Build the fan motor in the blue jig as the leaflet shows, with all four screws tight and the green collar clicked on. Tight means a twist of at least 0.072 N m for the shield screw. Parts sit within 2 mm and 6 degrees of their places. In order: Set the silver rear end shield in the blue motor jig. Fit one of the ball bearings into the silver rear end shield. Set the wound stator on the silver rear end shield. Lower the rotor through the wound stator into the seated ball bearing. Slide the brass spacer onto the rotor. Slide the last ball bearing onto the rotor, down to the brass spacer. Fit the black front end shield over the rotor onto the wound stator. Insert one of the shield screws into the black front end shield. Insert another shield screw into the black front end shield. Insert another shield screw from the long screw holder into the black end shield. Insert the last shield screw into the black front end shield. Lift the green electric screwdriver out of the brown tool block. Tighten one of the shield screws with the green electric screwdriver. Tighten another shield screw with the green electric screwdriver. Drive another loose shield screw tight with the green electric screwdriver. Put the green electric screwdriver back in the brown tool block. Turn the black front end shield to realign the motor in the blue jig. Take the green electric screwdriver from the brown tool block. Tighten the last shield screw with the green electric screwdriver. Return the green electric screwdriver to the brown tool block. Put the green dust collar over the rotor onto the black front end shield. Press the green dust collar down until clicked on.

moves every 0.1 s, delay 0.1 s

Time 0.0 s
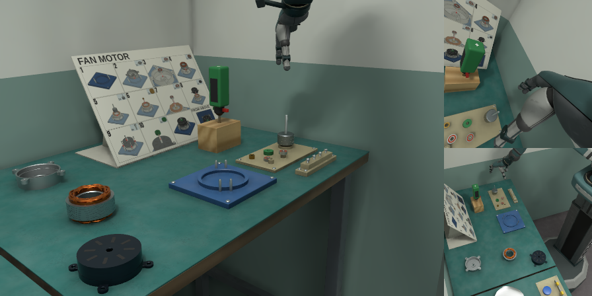C517 R539528515500600500502500600096t515488623i521606624m504606625e542401438

hold
Rt500499499i500502499
Rt500492497i500509496m500505498
Rt498484492i500516490m500514492
Rt499480487i500522484m500518487
Rt501484487i500516487m500517486
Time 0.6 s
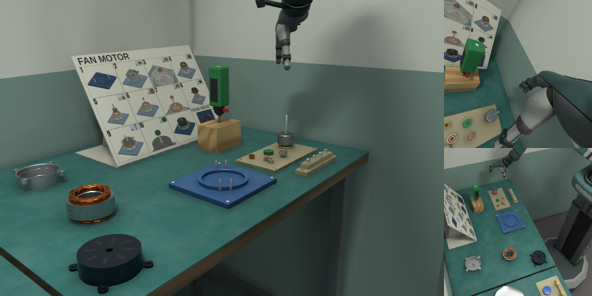C517 R539528515500600500502500600096t514476618i521616619m504616620e542401437

Rt500491491i500510491m500511490
Rt498496495m500506495
Rt498499498
Rt501501500i500499501m500500501
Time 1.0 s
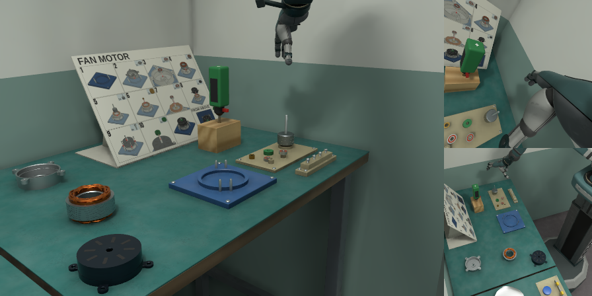C517 R539527515500600500502500600096t514464607i521630607m504629608e542401437

R495499496t502508508i500488510m500488510
R487497491500498501500t502512510i500488510
R475496484500497501500t501511508i500488509m500488509
R465497477500496502500t500508505m500495504
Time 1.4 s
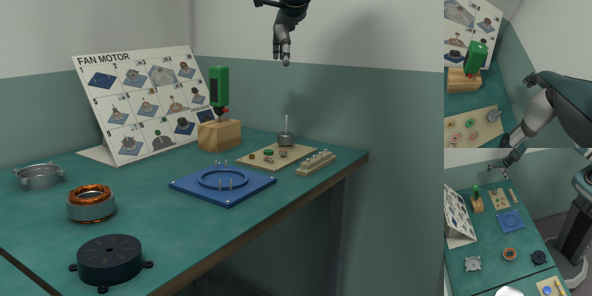C517 R537527513499600500500500600096t515471613i521621615m504621616e541400437

R457498473500495502500t500503502m500499500
R453498472500493502500t500510504i500488504m500494501
R450498472500493502500t500497498i500499500m500499501
R449499473500493503500t500498499i500503499
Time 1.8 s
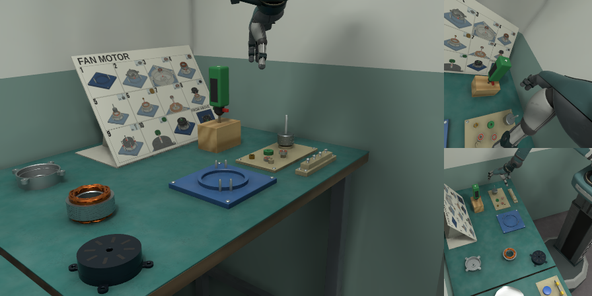C517 R519526502497600501492499600096t515480619i521612620m504615619e532395434

R448500475500493503500t500503501i500501500m500500501
R447500476499492503500t500518505i500489503m500493501
R446500477499492502500t500499499i500501499m500500499
R446500479499492503500i500506498m500503499
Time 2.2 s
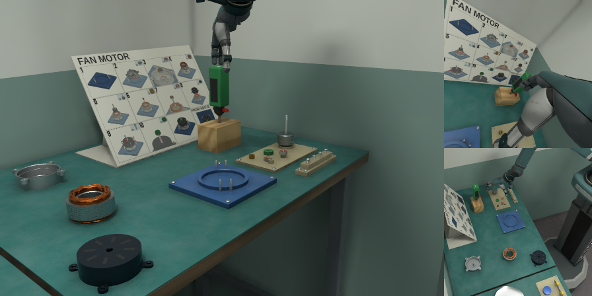C517 R498526492493600500481499598096t515486620i521609621m504612621e520393431

R446500480499492503500
R445501481499492503500
R445501482499492503500t500499500
R445501484499493503500
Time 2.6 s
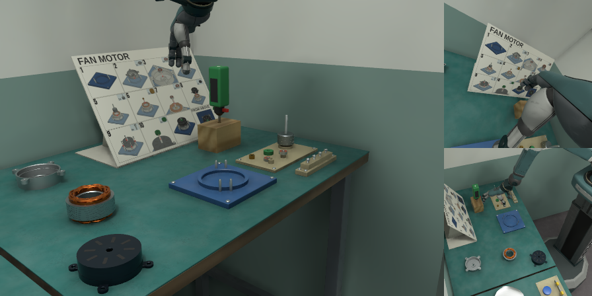C517 R475526483489599498469499595096t515479618i521615619m504615620e508393426

R444500486499493503500
R444501487499493503500
R444502488499494502500
R444502489499494502500
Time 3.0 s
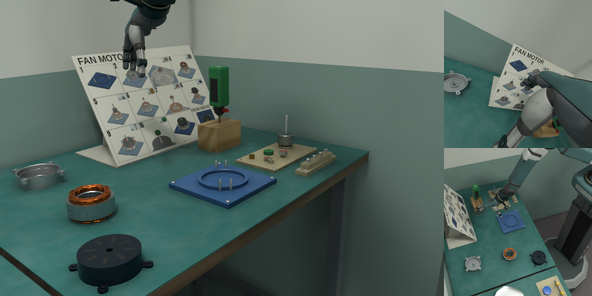C517 R451526478486599495459499591096t515479618i521615619m504615620e497397422

R444502491499495502500
R443503493499495503500
R443503494499496503500
R444504495498496503500
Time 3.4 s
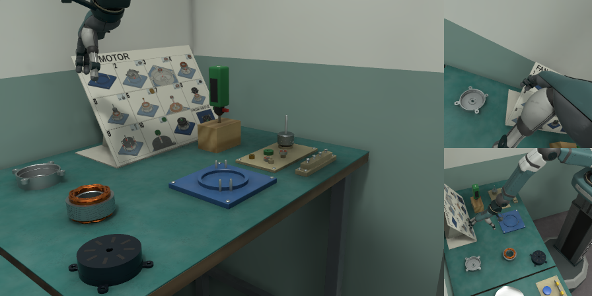C517 R426527474484598491452500588096t515479618i521615619m504615620e487405418

R446505497499497502500
R449507499499497502500
R460508500499498502500
R473509500
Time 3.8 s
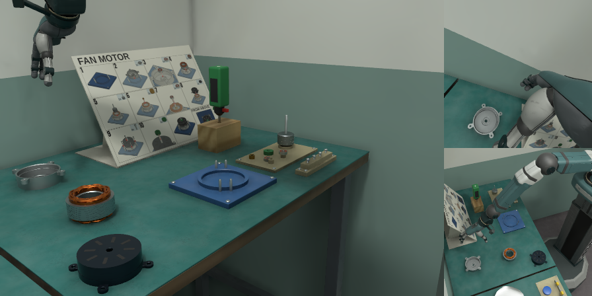C517 R403530473482598488447501585096t515479618i521615619m504615620e479418415

R486507500
R495503500
hold
R500500500
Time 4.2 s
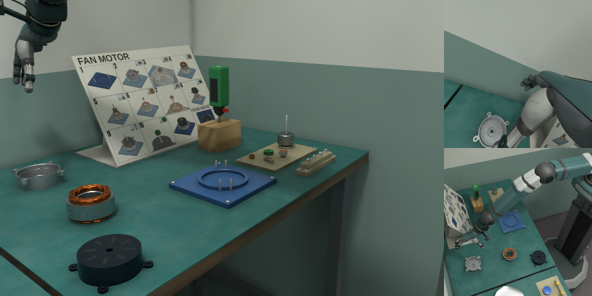C517 R395532473480597487446501584096t515479618i521615619m504615620e476426414

hold
R500502500
R500507500500500500500e500507500
R500515500e500515500
R500521500e500521500
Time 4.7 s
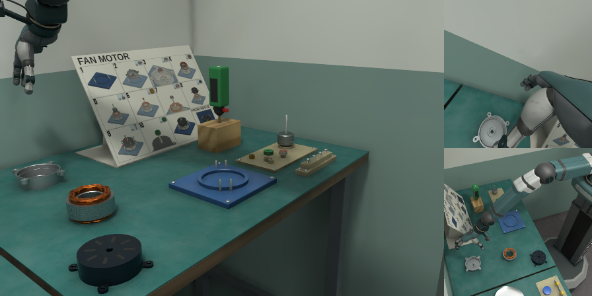C517 R395535473480597487446500584096t515479618i521615619m504615620e476430414

R500525500e500525500
R500525500e500525500
R500523500e500523500
R500521500e500521500
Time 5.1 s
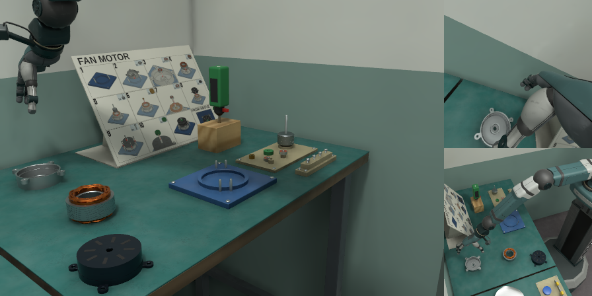C517 R395544473480597487446500584096t515479618i521615619m504615620e476438414

R500520500e501520501
R500519500e501519500
R501520500e500520500
R500522500e500522500
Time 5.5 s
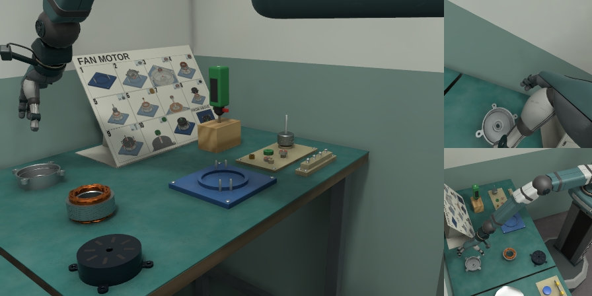C517 R395553473480597487446500584096t515479618i521615619m504615620e476447414

R500521500e500521500
R500515500e500516500
R500508500e501509500
hold
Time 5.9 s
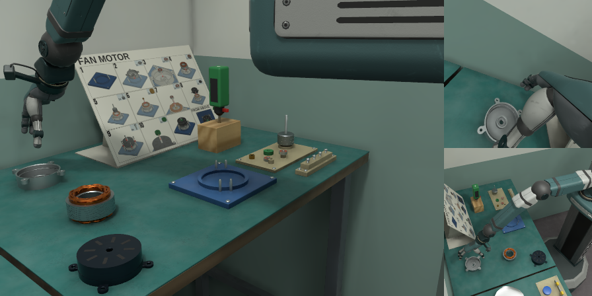C517 R395562473480597487447500584096t515479618i521615619m504615620e476455414

hold
hold
hold
R500502500
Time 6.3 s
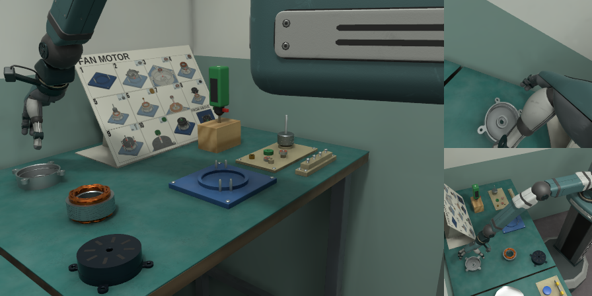C517 R395562473480597487447500584096t515479618i521615619m504615620e476456414

R501510500
R501520500
R500527501
R500531501
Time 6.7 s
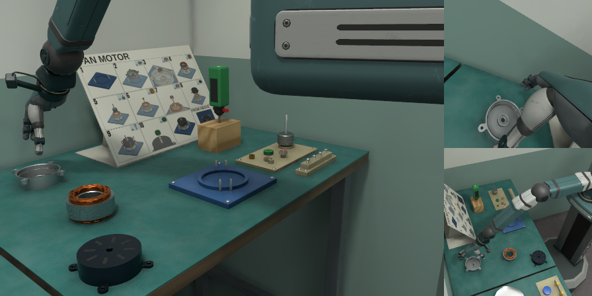C517 R395566473480597487447500584096t515479618i521615619m504615620e476460414

R501529500501500500500
R501525500
R500519500
R500514500
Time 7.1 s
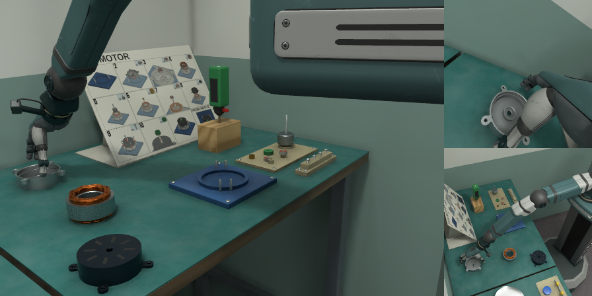C517 R395580473480597487446500584096t515479618i521615619m504615620e476475414

R500507500
hold
hold
Rt500504502i500494503m500495503
R500500500500500500500
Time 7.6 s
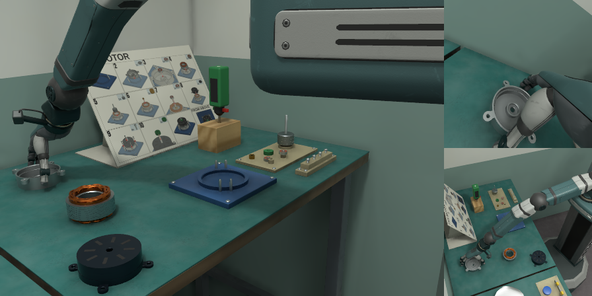C517 R395582473480597487446500584096t515479618i521615619m504615620e477477413

Ri500494503m500495503
Rt500502502i500496503m500495503
Rt500503502i500497502m500495502
Rt500504502i500496502m500495501
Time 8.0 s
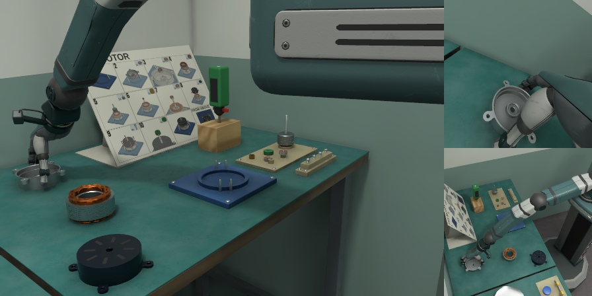C517 R395582473480597487446500584096t515483620i521608623m504609624e477477413

Rt500505502i500495501m500495500
Rt500505502i500496501m500494500
Ri500502499m500494500
Rt500503501m500494500
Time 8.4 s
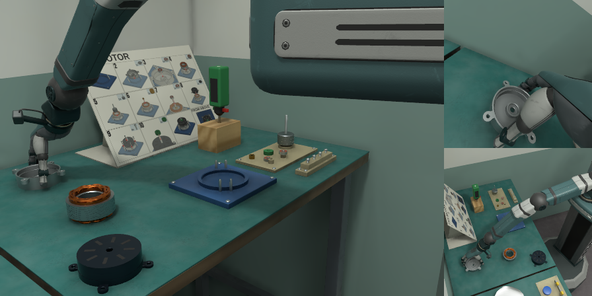C517 R395582473480597488446500584096t515488623i521603625m504602625e477477413

Rt500502501m500494501
Rt500503501i500503499m500499501
Rt500507502i500499500m500499500
Ri500499500
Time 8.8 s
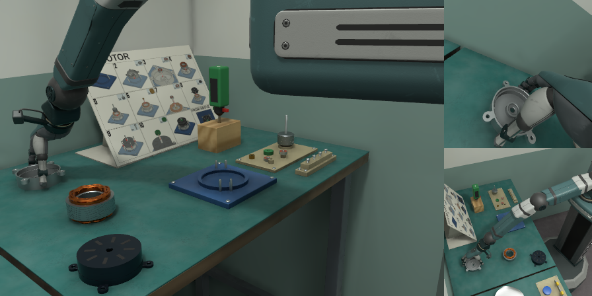C517 R395582473480597488446500584096t515489623i521606624m504599625e477477413

R500500500501499500500m500497500
R499500500502496498500t499504501
R499500500503493495500
R499500499505490494500
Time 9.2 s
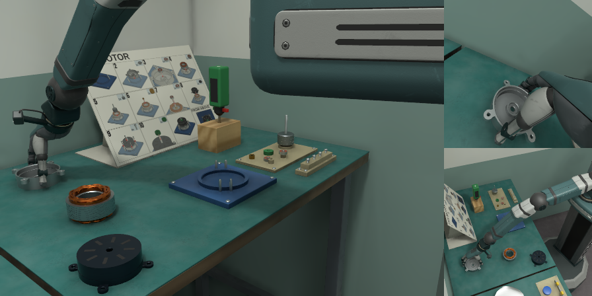C517 R395582473482598488444499583095t516492624i521605624m504600625e477477413

R499500499506489494500
R499500499506489494500
R499500499506488494500
R498500499506488494500
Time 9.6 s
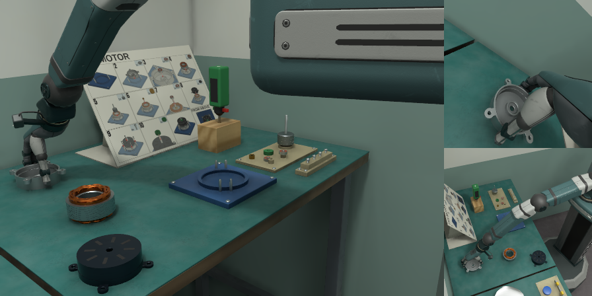C517 R395582473494600495430499572096t516492624i521605624m504600625e476479412

R498500498506488495500
R499500498507489495500
R499500498507488495500
R499500498507488496500
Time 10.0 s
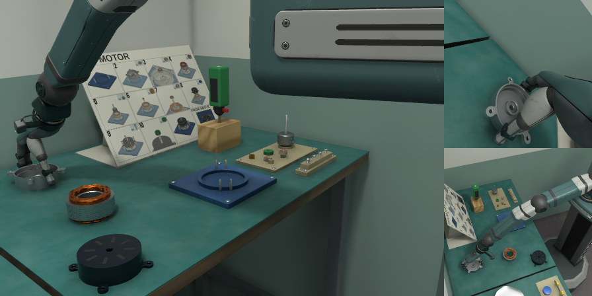C517 R395582473501600503420499560096t516492624i521605624m504600625e476479412

R499501498507489496500
R499501498507489496500
R500501498508489496500
R500500498508489497500
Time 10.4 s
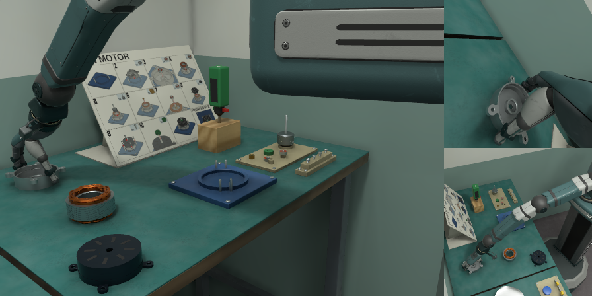C517 R395583473507599514411500545096t516492624i521606624m504600625e475479411

R500500498509489497500
R500501498509489497500
R500501498509489498500
R500501498508490498500
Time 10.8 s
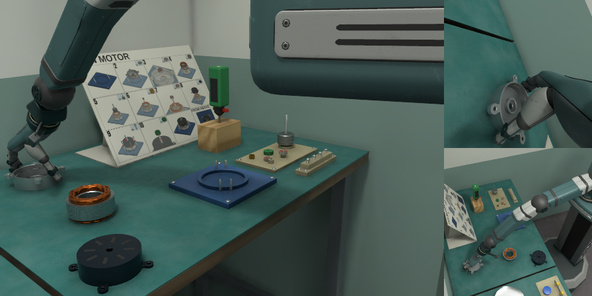C517 R395583472508596528404500529096t516492624i521606623m504600625e474477410

R500501498507492498500
hold
Rt498504501i500499501
hold
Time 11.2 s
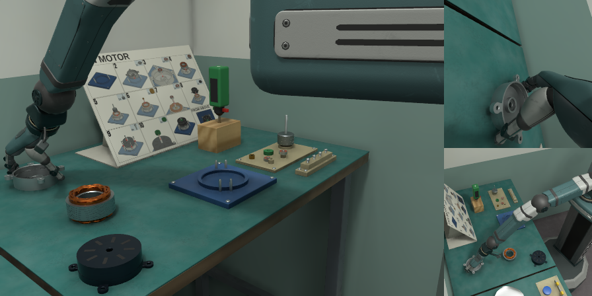C517 R395583472507592538402500518096t516492624i521606623m504600625e474475410

hold
Rt499511502i500492502m501494500
Rt499521503i500485503m501491500
Rt500531503i499480504m500487500
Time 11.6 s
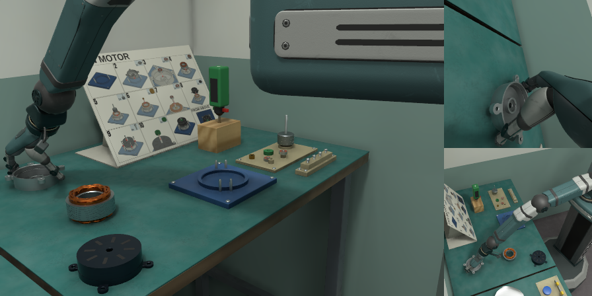C517 R395583472507592537402500518096t515492624i521606624m504600625e474476410

Rt501530502i499484503m500486500
hold
hold
Rm500486500
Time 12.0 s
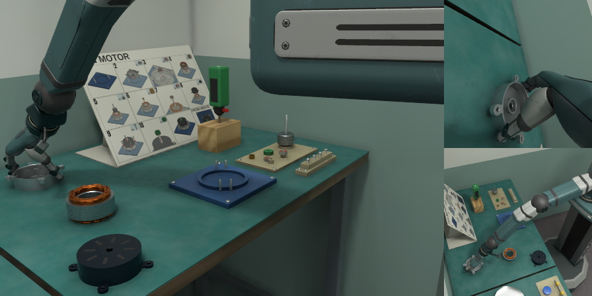C517 R395583472507592537402500518090t514496625i521602625m504599625e474476410

hold
hold
R500498500
R500495500
R501489500
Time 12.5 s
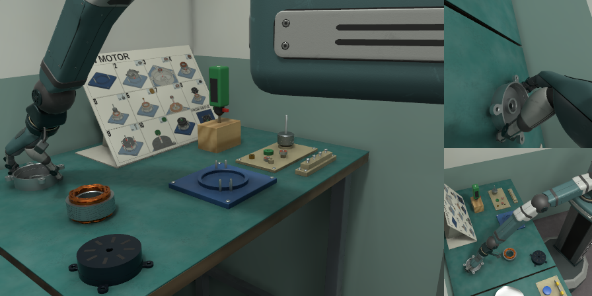C517 R395583472507592537402500518090t515496625i521602625m504599625e474475410

R505485500
R515483499501501500500
R527485498500502500500
R540487498500504500500
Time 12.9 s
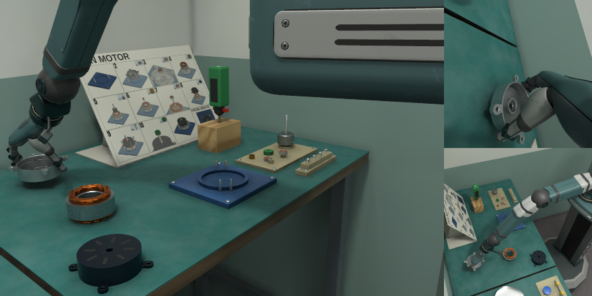C517 R399577471507592538402500519090t515496625i521602625m504599625e474466411

R550489497500505500500
R555491497500505499500t502528502
R556493497500506499500
R556495497499507500500
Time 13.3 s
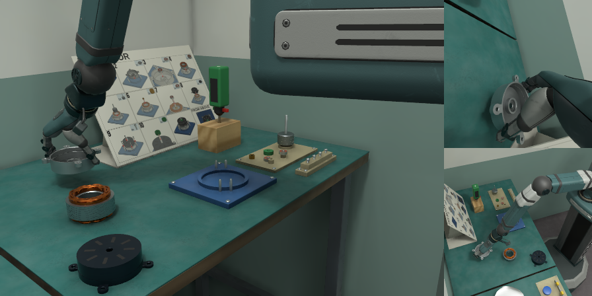C517 R421572470509592538403499526090t515496625i521602625m504599625e478449414

R556495498499507499500
R556496498500507499500
R557497498500507499500
R557497498500508499500
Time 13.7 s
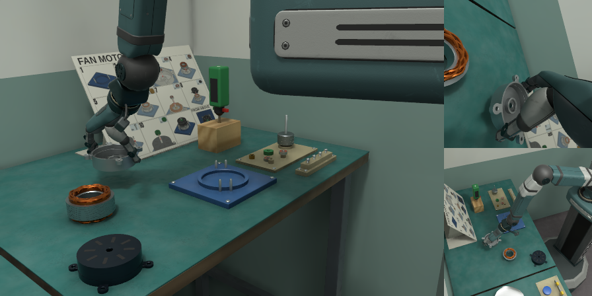C517 R445570467513592536407499536090t516496625i521602625m504599625e486439418

R556497498500509500500
R556498498500509500500t499528502
R557498498500509499500
R557498498499510499500
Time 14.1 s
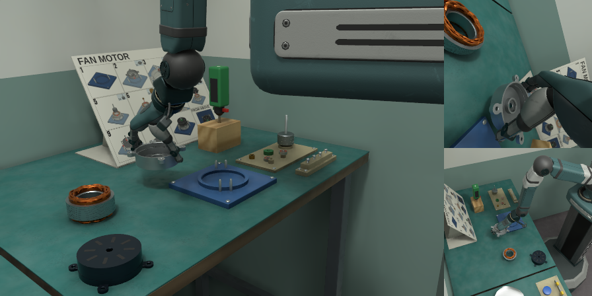C517 R469569465518592534412499547090t516495625i521602625m504599625e495433423

R556498498500511500500
R554499499500511500500
R549499499500510499500
R538500499500508499500
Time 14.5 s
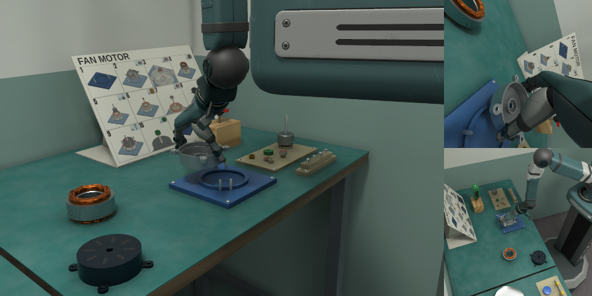C517 R492568464523592531421499561090t515495625i521602625m504599625e506430429

R526500499500505499500
R514500499500503499500
hold
R502500501
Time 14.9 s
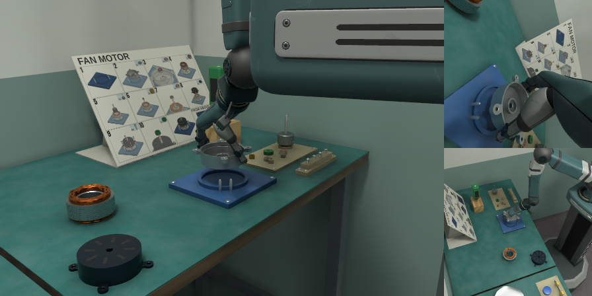C517 R501568463525592529425500566090t515495625i521602625m504599625e512430431

hold
hold
hold
R499507500498500499500
R498515501496499498500
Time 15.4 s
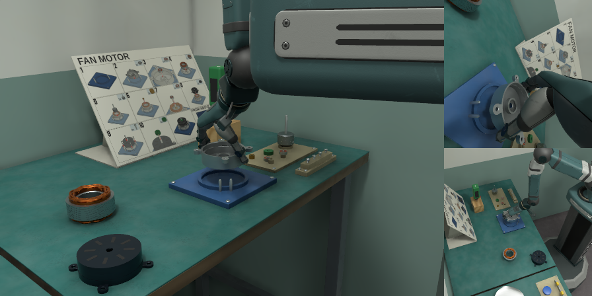C517 R501568463525592529425500566090t515495625i521602625m504599625e512430432

R499518501
R499517500
R500513499
R500509499
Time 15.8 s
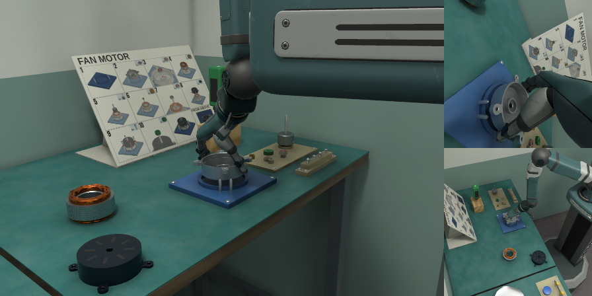C517 R501576463527593526424504565090t515495625i521602625m504599625e511436434

R500508500
R500507500
R500504500
hold
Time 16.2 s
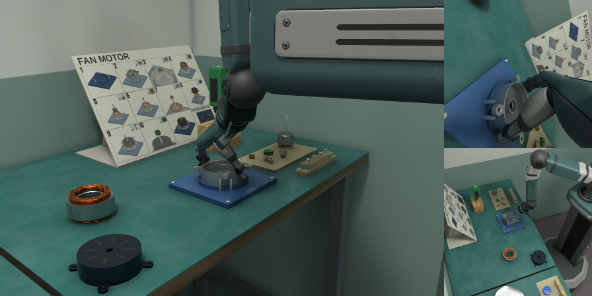C517 R501579463527593526424504565090t513495625i521602624m504599626e511439435

R500503499500500500500t504527502
hold
Rt504521503i500489503m500489500
Rt501507501i500497501m500497500
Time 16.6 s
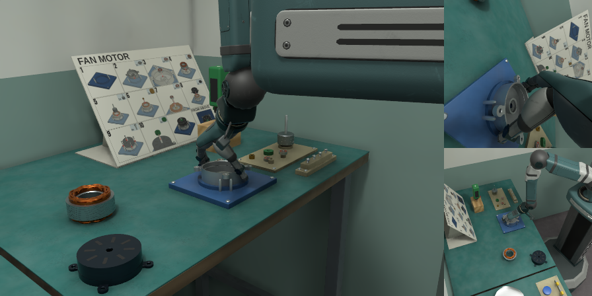C517 R501579464527593526424504565090t512495625i520602625m504599626e511440435

Rt500499500i500501500m500501500
Rt501498500i501503500m500504500
Rt501497499i501504499m501505500
Rt503491496i502508497m501512497
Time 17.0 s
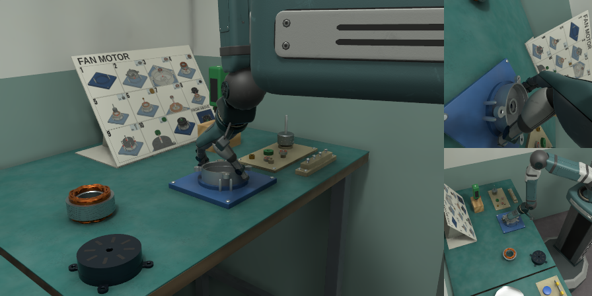C517 R501579464527593526424503565096t511491624i519606624m504601626e511440435

Rt504489495i502506497m500509497
Rt503493497i502504497
Rt501498499i500500499
R500495500t500501501i500499501
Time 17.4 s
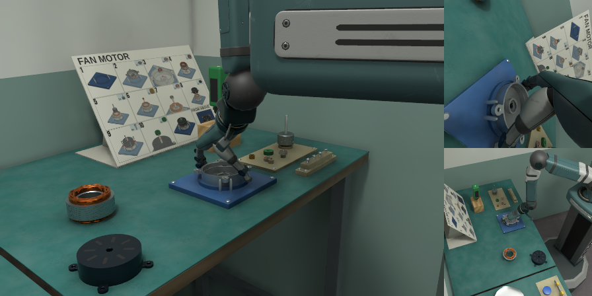C517 R501580463527593526424504565096t515482620i521613621m504611623e511440435

R500490500i500498501
R500484500
R500480501i500499500
R500481500
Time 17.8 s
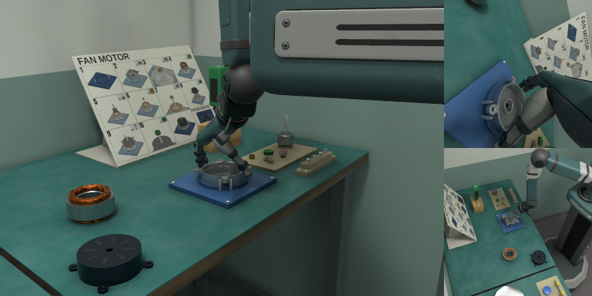C517 R501576463527593526424504565096t515482620i521611621m504612623e511436434

R500486500
R500492500
hold
hold
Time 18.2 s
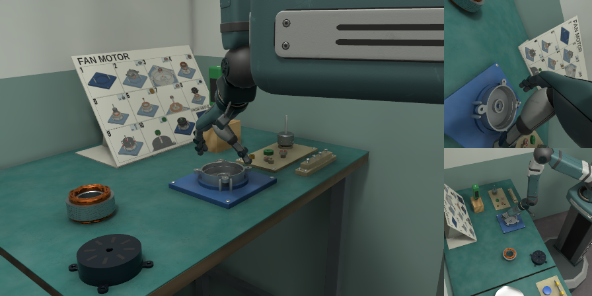C517 R501569463527593526424504565096t515483621i521611621m504612623e512430431

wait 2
Rt500501500i501499501m500499500
Rt500503501i502497502m501497501
Rt500504502i502496503m502496502
Ri501496502m502496502
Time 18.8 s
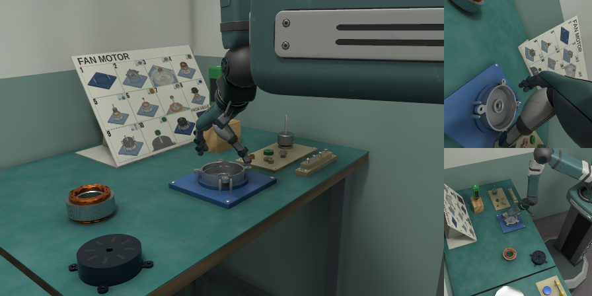C517 R501569463527593526424504565096t515485622i523609623m505609624e512430431

hold
hold
hold
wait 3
R506497506499504502500t500517501i501489500m500487500
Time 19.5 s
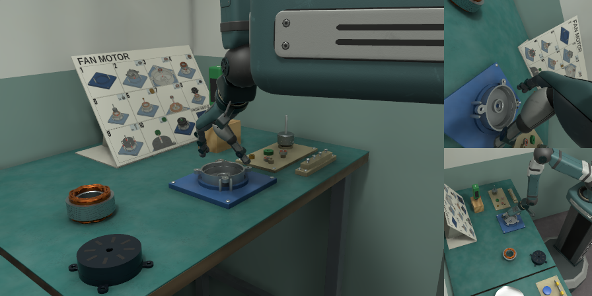C517 R501569463527593526424504565096t515487623i523604625m506607625e512430431

R513493514498509503500
R518491520497512504500t500515500i500490499m500487500
R521490524497515506500t500512500i500490499m500488500
R523490525498516506500t500513500i500487500m500488500
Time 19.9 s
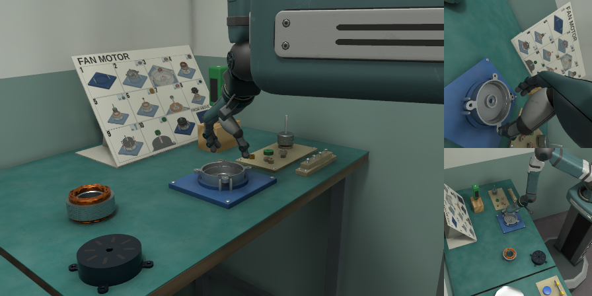C517 R506567468526594521432503573074t515504624i524592625m506593625e517428432

R523490526498515506500t500513500i500486500m500488500
R524491525498515506500t500511500i500487500m500488500
R525492526498516506500t500508500i500490500m500488500
R526493526498516506500t500504500i500498500m500498500
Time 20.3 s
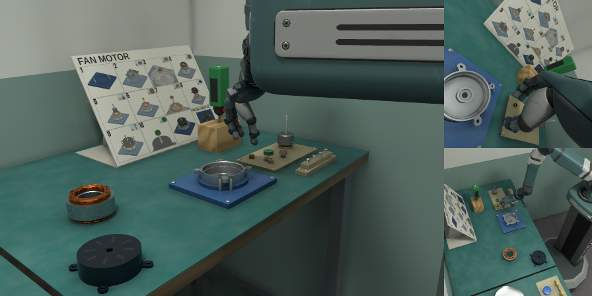C517 R515563479520597512451500587043t515519624i524576625m506578625e525425433

R526494526498515506500t500501500i500498500m500497500
R526496527498515506500t500503500i500497500m500497500
R526498527499516507500t501514497i499491499m500491498
R526502527499516507500t500504500i500499500m500498500
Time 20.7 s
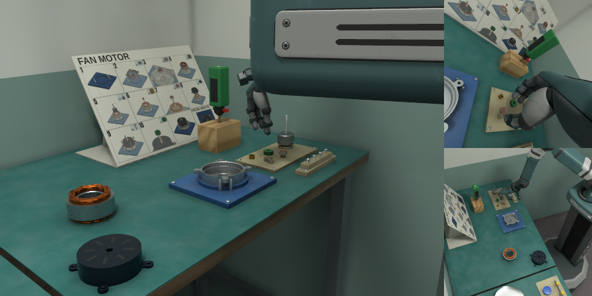C517 R527561491511599504476499597031t515524624i524569625m506570625e535425434

R527508527499515506500t500497501
R524516524499513506500
R520523520499511505500
R513523512500507503500
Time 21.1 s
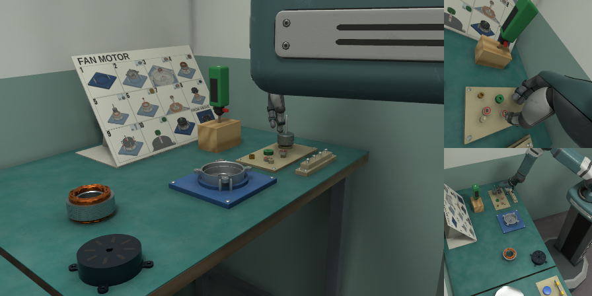C517 R536564501503600501495500600028t515526624i524569625m506569625e540431437

R506518505
R502510501
hold
hold
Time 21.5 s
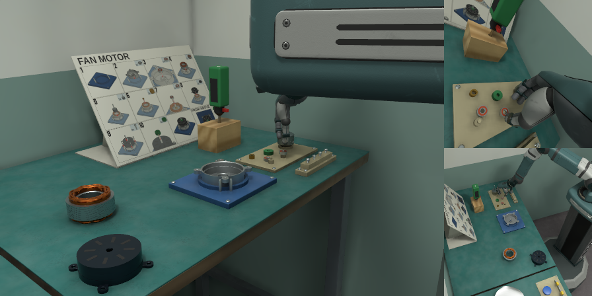C517 R539572504500600500501500600030t515524625i524569625m506569625e542439440

hold
R500506499
R500512499
R500515499
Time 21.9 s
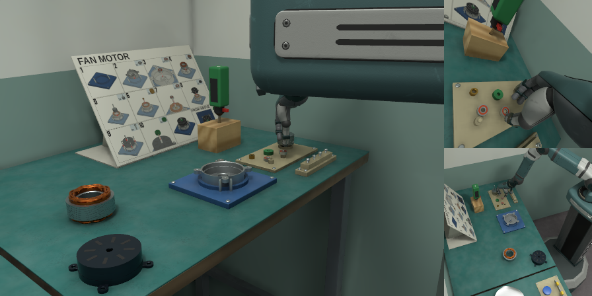C517 R539574504500600500501500600030t515524625i524569625m506569625e542440441

R500516499
R500513499
R500508499
R500504500
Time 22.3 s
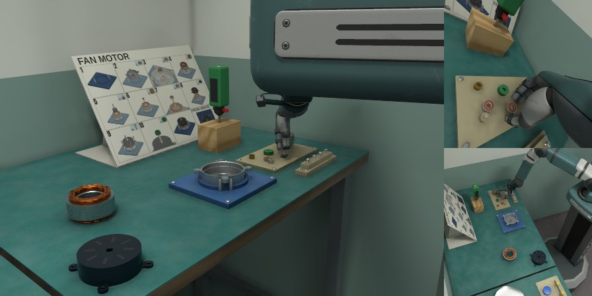C517 R539580504500600500501500600030t515524625i524569625m506569625e542445442

hold
hold
Rt500506500i500496500m500495500
hold
Rt500506500i500496500m500495500
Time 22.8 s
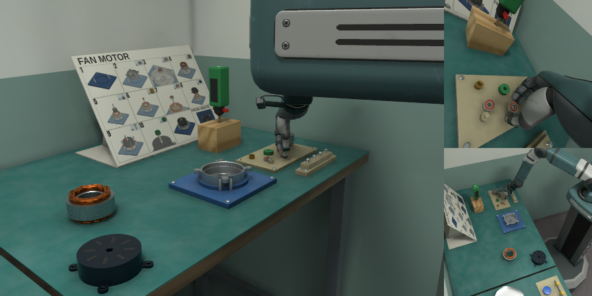C517 R539581504500600500501500600028t515526625i524568625m506568625e542446442

Rt500505500i500496500m500495500
Rt500505500i500496500m500495500
Rt500500499i500496500m500495500
Rt500503499i500499500m500499500
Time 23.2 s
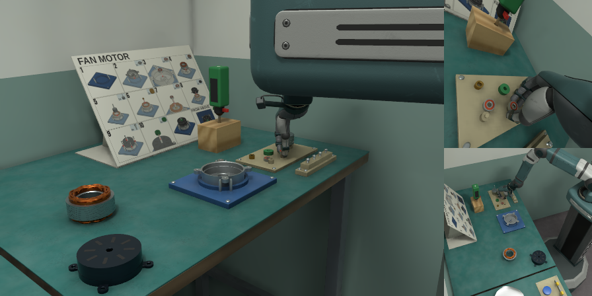C517 R539581504500600500501500600017t515531625i524564625m506562625e542446442

Rt500508498i499499500m500499499
Rt501512497i499498499m500498498
Ri499496499m500496498
Rm500495498
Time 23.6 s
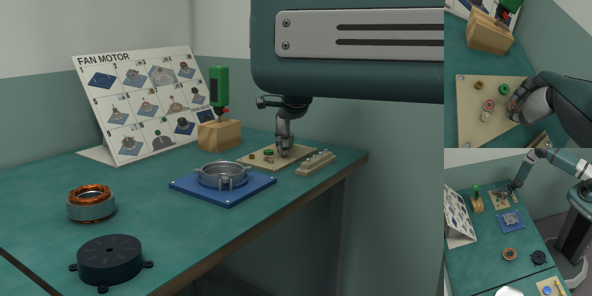C517 R539581504500600500501500600015t515532624i524563626m506562625e542446442

Ri500495498
hold
hold
R500495500
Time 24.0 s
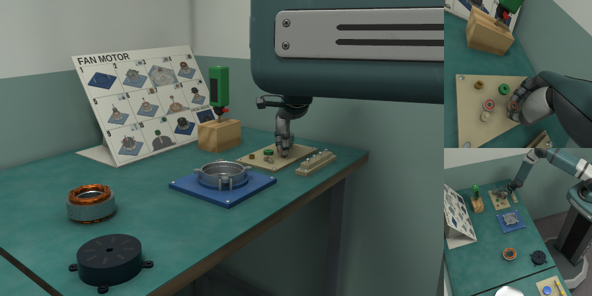C517 R539581504500600500501500600014t515532624i524563625m506561625e542446442

R499490499
R496484497
R492480492500499500500
R484480483500497500500
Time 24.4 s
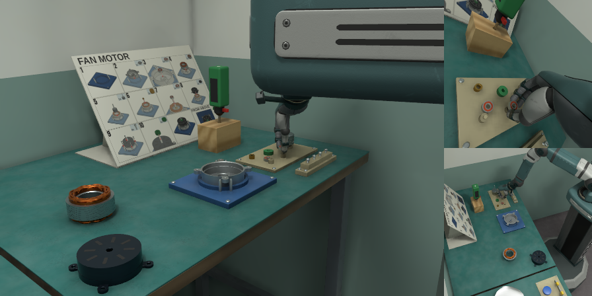C517 R539577503500600501501499600014t515533624i524563625m506561625e542442441

R475482473500495500500
R469486467499493500500
R466490465499492500500
R464494464500491500500
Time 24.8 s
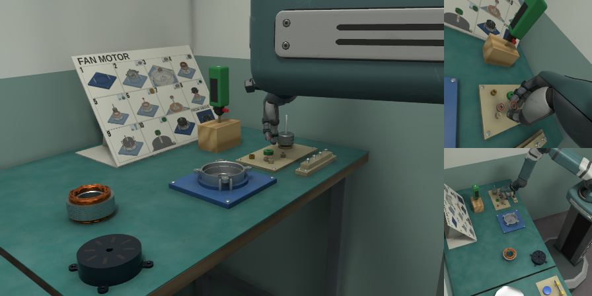C517 R529569493500600501494499600014t515533624i524563625m506561625e536432438

R463497464500491500500
R463500463499491500500
R464502464499490500500
R466506466500490500500
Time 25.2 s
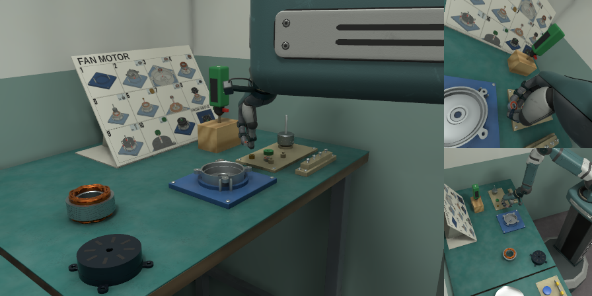C517 R514567478500600501480499598014t515533624i524563625m506561625e526428435

R470510471500492500500
R479513480499494501500
R488512488
R494508495500499500500
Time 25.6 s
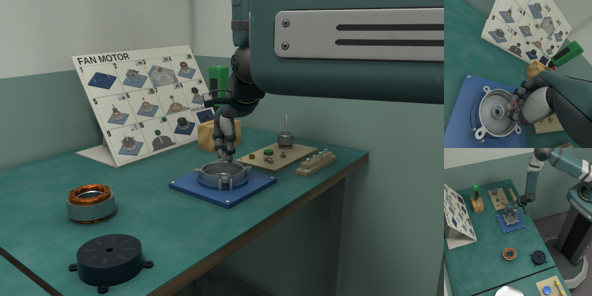C517 R502571466500600500468500595014t515533624i524563625m506561625e517431433

R497502499500499500500
R499500499
hold
R500501500
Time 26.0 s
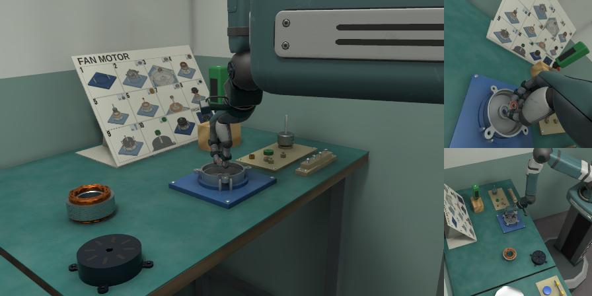C517 R501573464500600500467500594014t515533624i524563625m506561625e515432434

R501506500
R501512499
R501513499
R500510500
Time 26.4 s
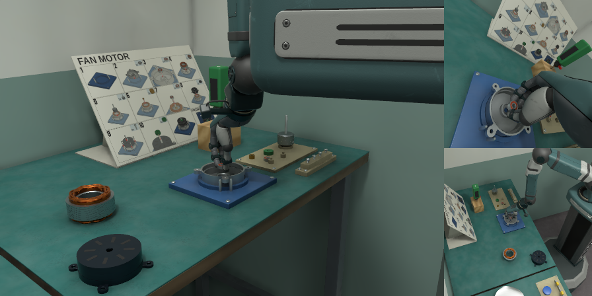C517 R501576464500600500467500594014t515533624i524563625m506561625e515435435

R500507500
R500505500
hold
R501503499
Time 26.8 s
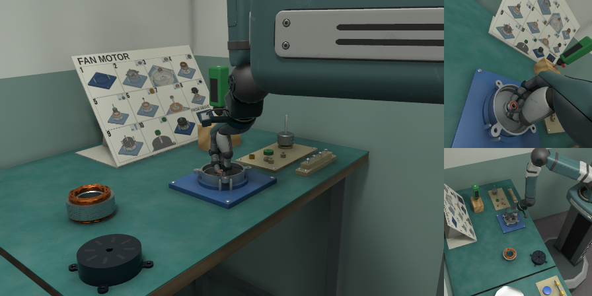C517 R501579464500600500467500594014t515533624i524563625m506560624e515438436

hold
hold
Rt501505499i499498500m500498500
R500503499t499500500i500499500m500499500
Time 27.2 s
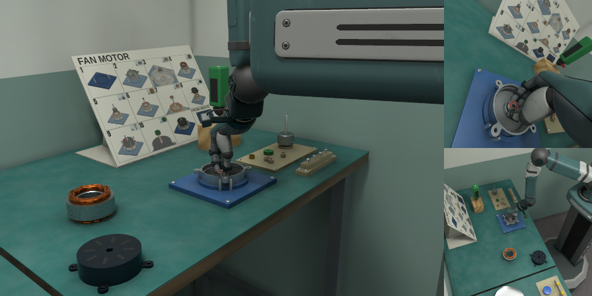C517 R501579464500600501467499594014t516533624i524563625m506560624e515438436

Rt500498500i500502500m500502500
Rt500498500i500502500m500503500
hold
hold
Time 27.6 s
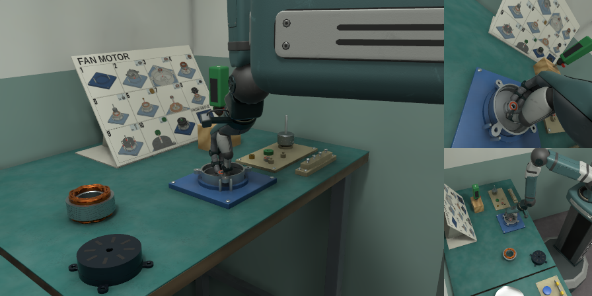C517 R501579464500600501467500594018t515530625i524564625m506561623e515438436

R500500500t500499500i500501500
R500496499m500503502
R500492499
R499490498t500499500i500499500
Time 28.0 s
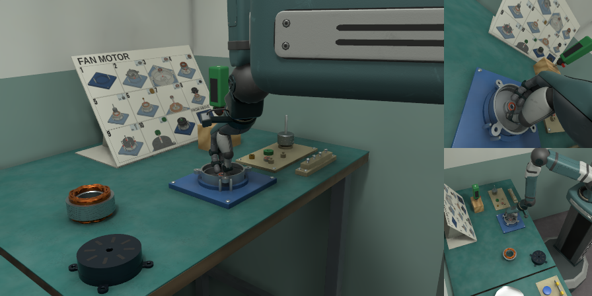C517 R501578464500600500467500594020t515530624i524566625m506563624e515438435

R499492498t500499500m500501500
hold
hold
Rt500505500i499496500m500496500
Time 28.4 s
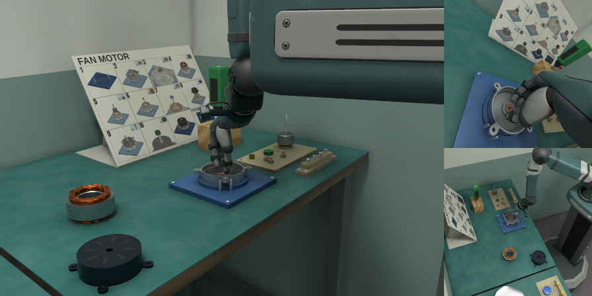C517 R501575463500600500467500594021t515529624i524565625m506565625e515435434

hold
Rt500505500i500496500m500496500
Rt500505500i500496500m500496500
Rt500504500i500496500m500496500
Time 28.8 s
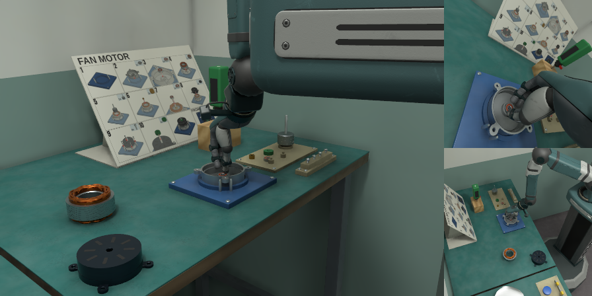C517 R501575463500600500467500594010t515535625i524560625m506560625e515435434

Rt500505500i500495500m500496500
Rt500505500i500495500m500496500
Rt500505500i500495500m500496500
Rt500504500i500495500m500495500
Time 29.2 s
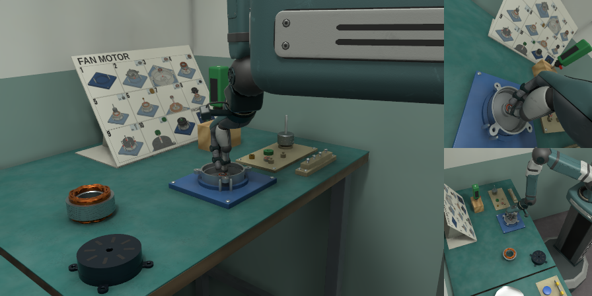C517 R501575463500600500467500594000t516540625i524555625m506555625e515435434

R500503500t500502499i500499500m500499500
R500506500t500506498i499497499m500498499
R500507500t500511496i499495498m500497498
R500507500t501511496i499495498m499496498
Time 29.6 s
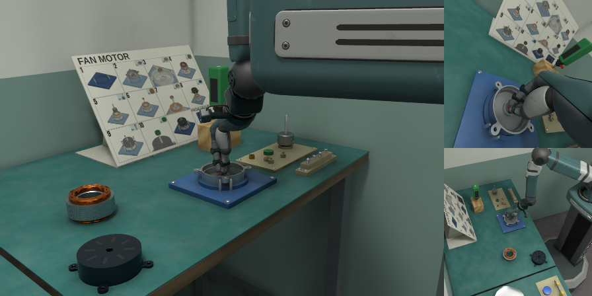C517 R501577463500600500467500594000t515543624i524552625m507552625e515436435

R500507500t500503499i499498499m500499500
R500509499t501504499
R500512499t501508498i499497499m500497499
R501514500t502509497i499496499m500496498
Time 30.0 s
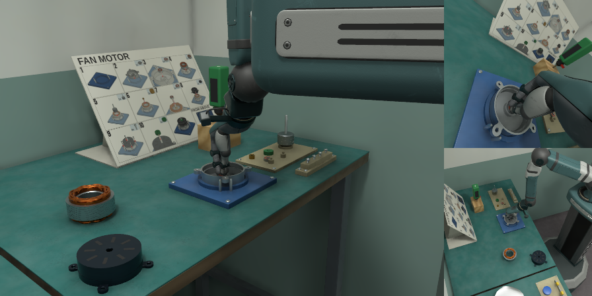C517 R500578463500600501467499594000t514544624i523551625m506552625e514438435

R501515500
hold
Rm499496498
hold
R501514499
R501508499t501503498i500501499m500501499
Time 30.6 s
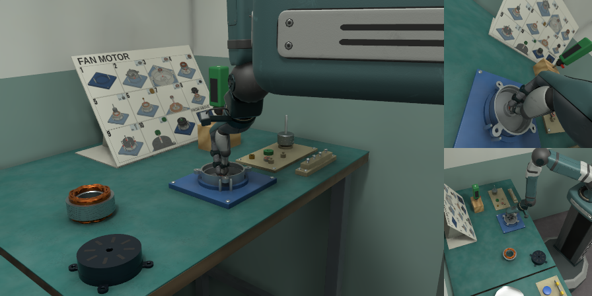C517 R500578464499600501467499594000t514544624i523550625m506552625e514438435

R501501499t501492500i502511501m500509500
R501491499t501484501i500512500m500513501
R501481500t500484501i500514501m500512501
R501478500
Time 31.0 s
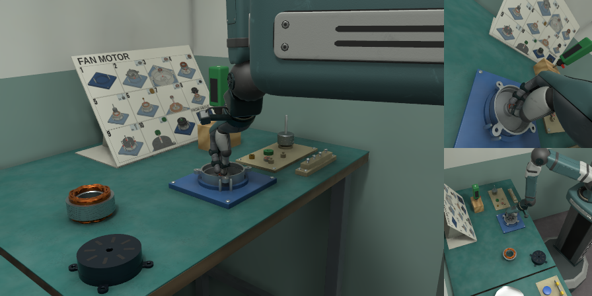C517 R501575463500600500467500594012t515534624i524560625m506562625e515433434

R500481500t500496500i500504500
R500489500
hold
R500500500
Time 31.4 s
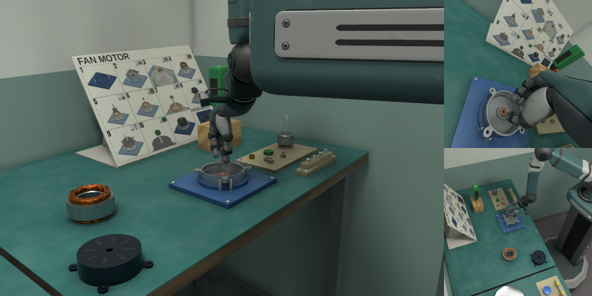C517 R501569463500600500467500594024t515528624i524566625m506567625e516428432

hold
hold
Rt500493502i501510501m500504501
Rt499472501i500532498m500521500
Rt499454493i499548490m499540495
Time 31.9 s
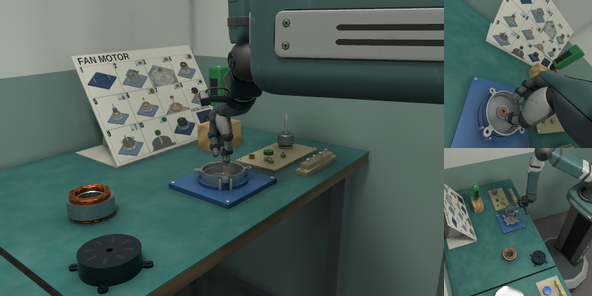C517 R501569463500600500467500594034t515523626i524573626m506570626e516428432

Rt500448482i497549483m498552486
Rt500463481i497532484m498537486
hold
Rt500492493m499510493
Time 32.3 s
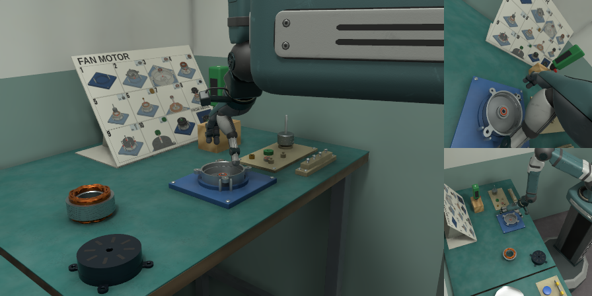C517 R501569463500600500467500594096t515468611i522627610m504623613e516428432

Rm500506496
R499500500t501504503i500494505m500495505
R492500496500498500500t501512510i500488510m500489510
R484500491500495500500t500512509i500488509m500488509
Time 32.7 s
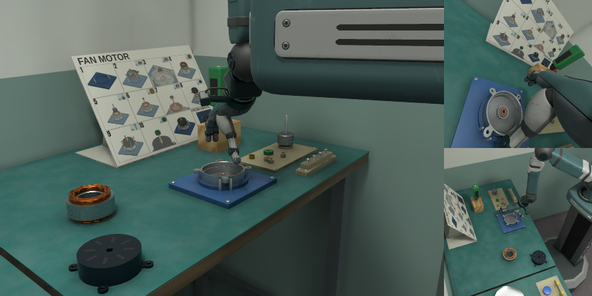C517 R500569463500600500467500594096t515466609i521626611m504625613e516428432

R473499486500492500500t500510507i500487509m500488508
R464499481500490500500t500506504i500494504m500494504
R458499478500488500500t500504502i500495503m500496503
R455499476500487500500t500504502
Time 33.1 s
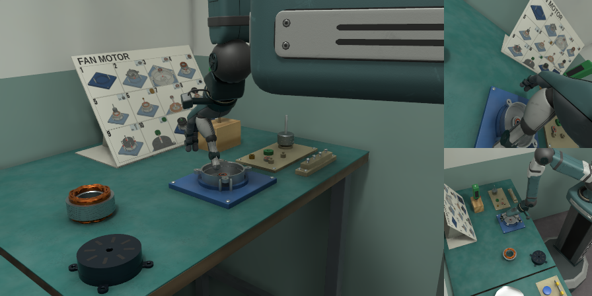C517 R488569457500600500455500589096t515479618i521613620m504613622e508428429

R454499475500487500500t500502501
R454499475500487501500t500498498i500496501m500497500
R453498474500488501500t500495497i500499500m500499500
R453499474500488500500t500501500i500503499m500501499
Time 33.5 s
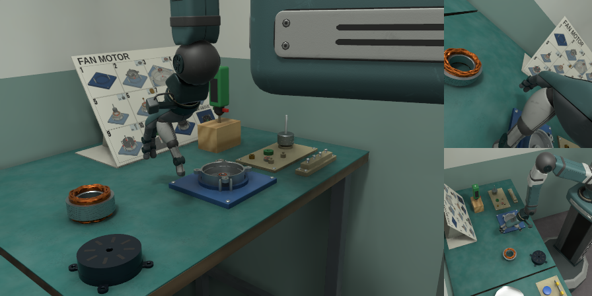C517 R466568445500600501437500577096t515479618i521609622m504610623e493428419

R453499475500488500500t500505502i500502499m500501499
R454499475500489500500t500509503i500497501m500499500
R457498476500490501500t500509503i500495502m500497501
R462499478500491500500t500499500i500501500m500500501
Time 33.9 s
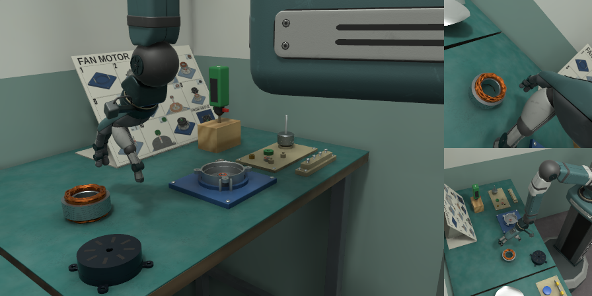C517 R449568437500600500425500567096t515486620i521609622m504611622e485428412

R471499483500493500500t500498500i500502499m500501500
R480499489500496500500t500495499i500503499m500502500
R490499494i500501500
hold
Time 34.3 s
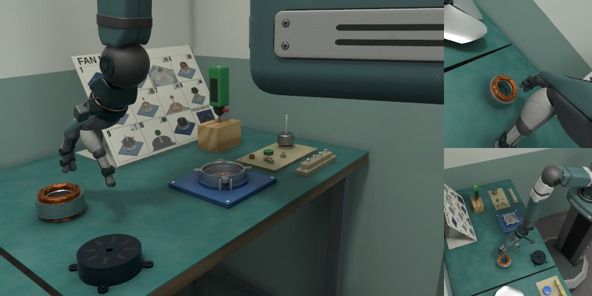C517 R438567431500600500420500560096t515484620i521611621m504611623e479429405

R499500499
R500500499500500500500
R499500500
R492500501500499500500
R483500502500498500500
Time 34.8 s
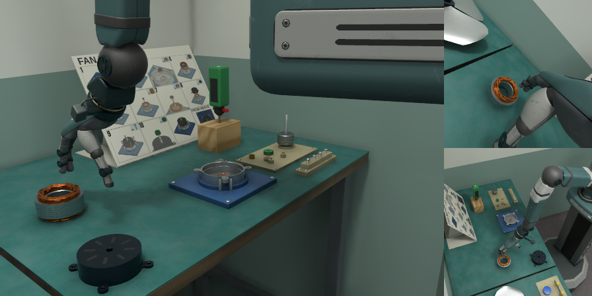C517 R437567431500600500419500559096t515483620i521611622m504612623e478429405

R474500503500497500500
R470500503500497500500
R474500503500498501500
R481500502500498501500
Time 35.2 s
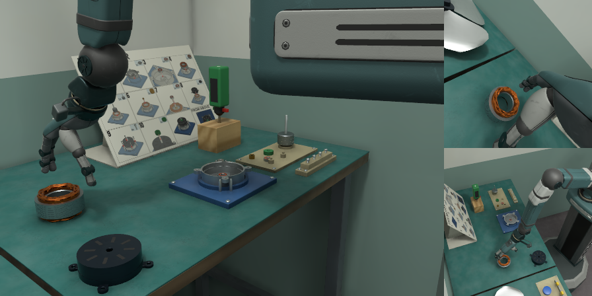C517 R427567432500600500417500556096t515483620i521611622m504612623e476431403

R490499501
hold
R500500499500500500500
hold
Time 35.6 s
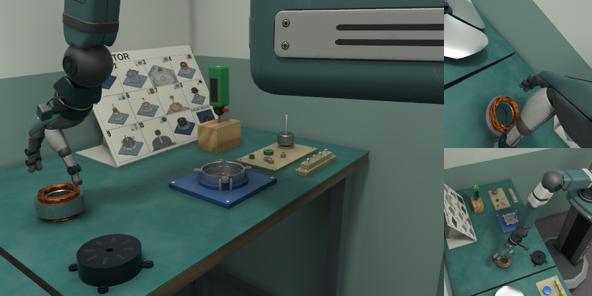C517 R422567432500600500416500555096t515483620i521611622m504612623e475432402

hold
R500500500
R500504500
R500512500
R500519500
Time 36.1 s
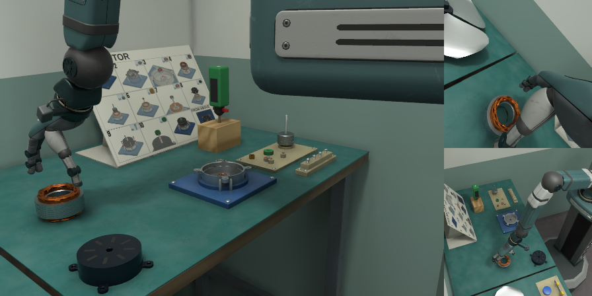C517 R422569432500600500416500555096t515483620i521611622m504612623e475433402

R500520501
R500518500
R500514500
R500509500
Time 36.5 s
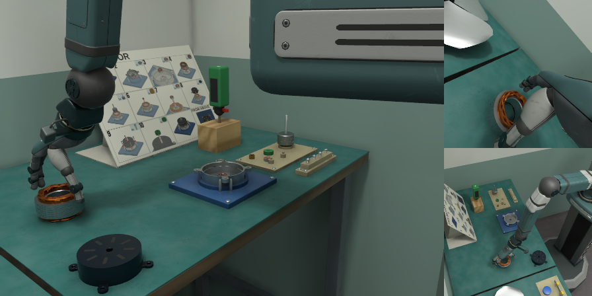C517 R422577433500600500416500555096t515483620i521611622m504612623e473440404

hold
hold
Rt500504503i500494503m500494503
Rt500505503
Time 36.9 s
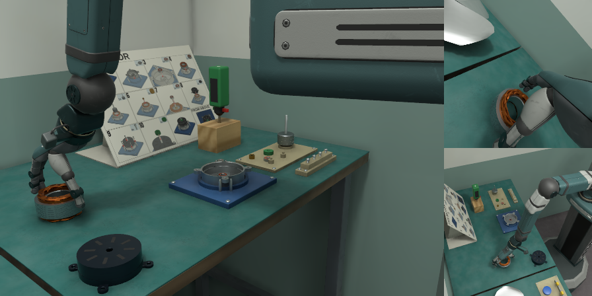C517 R422578433500600500416500555096t515482620i521611622m504611623e472442404

Rt500506503i500494503m500494502
Rt500507502i500495501m500494500
Rt500506502i500496501
Ri500497500m500495500
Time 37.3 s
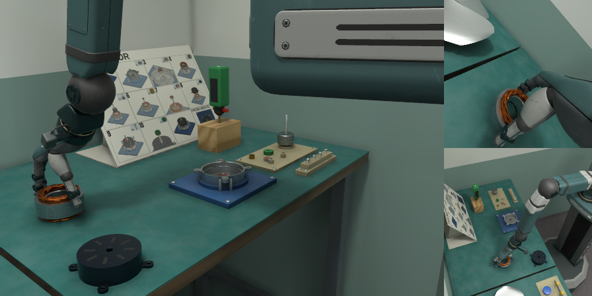C517 R422578433500600500416500555096t515490624i521601626m504603625e472442404

Rt500506500m500495500
Ri500506498m500495500
Rt500502500m500495500
Rt500497500m500495500
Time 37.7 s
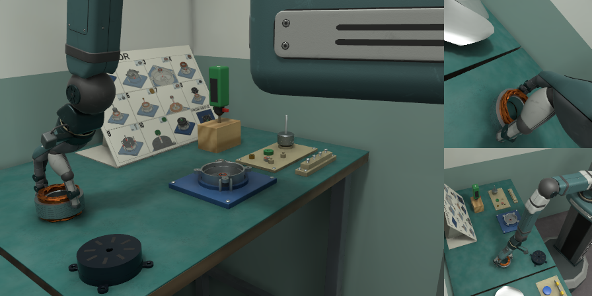C517 R422578433500600500416500555087t515496624i521600626m504596625e472442404

Rt500499500m500499500
Rt500520501i500493502m500494500
Rt502540499i500480503m500488500
R500500500t503551493i499471502m500482499
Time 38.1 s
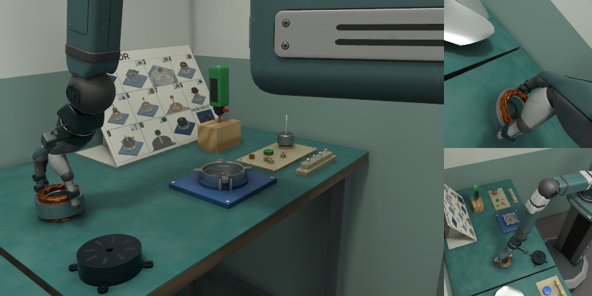C517 R422578432500600500416500555082t515499625i521597627m504595625e472442404

hold
Rt503550493
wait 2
R501496501
R502490501
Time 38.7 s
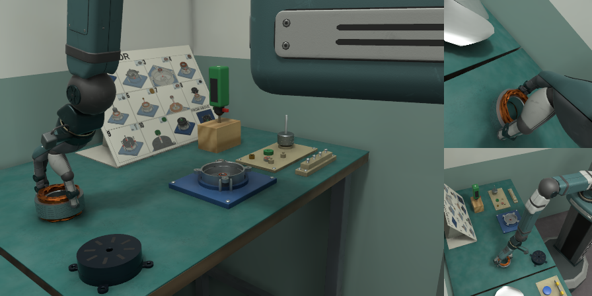C517 R422578432499600500416499555081t515498625i521595627m503594626e472442404

R506483503500501500500
R513478506500503500500
R526476512500505500500
R536478517500507500500
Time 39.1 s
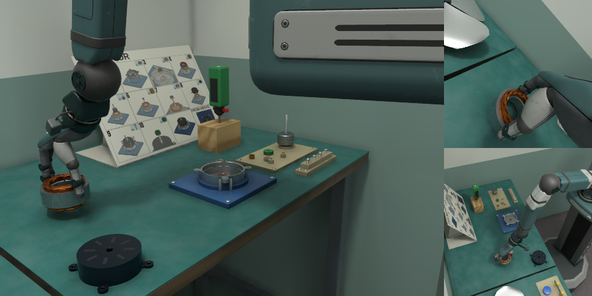C517 R426572434500600500418500557081t515498625i521595627m503594626e474437404

R544483519500509500500
R548487520500510500500
R550488521500510499500
R549490522500511499500
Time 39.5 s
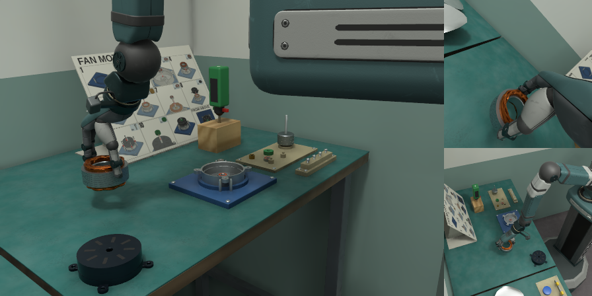C517 R445566442499600500427499568081t515498625i521595627m503594626e483428410

R550491522500512500500
R551492522500512500500
R551493523500512499500
R551495523500512499500
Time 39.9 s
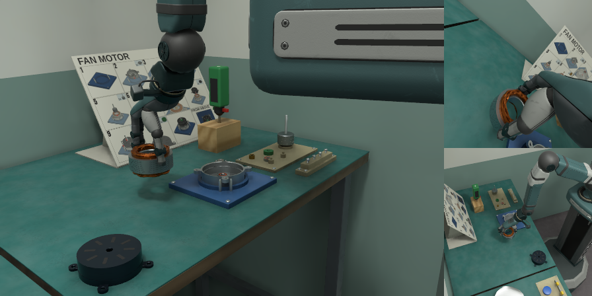C517 R469563452499600500442500581081t515498625i521595627m503594626e497423419

R551496522500513500500
R551497521500513500500
R548499521501512499500
R544502519500511499500
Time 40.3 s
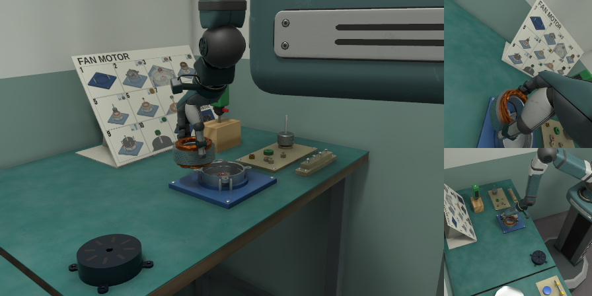C517 R487562459499600500456500590081t515498625i521595627m503594626e507422425

R533505513500508499500
R521506508500505500500
R511503504
hold
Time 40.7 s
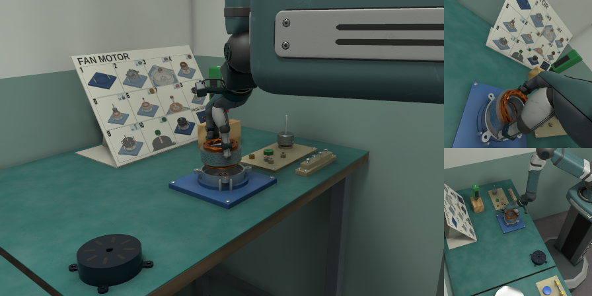C517 R499565464500600500467500594081t515498625i521595627m503594626e515425430

hold
R501497500500500500500
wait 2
R501504500501500500500
R501510500501501501500
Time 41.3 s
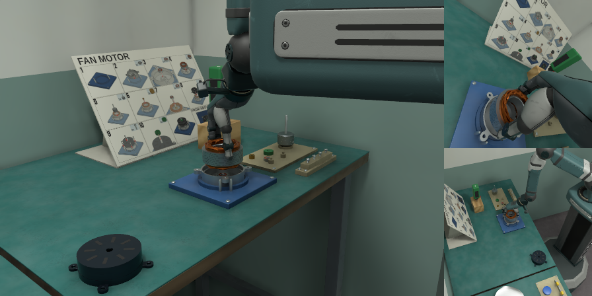C517 R500565464500600500467500594081t515498625i521595627m503594626e516425430

R500510500501501501500
R500506500i498475501m502483498
R501504499
R501505499
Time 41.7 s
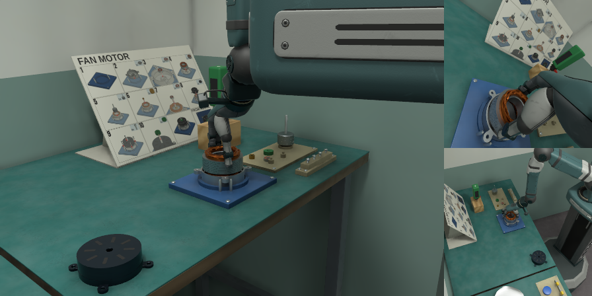C517 R500570464499600501467498595081t515498625i521595627m504594626e515430432

R500505500
R500504500
hold
R501499499
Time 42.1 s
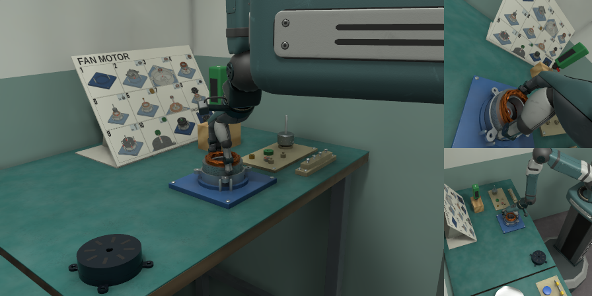C517 R500573464499600501467498595081t515498625i521595627m504594626e515433434

hold
hold
R500502500t501527500i499488502m501491499
Rt501500500i500501500m500499500
R500501499t500498500i500502499m500502500
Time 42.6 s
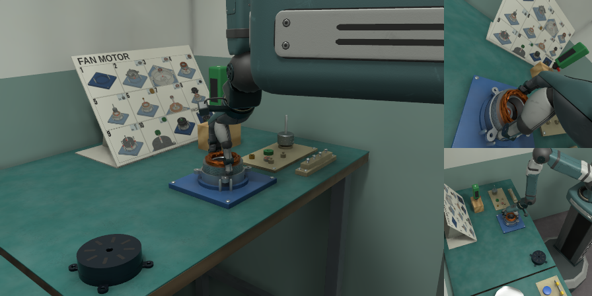C517 R500573464499600501467498595082t515498625i521595627m504594626e515433434

Rt500496500i500504499m500504500
Rt500492498i500511495m500513499
Rt500492498i500517493
Ri500511495
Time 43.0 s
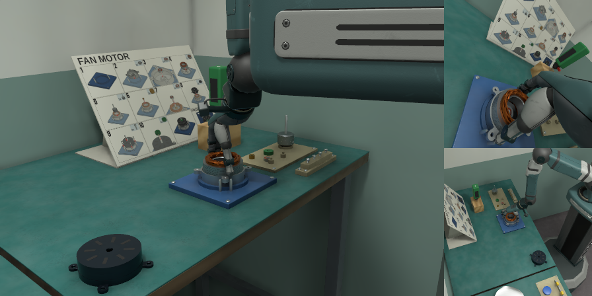C517 R500573464499600501467498595096t515491624i521602625m504604625e515433434

Ri500504498
Ri500499500
hold
R500497500
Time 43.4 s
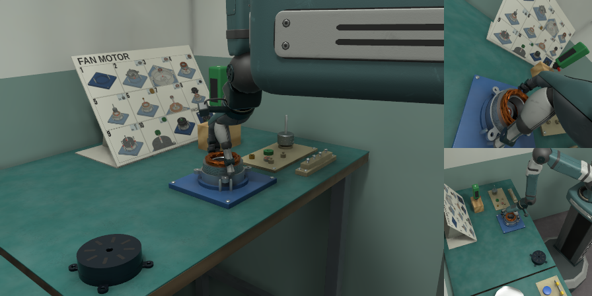C517 R500573464499600501467498595096t515486622i521603625m504608625e515433434

R500493500
R500489500i501505498
R500484500
R500482500
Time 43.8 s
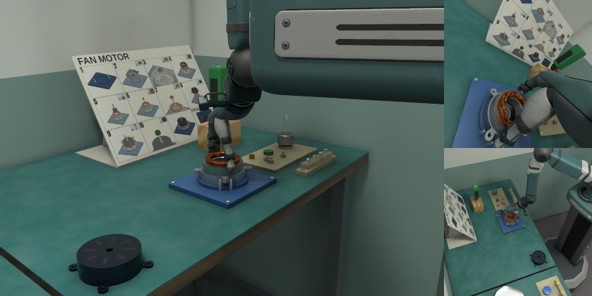C517 R500570464499600501467498595096t515486622i521602625m504608625e515431433

R500485500
R500490500
R500495500
hold
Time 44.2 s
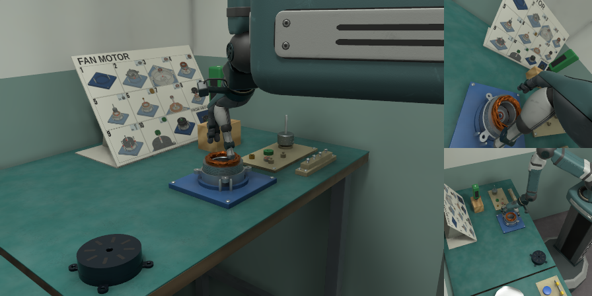C517 R500564464499600501467498595096t515486622i521603625m504608625e516425430

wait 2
Ri499504498m500493500
Rt500501500i497504498m500466495
Ri495503499m501444474
Ri496503499m502450457
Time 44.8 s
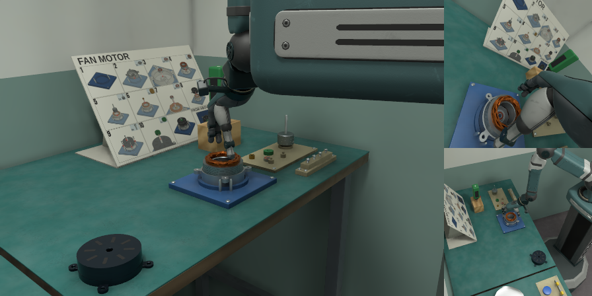C517 R500564464499600501467498595091t515487622i519603625m503583622e516424430

Rt500501501i497502499m505473462
Rm502492480
Rm500498493
Rm500499494
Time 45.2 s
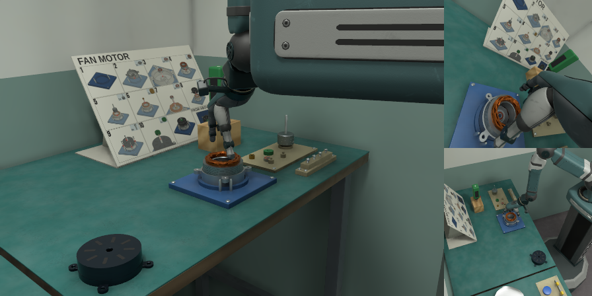C517 R500564464499600501467498595072t515488623i515605624m506544579e516424430

R501499501t500507501i500495501
R503495507500502500500t500513501i500488501m500500497
R505490516500503500500t500514501i500487501
R510489529500505500500i500491498
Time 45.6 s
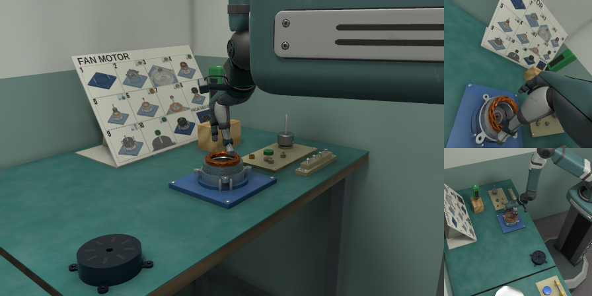C517 R501563466499600501469498595058t515496624i515595626m506543574e517424430

R516491540500506500500i500490489
R521494546500507500500t500501497i500488482
R525497549500508500500t501505493i501490485
R528499548500508499500t501511485i502491493
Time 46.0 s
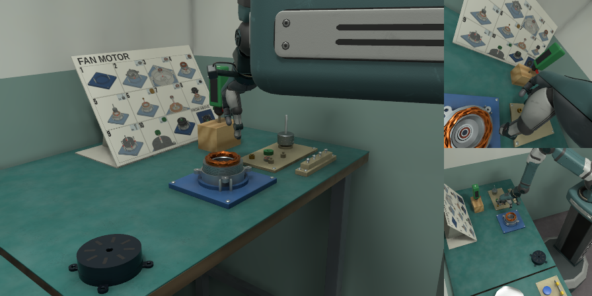C517 R508559484499600501478499598041t515505624i515579611m506544574e523422431

R531499546500507499500t500510484i501490498
R533500545500507499500t500510489i500495500
R535501543500508500500t501509495i501495500
R537502541500508500500t501510498
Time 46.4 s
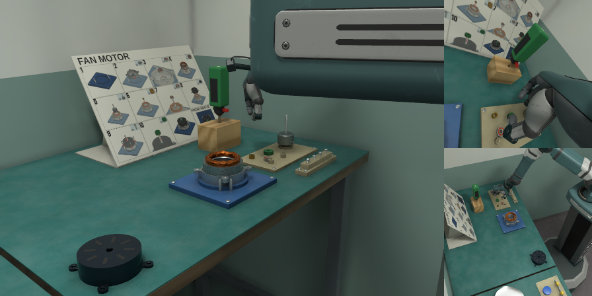C517 R523560506499600500491500600021t516520607i517569608m506544574e534429436

R539502539501507500500t500501499i501497499
R539502535501507499500t500507498i501490496m500500498
R537502530500506500500t500502500i499500500m500500501
R529502522500505500500m500500501
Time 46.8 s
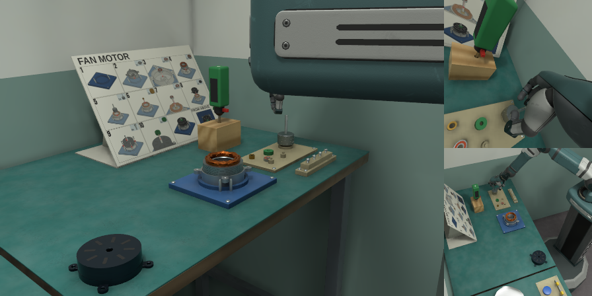C517 R537560520500600500500500600012t517526606i518562606m506544573e540435439

R520501514t500500501i499504502
R510501507501501499500
R504500502t501500500
hold
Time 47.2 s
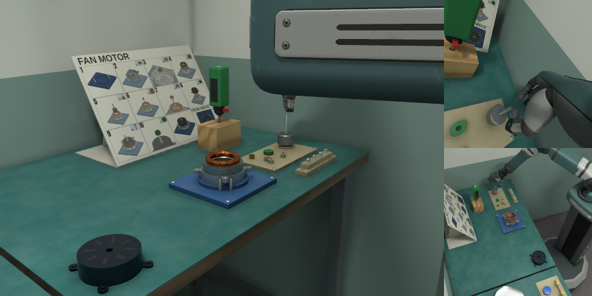C517 R544561525500600500504500600013t517527606i517566608m506544574e545440441

hold
R500506499
R500512498
R500515498
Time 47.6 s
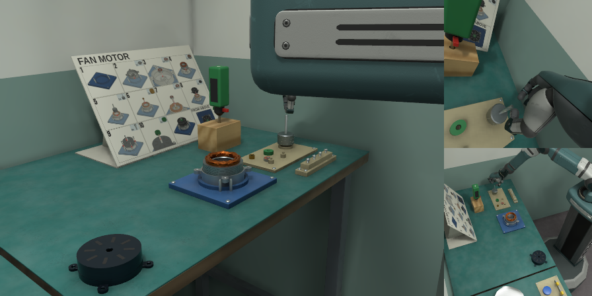C517 R545564524500600500504500600013t518527606i517566608m506544574e545442441

R500515499
R500515500
R499512500
R499507499
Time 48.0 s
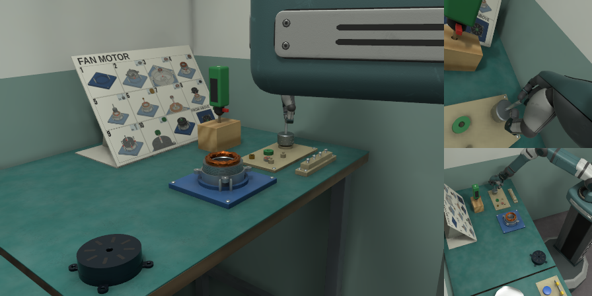C517 R545569524500600500504500600013t518527606i517566608m506544574e545446442

R500502500
hold
hold
Rt500505500i501495500
hold
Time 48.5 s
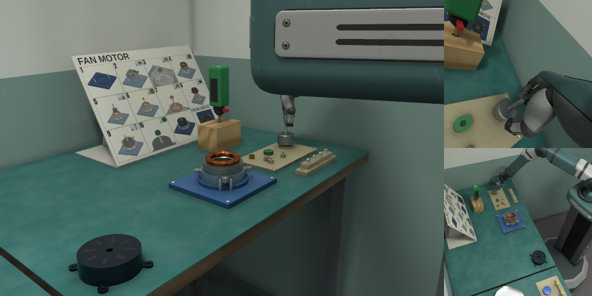C517 R545571524500600500504500600013t518527606i517566608m506544574e545447442

Ri501495500
Rt500502500i500495500
Ri500495500
Rt500502500i500495500
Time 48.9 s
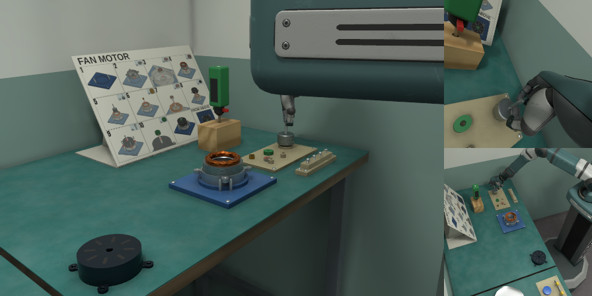C517 R545571524500600500504499600004t518532606i518559608m506544574e545447442

Rt500503500i501495500
Rt500504500i501495500
Rt500504500i501495499
Rt500500499i500498498
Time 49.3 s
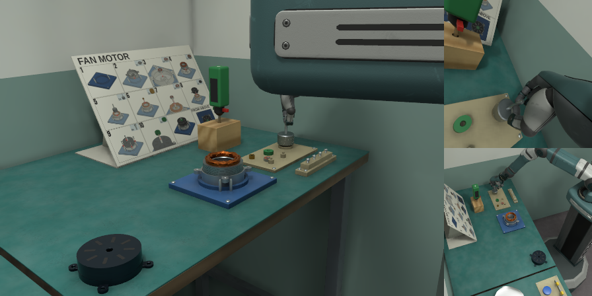C517 R545570524500600501504499600000t518535607i519554609m506544574e545447442

Rt501503497i501496497m500500498
Rt501507495i501493495m500500497
Rt501508496m500500497
Rt501508497i502492496m500500497
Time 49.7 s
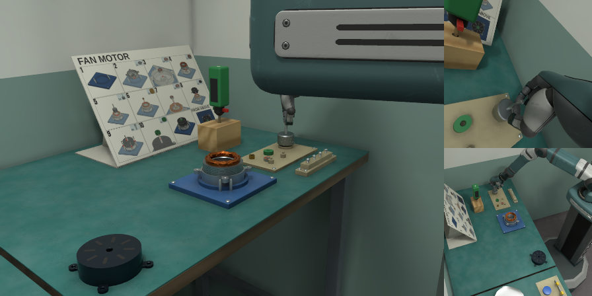C517 R545571524500600501504499600000t518536605i519554607m506544572e545448442

Rm500500497
Rm500500497
Ri499491495m500500497
hold
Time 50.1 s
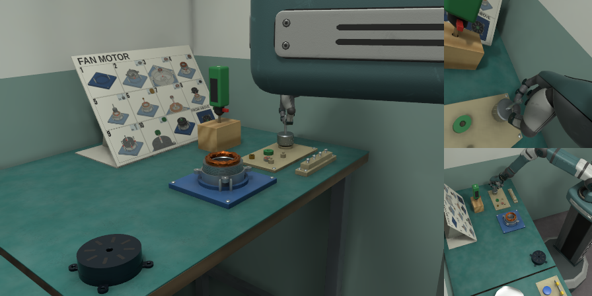C517 R545571524500600501504499600000t518536606i522554608m506544568e545447442

R500498500m500500497
R500495500
R500489500t502508496m500500497
R499483499
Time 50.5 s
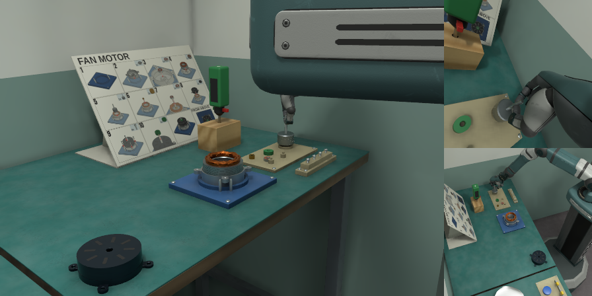C517 R545570524500600500504500600000t518536606i519553609m506544565e545447442

R495478493
R490475486500499500500m500501499
R482476474499497500500
R475478465499495500500
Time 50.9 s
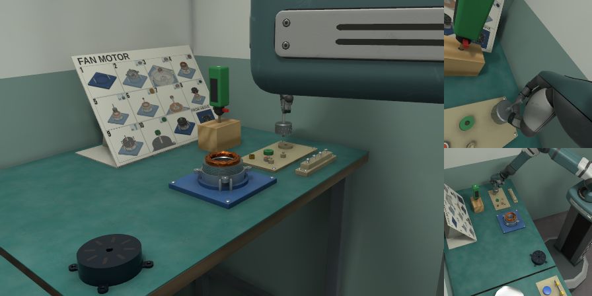C517 R540559518500600501502499600000t518536606i519553608m506545563e543434439

R471481460500494500500
R469483458500494500500
R468486457499494500500
R468489456499493500500
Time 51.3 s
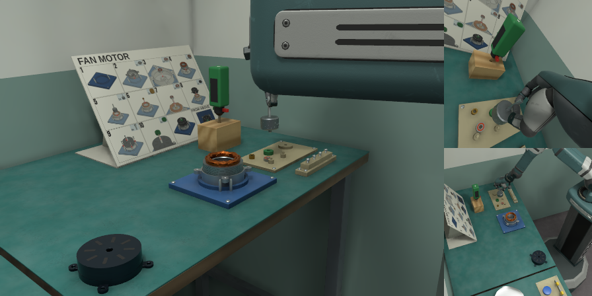C517 R529553503500600501494499600000t518536606i519553608m507545563e538424434

R468491455499493500500
R467492455499492500500
R466494456499491500500
R467497456500491500500
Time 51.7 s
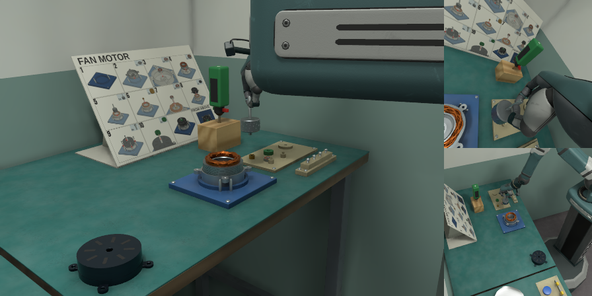C517 R516549484500600501482499598000t518536606i519553608m506545563e531415427

R469502458500491501500
R472506463499492500500
R479510474499494500500
R487511485
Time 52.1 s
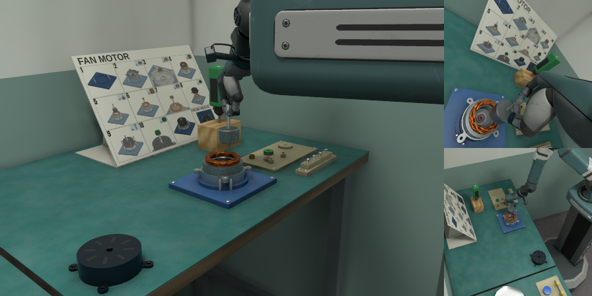C517 R504551467500600501470499595000t518536606i519553608m507545563e522412423

R494507493500499500500
R498502497500499500500
hold
R499499500
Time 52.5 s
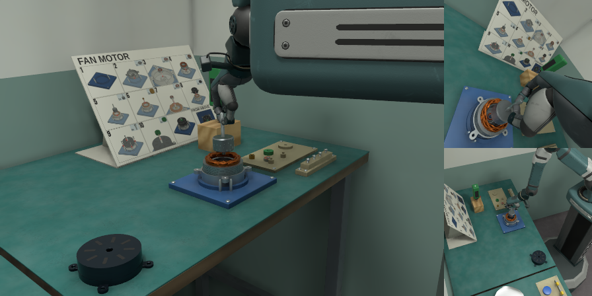C517 R502554465500600501468499595000t518536606i519553608m507545563e519414425

R499500501
R499505501502500501500
R500511501504501502500
R500512501
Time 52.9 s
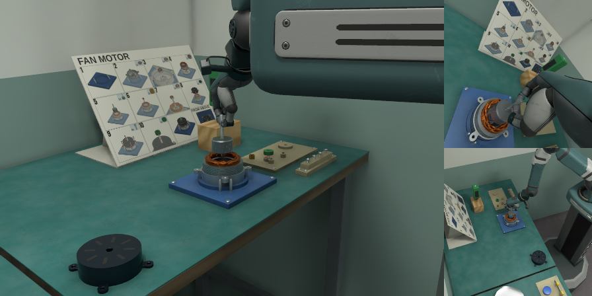C517 R501556465499600503468497595000t518536606i519553608m507545563e519416425

R500511501502500501500
R500510500
R500510500
R500509500
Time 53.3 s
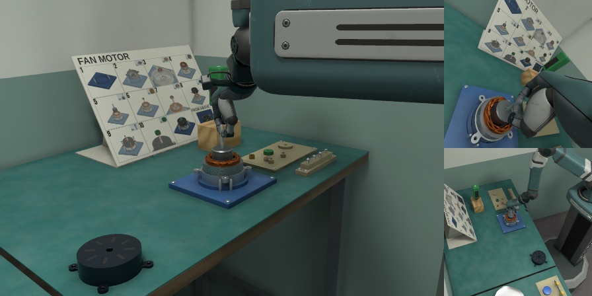C517 R501561466498600505469494595000t518536606i519553608m507545563e518422429

R500507500
R500506500
R500505499
R500505499
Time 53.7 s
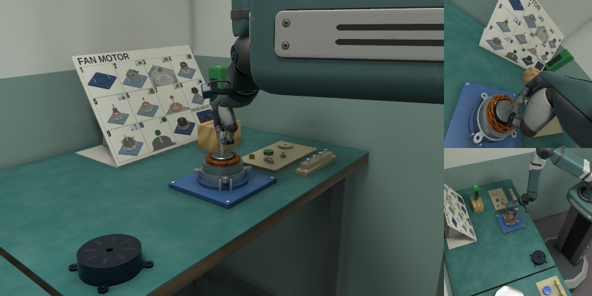C517 R501565466498600505469494595000t518536606i519553608m507545563e517425431

R500505500
R500504500
R500504500
Rt500508496i502492494
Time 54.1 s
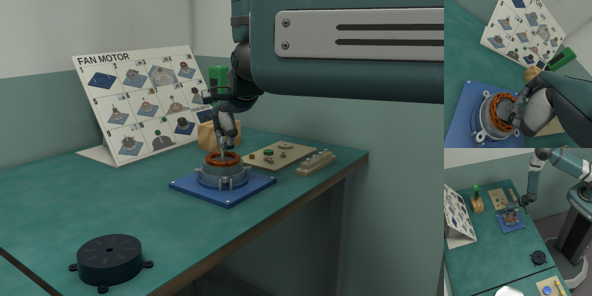C517 R501567466498600505469494595000t518536606i519553608m507545563e517428432

hold
hold
R500501500t500506497i500493495
Rt500502499i499497498
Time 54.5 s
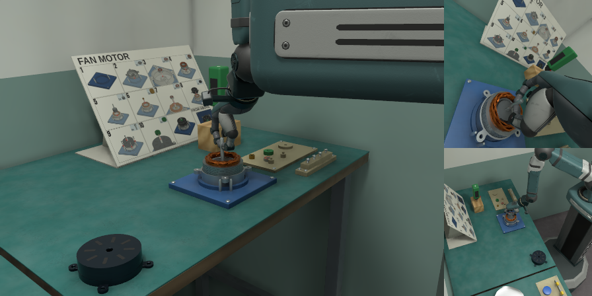C517 R502568466498600505469494595000t518536606i522553608m506545563e517429432

Rt501499500i500501500
Rt501497500i500504500
Rt501495500i500505500
Rt499489500i498514499m500499505
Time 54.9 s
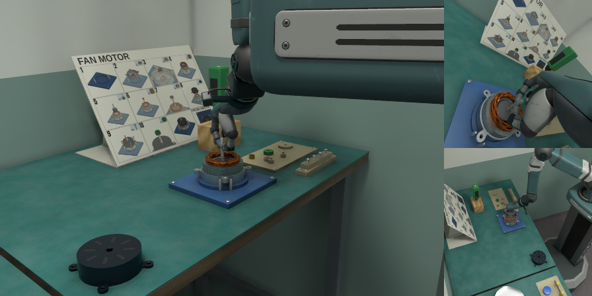C517 R501568466498600505469494595002t518533606i521556608m506545563e517429432

Rt499492500i498511500m500498507
Rt500498500i498506500m500499507
R500499500t500502500i498501500m500500506
R500495500
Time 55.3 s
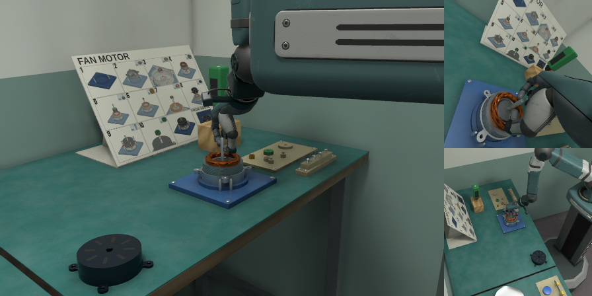C517 R501568466498600505469494595014t518526606i519567608m506543570e517429432

R500491499
R500488499m500500501
R500487500m500500501
R500482500
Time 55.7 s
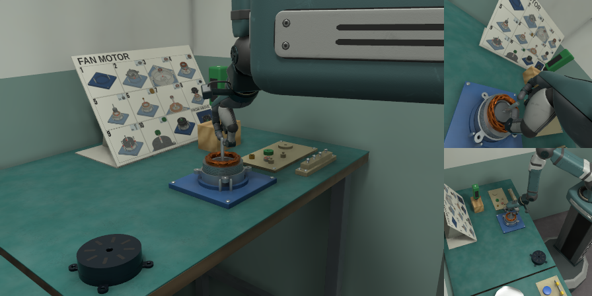C517 R501564465498600505469494595013t517527606i518567608m506543573e517426431

R500478500
R500479500
R500484500
R500492500
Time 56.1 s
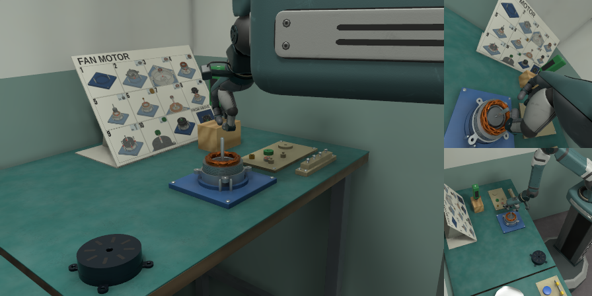C517 R501555466498600505469494595013t517527606i518567608m506543574e518418427

hold
R500500500
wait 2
Rt500497505i498504506
Rt500487514i497516515
Rt499473517i497529515
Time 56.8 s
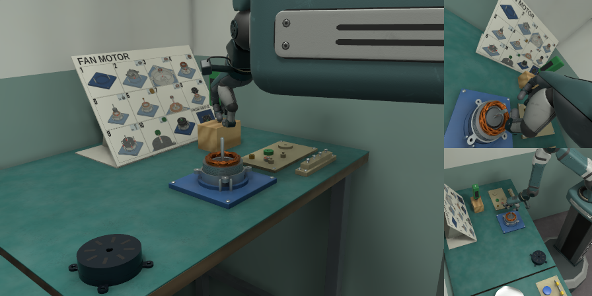C517 R501554465498600505469494595014t517527607i517568610m506543574e519416425

Rt498467511i500531508
Rt498475503i501520501
Ri501508499
Rt499495499
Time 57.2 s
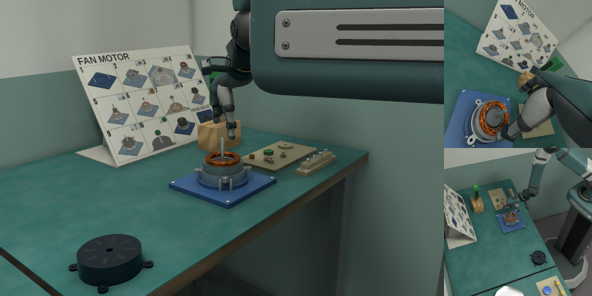C517 R501554466498600505469494595066t516492624i515604624m506543574e519416425

hold
R501500501t500505501i500495501
R504500508499501500500t500514501i500487501
R508500517499503500500t500514501i500488500
R513501529499505500500i500492499
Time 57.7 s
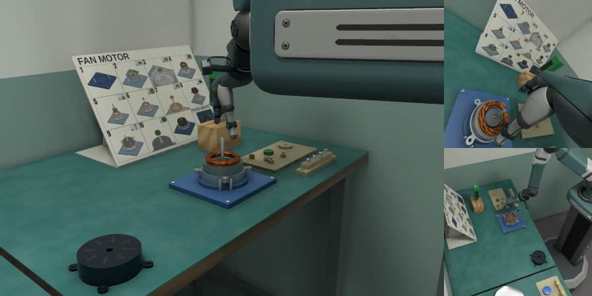C517 R502554467498600505469495595061t515494625i515597626m506543574e519416426

R518503539499506500500t500508499i500491499
R521507544498507499500t500511500i500488500
R522510545498507499500t500512500i500487500
R521516544499506500500t500511500i500488500
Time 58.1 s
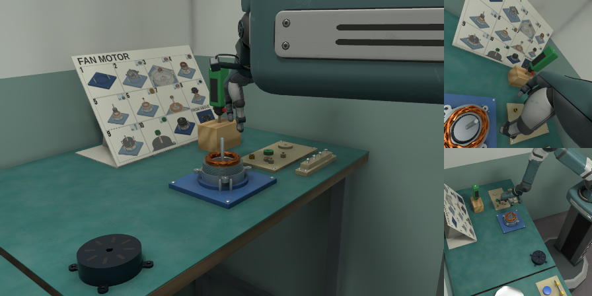C517 R509556482499600503478497597040t515508624i515583625m506543574e525419430

R520523541499506500500t500510500i500488500
R517530533499504500500t500509500i500495500
R512533523500503500500t500509500i500496500
R507528512t500502499i500495499
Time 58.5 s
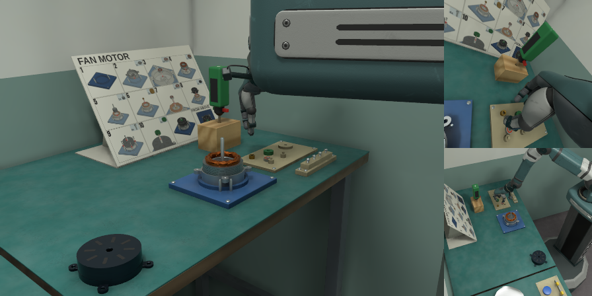C517 R517565499500600500486500599020t515521624i515569625m507543574e530432437

R504520505t500503500i500498500
R502511501t500503499i500497499
R501504500t501510498i501492498m500500497
Rt500501500i500499500m499500500
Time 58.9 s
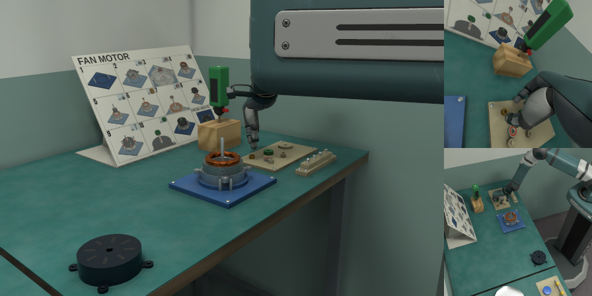C517 R519575503500600500488500599012t515527624i516565625m507543574e531441440

Rt500505499i500495499m500500499
R500500500t499496501i499505501m500500502
R500505500
R500511499
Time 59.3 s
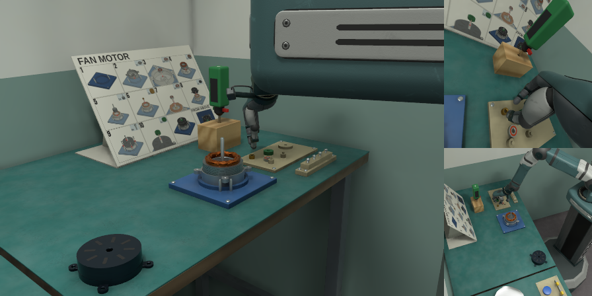C517 R519575503500600501488499599009t515529624i515564624m506543574e531441440

R500514499
R500514499
R500510500
R500506500
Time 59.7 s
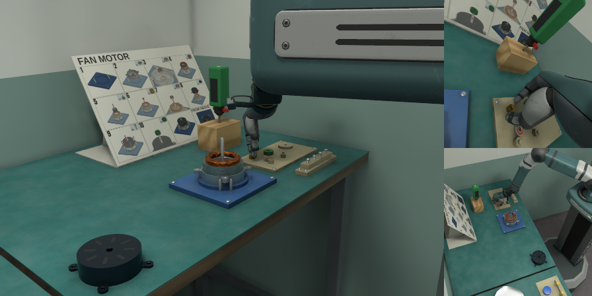C517 R519581502500600500488500599013t515527624i515566625m506543574e531446441

R500503500
hold
hold
Rt500505500i500497500
hold
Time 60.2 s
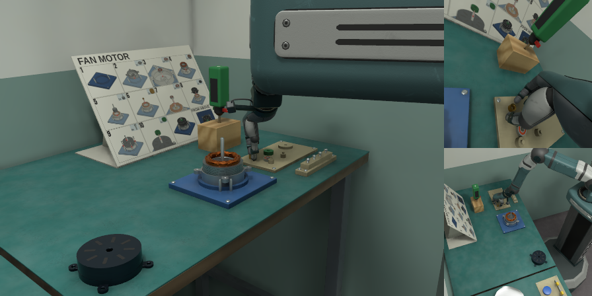C517 R519582502500600500488499599013t515527624i515566625m506543574e531448442

Ri500497500
Rt500504500i500497500
Ri500497500
Rt500503500i500496500
Rt500504500i500496500
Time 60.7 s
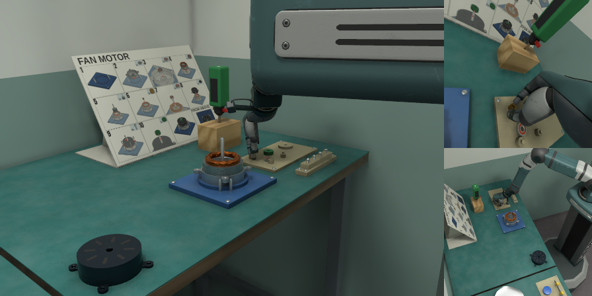C517 R519582502500600500488499599004t515533624i515561625m506543574e531448442

Rt500501500i500499500
Rt501504499i501496499m500500498
Rm500500497
Rt501506498i501494498m500500497
Rm500500497
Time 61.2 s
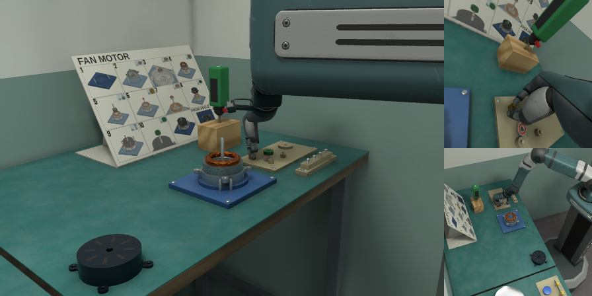C517 R519582502500600500488499599003t515534624i516561625m506543572e531448442

Rt500505499m500500497
Rm500500497
hold
R500499500i500496499m500500497
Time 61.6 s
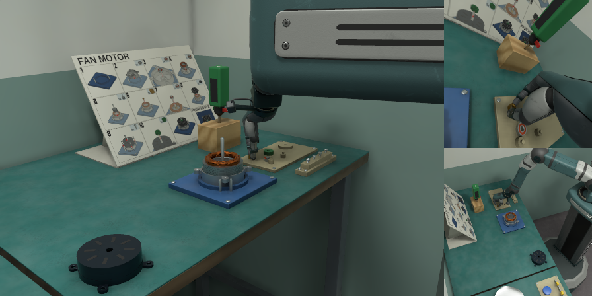C517 R519582502500600500488499599003t515534624i516560625m507544569e531448442

R500495500
R499489499
R497480494500499500500
R494472488500498500500t500502499i500498499m500501500
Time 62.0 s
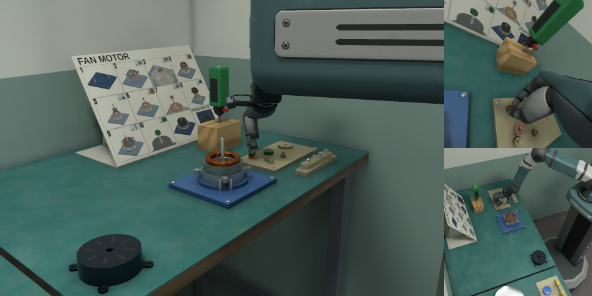C517 R519577501500600501487499599000t515539623i516556624m507544566e530443441

R489467478500497500500i500498500
R485465468500496500500t500501501i500500501m500500508
R482467462500495500500t500500502i500500502
R481469460499494500500t500501501i500499501
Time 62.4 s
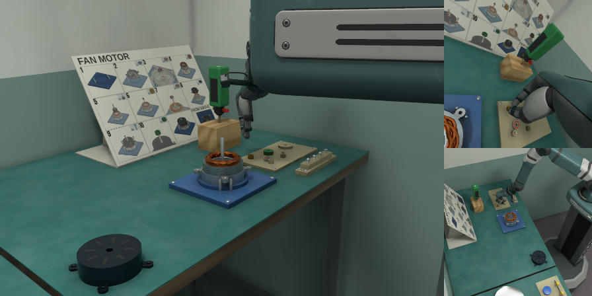C517 R514564491500600501482499598000t515540624i516556625m507544571e528431436

R480473458499493500500t500504500i501496500
R479477458499493500500t500501500i500497500
R486487473t500505498i501495498m500500499
Rt500506498i501494498m500500497
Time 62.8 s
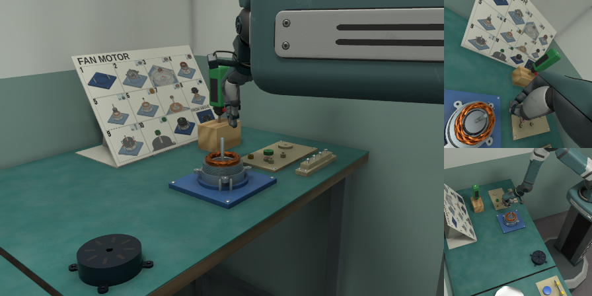C517 R506553474500600501473499596000t515541625i516554626m507544574e523416427

hold
R500500501500500500500t500504499i500496499m500500497
R502499503500501500500t500501499i500499499m500500499
R505499510500502500500t500494500i499505500m500500501
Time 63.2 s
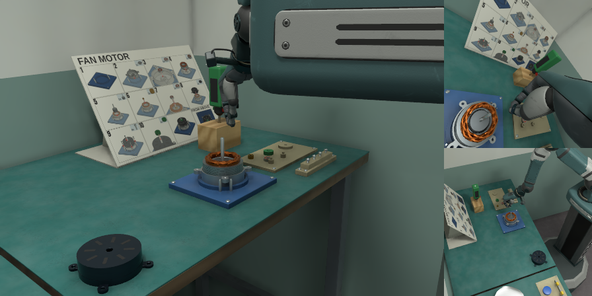C517 R506553474500600500474499596000t515542624i516553625m507544570e523415426

R509506521500503500500t500487500i499512500m500500504
R513515530500504500500t500486500i499512500
R516524536500505500500
R518529540500506500500t500496500
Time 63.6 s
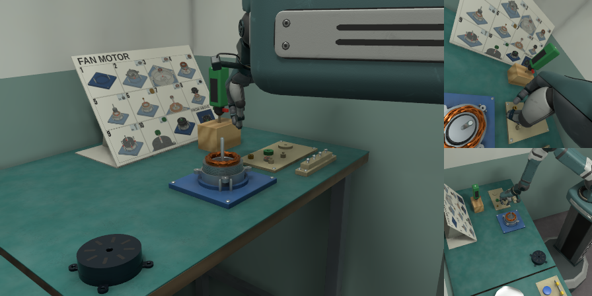C517 R510557484500600500478500598010t515529624i516564625m507544574e525419429

R518532540500505500500
R517532537500505500500
R513527527
R509520517501502500500
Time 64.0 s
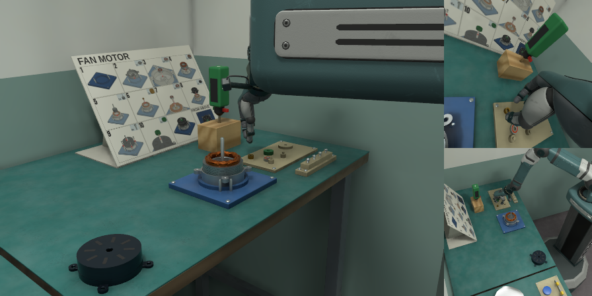C517 R517572501500600499486501599013t515527624i515566625m507544574e530438439

R505511509
R502504503
hold
R501500500500500500500
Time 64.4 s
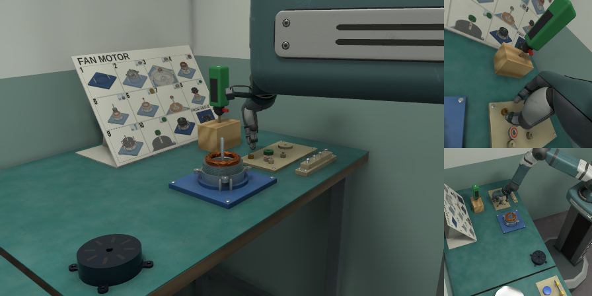C517 R518575503500600500487500599013t515527624i515566625m507544574e531441440

hold
R500500500
R500504499
R500510498
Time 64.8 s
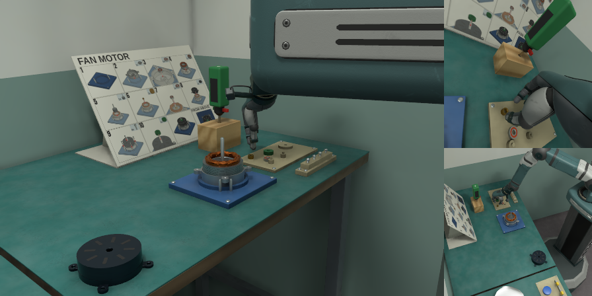C517 R519576503500600500487500599013t515527624i515566625m507544574e531442441

R500513498
R500514499
R500511500
R500508500
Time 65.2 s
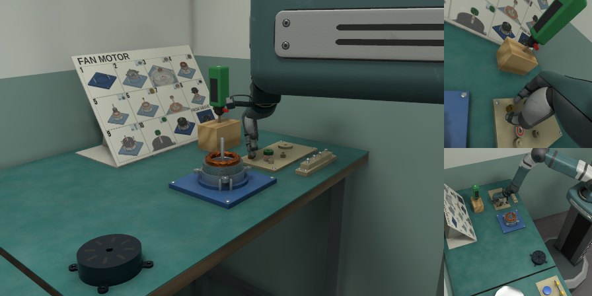C517 R519581503500600500487500599013t515527624i515566625m507544574e530446441

R500504500
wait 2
Ri500501500
Rt500504500i500496500
R499501500
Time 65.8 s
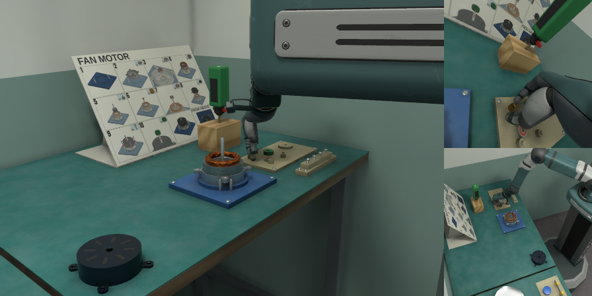C517 R519582503500600500487500599013t515527624i515566625m507544574e530448442

Rt500504500i500496500
Rt500503500i500495500
Rt500503500
Rt500503500i501495500
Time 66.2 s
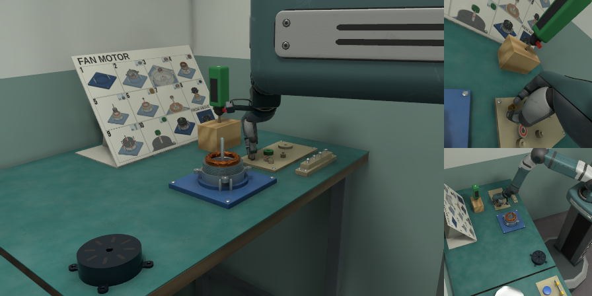C517 R518582503500600500487500599007t515532624i515563626m507544574e530448442

Rt500504500i501494500
Rt500501500i501497499
Rt500504499i501494498m500500497
hold
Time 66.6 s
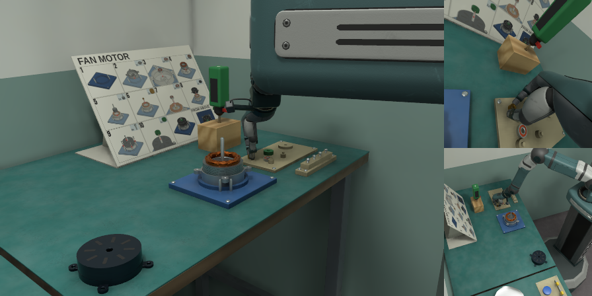C517 R518582503500600500487500599004t515533625i516560626m507544574e530448442

Rt500506498i500493498m500500497
Ri501494498m500500497
Rm500500497
Rm500500497
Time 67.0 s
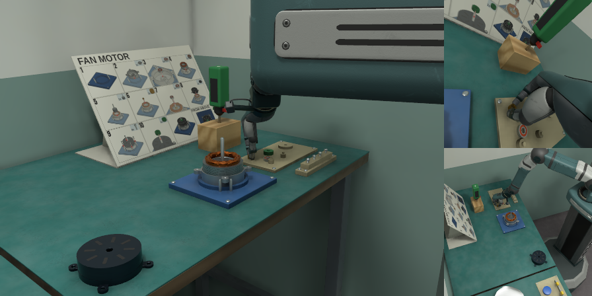C517 R518582503500600500487500599003t516534624i516559625m507544570e530448442

hold
hold
R500499499
R500498499
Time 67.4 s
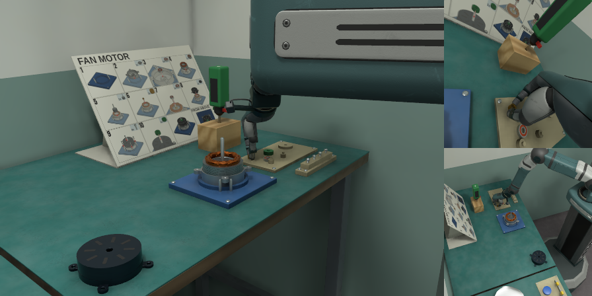C517 R518582503500600500487500599003t516534624i516559625m507544568e530448442

R500497500
R500496500
R500493500
R500492500
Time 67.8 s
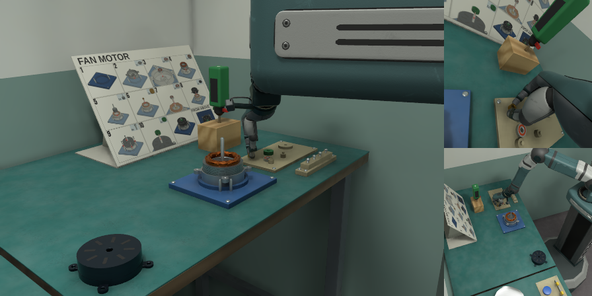C517 R518581502500600500487500599003t516534624i516559625m507544568e530447442

R500495500
hold
hold
R500492499
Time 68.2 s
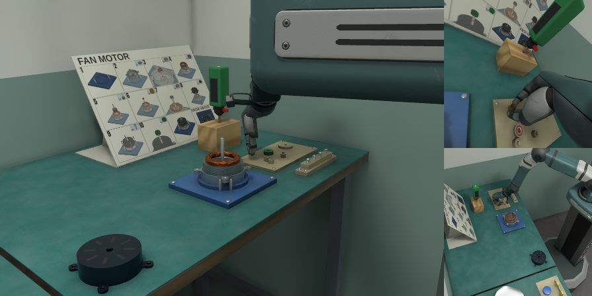C517 R518579502500600500487500599003t516534624i516559625m507544568e530445441

R498483496
R495476488500498500500
R491472480500497500500
R487470472500496500500
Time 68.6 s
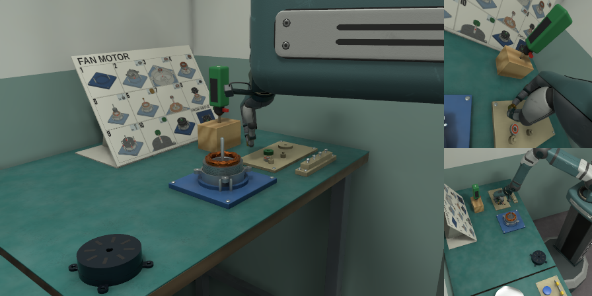C517 R517571499500600500485500599003t516534624i516559625m507544568e530438439

R484471467500496500500
R483473464499495500500
R482475462499495500500
R481477461499494500500
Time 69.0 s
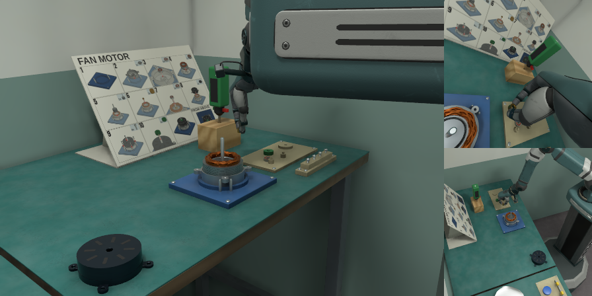C517 R509557482500600500478500598003t516534624i516559625m507544568e525420430

R481481461499493500500t501506499m500500499
R482488465500494500500
R485495471500495500500
R490503480499497500500
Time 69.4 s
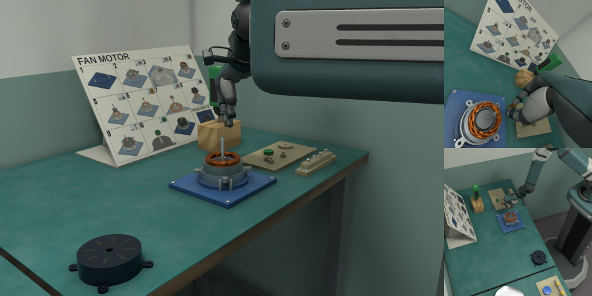C517 R503552469500600500470500595003t516534624i516559625m507544567e521414425

R494508489499498500500
R496507495
hold
hold
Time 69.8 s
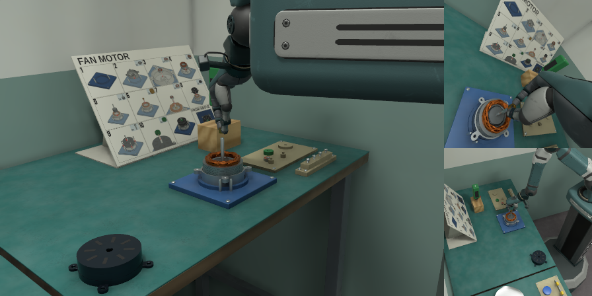C517 R501554465500600500467500595003t516534624i516559625m507544567e519414424

hold
R500503500
R500507500
R500507500
R500505500
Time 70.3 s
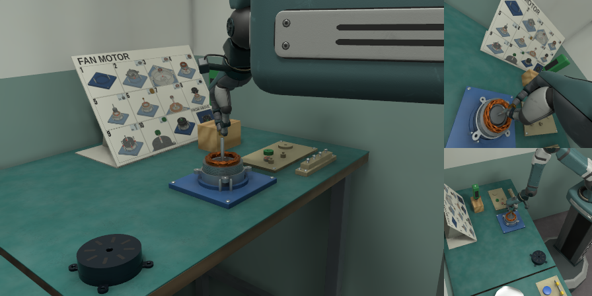C517 R501555464500600499467501595003t516534624i516559625m507544567e518416425

R500504500
R500504500
R500504500
R500504500
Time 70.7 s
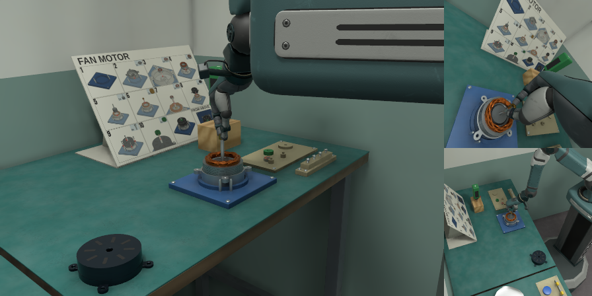C517 R501558464500600500468500595003t516534624i516559625m507544567e518418426

hold
R500501499
hold
hold
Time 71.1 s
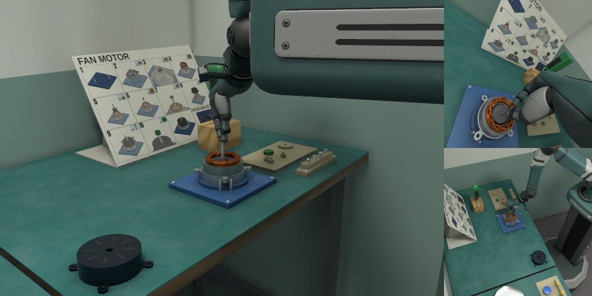C517 R501559464500600500468500595003t516534624i516559625m507544567e518419427

R500509500
R500518500
R500520501
R500519501
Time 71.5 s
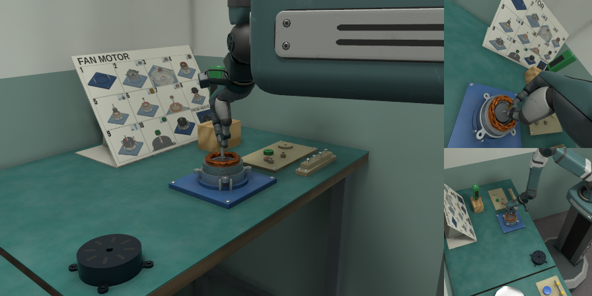C517 R501563464500600499467501595003t516534624i516559625m507544567e517422429

R500515499
R500510499
R500505500
R500502500
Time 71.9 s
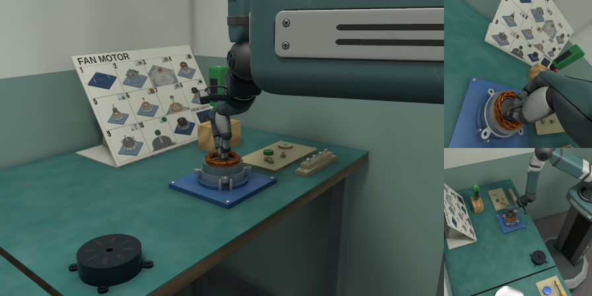C517 R501569464500600500467500595003t516534624i516559625m507544567e516428432

hold
hold
Rt500503499i500497499
Rt501500500i500499500
Rt500498500i500502500
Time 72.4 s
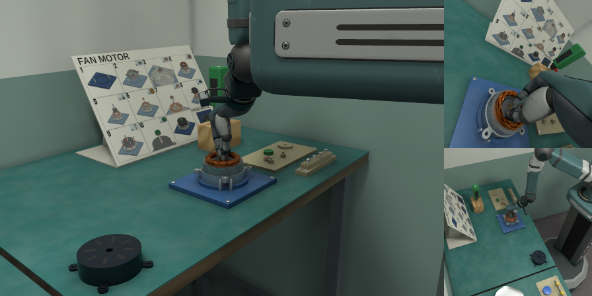C517 R501570464500600500468500595003t516534624i516559625m507544567e516429432

Rt500496500i500504500
hold
hold
hold
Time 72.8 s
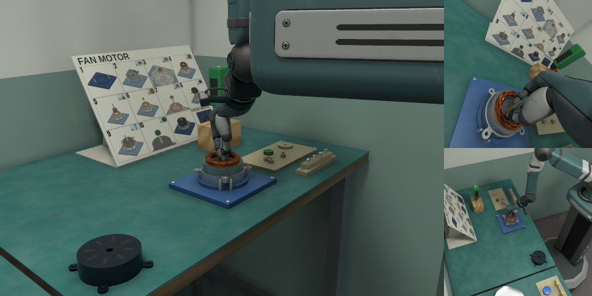C517 R501569464500600500468500595009t516530625i516563625m507544567e516429432

hold
R500496500
R500488500
R500478500
R501469500m500500502
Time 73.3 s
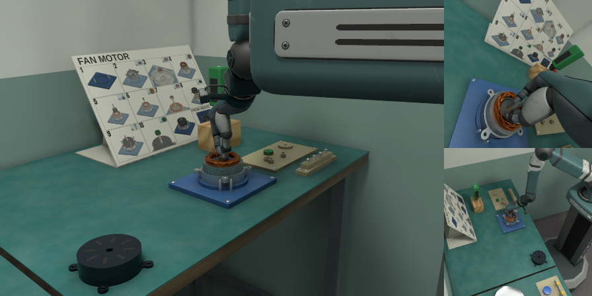C517 R500567464500600500467500595009t516530625i516563626m507544567e516427431

R501469500t499500500
R500476500i499501500
R499485500m499500502
hold
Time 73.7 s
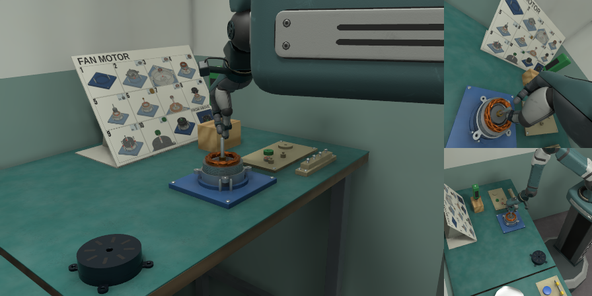C517 R501555464500600500468500595010t516529625i516564626m507544568e518415425

R500499500m500500502
Rm500500502
Rm500500502
R502498502t500505500i501494500m500500504
R505494505500502500500
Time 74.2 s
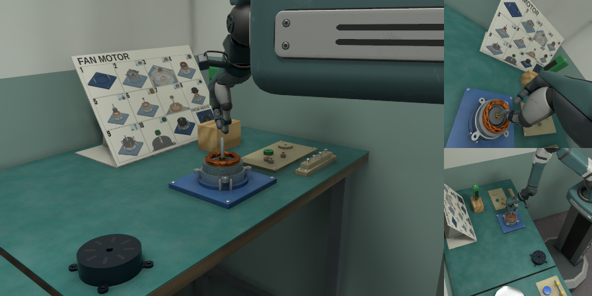C517 R501553464500600500467500595010t515529625i515565626m506544571e519414424

R511495511500504500500t500505500i501494500
R519501519500506500500t500505500i501494500
R525508526500507500500t499505500i500494500
R530514531500508500500t499505500i500494500
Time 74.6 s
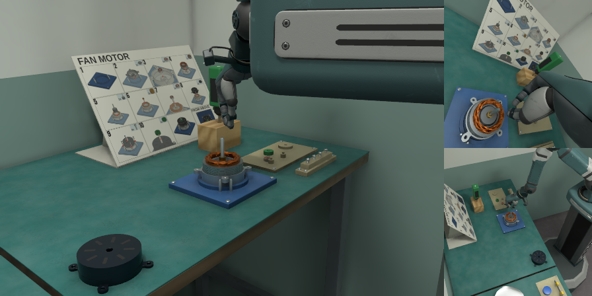C517 R505552469500600499473501596000t516535625i516557626m506544574e522414425

R532518532500509500500t500505500i501495500
R533520532501509500500t500502499i500497499
R532522532501508500500t501506498i501492498m500500498
R532523531500507500500i501495498m500500497
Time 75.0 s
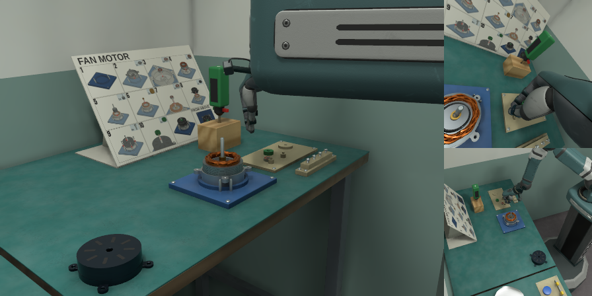C517 R518560483500600500485500599000t515539625i517552626m506544574e530422432

R530523529500507500500m500500497
R526523525501506500500m500500497
R520521519501504500500m500500497
R513517512
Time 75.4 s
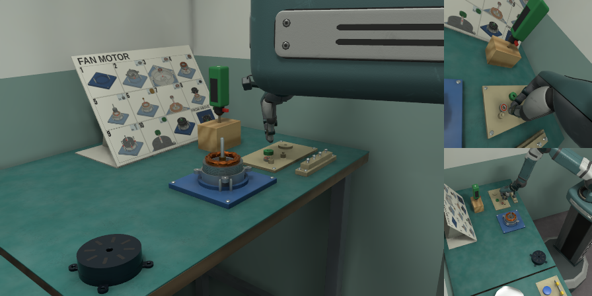C517 R530570495499600499496501600000t515540624i517551625m506544571e537434438

R507511506500501500500t500505499
Rm500500499
R502500500501500500500i500496499
Rt501504498
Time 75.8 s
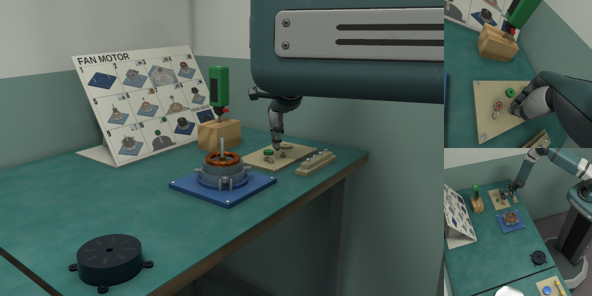C517 R534575498500600499498501600000t515541625i517552625m506544569e539439440

hold
R500504500
R500512499t500504499i501496499
R500515498
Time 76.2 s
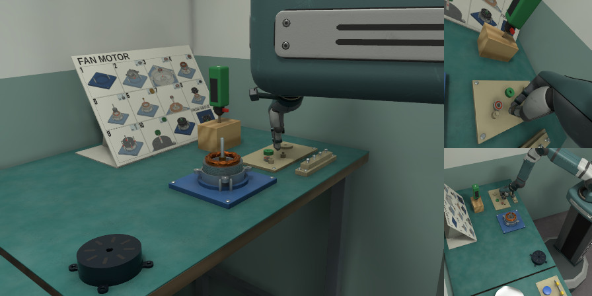C517 R534576498500600500498500600000t515540624i517552626m506544568e539440441

R500513498
R499509500
R496506501500499500500
R494503501t501504499
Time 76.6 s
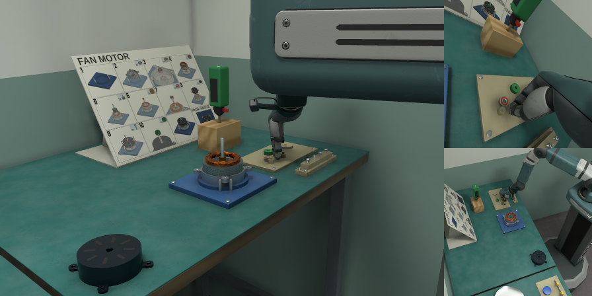C517 R534581498500600500498500600000t515540624i517551626m506544568e539445442

R493502502500499500500
R492500502500498500500i501497499
R491499502500498500500t500503498
R492496502t500502498i500499499
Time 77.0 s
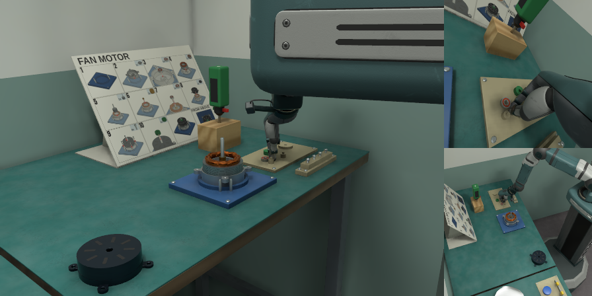C517 R531582499500600500496500600000t515540624i517551626m506544568e538446442

R494490501500499500500t500496499i499506501m500500503
R493486500500498500500t500490500i498517502m500500505
R489485500500498500500t500489500i497519502m500500505
R490489501500498500500t500492500i498515500
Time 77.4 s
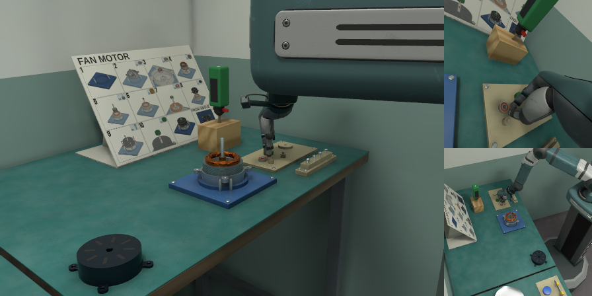C517 R528578499500600500493500600000t515535624i517554626m506544571e536443441

R495495501t500497500
Ri500501497
hold
hold
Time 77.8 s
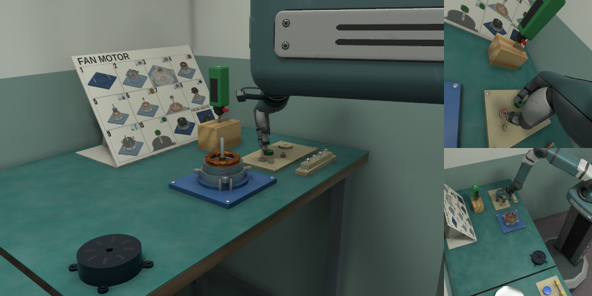C517 R526576500500600500492500600013t515528624i515567626m506544574e534440440

Rt500500501i499502501
Rt500491502i499513502
Rt500477502i499527501
Rt500467500i500534498
Rt501470497i501527496
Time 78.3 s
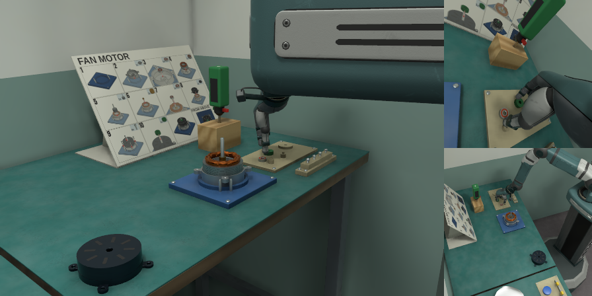C517 R526576500500600500492500600038t515512626i514586627m506544574e534440440

hold
hold
Rt500497499
hold
R500499499t500515501i500488502
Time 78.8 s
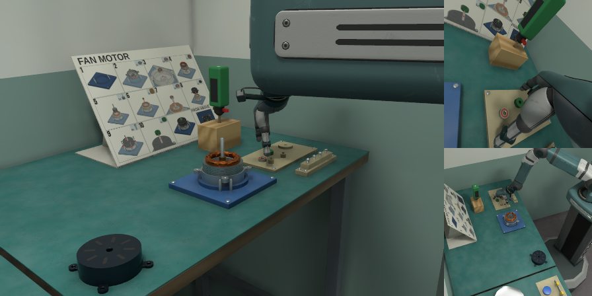C517 R526576500500600500492500600072t515488623i515606623m506544574e534440440

R500497498t500517500
R501499497t500514497i500487500
R501505497t500510491i500489492
R501507497t500511484i500488486
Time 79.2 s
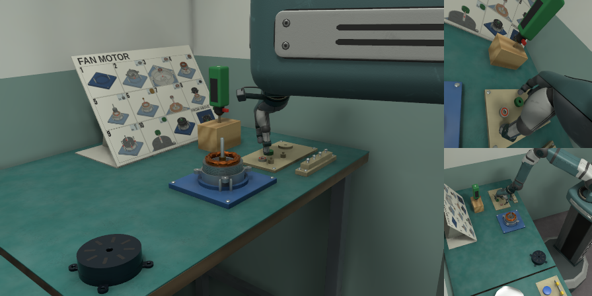C517 R526576498500600500492500600044t516507620i515588623m506544574e534440440

Rt501510486i501489484
R500501500t501511491i501490490
R500500500t500509497i501490496
Rt499502499i500498498
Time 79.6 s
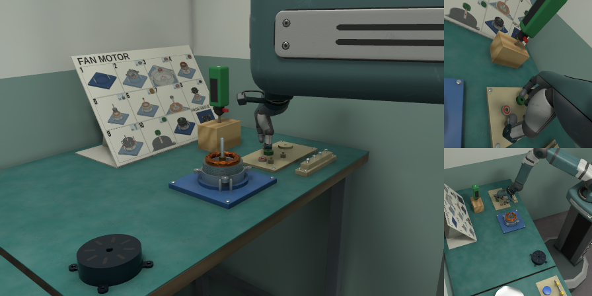C517 R526577498500600500492500600025t517520607i516575608m506544574e534441441

Rt500502500i500496500
Ri500498500
hold
Rt500499500
Rt500502499i500497499m500500499
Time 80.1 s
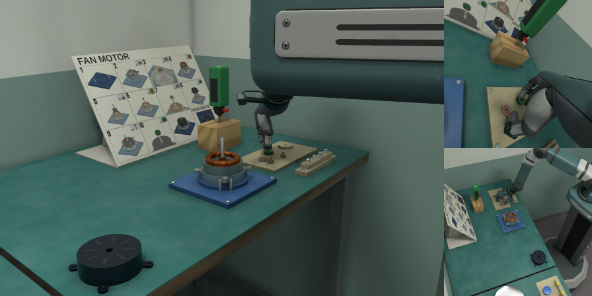C517 R526577498500600500492500600019t517523606i517569607m506544574e534441441

Rt500501500i500499500m500500501
Rt500502499i500498499m500500499
Rt501500500i500501500m500500501
R500505500
R500513500i500501501
R500518500
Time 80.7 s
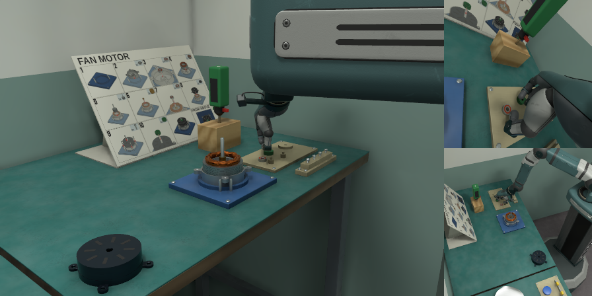C517 R526579498500600500492500600017t517524606i517569607m506544574e534442441

R500520499
R500517499
R500512500
R500507500
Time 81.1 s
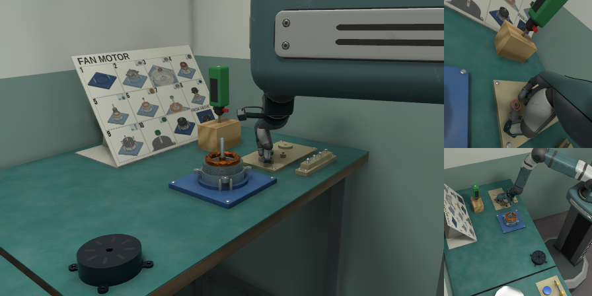C517 R526586498500600500492500600017t517524606i517569608m506544575e534449442

hold
hold
Rt500505500i500496500
hold
Ri500496500
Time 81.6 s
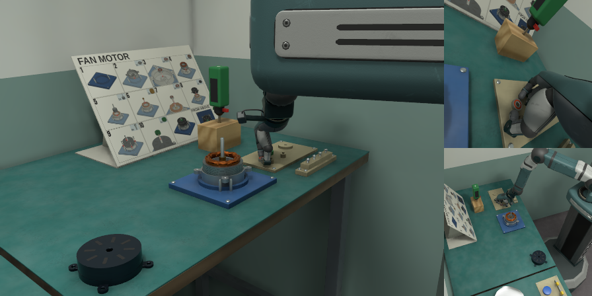C517 R526587498500600500492500600016t517525606i517568607m506544575e534451443

Rt500502500i500496501
Rt500502500i500496501
Ri500498501
Rt500500499i500499499m500500499
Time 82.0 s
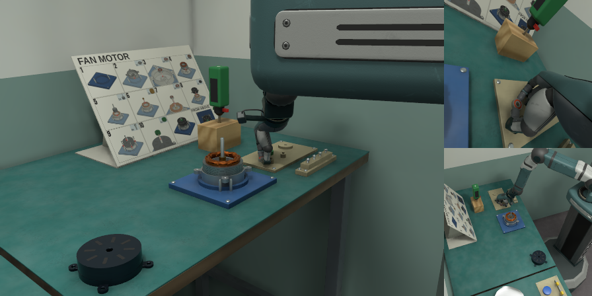C517 R526587498500600500492500600010t517529606i518563607m506544575e534451443

Rm500500497
Rt500502499i500497499
Rm500500497
Rm500500497
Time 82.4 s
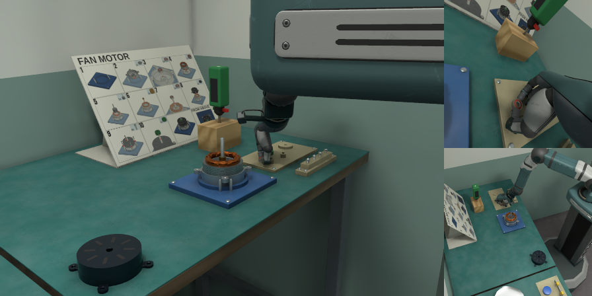C517 R526587498500600500492500600009t517529606i518563607m507544572e534451443

Rm500500497
Rm500500497
hold
R500496500
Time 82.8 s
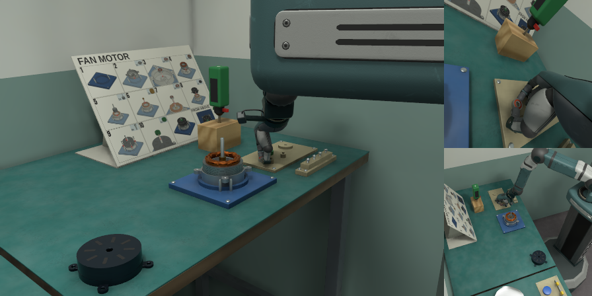C517 R526587498500600500492500600008t517530606i518563607m507544568e534451443

R500490499
R498480497
R495470494500499500500
R490463486500498500500
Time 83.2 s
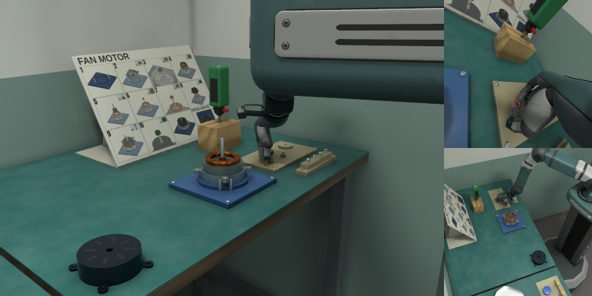C517 R525581497500600500491500600008t517530606i518563607m507544567e534443441

R485460479500496500500
R480461473500495500500
R477463470499494500500
R476467468499494500500
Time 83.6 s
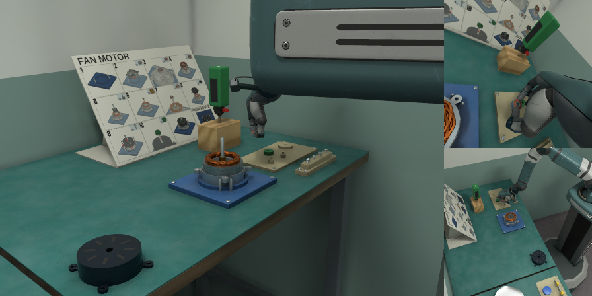C517 R520566489500600501486499599008t517530606i518563607m507544567e531429436

R474471466499493500500
R473477464499492500500
R473485465500492500500
R477499471500493500500
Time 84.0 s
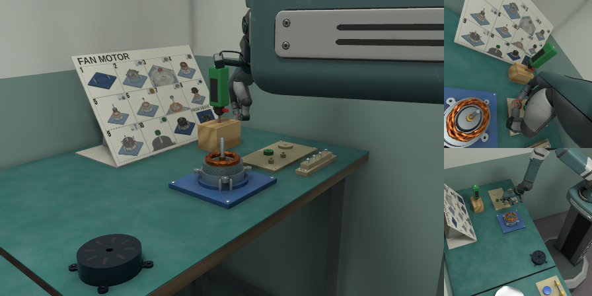C517 R509553475500600500476500597008t517530606i518563607m507544567e525415427

R482511478499495500500
R489517487499497500500
R494517494
R497510498
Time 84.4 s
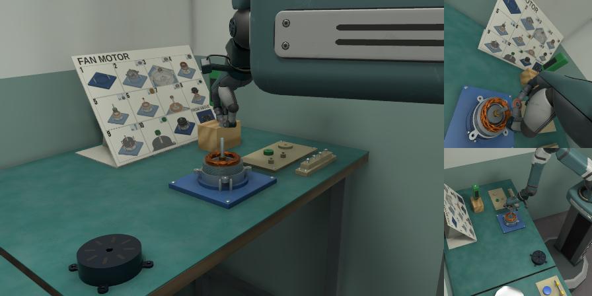C517 R502556465500600500468500595008t517530606i518563607m507544567e519416426

R499503499
R500500499500500500500
hold
R500501500
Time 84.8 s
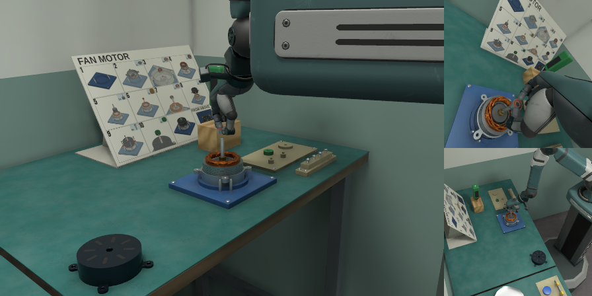C517 R501559464500600500468500595008t517530606i518563607m507544567e518419427

R499504500
R499507500
R500506500
R500505500
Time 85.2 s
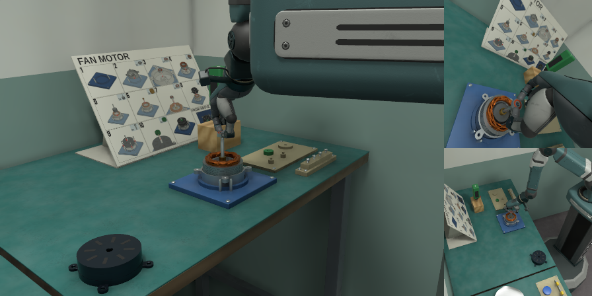C517 R501561464500600500468500595008t517530606i518563607m507544567e518420428

R500504500
R500504500
hold
hold
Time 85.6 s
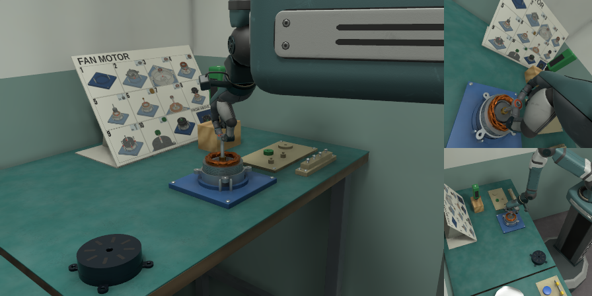C517 R501562464500600500468500595008t517530606i518563607m507544567e517422429

hold
Ri500499500
Rt499500500i500499500
Rt500498500i500502500
Rt500496501i500504500
Rt500496500
Rt500498500m500500501
Ri499501500m500500504
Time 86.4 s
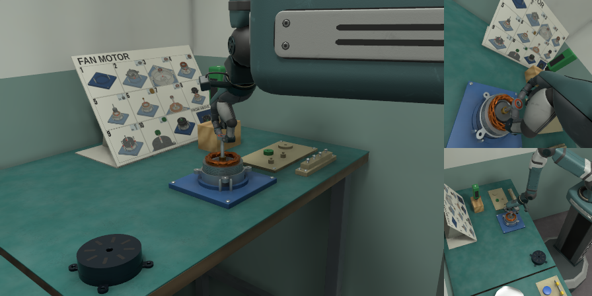C517 R501563464500600500468500595014t517527606i518566607m507544567e517422429

Ri499501500m500500505
R500498500m500500504
R500495500m500500503
R500489500
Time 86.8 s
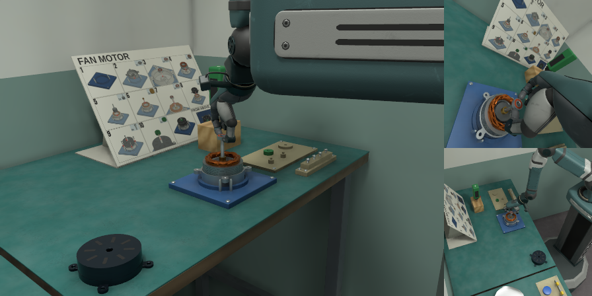C517 R501562464500600500468500595015t517526606i517568607m507544572e517422429

R500482500
R500479499
R500481499
R499487500
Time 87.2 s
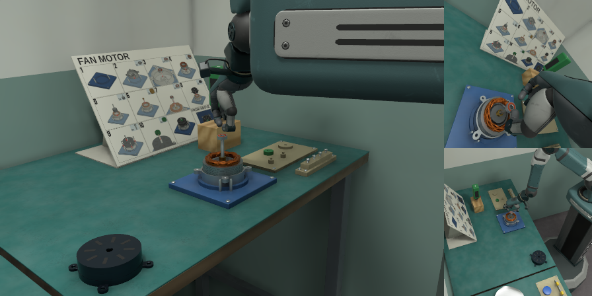C517 R501554464500600500468500595015t517526606i517568607m507544574e519414424

R500494500
hold
hold
hold
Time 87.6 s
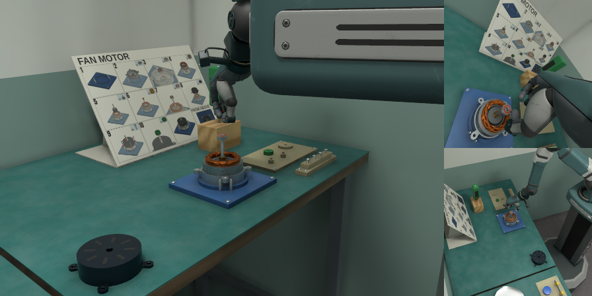C517 R501552464500600500468500595015t517526606i517568607m507544574e519413423

Rt500499501i500502502m500500501
Rt501494509i500509511m499501512
Rt500481517i502523517m498509532
Rt499470515i502531513m499537546
Rt501470507i505526504m501559536
Rt499482501i506513499m502545517
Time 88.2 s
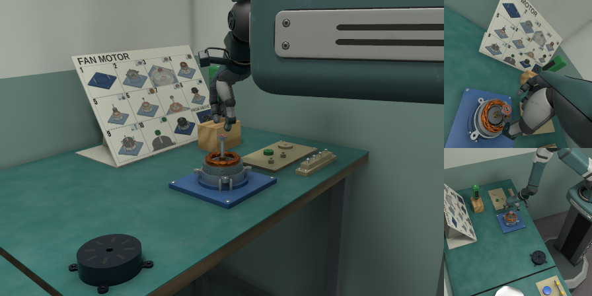C517 R501552464500600500468500595052t517507623i518593625m505555609e519413423

Rt498492499m501527502
Rt498497499m500511499
hold
hold
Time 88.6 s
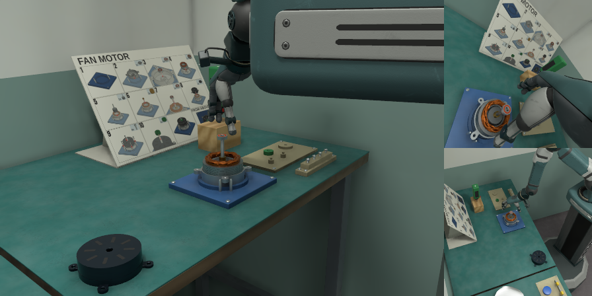C517 R501552464500600500468500595096t516489623i524606624m506604626e519413423

Rt499509501i500495501m500495500
hold
Rt500508501i500494501m500495500
Rt500506500i500495500m500495500
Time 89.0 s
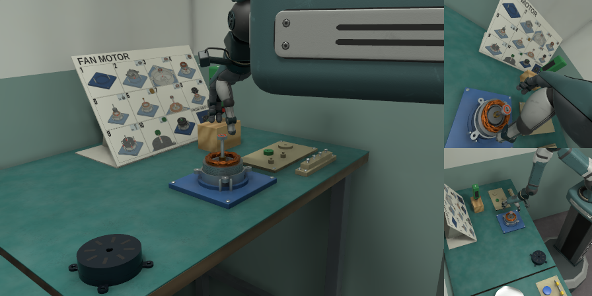C517 R501552464500600500468500595090t515496624i524601625m506601625e519413423

Rt500506500i500495500m500495500
Rt500505500i500496500m500495500
Rt500506500i500496500m500495500
Rt500506500i500496500m500495500
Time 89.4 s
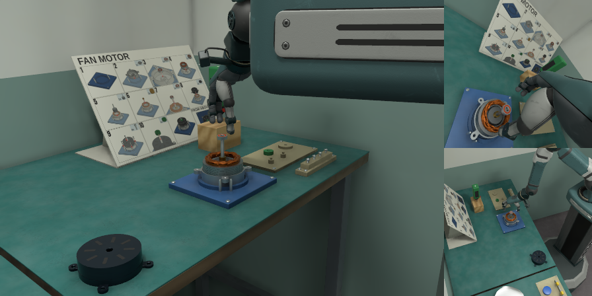C517 R501552464500600500468500595077t515503624i524595626m506595625e519413423

Rt500505500i500496500m500495500
Rt500505500i500496500m500495500
Rt500505500i500496500m501495500
Rt500504500i500496500m501495500
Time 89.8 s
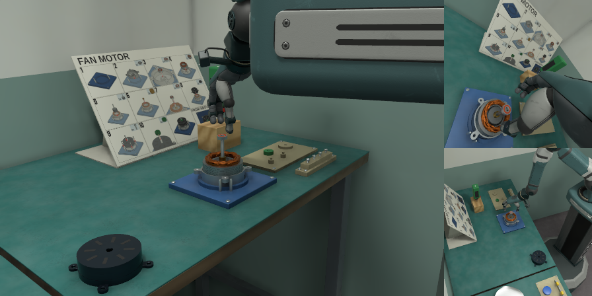C517 R501552464500600500468500595065t515509624i524589626m506589625e519413423

Rt500504500i500496500m500495500
Rt500504500i500495500m500495500
Ri500495500m500495500
Rt500503500i500495500m500495500
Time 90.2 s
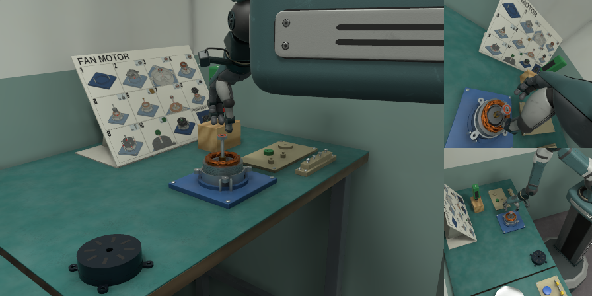C517 R501552464500600500468500595053t515515624i524583625m507582625e519413423

Rt500503500i500495500m500495500
Rt500503500i500495500m500495500
Rt500503500i500495500m500495500
Rt500503500i500495500m500495500
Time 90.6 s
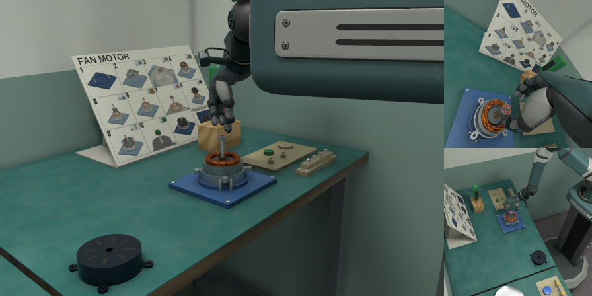C517 R501552464500600500468500595044t515518624i524577626m506576625e519413423

Rt500504500i500495500m500495500
Rt500499500i500495500m500495500
Ri500495500m500495500
Ri500495500m500495500
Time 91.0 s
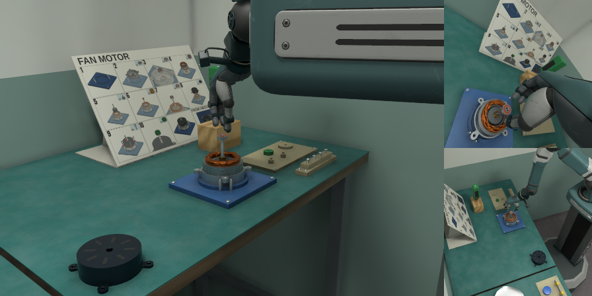C517 R501552464500600500468500595036t515519624i524571626m506570625e519413423

Ri500494500m500495500
Ri500494500m500495500
Ri500494500m500495500
Ri500494500m500495500
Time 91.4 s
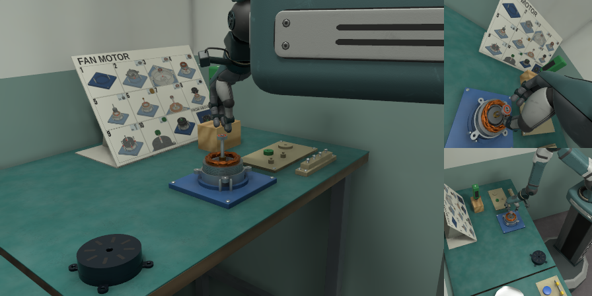C517 R501552464500600500468500595031t515518624i524564626m506564625e519413423

Ri500494500m500495500
Ri500494500m500495500
Ri500494500m500495500
Ri500494500m500495500
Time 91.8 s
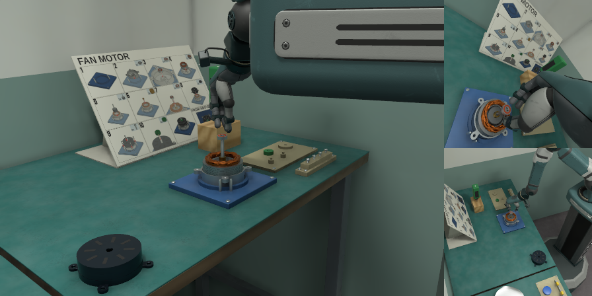C517 R501552464500600500468500595023t515518624i524556626m506557625e519413423

Ri500495500m500495500
Rt500508500i499496499m500498499
Rt501523496i497490496m499492496
Rt500508500i500499499m500498500
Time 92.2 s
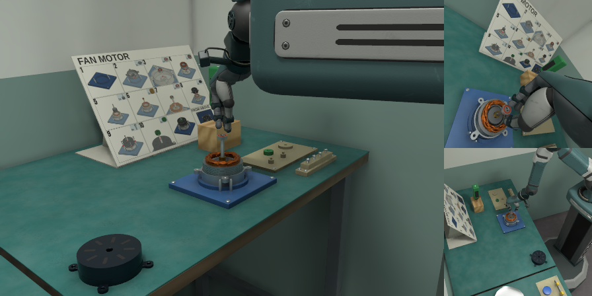C517 R501552464500600500468500595014t515522624i523550625m506552625e519413423

Rt500504501i501502501
Rt499501502
Rt500505501
Rt500507500
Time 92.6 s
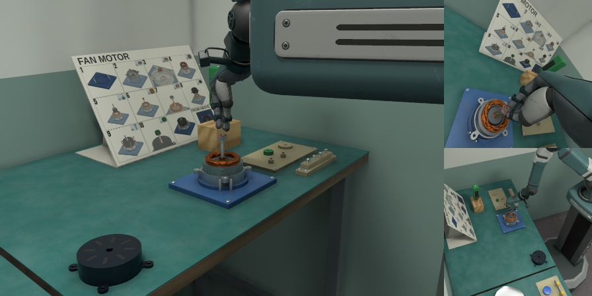C517 R501552464500600500468500595003t515532625i523550626m506550625e519413423

Rt500508500
Rt500507500
Rt500506498i500498499m500498499
Rt502520491i498491496m499491495
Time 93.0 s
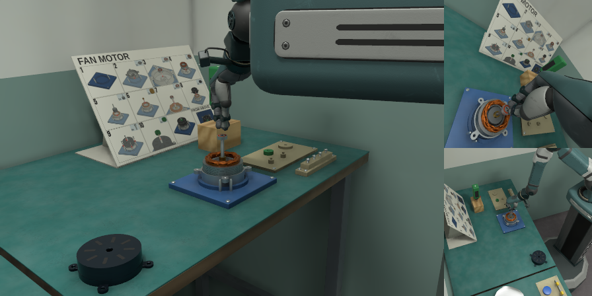C517 R501552464500600500468500595000t515540625i524550626m506550625e519413423

Rt503525488i497488494m499488493
Rt502518492i497492496m499492495
R499501500499499499500t501509497i498496499m501497499
R498505499498497497500t500497501i498500500m502503502
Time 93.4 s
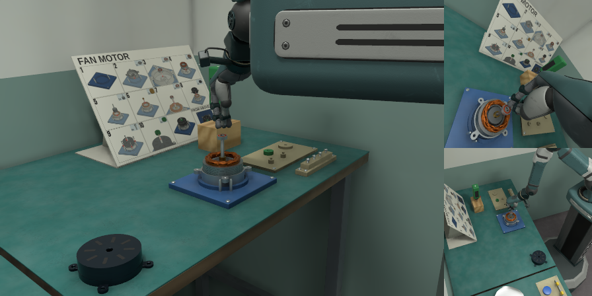C517 R501552464500600500468500595000t515547622i524549625m505546623e519413423

R498507499498496497500t499496501i499499500m500503502
R499507499499497498500
R499507499499498499500t500499500m500503501
R499507499i500499500
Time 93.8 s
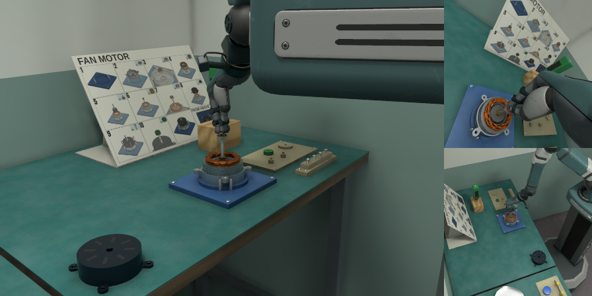C517 R501555464504600497463504593000t516544623i524551626m505547624e518415424

R500507500t500498500
R501508499
R501509499t501506497i499497498m499500500
R500511499t503522489i497489494m499493496
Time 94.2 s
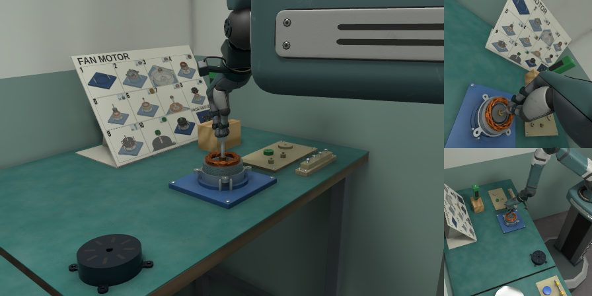C517 R500556464504600498463504593000t516543622i524549625m505546623e518416425

R500512499t505535479i494482490m498486491
Rt507536478i494483490
Rt506531481i493484491m500489493
R502508498499500499500t506529481i494485491m499491494
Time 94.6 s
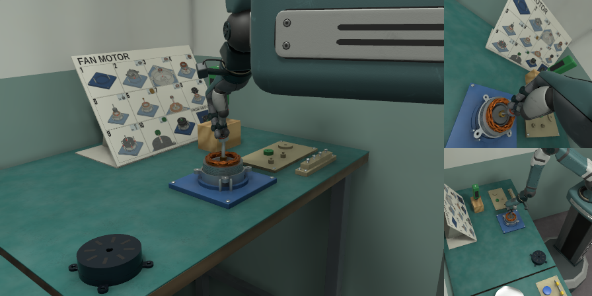C517 R500557464504600498463503593000t515551620i523545624m505539618e517417426

R503508498t506530480i495484491m499493496
Rt506529480
hold
hold
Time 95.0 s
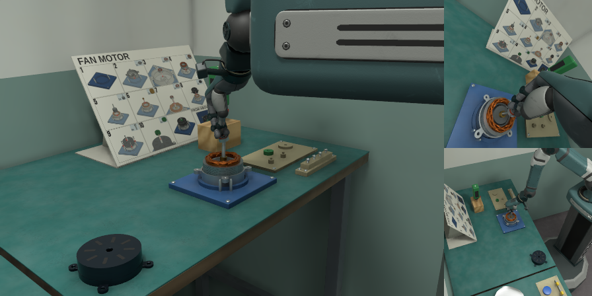C517 R500557464504600498463504593000t515552620i522545623m505539618e517417426

R503506499t505524485i496488493m500496498
R503503499t503507496i499499498m501506503
R503500499t501488503i501511501m501517506
R503497500t500484505i502511502m501516507
R502496500i501507502m501516508
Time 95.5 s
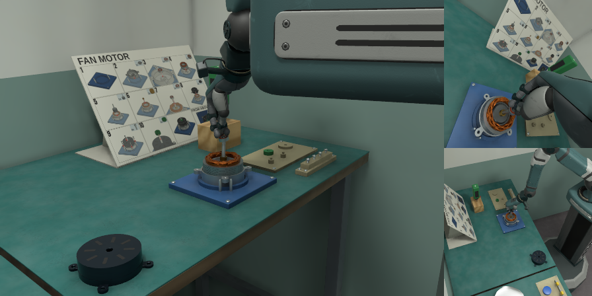C517 R500557464504600497463504593000t515552619i524551624m505542617e517417425

Rt499484505i501505502
Rm500514507
hold
R500502500m500503501
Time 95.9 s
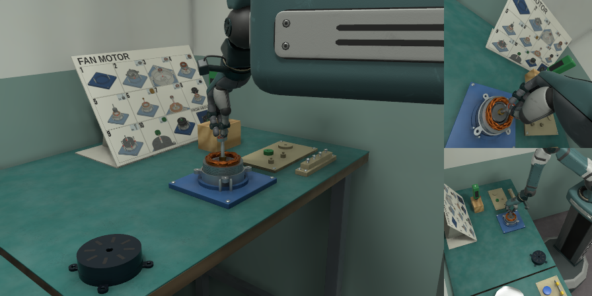C517 R501556464504600497463505593004t515538624i525557626m506556625e518416425

R500505500i499500500
R500507500t500500501m501502502
R500508500
R499509499m502504503
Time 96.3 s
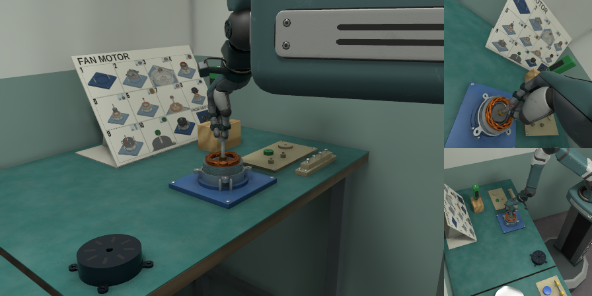C517 R501557464504600497463504593004t515536624i524556625m506554623e518416425

R499511498i500501500m502506503
R500514498m501507504
R500515499m501508504
R500514499t501501500
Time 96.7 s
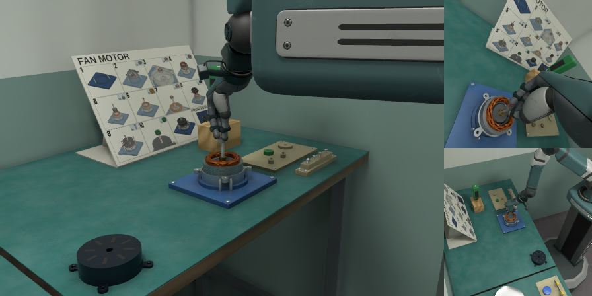C517 R500558464504600498463504593003t514536624i524556625m507553623e517418426

Ri500502501m501509505
Rt502501500m501510505
hold
Rt502500500m501511505
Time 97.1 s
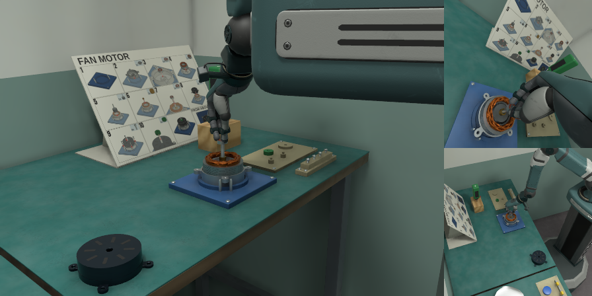C517 R500559464504600498463503593003t514537624i524556625m507554624e517418427

R500512498i500502501
R500514498m500512506
R500516498t503500500
R500517499t503499500m500513506
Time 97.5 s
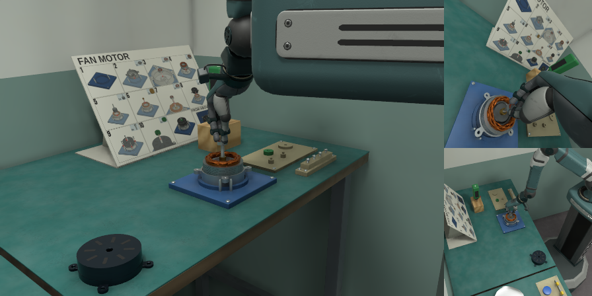C517 R500560464504600498463503593003t514537624i523557625m506555624e517419427

R500517499
R501517498m501514506
R500517498
R500518498t502500501i501501500m501515507
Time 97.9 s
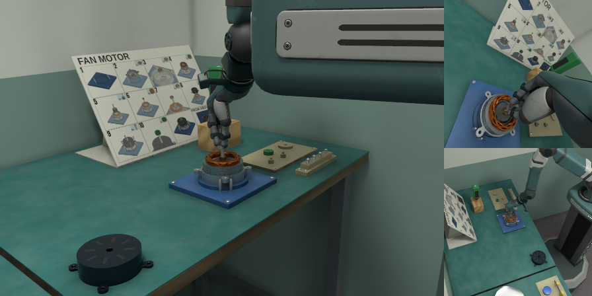C517 R500562464504600498463503593004t515537624i523557626m506555624e517421428

hold
R500514499m501516507
hold
Rm501517507
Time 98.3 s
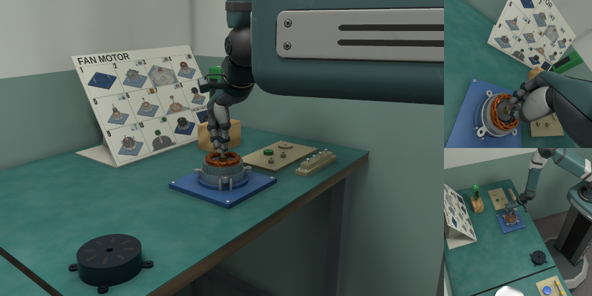C517 R500564464504600498463503593004t515537624i524557625m506555624e516423429

Rt502499500
R500511498
R500512498m501518508
R500515498
R500517498t501499501m501519508
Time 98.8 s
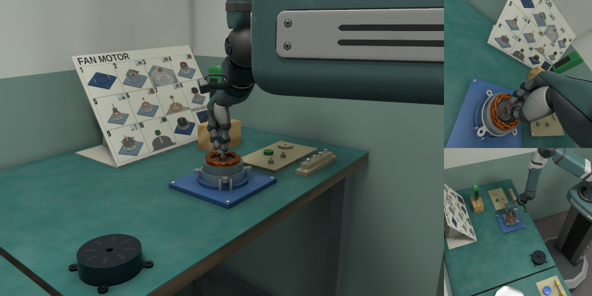C517 R501564464504600498463503593004t516537624i524557625m506555624e516423429

R500518498i499500501
R500519498m502520508
R500518498m502520508
R500516498t501499500m502521508
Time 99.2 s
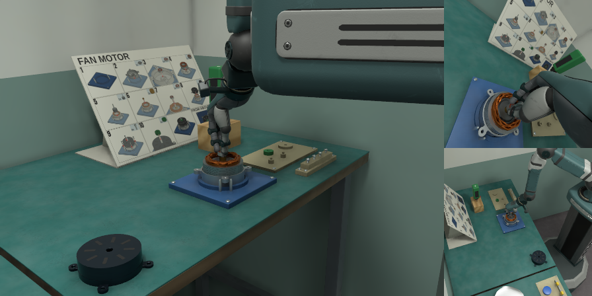C517 R501566464504600498463503593004t516537625i524558626m506555624e516425430

R500516498
Ri500500499m501522508
hold
Rt500498500i500502499m501525508
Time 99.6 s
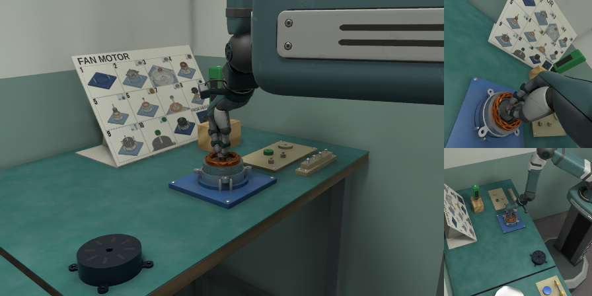C517 R501566464504600498463503593004t516537625i523557626m506555624e516425431

R500511498t500493500i500506500m501530507
R499505498t500492500i500507500m501532507
R499498499t500494500i500506500m501531507
R498491499t500499500i500502500m500526506
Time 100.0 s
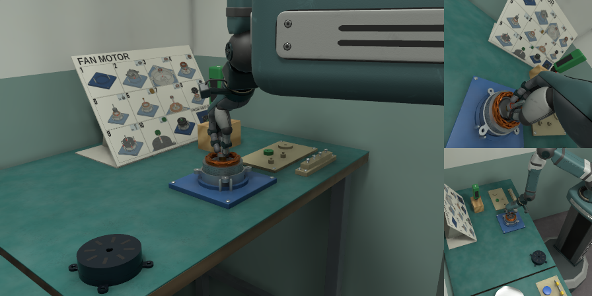C517 R501566464504600498463504593016t515531624i524562625m506562625e516425430

R499480500t500502500i500499500m500493498
R500472499m499479495
R500474499m500480495
R499480500m500489497
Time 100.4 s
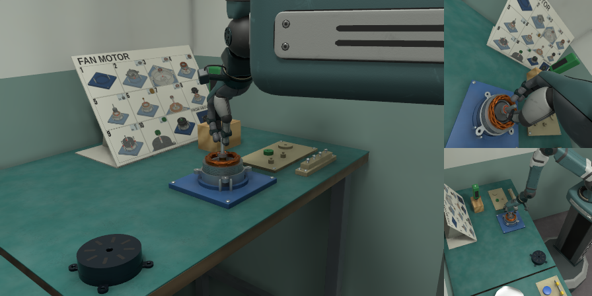C517 R501558464504600497463504593023t515531624i524563625m507574629e517418426

R499488500m500495499
R500495500
hold
hold
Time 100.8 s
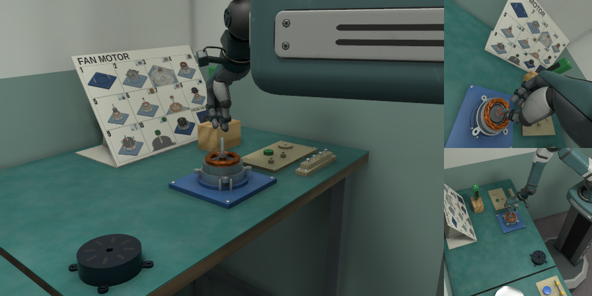C517 R500552464504600497463504593017t515531624i524563625m507563626e519412423

hold
hold
R499505502501502502500
R499510504503504503500
R499514504502503503500
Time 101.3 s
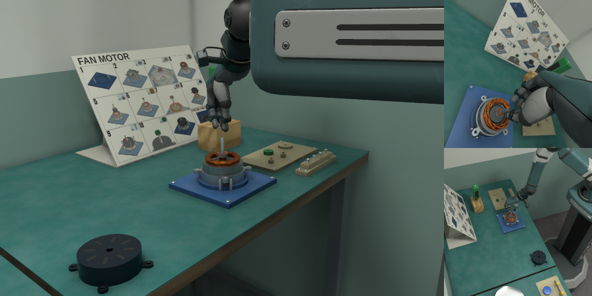C517 R500553464503600497464504593016t515531624i524563625m507562626e518413423

R499516502501502502500
R500518501
R500518500
R500515500
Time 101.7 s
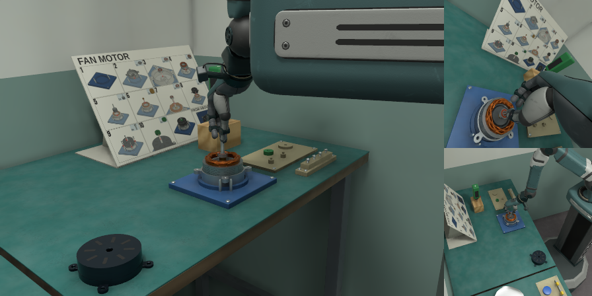C517 R500561465500600499467501595016t515531624i524563625m507562626e517422429

R500510499
R500507500
R500505500
R500505500
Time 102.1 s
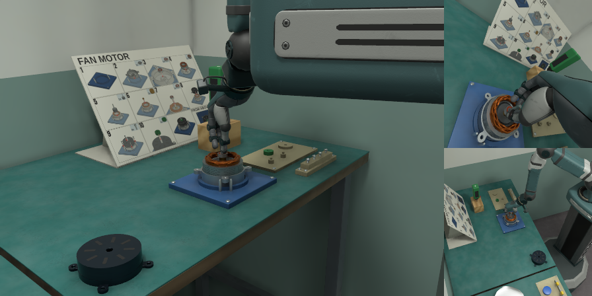C517 R500565465500600499467501594016t515531624i524563625m507562626e516424430

R500505500
R500505500
R500505500
R500505500
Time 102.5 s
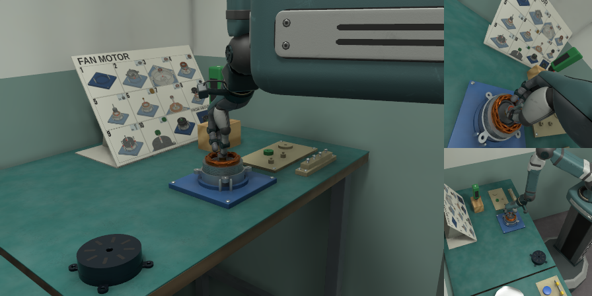C517 R500566465500600500467500594016t515531624i524563625m507562626e516426431

hold
hold
R500499500
R500493500
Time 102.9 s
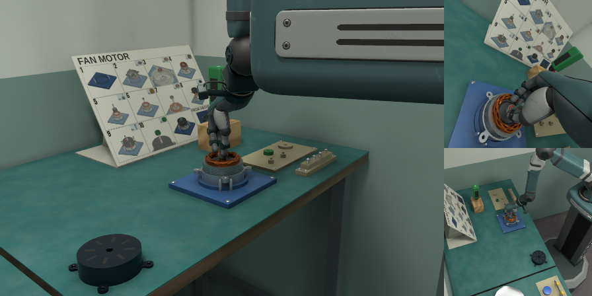C517 R500567465500600499467501594016t515531624i524563625m507562626e516426431

R501488499
R501483498
R500477499
R500475499
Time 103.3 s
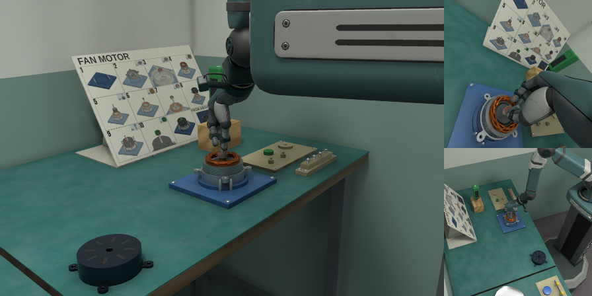C517 R500562465500600500467500594016t515531624i524563625m507562626e517422429

R500479500
R500485500
R500492500
hold
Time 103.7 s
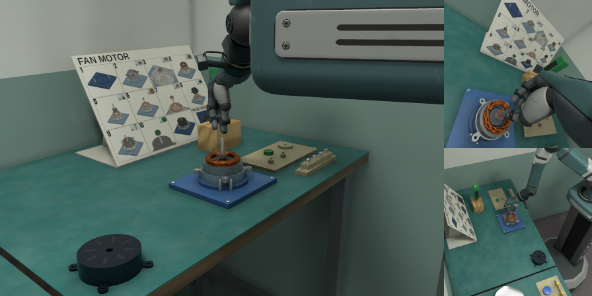C517 R500553465500600500467500594016t515531624i524563625m507562626e518414424

hold
hold
Rt500498501i501503501m500501500
Rt499483502i501521501m500512501
Rt499460499i500539497m500535499
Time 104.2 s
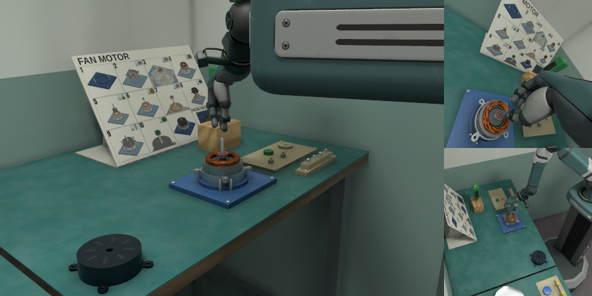C517 R500552465500600499467500594020t515530625i524565626m507563626e519413423

Rt499445488i499552487m499553490
Rt500452481i496543484m498551483
Rt499471483i497528485m498532485
Rt501488490i498512491m498515490
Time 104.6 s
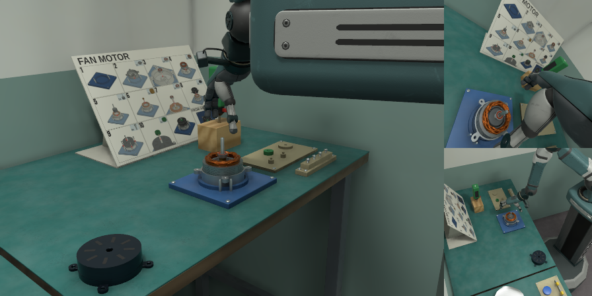C517 R500552465500600499467500594096t514473614i522622613m505621615e519413423

hold
Rt501498497
R498501496501498499500t501506507i500488510m500488510
R493503487502494498500t500511510i500488510m500488510
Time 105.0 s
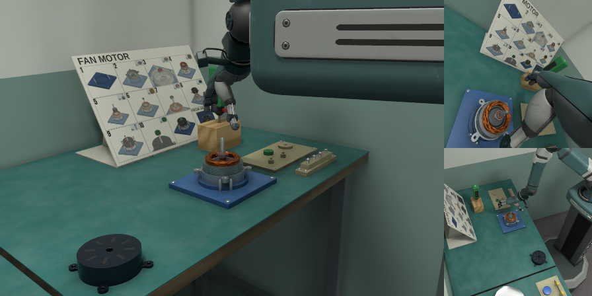C517 R500552464500600500466500594096t515466609i521627610m504627611e518413423

R487505477502490497500t500511508i500488509m500488509
R482508468503487496500t500509505
R480510463504484496500i500495503m500495503
R480510462504483496500t500504502
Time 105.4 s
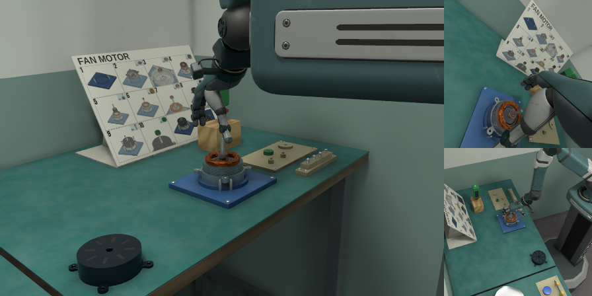C517 R494555454505600504451499587096t515477617i521615618m504616620e513414422

R480509463503483496500m500499501
R480509463503483496500t500508502i500488504m500493502
R480509464504483497500t500497499i500500501m500500501
R481509464504483497500t500504501i500498501m500498501
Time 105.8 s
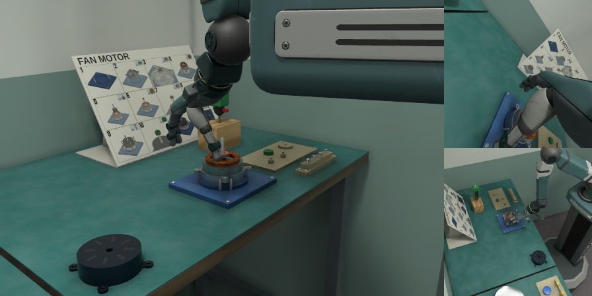C517 R486559438509599512430498572096t515484620i521607622m504611622e503418420

R481508466504483497500t500518504i500491503m500495501
R482508466504483497500t500499500i500503499m500502499
R482508466504483498500
R483508467504483498500
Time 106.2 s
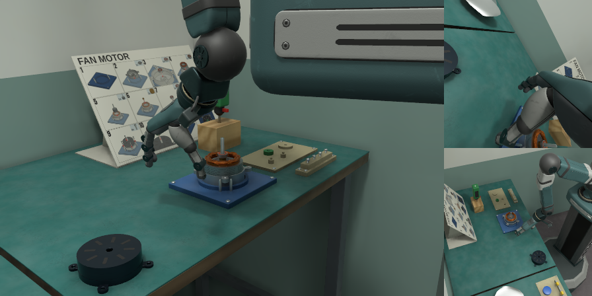C517 R479562424509597521414497551096t515488622i521608622m504611622e491424415

R483508467504483498500
R483508467504483498500
R484508467504483498500
R484508468505483499500
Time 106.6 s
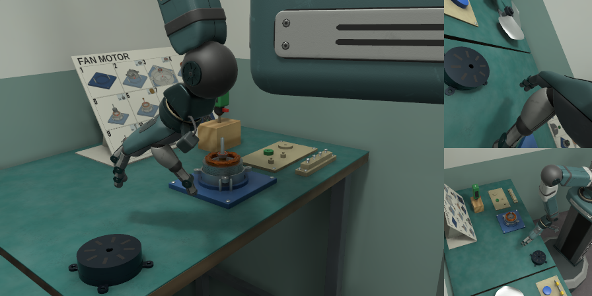C517 R471566411506596529404498527096t515481620i521613621m504613621e480429407

R484508468505483499500
R484508468505483499500
R485508468505483499500
R484508468505483499500
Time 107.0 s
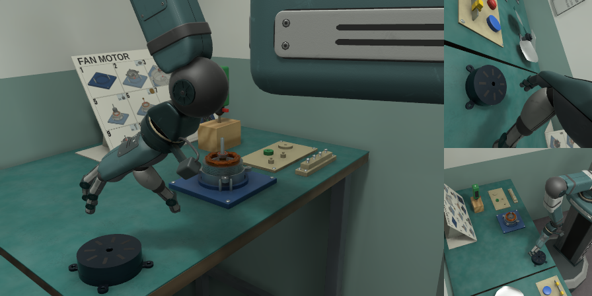C517 R465569398499593537400499501096t515481620i521613621m504613621e470435396

R486507471504484499500
R489505476503487500500
R493504483502492500500
R496502492
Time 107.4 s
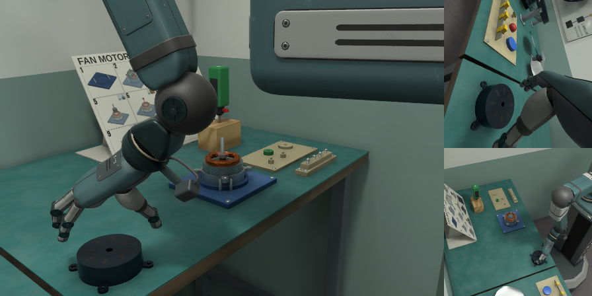C517 R459572387492591542402500480096t515481620i521613621m504613621e464438385

hold
hold
hold
R500507499500500500500
R500515499
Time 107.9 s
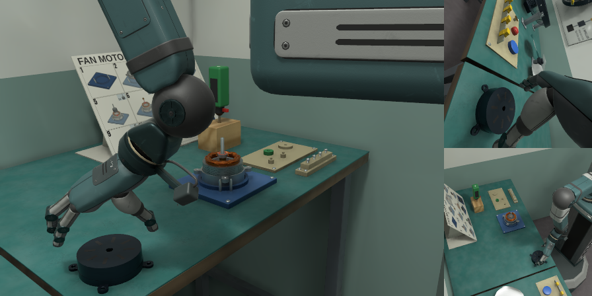C517 R458572386491591541402500478096t515481620i521613621m504613621e463439382

R500519499
R499519500
R500515500
R500511500
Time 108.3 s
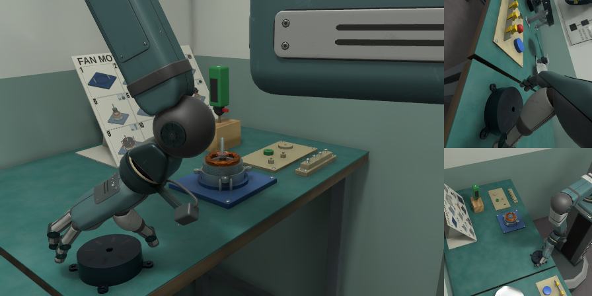C517 R458580386491591541402500478096t515481620i521613621m504613621e461449383

hold
hold
Rt500504502i500493503m500495503
Rt500506503i500492504
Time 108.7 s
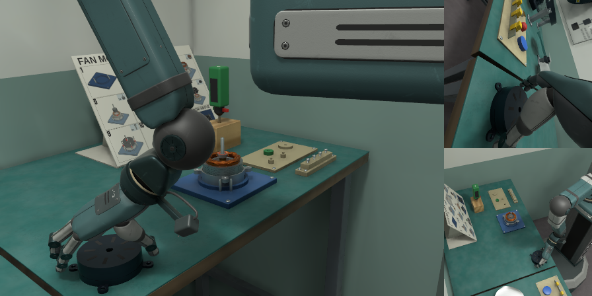C517 R458582386491591541402500478096t515481620i521613621m504613621e461450383

Rm500495503
Rt500504502i500495502m500495502
Rt500505502i500496502m500494501
Ri500497501m500495500
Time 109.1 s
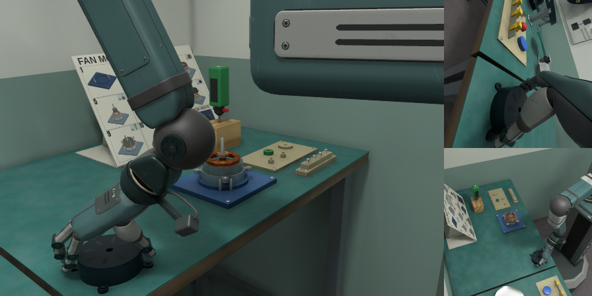C517 R458582386491591541402500478096t515487623i521604625m504606625e461450383

Rt500504501i500495500m500495500
Rt500499500i500502500m500495500
Rm500495500
Rm500495500
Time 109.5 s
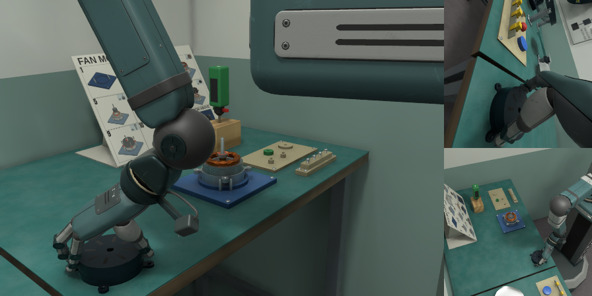C517 R458582386491591541402500478096t515488623i521600626m504600625e461450383

Rm500495500
Rm500495500
Rt500501500i500501500m500499500
Rt500504501i500499500
hold
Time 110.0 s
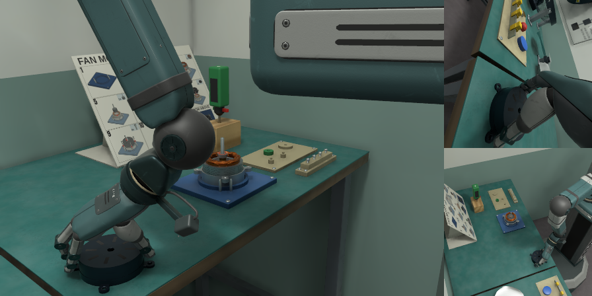C517 R458582386491591541402500478096t515487623i521602625m504595625e461450383

R500500500497503500500t499507502i500495501m500495500
R499500501494506499500
R499499502493509499500
R499499502492510499500t501505501
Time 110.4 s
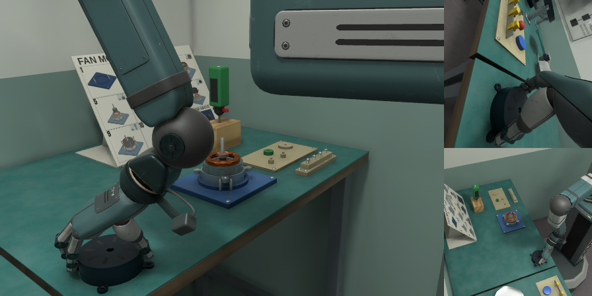C517 R458582386493592538402500482092t515490624i521598626m504595625e461449383

R499500502492510499500
R499500502492510499500
R499499502492511500500
R500499502492511500500
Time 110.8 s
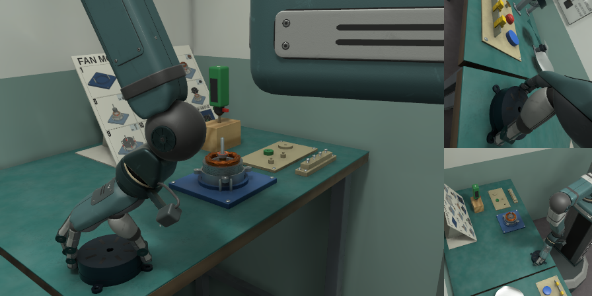C517 R458582386499596527400500497091t516491624i521598626m504596625e462446385

R500500502492511500500
R500500502492511500500t499503501
R500500502493511501500
R500500503493511501500
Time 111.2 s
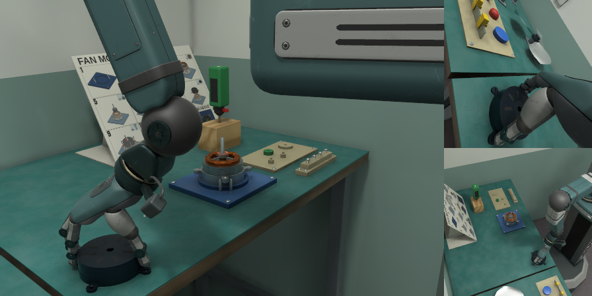C517 R458582386502599514401500516091t515490624i521597626m504595625e463445387

R500500503493511501500
R500499502493511502500
R500500502493511502500
R501500502493511502500
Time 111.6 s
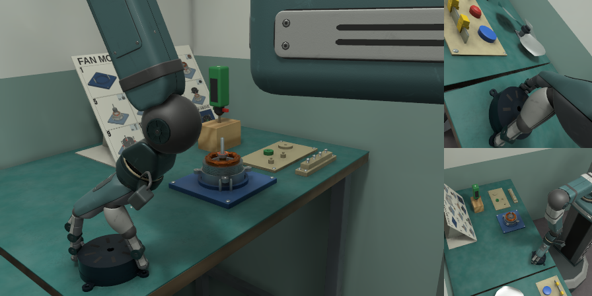C517 R457582387501600504405499530092t515490624i521597626m504595625e463444388

R501500502494510502500
R501500502494510502500
R501500502494510502500
R501500502495508502500
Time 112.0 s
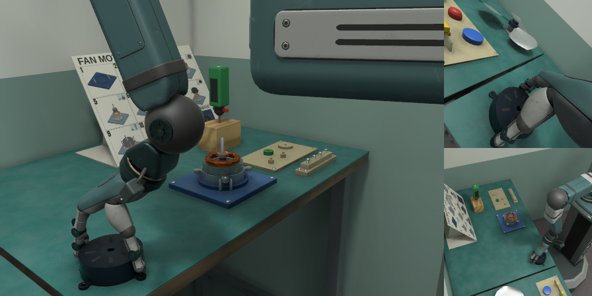C517 R457582387497600494410500544092t515490624i521597626m504595625e464445389

R500500501497505501500
hold
hold
R500501500500500500500t500507502i500498500m500494500
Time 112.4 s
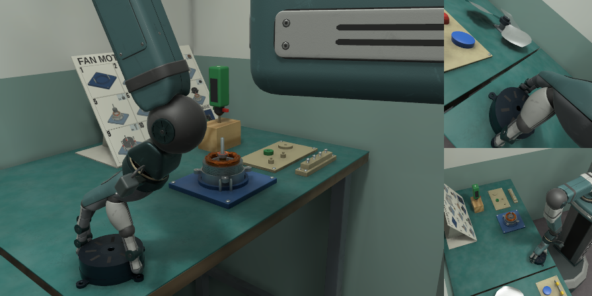C517 R457582387494599490414500551092t515490623i521597626m504595625e464445390

Rt500517504i500492501m500490500
Rt500528504i499485501m500487499
Rt500532503i499484501m500485499
Rt500531503
Rt500530503m501484499
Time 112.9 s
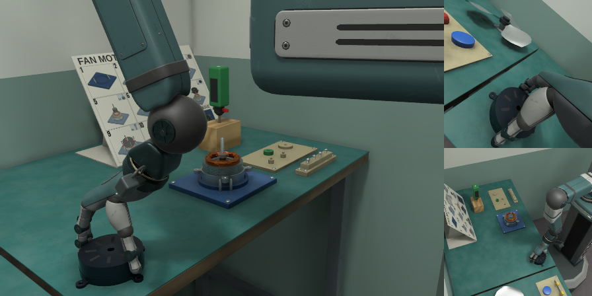C517 R457582387494599490414500551087t516492624i521594626m503595625e464445390

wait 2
R500498500
R500496500
R501490501
R502484503500501500500
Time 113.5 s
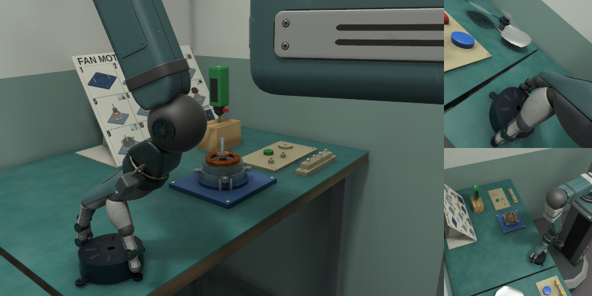C517 R458581387494599490414500551087t516493624i521594626m504595625e465443390

R507478512500505500500
R512475524500509500500
R518475535500513500500t498529503i499484501
R522475541500515500500
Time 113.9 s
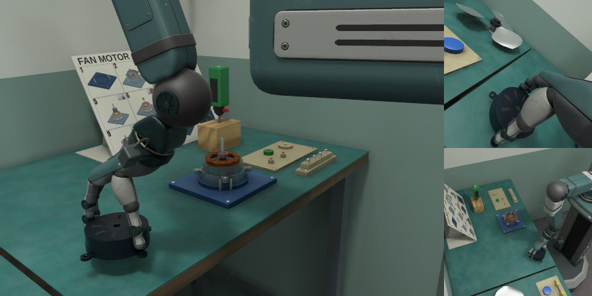C517 R461571394493599491420500559087t516493624i521594626m504595625e472432397

R523476544500516500500
R524478546500516500500
R525480547500516500500
R526481548500516500500
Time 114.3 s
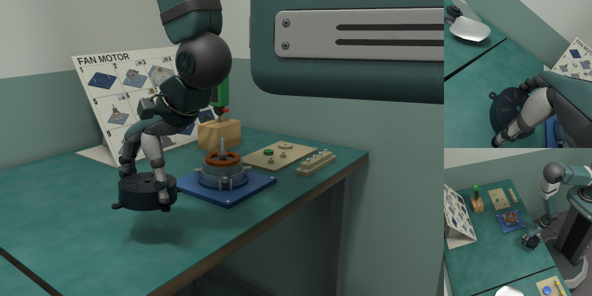C517 R470562410491599492434500575088t514492624i521594626m504595625e483424407

R526482549500516500500
R527483549500515499500
R527484549501514499500
R527485549501514500500t501529503
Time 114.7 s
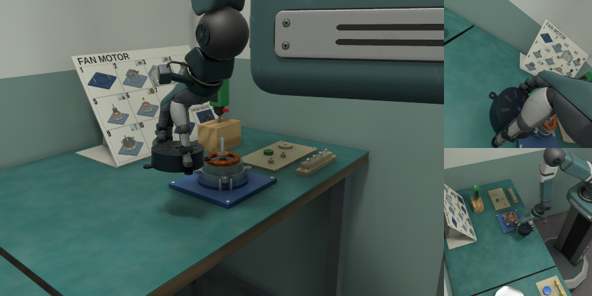C517 R482554433490599494456501590088t514492624i521594626m504595625e503413415

R527488550501514500500
R527490549500513500500
R525494547500511499500
R523499541501509499500
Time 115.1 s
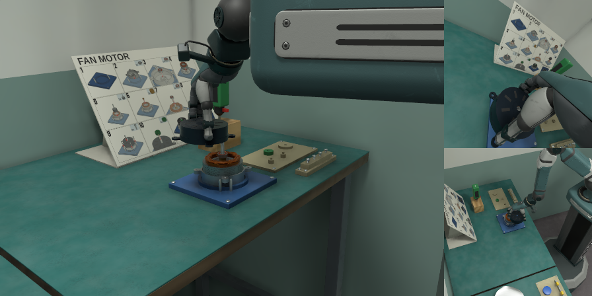C517 R492549451488599496472501596087t515492624i521594626m504595625e513410418

R517506529501506500500
R511510517501504500500
R506507508
hold
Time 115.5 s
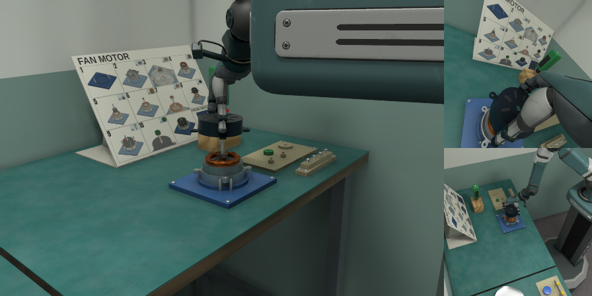C517 R499551464488599498482500598087t515492624i521594626m504595625e519413423

R501500500
hold
R500501500
R499507500
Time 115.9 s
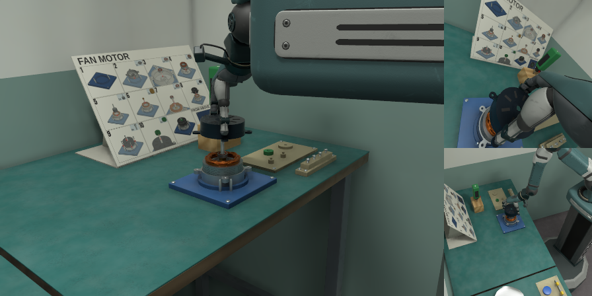C517 R499552465488599498483500598087t515492624i521594626m504595625e519413424

R499514500500499499500
R499517500
R499516500
R500515500
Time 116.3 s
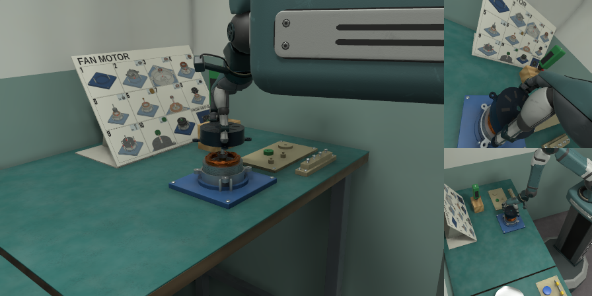C517 R499557465489599498482500598087t515492624i521594626m504595625e518418427

R500515499
R500513499t501528503
R500511500
R501510500
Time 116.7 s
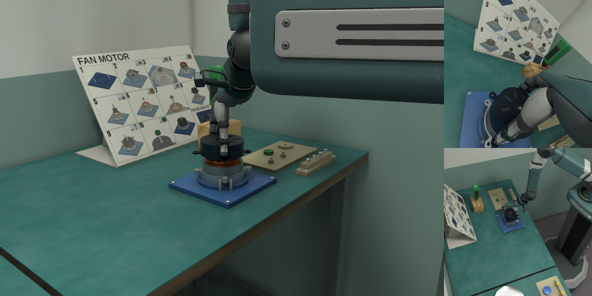C517 R499564465489599498481500598087t515492624i521594626m504595625e517424430

R501510500
R500509500
R500507500
R500506500
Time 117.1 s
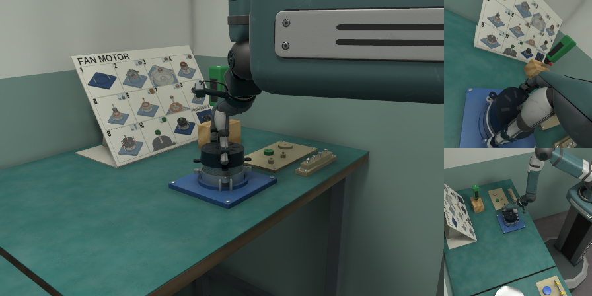C517 R499568465489599498482500598087t515492624i521594626m504595625e516428432

R500506500
R500504500
hold
hold
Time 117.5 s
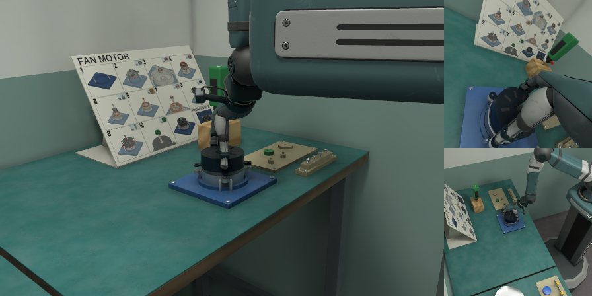C517 R499570465489599498482500598087t515492624i521594626m504595625e516430433

Rt500513502i499492501m501492500
Rt499500500i500499500m500500501
Rt500498499i500502500m500502500
Rt500497499i500504500m500504500
Rt500494497i500510498m500513498
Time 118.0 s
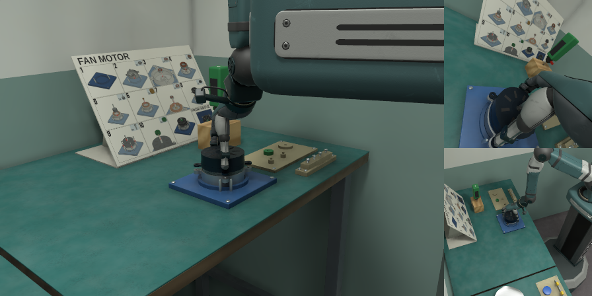C517 R499570465489599498482500598092t515490623i521596626m504597625e516430433

Rt500493497i500511497m500512499
Rt500497499m500507499
Rt500501501i500503499
R500497500
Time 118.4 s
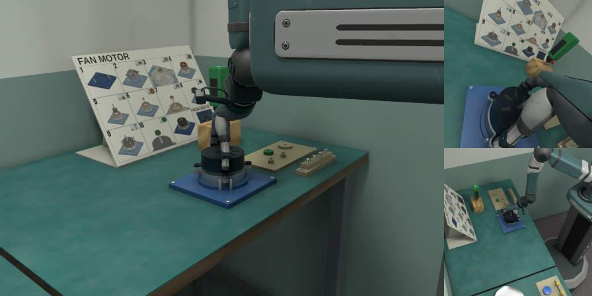C517 R499570465489599498482500598096t515484621i521608623m504609624e516431433

R500491500
R500482500
R500472500
R500470499
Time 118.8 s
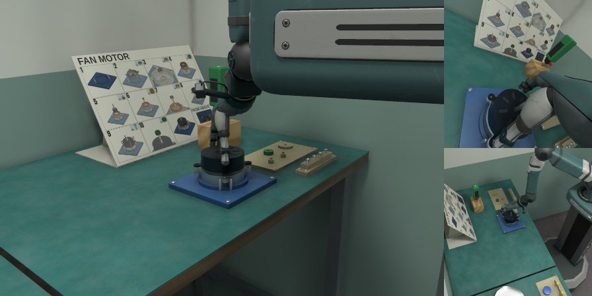C517 R499566465489599498482500598096t515486622i521608623m504608624e516427431

R500474499
R499483500
hold
hold
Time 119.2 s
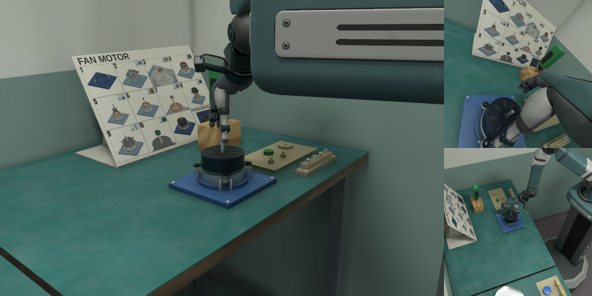C517 R499556465489599498482500598096t515486622i521608623m504608624e518417426

R500500500
hold
Rm500499500
Ri498499500m500485500
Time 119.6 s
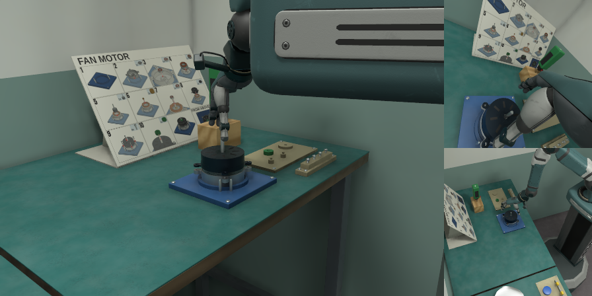C517 R499555465489599498482500598096t515486622i521608623m504608624e518416425

Rt500501500i496498500m501454488
Rt500502501i495498500m502442464
Rm502458456
Ri498500500m502482470
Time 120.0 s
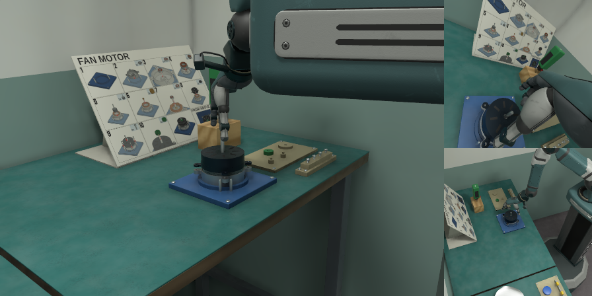C517 R499555465489599498482500598077t516487623i517606623m505553599e518416426

hold
Rm500498493
hold
Rm500500496
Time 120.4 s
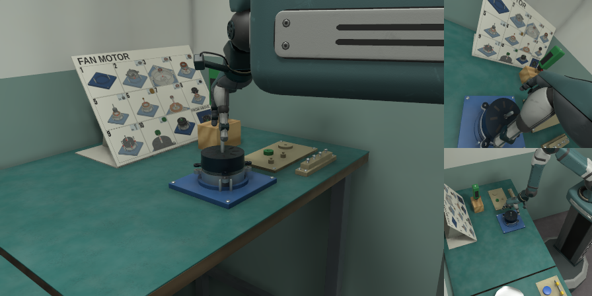C517 R499555465489599498482500598072t516488623i515606623m506543576e518416426

R503501501t500509501i500484502
R510502504500502499500t500511501i500482502
R519505507500504499500t500514501i500485501
R530508510500506498500t500512500i500489500
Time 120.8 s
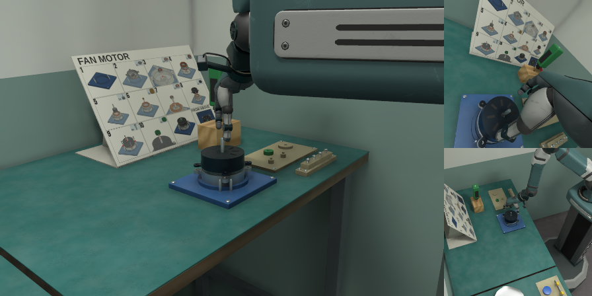C517 R502556466490599498483500599054t516497624i515590626m506543574e519417426

R538510513500507498500t500513500i500489500
R544511515501508497500t500513500i500489500
R547512516501508497500t500512500i500488500
R547513517500508497500t500510500i500488500
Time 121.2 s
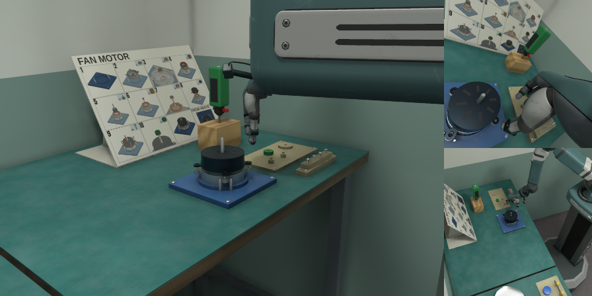C517 R518561471493600499494500600032t516513625i515576626m506543574e528420431

R547514516500508497500t500509500i500487500
R548514516500507497500t500509500i500494500
R546513515500507497500t500510500i500494500
R543513514500506497500t500501499i500496499
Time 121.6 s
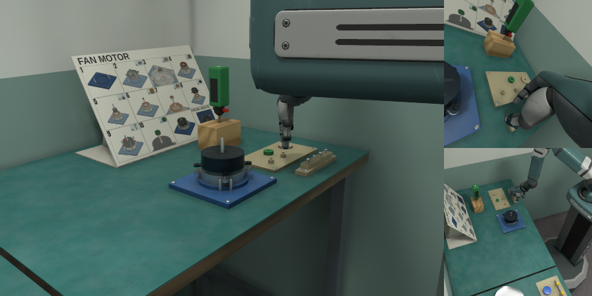C517 R538567478497600500505501600014t516525625i516564626m506543574e540426435

R536513512500505497500t500508498i501488497m500500498
R526511508t500504500i500499500m500501500
R515508504501502499500t500502501m500500501
R507503502t499501501i499505501m500500501
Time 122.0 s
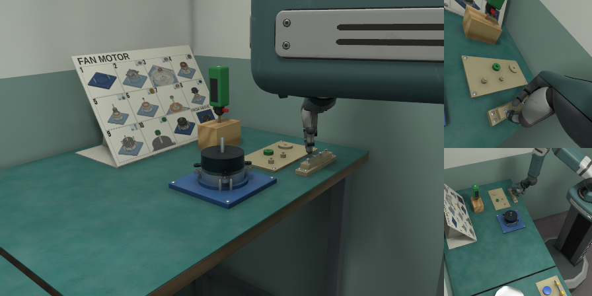C517 R551572483500600499512501599005t516531624i516558625m506544574e550432437

R503501500
Rt500502500
hold
R499502500
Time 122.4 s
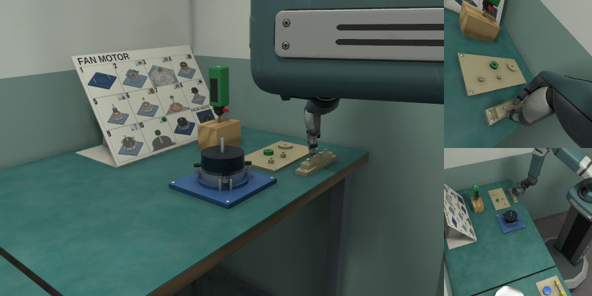C517 R553572483500600500512500599005t515532625i515561625m506544574e551433438

R496507500500499500500
R494510499
R496511499500499500500
R498509499
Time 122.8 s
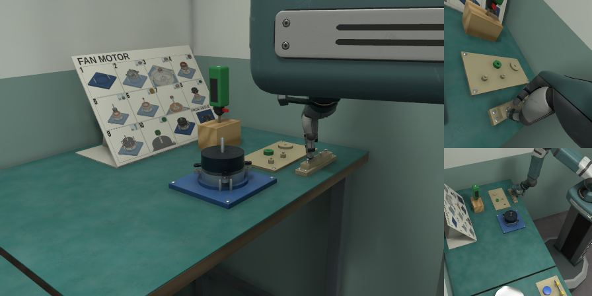C517 R551576483500600500511500599005t515533625i515561625m506544574e550435439

R499506500
R500504500
R500502500
hold
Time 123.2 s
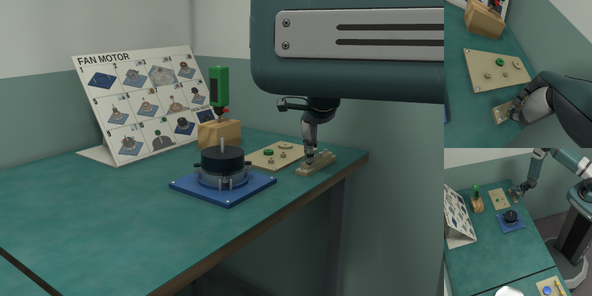C517 R551578482500600500511500599005t515533625i515561625m506544574e550438440

Rt500504500i500497500
Rt500505500i501496500
Rt500505500i501495500
Rt500505500i501495500
Rt500503499i500498499
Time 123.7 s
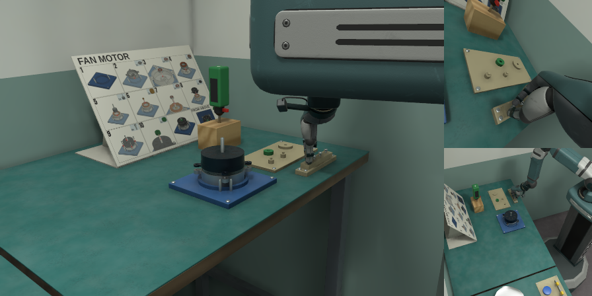C517 R551578482500600500511500599000t515536625i516558626m506544574e550438440

Rt500503498i500497498m500500497
hold
Rm500500497
Rm500500497
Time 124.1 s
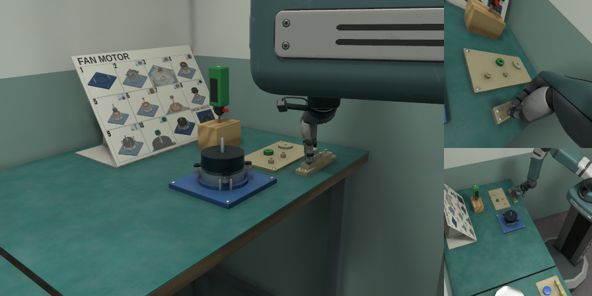C517 R551578482500600500511500599000t515537624i516557625m506544572e550438440

hold
hold
R500498500
R500496500
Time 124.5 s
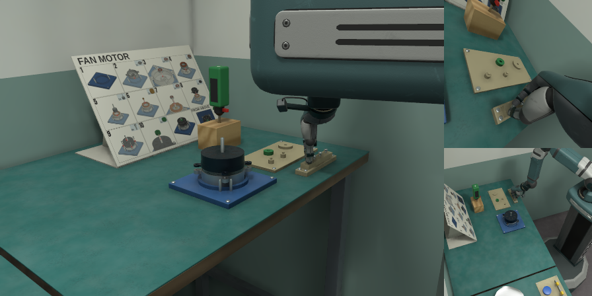C517 R551578482500600500511500599000t515536624i516557625m506544569e550439440

R500496500
R500496500
hold
hold
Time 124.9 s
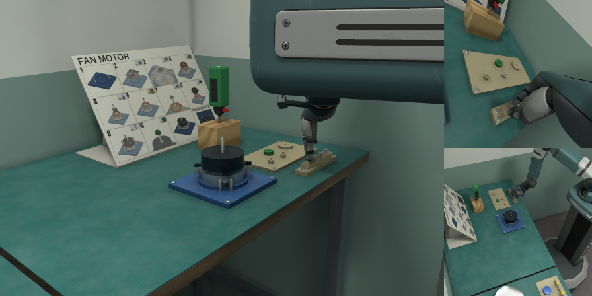C517 R551576483500600500511500599000t515536624i516557625m506544569e550437439

hold
R500495500
R499489500
R495480497500499500500
R488474494499497500500
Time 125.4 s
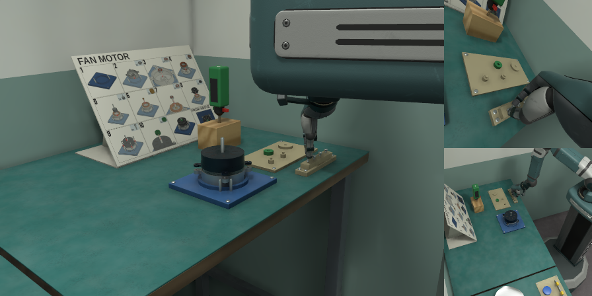C517 R551574483500600500511500599000t515536624i516557625m506544569e550435438

R476472489499494500500
R465473484500492500500
R458477480500490500500
R455481479500489500500
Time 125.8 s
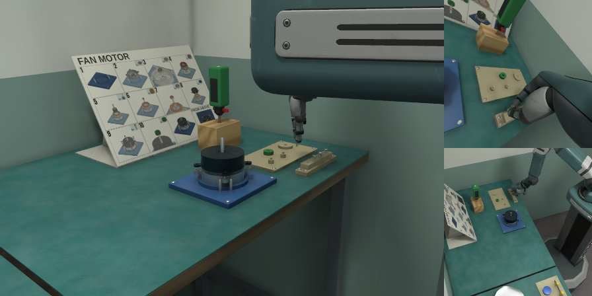C517 R541562478500600500503500600000t515536624i516557625m506544569e544423434

R454486479500489500500
R455491480500489500500
R462497484499491500500
R472504488499493500500
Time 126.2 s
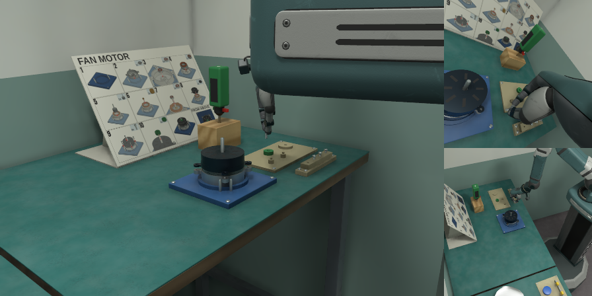C517 R523556469500600500486500599000t515536624i516557625m506544569e532416429

R484513493
R493521497500499501500
R497522500
R499518500
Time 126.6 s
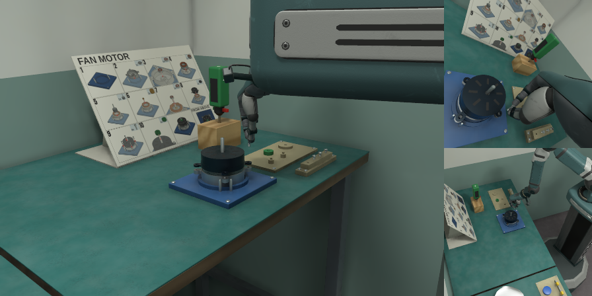C517 R515561466500600500480500598000t515536624i516557625m506544569e526421431

R500510499
R500503500
hold
hold
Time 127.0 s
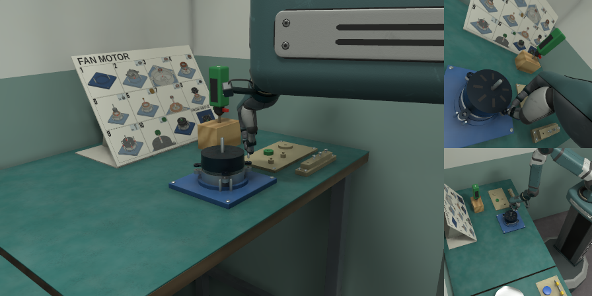C517 R515566466500600500480500598000t515536624i516557625m506544569e526425433

R500503499
R500506498
R500506499
R500504500
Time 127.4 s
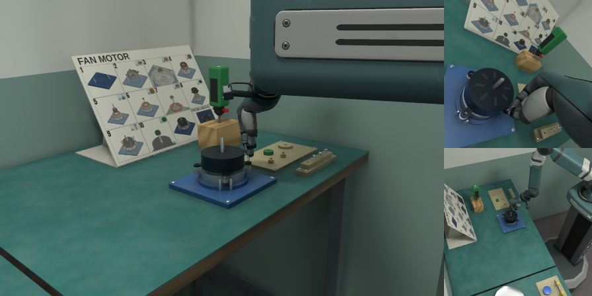C517 R515568466500600500480500598000t515536624i516557625m506544569e525427434

R500504500
R500505500
R500505500
R500504500
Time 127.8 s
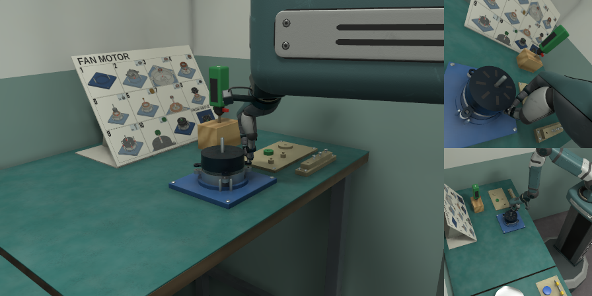C517 R515570466500600500480500598000t515536624i516557625m506544569e525429435

hold
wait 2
R500501500
R500502500t501503500i500498500
R500502500
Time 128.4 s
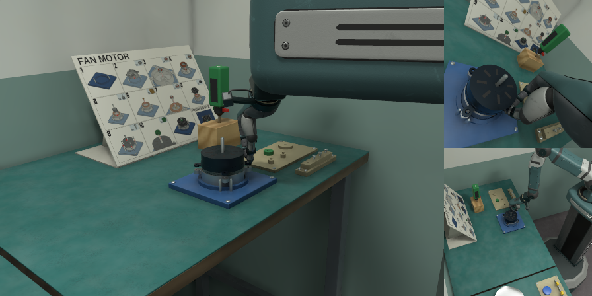C517 R515571466500600500480500598000t515536624i516557625m506544569e525430435

R501502500
hold
Rt501504499
hold
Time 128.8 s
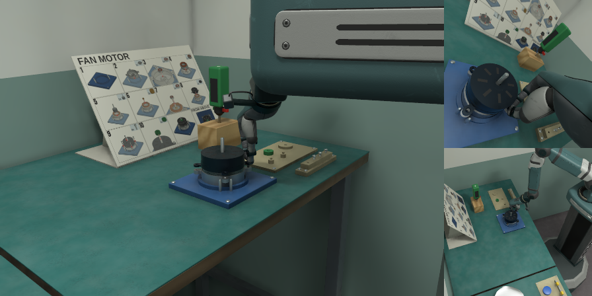C517 R515571466500600500480500598000t515535625i516557626m506544569e525431436

hold
Rt500502500i500499500
Rt500499500i500499500
Rt500498500i500502500
Rt500496500i499504500
hold
Rm500500501
Ri500501500m500500502
Rm500500502
R500498500m500500502
R500495500m500500502
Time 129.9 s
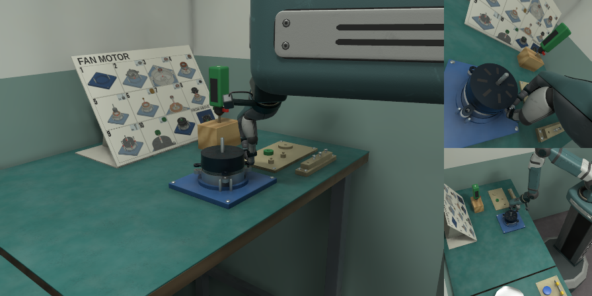C517 R515571466500600500480500598005t515532625i516561626m507544571e525431436

R500491500m500500502
R501487500m500500502
R501485500
R502485499500500500500
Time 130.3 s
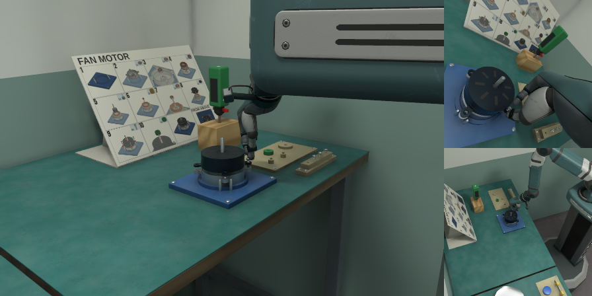C517 R515568466500600500480500598005t515532625i516561626m507544573e526427434

R502488500
R501494500
hold
hold
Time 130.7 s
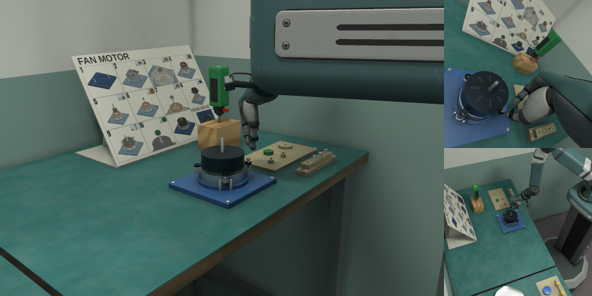C517 R516563466500600500480500598005t515532625i516561626m507544574e526422432

R505494503500503501500t500501500
R511489506500506502500
R521492511500510503500
R529497515500513504500
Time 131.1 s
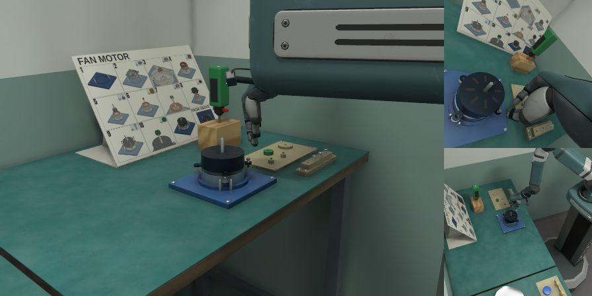C517 R518561467499600500484500599005t515532625i516561626m507544574e528420431

R533502518500515505500
R535505518500516505500
R537508519500516505500
R538510519501516505500
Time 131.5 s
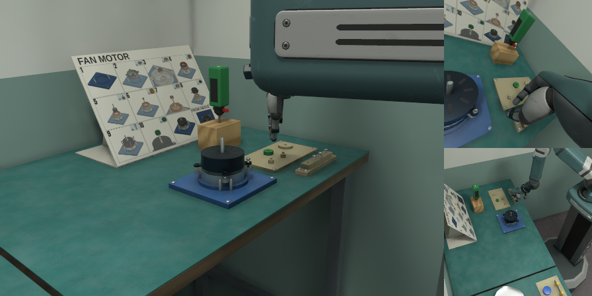C517 R530561474492600501506500600004t515533625i516561626m507544574e537422433

R538511519501516505500
R538512519501516505500
R537515518502515505500
R535516516502514504500
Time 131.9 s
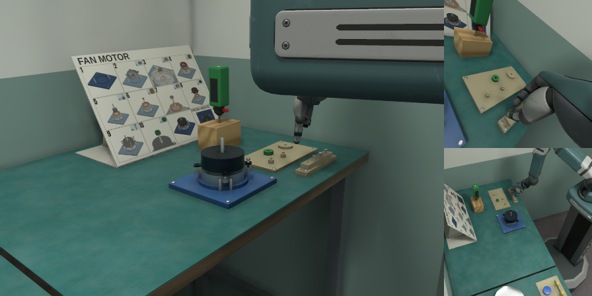C517 R546566482484599505530500595004t515533625i516561626m507544574e548428436

R527514512501510503500
R517511508501506502500
R509506503501503501500
hold
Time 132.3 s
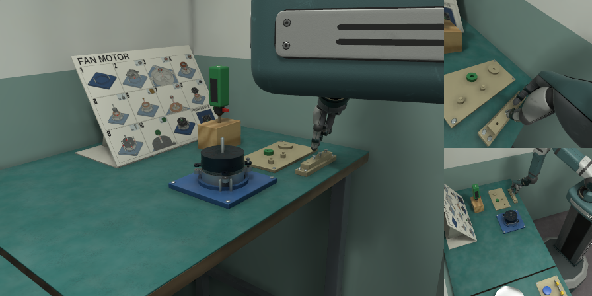C517 R557572488480598509544501590004t515533625i516561626m507544574e555435438

hold
hold
R497506500500499500500
R494511499
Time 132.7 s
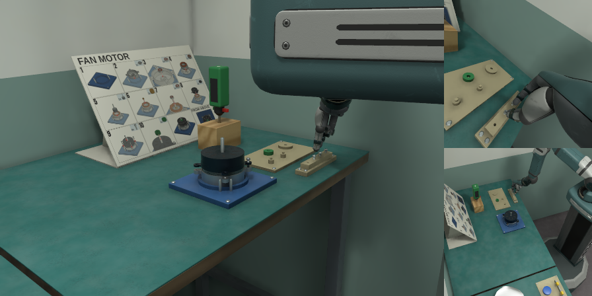C517 R558572488480597510545500589004t515533625i516561626m507544574e555436438

R495512499500499500500
R498510500
R500507500
R500505500
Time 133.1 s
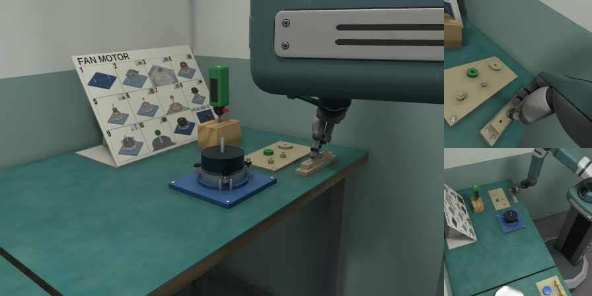C517 R556577488480597510544500590004t515533625i516561626m507544574e555440439

hold
hold
Rt500507500i501495500
hold
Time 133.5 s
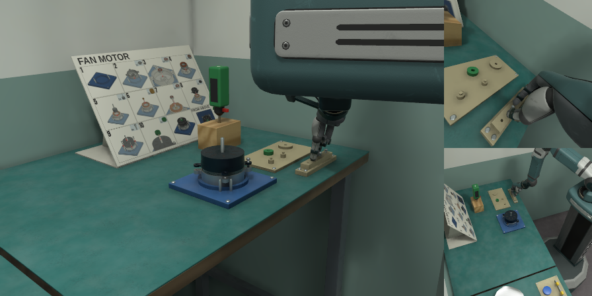C517 R556578488480597510544500590004t515533625i516561626m507544574e555441440

Rt500507499i501494500
Ri500498499
Rt500505498i500496498m500500498
Rm500500497
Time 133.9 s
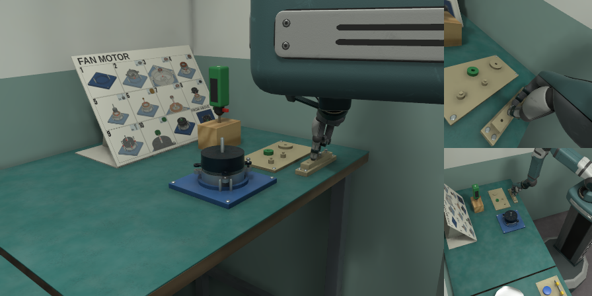C517 R556578488480597510544500590000t516537625i516558626m507544574e555441440

Rm500500497
Rm500500497
hold
hold
R500499500
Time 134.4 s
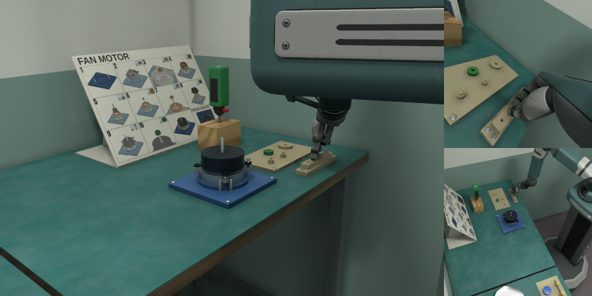C517 R556578488480597510544500590000t516537625i516557625m507544570e555441440

R500497500
R500496500
R500496500
R500497500
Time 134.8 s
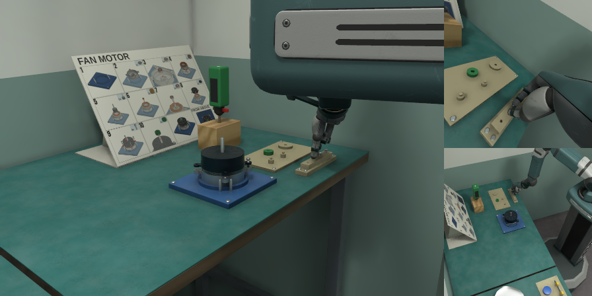C517 R556577488480597510544500590000t515537625i516557625m507544570e555440439

hold
hold
hold
R500495500
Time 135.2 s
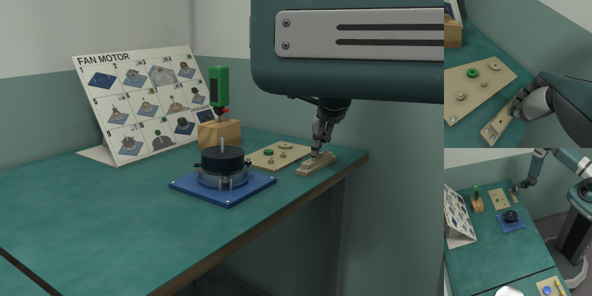C517 R556576488480597510544500590000t515537625i516557625m507544570e555439439

R499489500
R494482500500498500500
R487477499500497500500
R474474498500494499500
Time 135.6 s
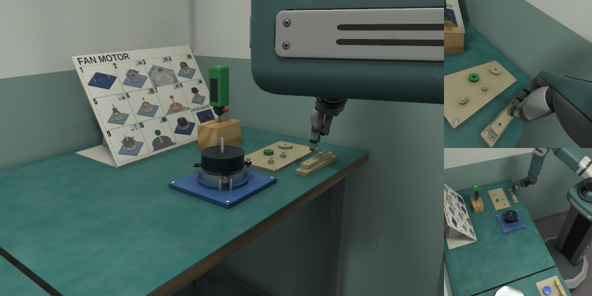C517 R554571488480597510543500590000t515537625i516557625m507544570e554435438

R461475497500490499500
R453478495499489499500
R451481493499488499500
R449483490500487499500
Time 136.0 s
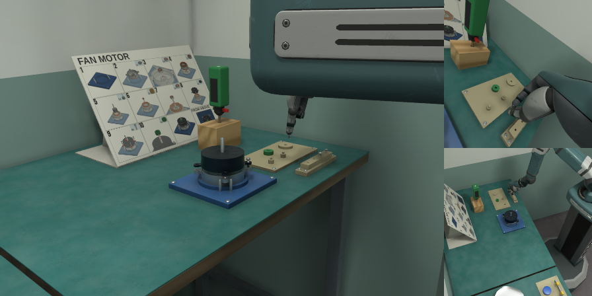C517 R538560486480598506529500596000t515538625i516557625m507544570e545425435

R448486487500487499500
R448488484499487499500
R449490481499487499500
R449492479500487500500
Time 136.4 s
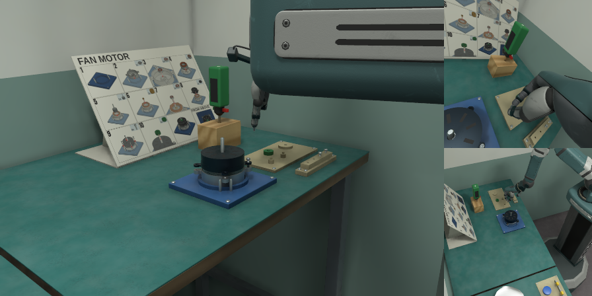C517 R517554480481598502510500600000t515538625i516557625m507544570e532419430

R450495477500487500500
R452498474500486499500
R455502473500487499500
R462508476500489500500
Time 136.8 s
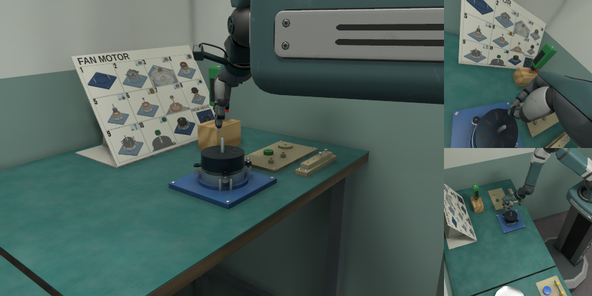C517 R496553470483598498489500599000t515538625i516557625m507544570e520416426

R472514481500492500500
R484520488499495500500
R493524495
R497523499
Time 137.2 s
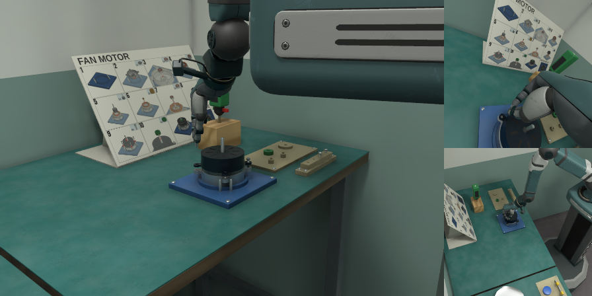C517 R487560464484599496479501598000t515538625i516557625m507544570e511420425

R499518500
R500510500
hold
hold
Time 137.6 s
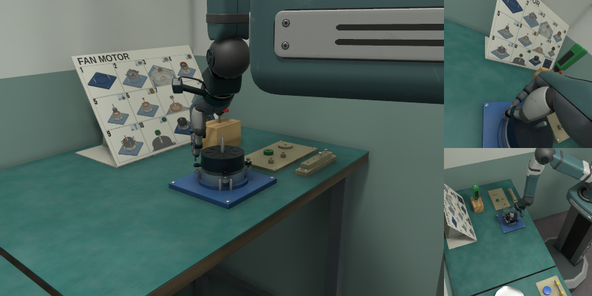C517 R486566463484599496479501598000t515538625i516557625m507544570e509427429

hold
R501502499
R502504499
R502504499
R501503500
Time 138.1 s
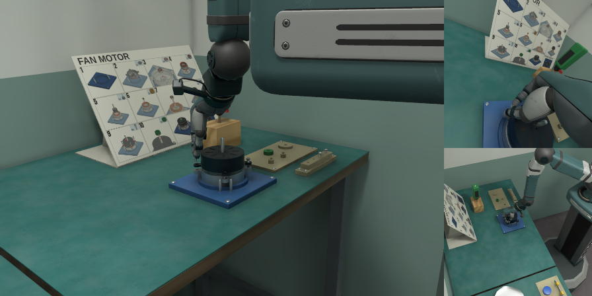C517 R487567463484599496479501598000t515538625i516557625m507544570e509428429

R501502500
R500502500
hold
hold
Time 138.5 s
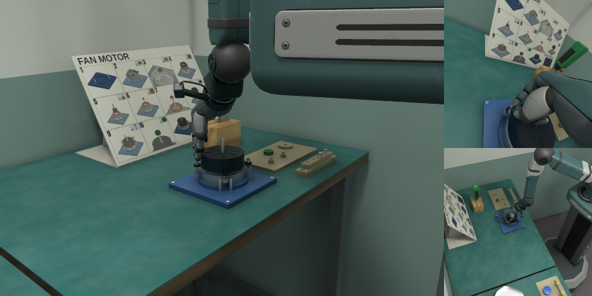C517 R487568463484599496480501598000t515538625i516557625m507544570e509429430

hold
R501501500
R501503500
R500504500
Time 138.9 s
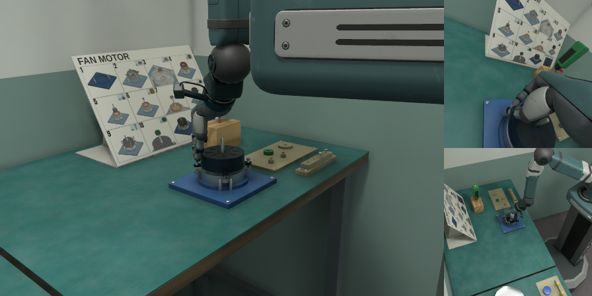C517 R487569463484599496480500598000t515538625i516557625m507544570e509430430

R500503500500500500500
R500503500
R500503500
R500502500
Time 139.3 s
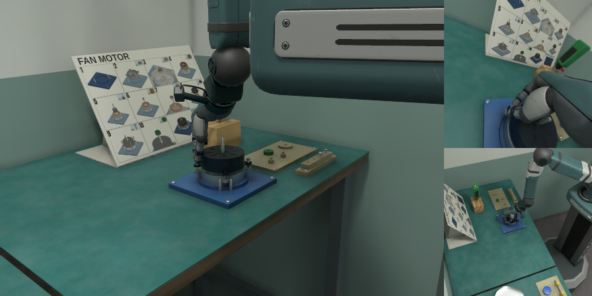C517 R487570463484599496480500598000t515538625i516557625m507544570e509431430

hold
hold
R500500500
R500501500
R500502500
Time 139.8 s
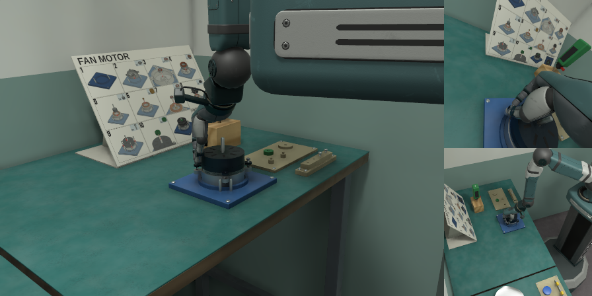C517 R487571463484599496480500598000t515538625i516557625m507544570e509431430

hold
hold
hold
R499501500
Rt500503499
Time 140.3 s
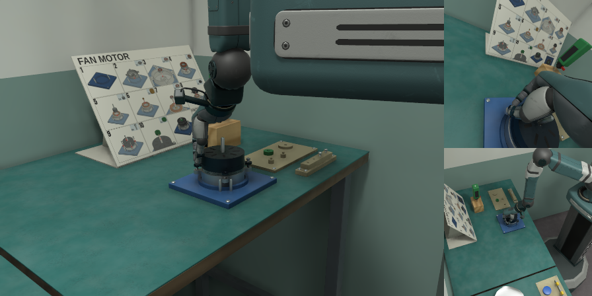C517 R487571463484599496480501598000t515537625i516557625m507544570e508432431

Rt500501500i500499500
Rt500499500i500501500
Rt500497500i499503500
Rt500496500i499504500
hold
Ri500501500
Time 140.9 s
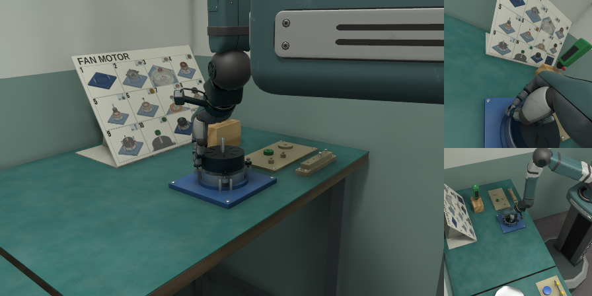C517 R487571463484599496480501598004t515533625i515560625m507544570e508432431

hold
Rm500500502
R500497500
R499493500m500500502
R498488500m500500502
R498485499
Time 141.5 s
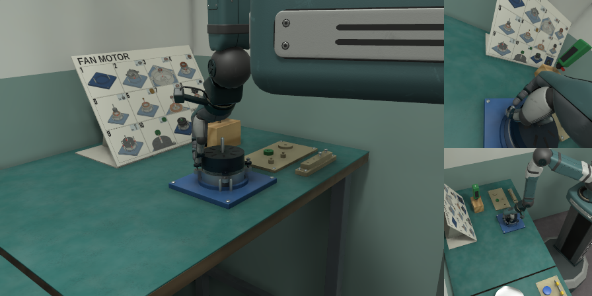C517 R487570463484599496479501598005t515532625i516561625m507544571e509431430

R497483499500499500500m499500502
R497484500
R498490500m500500501
hold
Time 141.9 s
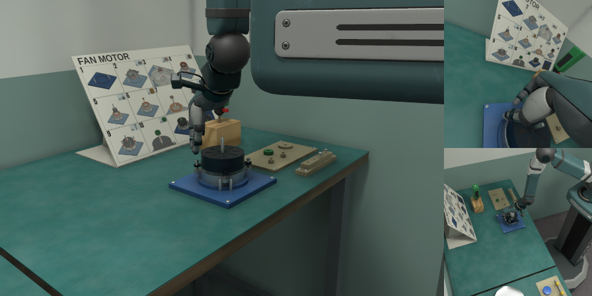C517 R486563463484599496479500598005t515532625i516561625m506544574e509424427

hold
hold
R502490501501500500500
R507480503502499499500
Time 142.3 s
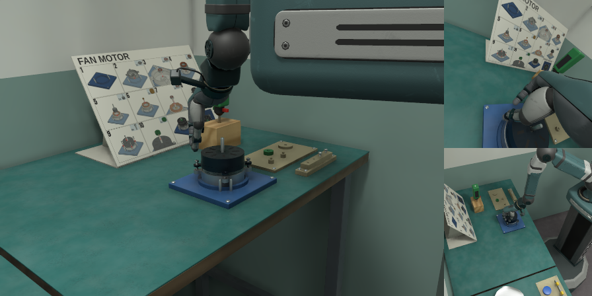C517 R486562463484599496479500598005t515532625i516561625m506544574e509424427

R518476506504497496500
R528477510506495493500
R539485515508494490500
R546494518509493487500
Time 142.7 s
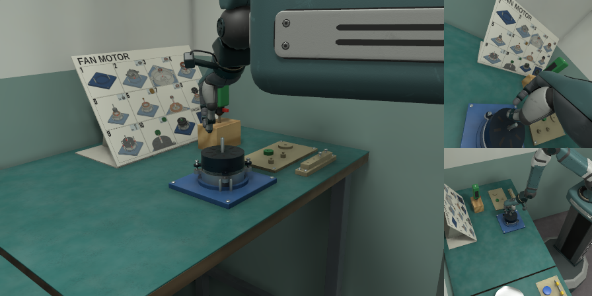C517 R498552467494600504472494596005t515532625i516561625m506544574e518415424

R549502519509493486500
R549507519508494485500
R549510518508494485500
R548513518508494484500
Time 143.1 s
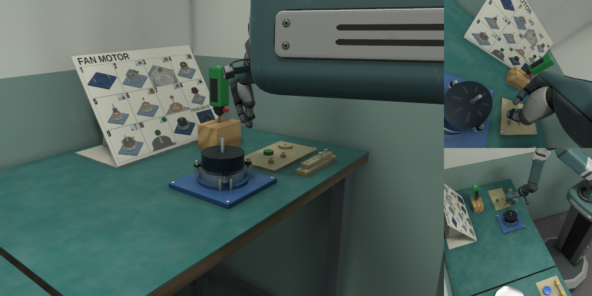C517 R516553475511598515462490592005t515532625i516561625m506544574e526416428

R548516518507494484500
R547518518506494484500
R546520517506494483500
R545521517505494483500
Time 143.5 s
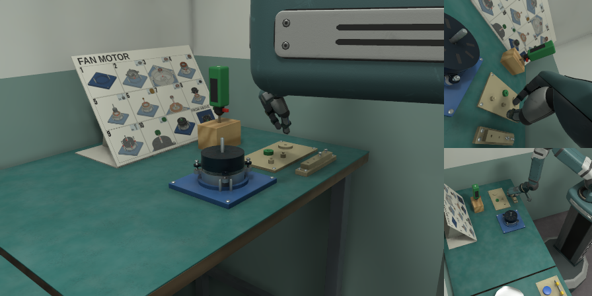C517 R537560483532591527452492587005t515532625i516561625m506544574e536424434

R543523516504495484500
R539525514504496486500
R527522509503497490500
R516516505502498493500
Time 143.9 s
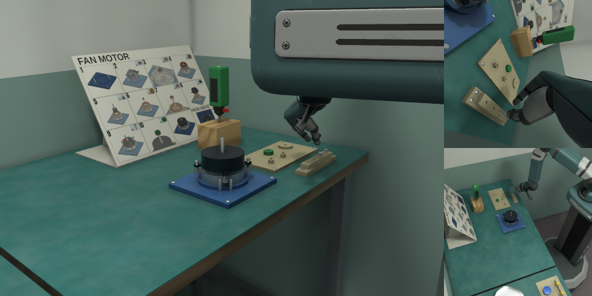C517 R555570489549580535444498583005t515532625i516561625m506544574e546437439

R507509502
hold
hold
R500500500
R500501501
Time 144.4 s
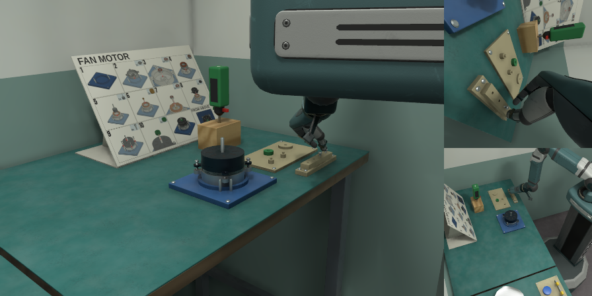C517 R558573490552577536443500582005t515532625i516561625m506544574e549442441

R502504505
R503507508
R503509507
R503509504
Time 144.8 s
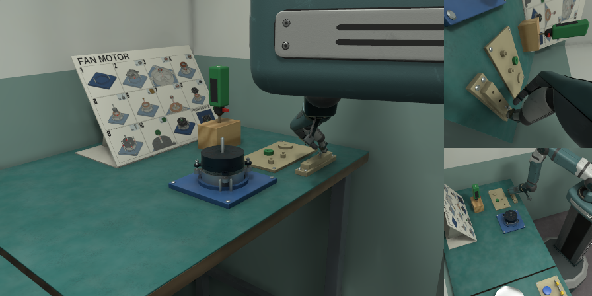C517 R559576493552577536443500582005t515532625i516561625m506544574e549444441

R502507501500501500500
R501504501
R501502501
R500501500
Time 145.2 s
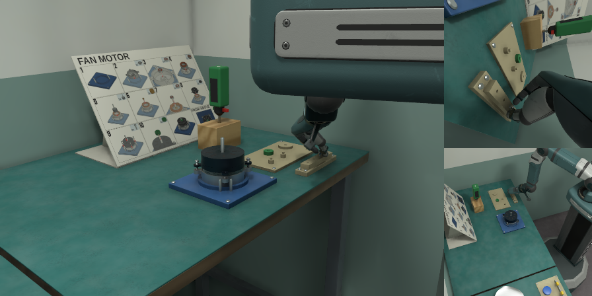C517 R559578493552577536444500583005t515532625i516561625m506544574e550447442

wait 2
Rt500507499i500495500
hold
Rt500506500i501495500
Rt500501499i500497499
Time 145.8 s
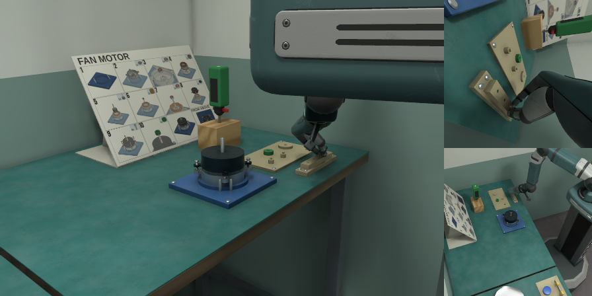C517 R559578493552577536444500583000t515537624i516558626m506544574e550448442

Rt501502499i501496498m500500498
Rm500500497
Rt501505499i501495499m500500497
Rt500505499m500500497
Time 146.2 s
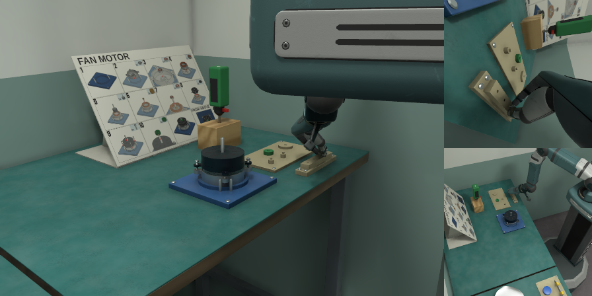C517 R559578493552577536444500583000t515536624i516557625m506544572e550448442

hold
hold
hold
R500498500
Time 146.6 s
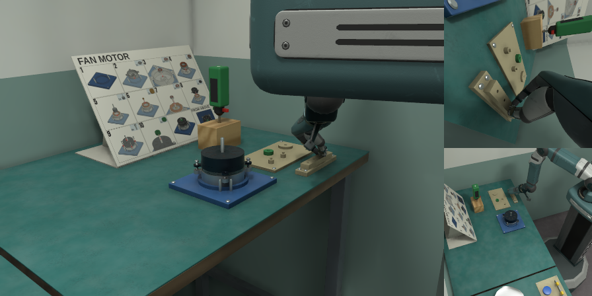C517 R559578493552577536444500583000t515537625i516557626m507544570e550448442

R500495500
R500494500
R500494500
R500493500
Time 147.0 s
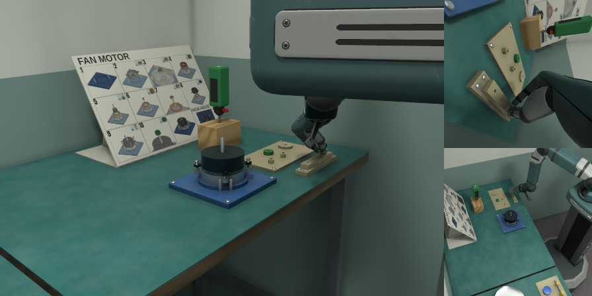C517 R559577493552577536444500583000t515537625i516557626m507544569e550446442

R500492500
hold
hold
hold
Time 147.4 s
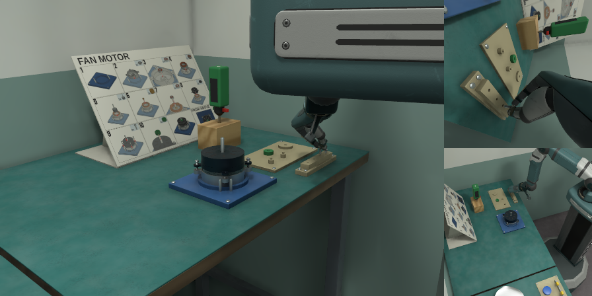C517 R559574493552577536444500583000t515537625i516557626m507544569e550444441

R499491499
R496482496500499500500
R487479489501498500500
R478480481501496500500
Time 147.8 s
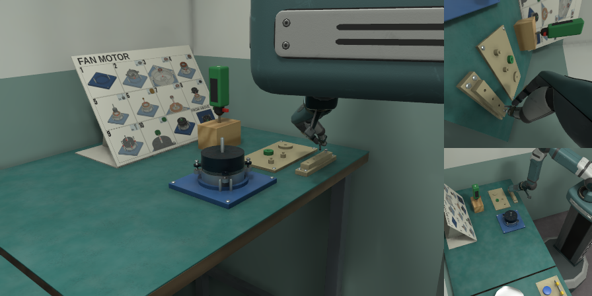C517 R558569492552577536443500582000t515537625i516557626m507544569e548438440

R469481473502494500500
R463483467502492501500
R459486464502491501500
R458489464503490501500
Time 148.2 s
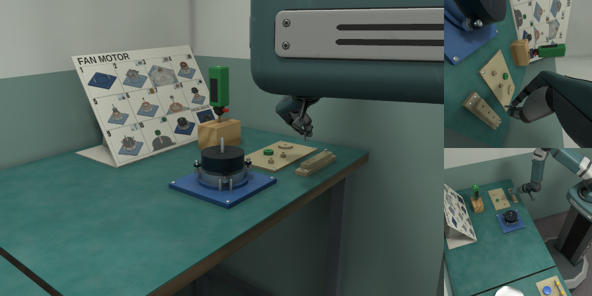C517 R546562482548577542436497577000t515537625i516557626m507544569e541432438

R459491464503490501500
R459493464502489502500
R458494463502488502500
R457496463503487502500
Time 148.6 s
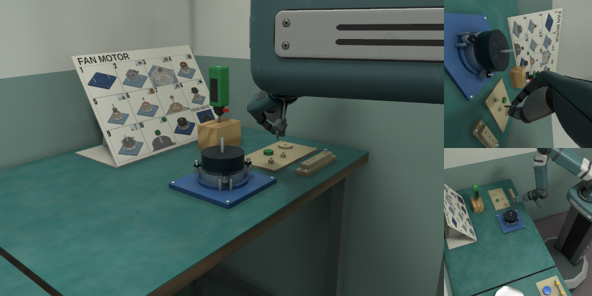C517 R528558467539576552425493566000t515537625i516557626m507544569e528430436

R458500464503486502500
R460503465502486502500t501504499
R467506471501488502500
R475510478501491501500
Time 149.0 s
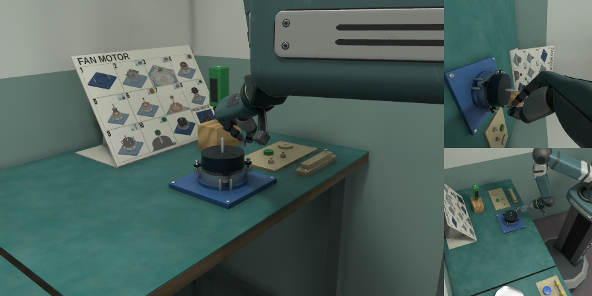C517 R508557450525574562413489548000t515537625i516557626m507544569e509436433

R485515490501495501500
R493518500
R497517506
R498514506
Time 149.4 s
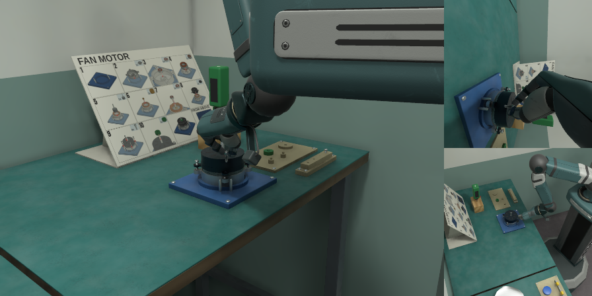C517 R502563447520574565410487542000t515537625i516557626m507544569e505443433

R499508504
hold
R500500500
hold
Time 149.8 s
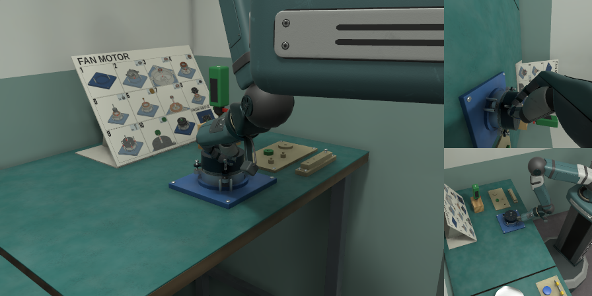C517 R502567449520574565410487543000t515537625i516557626m507544569e505446434

hold
R500502501
R500504502
R500504501
R500504501
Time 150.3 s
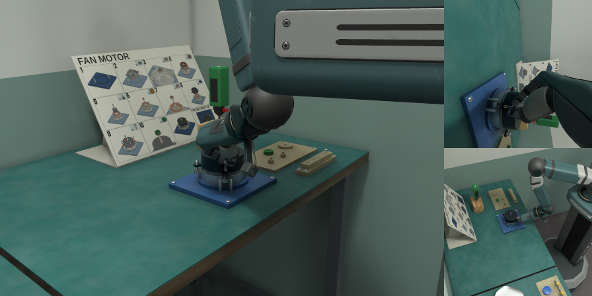C517 R502568449520574565410487543000t515536625i516556626m507544569e505447434

R500503501
R500502501
R500502501
hold
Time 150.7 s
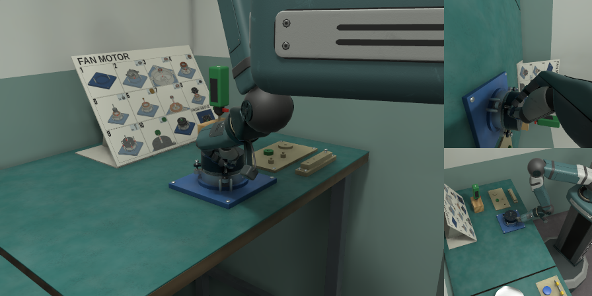C517 R502569449520574565410487543000t515536625i516556625m507544569e504448434

hold
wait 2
R500501501500499499500
R499501500501499499500
R499501500501499499500
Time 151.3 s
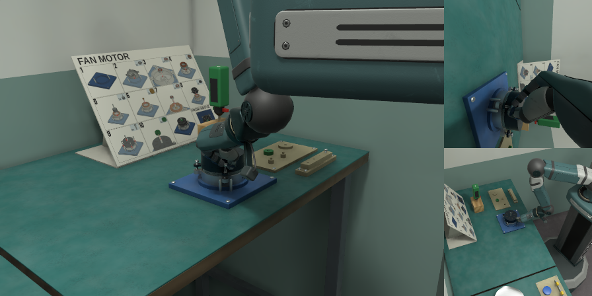C517 R502569449521573565410488542000t515536625i516555625m507544569e504449434

R500501501501499499500
R500501501501499499500
R500501500502499499500
R500500500502499499500
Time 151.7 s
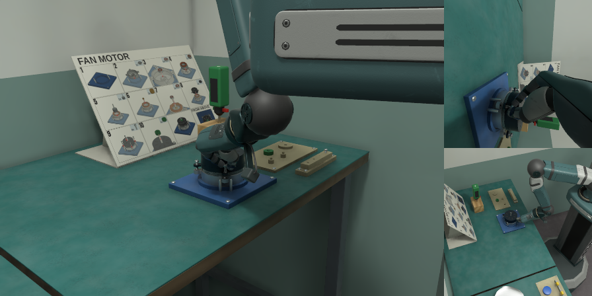C517 R501569449521572566409488541000t515536625i516556626m507544569e504449434

R500500501501499499500
R500501501501499499500
R500501500502499499500
hold
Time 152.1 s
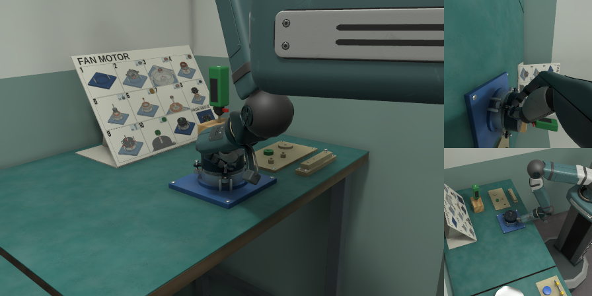C517 R502569449521570568409489539000t515536625i516555625m507544569e504451434

R500500501502499500500
R500500500502499499500
hold
R500501501501499499500
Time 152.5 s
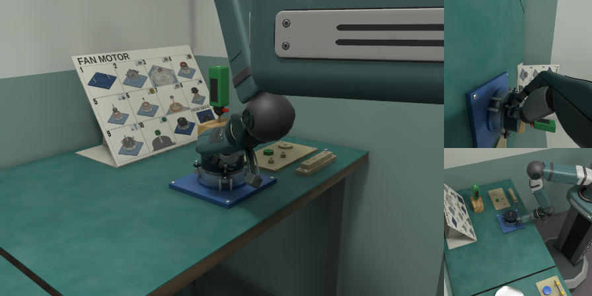C517 R502569449520568570408489537000t515536625i516556626m507544569e504452434

R500501501502499499500
R500500500502499500500
R500501500502499500500
hold
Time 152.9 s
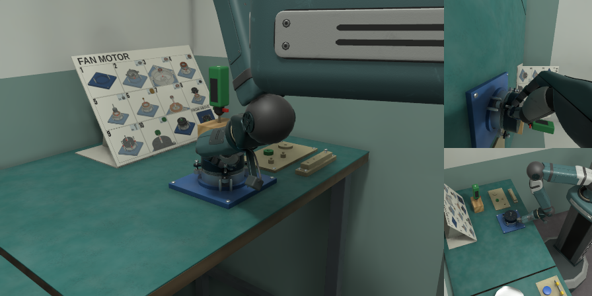C517 R501569449520566572407489536000t515536625i517555625m507544569e503453434

R500500501501499499500
R500500501502499499500
hold
R500501501502499500500
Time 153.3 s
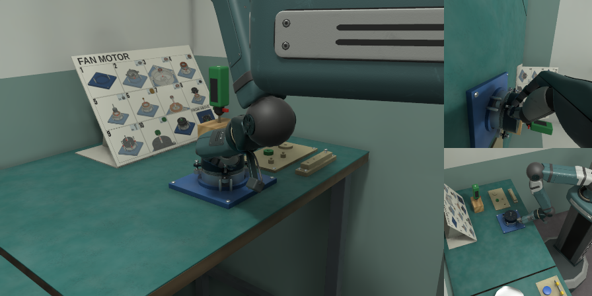C517 R501570449520564574407489535000t515536625i517555625m507544569e503455435

R500501500502499499500
R500500500502499499500t501506498i500498499
hold
R500501501501499500500
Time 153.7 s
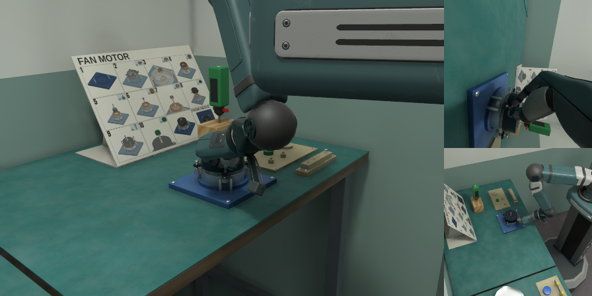C517 R501570449520562576406489533000t515536625i516556625m507544569e503456435

R500501501502499499500
hold
R500500501502499500500
R500500501502499500500
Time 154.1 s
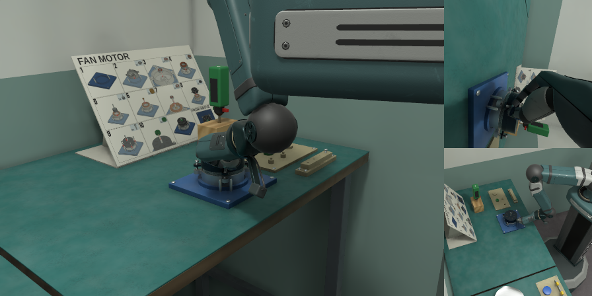C517 R501570449519560578406489532000t515536625i516556625m507544569e503458435

R500500501502499499500
hold
R500501501502499500500
hold
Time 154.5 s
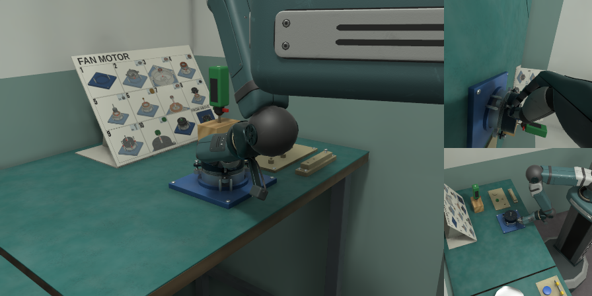C517 R501570449519558579405490531000t516536625i516556625m507544569e503459435

R500501500502499500500
R500500500502499499500
R500500501502499499500
hold
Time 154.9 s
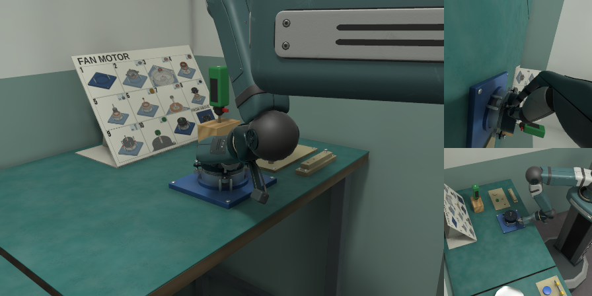C517 R501570449519555581405489529000t516536624i516556625m507544569e502461435

R500501500502500500500
R500501500502499500500
hold
R500500501502499499500
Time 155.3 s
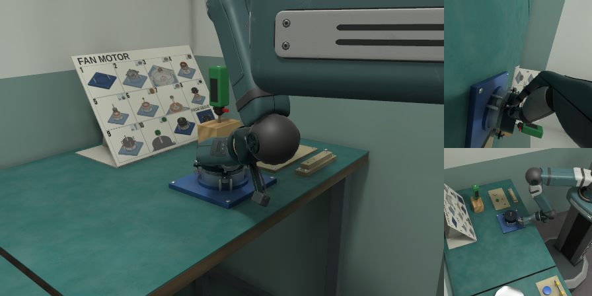C517 R501570449518553583405489528000t516536624i516556625m507544569e502462435

hold
R500500501502499500500
R500500501502499500500
hold
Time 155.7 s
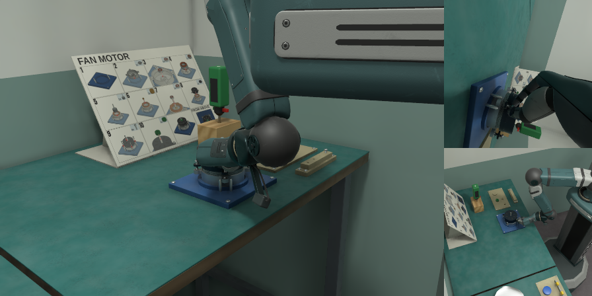C517 R501570449518551584404489527000t516536624i516556625m507544569e502463435

R500501500502499499500
hold
R500501501502500500500
R500500501502500500500
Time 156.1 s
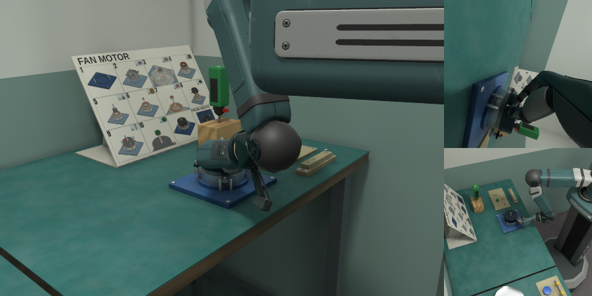C517 R501570449518548586404490526000t516536624i516556625m507544569e502465435

hold
R500500500502499499500
hold
R500501500502500500500
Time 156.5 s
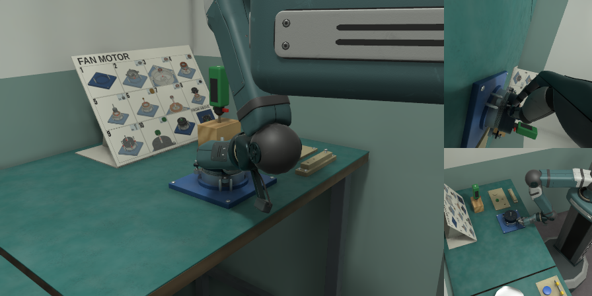C517 R502570449518546587404490525000t516536624i516556625m507544569e502466435

hold
R500501501501500500500
R499500501
R499500501499500500500
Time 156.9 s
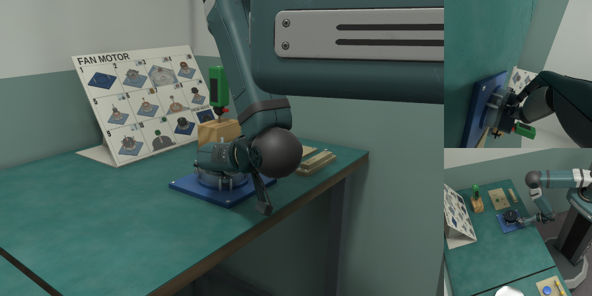C517 R502570449517544588404489524000t516536624i516556625m507544569e502468434

R500500501498500500500
R500500501498501500500
R500500501498501501500
R500500501498501501500
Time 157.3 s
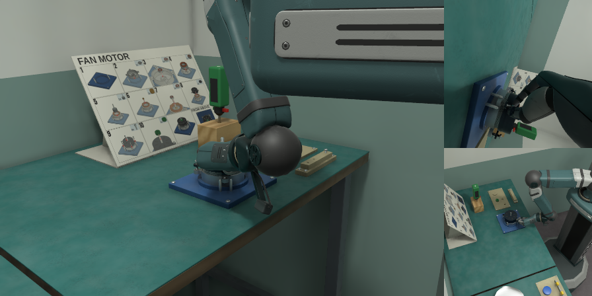C517 R501570449518546587404489525000t516536624i516556625m507544569e502466435

R500500501498501500500
R500500501498500500500
hold
hold
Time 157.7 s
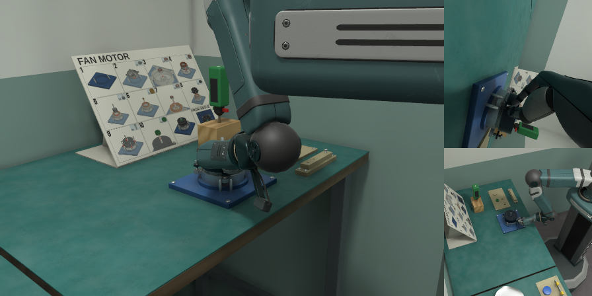C517 R501570449518548586404490526000t516536624i516556625m507544569e502465435

R500500501500500501500
hold
R500501501501500501500
hold
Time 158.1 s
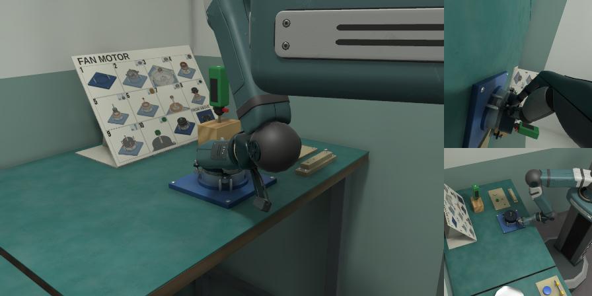C517 R501570449518548586404488526000t516536624i516556625m507544569e502466435

R500501501501500501500
R500501501501500501500
R500501501501500501500
R500502501501500501500
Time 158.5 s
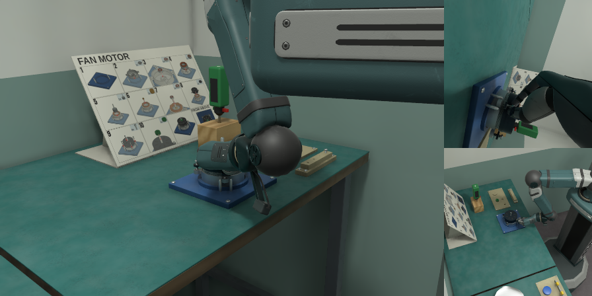C517 R501570449517547587404487526000t516536624i516556625m507544569e502467435

R500503501
R500503501
hold
hold
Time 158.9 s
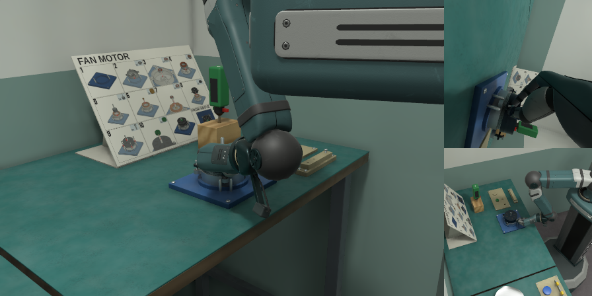C517 R501571449517546587404486526000t516536624i516556625m507544569e502469434

hold
R500500501498500500500
R500500501497501500500
R500500501497501500500
R500500501496501500500
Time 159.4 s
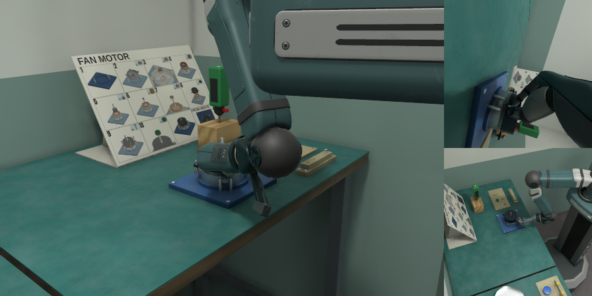C517 R501571449517548586405487527000t516536624i516556625m507544569e502467435

R500500501496501500500
R500499502497501500500
R500499502497501500500
R500499501496501500500
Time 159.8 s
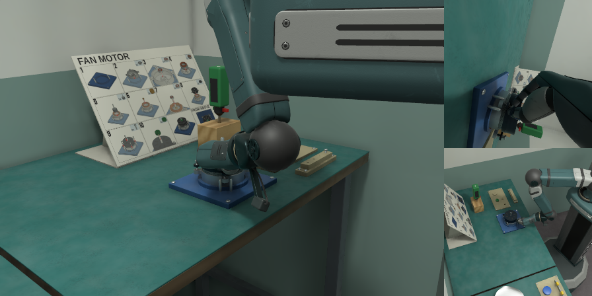C517 R501571449518552583405488528000t516537624i516556625m507544569e502464435

R500500501496501500500
R500500502497501500500
R500500501497501500500
R500500501496501500500
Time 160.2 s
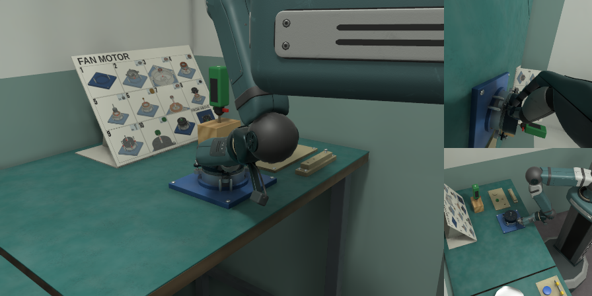C517 R501571449519557580405489530000t516537624i516556625m507544569e502461435

R500500502496501500500
R500499501497501500500
hold
hold
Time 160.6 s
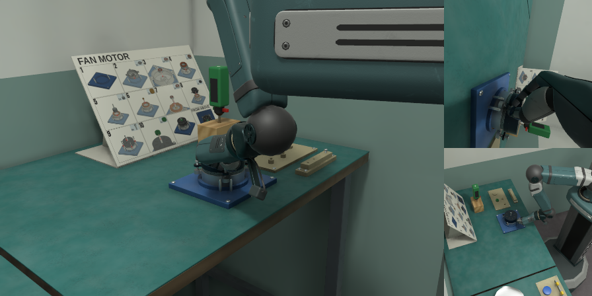C517 R501571449520561577406491532000t516537624i516556625m507544569e503458435

R500501501
hold
R500501501
R500501501t499505499
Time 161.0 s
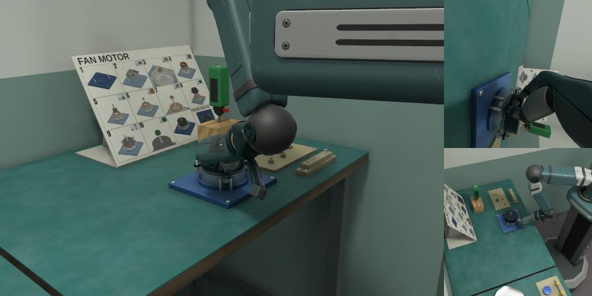C517 R501571449520561577406491532000t516537624i516556625m507544569e503458435

hold
R500501501
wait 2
Rt500504499i500498500
Rt500501500i500499500
Rt500499500i500501500
Rt500497500i500504500
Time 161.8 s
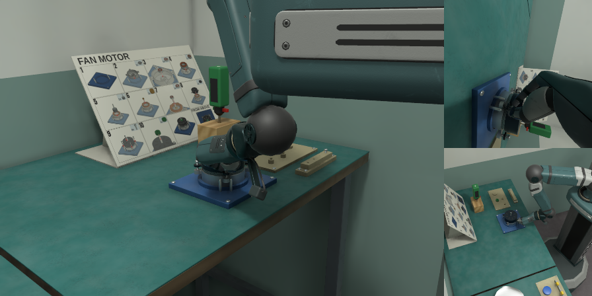C517 R502571449520561577406491532000t515536625i516556625m507544569e503458435

R500501500t500496500i499505500
Ri499505500
hold
Ri499504501
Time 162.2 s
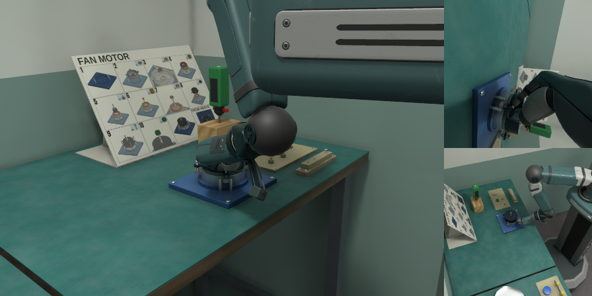C517 R502572449520561577406491532004t515532625i516558625m507544569e503458435

Ri499504501
Ri499505501
R500499500
R499498499
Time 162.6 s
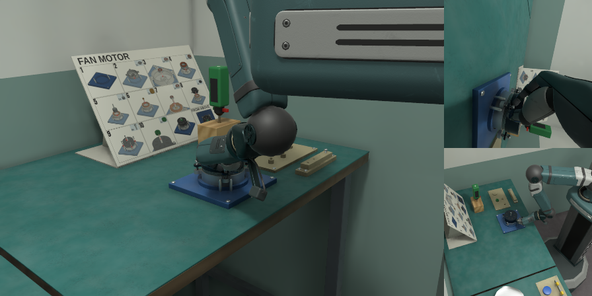C517 R502572449520561577406491532005t515532625i516559625m507544569e503458435

R499497498500499500500i500504501
R499497496
R499496496i500499500m500500501
R499494496500499500500m500500502
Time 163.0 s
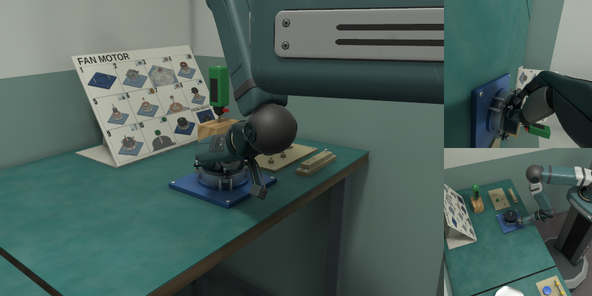C517 R501571448519561577405491531007t515532625i516563626m507544569e502458434

R499492495t500501500
R499487493500499500500m500500502
R499484492500499500500t500501499m500500502
R499484493500499500500m500500502
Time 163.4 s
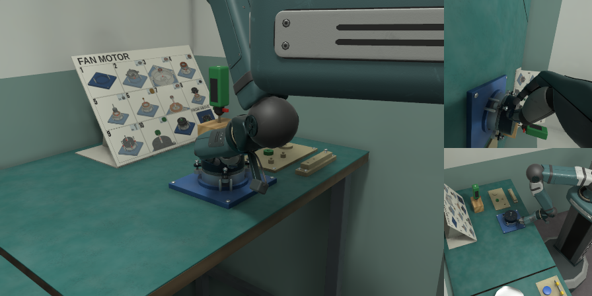C517 R501567446518561577405491530006t515532625i516562625m507544571e501454433

R499486494500499500500m500500502
R499492497
hold
hold
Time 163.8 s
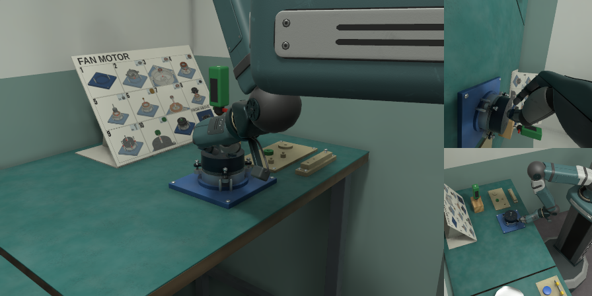C517 R500561443517561577404491528005t515533624i515562625m507544574e500449432

R507497506498504501500i500499500
R513494513495509503500
R518495518493512505500
R521497521492514506500
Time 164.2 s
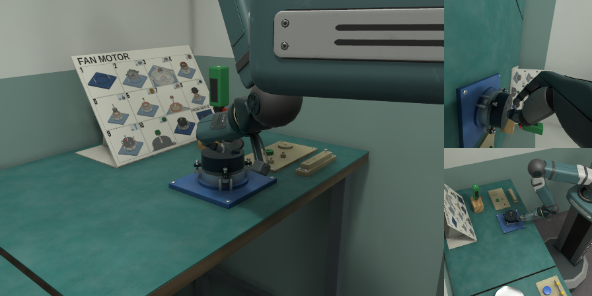C517 R503560446520564574407490534005t515533624i516561625m507544574e504446433

R522499522492515507500
R523500522492515507500
R524501523492515507500
R524501523493515507500
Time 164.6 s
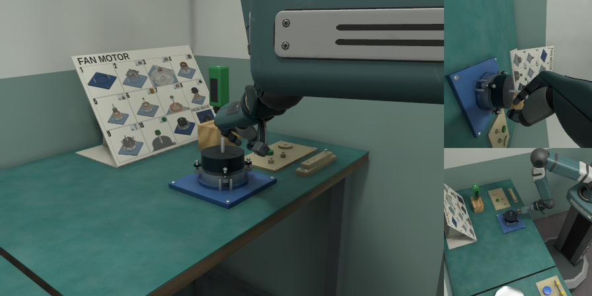C517 R513560454527575560417486555005t515533624i516561625m507544574e515438436

R524502523493515507500
R524503523493515508500
R525502523493515508500
R525502523493515508500
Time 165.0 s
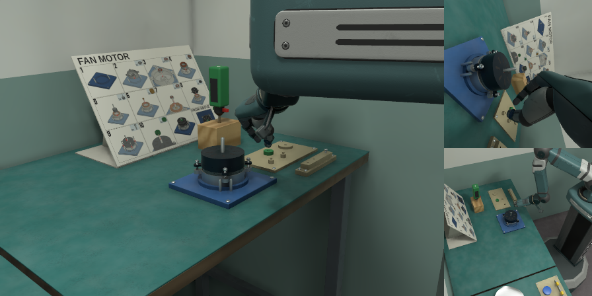C517 R524562465530585543436484575005t515533624i516561625m507544574e528432437

R525503523494515508500
R525504523494515508500
R526504524494515508500
R527504524494515508500
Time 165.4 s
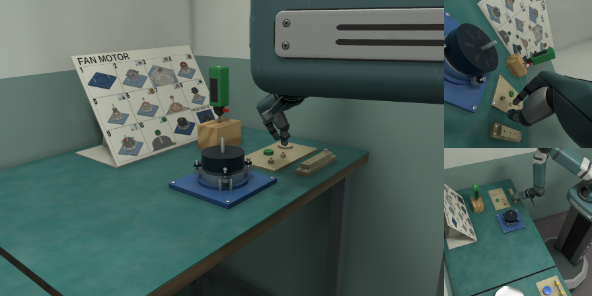C517 R535564474527592528457485589005t515533624i516561625m507544574e538429437

R527504523495515508500
R527504524495515508500
R527505524495515508500
R527505524495515508500
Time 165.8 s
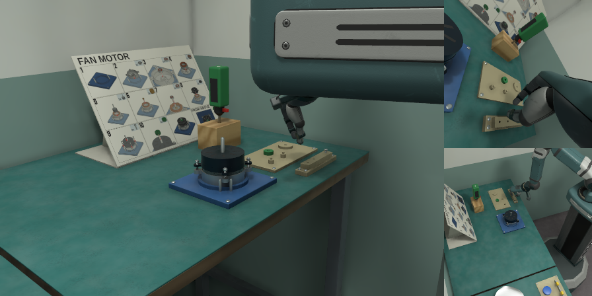C517 R545565483521596517477488597005t515533624i516561625m507544574e544430437

R528506524495515508500
R528506524496515508500
R529507524496515508500
R528508524496515508500
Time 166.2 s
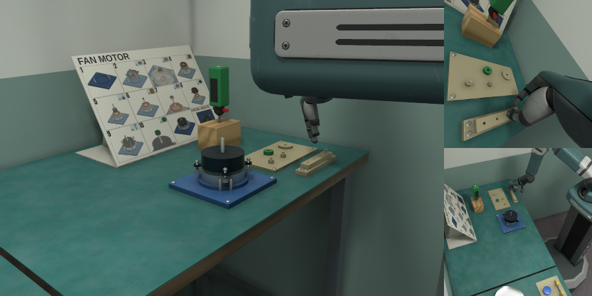C517 R556568493510599506500494600005t515533624i516561625m507544574e551432437

R523508519497512507500
R517508514498509505500
R510504507
hold
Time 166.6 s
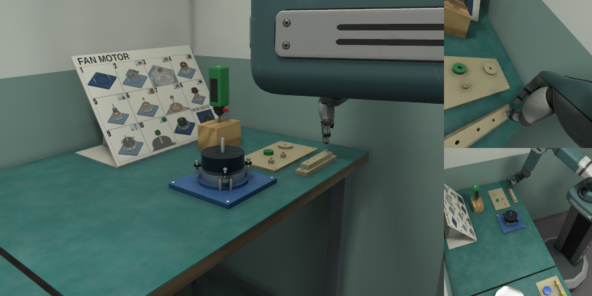C517 R565572501500600500519500598005t515533624i516561625m507544574e557438438

R501500500500500500500
R500500500
hold
R499500499
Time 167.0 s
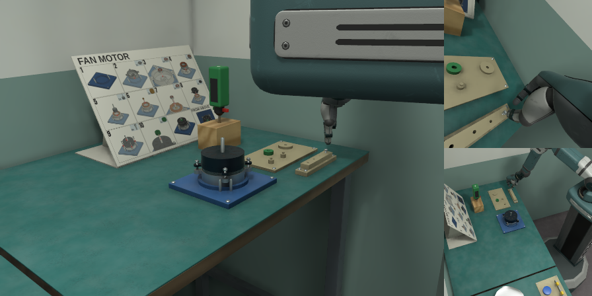C517 R566572502500600499520501598005t515533624i516561625m507544574e557439439

R498505497
R496510495
R497511496
R499510498
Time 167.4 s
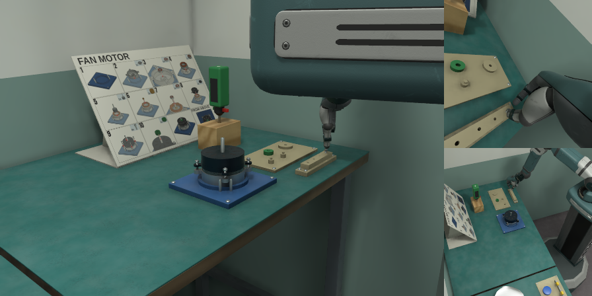C517 R565575500500600500520501598005t515533624i516561625m507544574e557440439

R500508499
R500505499
hold
R500501500
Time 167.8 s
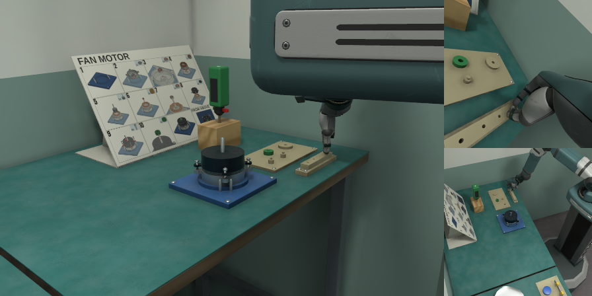C517 R565578500500600500520501598005t515533624i516561625m507544574e557443440

Rt500504500i501495500
hold
Ri501495500
Ri500496500
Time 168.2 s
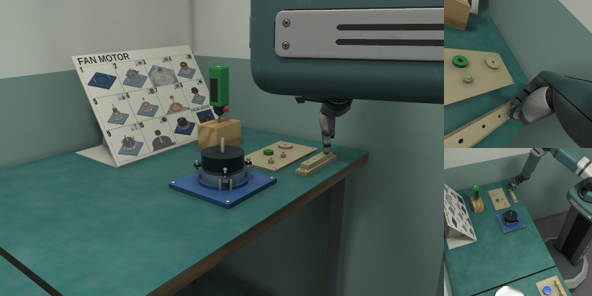C517 R565578500500600500520500598000t515535624i516557626m507544574e557443440

Rt500502499i500497498m500500499
Ri500497498m500500497
Rt500505499i500496499
Rm500500497
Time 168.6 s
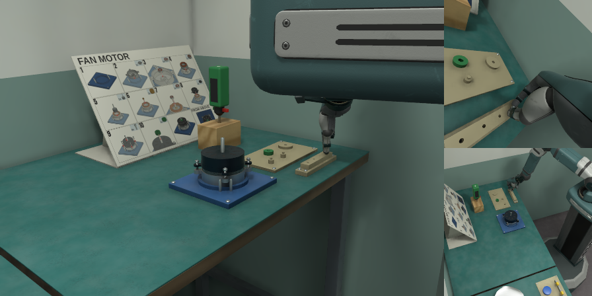C517 R565578500500600500520501598000t515535624i516556625m507544572e557443440

hold
Ri501496499
hold
hold
R499498500
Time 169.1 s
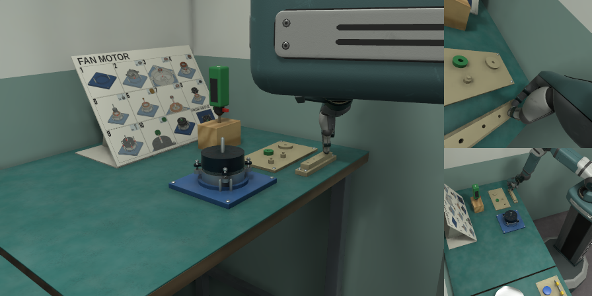C517 R565578500500600500520500598000t515536624i516556626m507544570e557443440

R499497500
R500496500
R500496500
R500497500
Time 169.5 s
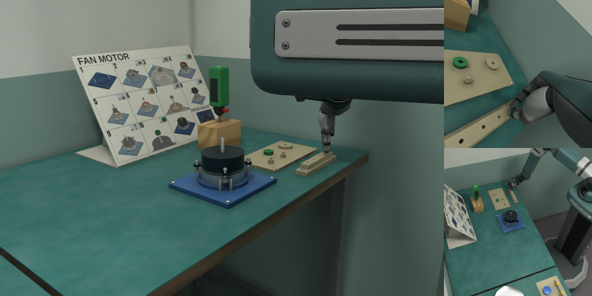C517 R565577500500600500520501598000t515536624i516556626m507544570e557442440

hold
hold
hold
R500497500
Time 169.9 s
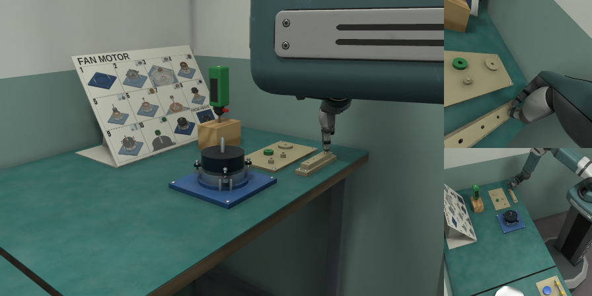C517 R565576500500600500520501598000t515536624i516556626m507544570e557442439

R500494500
R500493500
R500494500
hold
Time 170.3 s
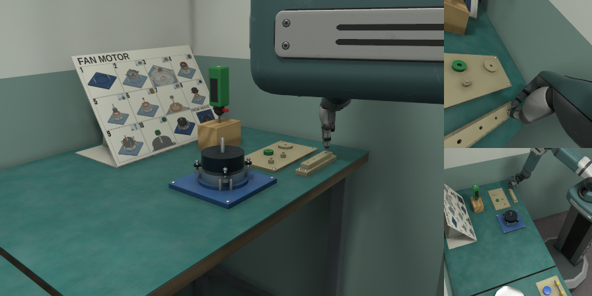C517 R565574500500600500520500598000t515536624i516556626m507544570e557440439

R500499500
hold
hold
R499491499
R496483499500499500500
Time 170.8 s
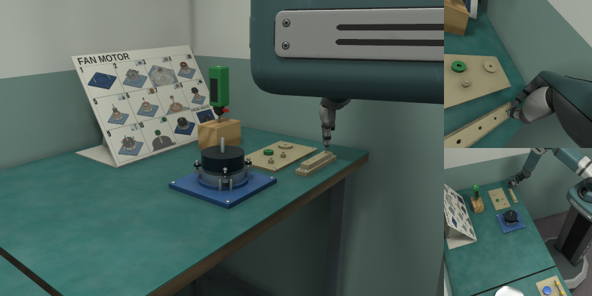C517 R565573500500600499520501598000t515536624i516556626m507544570e557439439

R486479497498498501500
R475479495496497501500t501503499m500500499
R464480493495495502500
R455482491493494502500
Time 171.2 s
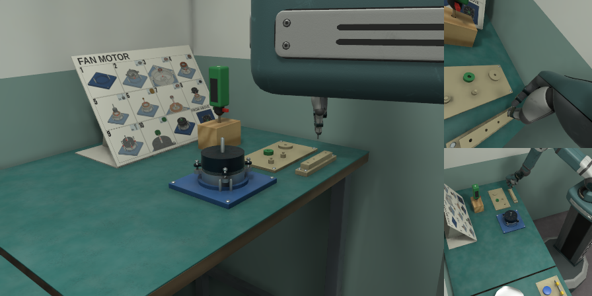C517 R558564498498600496516504599000t515536624i516556626m507544569e554431436

R450485491492493502500
R448487491492493502500
R447489490492493502500
R447491490492492501500
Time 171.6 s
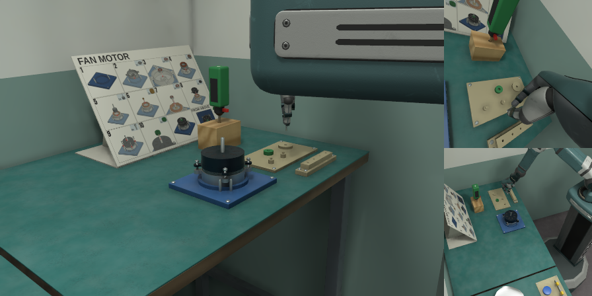C517 R536558494496599485505515599000t515536624i516556626m507544569e542424434

R446493490491492501500
R445495490491492501500
R447498490492493500500
R451502490493493500500
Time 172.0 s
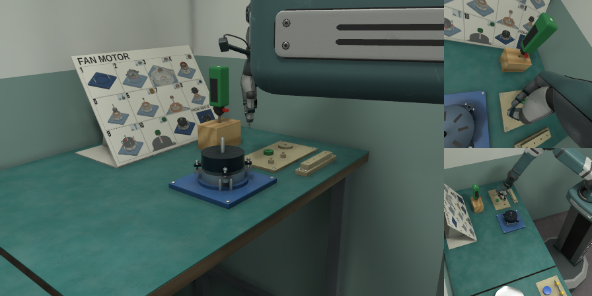C517 R514555489498596472493528596000t515536624i516556626m507544569e530421432

R461507492494494500500
R473512494496496500500
R486517493
R495519492
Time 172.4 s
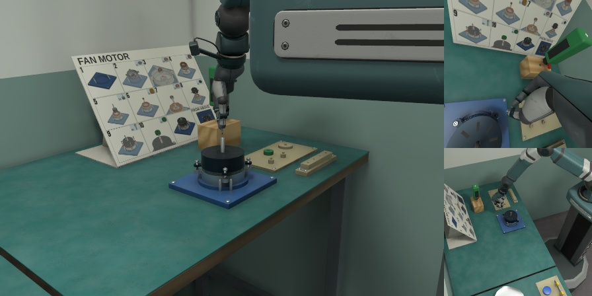C517 R500559486500594465486535593000t515536624i516556626m507544569e521425432

R499519492
R500516493
R500510496
hold
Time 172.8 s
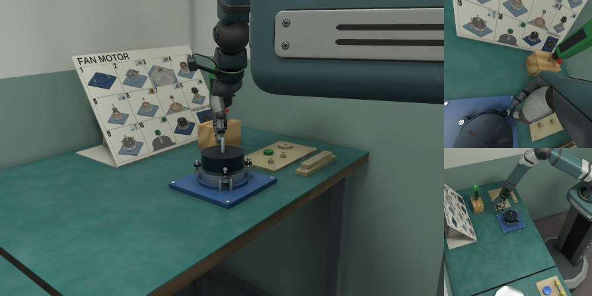C517 R499567483500594465486535593000t515536624i516556626m507544569e519431434

hold
hold
R501501499
R501503497
R501504497
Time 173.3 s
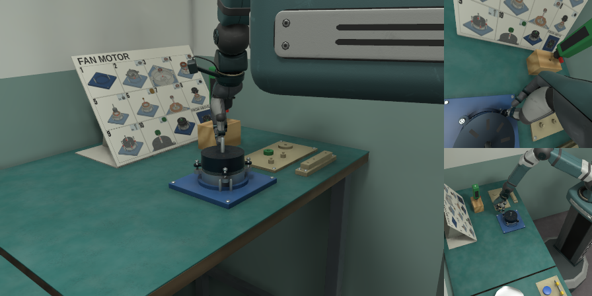C517 R499567482500594465486535593000t515536624i516556626m507544569e519431434

R501503498
R500502498
R500502499
R500502499
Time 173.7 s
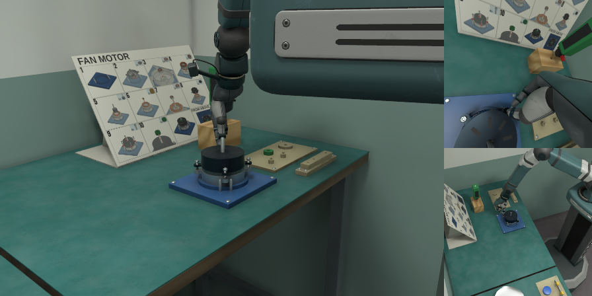C517 R499569482500594465486535593000t515536624i516556626m507544569e519431434

R500502499
hold
hold
hold
Rt501502500i500498500
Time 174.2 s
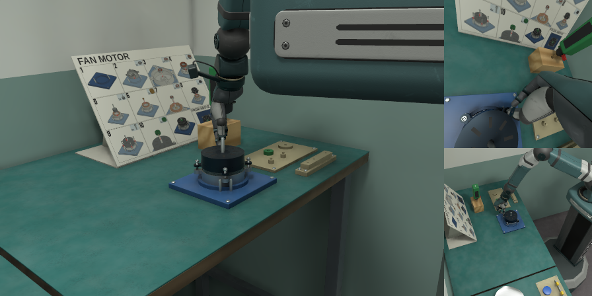C517 R499569481500594465486535593000t515536624i516556626m507544569e519432435

R500500501t500499500i500499500
Rt500498500i500502500
R500500501t500496500i500504500
Ri500504500
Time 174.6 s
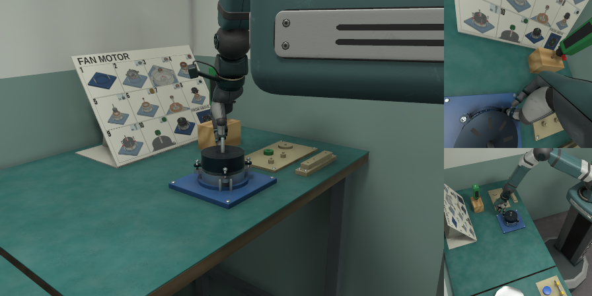C517 R499569482500594465486535593001t516534624i516557626m507544569e519432435

R500499501
R500496502
R500493503t500498500
R500491504t500501500i500501499m500500502
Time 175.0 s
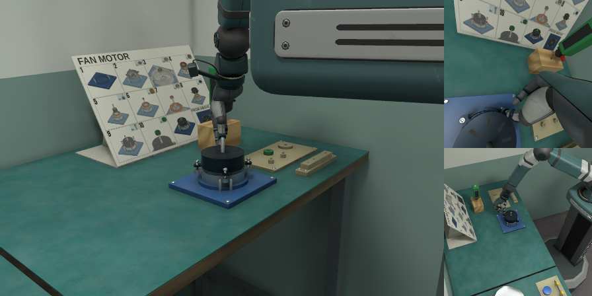C517 R499568482500594465486535593005t516532624i516560626m507544569e519432434

R500491505i499501499
R500494503m500500502
Rm500500502
Rm499500502
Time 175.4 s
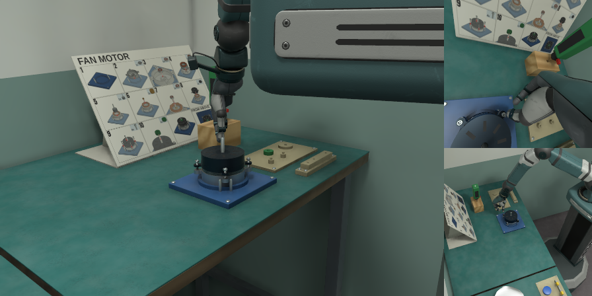C517 R499565484500594465486535593005t516533624i515561625m507544572e519430434

Rm499500502
R500499500m500500502
R500492502
R499483505t500493500i500506500
R495477508501499500500t500481500i500518500
R490473511502497500500t499471500i499528500
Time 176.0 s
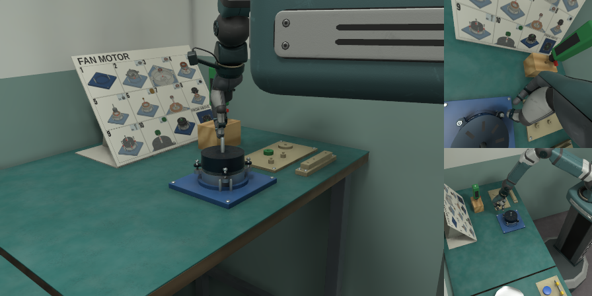C517 R499562485500594465486535593007t516532624i515563625m507544574e520427433

R483469518504494500500t500476500i500524500
R478467525505491500500
R478466530507490499500
R480465533508490500500t500498500
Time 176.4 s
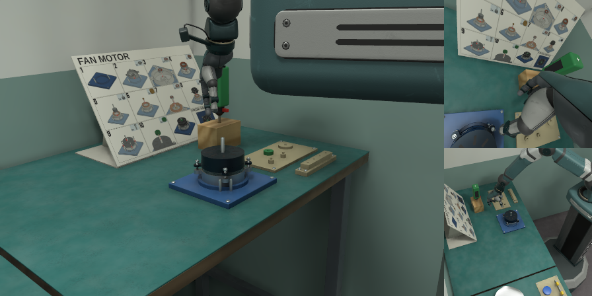C517 R493549493503595470479530593049t515503625i515591626m507544574e518422429

R484465535509491500500
R489466537509492499500
R496467538509493499500
R503469540510494499500
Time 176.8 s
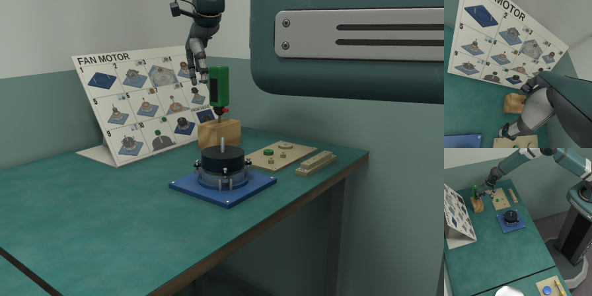C517 R486534509508598483466518592052t515501625i515592626m507544574e518420428

R511472540510496498500
R517477539510497498500
R520485535509498498500
R520493529507499498500
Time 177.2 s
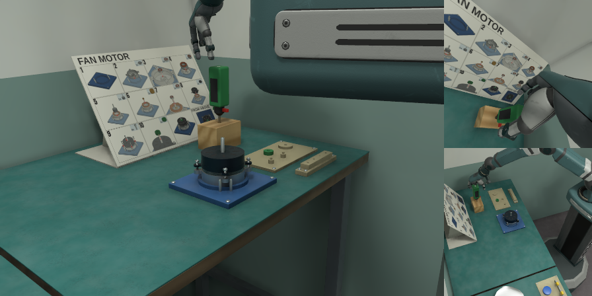C517 R490522526511599498460506591052t515501625i515592626m507544574e521422430

R515503519505499498500
R509509510
R504507504
R502503501501500500500
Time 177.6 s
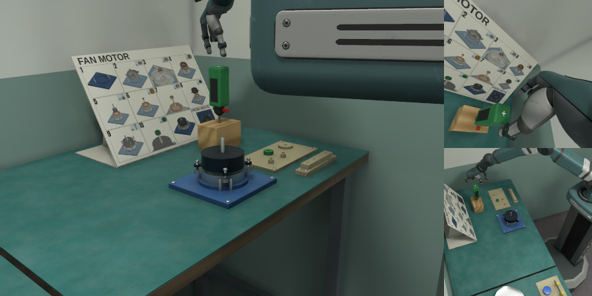C517 R497522536514599505458501591052t515501625i515592626m507544574e523426433

hold
hold
hold
Rt500499500i500502500m499500504
Rt500495500i502507500m499502521
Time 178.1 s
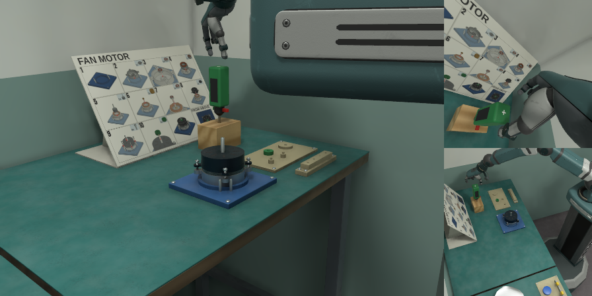C517 R498522536514599506458500591052t515501625i515592626m507544574e524426433

Rt500490499i504510499m498523541
Rt500489498i505510498m498555543
Ri504506499m499552527
Rt500496499m500535508
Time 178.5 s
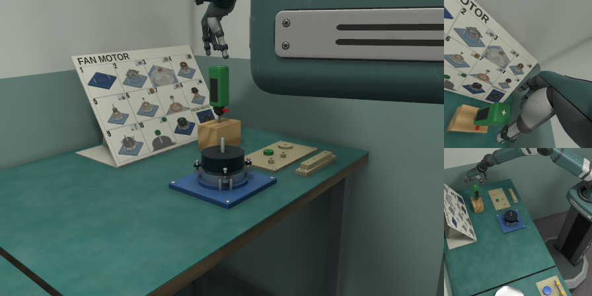C517 R498522536514599506458500591078t515492624i519602625m504567618e524426433

Rt500498500m500517500
hold
hold
hold
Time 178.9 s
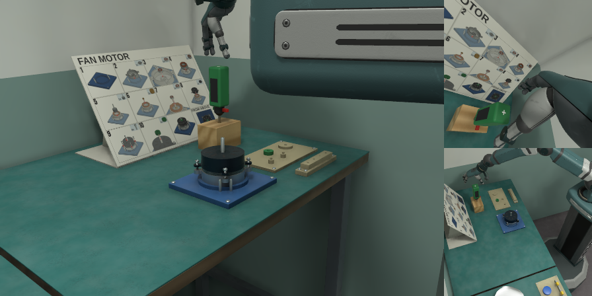C517 R498522536514599506458500591096t515488623i521606624m504605626e524426433

R499508498501497498500t500504501i500494501m500495500
R499517497502495497500t500512501i500493501m500488500
R499523497502495497500t500508501i500493501m500488500
R499524498501496498500t500506500i500495500m500495500
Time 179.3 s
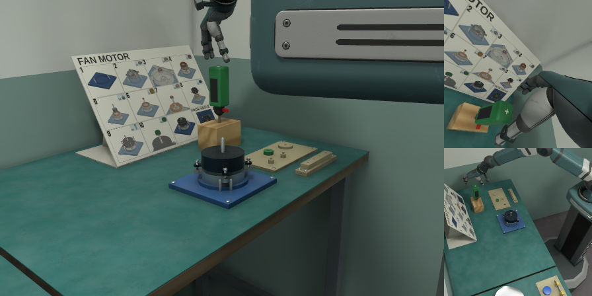C517 R497526535516598508455500589092t515493624i521600625m504600625e523428434

R500524499t500503500i500495500m500498500
R500523500t500504500i500499500m500499500
R500519500500500500500t500511501i500495501m500495500
R500515499t500501500i500499500m500499500
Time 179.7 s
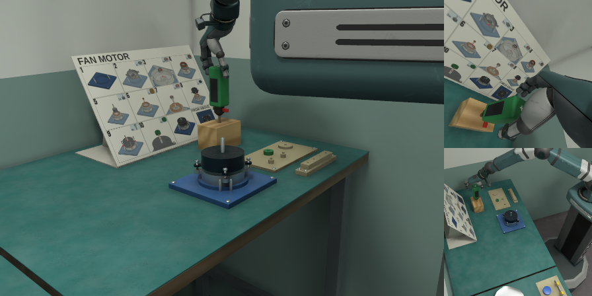C517 R497536535518598509452500588079t515500624i521594626m504594625e522433436

R500508500m500501500
hold
Rt500497500
Rt500505500i500496500m500495500
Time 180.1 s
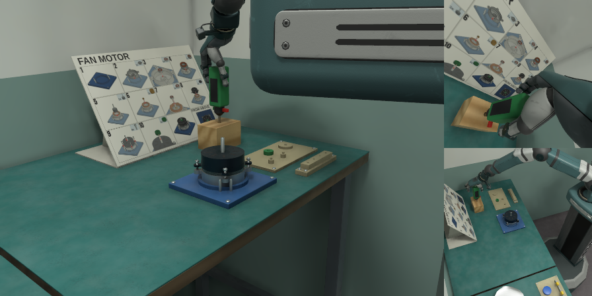C517 R497540535518598509452500588077t515501624i521593626m504593625e522436437

Rt500505500
Ri500496500m500495500
Rt500504500i500496500m500495500
Rt500504500i500496500m500495500
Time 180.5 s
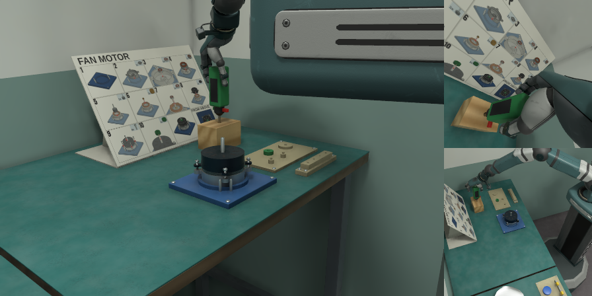C517 R497540535518598509452500588068t515506624i521589626m504588625e522436437

Rt500504500i500496500m500495500
Rt500504500i500496500m500495500
Rt500504500i500496500m500495500
Rt500504500i500496500m500495500
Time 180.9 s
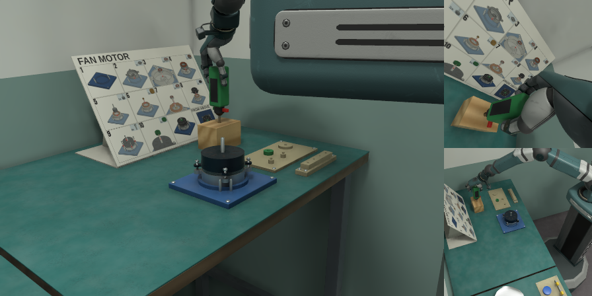C517 R497540535518598509452500588055t515511624i521583626m504581625e522436437

Rt500504500i500495500m500495500
Rt500504500i500495500m500495500
Rt500499500i500495500m500495500
Ri500494500m500500499
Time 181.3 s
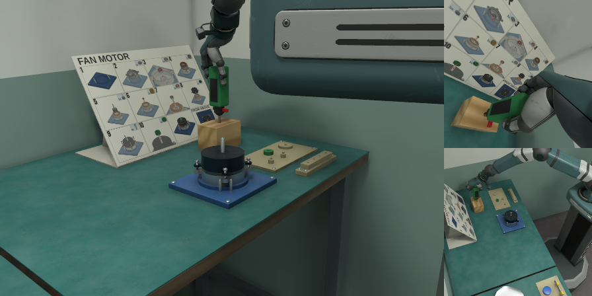C517 R497540535518598509452500588048t515514625i521577626m504576626e522436437

Ri500494500
Ri500494500m500501500
Ri500494500
Ri500494500
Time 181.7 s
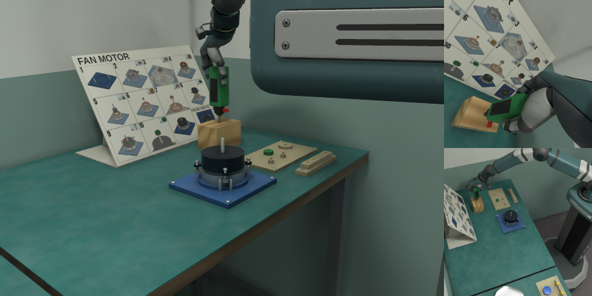C517 R497540535518598509452500588046t515512624i521570626m504577625e522436437

Rt500507500i500495499m500498500
Rt501523496i500487496m500493498
Rt503537490i499479492m500489496
Rt504539488i499476490m500488496
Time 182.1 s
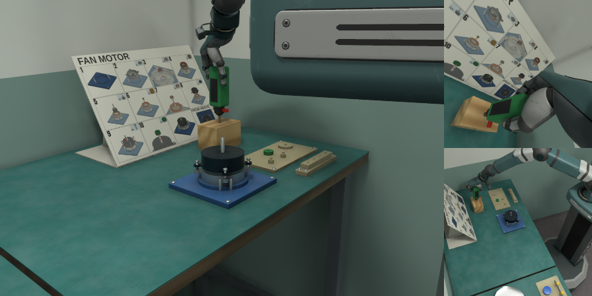C517 R497540535518598509452500588041t515515624i521568626m504575625e522436437

Rt504539487i499472489m501486496
Rt503538488
hold
Rt503539487i494474490
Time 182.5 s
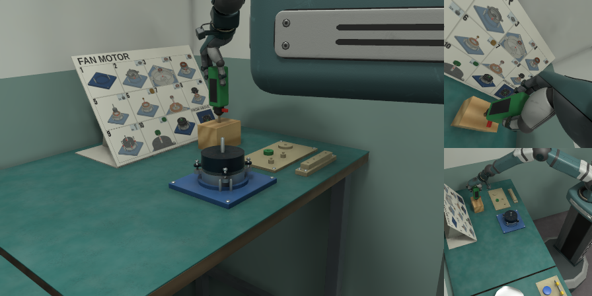C517 R497540535518598509452500588039t516516624i527566625m506574625e522436437

R500499499t503537489i493477491m499488497
R500495499t503529493i494482494m499491498
R499490500
R500482500t503533491i498477492m500490497
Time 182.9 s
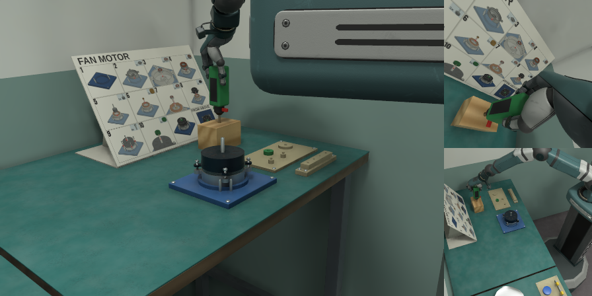C517 R497539535518598509452500588039t516516624i521568626m505573625e522436437

R500475500t502536489i499475490m500489497
R500466500t503540487i499472489m500488496
R500462499
R500467495t502539487
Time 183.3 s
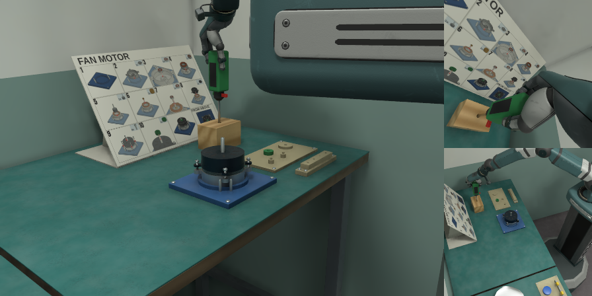C517 R497526535518598509452500588039t517516624i519568626m504572625e523427433

R500474489m501489497
R502481476
R503484464500500501500
R503488456
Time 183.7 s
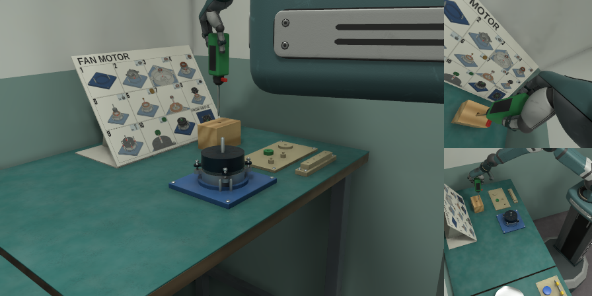C517 R498518528517598510452500588038t517517624i518568626m504572625e524419429

R504491451499500501500
R504494449498500501500
R504497449t500539487
R503499449499500501500
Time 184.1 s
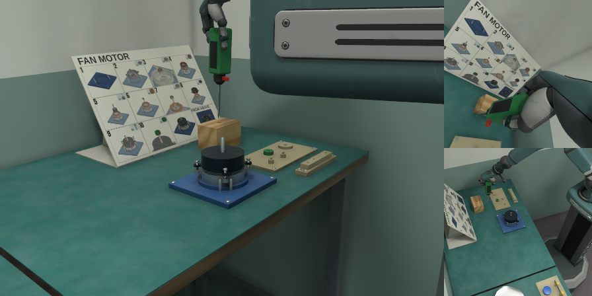C517 R499514507515598509452499588038t517517624i518568626m504572625e525404417

R503502450499500501500
R503505454499499501500
R503508459
R502510472
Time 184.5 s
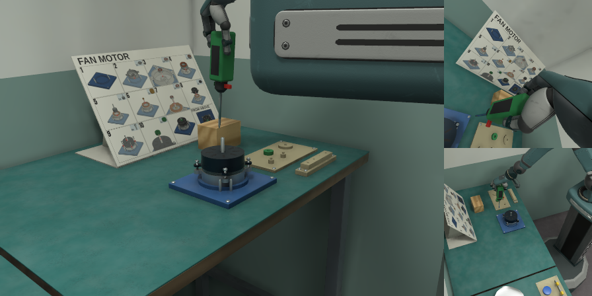C517 R500516486513599509451499587038t516517624i518568626m504572625e526395407

R501511484499500500500
R500507493
R500502498499500500500
R500499500
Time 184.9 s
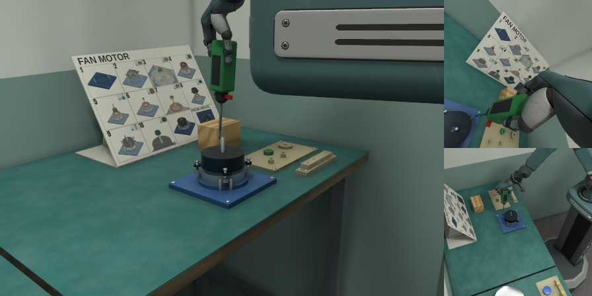C517 R500520479513599508451499587038t516517624i518568626m504572625e526394405

hold
hold
Rt500539487
R500501500
R499505500500499499500
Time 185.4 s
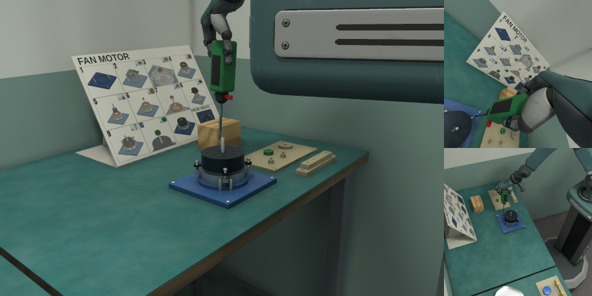C517 R500520479513599508451500587038t515517624i518568626m504572625e526394405

R499508500500498498500
R499509500500498498500
R499507500
hold
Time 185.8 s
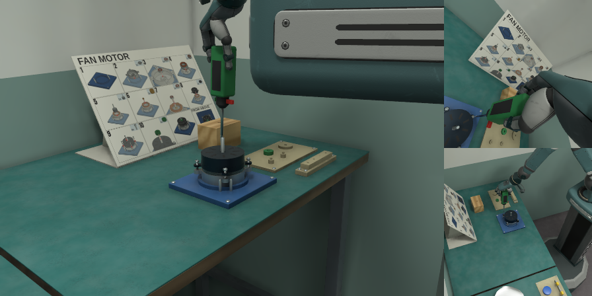C517 R500523479515599508449501586038t513517624i518568626m504573625e525396408

R500500499500500500500
hold
hold
R501501498501500500500
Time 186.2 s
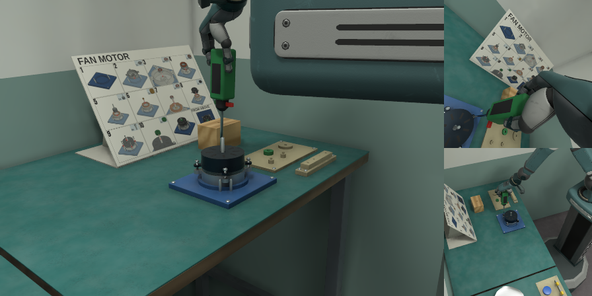C517 R500524479515599508449501586038t513517624i518568626m504573625e525397408

R501504496
R501505496501500500500
R500504499
R500504500
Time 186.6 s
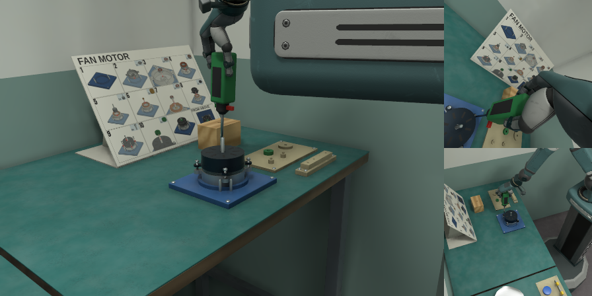C517 R500526478514599509448499586038t513517624i518568626m504573625e524397409

R500504499
R500505499500500500500t504538488m500488496
R500506500
hold
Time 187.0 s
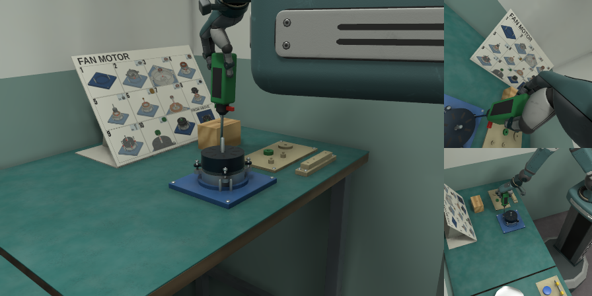C517 R500527478514598510448499586038t512517624i518568625m504573625e524398410

R500506499
hold
Rt506539488
hold
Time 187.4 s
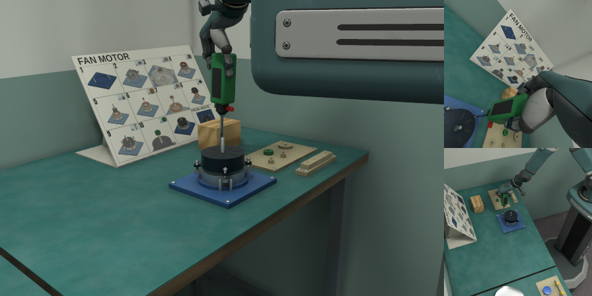C517 R500527478514598510448498586038t512517624i518568625m503573625e524398410

hold
hold
hold
hold
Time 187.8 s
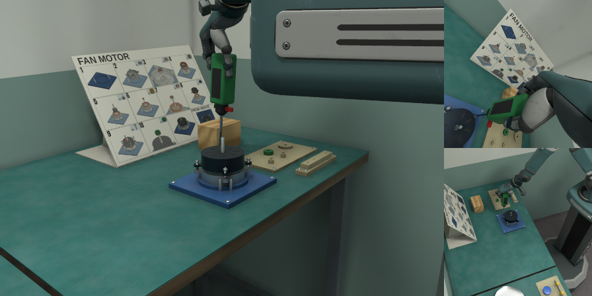C517 R500527479514598510448499586038t514517624i518568625m503573625e524398410

hold
hold
hold
hold
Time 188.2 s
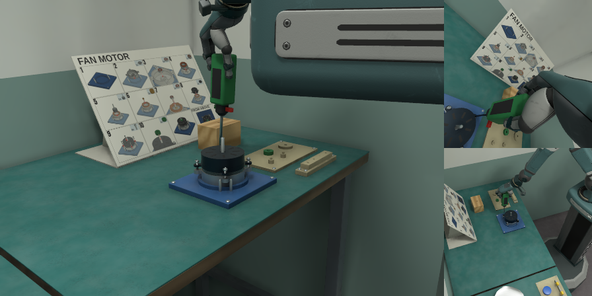C517 R500527478514599510448499586038t514517624i518568625m503573625e524398410

hold
R501505499
hold
hold
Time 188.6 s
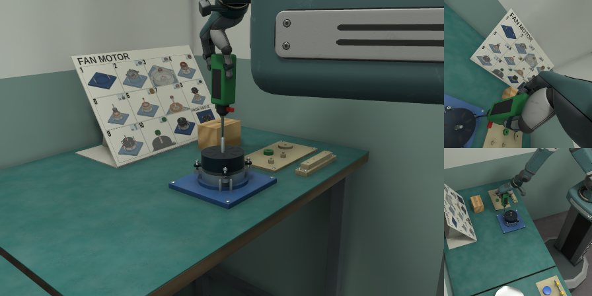C517 R500527478514598510448499586038t514517624i518568625m503573625e524398410

hold
hold
hold
hold
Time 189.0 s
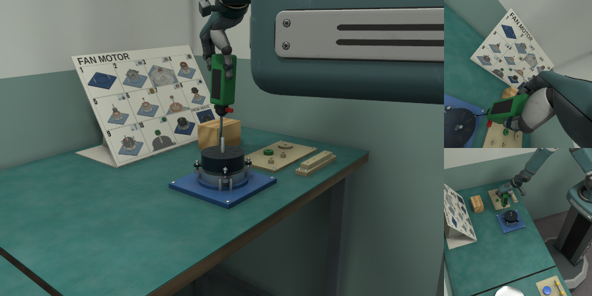C517 R500527478514598510448499586038t514517624i518568625m503573625e524398410

hold
Rm500489497
hold
hold
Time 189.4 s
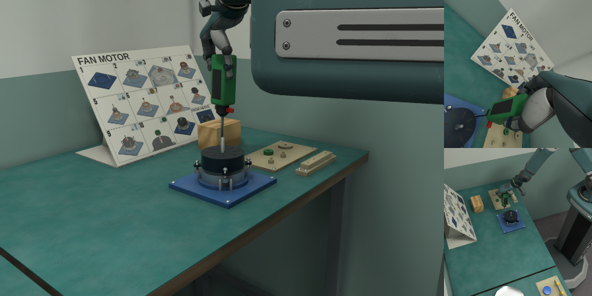C517 R500527478514599510448499586038t514517624i518568625m503573625e524398410

hold
hold
hold
hold
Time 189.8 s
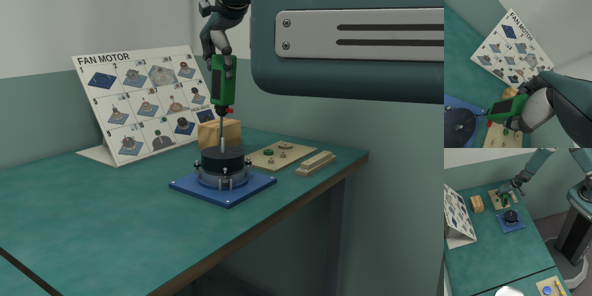C517 R500528478514599510448499586038t514517624i518568625m503573625e524398410

hold
hold
hold
hold
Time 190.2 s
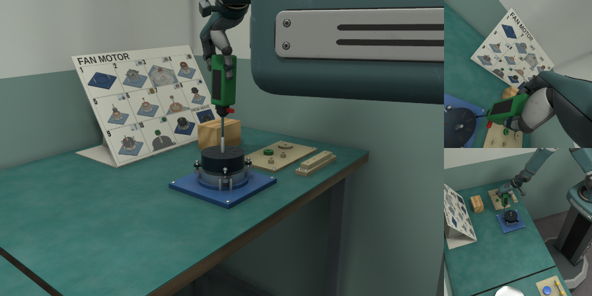C517 R500528478514599510448499586038t514517624i518568625m503573625e524398410

hold
Rt503539487i502471488
hold
hold
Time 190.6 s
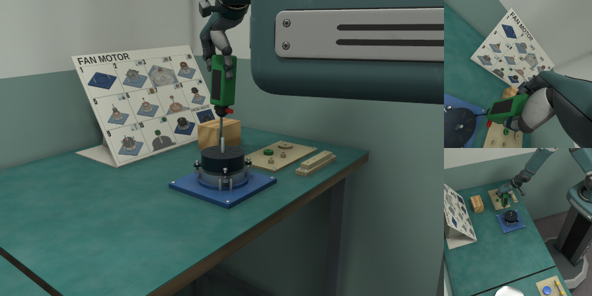C517 R500528478514599510448499586038t514517624i520567625m503573625e524398410

Ri500473489
hold
hold
hold
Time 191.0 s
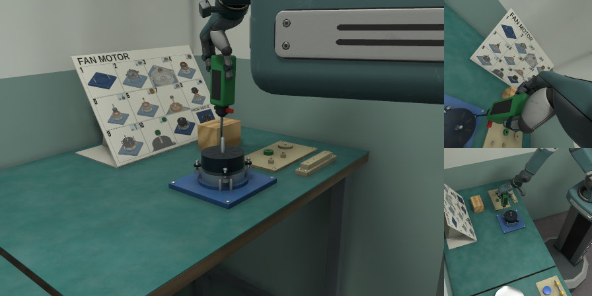C517 R500528478514598510448498586038t514517624i521567625m503573625e524398410

hold
hold
hold
hold
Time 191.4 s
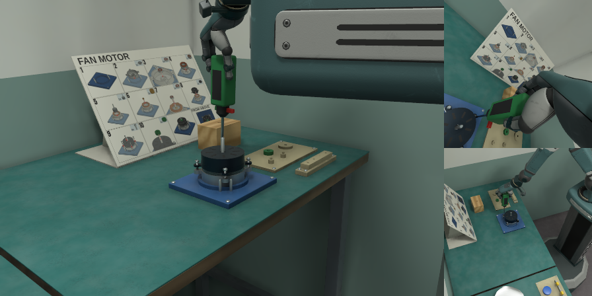C517 R500528478514598510448499586038t514517624i521567625m503573625e524398410

hold
hold
hold
hold
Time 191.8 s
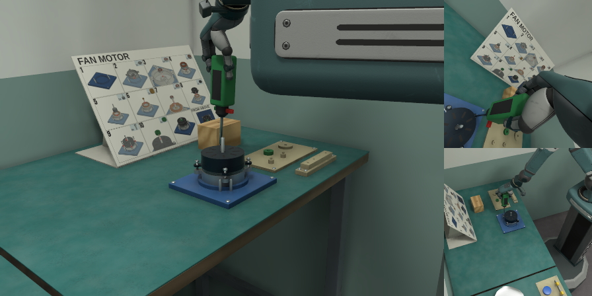C517 R500528478514599510448499586038t514517624i521567625m503573625e524398410

hold
hold
hold
hold
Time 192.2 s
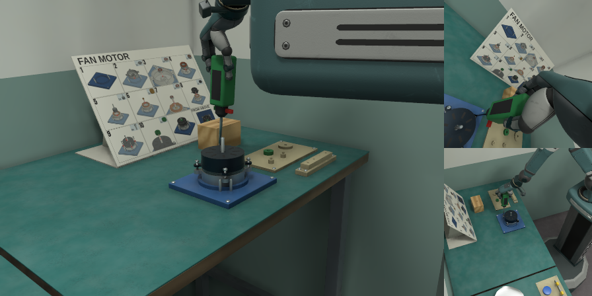C517 R500528478514598510448499586039t514517624i521567625m503573625e524398410

Rt505539487i499474490
hold
hold
hold
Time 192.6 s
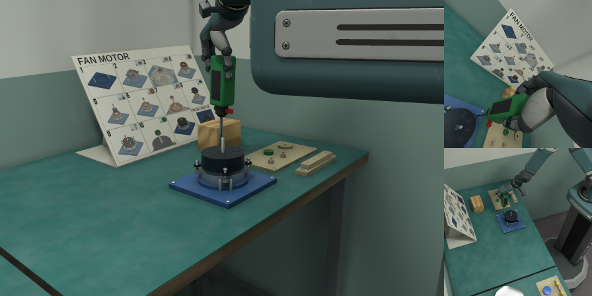C517 R500528478514598510448498586038t515517624i523567626m504573625e524398410

hold
hold
hold
hold
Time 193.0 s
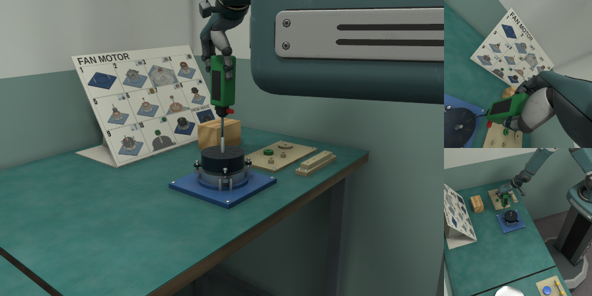C517 R500528478514598510448499586038t515517624i523567626m504573625e524398410

hold
hold
hold
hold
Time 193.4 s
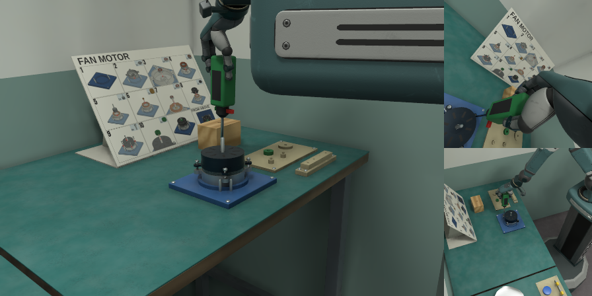C517 R500528478514598510448499586038t515517624i523567626m504573625e524398410

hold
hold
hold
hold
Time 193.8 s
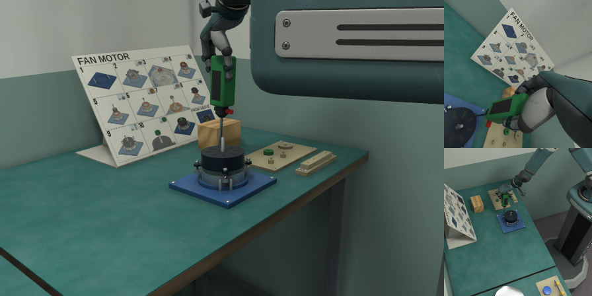C517 R500528478514598510448499586038t515517624i523567626m504573625e524398410

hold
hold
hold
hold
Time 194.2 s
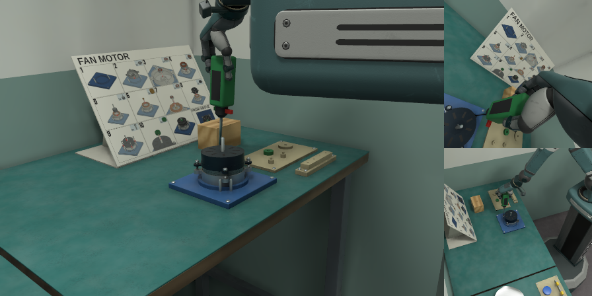C517 R500528478514598510448499586038t515517624i523567626m504573625e524398411

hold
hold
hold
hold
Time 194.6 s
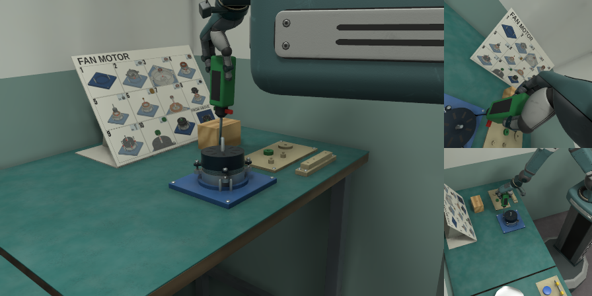C517 R500528478514598510448499586038t515517624i523567626m504573625e524399411

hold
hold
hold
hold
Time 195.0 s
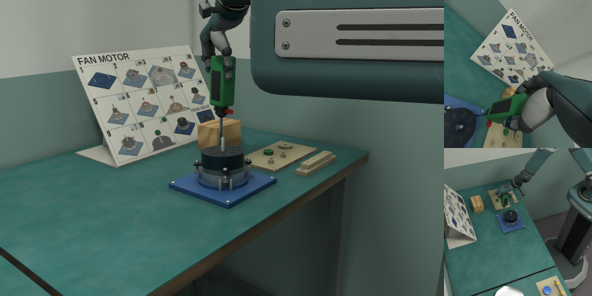C517 R500528478514598510448499586038t515517624i523567626m504573625e524399411

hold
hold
R500495500
R499490500
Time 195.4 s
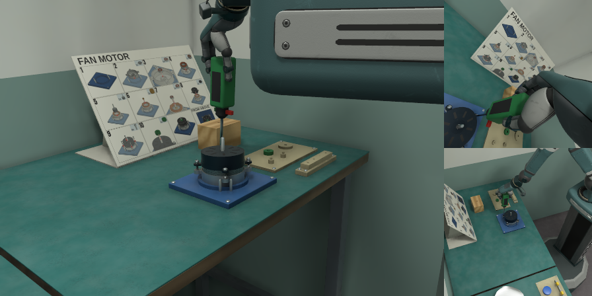C517 R500528478514599510448499586039t516517624i523567626m504573625e524398410

R499482500
R499476499
R498479495
R496486489500498500500
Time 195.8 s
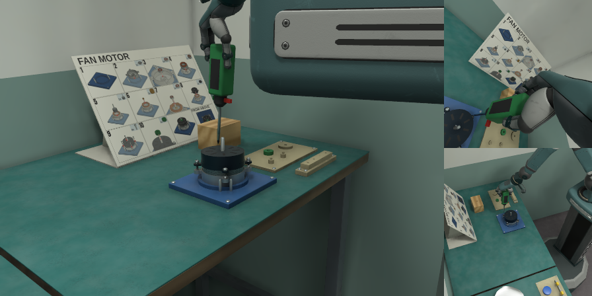C517 R500520477514599510448499586039t516517624i523567626m504573625e526394404

R493492479500496500500
R491495469500495500500
R495497463500496500500
R502499462500497500500
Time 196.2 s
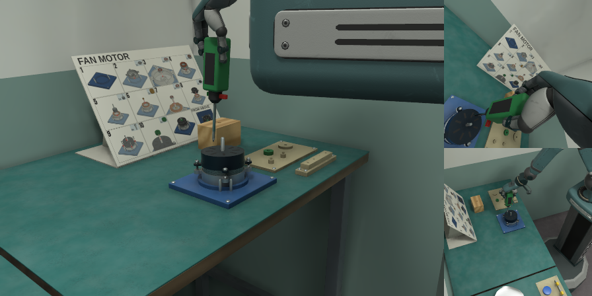C517 R497518468514598511444499583039t516517624i523567626m504573625e526391399

R509500465
R513501469499500500500
R512505477499501500500
R508509485
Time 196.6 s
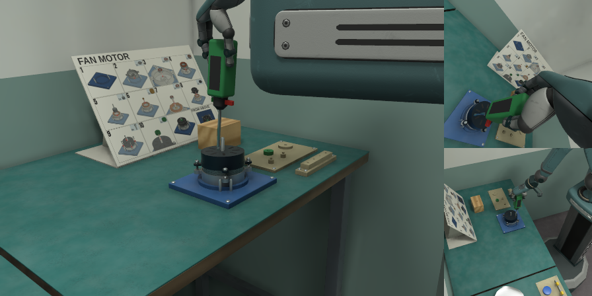C517 R501518453513599511443499582039t516517624i523567626m504573625e527387392

R504513494
R501514499
R500509500
hold
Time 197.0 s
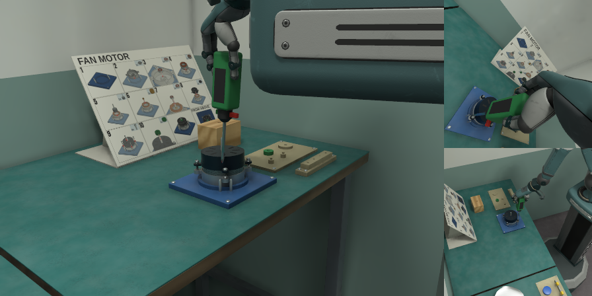C517 R502524451514599510443499582039t516517624i523567626m504573625e526388395

hold
hold
R501502501501499499500
R502505501502497498500
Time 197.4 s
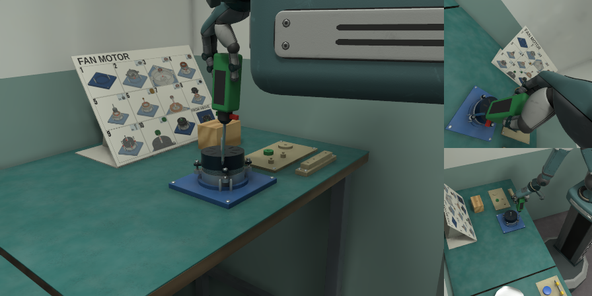C517 R502524451514599511443499582039t516517624i523567626m504573625e526389396

hold
hold
hold
R500501500
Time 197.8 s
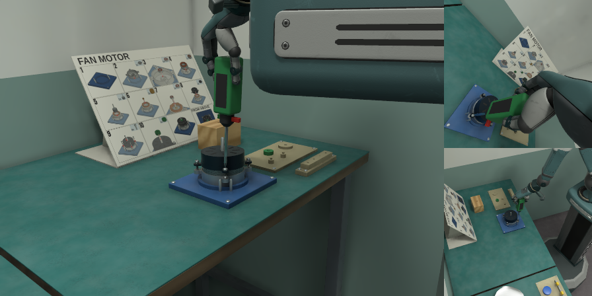C517 R503526451515598512441499581039t516517624i523567626m504573625e525390398

R500503500
R500504500
R500504499
R500503499501499500500t504539487i497473489
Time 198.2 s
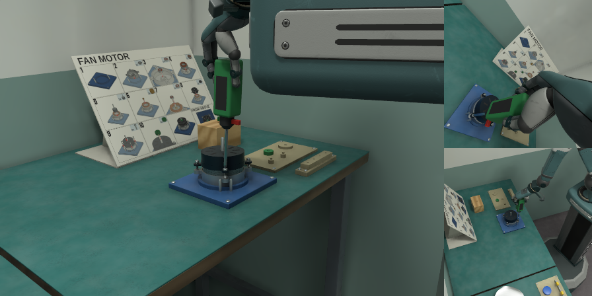C517 R503527451515598512441499581038t516517624i523567626m504573625e525391399

R500504499
hold
hold
hold
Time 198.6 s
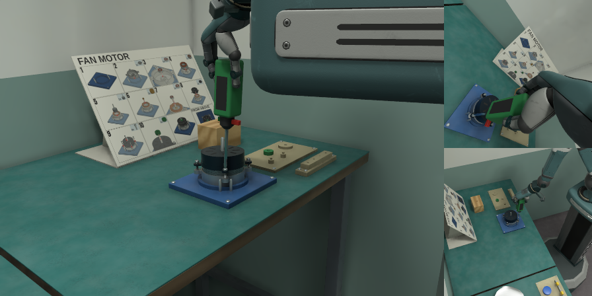C517 R503527451515598513440498580038t516517624i520567625m503572625e525391400

hold
hold
hold
hold
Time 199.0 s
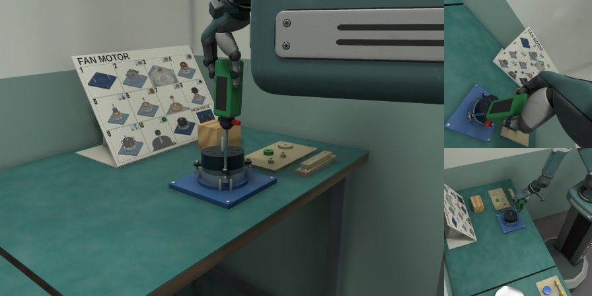C517 R503527451515598513440498580038t516517624i520567625m503572625e525391400

hold
R500504500
hold
hold
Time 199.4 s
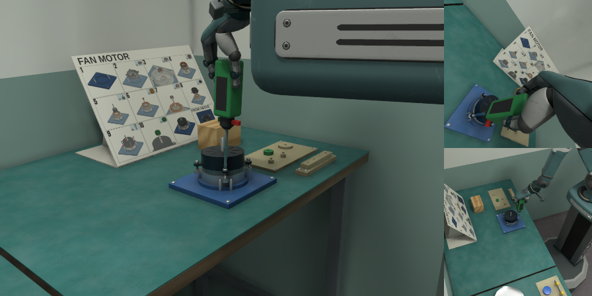C517 R503527451515598513440498580038t516517624i520567625m503572625e524391400

hold
Rt503539487m501489497
hold
hold
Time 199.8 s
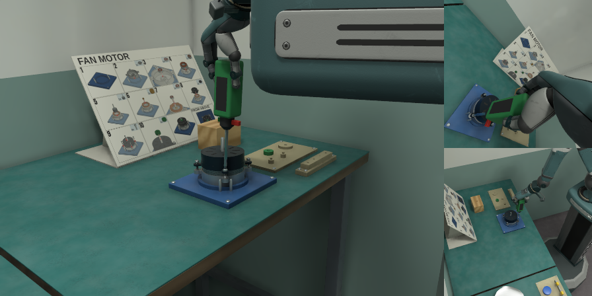C517 R503528451515598513440498580038t515517624i520567625m504573625e524391400

hold
R500503500
hold
hold
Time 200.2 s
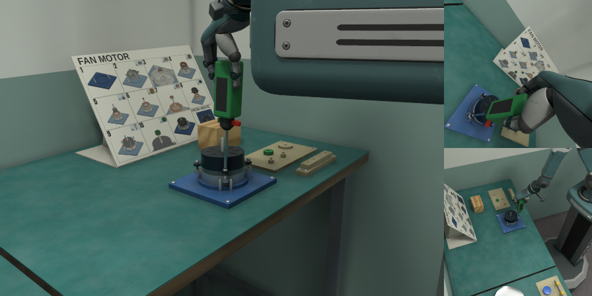C517 R503528451515598513440498580038t515517624i520567625m504573625e524391400

hold
hold
hold
R500503500
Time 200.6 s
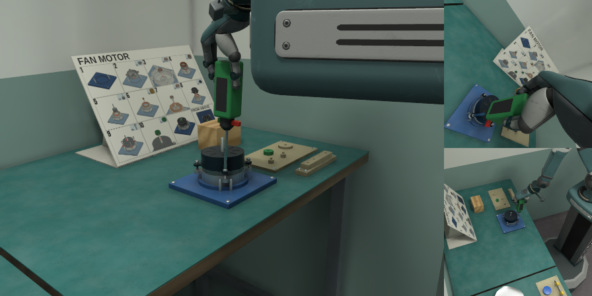C517 R503528451515598513440498580038t515517624i520567625m504573625e524391400

hold
hold
hold
hold
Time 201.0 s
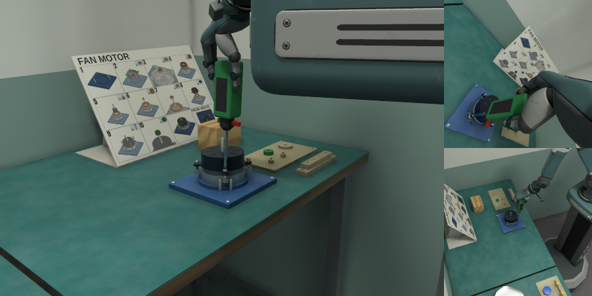C517 R502528451515598513440498580038t515517624i520567625m504573625e524392400

hold
hold
R501503500
hold
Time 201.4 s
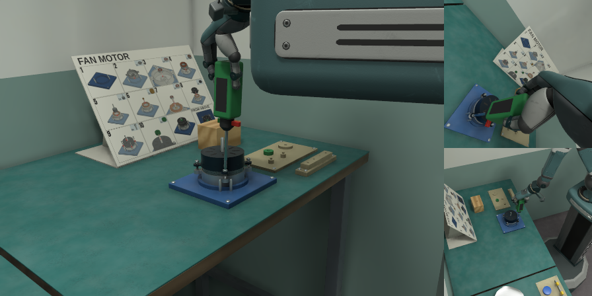C517 R502528451515598513440498580038t515517624i520567625m504573625e524392400

R500503500
hold
hold
hold
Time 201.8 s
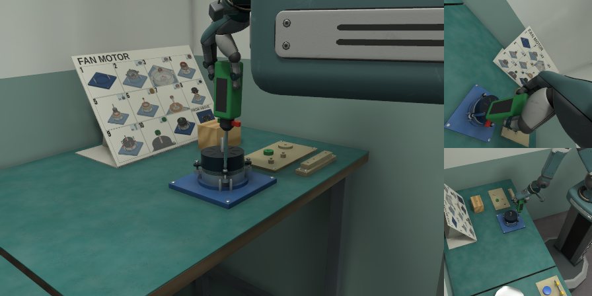C517 R502528451515598513440498580038t515517624i520567625m504573625e524392400

hold
hold
Rt503539487
R501504500
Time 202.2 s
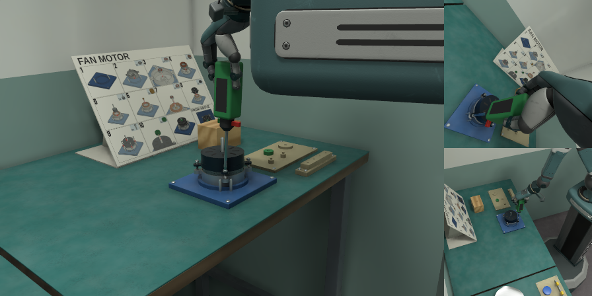C517 R502528451515598513440498580038t515517624i520567625m504573625e524392400

R501505500
R500505500
R500506499
hold
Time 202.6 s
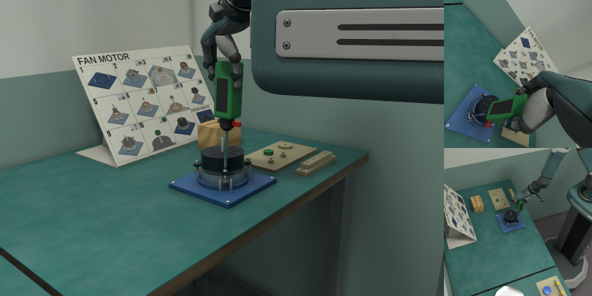C517 R502528451515598514440498580039t513517624i520567625m504573625e524392401

hold
hold
hold
hold
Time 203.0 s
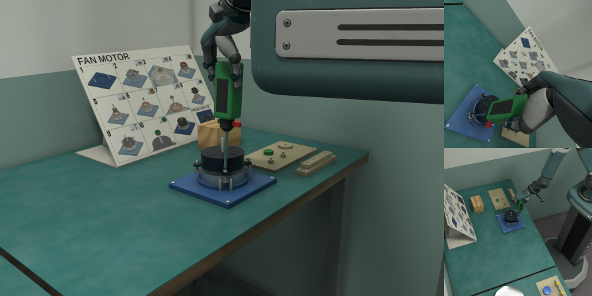C517 R502528451515598514440498580039t513516624i520567625m504573625e524392401

hold
R501505500t507539487
hold
hold
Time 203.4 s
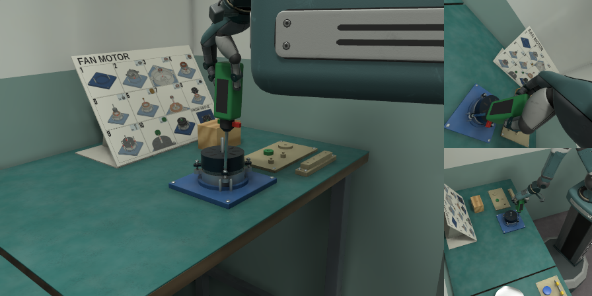C517 R502529451515598514440498580039t513516624i520567625m504573625e524392401

hold
hold
R500506500
hold
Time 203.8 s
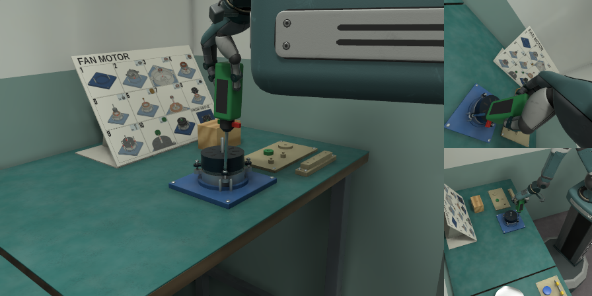C517 R502529451515598514440498580039t514516624i520567625m504573625e524392401

R501506500
hold
hold
Rt515541487i500476491m499487496
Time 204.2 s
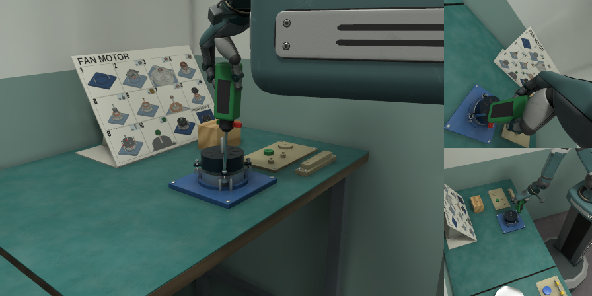C517 R502529451515598515439497579039t507516623i521565625m505574625e523393402

hold
hold
Rt516541487i496478491
hold
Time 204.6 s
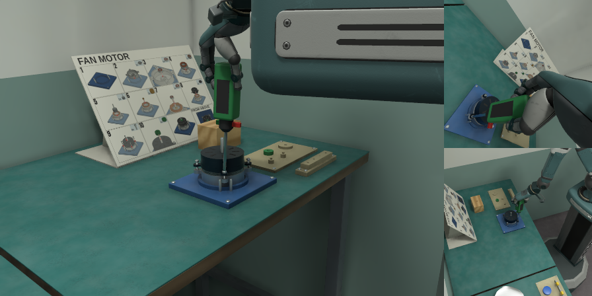C517 R502529451515598515439497579039t508516623i524564625m505574625e523393402

R504506500t517542487
hold
Rt520542487
R505505501
R505504501
R505501501t521542486i500476491
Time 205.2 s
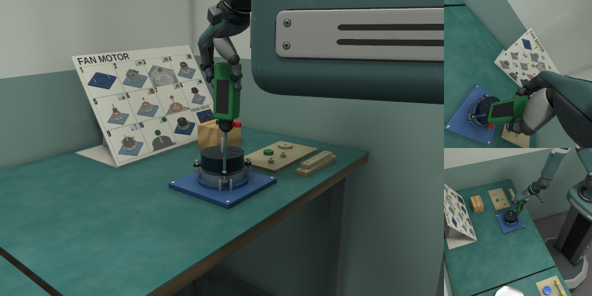C517 R501529451515598515439498579039t507515623i520565625m504574625e523393402

R505497501
R504495501499501499500t522543486m499487497
R503493500500499498500
R502493499501497498500
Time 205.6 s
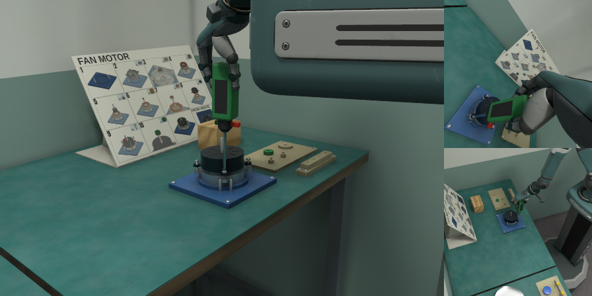C517 R501529450516598514437499578039t510516624i522566625m505575625e523392400

R501494499501496497500
R501494499501496497500t519541485i497474489m499485495
R500494499501496497500
R500494499502496497500
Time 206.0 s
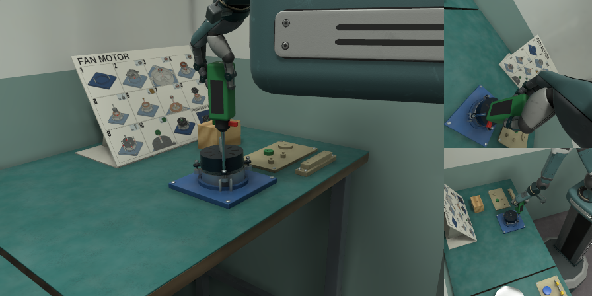C517 R498528449520596518429501571039t513516624i519567626m503574625e522391399

R500493499502497498500m500487496
R502493500501499499500
R503493502501501500500t504540487m501487496
hold
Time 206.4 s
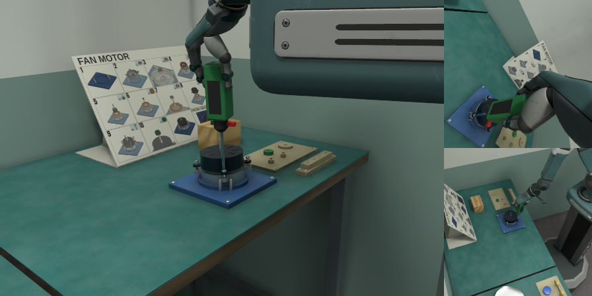C517 R497528448521596520425503567039t514516624i518567625m503573625e521391398

hold
hold
R504497501
hold
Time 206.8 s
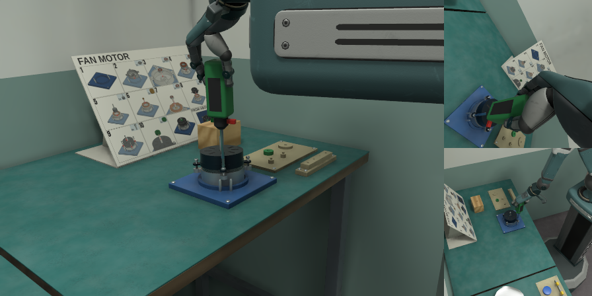C517 R498527449521596520426502568039t513516624i518567625m503573625e522391398

R501498499501498499500
R498498497502495497500
R497499496502494496500
R497499496502493496500t507540487m501488496
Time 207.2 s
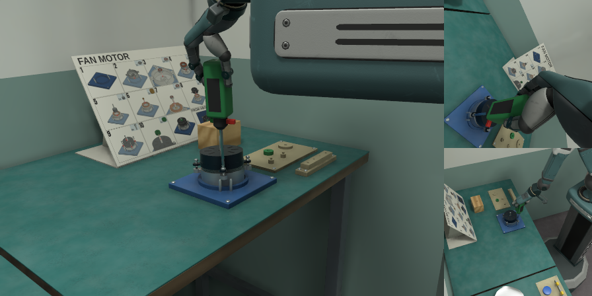C517 R497527448522595523423503564038t514516624i517567625m503572625e521391398

R496499495502493496500
R496499495502493497500
R495499495502493497500
R495498494502493497500
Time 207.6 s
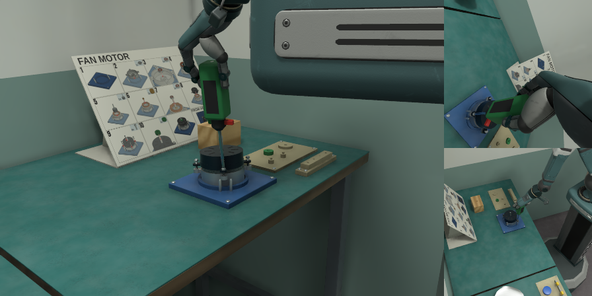C517 R495528446525593529416506554038t518516624i517567625m503570625e520391397

R496499494502493497500
R497500494502494497500t500540487m501491497
R498501496501496498500
hold
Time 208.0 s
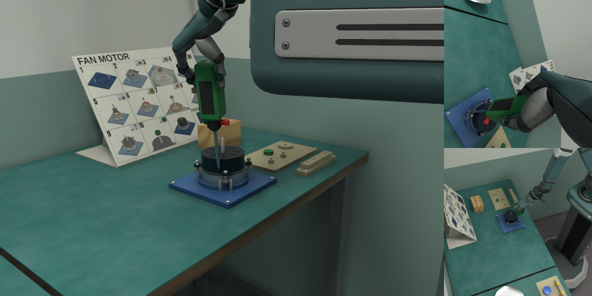C517 R494527444526591533412508547037t519517624i516568625m503570625e519391396

Rt498539487
hold
R500498500
R499494501
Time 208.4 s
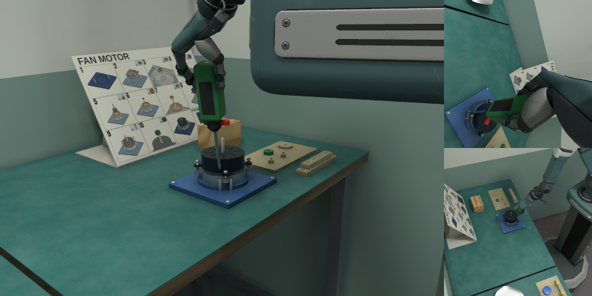C517 R493528444526591533412508546037t517517624i516568625m503570625e519391396

R498488502499501501500
R494488507497505503500
R489491513495509505500
R487494520494511506500t498539487i503472489
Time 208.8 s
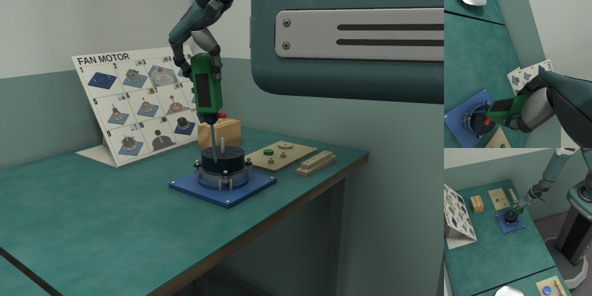C517 R491524446524592529414507551037t517517624i516568625m503571625e520389394

R489496525494513506500
R493497528495512505500
R496497528496510504500
R499499525498507502500
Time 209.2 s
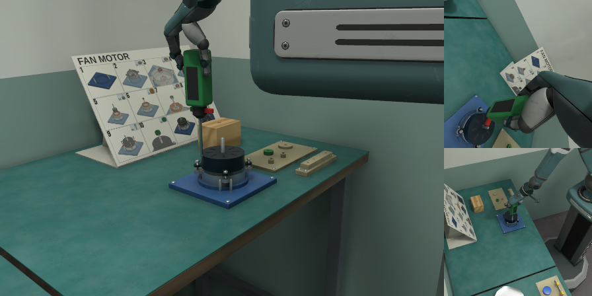C517 R487523456521596517424505565037t515517624i515568625m503571625e520391397

R501501521500504501500
R501504512
R501506505
R501504501
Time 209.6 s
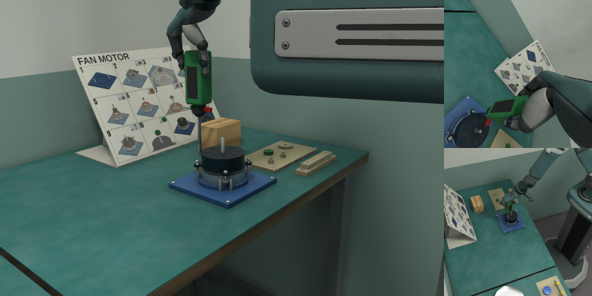C517 R487524463520597515427505569037t514517624i515568625m503571625e519393401

R501501500
hold
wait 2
Rt500539487i505471488
hold
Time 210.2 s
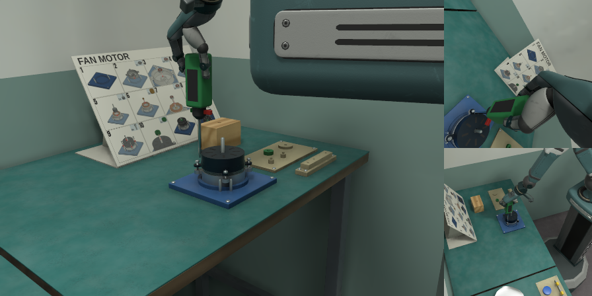C517 R487525464520597515427505569037t514517624i515568625m503571625e519394402

hold
hold
R501499499500501500500
R501500499500501501500
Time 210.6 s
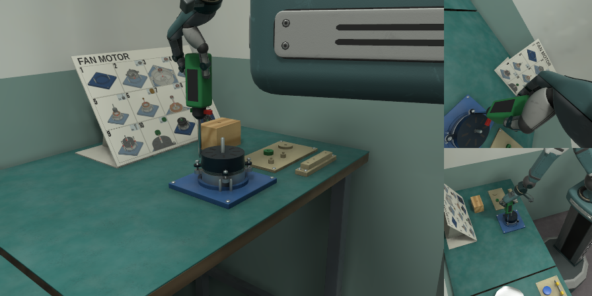C517 R487525463520597515427504569037t514517624i515568625m503571625e519394402

R500500499501502502500
R500500499
hold
hold
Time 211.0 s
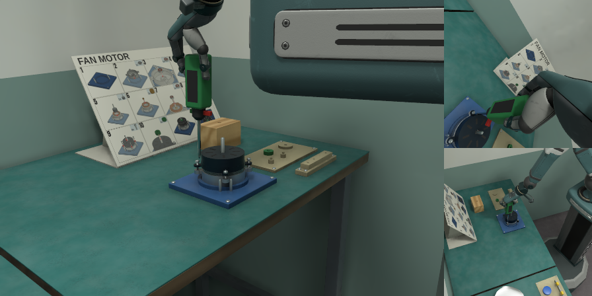C517 R487526463518597515429503570037t513517624i515568625m503571625e519394402

hold
R498499500
R496500500500499500500
hold
hold
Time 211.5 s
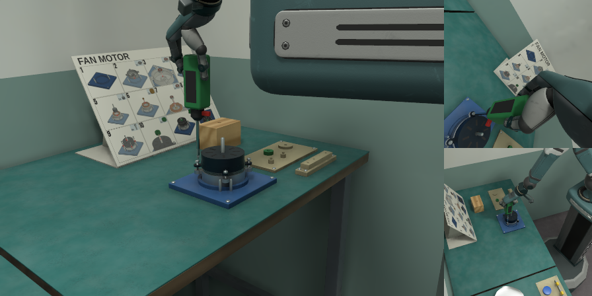C517 R486526463518597515428503569037t513517624i515568625m503571625e518395403

R500499499
hold
hold
hold
R500501500
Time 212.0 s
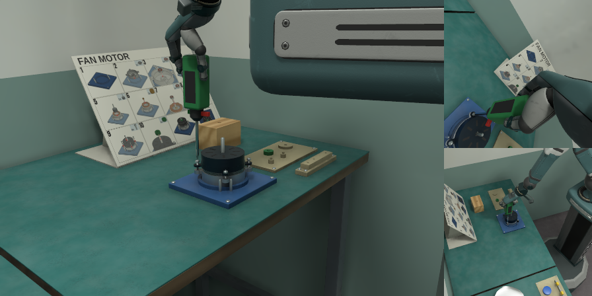C517 R486526463518597515428503569037t513517624i515568625m503571625e518395403

R499503500
R499504501
R500503500
R501504499
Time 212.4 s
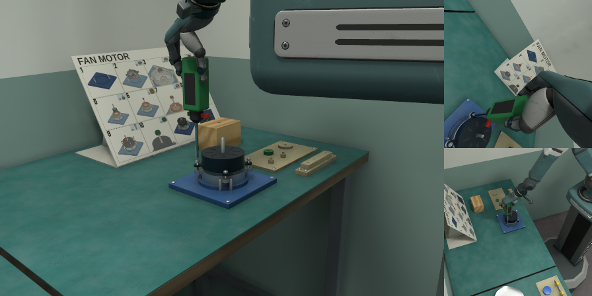C517 R485527463518597516428502569038t512517624i515568625m503571625e517395404

R501505500
R500505500500500500500
hold
hold
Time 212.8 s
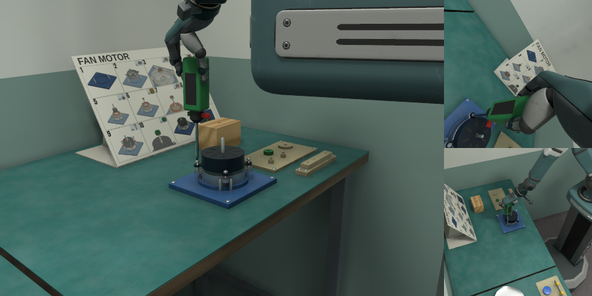C517 R485528463518597516428502569038t510517624i515567625m503571625e517396404

Rt506539488m500490497
R501505499
hold
Rt507539488m500491497
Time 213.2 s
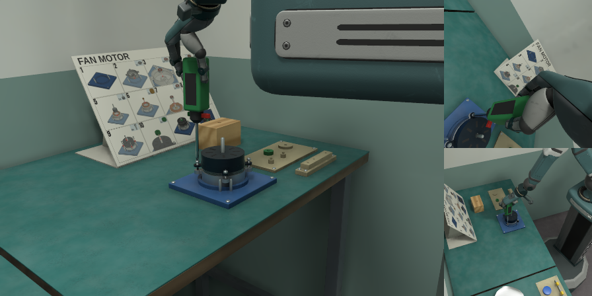C517 R485528463518597516428502569038t510516624i515567625m503571625e517396404

hold
hold
hold
hold
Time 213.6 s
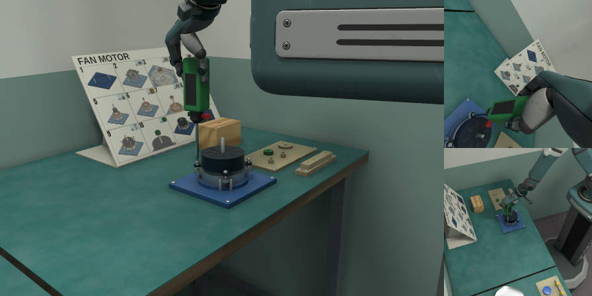C517 R486528463518597516428502569038t511516624i515567625m502571625e517396404

R500505499
hold
Rt507540488
hold
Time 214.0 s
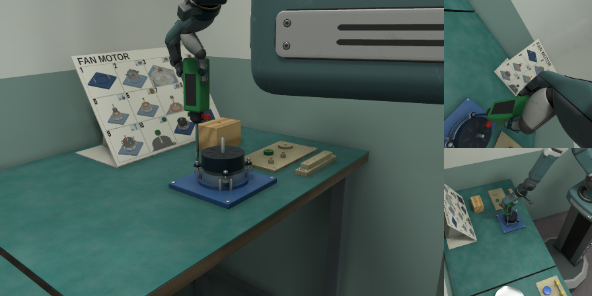C517 R486528463518597516428502569038t511516624i515567625m502571625e517396404

hold
hold
R500505500
hold
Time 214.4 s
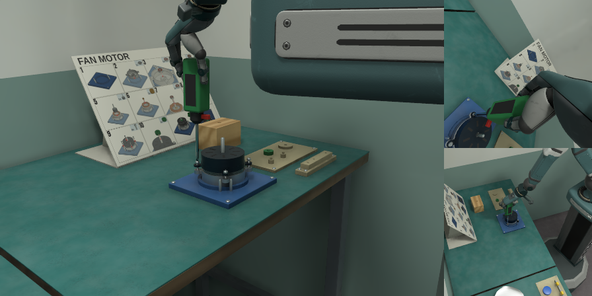C517 R486528463518597516428502569038t512516624i515567625m502571625e517396404

hold
hold
hold
hold
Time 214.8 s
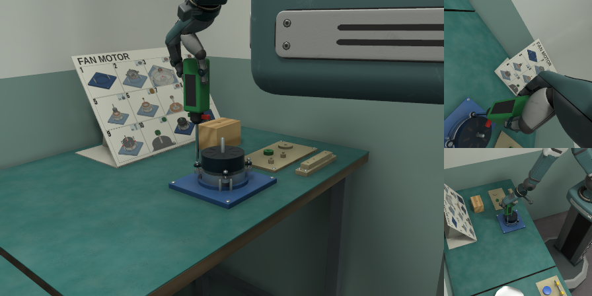C517 R486528463518597516428502569038t512516624i515567625m502571625e517396404

R500505499
hold
hold
Rt506540487i505471489m501493498
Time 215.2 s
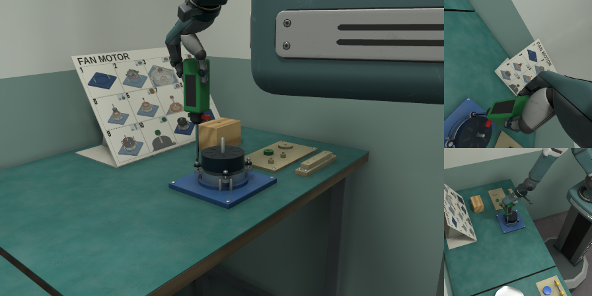C517 R486528463518597516428502569038t513516624i515567625m502571625e517396404

hold
hold
hold
hold
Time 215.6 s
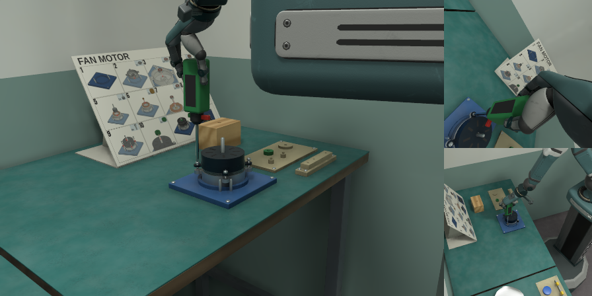C517 R486528463518597516428502569038t513516624i515567625m502571625e517396404

R500505500
hold
R500505499
hold
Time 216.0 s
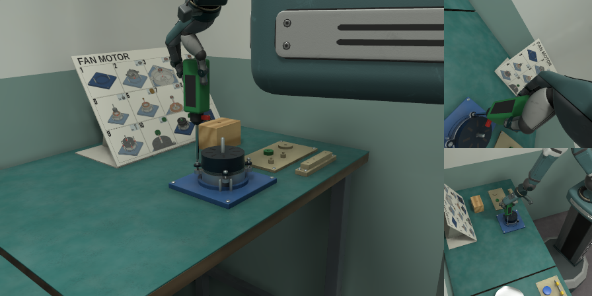C517 R486529463518597516428502569038t513516624i515567625m502571625e517396405

hold
hold
hold
hold
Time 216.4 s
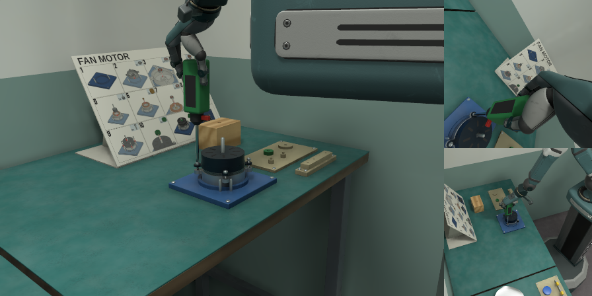C517 R486529463518597516428502569038t513516624i515567625m502571625e517396405

hold
R500505500
hold
R500505499
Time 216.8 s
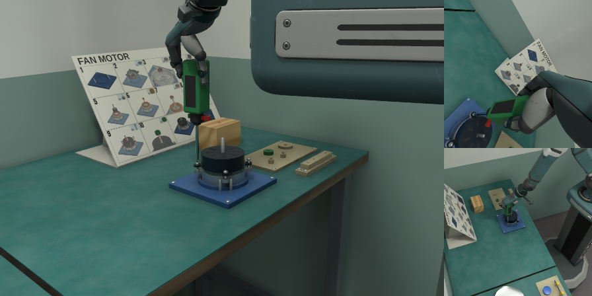C517 R486529463518597516428502569038t513516624i515567625m502571625e517396405

hold
hold
hold
hold
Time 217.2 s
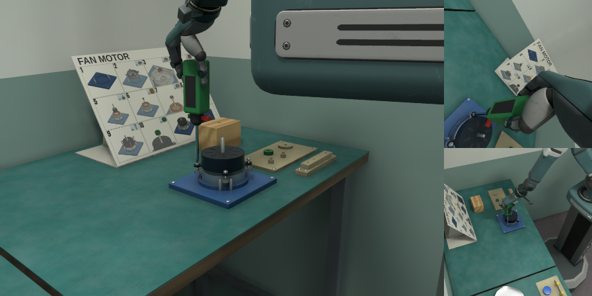C517 R486529463518597516428502569038t513516624i515567625m502571625e517397405

hold
hold
hold
R500504500
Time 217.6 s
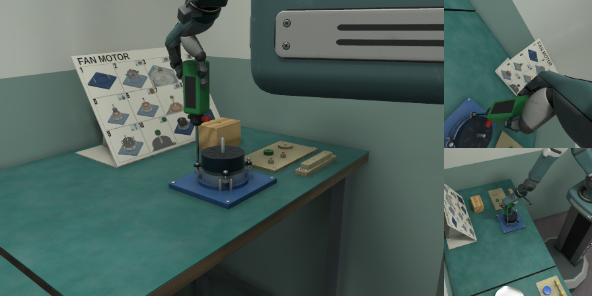C517 R486529463518597516428502569038t512517624i515567625m502571625e517397405

hold
R501505500
R502506500
Rt513540488i504472489m500490498
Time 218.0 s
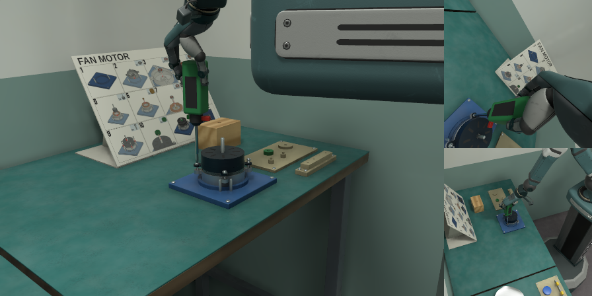C517 R485529463518597517427501569039t505516623i516566625m503572624e516397405

hold
R505505502t517541487
hold
Rt518542487
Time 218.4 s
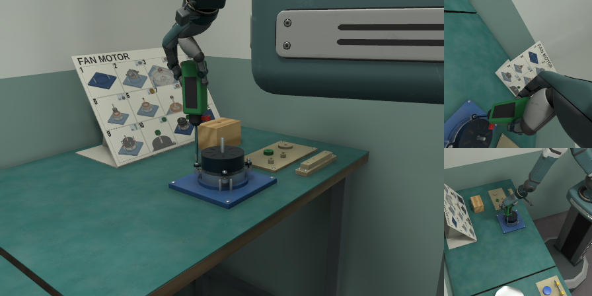C517 R484530462517597517427501568039t504515623i515565625m503572624e516397405

hold
Rt519542487i504474490
R507506503
Rt520542486i503475490m499490497
hold
Rt520542486i502476490
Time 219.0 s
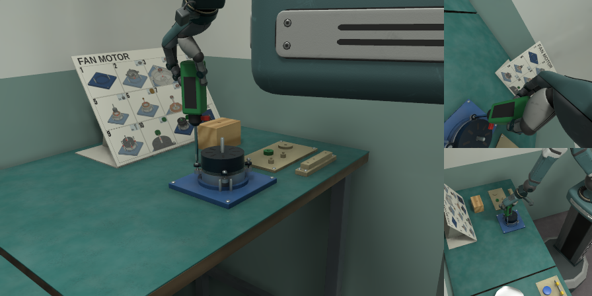C517 R484529463518597517427501568039t506515623i517565625m503572624e516397405

hold
R506505501499501499500
R503502499500499498500t521543486i502476491
R501499498501496497500
R500497497501495497500
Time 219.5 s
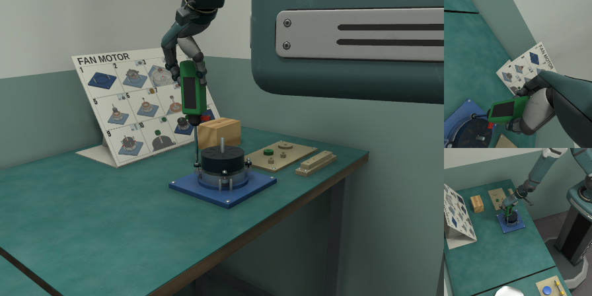C517 R484529462519597518425502566039t509515624i520565625m503572624e516397404

R499496497501495497500t518543486i498478492
R498496498502495497500
R498496498502495497500
R498497498502495497500
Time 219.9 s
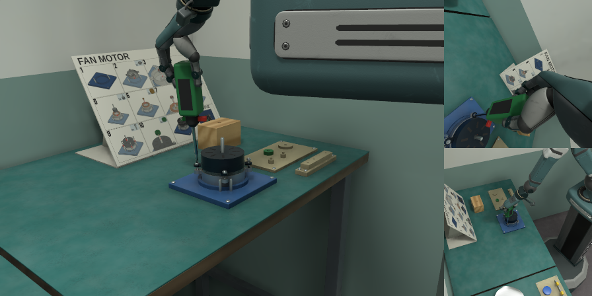C517 R482529460522595522419505558039t517516624i523566626m503572625e515396403

R497497497502495497500t512541485i498475490
R497496497502495497500
R497496497503494497500m500492498
R497496497503494497500
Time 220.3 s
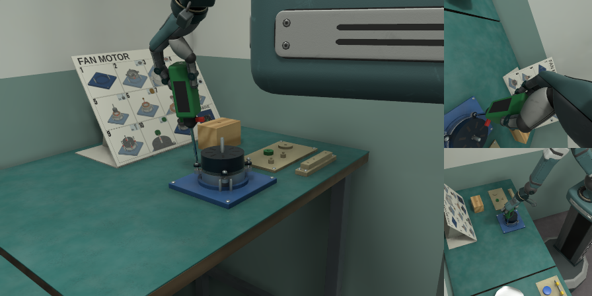C517 R480529458524593527414508550038t521516625i523567626m502571625e514396402

R497496496502495498500t506541486
R497497496502495498500
R497496496502495498500
Rt503541486m501493498
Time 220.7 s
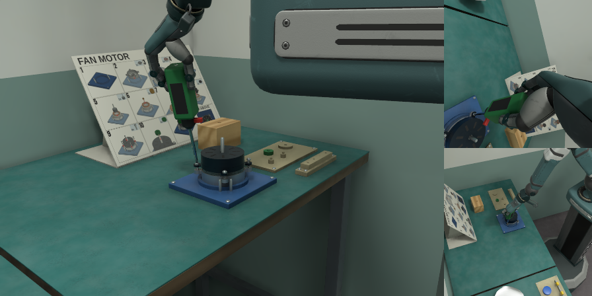C517 R479529457525591533409511541038t524516624i524567626m502570625e513396402

hold
Rt501540486
hold
R500495501500502501500t500540487m500492498
R501494503499504502500
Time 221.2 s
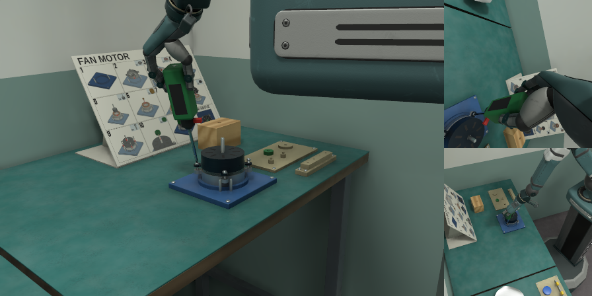C517 R479529456526590534409511539037t524517624i524568626m503571625e512396401

R503493505498506503500t499539486m501491497
R503493505498507503500
R503493505498507504500
R503491505498508504500
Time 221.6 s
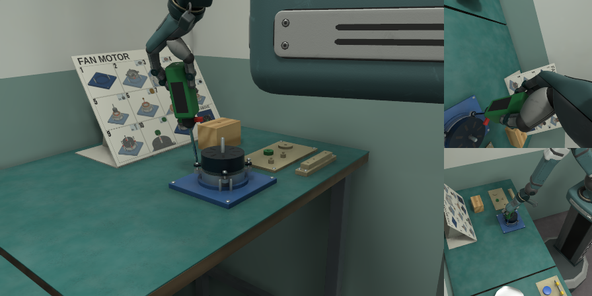C517 R480529458525592531411509545038t522517624i524568626m504571625e513396402

R504491505498508504500
R504491506498507503500t501539487
R504492505498506503500
R502492503
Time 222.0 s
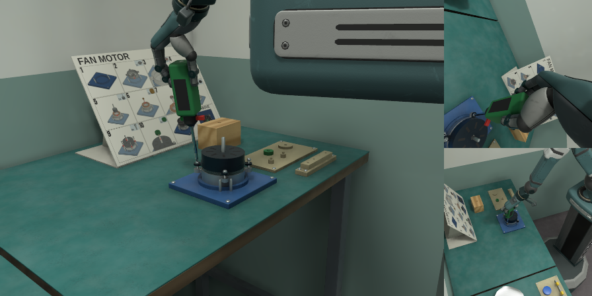C517 R481528459523594526415507553038t519517624i524568626m504573625e515395402

hold
R502497501
hold
R501498502500501500500i496473489m501488496
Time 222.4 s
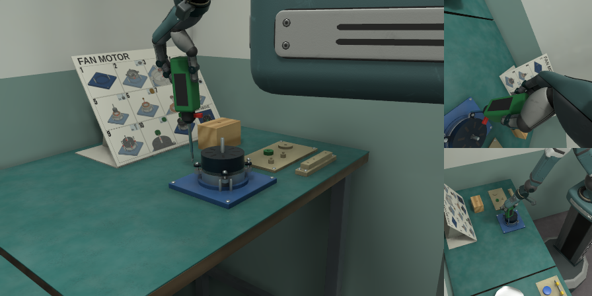C517 R481526460523594524417506556038t520517624i524568626m504573625e516395401

R501493506500502501500
R502489513499505502500
R506490524498510504500
R512495532497514505500t500539487i498472489m500490497
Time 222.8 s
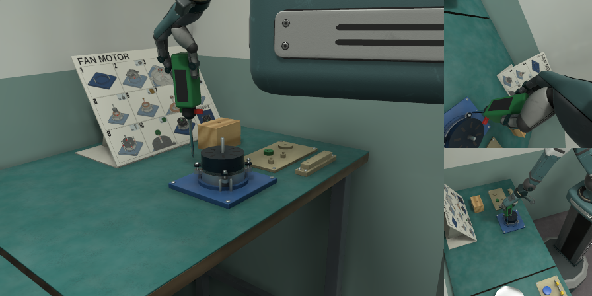C517 R482524463522595523419505559038t520517624i522568626m504572625e517394401

R519498532497516505500
R526499529498516505500
R530499522499515504500
R531500515499513503500t498539487i502471489m501492497
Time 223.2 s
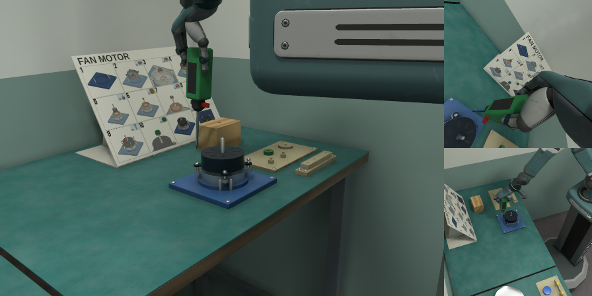C517 R489523476519597514434502575037t521517624i517568626m503570625e520396406

R528502507500509502500
R522504501500505500500
R513506499500503500500t497538487i505470488m501493498
R506507500
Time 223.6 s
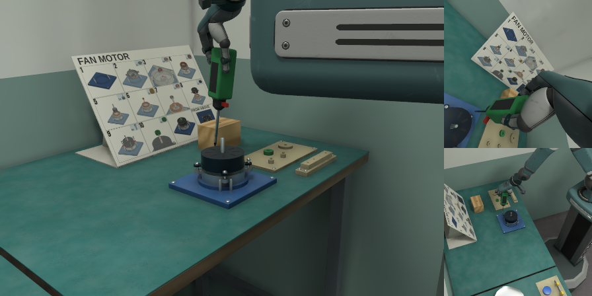C517 R500524479517598510445500584036t520518624i514568625m503569625e525397408

R502505500i501471488
Ri491478491m499489497
Rt504540487i488482493
Rt506541487i489480492
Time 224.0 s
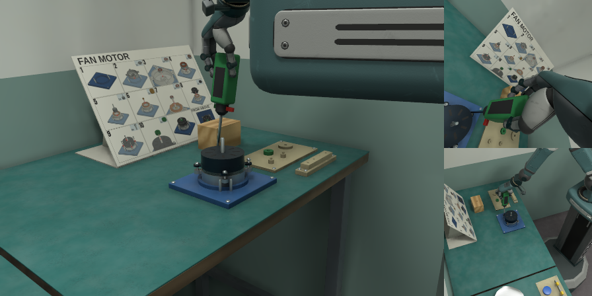C517 R501527479516598511447499584037t513516624i531563625m506572625e525398410

Rt508540487i495476490
hold
R500498500500499499500i498473489
R499498499501498499500
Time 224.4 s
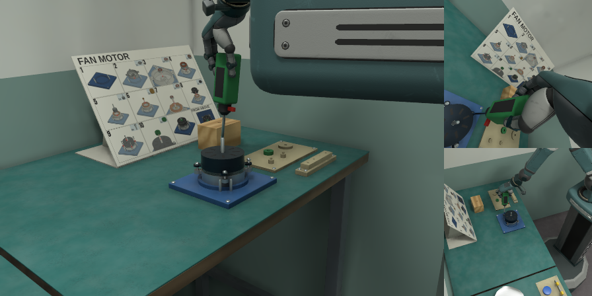C517 R502527479517598510446500584037t514517624i522567626m503571625e525398410

R498499498502497499500
R498500498503497499500t505539487m501492497
R498499498503498499500
R498499498502498499500
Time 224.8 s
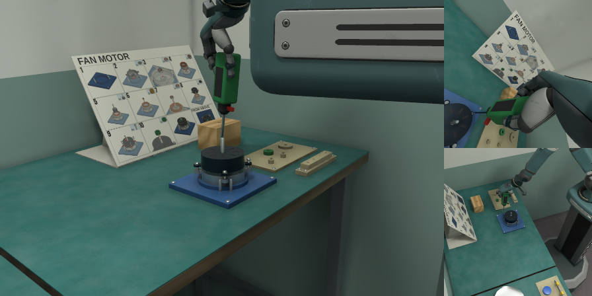C517 R501527479518597514443499582036t516517624i518568625m503569625e524398410

R498499498502498499500
R498500498502498499500
R499499498502498499500
hold
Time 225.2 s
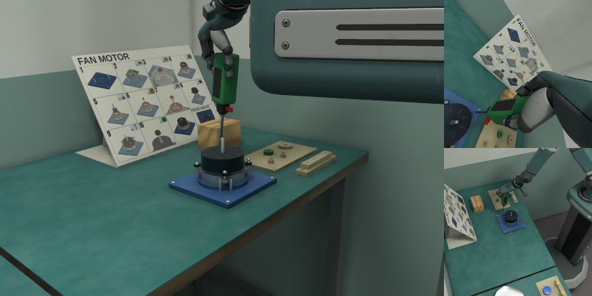C517 R500527478518597517441497580036t517517624i517567625m504569625e524398409

Rt501539487i502472489m501494498
hold
hold
R500499500498500499500
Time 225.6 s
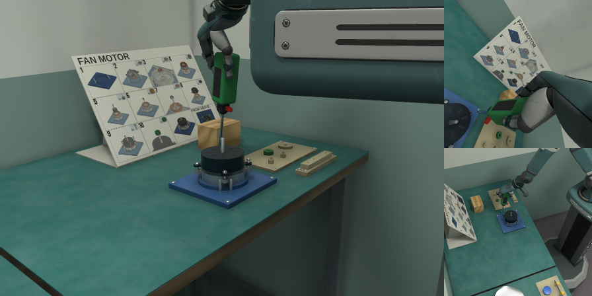C517 R500527478519597518440496580036t517517624i515567625m504568624e524398409

R499500500496499498500
R498500501496499498500
R498499501496499498500t500539487i505471489
R499499500
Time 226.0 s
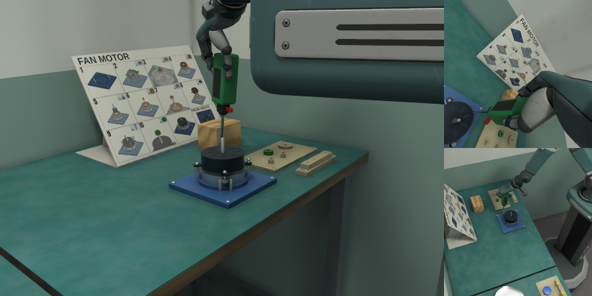C517 R500527478520597514439501579036t517517624i515567625m504568624e524398409

R499499500499499499500
hold
hold
R500501500
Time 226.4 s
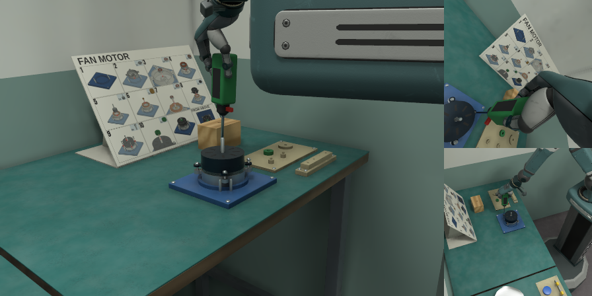C517 R499527478522597512438504578036t515517624i515568625m504569625e523398409

R500502500
R500503500
R500504499
R501504499t501539487i504471488
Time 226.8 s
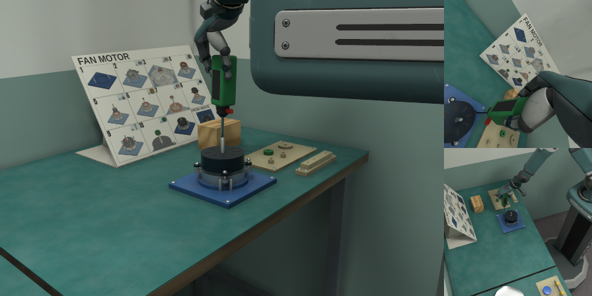C517 R499529478522597512438504578036t515517624i515568625m504569625e523399411

R501504500
hold
R500505500
hold
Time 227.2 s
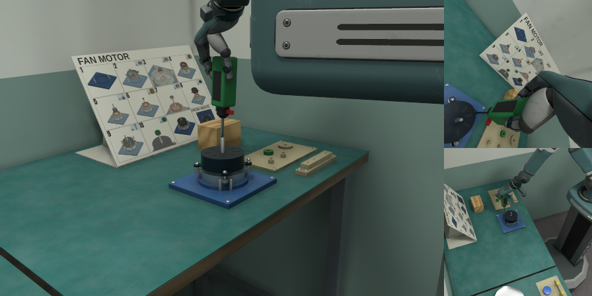C517 R499529478522597512438504578036t512518624i515568625m504570625e523399411

R501504499
hold
hold
Rt510539488
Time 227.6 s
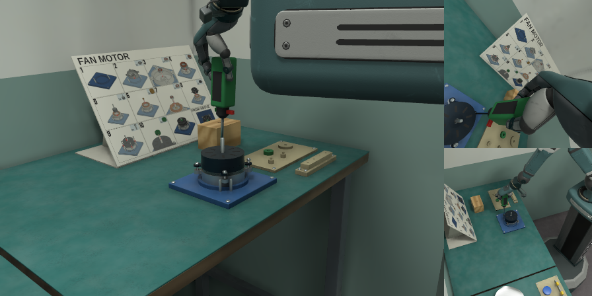C517 R498529478521597513438503578036t508517624i516567625m504570624e522399411

hold
Rt515540488i504474490m499493499
R506503500t518540488
Rt520540487i500477491m498491498
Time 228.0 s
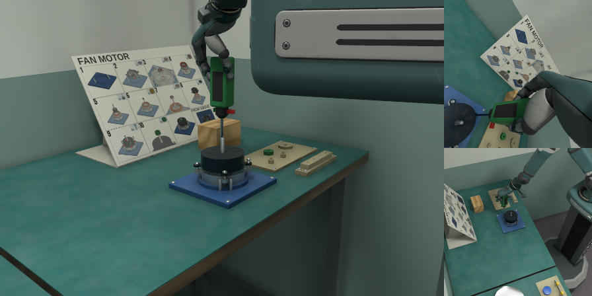C517 R497530478521597514437503578036t502517623i520564624m505571624e522400411

Rt517541486i495480492
Rt518541486
Ri497478491
R506504501t519541486
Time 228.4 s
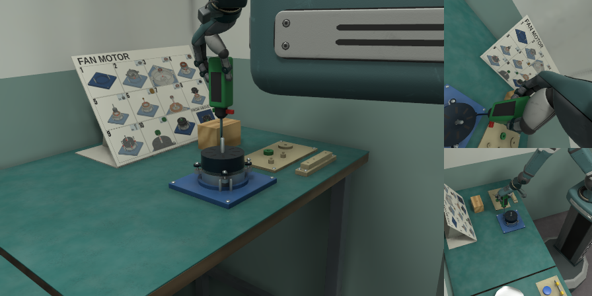C517 R498530478521597513437503578037t507517624i524564625m505572625e522399411

Rt521541486m499489497
hold
R505501500500499498500t522541485i497477491
R502498499500496497500t523542485
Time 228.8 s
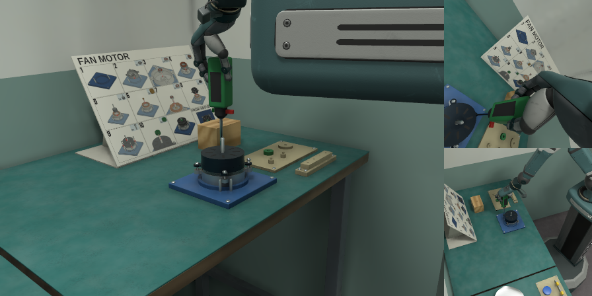C517 R497529477522597514435503576037t507517624i522565625m504572625e522399411

R501495498500495496500
R501493498501495496500t523542484
R501494499502495497500
R501495500501496497500
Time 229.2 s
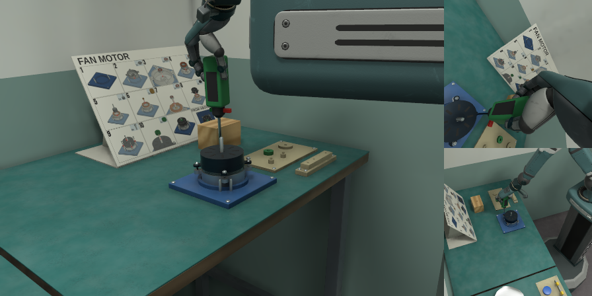C517 R495528476525595517429506570037t511516624i521566625m504571625e521399409

R502496500501496497500
R501496500502495497500t519541485i499474490m499491498
R501497499502495497500
R501497498502496497500
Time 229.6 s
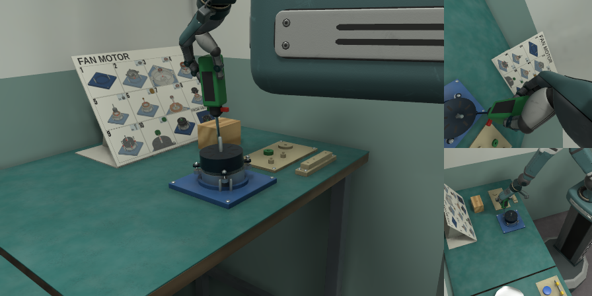C517 R493528474528593522422509562037t514517624i519567625m503571625e520398408

R501497498501496497500
R501498499501496498500
R502499500m501494498
R503499501501501500500
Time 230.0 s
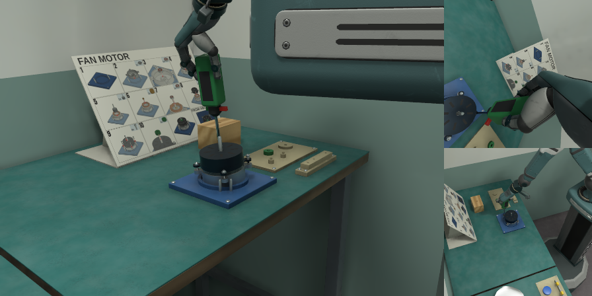C517 R492528473531592526418512556037t518517624i517567625m502570625e519398408

hold
hold
R502501500501500500500t512540485i503473489
R501503498502497499500
R500503497502496498500
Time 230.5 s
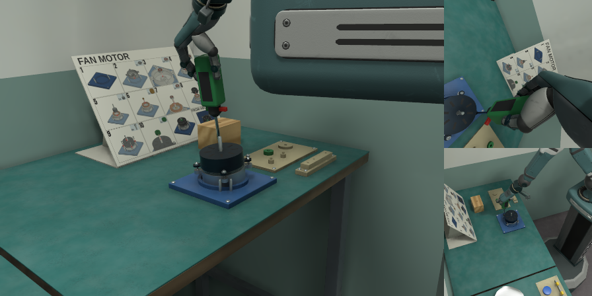C517 R492528473531591527417512554036t521518624i522568626m503570625e518398408

R500503497502496498500t506539486i496471488m500494497
R499503497501496498500
R498503496501495497500t503538487
R498502496502495497500
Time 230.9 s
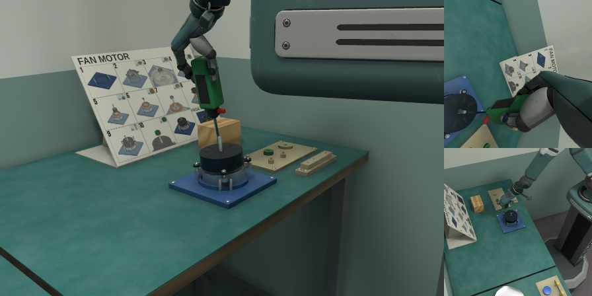C517 R491529472532589531414514549035t523518624i516568625m503568624e518398407

R498502497502496498500
hold
Rt512541486i503473490m501494499
hold
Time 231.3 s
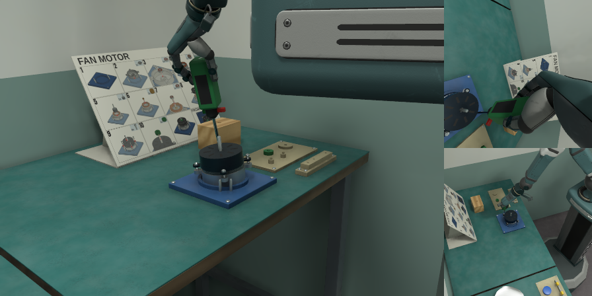C517 R489529470533588535411517543037t515517624i517567625m503570624e517398407

hold
R506499505500504502500
R509499508500507503500
R511499509499508503500
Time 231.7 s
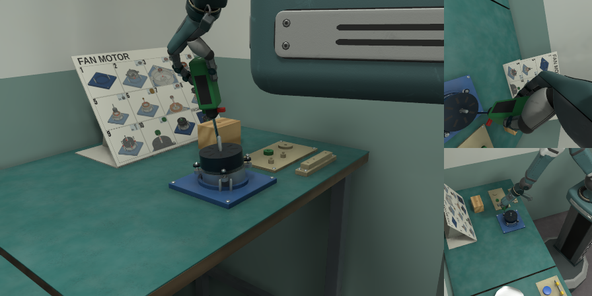C517 R490529471533588533412515546037t514517624i517567625m503570625e517398407

R512499509499508503500
R512499510499508503500
R513499511499508503500
R514499512499508503500
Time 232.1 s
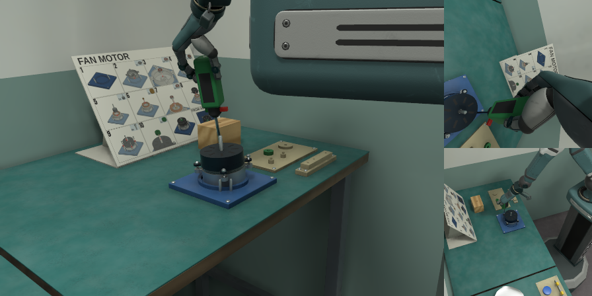C517 R492529473532590529415514552037t513517624i517567625m504571625e518398408

R515499511499508503500
R512499508500507503500
R509499507500506503500
hold
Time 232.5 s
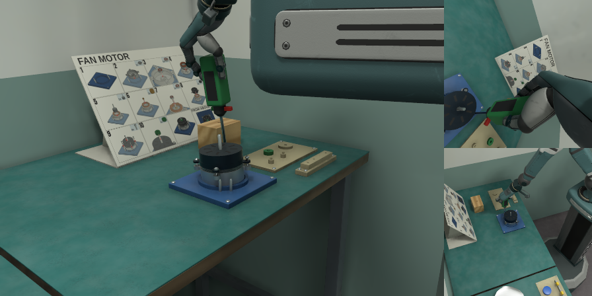C517 R495528475531592525420511558036t517518624i517568625m503570625e520398409

R504500503500503501500
Rt508538486i504470488
hold
hold
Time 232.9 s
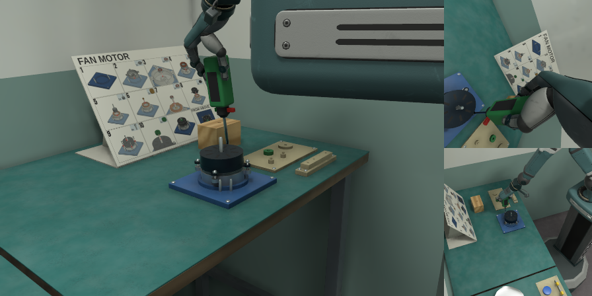C517 R496529476532592523421512561036t518518624i515568625m503570625e521398409

Rt507538487
hold
R502497501502503503500
R505497501502506504500
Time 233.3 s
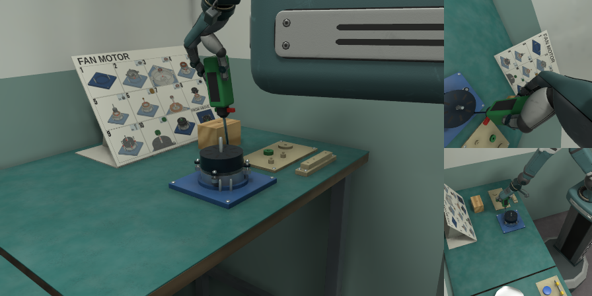C517 R497529476531592523422512561036t518518624i516569626m503570625e521398409

R507497502502507505500t506538487
R507497502502507505500
R507496501502507505500
R507496501503507505500
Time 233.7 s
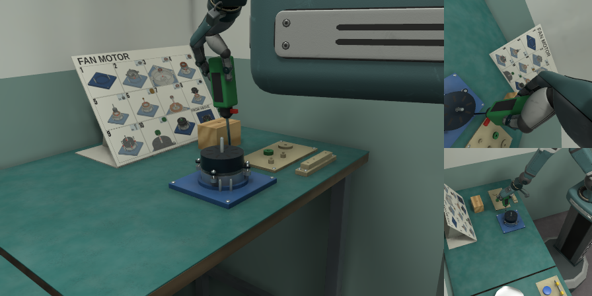C517 R499529476528594521427507568036t517519624i516569626m503570625e522398410

R507496501503507505500t506537487m500493497
R506495501502507505500
R504493501
Rt505537487
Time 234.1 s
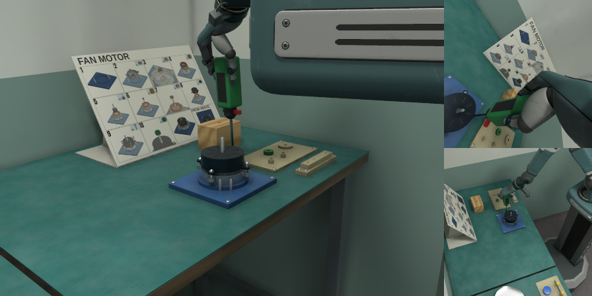C517 R502529476525595519433503574036t517519624i516569626m503570625e524398410

hold
hold
R504495500503502501500
R508494499t504537487i504469487
R506494500502502501500
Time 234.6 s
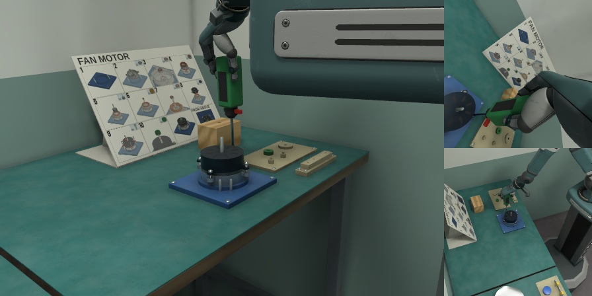C517 R503529476525595519434502575036t517519624i516569626m503570625e524398409

R502497499t501537487m501494498
hold
hold
Rt498537488i505469487
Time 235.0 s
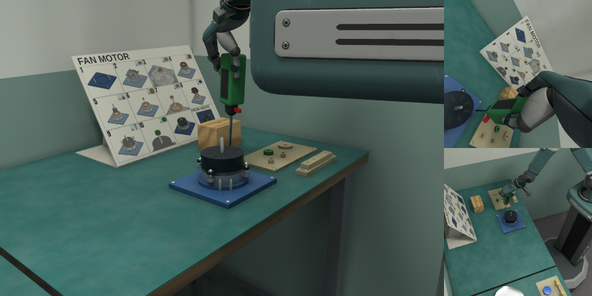C517 R504527476524595520435500576035t520518624i515568625m503569624e525397409

hold
R501498500
R502492502t500537487i501470488
R502484505500501500500
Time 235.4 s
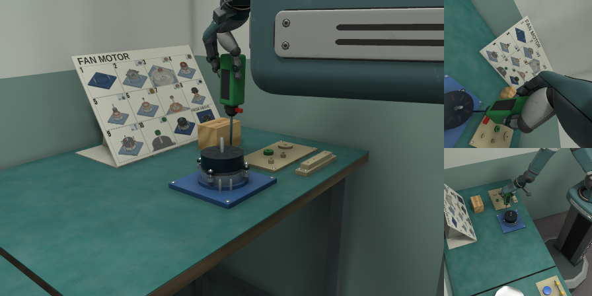C517 R504527476524595520435500576036t517518624i520568626m503570625e525397409

R502479507
R501480510500501500500t501538487i504469487
R499482521500502500500
R496484533499502500500
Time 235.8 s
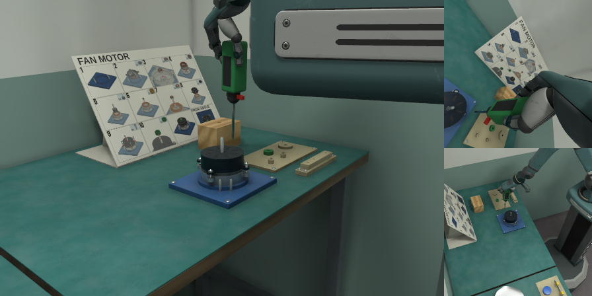C517 R505520479524595520436500577036t516518624i516568625m503570625e527394405

R495487542499503500500
R494489548499503501500
R494492550499503501500
R493494551499503501500t500538487i504469487
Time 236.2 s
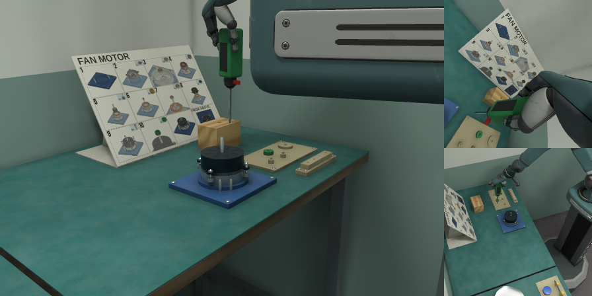C517 R503514498524596517439501580036t515518624i516568625m503570625e526399412

R493497551499502500500
R493499551499502500500i501470488
R494502550500503501500t505537488i497474490m500490497
R494505546500503501500t508537488i493479492m499487496
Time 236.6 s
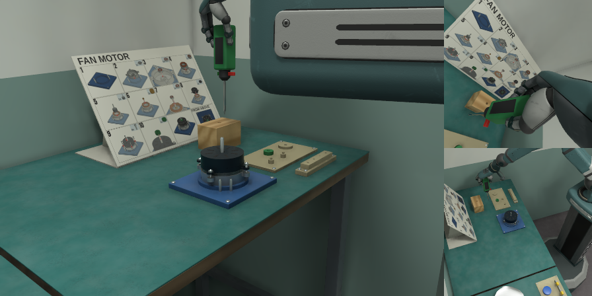C517 R500514518524596513442503581036t510518624i528566625m505573626e525408421

R495509537t510538488i491482493
R497512526500501500500t510538488i493478491
R498511514t509538488i495475490m500489497
R499509505i496473489
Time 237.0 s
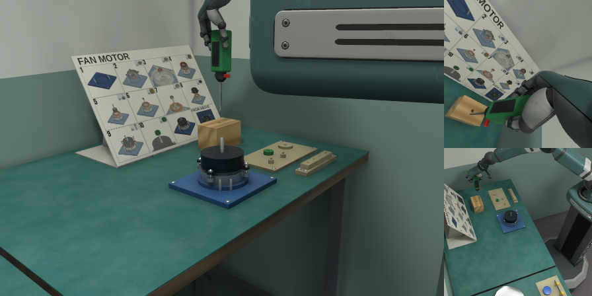C517 R498518534524597511445504583037t513518624i524568626m503572625e523423431

R500507501
R500506499501500500500i499471488m501492497
R500504499
hold
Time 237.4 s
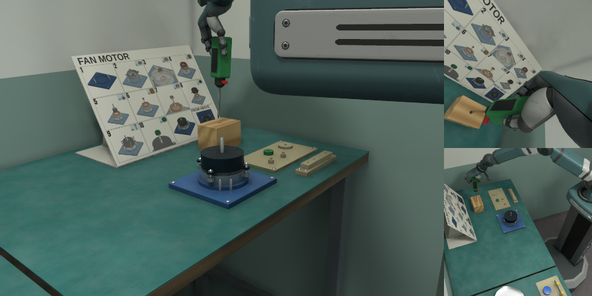C517 R498522536524596512445504583036t517518624i522568626m503570625e523426433

Rt504538487i495473489
hold
hold
R503501504500501500500i500471488m501493498
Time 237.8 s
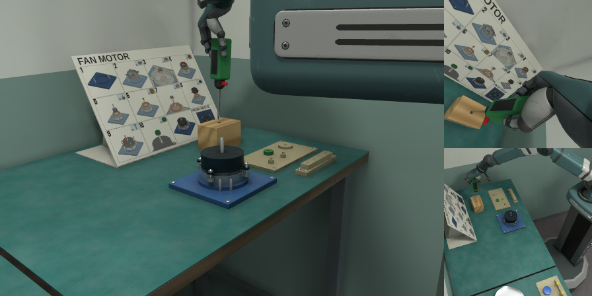C517 R498522536523596512445503583036t517518624i520568626m503570625e523426433

R505504508
R504503506
Ri489477491m500490497
hold
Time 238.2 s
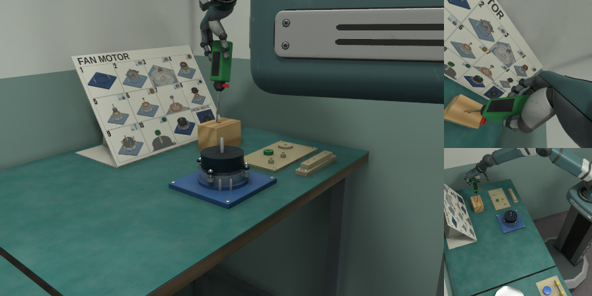C517 R499524538524596511445503584036t515517624i532564625m505572625e523429434

Rt507539487i490476490
R500499501i494472489
R502499505500501500500
R503499508
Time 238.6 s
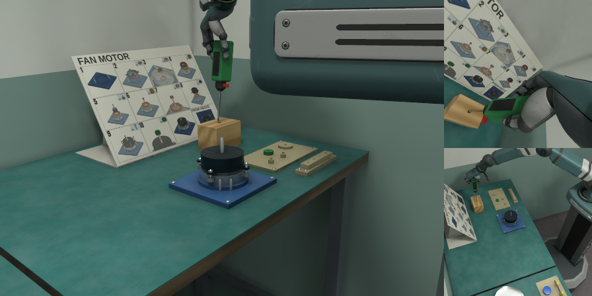C517 R499524538524596512445503584036t518518624i522568626m504570625e523429434

R503500508i503470488m500495499
R503500508
R502499505500501500500t499537487m501496499
hold
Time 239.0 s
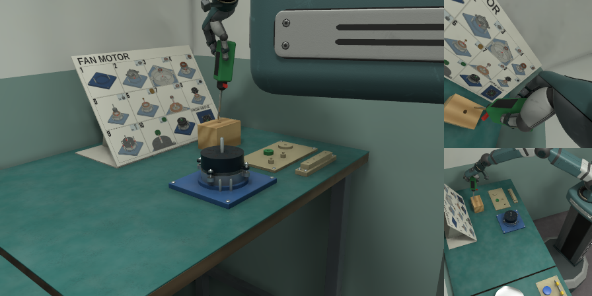C517 R500524542524596511446503584035t522519624i515569625m503568625e524432436

Rt497537488
hold
R500499499t496537487i505469487
R498498495501497498500
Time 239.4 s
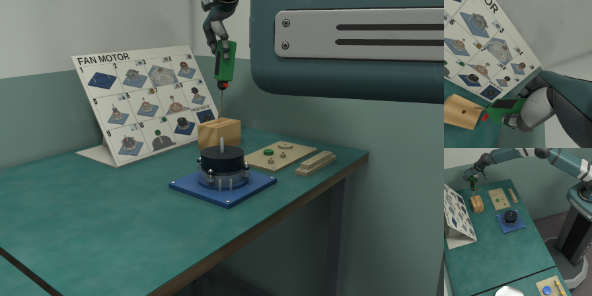C517 R501524542524597511447503585035t520519624i515569625m504568625e524433436

R495497490502494497500
R494497485503493496500
R495498484503493496500t498537487
R496499485502494497500
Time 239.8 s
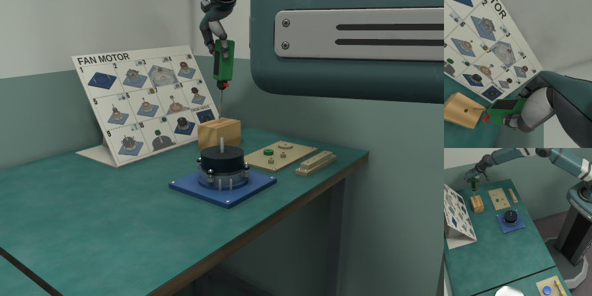C517 R499524538526595515441503581035t518519624i515569625m504569625e523428434

R497500487502495497500
R499500492501497498500
Rt499537488
hold
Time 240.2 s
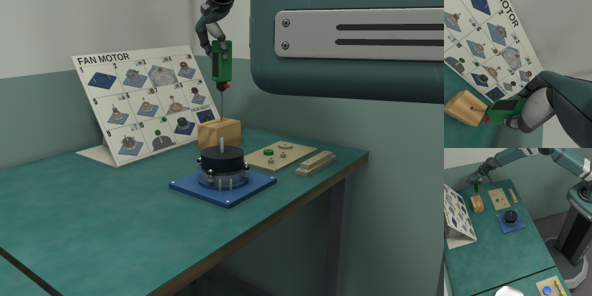C517 R498524533529594520435503576035t516518624i515569625m504569625e522424432

hold
R497499499
R495500499500499500500
R496500500
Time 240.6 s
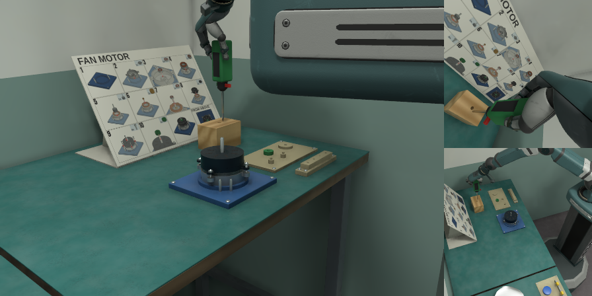C517 R497524533529594520435504576036t513518624i515568625m504570625e522424432

hold
hold
hold
R498499502
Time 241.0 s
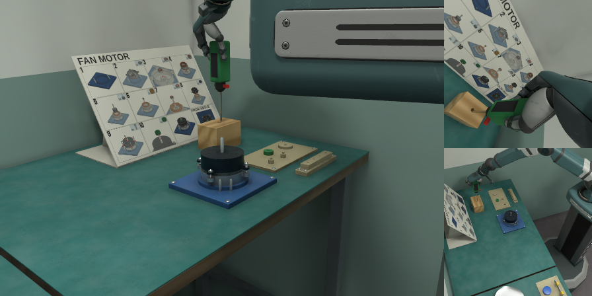C517 R496524533529594520435504576036t512518624i515568625m504570625e522425432

R496500504
R497503503
R499506500
hold
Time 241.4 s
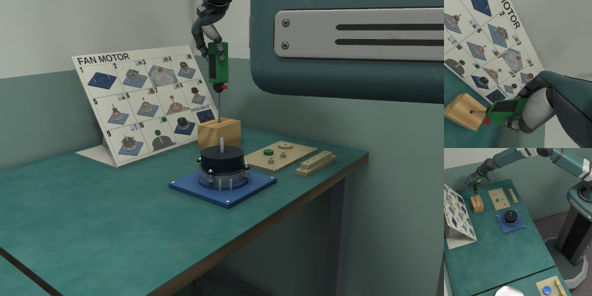C517 R495526535529594520435504576036t512518624i516568625m504570625e521426433

hold
R500499500t504538487i504469487m500494498
hold
R500500500501500500500t504535489i502473489m500495498
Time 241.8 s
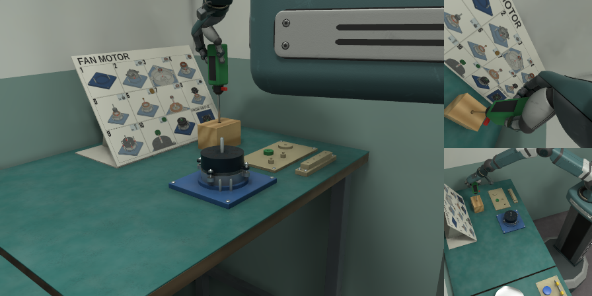C517 R495527535528594520435504575036t512518624i523567626m504571625e521427433

R501504497502500500500t504527493i498480493m499496499
R502509495503500501500t505520496i497485496m499498500
R502514497502501501500t505516497i497487496m499499500
R501517499499503502500t504513498i498488497
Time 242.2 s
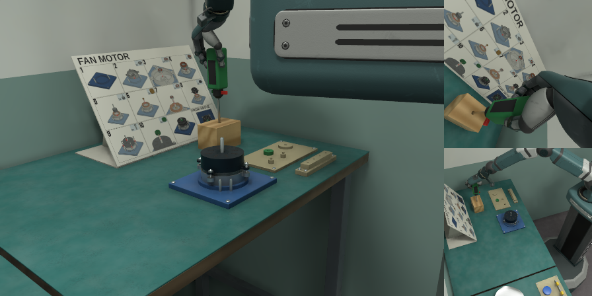C517 R495531534527593523435500576038t514518624i522568626m504572625e521428433

R500516501497505503500t503511498i499489497m500499500
R500513501497506504500t502510499i499490497
R501509501497506504500t501509499m500501500
R501506501497506504500t501508499i499491498
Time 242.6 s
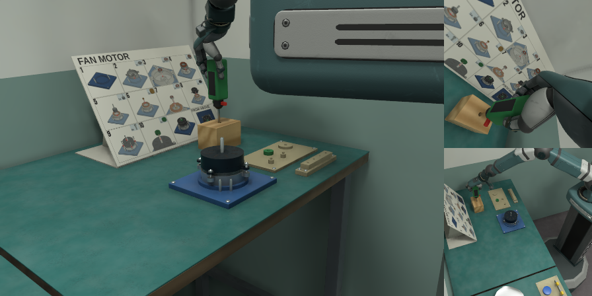C517 R495537534524595518440500580039t515517624i522568626m504572625e521432435

R500505501497506504500m500499499
R500505501497506504500t501508499i499492498
R500502501498505504500
R500501500499504503500t502507499m501500500
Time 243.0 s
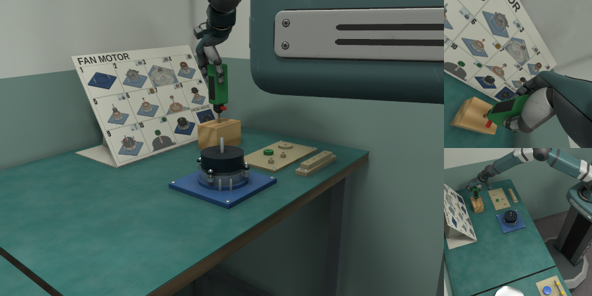C517 R495539534520597511448501585039t515516624i521569626m504572625e521435436

R500501500499503502500i500492498
R500501500499503502500
R500501501499503502500
R500500501499503502500
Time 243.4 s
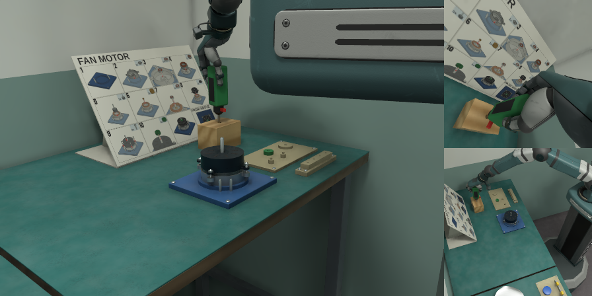C517 R495540534517598509452500588039t516516624i521568626m505572625e521436437

R500500500499503502500
R500500500500503502500
hold
R499500499
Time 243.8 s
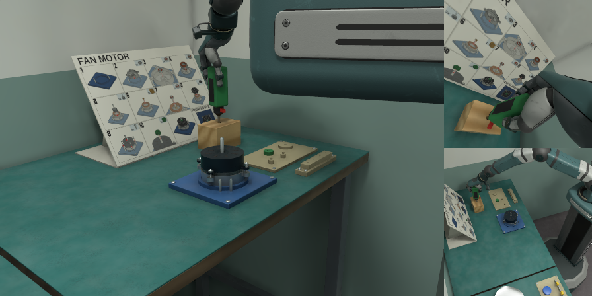C517 R496541535515599507456500590039t516516624i521568626m505572625e521437437

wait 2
Rt502505500i499494499
Rt501502500i500498500
Rt500499500i500501500m500501500
Rt500497500i500503500m500504500
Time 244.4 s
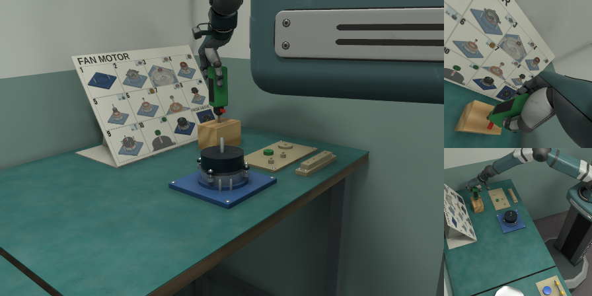C517 R495541534515599507456500590040t516515624i521569626m505572625e521437437

Rt500495500i500505500m500506500
Rt500489500i500517499m500511500
R500500500t500494500i500514499m500509500
Rt499498500m500506500
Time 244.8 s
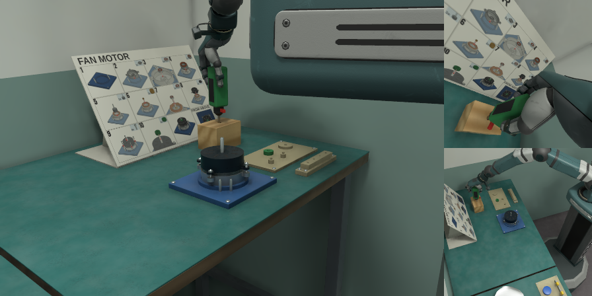C517 R495541534514599507456500590059t516507624i521581626m505581625e521437437

Ri500502500
hold
R500499500t500496500i500505500m499506501
R500494500t500495500i500506500m499507501
R500487500
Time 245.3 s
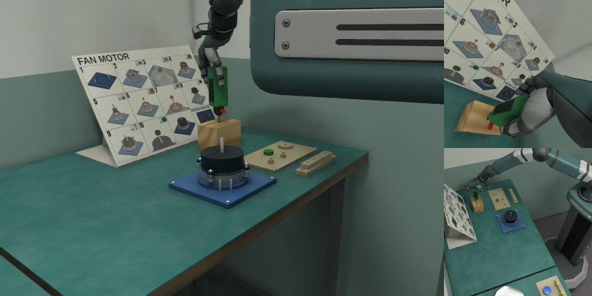C517 R495541534514599507456500590068t515505624i521588625m504588625e521437437

R500478500
R500472499499500500500
R500473500
R500479500
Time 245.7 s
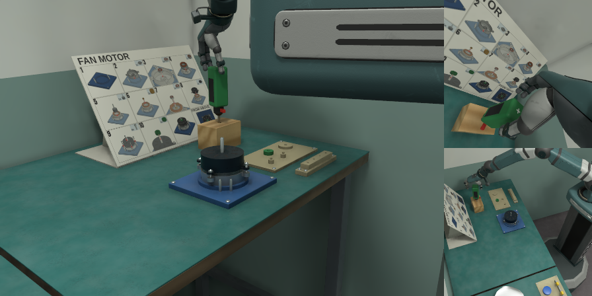C517 R495531534515599507456500590074t515503624i521592625m504591626e522431435

R500489500
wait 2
R500500500
hold
R500495498t500488500i500511500m500512500
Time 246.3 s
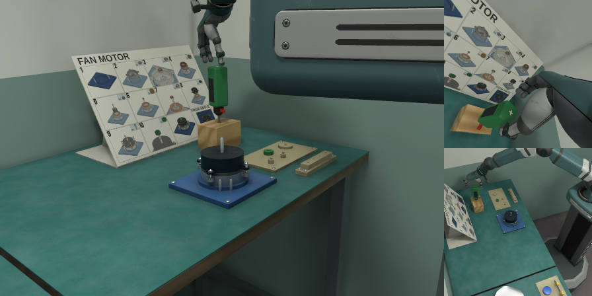C517 R495527534515599507456500590074t515503624i521592625m504591626e522428434

R499487496500501501500t500485499m500515500
R497483488500502502500i500510498
R496486477499503503500
R495495466499504505500
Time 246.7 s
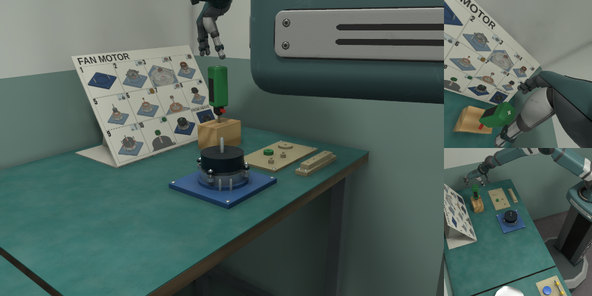C517 R494521531513599507457499590096t515489623i521603625m504606626e522423431

R494506457498506506500
R495515452497507507500
R497521452498507507500
R500525452498507507500
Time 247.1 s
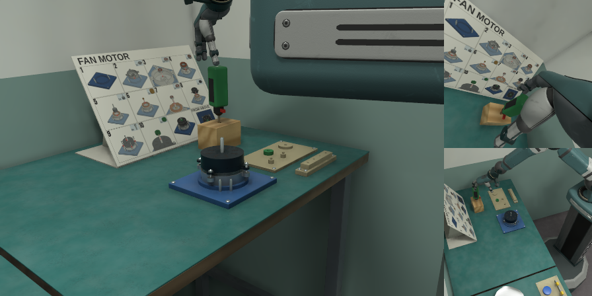C517 R492526509502600503467497594096t515488623i521602626m504606626e522411423

R503527453497507507500
R505527455497508507500
R507529455497508506500
R509530456497508506500
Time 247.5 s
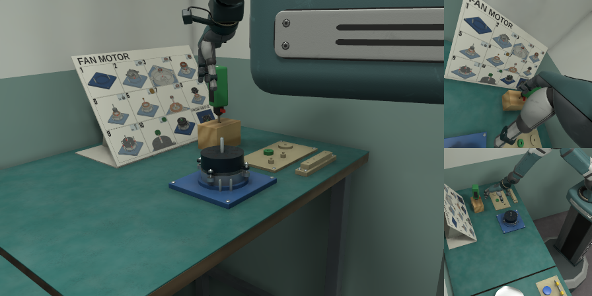C517 R493537492493600501477498597096t515488623i521602626m504606626e521409421

R511531457498508506500
R513530459498508506500
R513528462498508506500
R512524469498507505500
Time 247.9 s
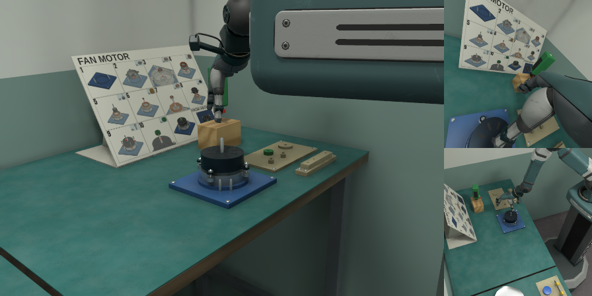C517 R497549473484599499489499599096t515488623i521602626m504606626e520413423

R509517478498505503500
R506510488499503502500
R503504495
hold
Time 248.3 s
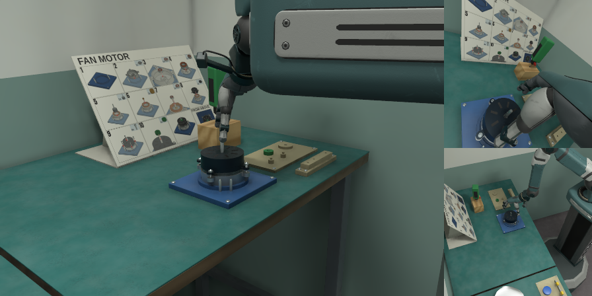C517 R501556465479598499496500600096t515488623i521602626m504606626e519417427

hold
hold
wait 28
R500508500
R500517500
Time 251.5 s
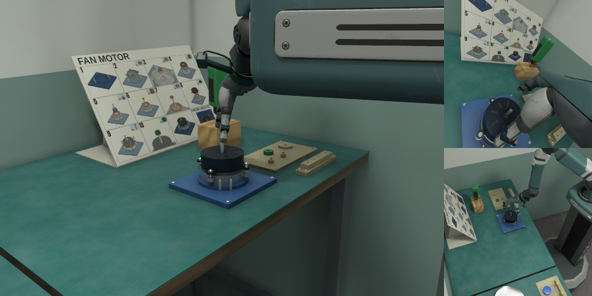C517 R501556465479598499496500600096t515488623i521602626m504606626e519418427

R499521499
R499520499
R500517499
R500512500
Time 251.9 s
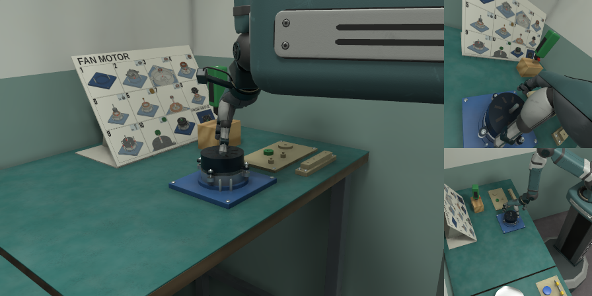C517 R500564464479598499496500600096t515488623i521602626m504606626e518425431

R500509500
R500509500
R500505500
hold
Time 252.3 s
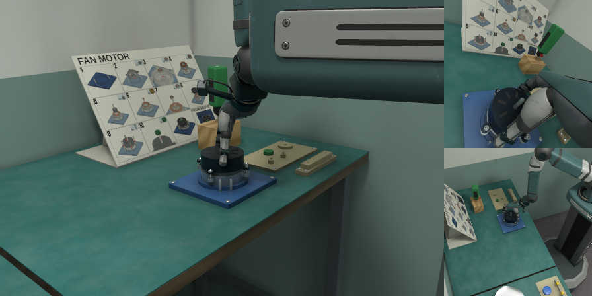C517 R500569464479598499496500600096t515488623i521602626m504606626e517430433

Ri500505498
Rt500509501i500502499m500495499
hold
Rt500508501m500496500
Rt500501500m500494500
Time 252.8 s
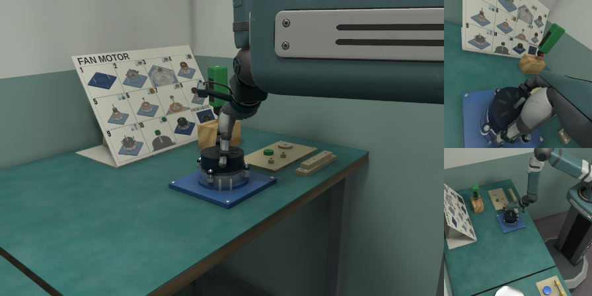C517 R500569464479598499496500600093t515493624i521601626m504602625e517430433

hold
Rt500501501m500495500
Rt500508502i500501500m500500501
Rt500514502i500497501m500498501
Rt501519502i500493502m500496500
R500501501m500494500
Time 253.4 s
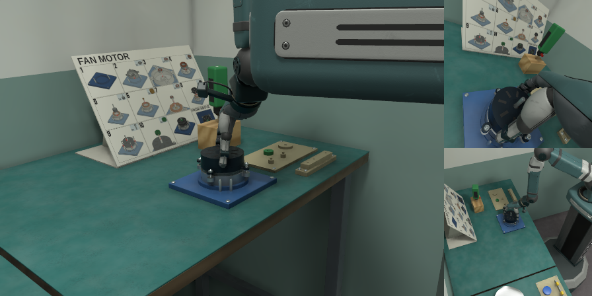C517 R500569464479598499496500600089t515496624i521601626m504599626e517430433

Ri499492502
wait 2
R500500501500496497500
R499500501500493495500
R499500500500492494500
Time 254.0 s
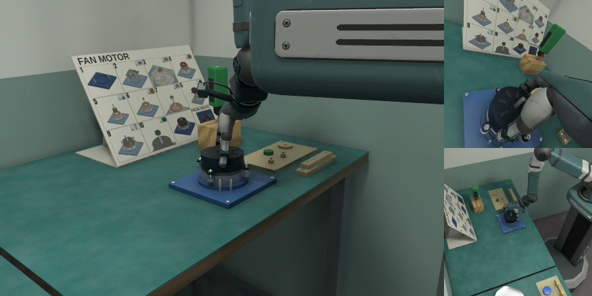C517 R500569464482598499492500600089t516496624i521600626m503598625e517430433

R499499500501492494500t498517501m501495500
R499497500501494496500
R498494500500496497500
R498495500500497498500
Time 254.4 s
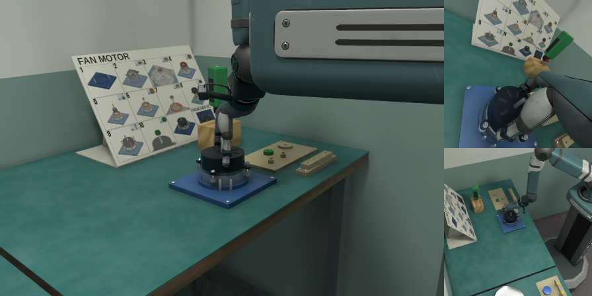C517 R501569464488599498484500599088t517496624i520600626m504598625e517429433

R499496500
hold
hold
Rt499525501i501487503m501491500
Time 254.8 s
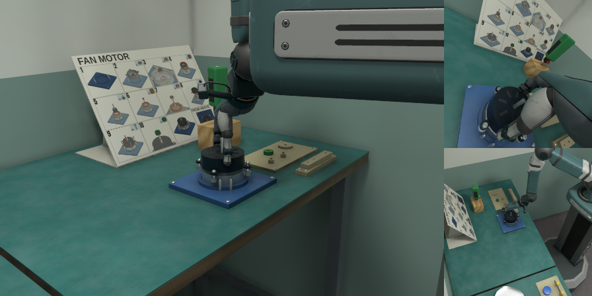C517 R501568464490600498481500598088t515496624i520600626m504599625e517428432

Rt499534500i500481503m501488500
Rt500535499m500487500
R499497500
R499495500
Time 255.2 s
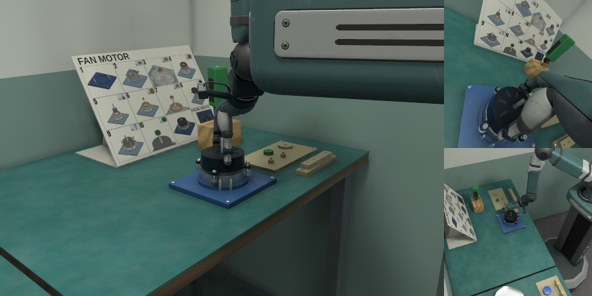C517 R500568464490599498481500598087t514497624i521599626m504598625e517428432

R500494500
R500494500
hold
hold
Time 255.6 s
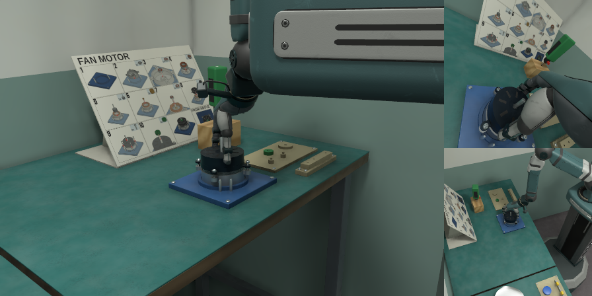C517 R500567464490599498481500598086t513498625i521599626m504599626e517427432

Rt502533499
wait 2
R501497500t504546496i499472503m501481499
R501499500t504549494i499470502
R501501500m501480498
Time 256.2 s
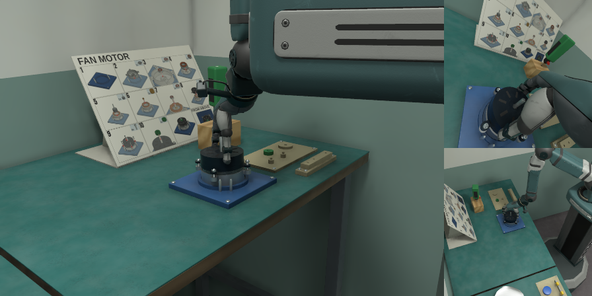C517 R500567464490599498481500598086t514498625i521599626m504598626e517427432

R501502500t503538498i499478503m500486499
Rt501513501i500493501m500496500
R500501500t500499500i500502499m500502500
Rt500498500m500504500
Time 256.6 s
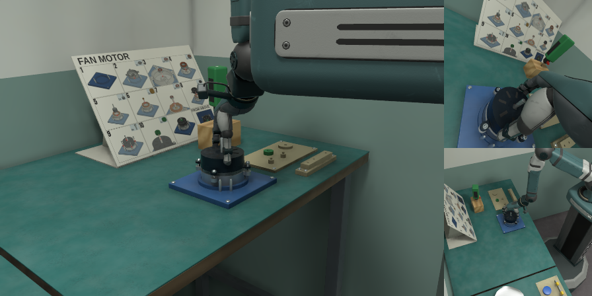C517 R500568464490599499481499598087t514496624i521599626m503598626e517428432

Rt500498500m500505500
hold
hold
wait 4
R500501500500501501500
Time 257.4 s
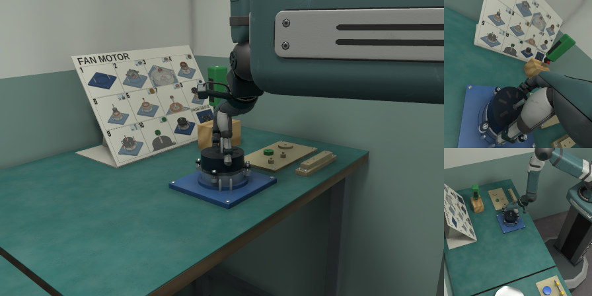C517 R500568464490600498481500598094t514493624i521601625m503603626e517428432

R501503500500503502500
R501503500499503502500
R500503500499503502500
R500503500500503502500
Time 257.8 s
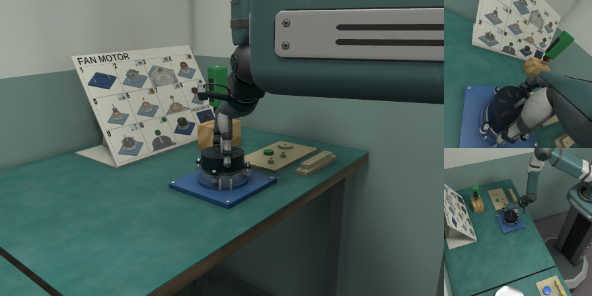C517 R500569464488599498484500599094t513493624i521601625m503603626e517429433

R501503500500503502500
R501503500500503502500
R501503500500503502500
Rt501501500
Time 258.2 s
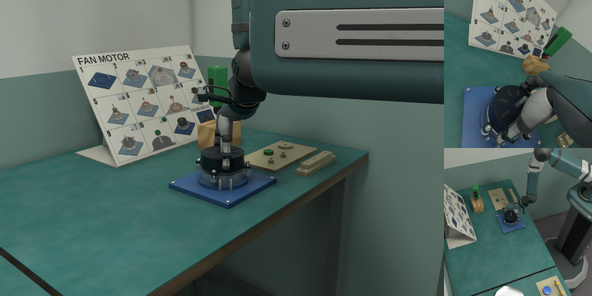C517 R500570464484599499489500599095t513492624i521601625m503603626e517431433

Rt501502500
Rt502502501m501496500
hold
Rm501496499
Rt500501500m500496499
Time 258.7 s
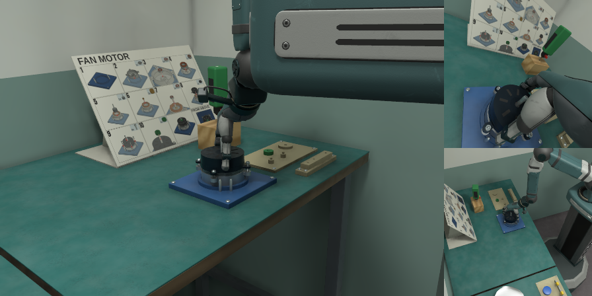C517 R501570464484599499490500599094t515492624i521601625m504600626e517431434

Rt500502501m500501500
Rt501520503i499487502m500495501
Rt501539502i499475503m500488501
Rt502552497i499466501m500482499
hold
Rt503550496m500482499
Ri499467500
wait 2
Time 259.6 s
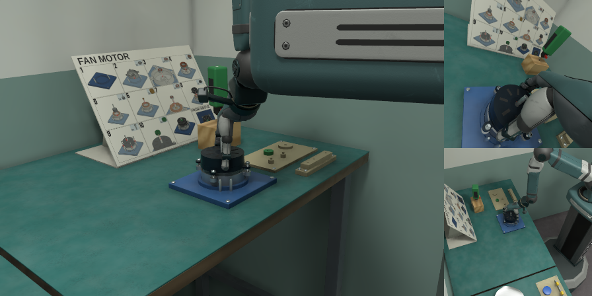C517 R501570464484599499490499599087t515496625i521598626m504598625e517431434

R499499500
R499498500
R500496501
R500495501
R500494500
R500493500
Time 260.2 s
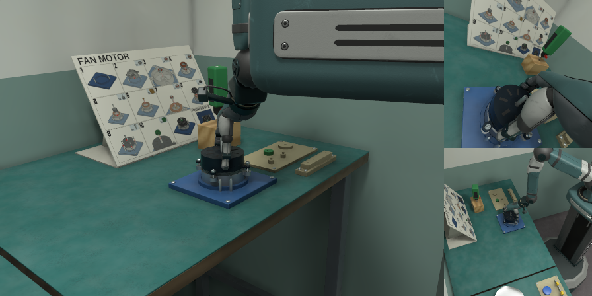C517 R501570464484599498490500599087t515496625i521598626m503598625e517431433

R500492500
R500491500500500500500
hold
hold
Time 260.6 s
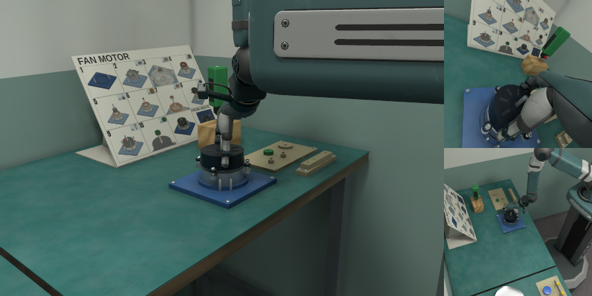C517 R501569464484599498490500599087t515496625i521598626m503598625e517429433

R500491500
hold
hold
hold
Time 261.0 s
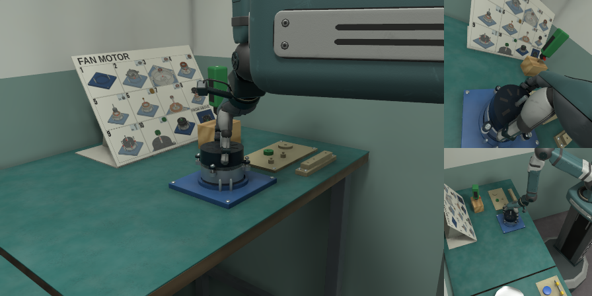C517 R500568464484599498490500599087t515496625i521598626m503598625e517428432

hold
hold
R501497499500498499500
R501499498501496497500
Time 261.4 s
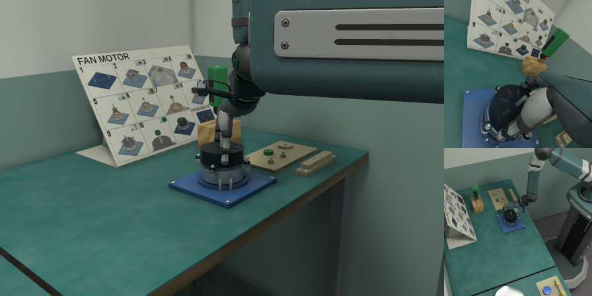C517 R500568464484599498489500599087t515496625i521598626m503598625e517428432

R501498499502493495500
R500496500502491494500
R500495499502491494500
R500495499502491494500
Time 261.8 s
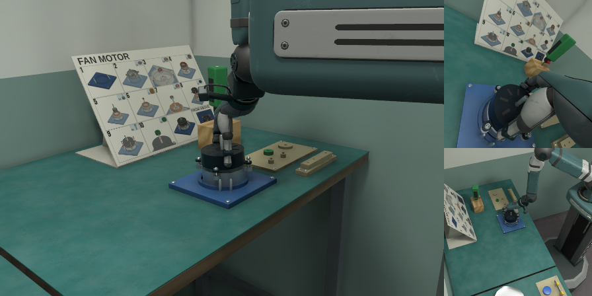C517 R501569464492600499479499598087t516497625i521599625m504598625e517429432

R499496498502491494500t500549496m501482499
R499496498502491494500
Rt496548496i499466501m502482499
Rt493548496m502483499
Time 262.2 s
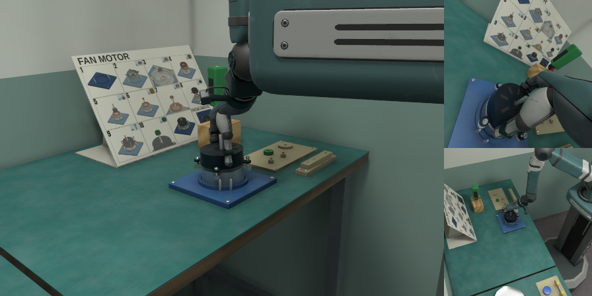C517 R501568464500600501467499594086t522497625i520599625m503597626e516428432

Rt491549496
hold
hold
hold
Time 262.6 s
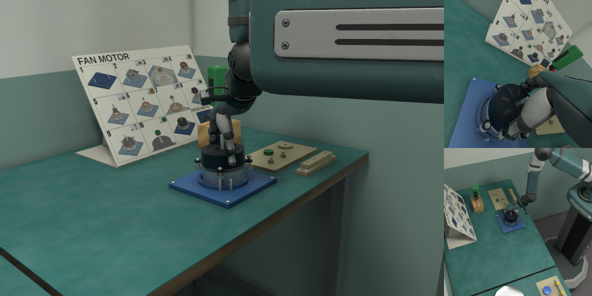C517 R501568464500600501467500594087t513497625i521599625m505599626e516428432

hold
hold
R500496499502496498500t502548496
R500496499503493496500
R500497499503492495500
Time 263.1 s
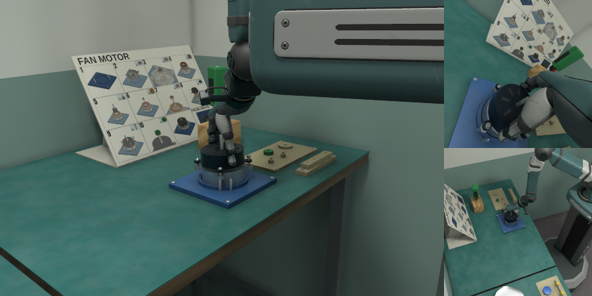C517 R500568464501600501465499593087t512497625i521599625m505599626e516428432

R501497499503491494500
R501497499504491494500
R500496499504492495500
hold
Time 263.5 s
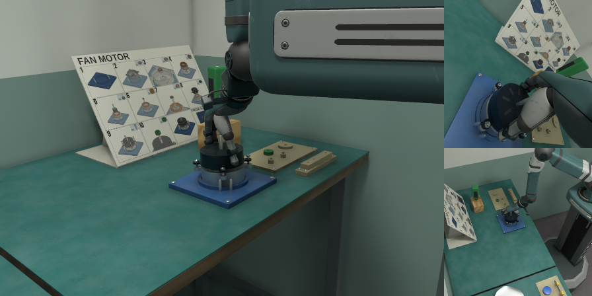C517 R500568464509599506453499588087t513497625i521599625m505598626e515428431

R501497500502498499500t502548496i499465500
hold
hold
R499496499
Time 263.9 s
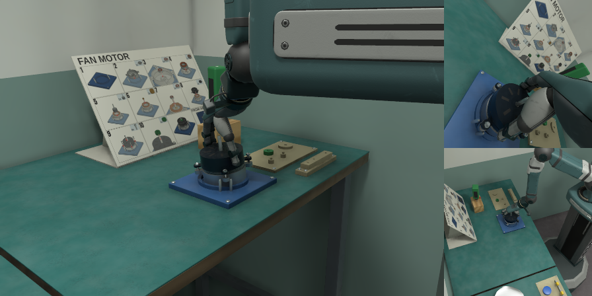C517 R500569464511599509449498586086t514497625i522599625m505598626e514428431

R498497498500499500500
Rt503548496
hold
hold
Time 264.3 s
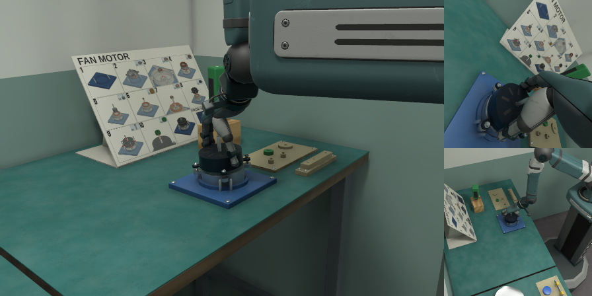C517 R500569463511599509448499586086t514497625i522599625m505598626e514429431

hold
R502499500t504542498i497470501m499483499
R504502501t504537500i497473502m499485499
Rt504534500i498475502m499486499
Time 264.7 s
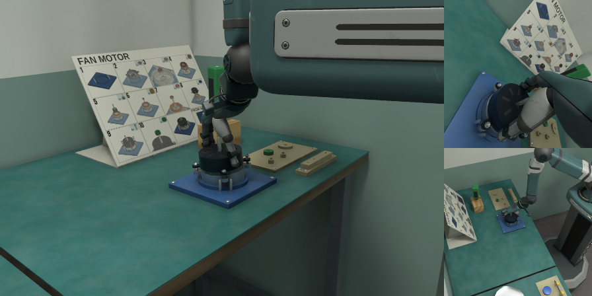C517 R500569463511599509448498586087t514497625i521599625m505598626e514429431

Rt504532501i499477502m500488499
R502499500t504530501
Rt505529501i499478502m500489499
Rt505528502
Ri499479502m500490500
R503503500t504521502i500485502m500493500
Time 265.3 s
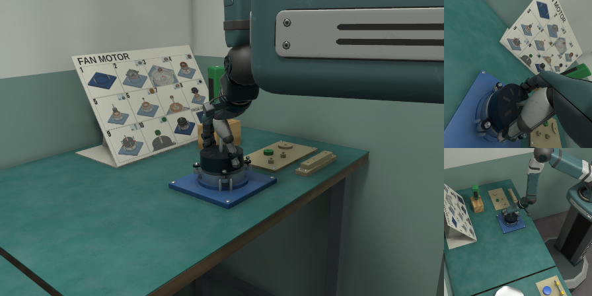C517 R500570464511599509448498586087t513496625i520598625m504598626e514430432

Rt501507501i500495501m500498500
Rt501500500i500501500m500501500
Rt501498500i500504500m501504500
hold
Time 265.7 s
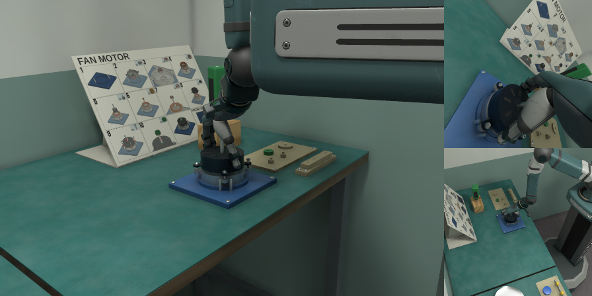C517 R500570464511599509448498586091t512493624i520600625m503599626e514430432

hold
Rt501497500i500501500m500505500
R501501499500500500500t501496499i501501500
Rt502496499i501501500
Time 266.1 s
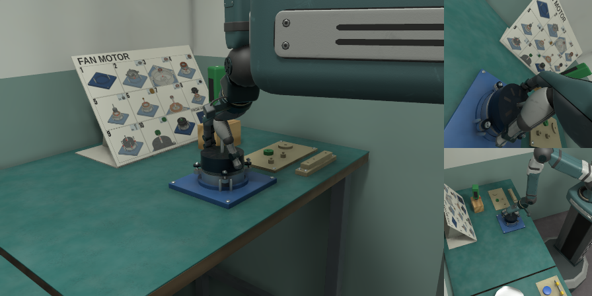C517 R500570464512599509448498586096t513490623i520605624m504604626e514430432

R500500500t501498500i501501500
hold
R499499500
hold
R500495500
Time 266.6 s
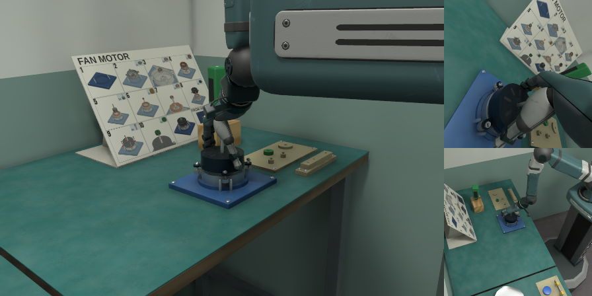C517 R500570464512599509448498586096t515487623i521606624m504606626e514430432

R500490500
R500487500
R500485500
R500481500
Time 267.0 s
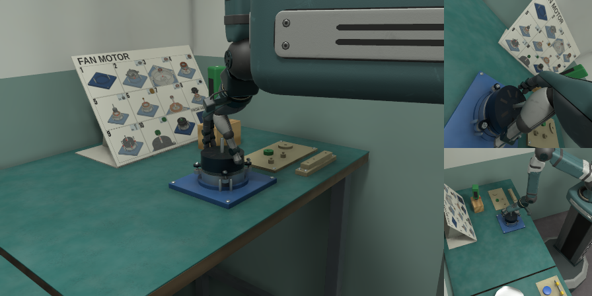C517 R500567464512599509448498586096t515487623i521606624m504606626e514427431

R500477500
R500479500
R500484500
R500491501
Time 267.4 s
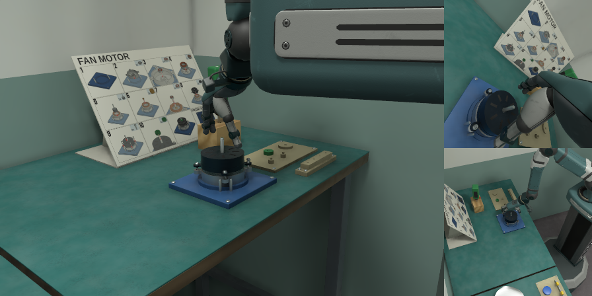C517 R500558464511599509448498586096t515487623i521606624m504606626e516419426

hold
R500500500
hold
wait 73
R497495507t500510502i500486502m500489500
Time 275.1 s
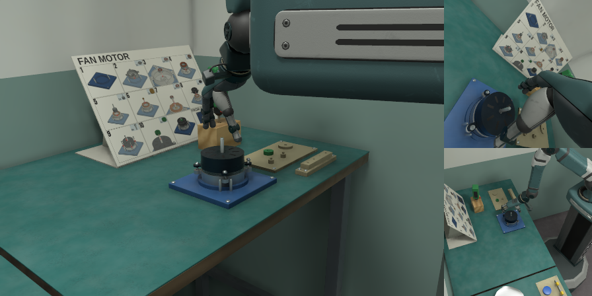C517 R500556464512599509448498586096t515487623i521606624m504606626e517416425

R494488516500499499500
R491481526t500508501i500494500m500489499
R489475534500499499500t500504500i500498500m500496500
R488472540501499499500t500503500i500499500m500498500
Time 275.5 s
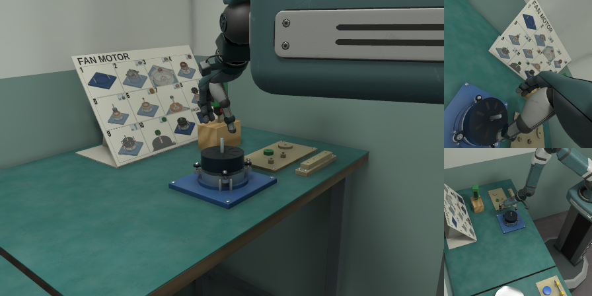C517 R498551470512599509448499585082t515497625i521593626m504595625e517413423

R489471543501499499500t501500500i499500500
R491471544t500507501i500496500m500496500
R494471544501500499500t500502500i500499500m500499500
R496472545501500498500t500509501i500496501m500497500
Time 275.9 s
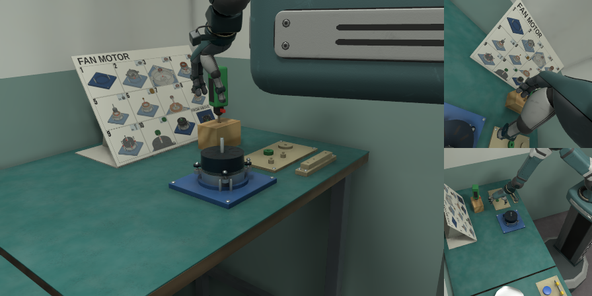C517 R493537491514598510447499585075t515502625i521591626m504591625e520409421

R497473546t500499500i500501500m500502500
R500474546501501499500t500504500i500497500m500499500
R503476547501501499500t500510500i500493500m500497500
R505478548501501498500t500514500i500491500m500495500
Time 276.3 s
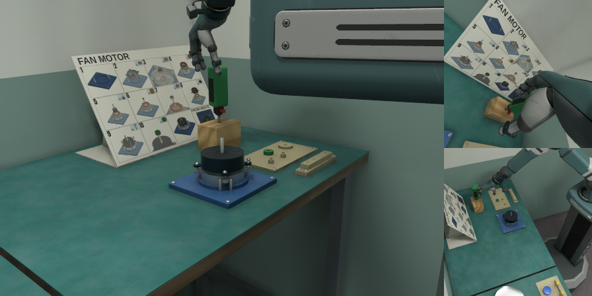C517 R493527508516598510447500585071t515504625i521590626m504591625e521411422

R507483548t500493499i500505499m500503500
R508491543501502499500t500488499
R508500535m500504500
R506508522
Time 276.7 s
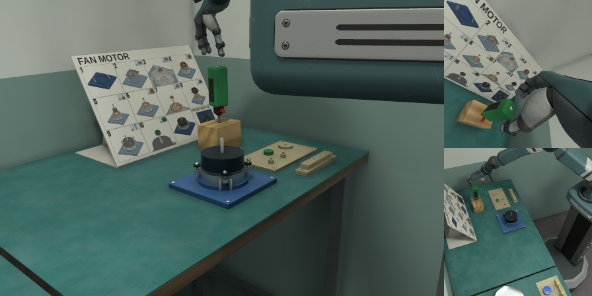C517 R496520529519598510449501586070t515506625i521590626m504591626e523419429

R504513511501500500500
R501509504501500500500
R500503501
hold
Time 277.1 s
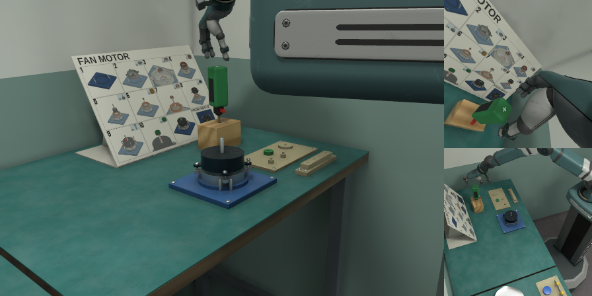C517 R497524535519598511450500586076t515501625i521592625m504592625e523426433

hold
hold
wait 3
R498508499500499500500
R497515498
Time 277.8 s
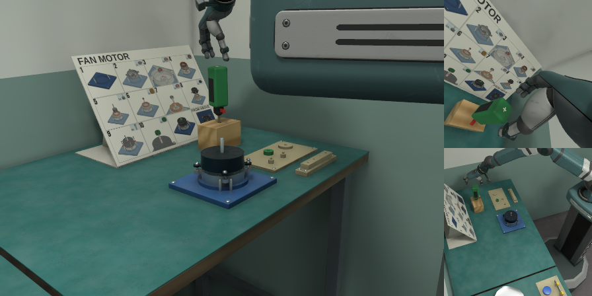C517 R497524535519597511449500586076t515501625i521592625m504592625e523426433

R498520498500499500500
R499522499
R500523499
R500522500
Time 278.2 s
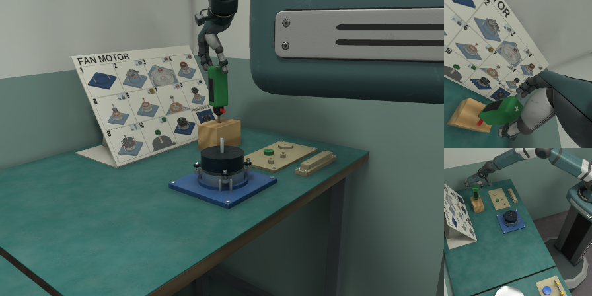C517 R496533534520597511449500586076t515501625i521592625m504592625e522430435

R500518500
R500513500
R500507500
hold
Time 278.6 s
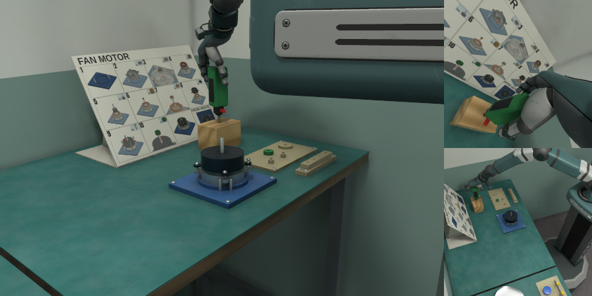C517 R496540534520597511449500586076t515501625i521592625m504592625e522435437

hold
Rt500505500i500494500m500495500
hold
Ri500494500m500495500
Rt500504500i500494500m500495500
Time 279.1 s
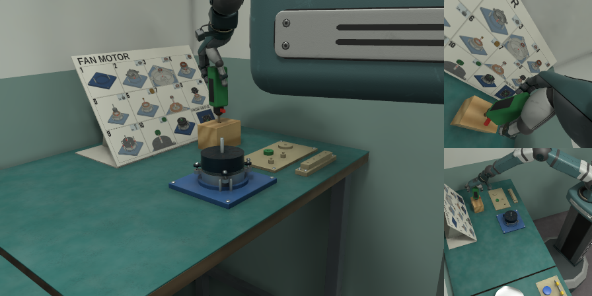C517 R496540534520597511449500586068t515505625i521588625m504588625e522436437

Rt500504500i500494500m500495500
Rt500504500i500495500m500495500
Rt500504500i500495500m500495500
Rt500504500i500495500m500495500
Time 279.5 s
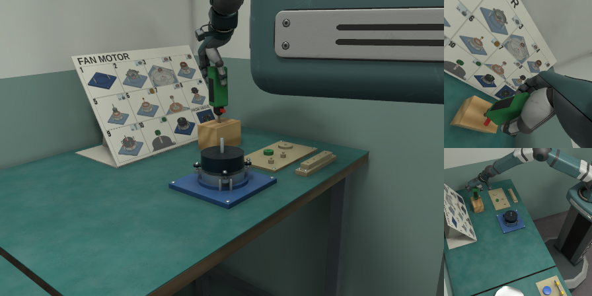C517 R496540534520597511449500586058t515509625i521581625m504583626e522436437

Rt500504500i500495500m500495500
Rt500504500i500495500m500495500
Rt500504500i500495500m500494500
Rt500504500i500495500m500494500
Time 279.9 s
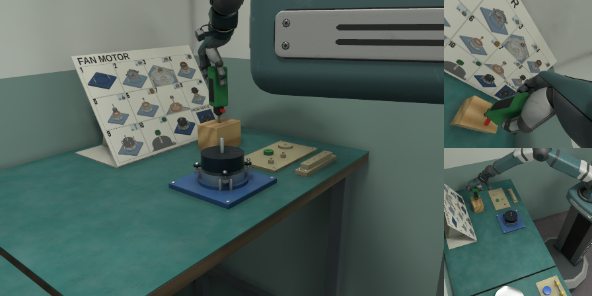C517 R496540534520597511449500586047t516514625i521575625m504576626e522436437

Rt500505500i500496500m500494500
Rt500501500i500495500m500494500
Rt500506499i500497499m500498499
Rt501522496i500488497m500494498
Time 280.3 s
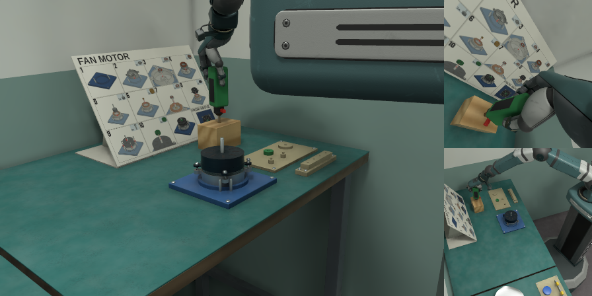C517 R496540534520597511449500586039t515516625i521570625m504570626e522436437

Rt503536490i499480494m500490496
Rt503539487i499477492m500487495
Rt504540486i499474491m501485494
hold
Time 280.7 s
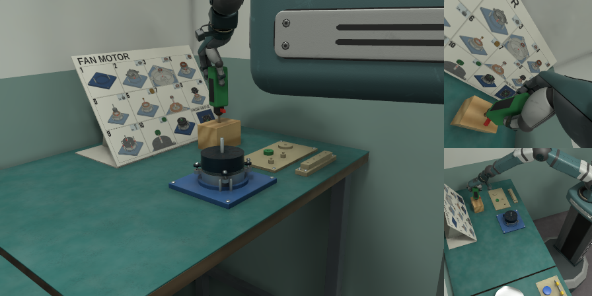C517 R496541534520597511449500586036t515519624i521569625m504570625e522436437

hold
hold
R500495500
R500489500
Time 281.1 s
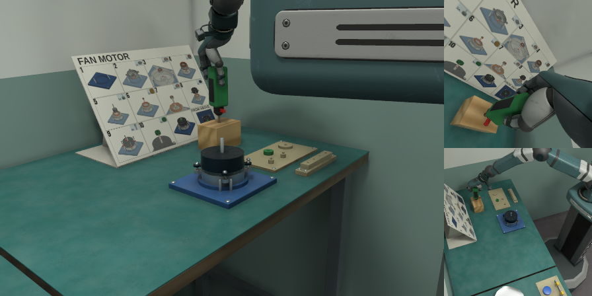C517 R496540534520597511449500586036t516519624i521569625m505570625e522436437

R500480500
R500473499
R500464500
R500461499
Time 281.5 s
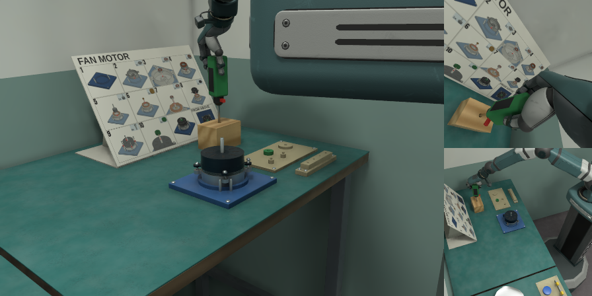C517 R496531534520597511449500586036t516519624i521569625m505570625e522431435

R502466494
R504474487500500500500
R508480475500501500500
R511484464500502501500
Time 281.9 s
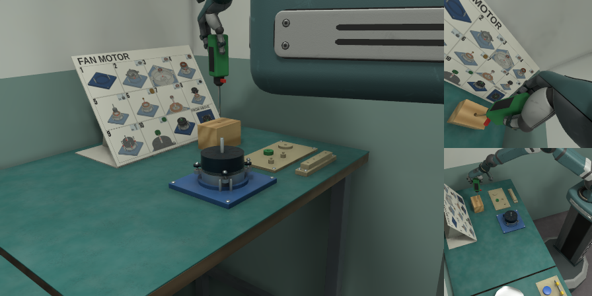C517 R497519530519597512449500586036t516519624i521569625m505570625e523421430

R514488455499502501500
R515490451499502501500
R515493450499502501500
R515496449499502501500
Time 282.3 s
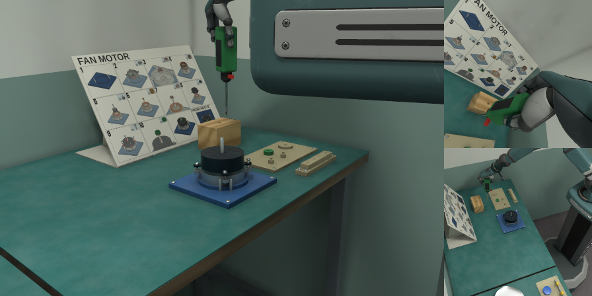C517 R503514511518598511451499587036t516519624i521569625m505570625e526405419

R516497449499502501500
R516498449498502501500
R515501449498503501500
R515503450
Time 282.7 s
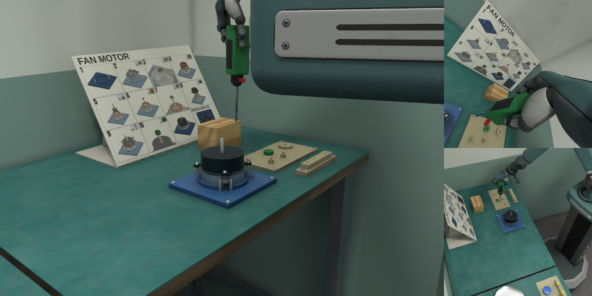C517 R509513488516598510454499589036t516519624i521569625m505570625e530394406

R514506453499502501500
R513509458499503501500
R510512470
R506514482499501500500
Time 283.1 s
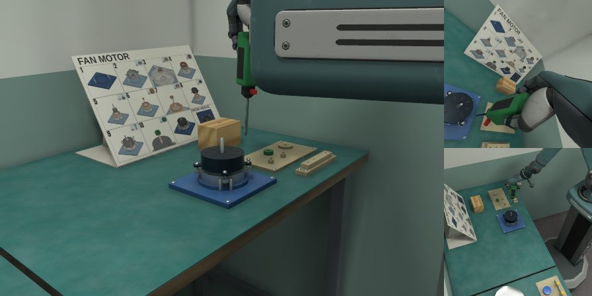C517 R515517468515599509457498590036t516519624i521569625m505570625e533388397

R503515491
R501513497
R501511500
R500510500
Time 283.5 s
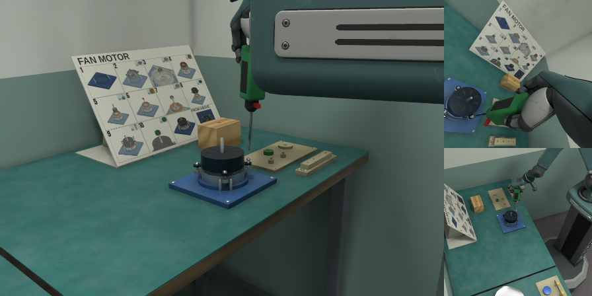C517 R516523465515599508458499591036t516519624i521569625m505570625e532391401

R500506500
hold
hold
hold
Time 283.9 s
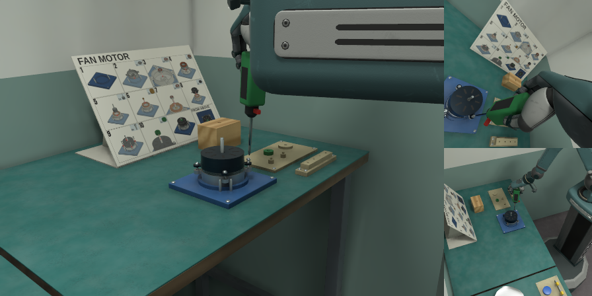C517 R516525466515599508458499591036t516519624i521569625m505570625e531392403

R499501500
R498503500
R499504500
R500504500
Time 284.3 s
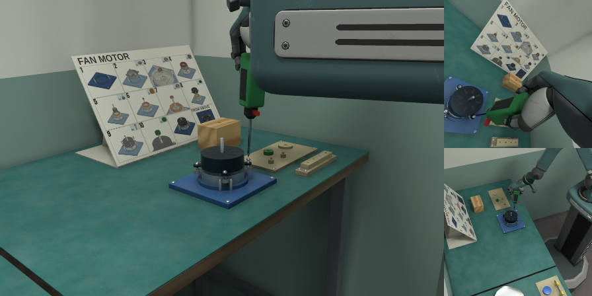C517 R515526466515599508458499591036t516519624i521569625m505570625e531392404

R500503499
R500503500
R500504500
R500505500
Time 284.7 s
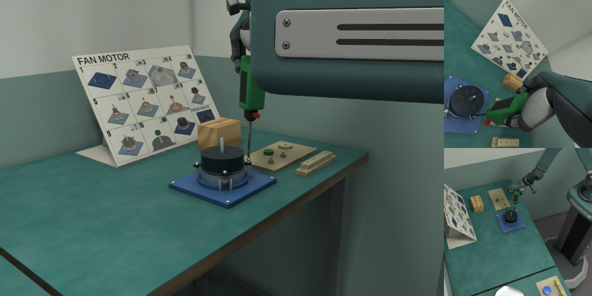C517 R515527466515599508458499591035t515519624i521569625m505570625e531393405

hold
hold
hold
hold
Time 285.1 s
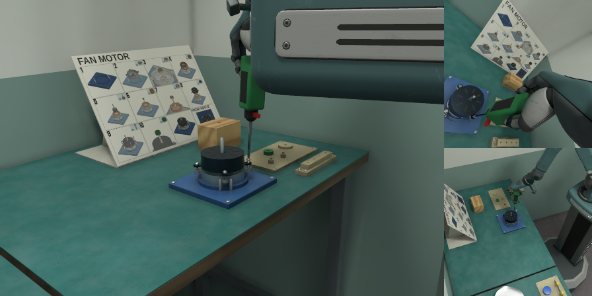C517 R515527466515599508458499591035t515519624i521569625m505570625e531393405

hold
Rt506539486m499485495
R500505499
hold
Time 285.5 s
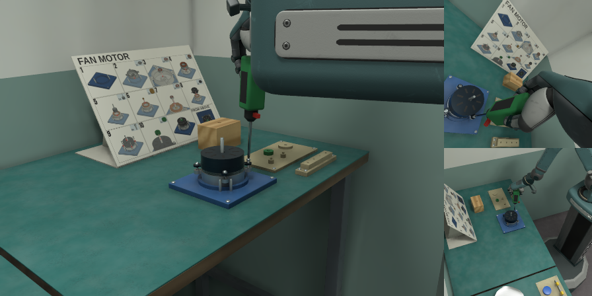C517 R515527466515599508457499591035t515519624i521569625m504570625e531393405

hold
hold
hold
hold
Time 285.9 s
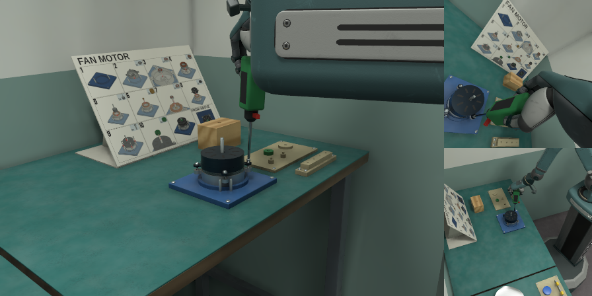C517 R515528465515599508457499591035t515519624i521569625m503569625e531393405

hold
hold
R500505500
hold
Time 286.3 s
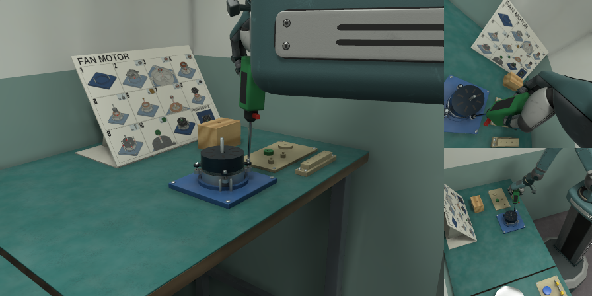C517 R515528465515599508457499591035t516519624i521569625m503569625e531393405

hold
hold
hold
hold
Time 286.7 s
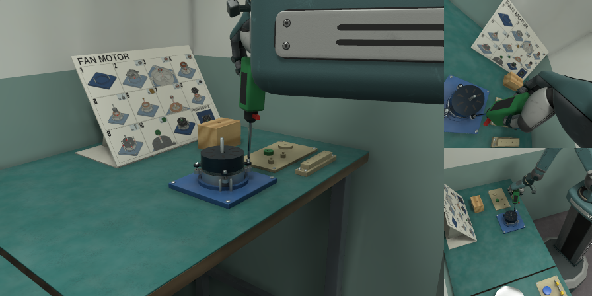C517 R515528466515599508457499591035t516519624i521569625m503569625e530394406

hold
hold
hold
R500504500
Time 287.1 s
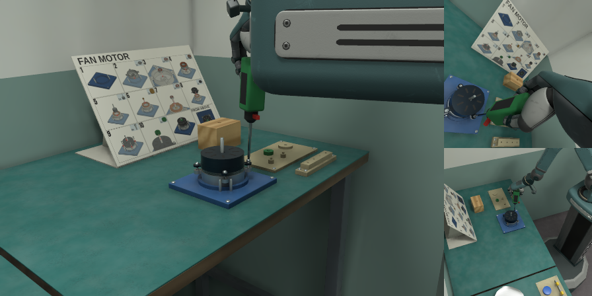C517 R515528466515599508457499591035t516519624i521569625m503569625e530394406

hold
hold
hold
hold
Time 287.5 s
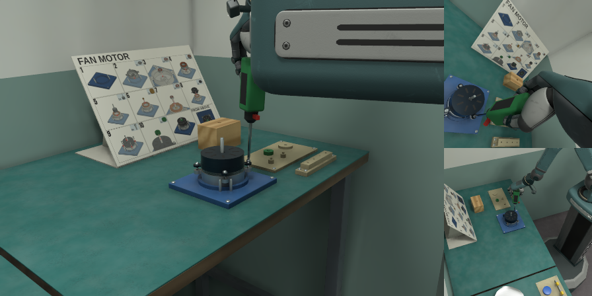C517 R515528466515599508458499591035t516519624i521569625m503569625e530394406

R499504499t503539486
hold
R500504500
hold
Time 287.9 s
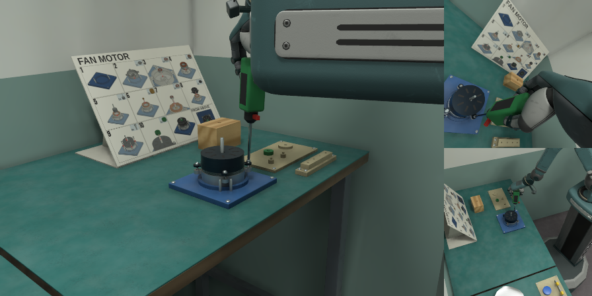C517 R515528465515599508457499590035t515519624i521569625m503569625e530394406

hold
hold
hold
R500504499
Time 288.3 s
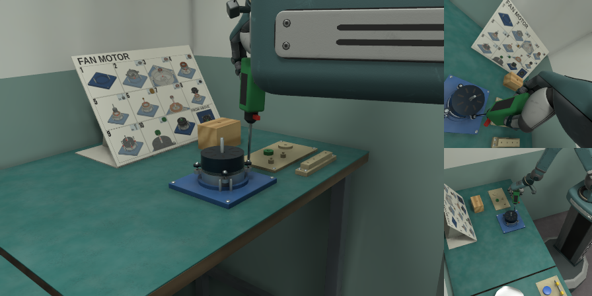C517 R515528466515599508457499591035t515519624i521569625m503570625e530394406

hold
hold
R500504500
hold
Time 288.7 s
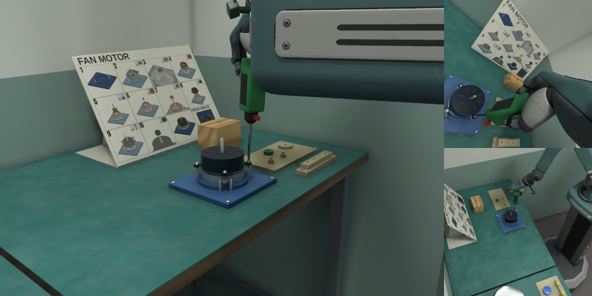C517 R515528465515599508457499591035t515519624i521569625m503570625e530394406

hold
hold
hold
hold
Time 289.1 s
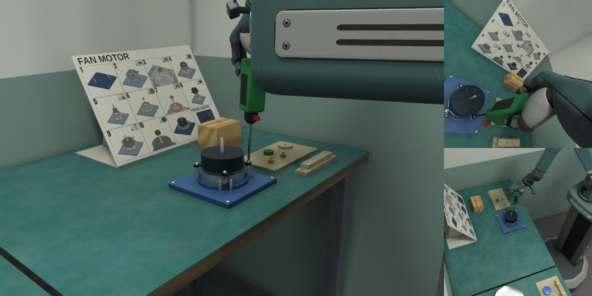C517 R515529466515599508457499591035t515519624i521569625m503570625e530394406

R500504500
hold
hold
hold
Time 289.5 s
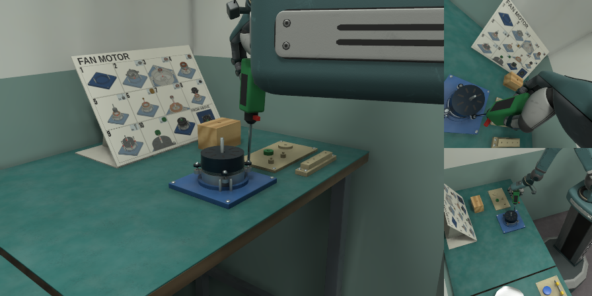C517 R515529466515599508457499591035t514519624i521569625m503570625e530394406

R500504499
hold
hold
hold
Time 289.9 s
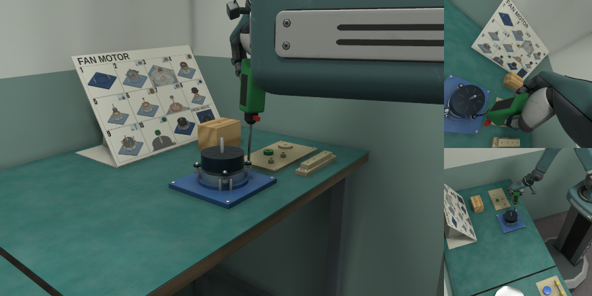C517 R515529465515599508457499591035t514519624i521569625m503570625e530394406

hold
R500505500
R500505500t508540486i499476491m502485495
R501505500
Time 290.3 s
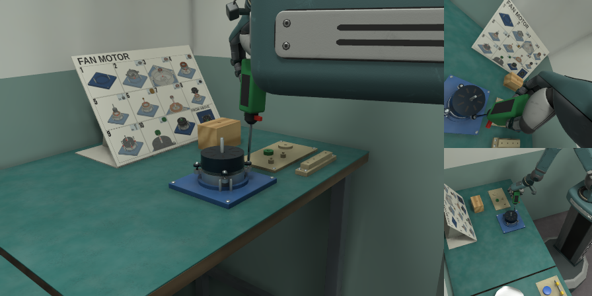C517 R515529465515599508457499590035t508517624i521566625m504570625e530394407

Rt515542486i499480493
Rt518542486
hold
Rt518542485m499485495
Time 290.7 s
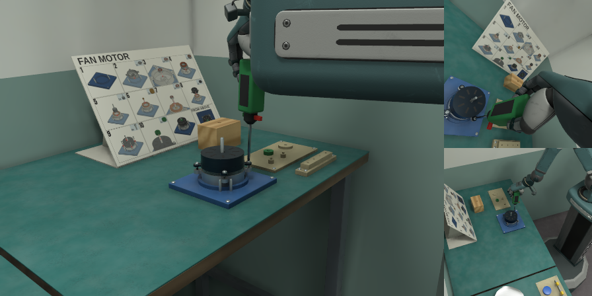C517 R514529465514599509456498590035t508517624i522566625m506569625e530395407

R504506500
hold
hold
R503506500499501500500t517542485i498478492
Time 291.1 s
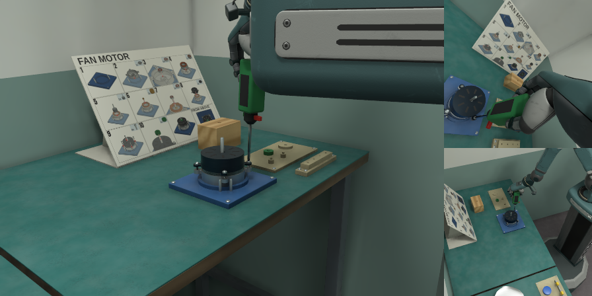C517 R514529465515599509456498590036t509517624i522566625m505570625e530395407

hold
Rt520543485i498479492
hold
R505505501t521543484m499485495
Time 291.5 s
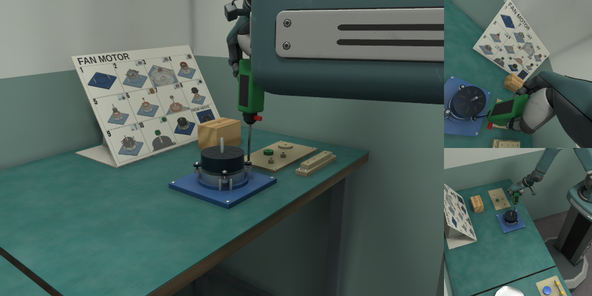C517 R514529465515599509456498590036t508517624i520566625m505570625e529395407

R503501500499499498500
R501497499500496497500
R499496499501496497500t522543484
R499496499501495497500
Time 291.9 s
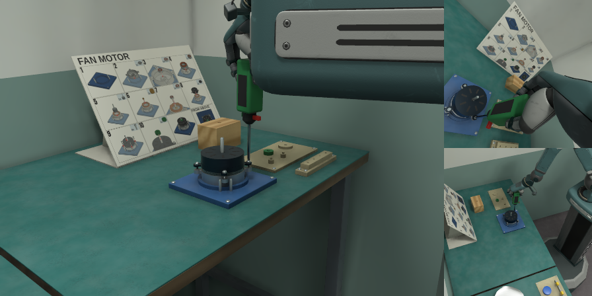C517 R513529465517598510451500587036t510517624i520566625m504569625e529394406

R499497499501495497500
R500498499501496497500
R501498500m500487496
hold
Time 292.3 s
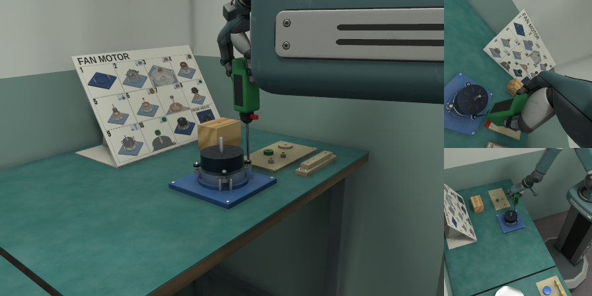C517 R511528464521597513443502582036t515516624i520566625m504568625e528394405

hold
hold
R504499501501498498500t516538488i500482494m500490497
R504498501502495496500t514533490i500485495m500492497
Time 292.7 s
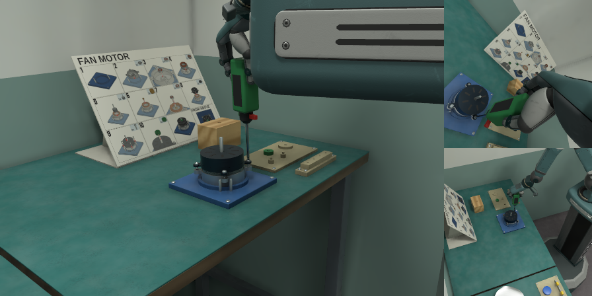C517 R510528464522597513442502582036t516517624i520567625m504568625e528394405

R503498501502494495500t511529493i500486496m500493498
R503499501502495496500t508526494i499486496
R503499500501498498500t506524495i499487497m500494498
R503498500500500499500t505522495
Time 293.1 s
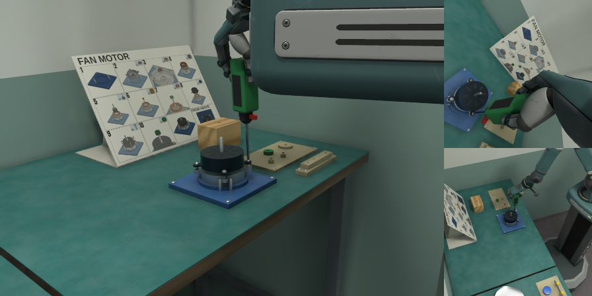C517 R511528464527595518435505576036t520518625i520569625m503569626e527394405

Rt504521496i500488497
Rt504520496
R503498501501500500500t503520496m500494498
R503498501501497497500t503519496
R504498500502494495500t502519496
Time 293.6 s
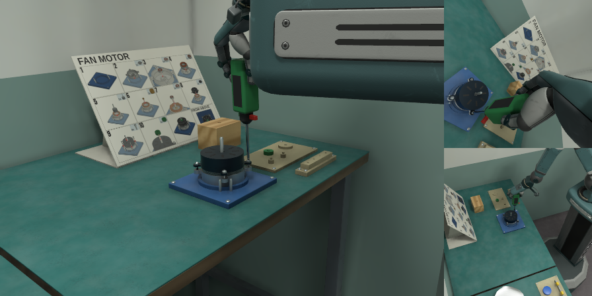C517 R511528464527594518434505575036t520518625i520569626m503569626e527394405

R504498500502492494500
R504498500502493494500
R503498499501496497500t498518496i500488497m501496498
R502499499
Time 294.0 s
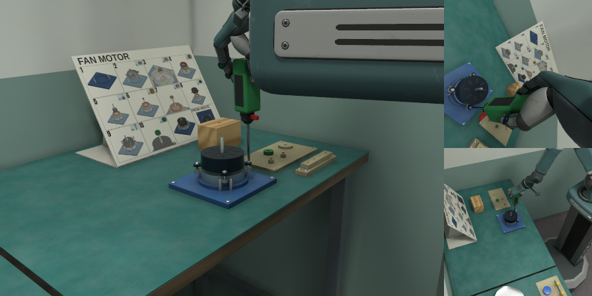C517 R512528465533592524427508568036t522518625i520570626m503568626e527394405

Rt496518496
hold
hold
Rt497518496m500494498
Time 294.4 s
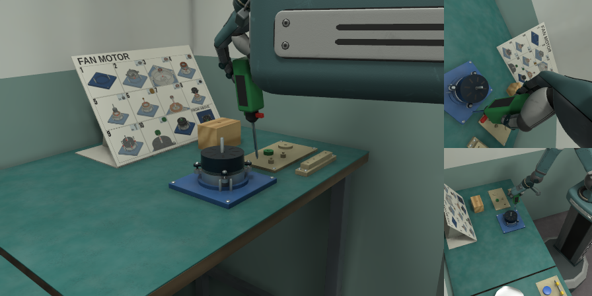C517 R512528464533591524427509567036t519518625i521570626m504569626e528393405

hold
hold
hold
R502491500
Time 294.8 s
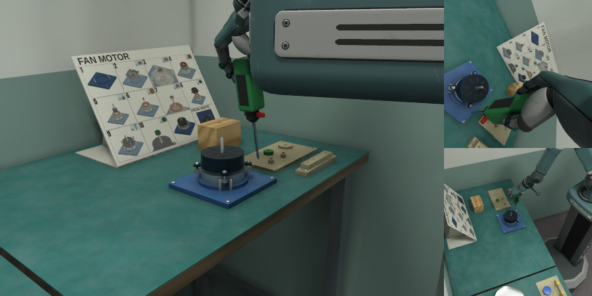C517 R513528464533591524427509567037t518518624i521570626m503569626e528393405

R503482500
R502477503500501500500t498518497
R501477508t497518497
R497479521500502501500
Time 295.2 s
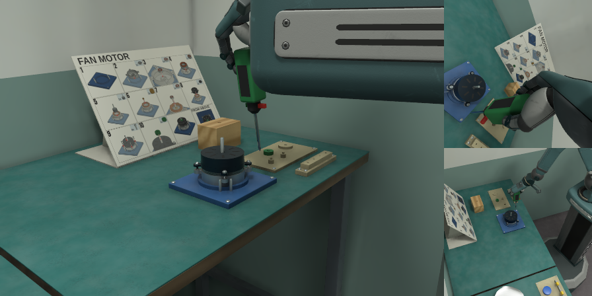C517 R513522465533591524427509568037t517518624i521570626m503569626e529390399

R493483533500503502500
R490487543500503502500
R488490549500503502500
R488492551500504502500
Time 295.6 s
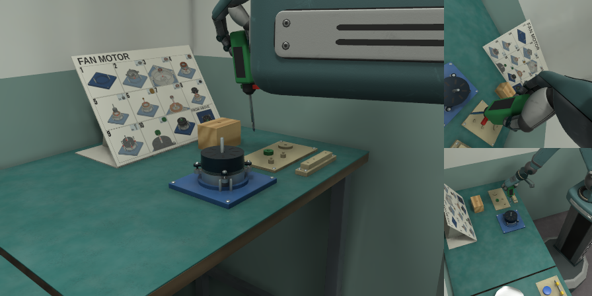C517 R511515478532592522430508571037t515517625i521569626m503570626e530390400

R488494551501504503500
R487496551501504503500
R487498551501503503500
R487500551501503502500
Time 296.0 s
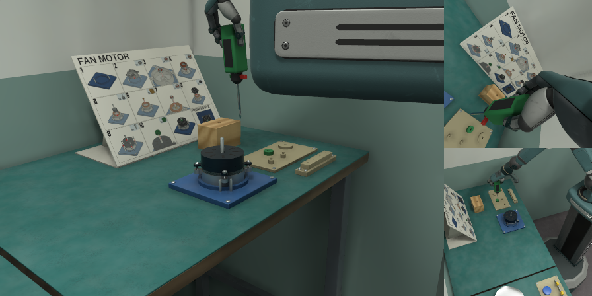C517 R505513500530593520434505575037t515517625i521569626m503570626e527398411

R488501551501503503500
R488504549501504503500
R489507546501503503500
R491510538501502502500
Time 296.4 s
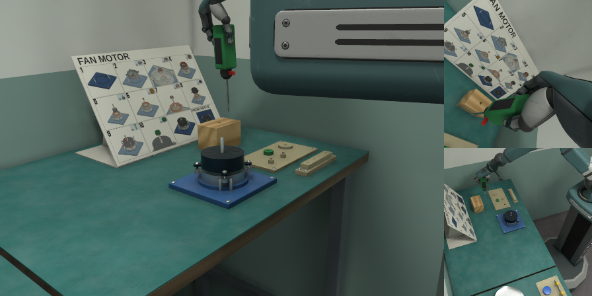C517 R499514525527595518438503578037t515517625i521569626m503570626e524414426

R493512527501502501500
R496512514501501501500
R499510504
R500508500
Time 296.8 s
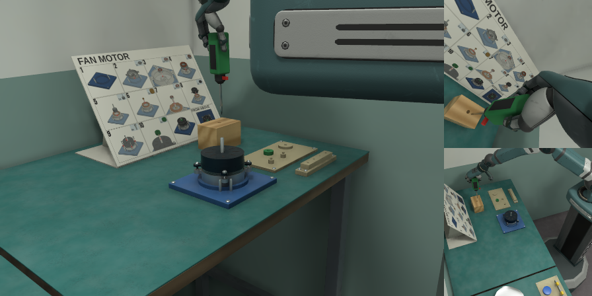C517 R497519535526595518440502580037t515517625i521569626m503570626e523422431

R500508499
hold
R500500500
hold
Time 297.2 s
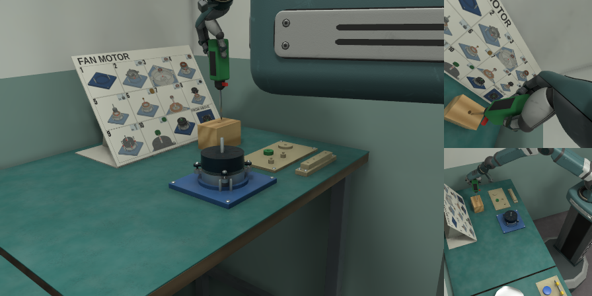C517 R497523535526595518440501580037t515517625i521569626m503570626e522424432

hold
R498501500
R496503500
R496505500
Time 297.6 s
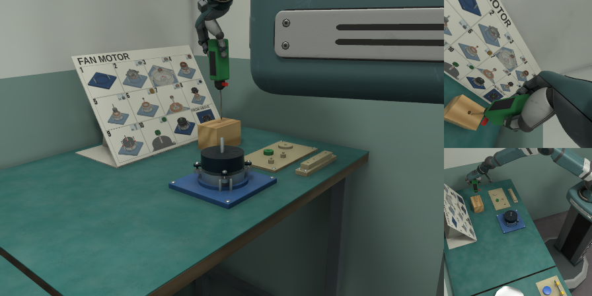C517 R496523535525595518439501580037t515517625i521569626m503570626e522425432

R498505500
R500505500
R500504500
R500502499
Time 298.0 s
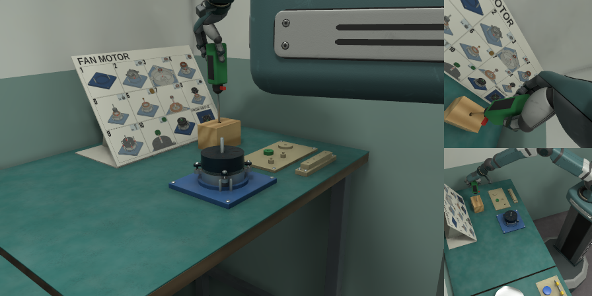C517 R496526535525595518439501579037t515517625i521569626m503570626e522427433

hold
hold
R500499500
R500500500
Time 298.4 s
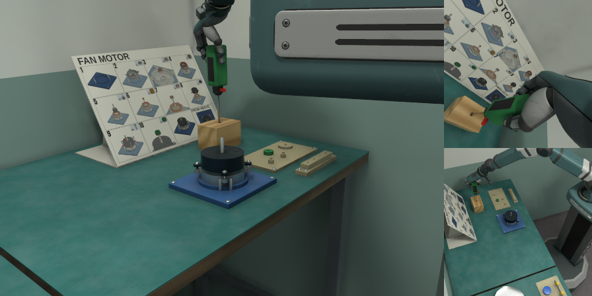C517 R496526535525595518439501579037t515517625i521569626m503570626e522427433

R500507500
R500514500
R501521500
R501523500
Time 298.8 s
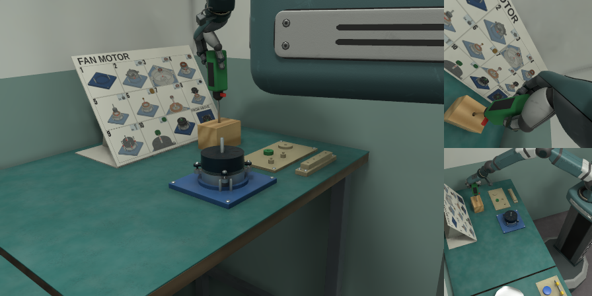C517 R496531535525595518439501579037t515517625i521569626m503570626e521429434

R500519499t501518497
R500513500
R500509500
R500506500
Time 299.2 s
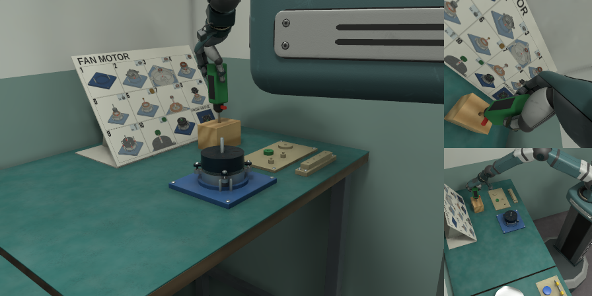C517 R496539535525595518439501579037t515517625i521569626m503570626e521435436

hold
hold
hold
R500500500t503530492i499482494m501490497
R500502500500500500500t502529493
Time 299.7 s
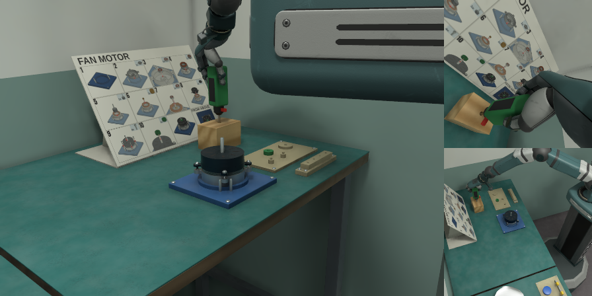C517 R496540535525595518439501579037t515517625i521569626m503570626e521436437

Rt501510499i500494499m500497499
Rt500498500i501502500m500502500
Rt500496500i501504500m500504500
Rt500495500i500505500m500505500
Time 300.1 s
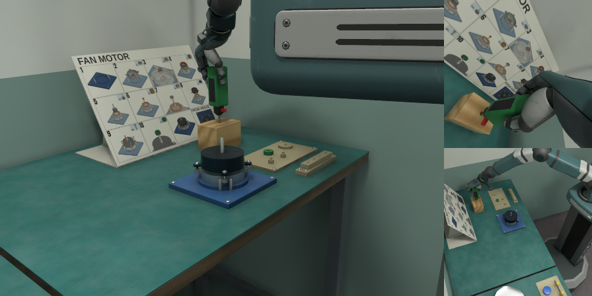C517 R496541535525595518439501579040t515516625i521570626m504571626e521436437

Rt500487500i500516500m500515500
Rt500493500i500514500
Rt501498499i500509499m500508499
R500498500t501497500i500507500m500507500
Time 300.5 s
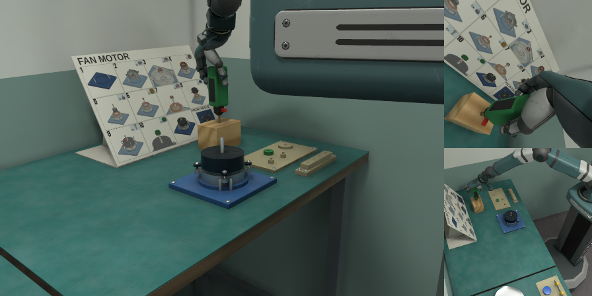C517 R496541535525595518439501579064t515507625i521585625m504585626e521436437

R500493500t500495500i500506500m500506500
R500486499t500496500
R500476499
R500469500
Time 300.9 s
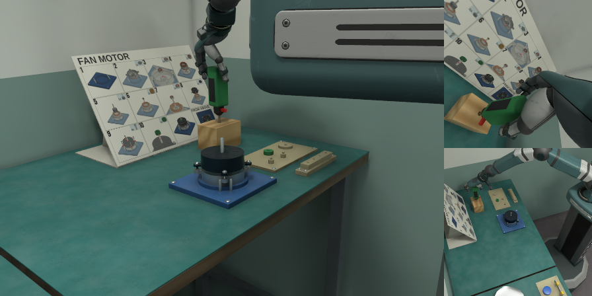C517 R496537535525595518439501579073t515503625i521591625m504591626e521434436

R500471500
R500478500
R500488501
R500496500
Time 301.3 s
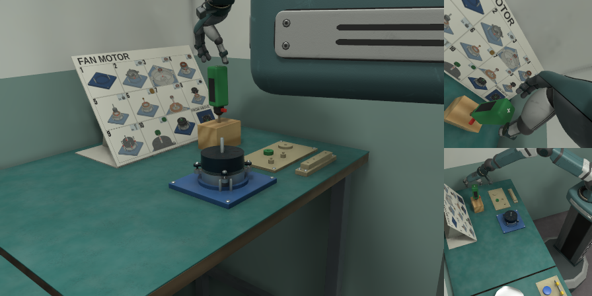C517 R496525535525595518439501579074t515503625i521591625m504591626e522427433

hold
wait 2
Rt500498500i501502500m501501500
Rt500494500i501507500m501505500
Rt500489500i502512500m502510500
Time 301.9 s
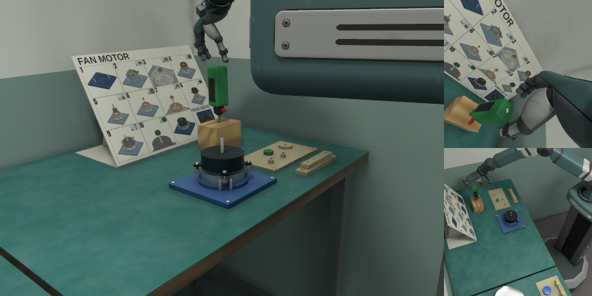C517 R496525535525595518439501579076t515501625i521593625m504592626e522426433

Rt500488499i502511499m502513500
Ri502506499m502510500
hold
hold
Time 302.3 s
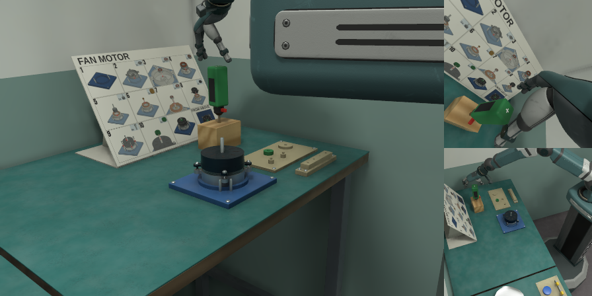C517 R496525535525595518439501579096t515489623i524605625m507606626e522426433

R500500500t500499500
hold
Rt500506501i500496501m500497499
R504496501500501500500t500512501i500486501m500488499
R510493502499503501500t500513501
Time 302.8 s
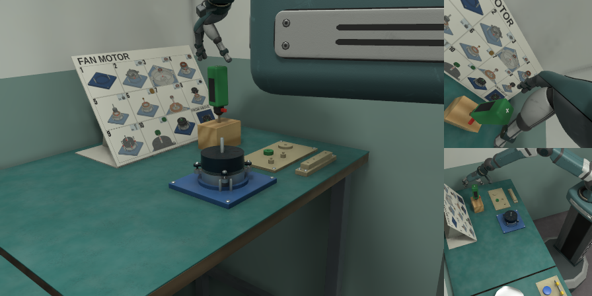C517 R496525535525595518439501579096t515489623i524604625m507605626e522426433

R519499504499507503500t500511500i500490499m500488500
R528510505498510504500t500505499i500490500m500487501
R535523503498513506500t500505498i500488500m500488500
R540532500498515507500t500510500i500488500m500488500
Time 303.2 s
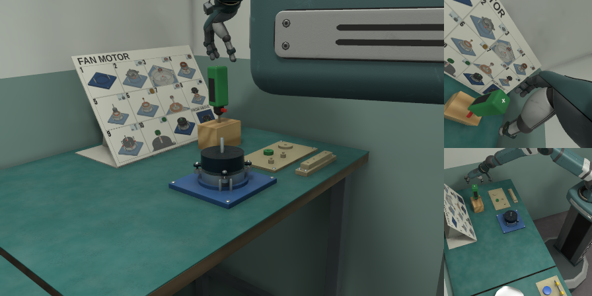C517 R503526536523596514447500585070t515504625i524588625m507589625e525427434

R539539494497515507500t500511500i500495500m500490500
R535542488497515507500t500511500i500495500m500495500
R530543483498514507500t500501500i500498500m500499500
R527544478498513507500t501513498i499490499m500493498
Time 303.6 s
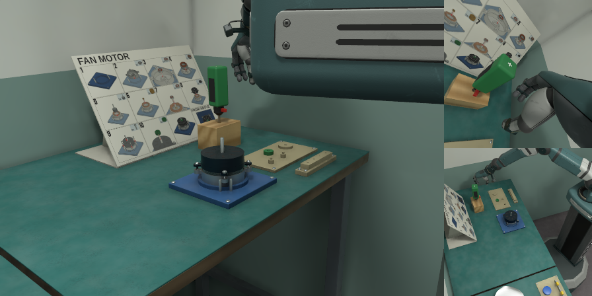C517 R519542534515599506468499595047t515515624i524577625m507576625e532432437

R522544473498512506500t500501500i500499500m500499500
R518543470499511506500t501515498i499493499m500492499
R513540469499510505500t500498501i500503501m500502501
R510538469498508505500i500503500
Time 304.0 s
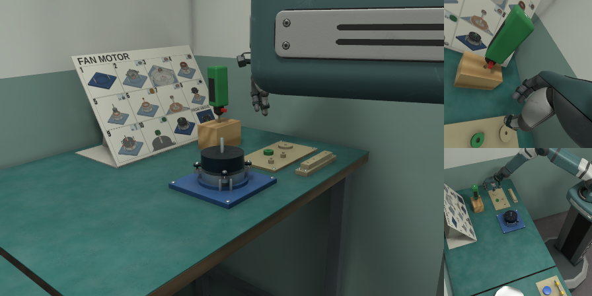C517 R528561522506600502486499599034t515522624i523571625m507572625e536438440

R507529476499506503500
R504521484499504502500
R501511492
R500504497
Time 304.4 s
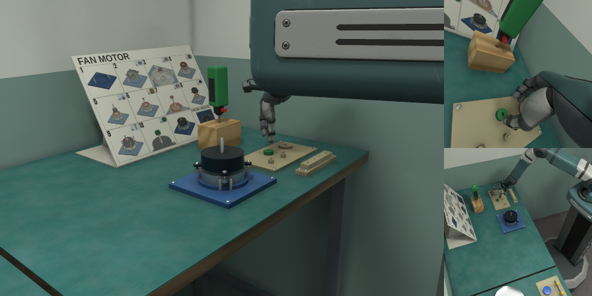C517 R531574512500600500495500600039t515520625i523574625m507574625e538443441

hold
hold
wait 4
R499506499
R498512498
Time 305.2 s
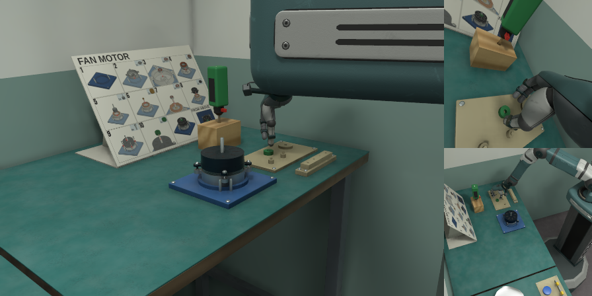C517 R531575511500600500496500600039t515520625i523574625m507574625e538444442

R499514499
R500514499
R500511499501500500500
R499507500
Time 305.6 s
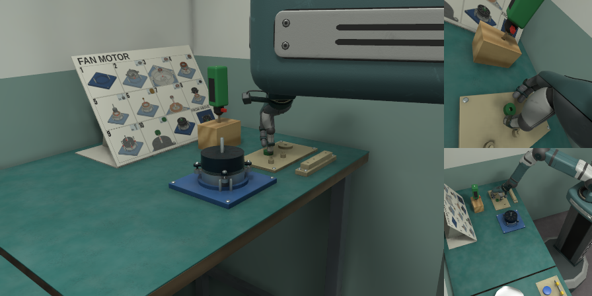C517 R530580510500600499496501600040t515520625i523574625m507574625e537449443

R499503501500500500500
R500501500
hold
Rt500506500i500496500m500495500
hold
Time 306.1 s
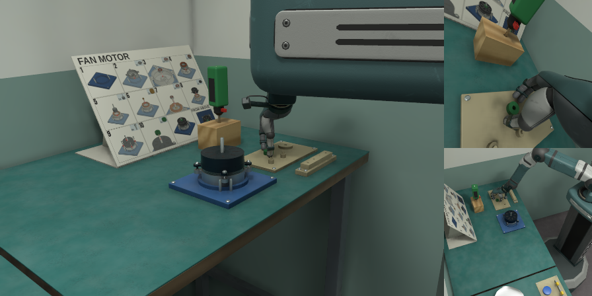C517 R530582511500600500495500600040t515520625i523574625m507574625e537451443

Rt500506500i500496500m500495500
Rt500506500i500496500m500495500
Rt500505500i500496500m500495500
Rt500505500i500496501m500495500
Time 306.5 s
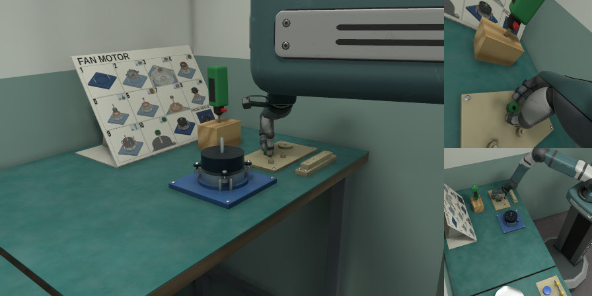C517 R530582511500600500495500600027t515526625i523569625m507568625e537451443

Rt500505500i500496501m500495500
Rt500500499i500495500m500499500
Ri500493499m500500499
Rt500505499i500497499m500497499
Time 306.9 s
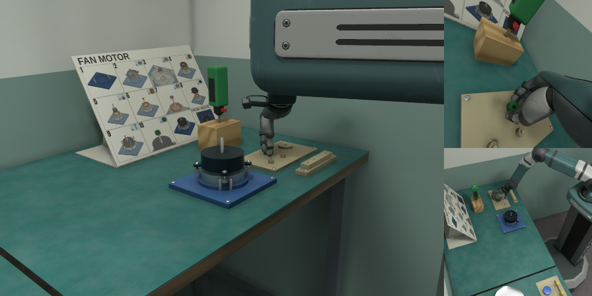C517 R530582511500600500495500600021t516529625i524564626m507564626e537451443

Rt500511498i500497499m500495499
Rt501509498i500499499m500497499
Rt501509498i500498499m500497499
Ri499497499
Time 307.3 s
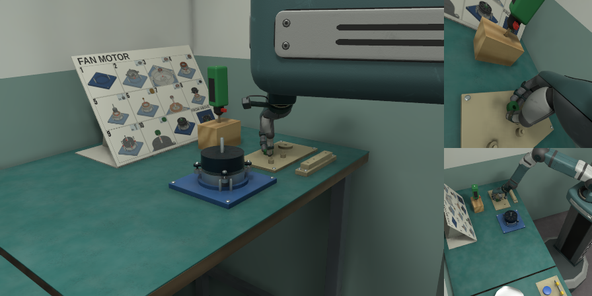C517 R530582511500600500495500600019t515530625i524563626m507564626e537451443

Ri499496499m499496498
hold
hold
R500495500
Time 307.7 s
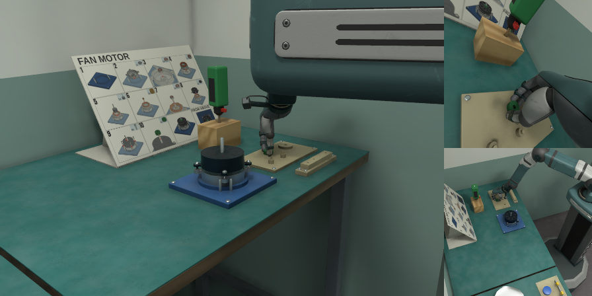C517 R530582511500600500495500600019t515530625i524564625m506564625e537451443

R500489499
R497480495
R494472490500499500500
R487467481500497500500
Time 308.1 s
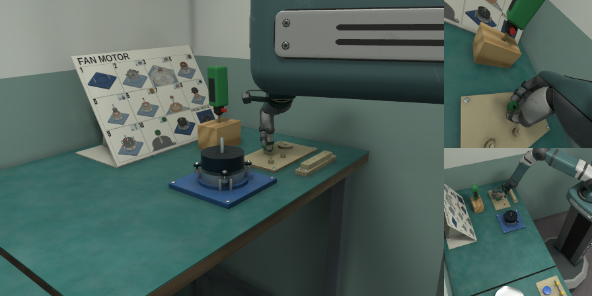C517 R530578510500600500495500600019t515530625i524564625m506564625e537446442

R481467471500496500500m500496499
R478469465500495500500t501509498m500495499
R475473462499494500500t501510498i499495499
R474477460499493500500
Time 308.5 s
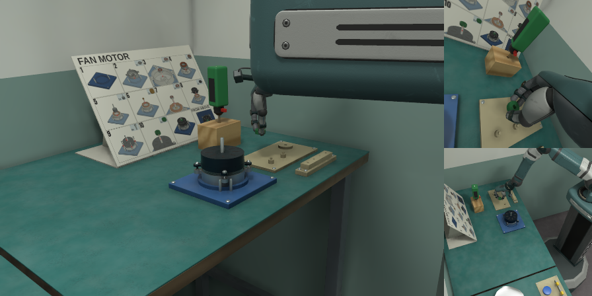C517 R523564498500600501490499599019t515530625i524564625m506564625e533430436

R473480459499493500500
R472482458500492500500m500494498
R472485457500492500500
R473491460499492500500
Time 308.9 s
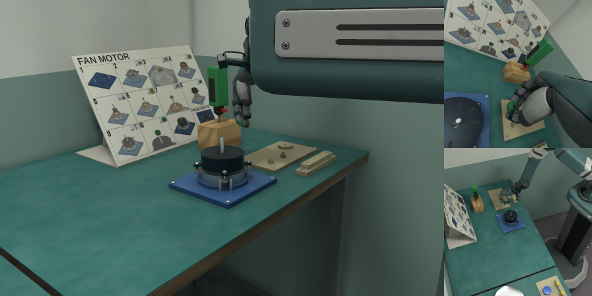C517 R511554481500600501479499598019t515530625i524563626m506564626e526417429

R476496465499492500500
R482503475499494500500
R489507485t500508498i500497499m500496498
R494506493
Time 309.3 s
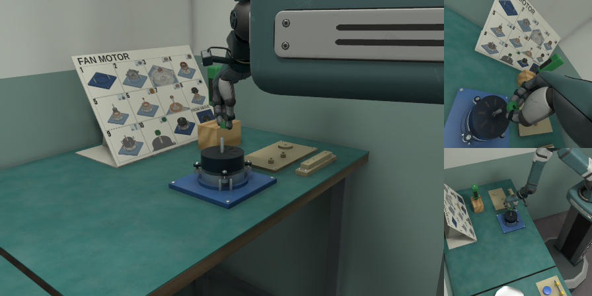C517 R502552466500600500468500595019t516530625i524563626m506563626e520413424

R497503497500499500500
hold
hold
R500504499
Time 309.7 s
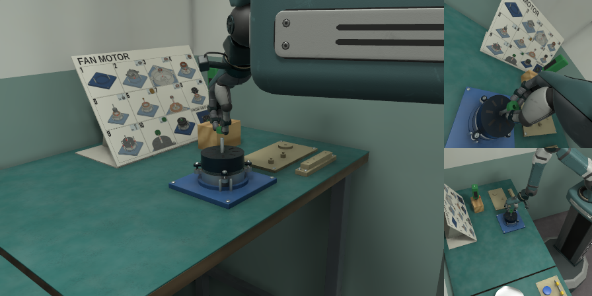C517 R501554464500600500467500594019t515530625i524564626m506564625e518414424

R500507499
R499507499
R499505500
R500505500
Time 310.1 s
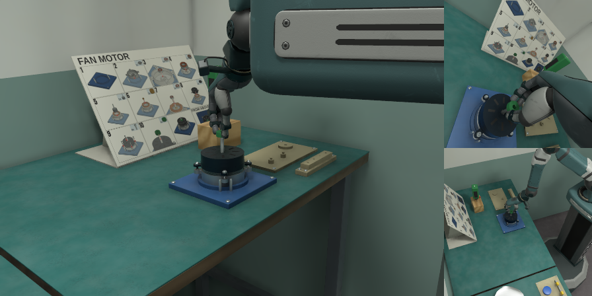C517 R500556464500600500467500594019t515530625i524564626m506564625e518416425

R500505500
R500504500
R500504500
hold
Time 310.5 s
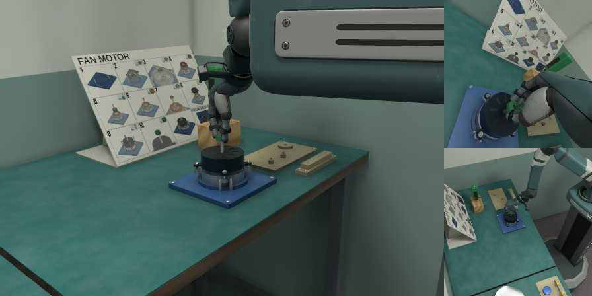C517 R500558464500600500467500594019t515530625i524564626m506564625e517418427

hold
hold
R500507499
R500513500
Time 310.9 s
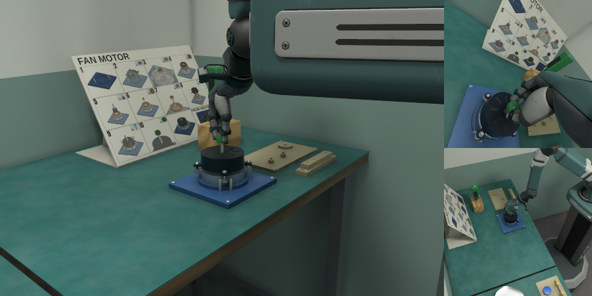C517 R500559464500600500467500594019t515530625i524564626m506564625e517419427

R500513500
R500509500
R500504500
hold
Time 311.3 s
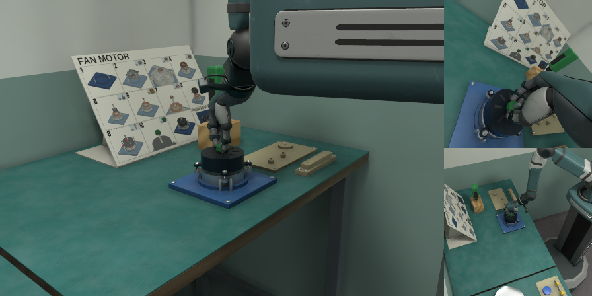C517 R500564464500600500467500594019t515530625i524564626m506564625e516423430

hold
Rt501504499i500498499m500498499
Rt500501500i500499500m500499500
Rt500498500i500502500m500502500
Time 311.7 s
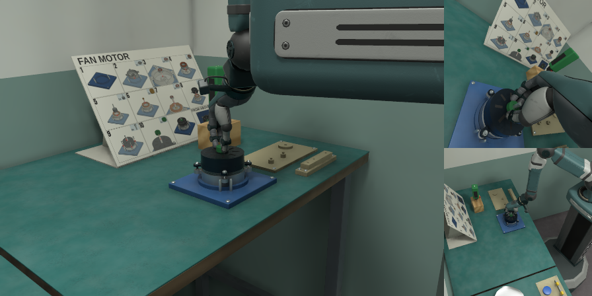C517 R500564464500600500467500594019t516529625i524564625m507564625e516424430

Rt500496500i500505500m500504500
Rt500493500i500507500m500507500
Rt500495500i500504500m500504500
Rt500498499
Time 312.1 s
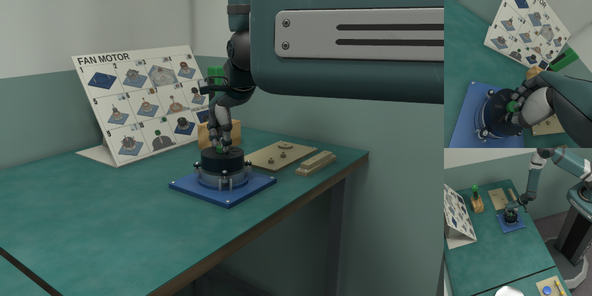C517 R500564464500600500467500594031t515524625i524570626m507570626e516424430

hold
R500498500
R500495500499500500500
R500492500498500499500
R500492501497500499500
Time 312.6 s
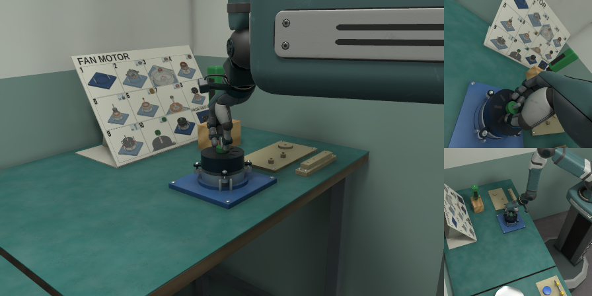C517 R500563464500600499467501594032t515523624i524570625m507570625e517422429

R500494501
R500497500
hold
hold
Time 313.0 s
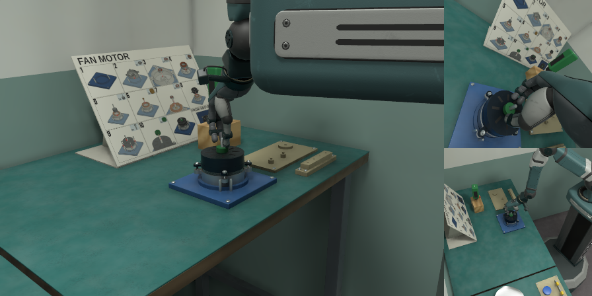C517 R500561464501600497467503594032t515523624i524570625m507570625e517420428

Rt500511500i500489500m500489500
Rt501510498i499494499m500495498
Rt500503500i499496499m500496499
Rt499502501i500496500m500496500
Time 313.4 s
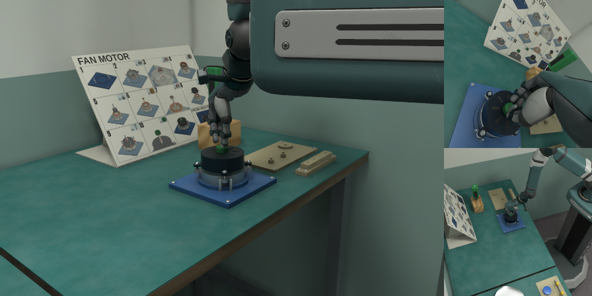C517 R500560464501600497467503594016t516532623i524563625m507563624e517420428

Rt499500501i500497501m500497501
Rt500503500i500496500m500496500
Rt501510497i499495498m500496498
Rt502523491i498489495m499489495
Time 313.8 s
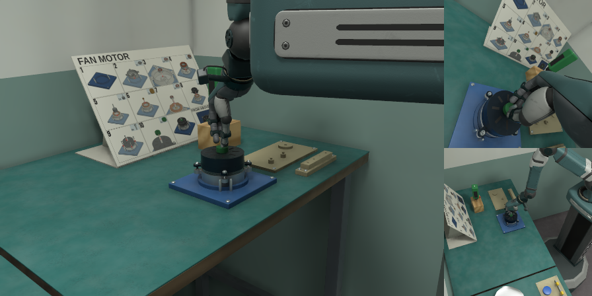C517 R500560464501600497467503594012t515533624i524559625m507560625e517420428

Rt500503499i500498500m500499500
Rt501507497i500497499m500497499
Rt502513495i499494498m500496498
Rt501511496i499495498
Rt501509497i499496499m499497499
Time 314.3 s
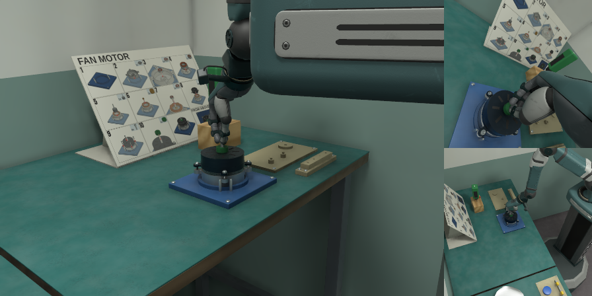C517 R501561464501600497467503594000t516541622i523553623m506554623e517420428

Rt500507498i499497500m500498500
R500501501t500505499i500498500m500499500
R500504501t500502500i500499500m500500501
R500506501t500501500i500501500m500501501
R500508501t500499500m500502501
R500508500t500498501i500502501m500502501
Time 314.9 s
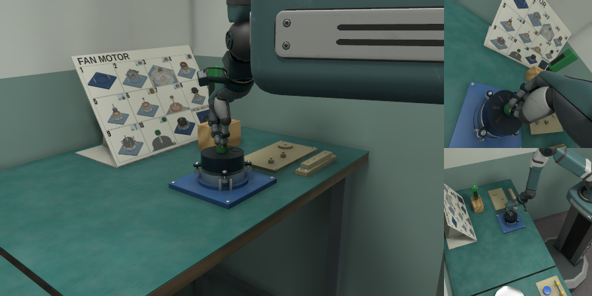C517 R500561464501600497467503594000t516539623i523553624m506554624e517421428

R500508499m500502501
R500510499t500498500i501503501
R500511500t500498500m500503501
R501512500
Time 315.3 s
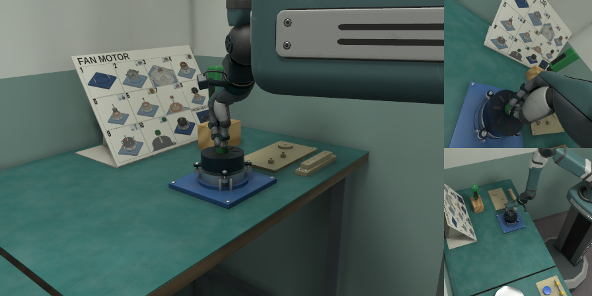C517 R500563464501600498467503594001t515537623i523552623m506555624e517422429

R501513499
R500514499t500502500i500503501m500501501
Rt500504499i500502501
Rt501505499i500501501m500500501
Rt501506499
R501514499
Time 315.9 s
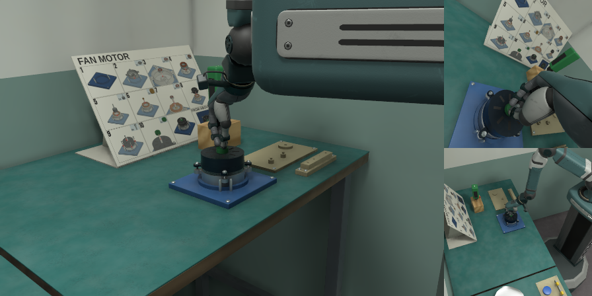C517 R500563464501600497467503594001t515537623i523552623m506554623e517422429

R501512499t501505499
R501507499t501504499i501502501
R501503499t500502500i501503501m501502501
R501499499t500501500
R500497499i500501500m500501500
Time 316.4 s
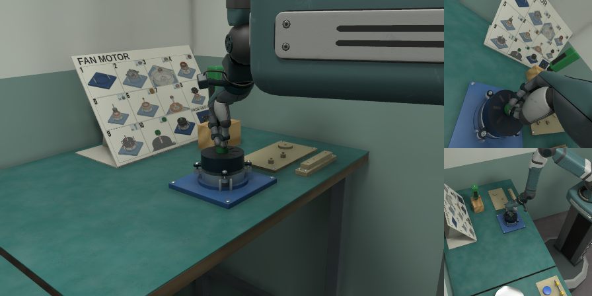C517 R500562464501600497467503594002t515537623i523553624m506555624e517422429

Rt500499500i499498500m499499500
Rt500497500i499500500m499501500
Rt500495500i500503500m500504500
Rt500489500i501513500m500512500
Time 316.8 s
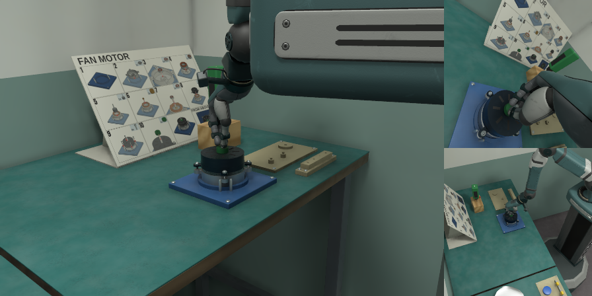C517 R500562464501600497467503594004t515535623i523554624m506556624e517421428

Rt500491501i501514501m500512501
Rt500493501m500509501
Ri500505501
Rt500498500m501502500
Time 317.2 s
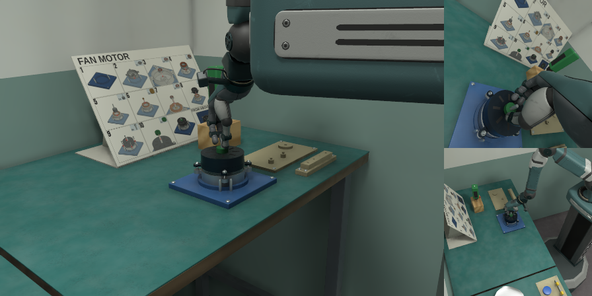C517 R500562464501600497467503594029t515525624i524569625m506569625e517421428

hold
R500501500t500499500i500501500
R500504499501500500500
R500506499502500501500
R500506500502500501500
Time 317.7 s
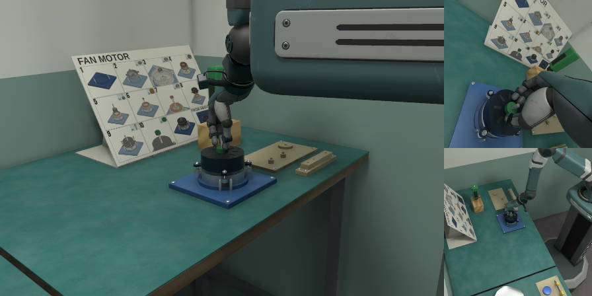C517 R500563464501600498467502594031t515524624i524570625m507570625e517422429

R500504500502500501500
hold
hold
hold
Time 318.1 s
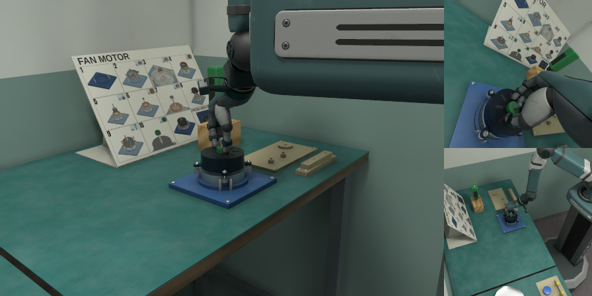C517 R500564464500600500467500594031t515524624i524570625m507570625e516424430

Rt500505500i500496500m500496500
hold
Ri500495500m500496500
Rt500504500i500495500m500496500
Ri500495500m500496500
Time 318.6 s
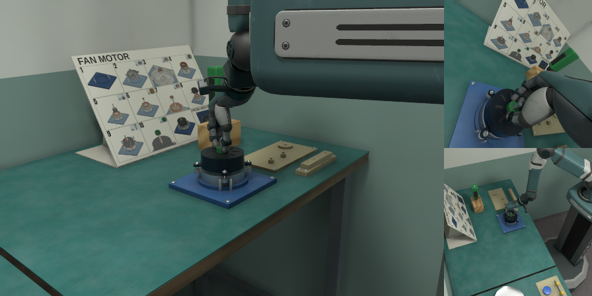C517 R500564464500600500467500594022t515528624i524565625m507566625e516424430

Rt500499500i500495500m500498500
Rt500502499i500499499m500500499
Rt500503499i500500499
hold
R500498500
Rm500499500
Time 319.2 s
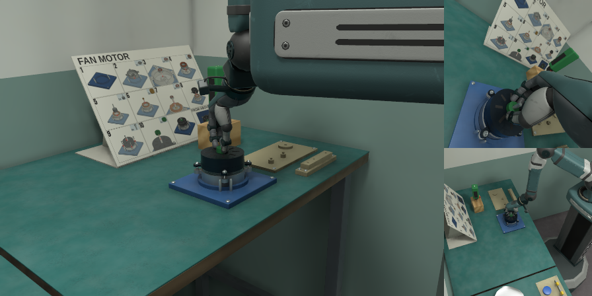C517 R500564464500600500467500594021t515529624i524563625m507565625e516424430

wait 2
Rt500501500
Rt500499500i500501500m500501500
Rt500498500i500502500m500503500
Rt500496500i500505500m500505500
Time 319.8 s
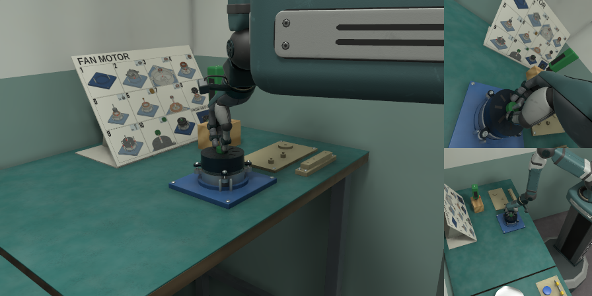C517 R500564464500600500467500594021t515528624i524564625m507565625e516423430

Rt500495500i500505500
Ri500505500m500503500
hold
Rm500501500
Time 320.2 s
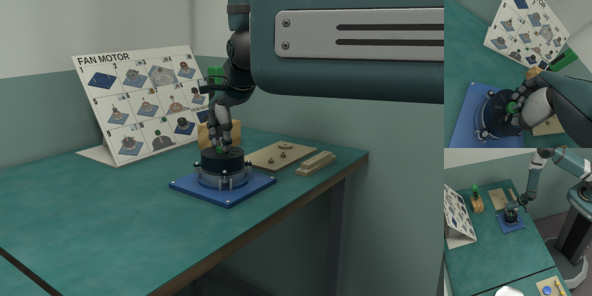C517 R500564464500600500467500594032t515523624i524570625m507570625e516423430

R501495500t500499500
R501487500
R500480499t500488500i500512500m500512500
R500475499t500482500i500519500m500519500
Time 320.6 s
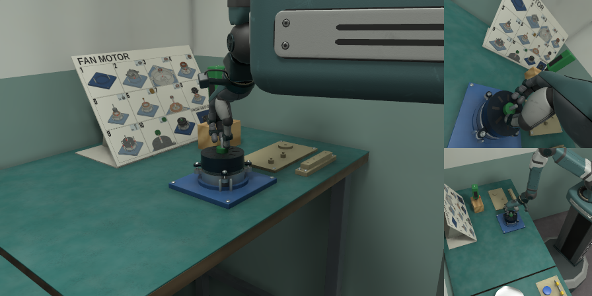C517 R500560464500600500467500595034t515522624i524571625m507571625e517421428

R502470496t500484500
R505465492
R507462489500501500500
R507461487
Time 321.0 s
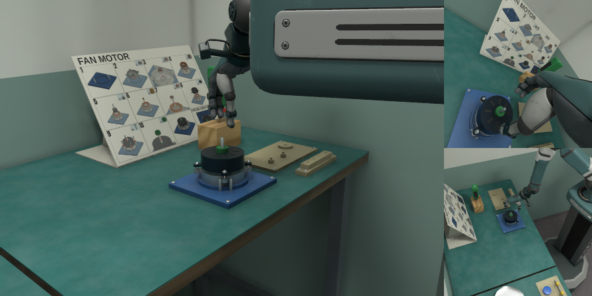C517 R502546462500600500468500595069t515505624i524589625m507589625e520409420

R506466489
R505475492
R503485496
hold
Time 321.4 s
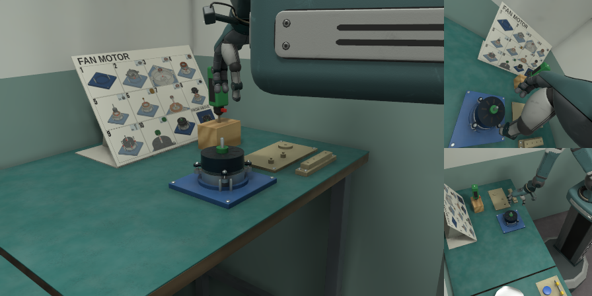C517 R504533457500600500468500595071t515504624i524589625m507589625e525396407

R500499500
hold
hold
hold
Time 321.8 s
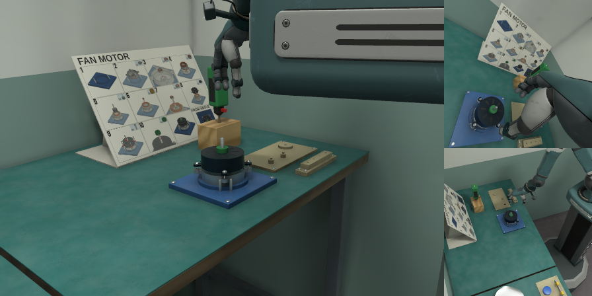C517 R504532457500600500468500595071t515504624i524589625m507589625e525395407

hold
hold
hold
hold
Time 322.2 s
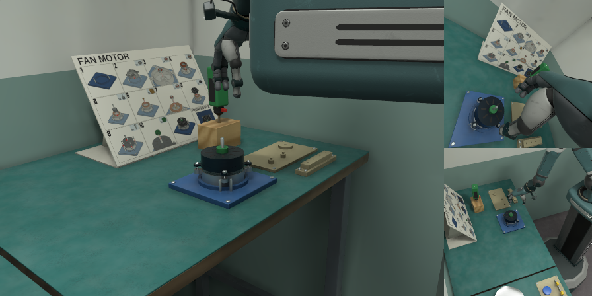C517 R504532457500600500468500595071t515504624i524589625m507589625e525395407

done
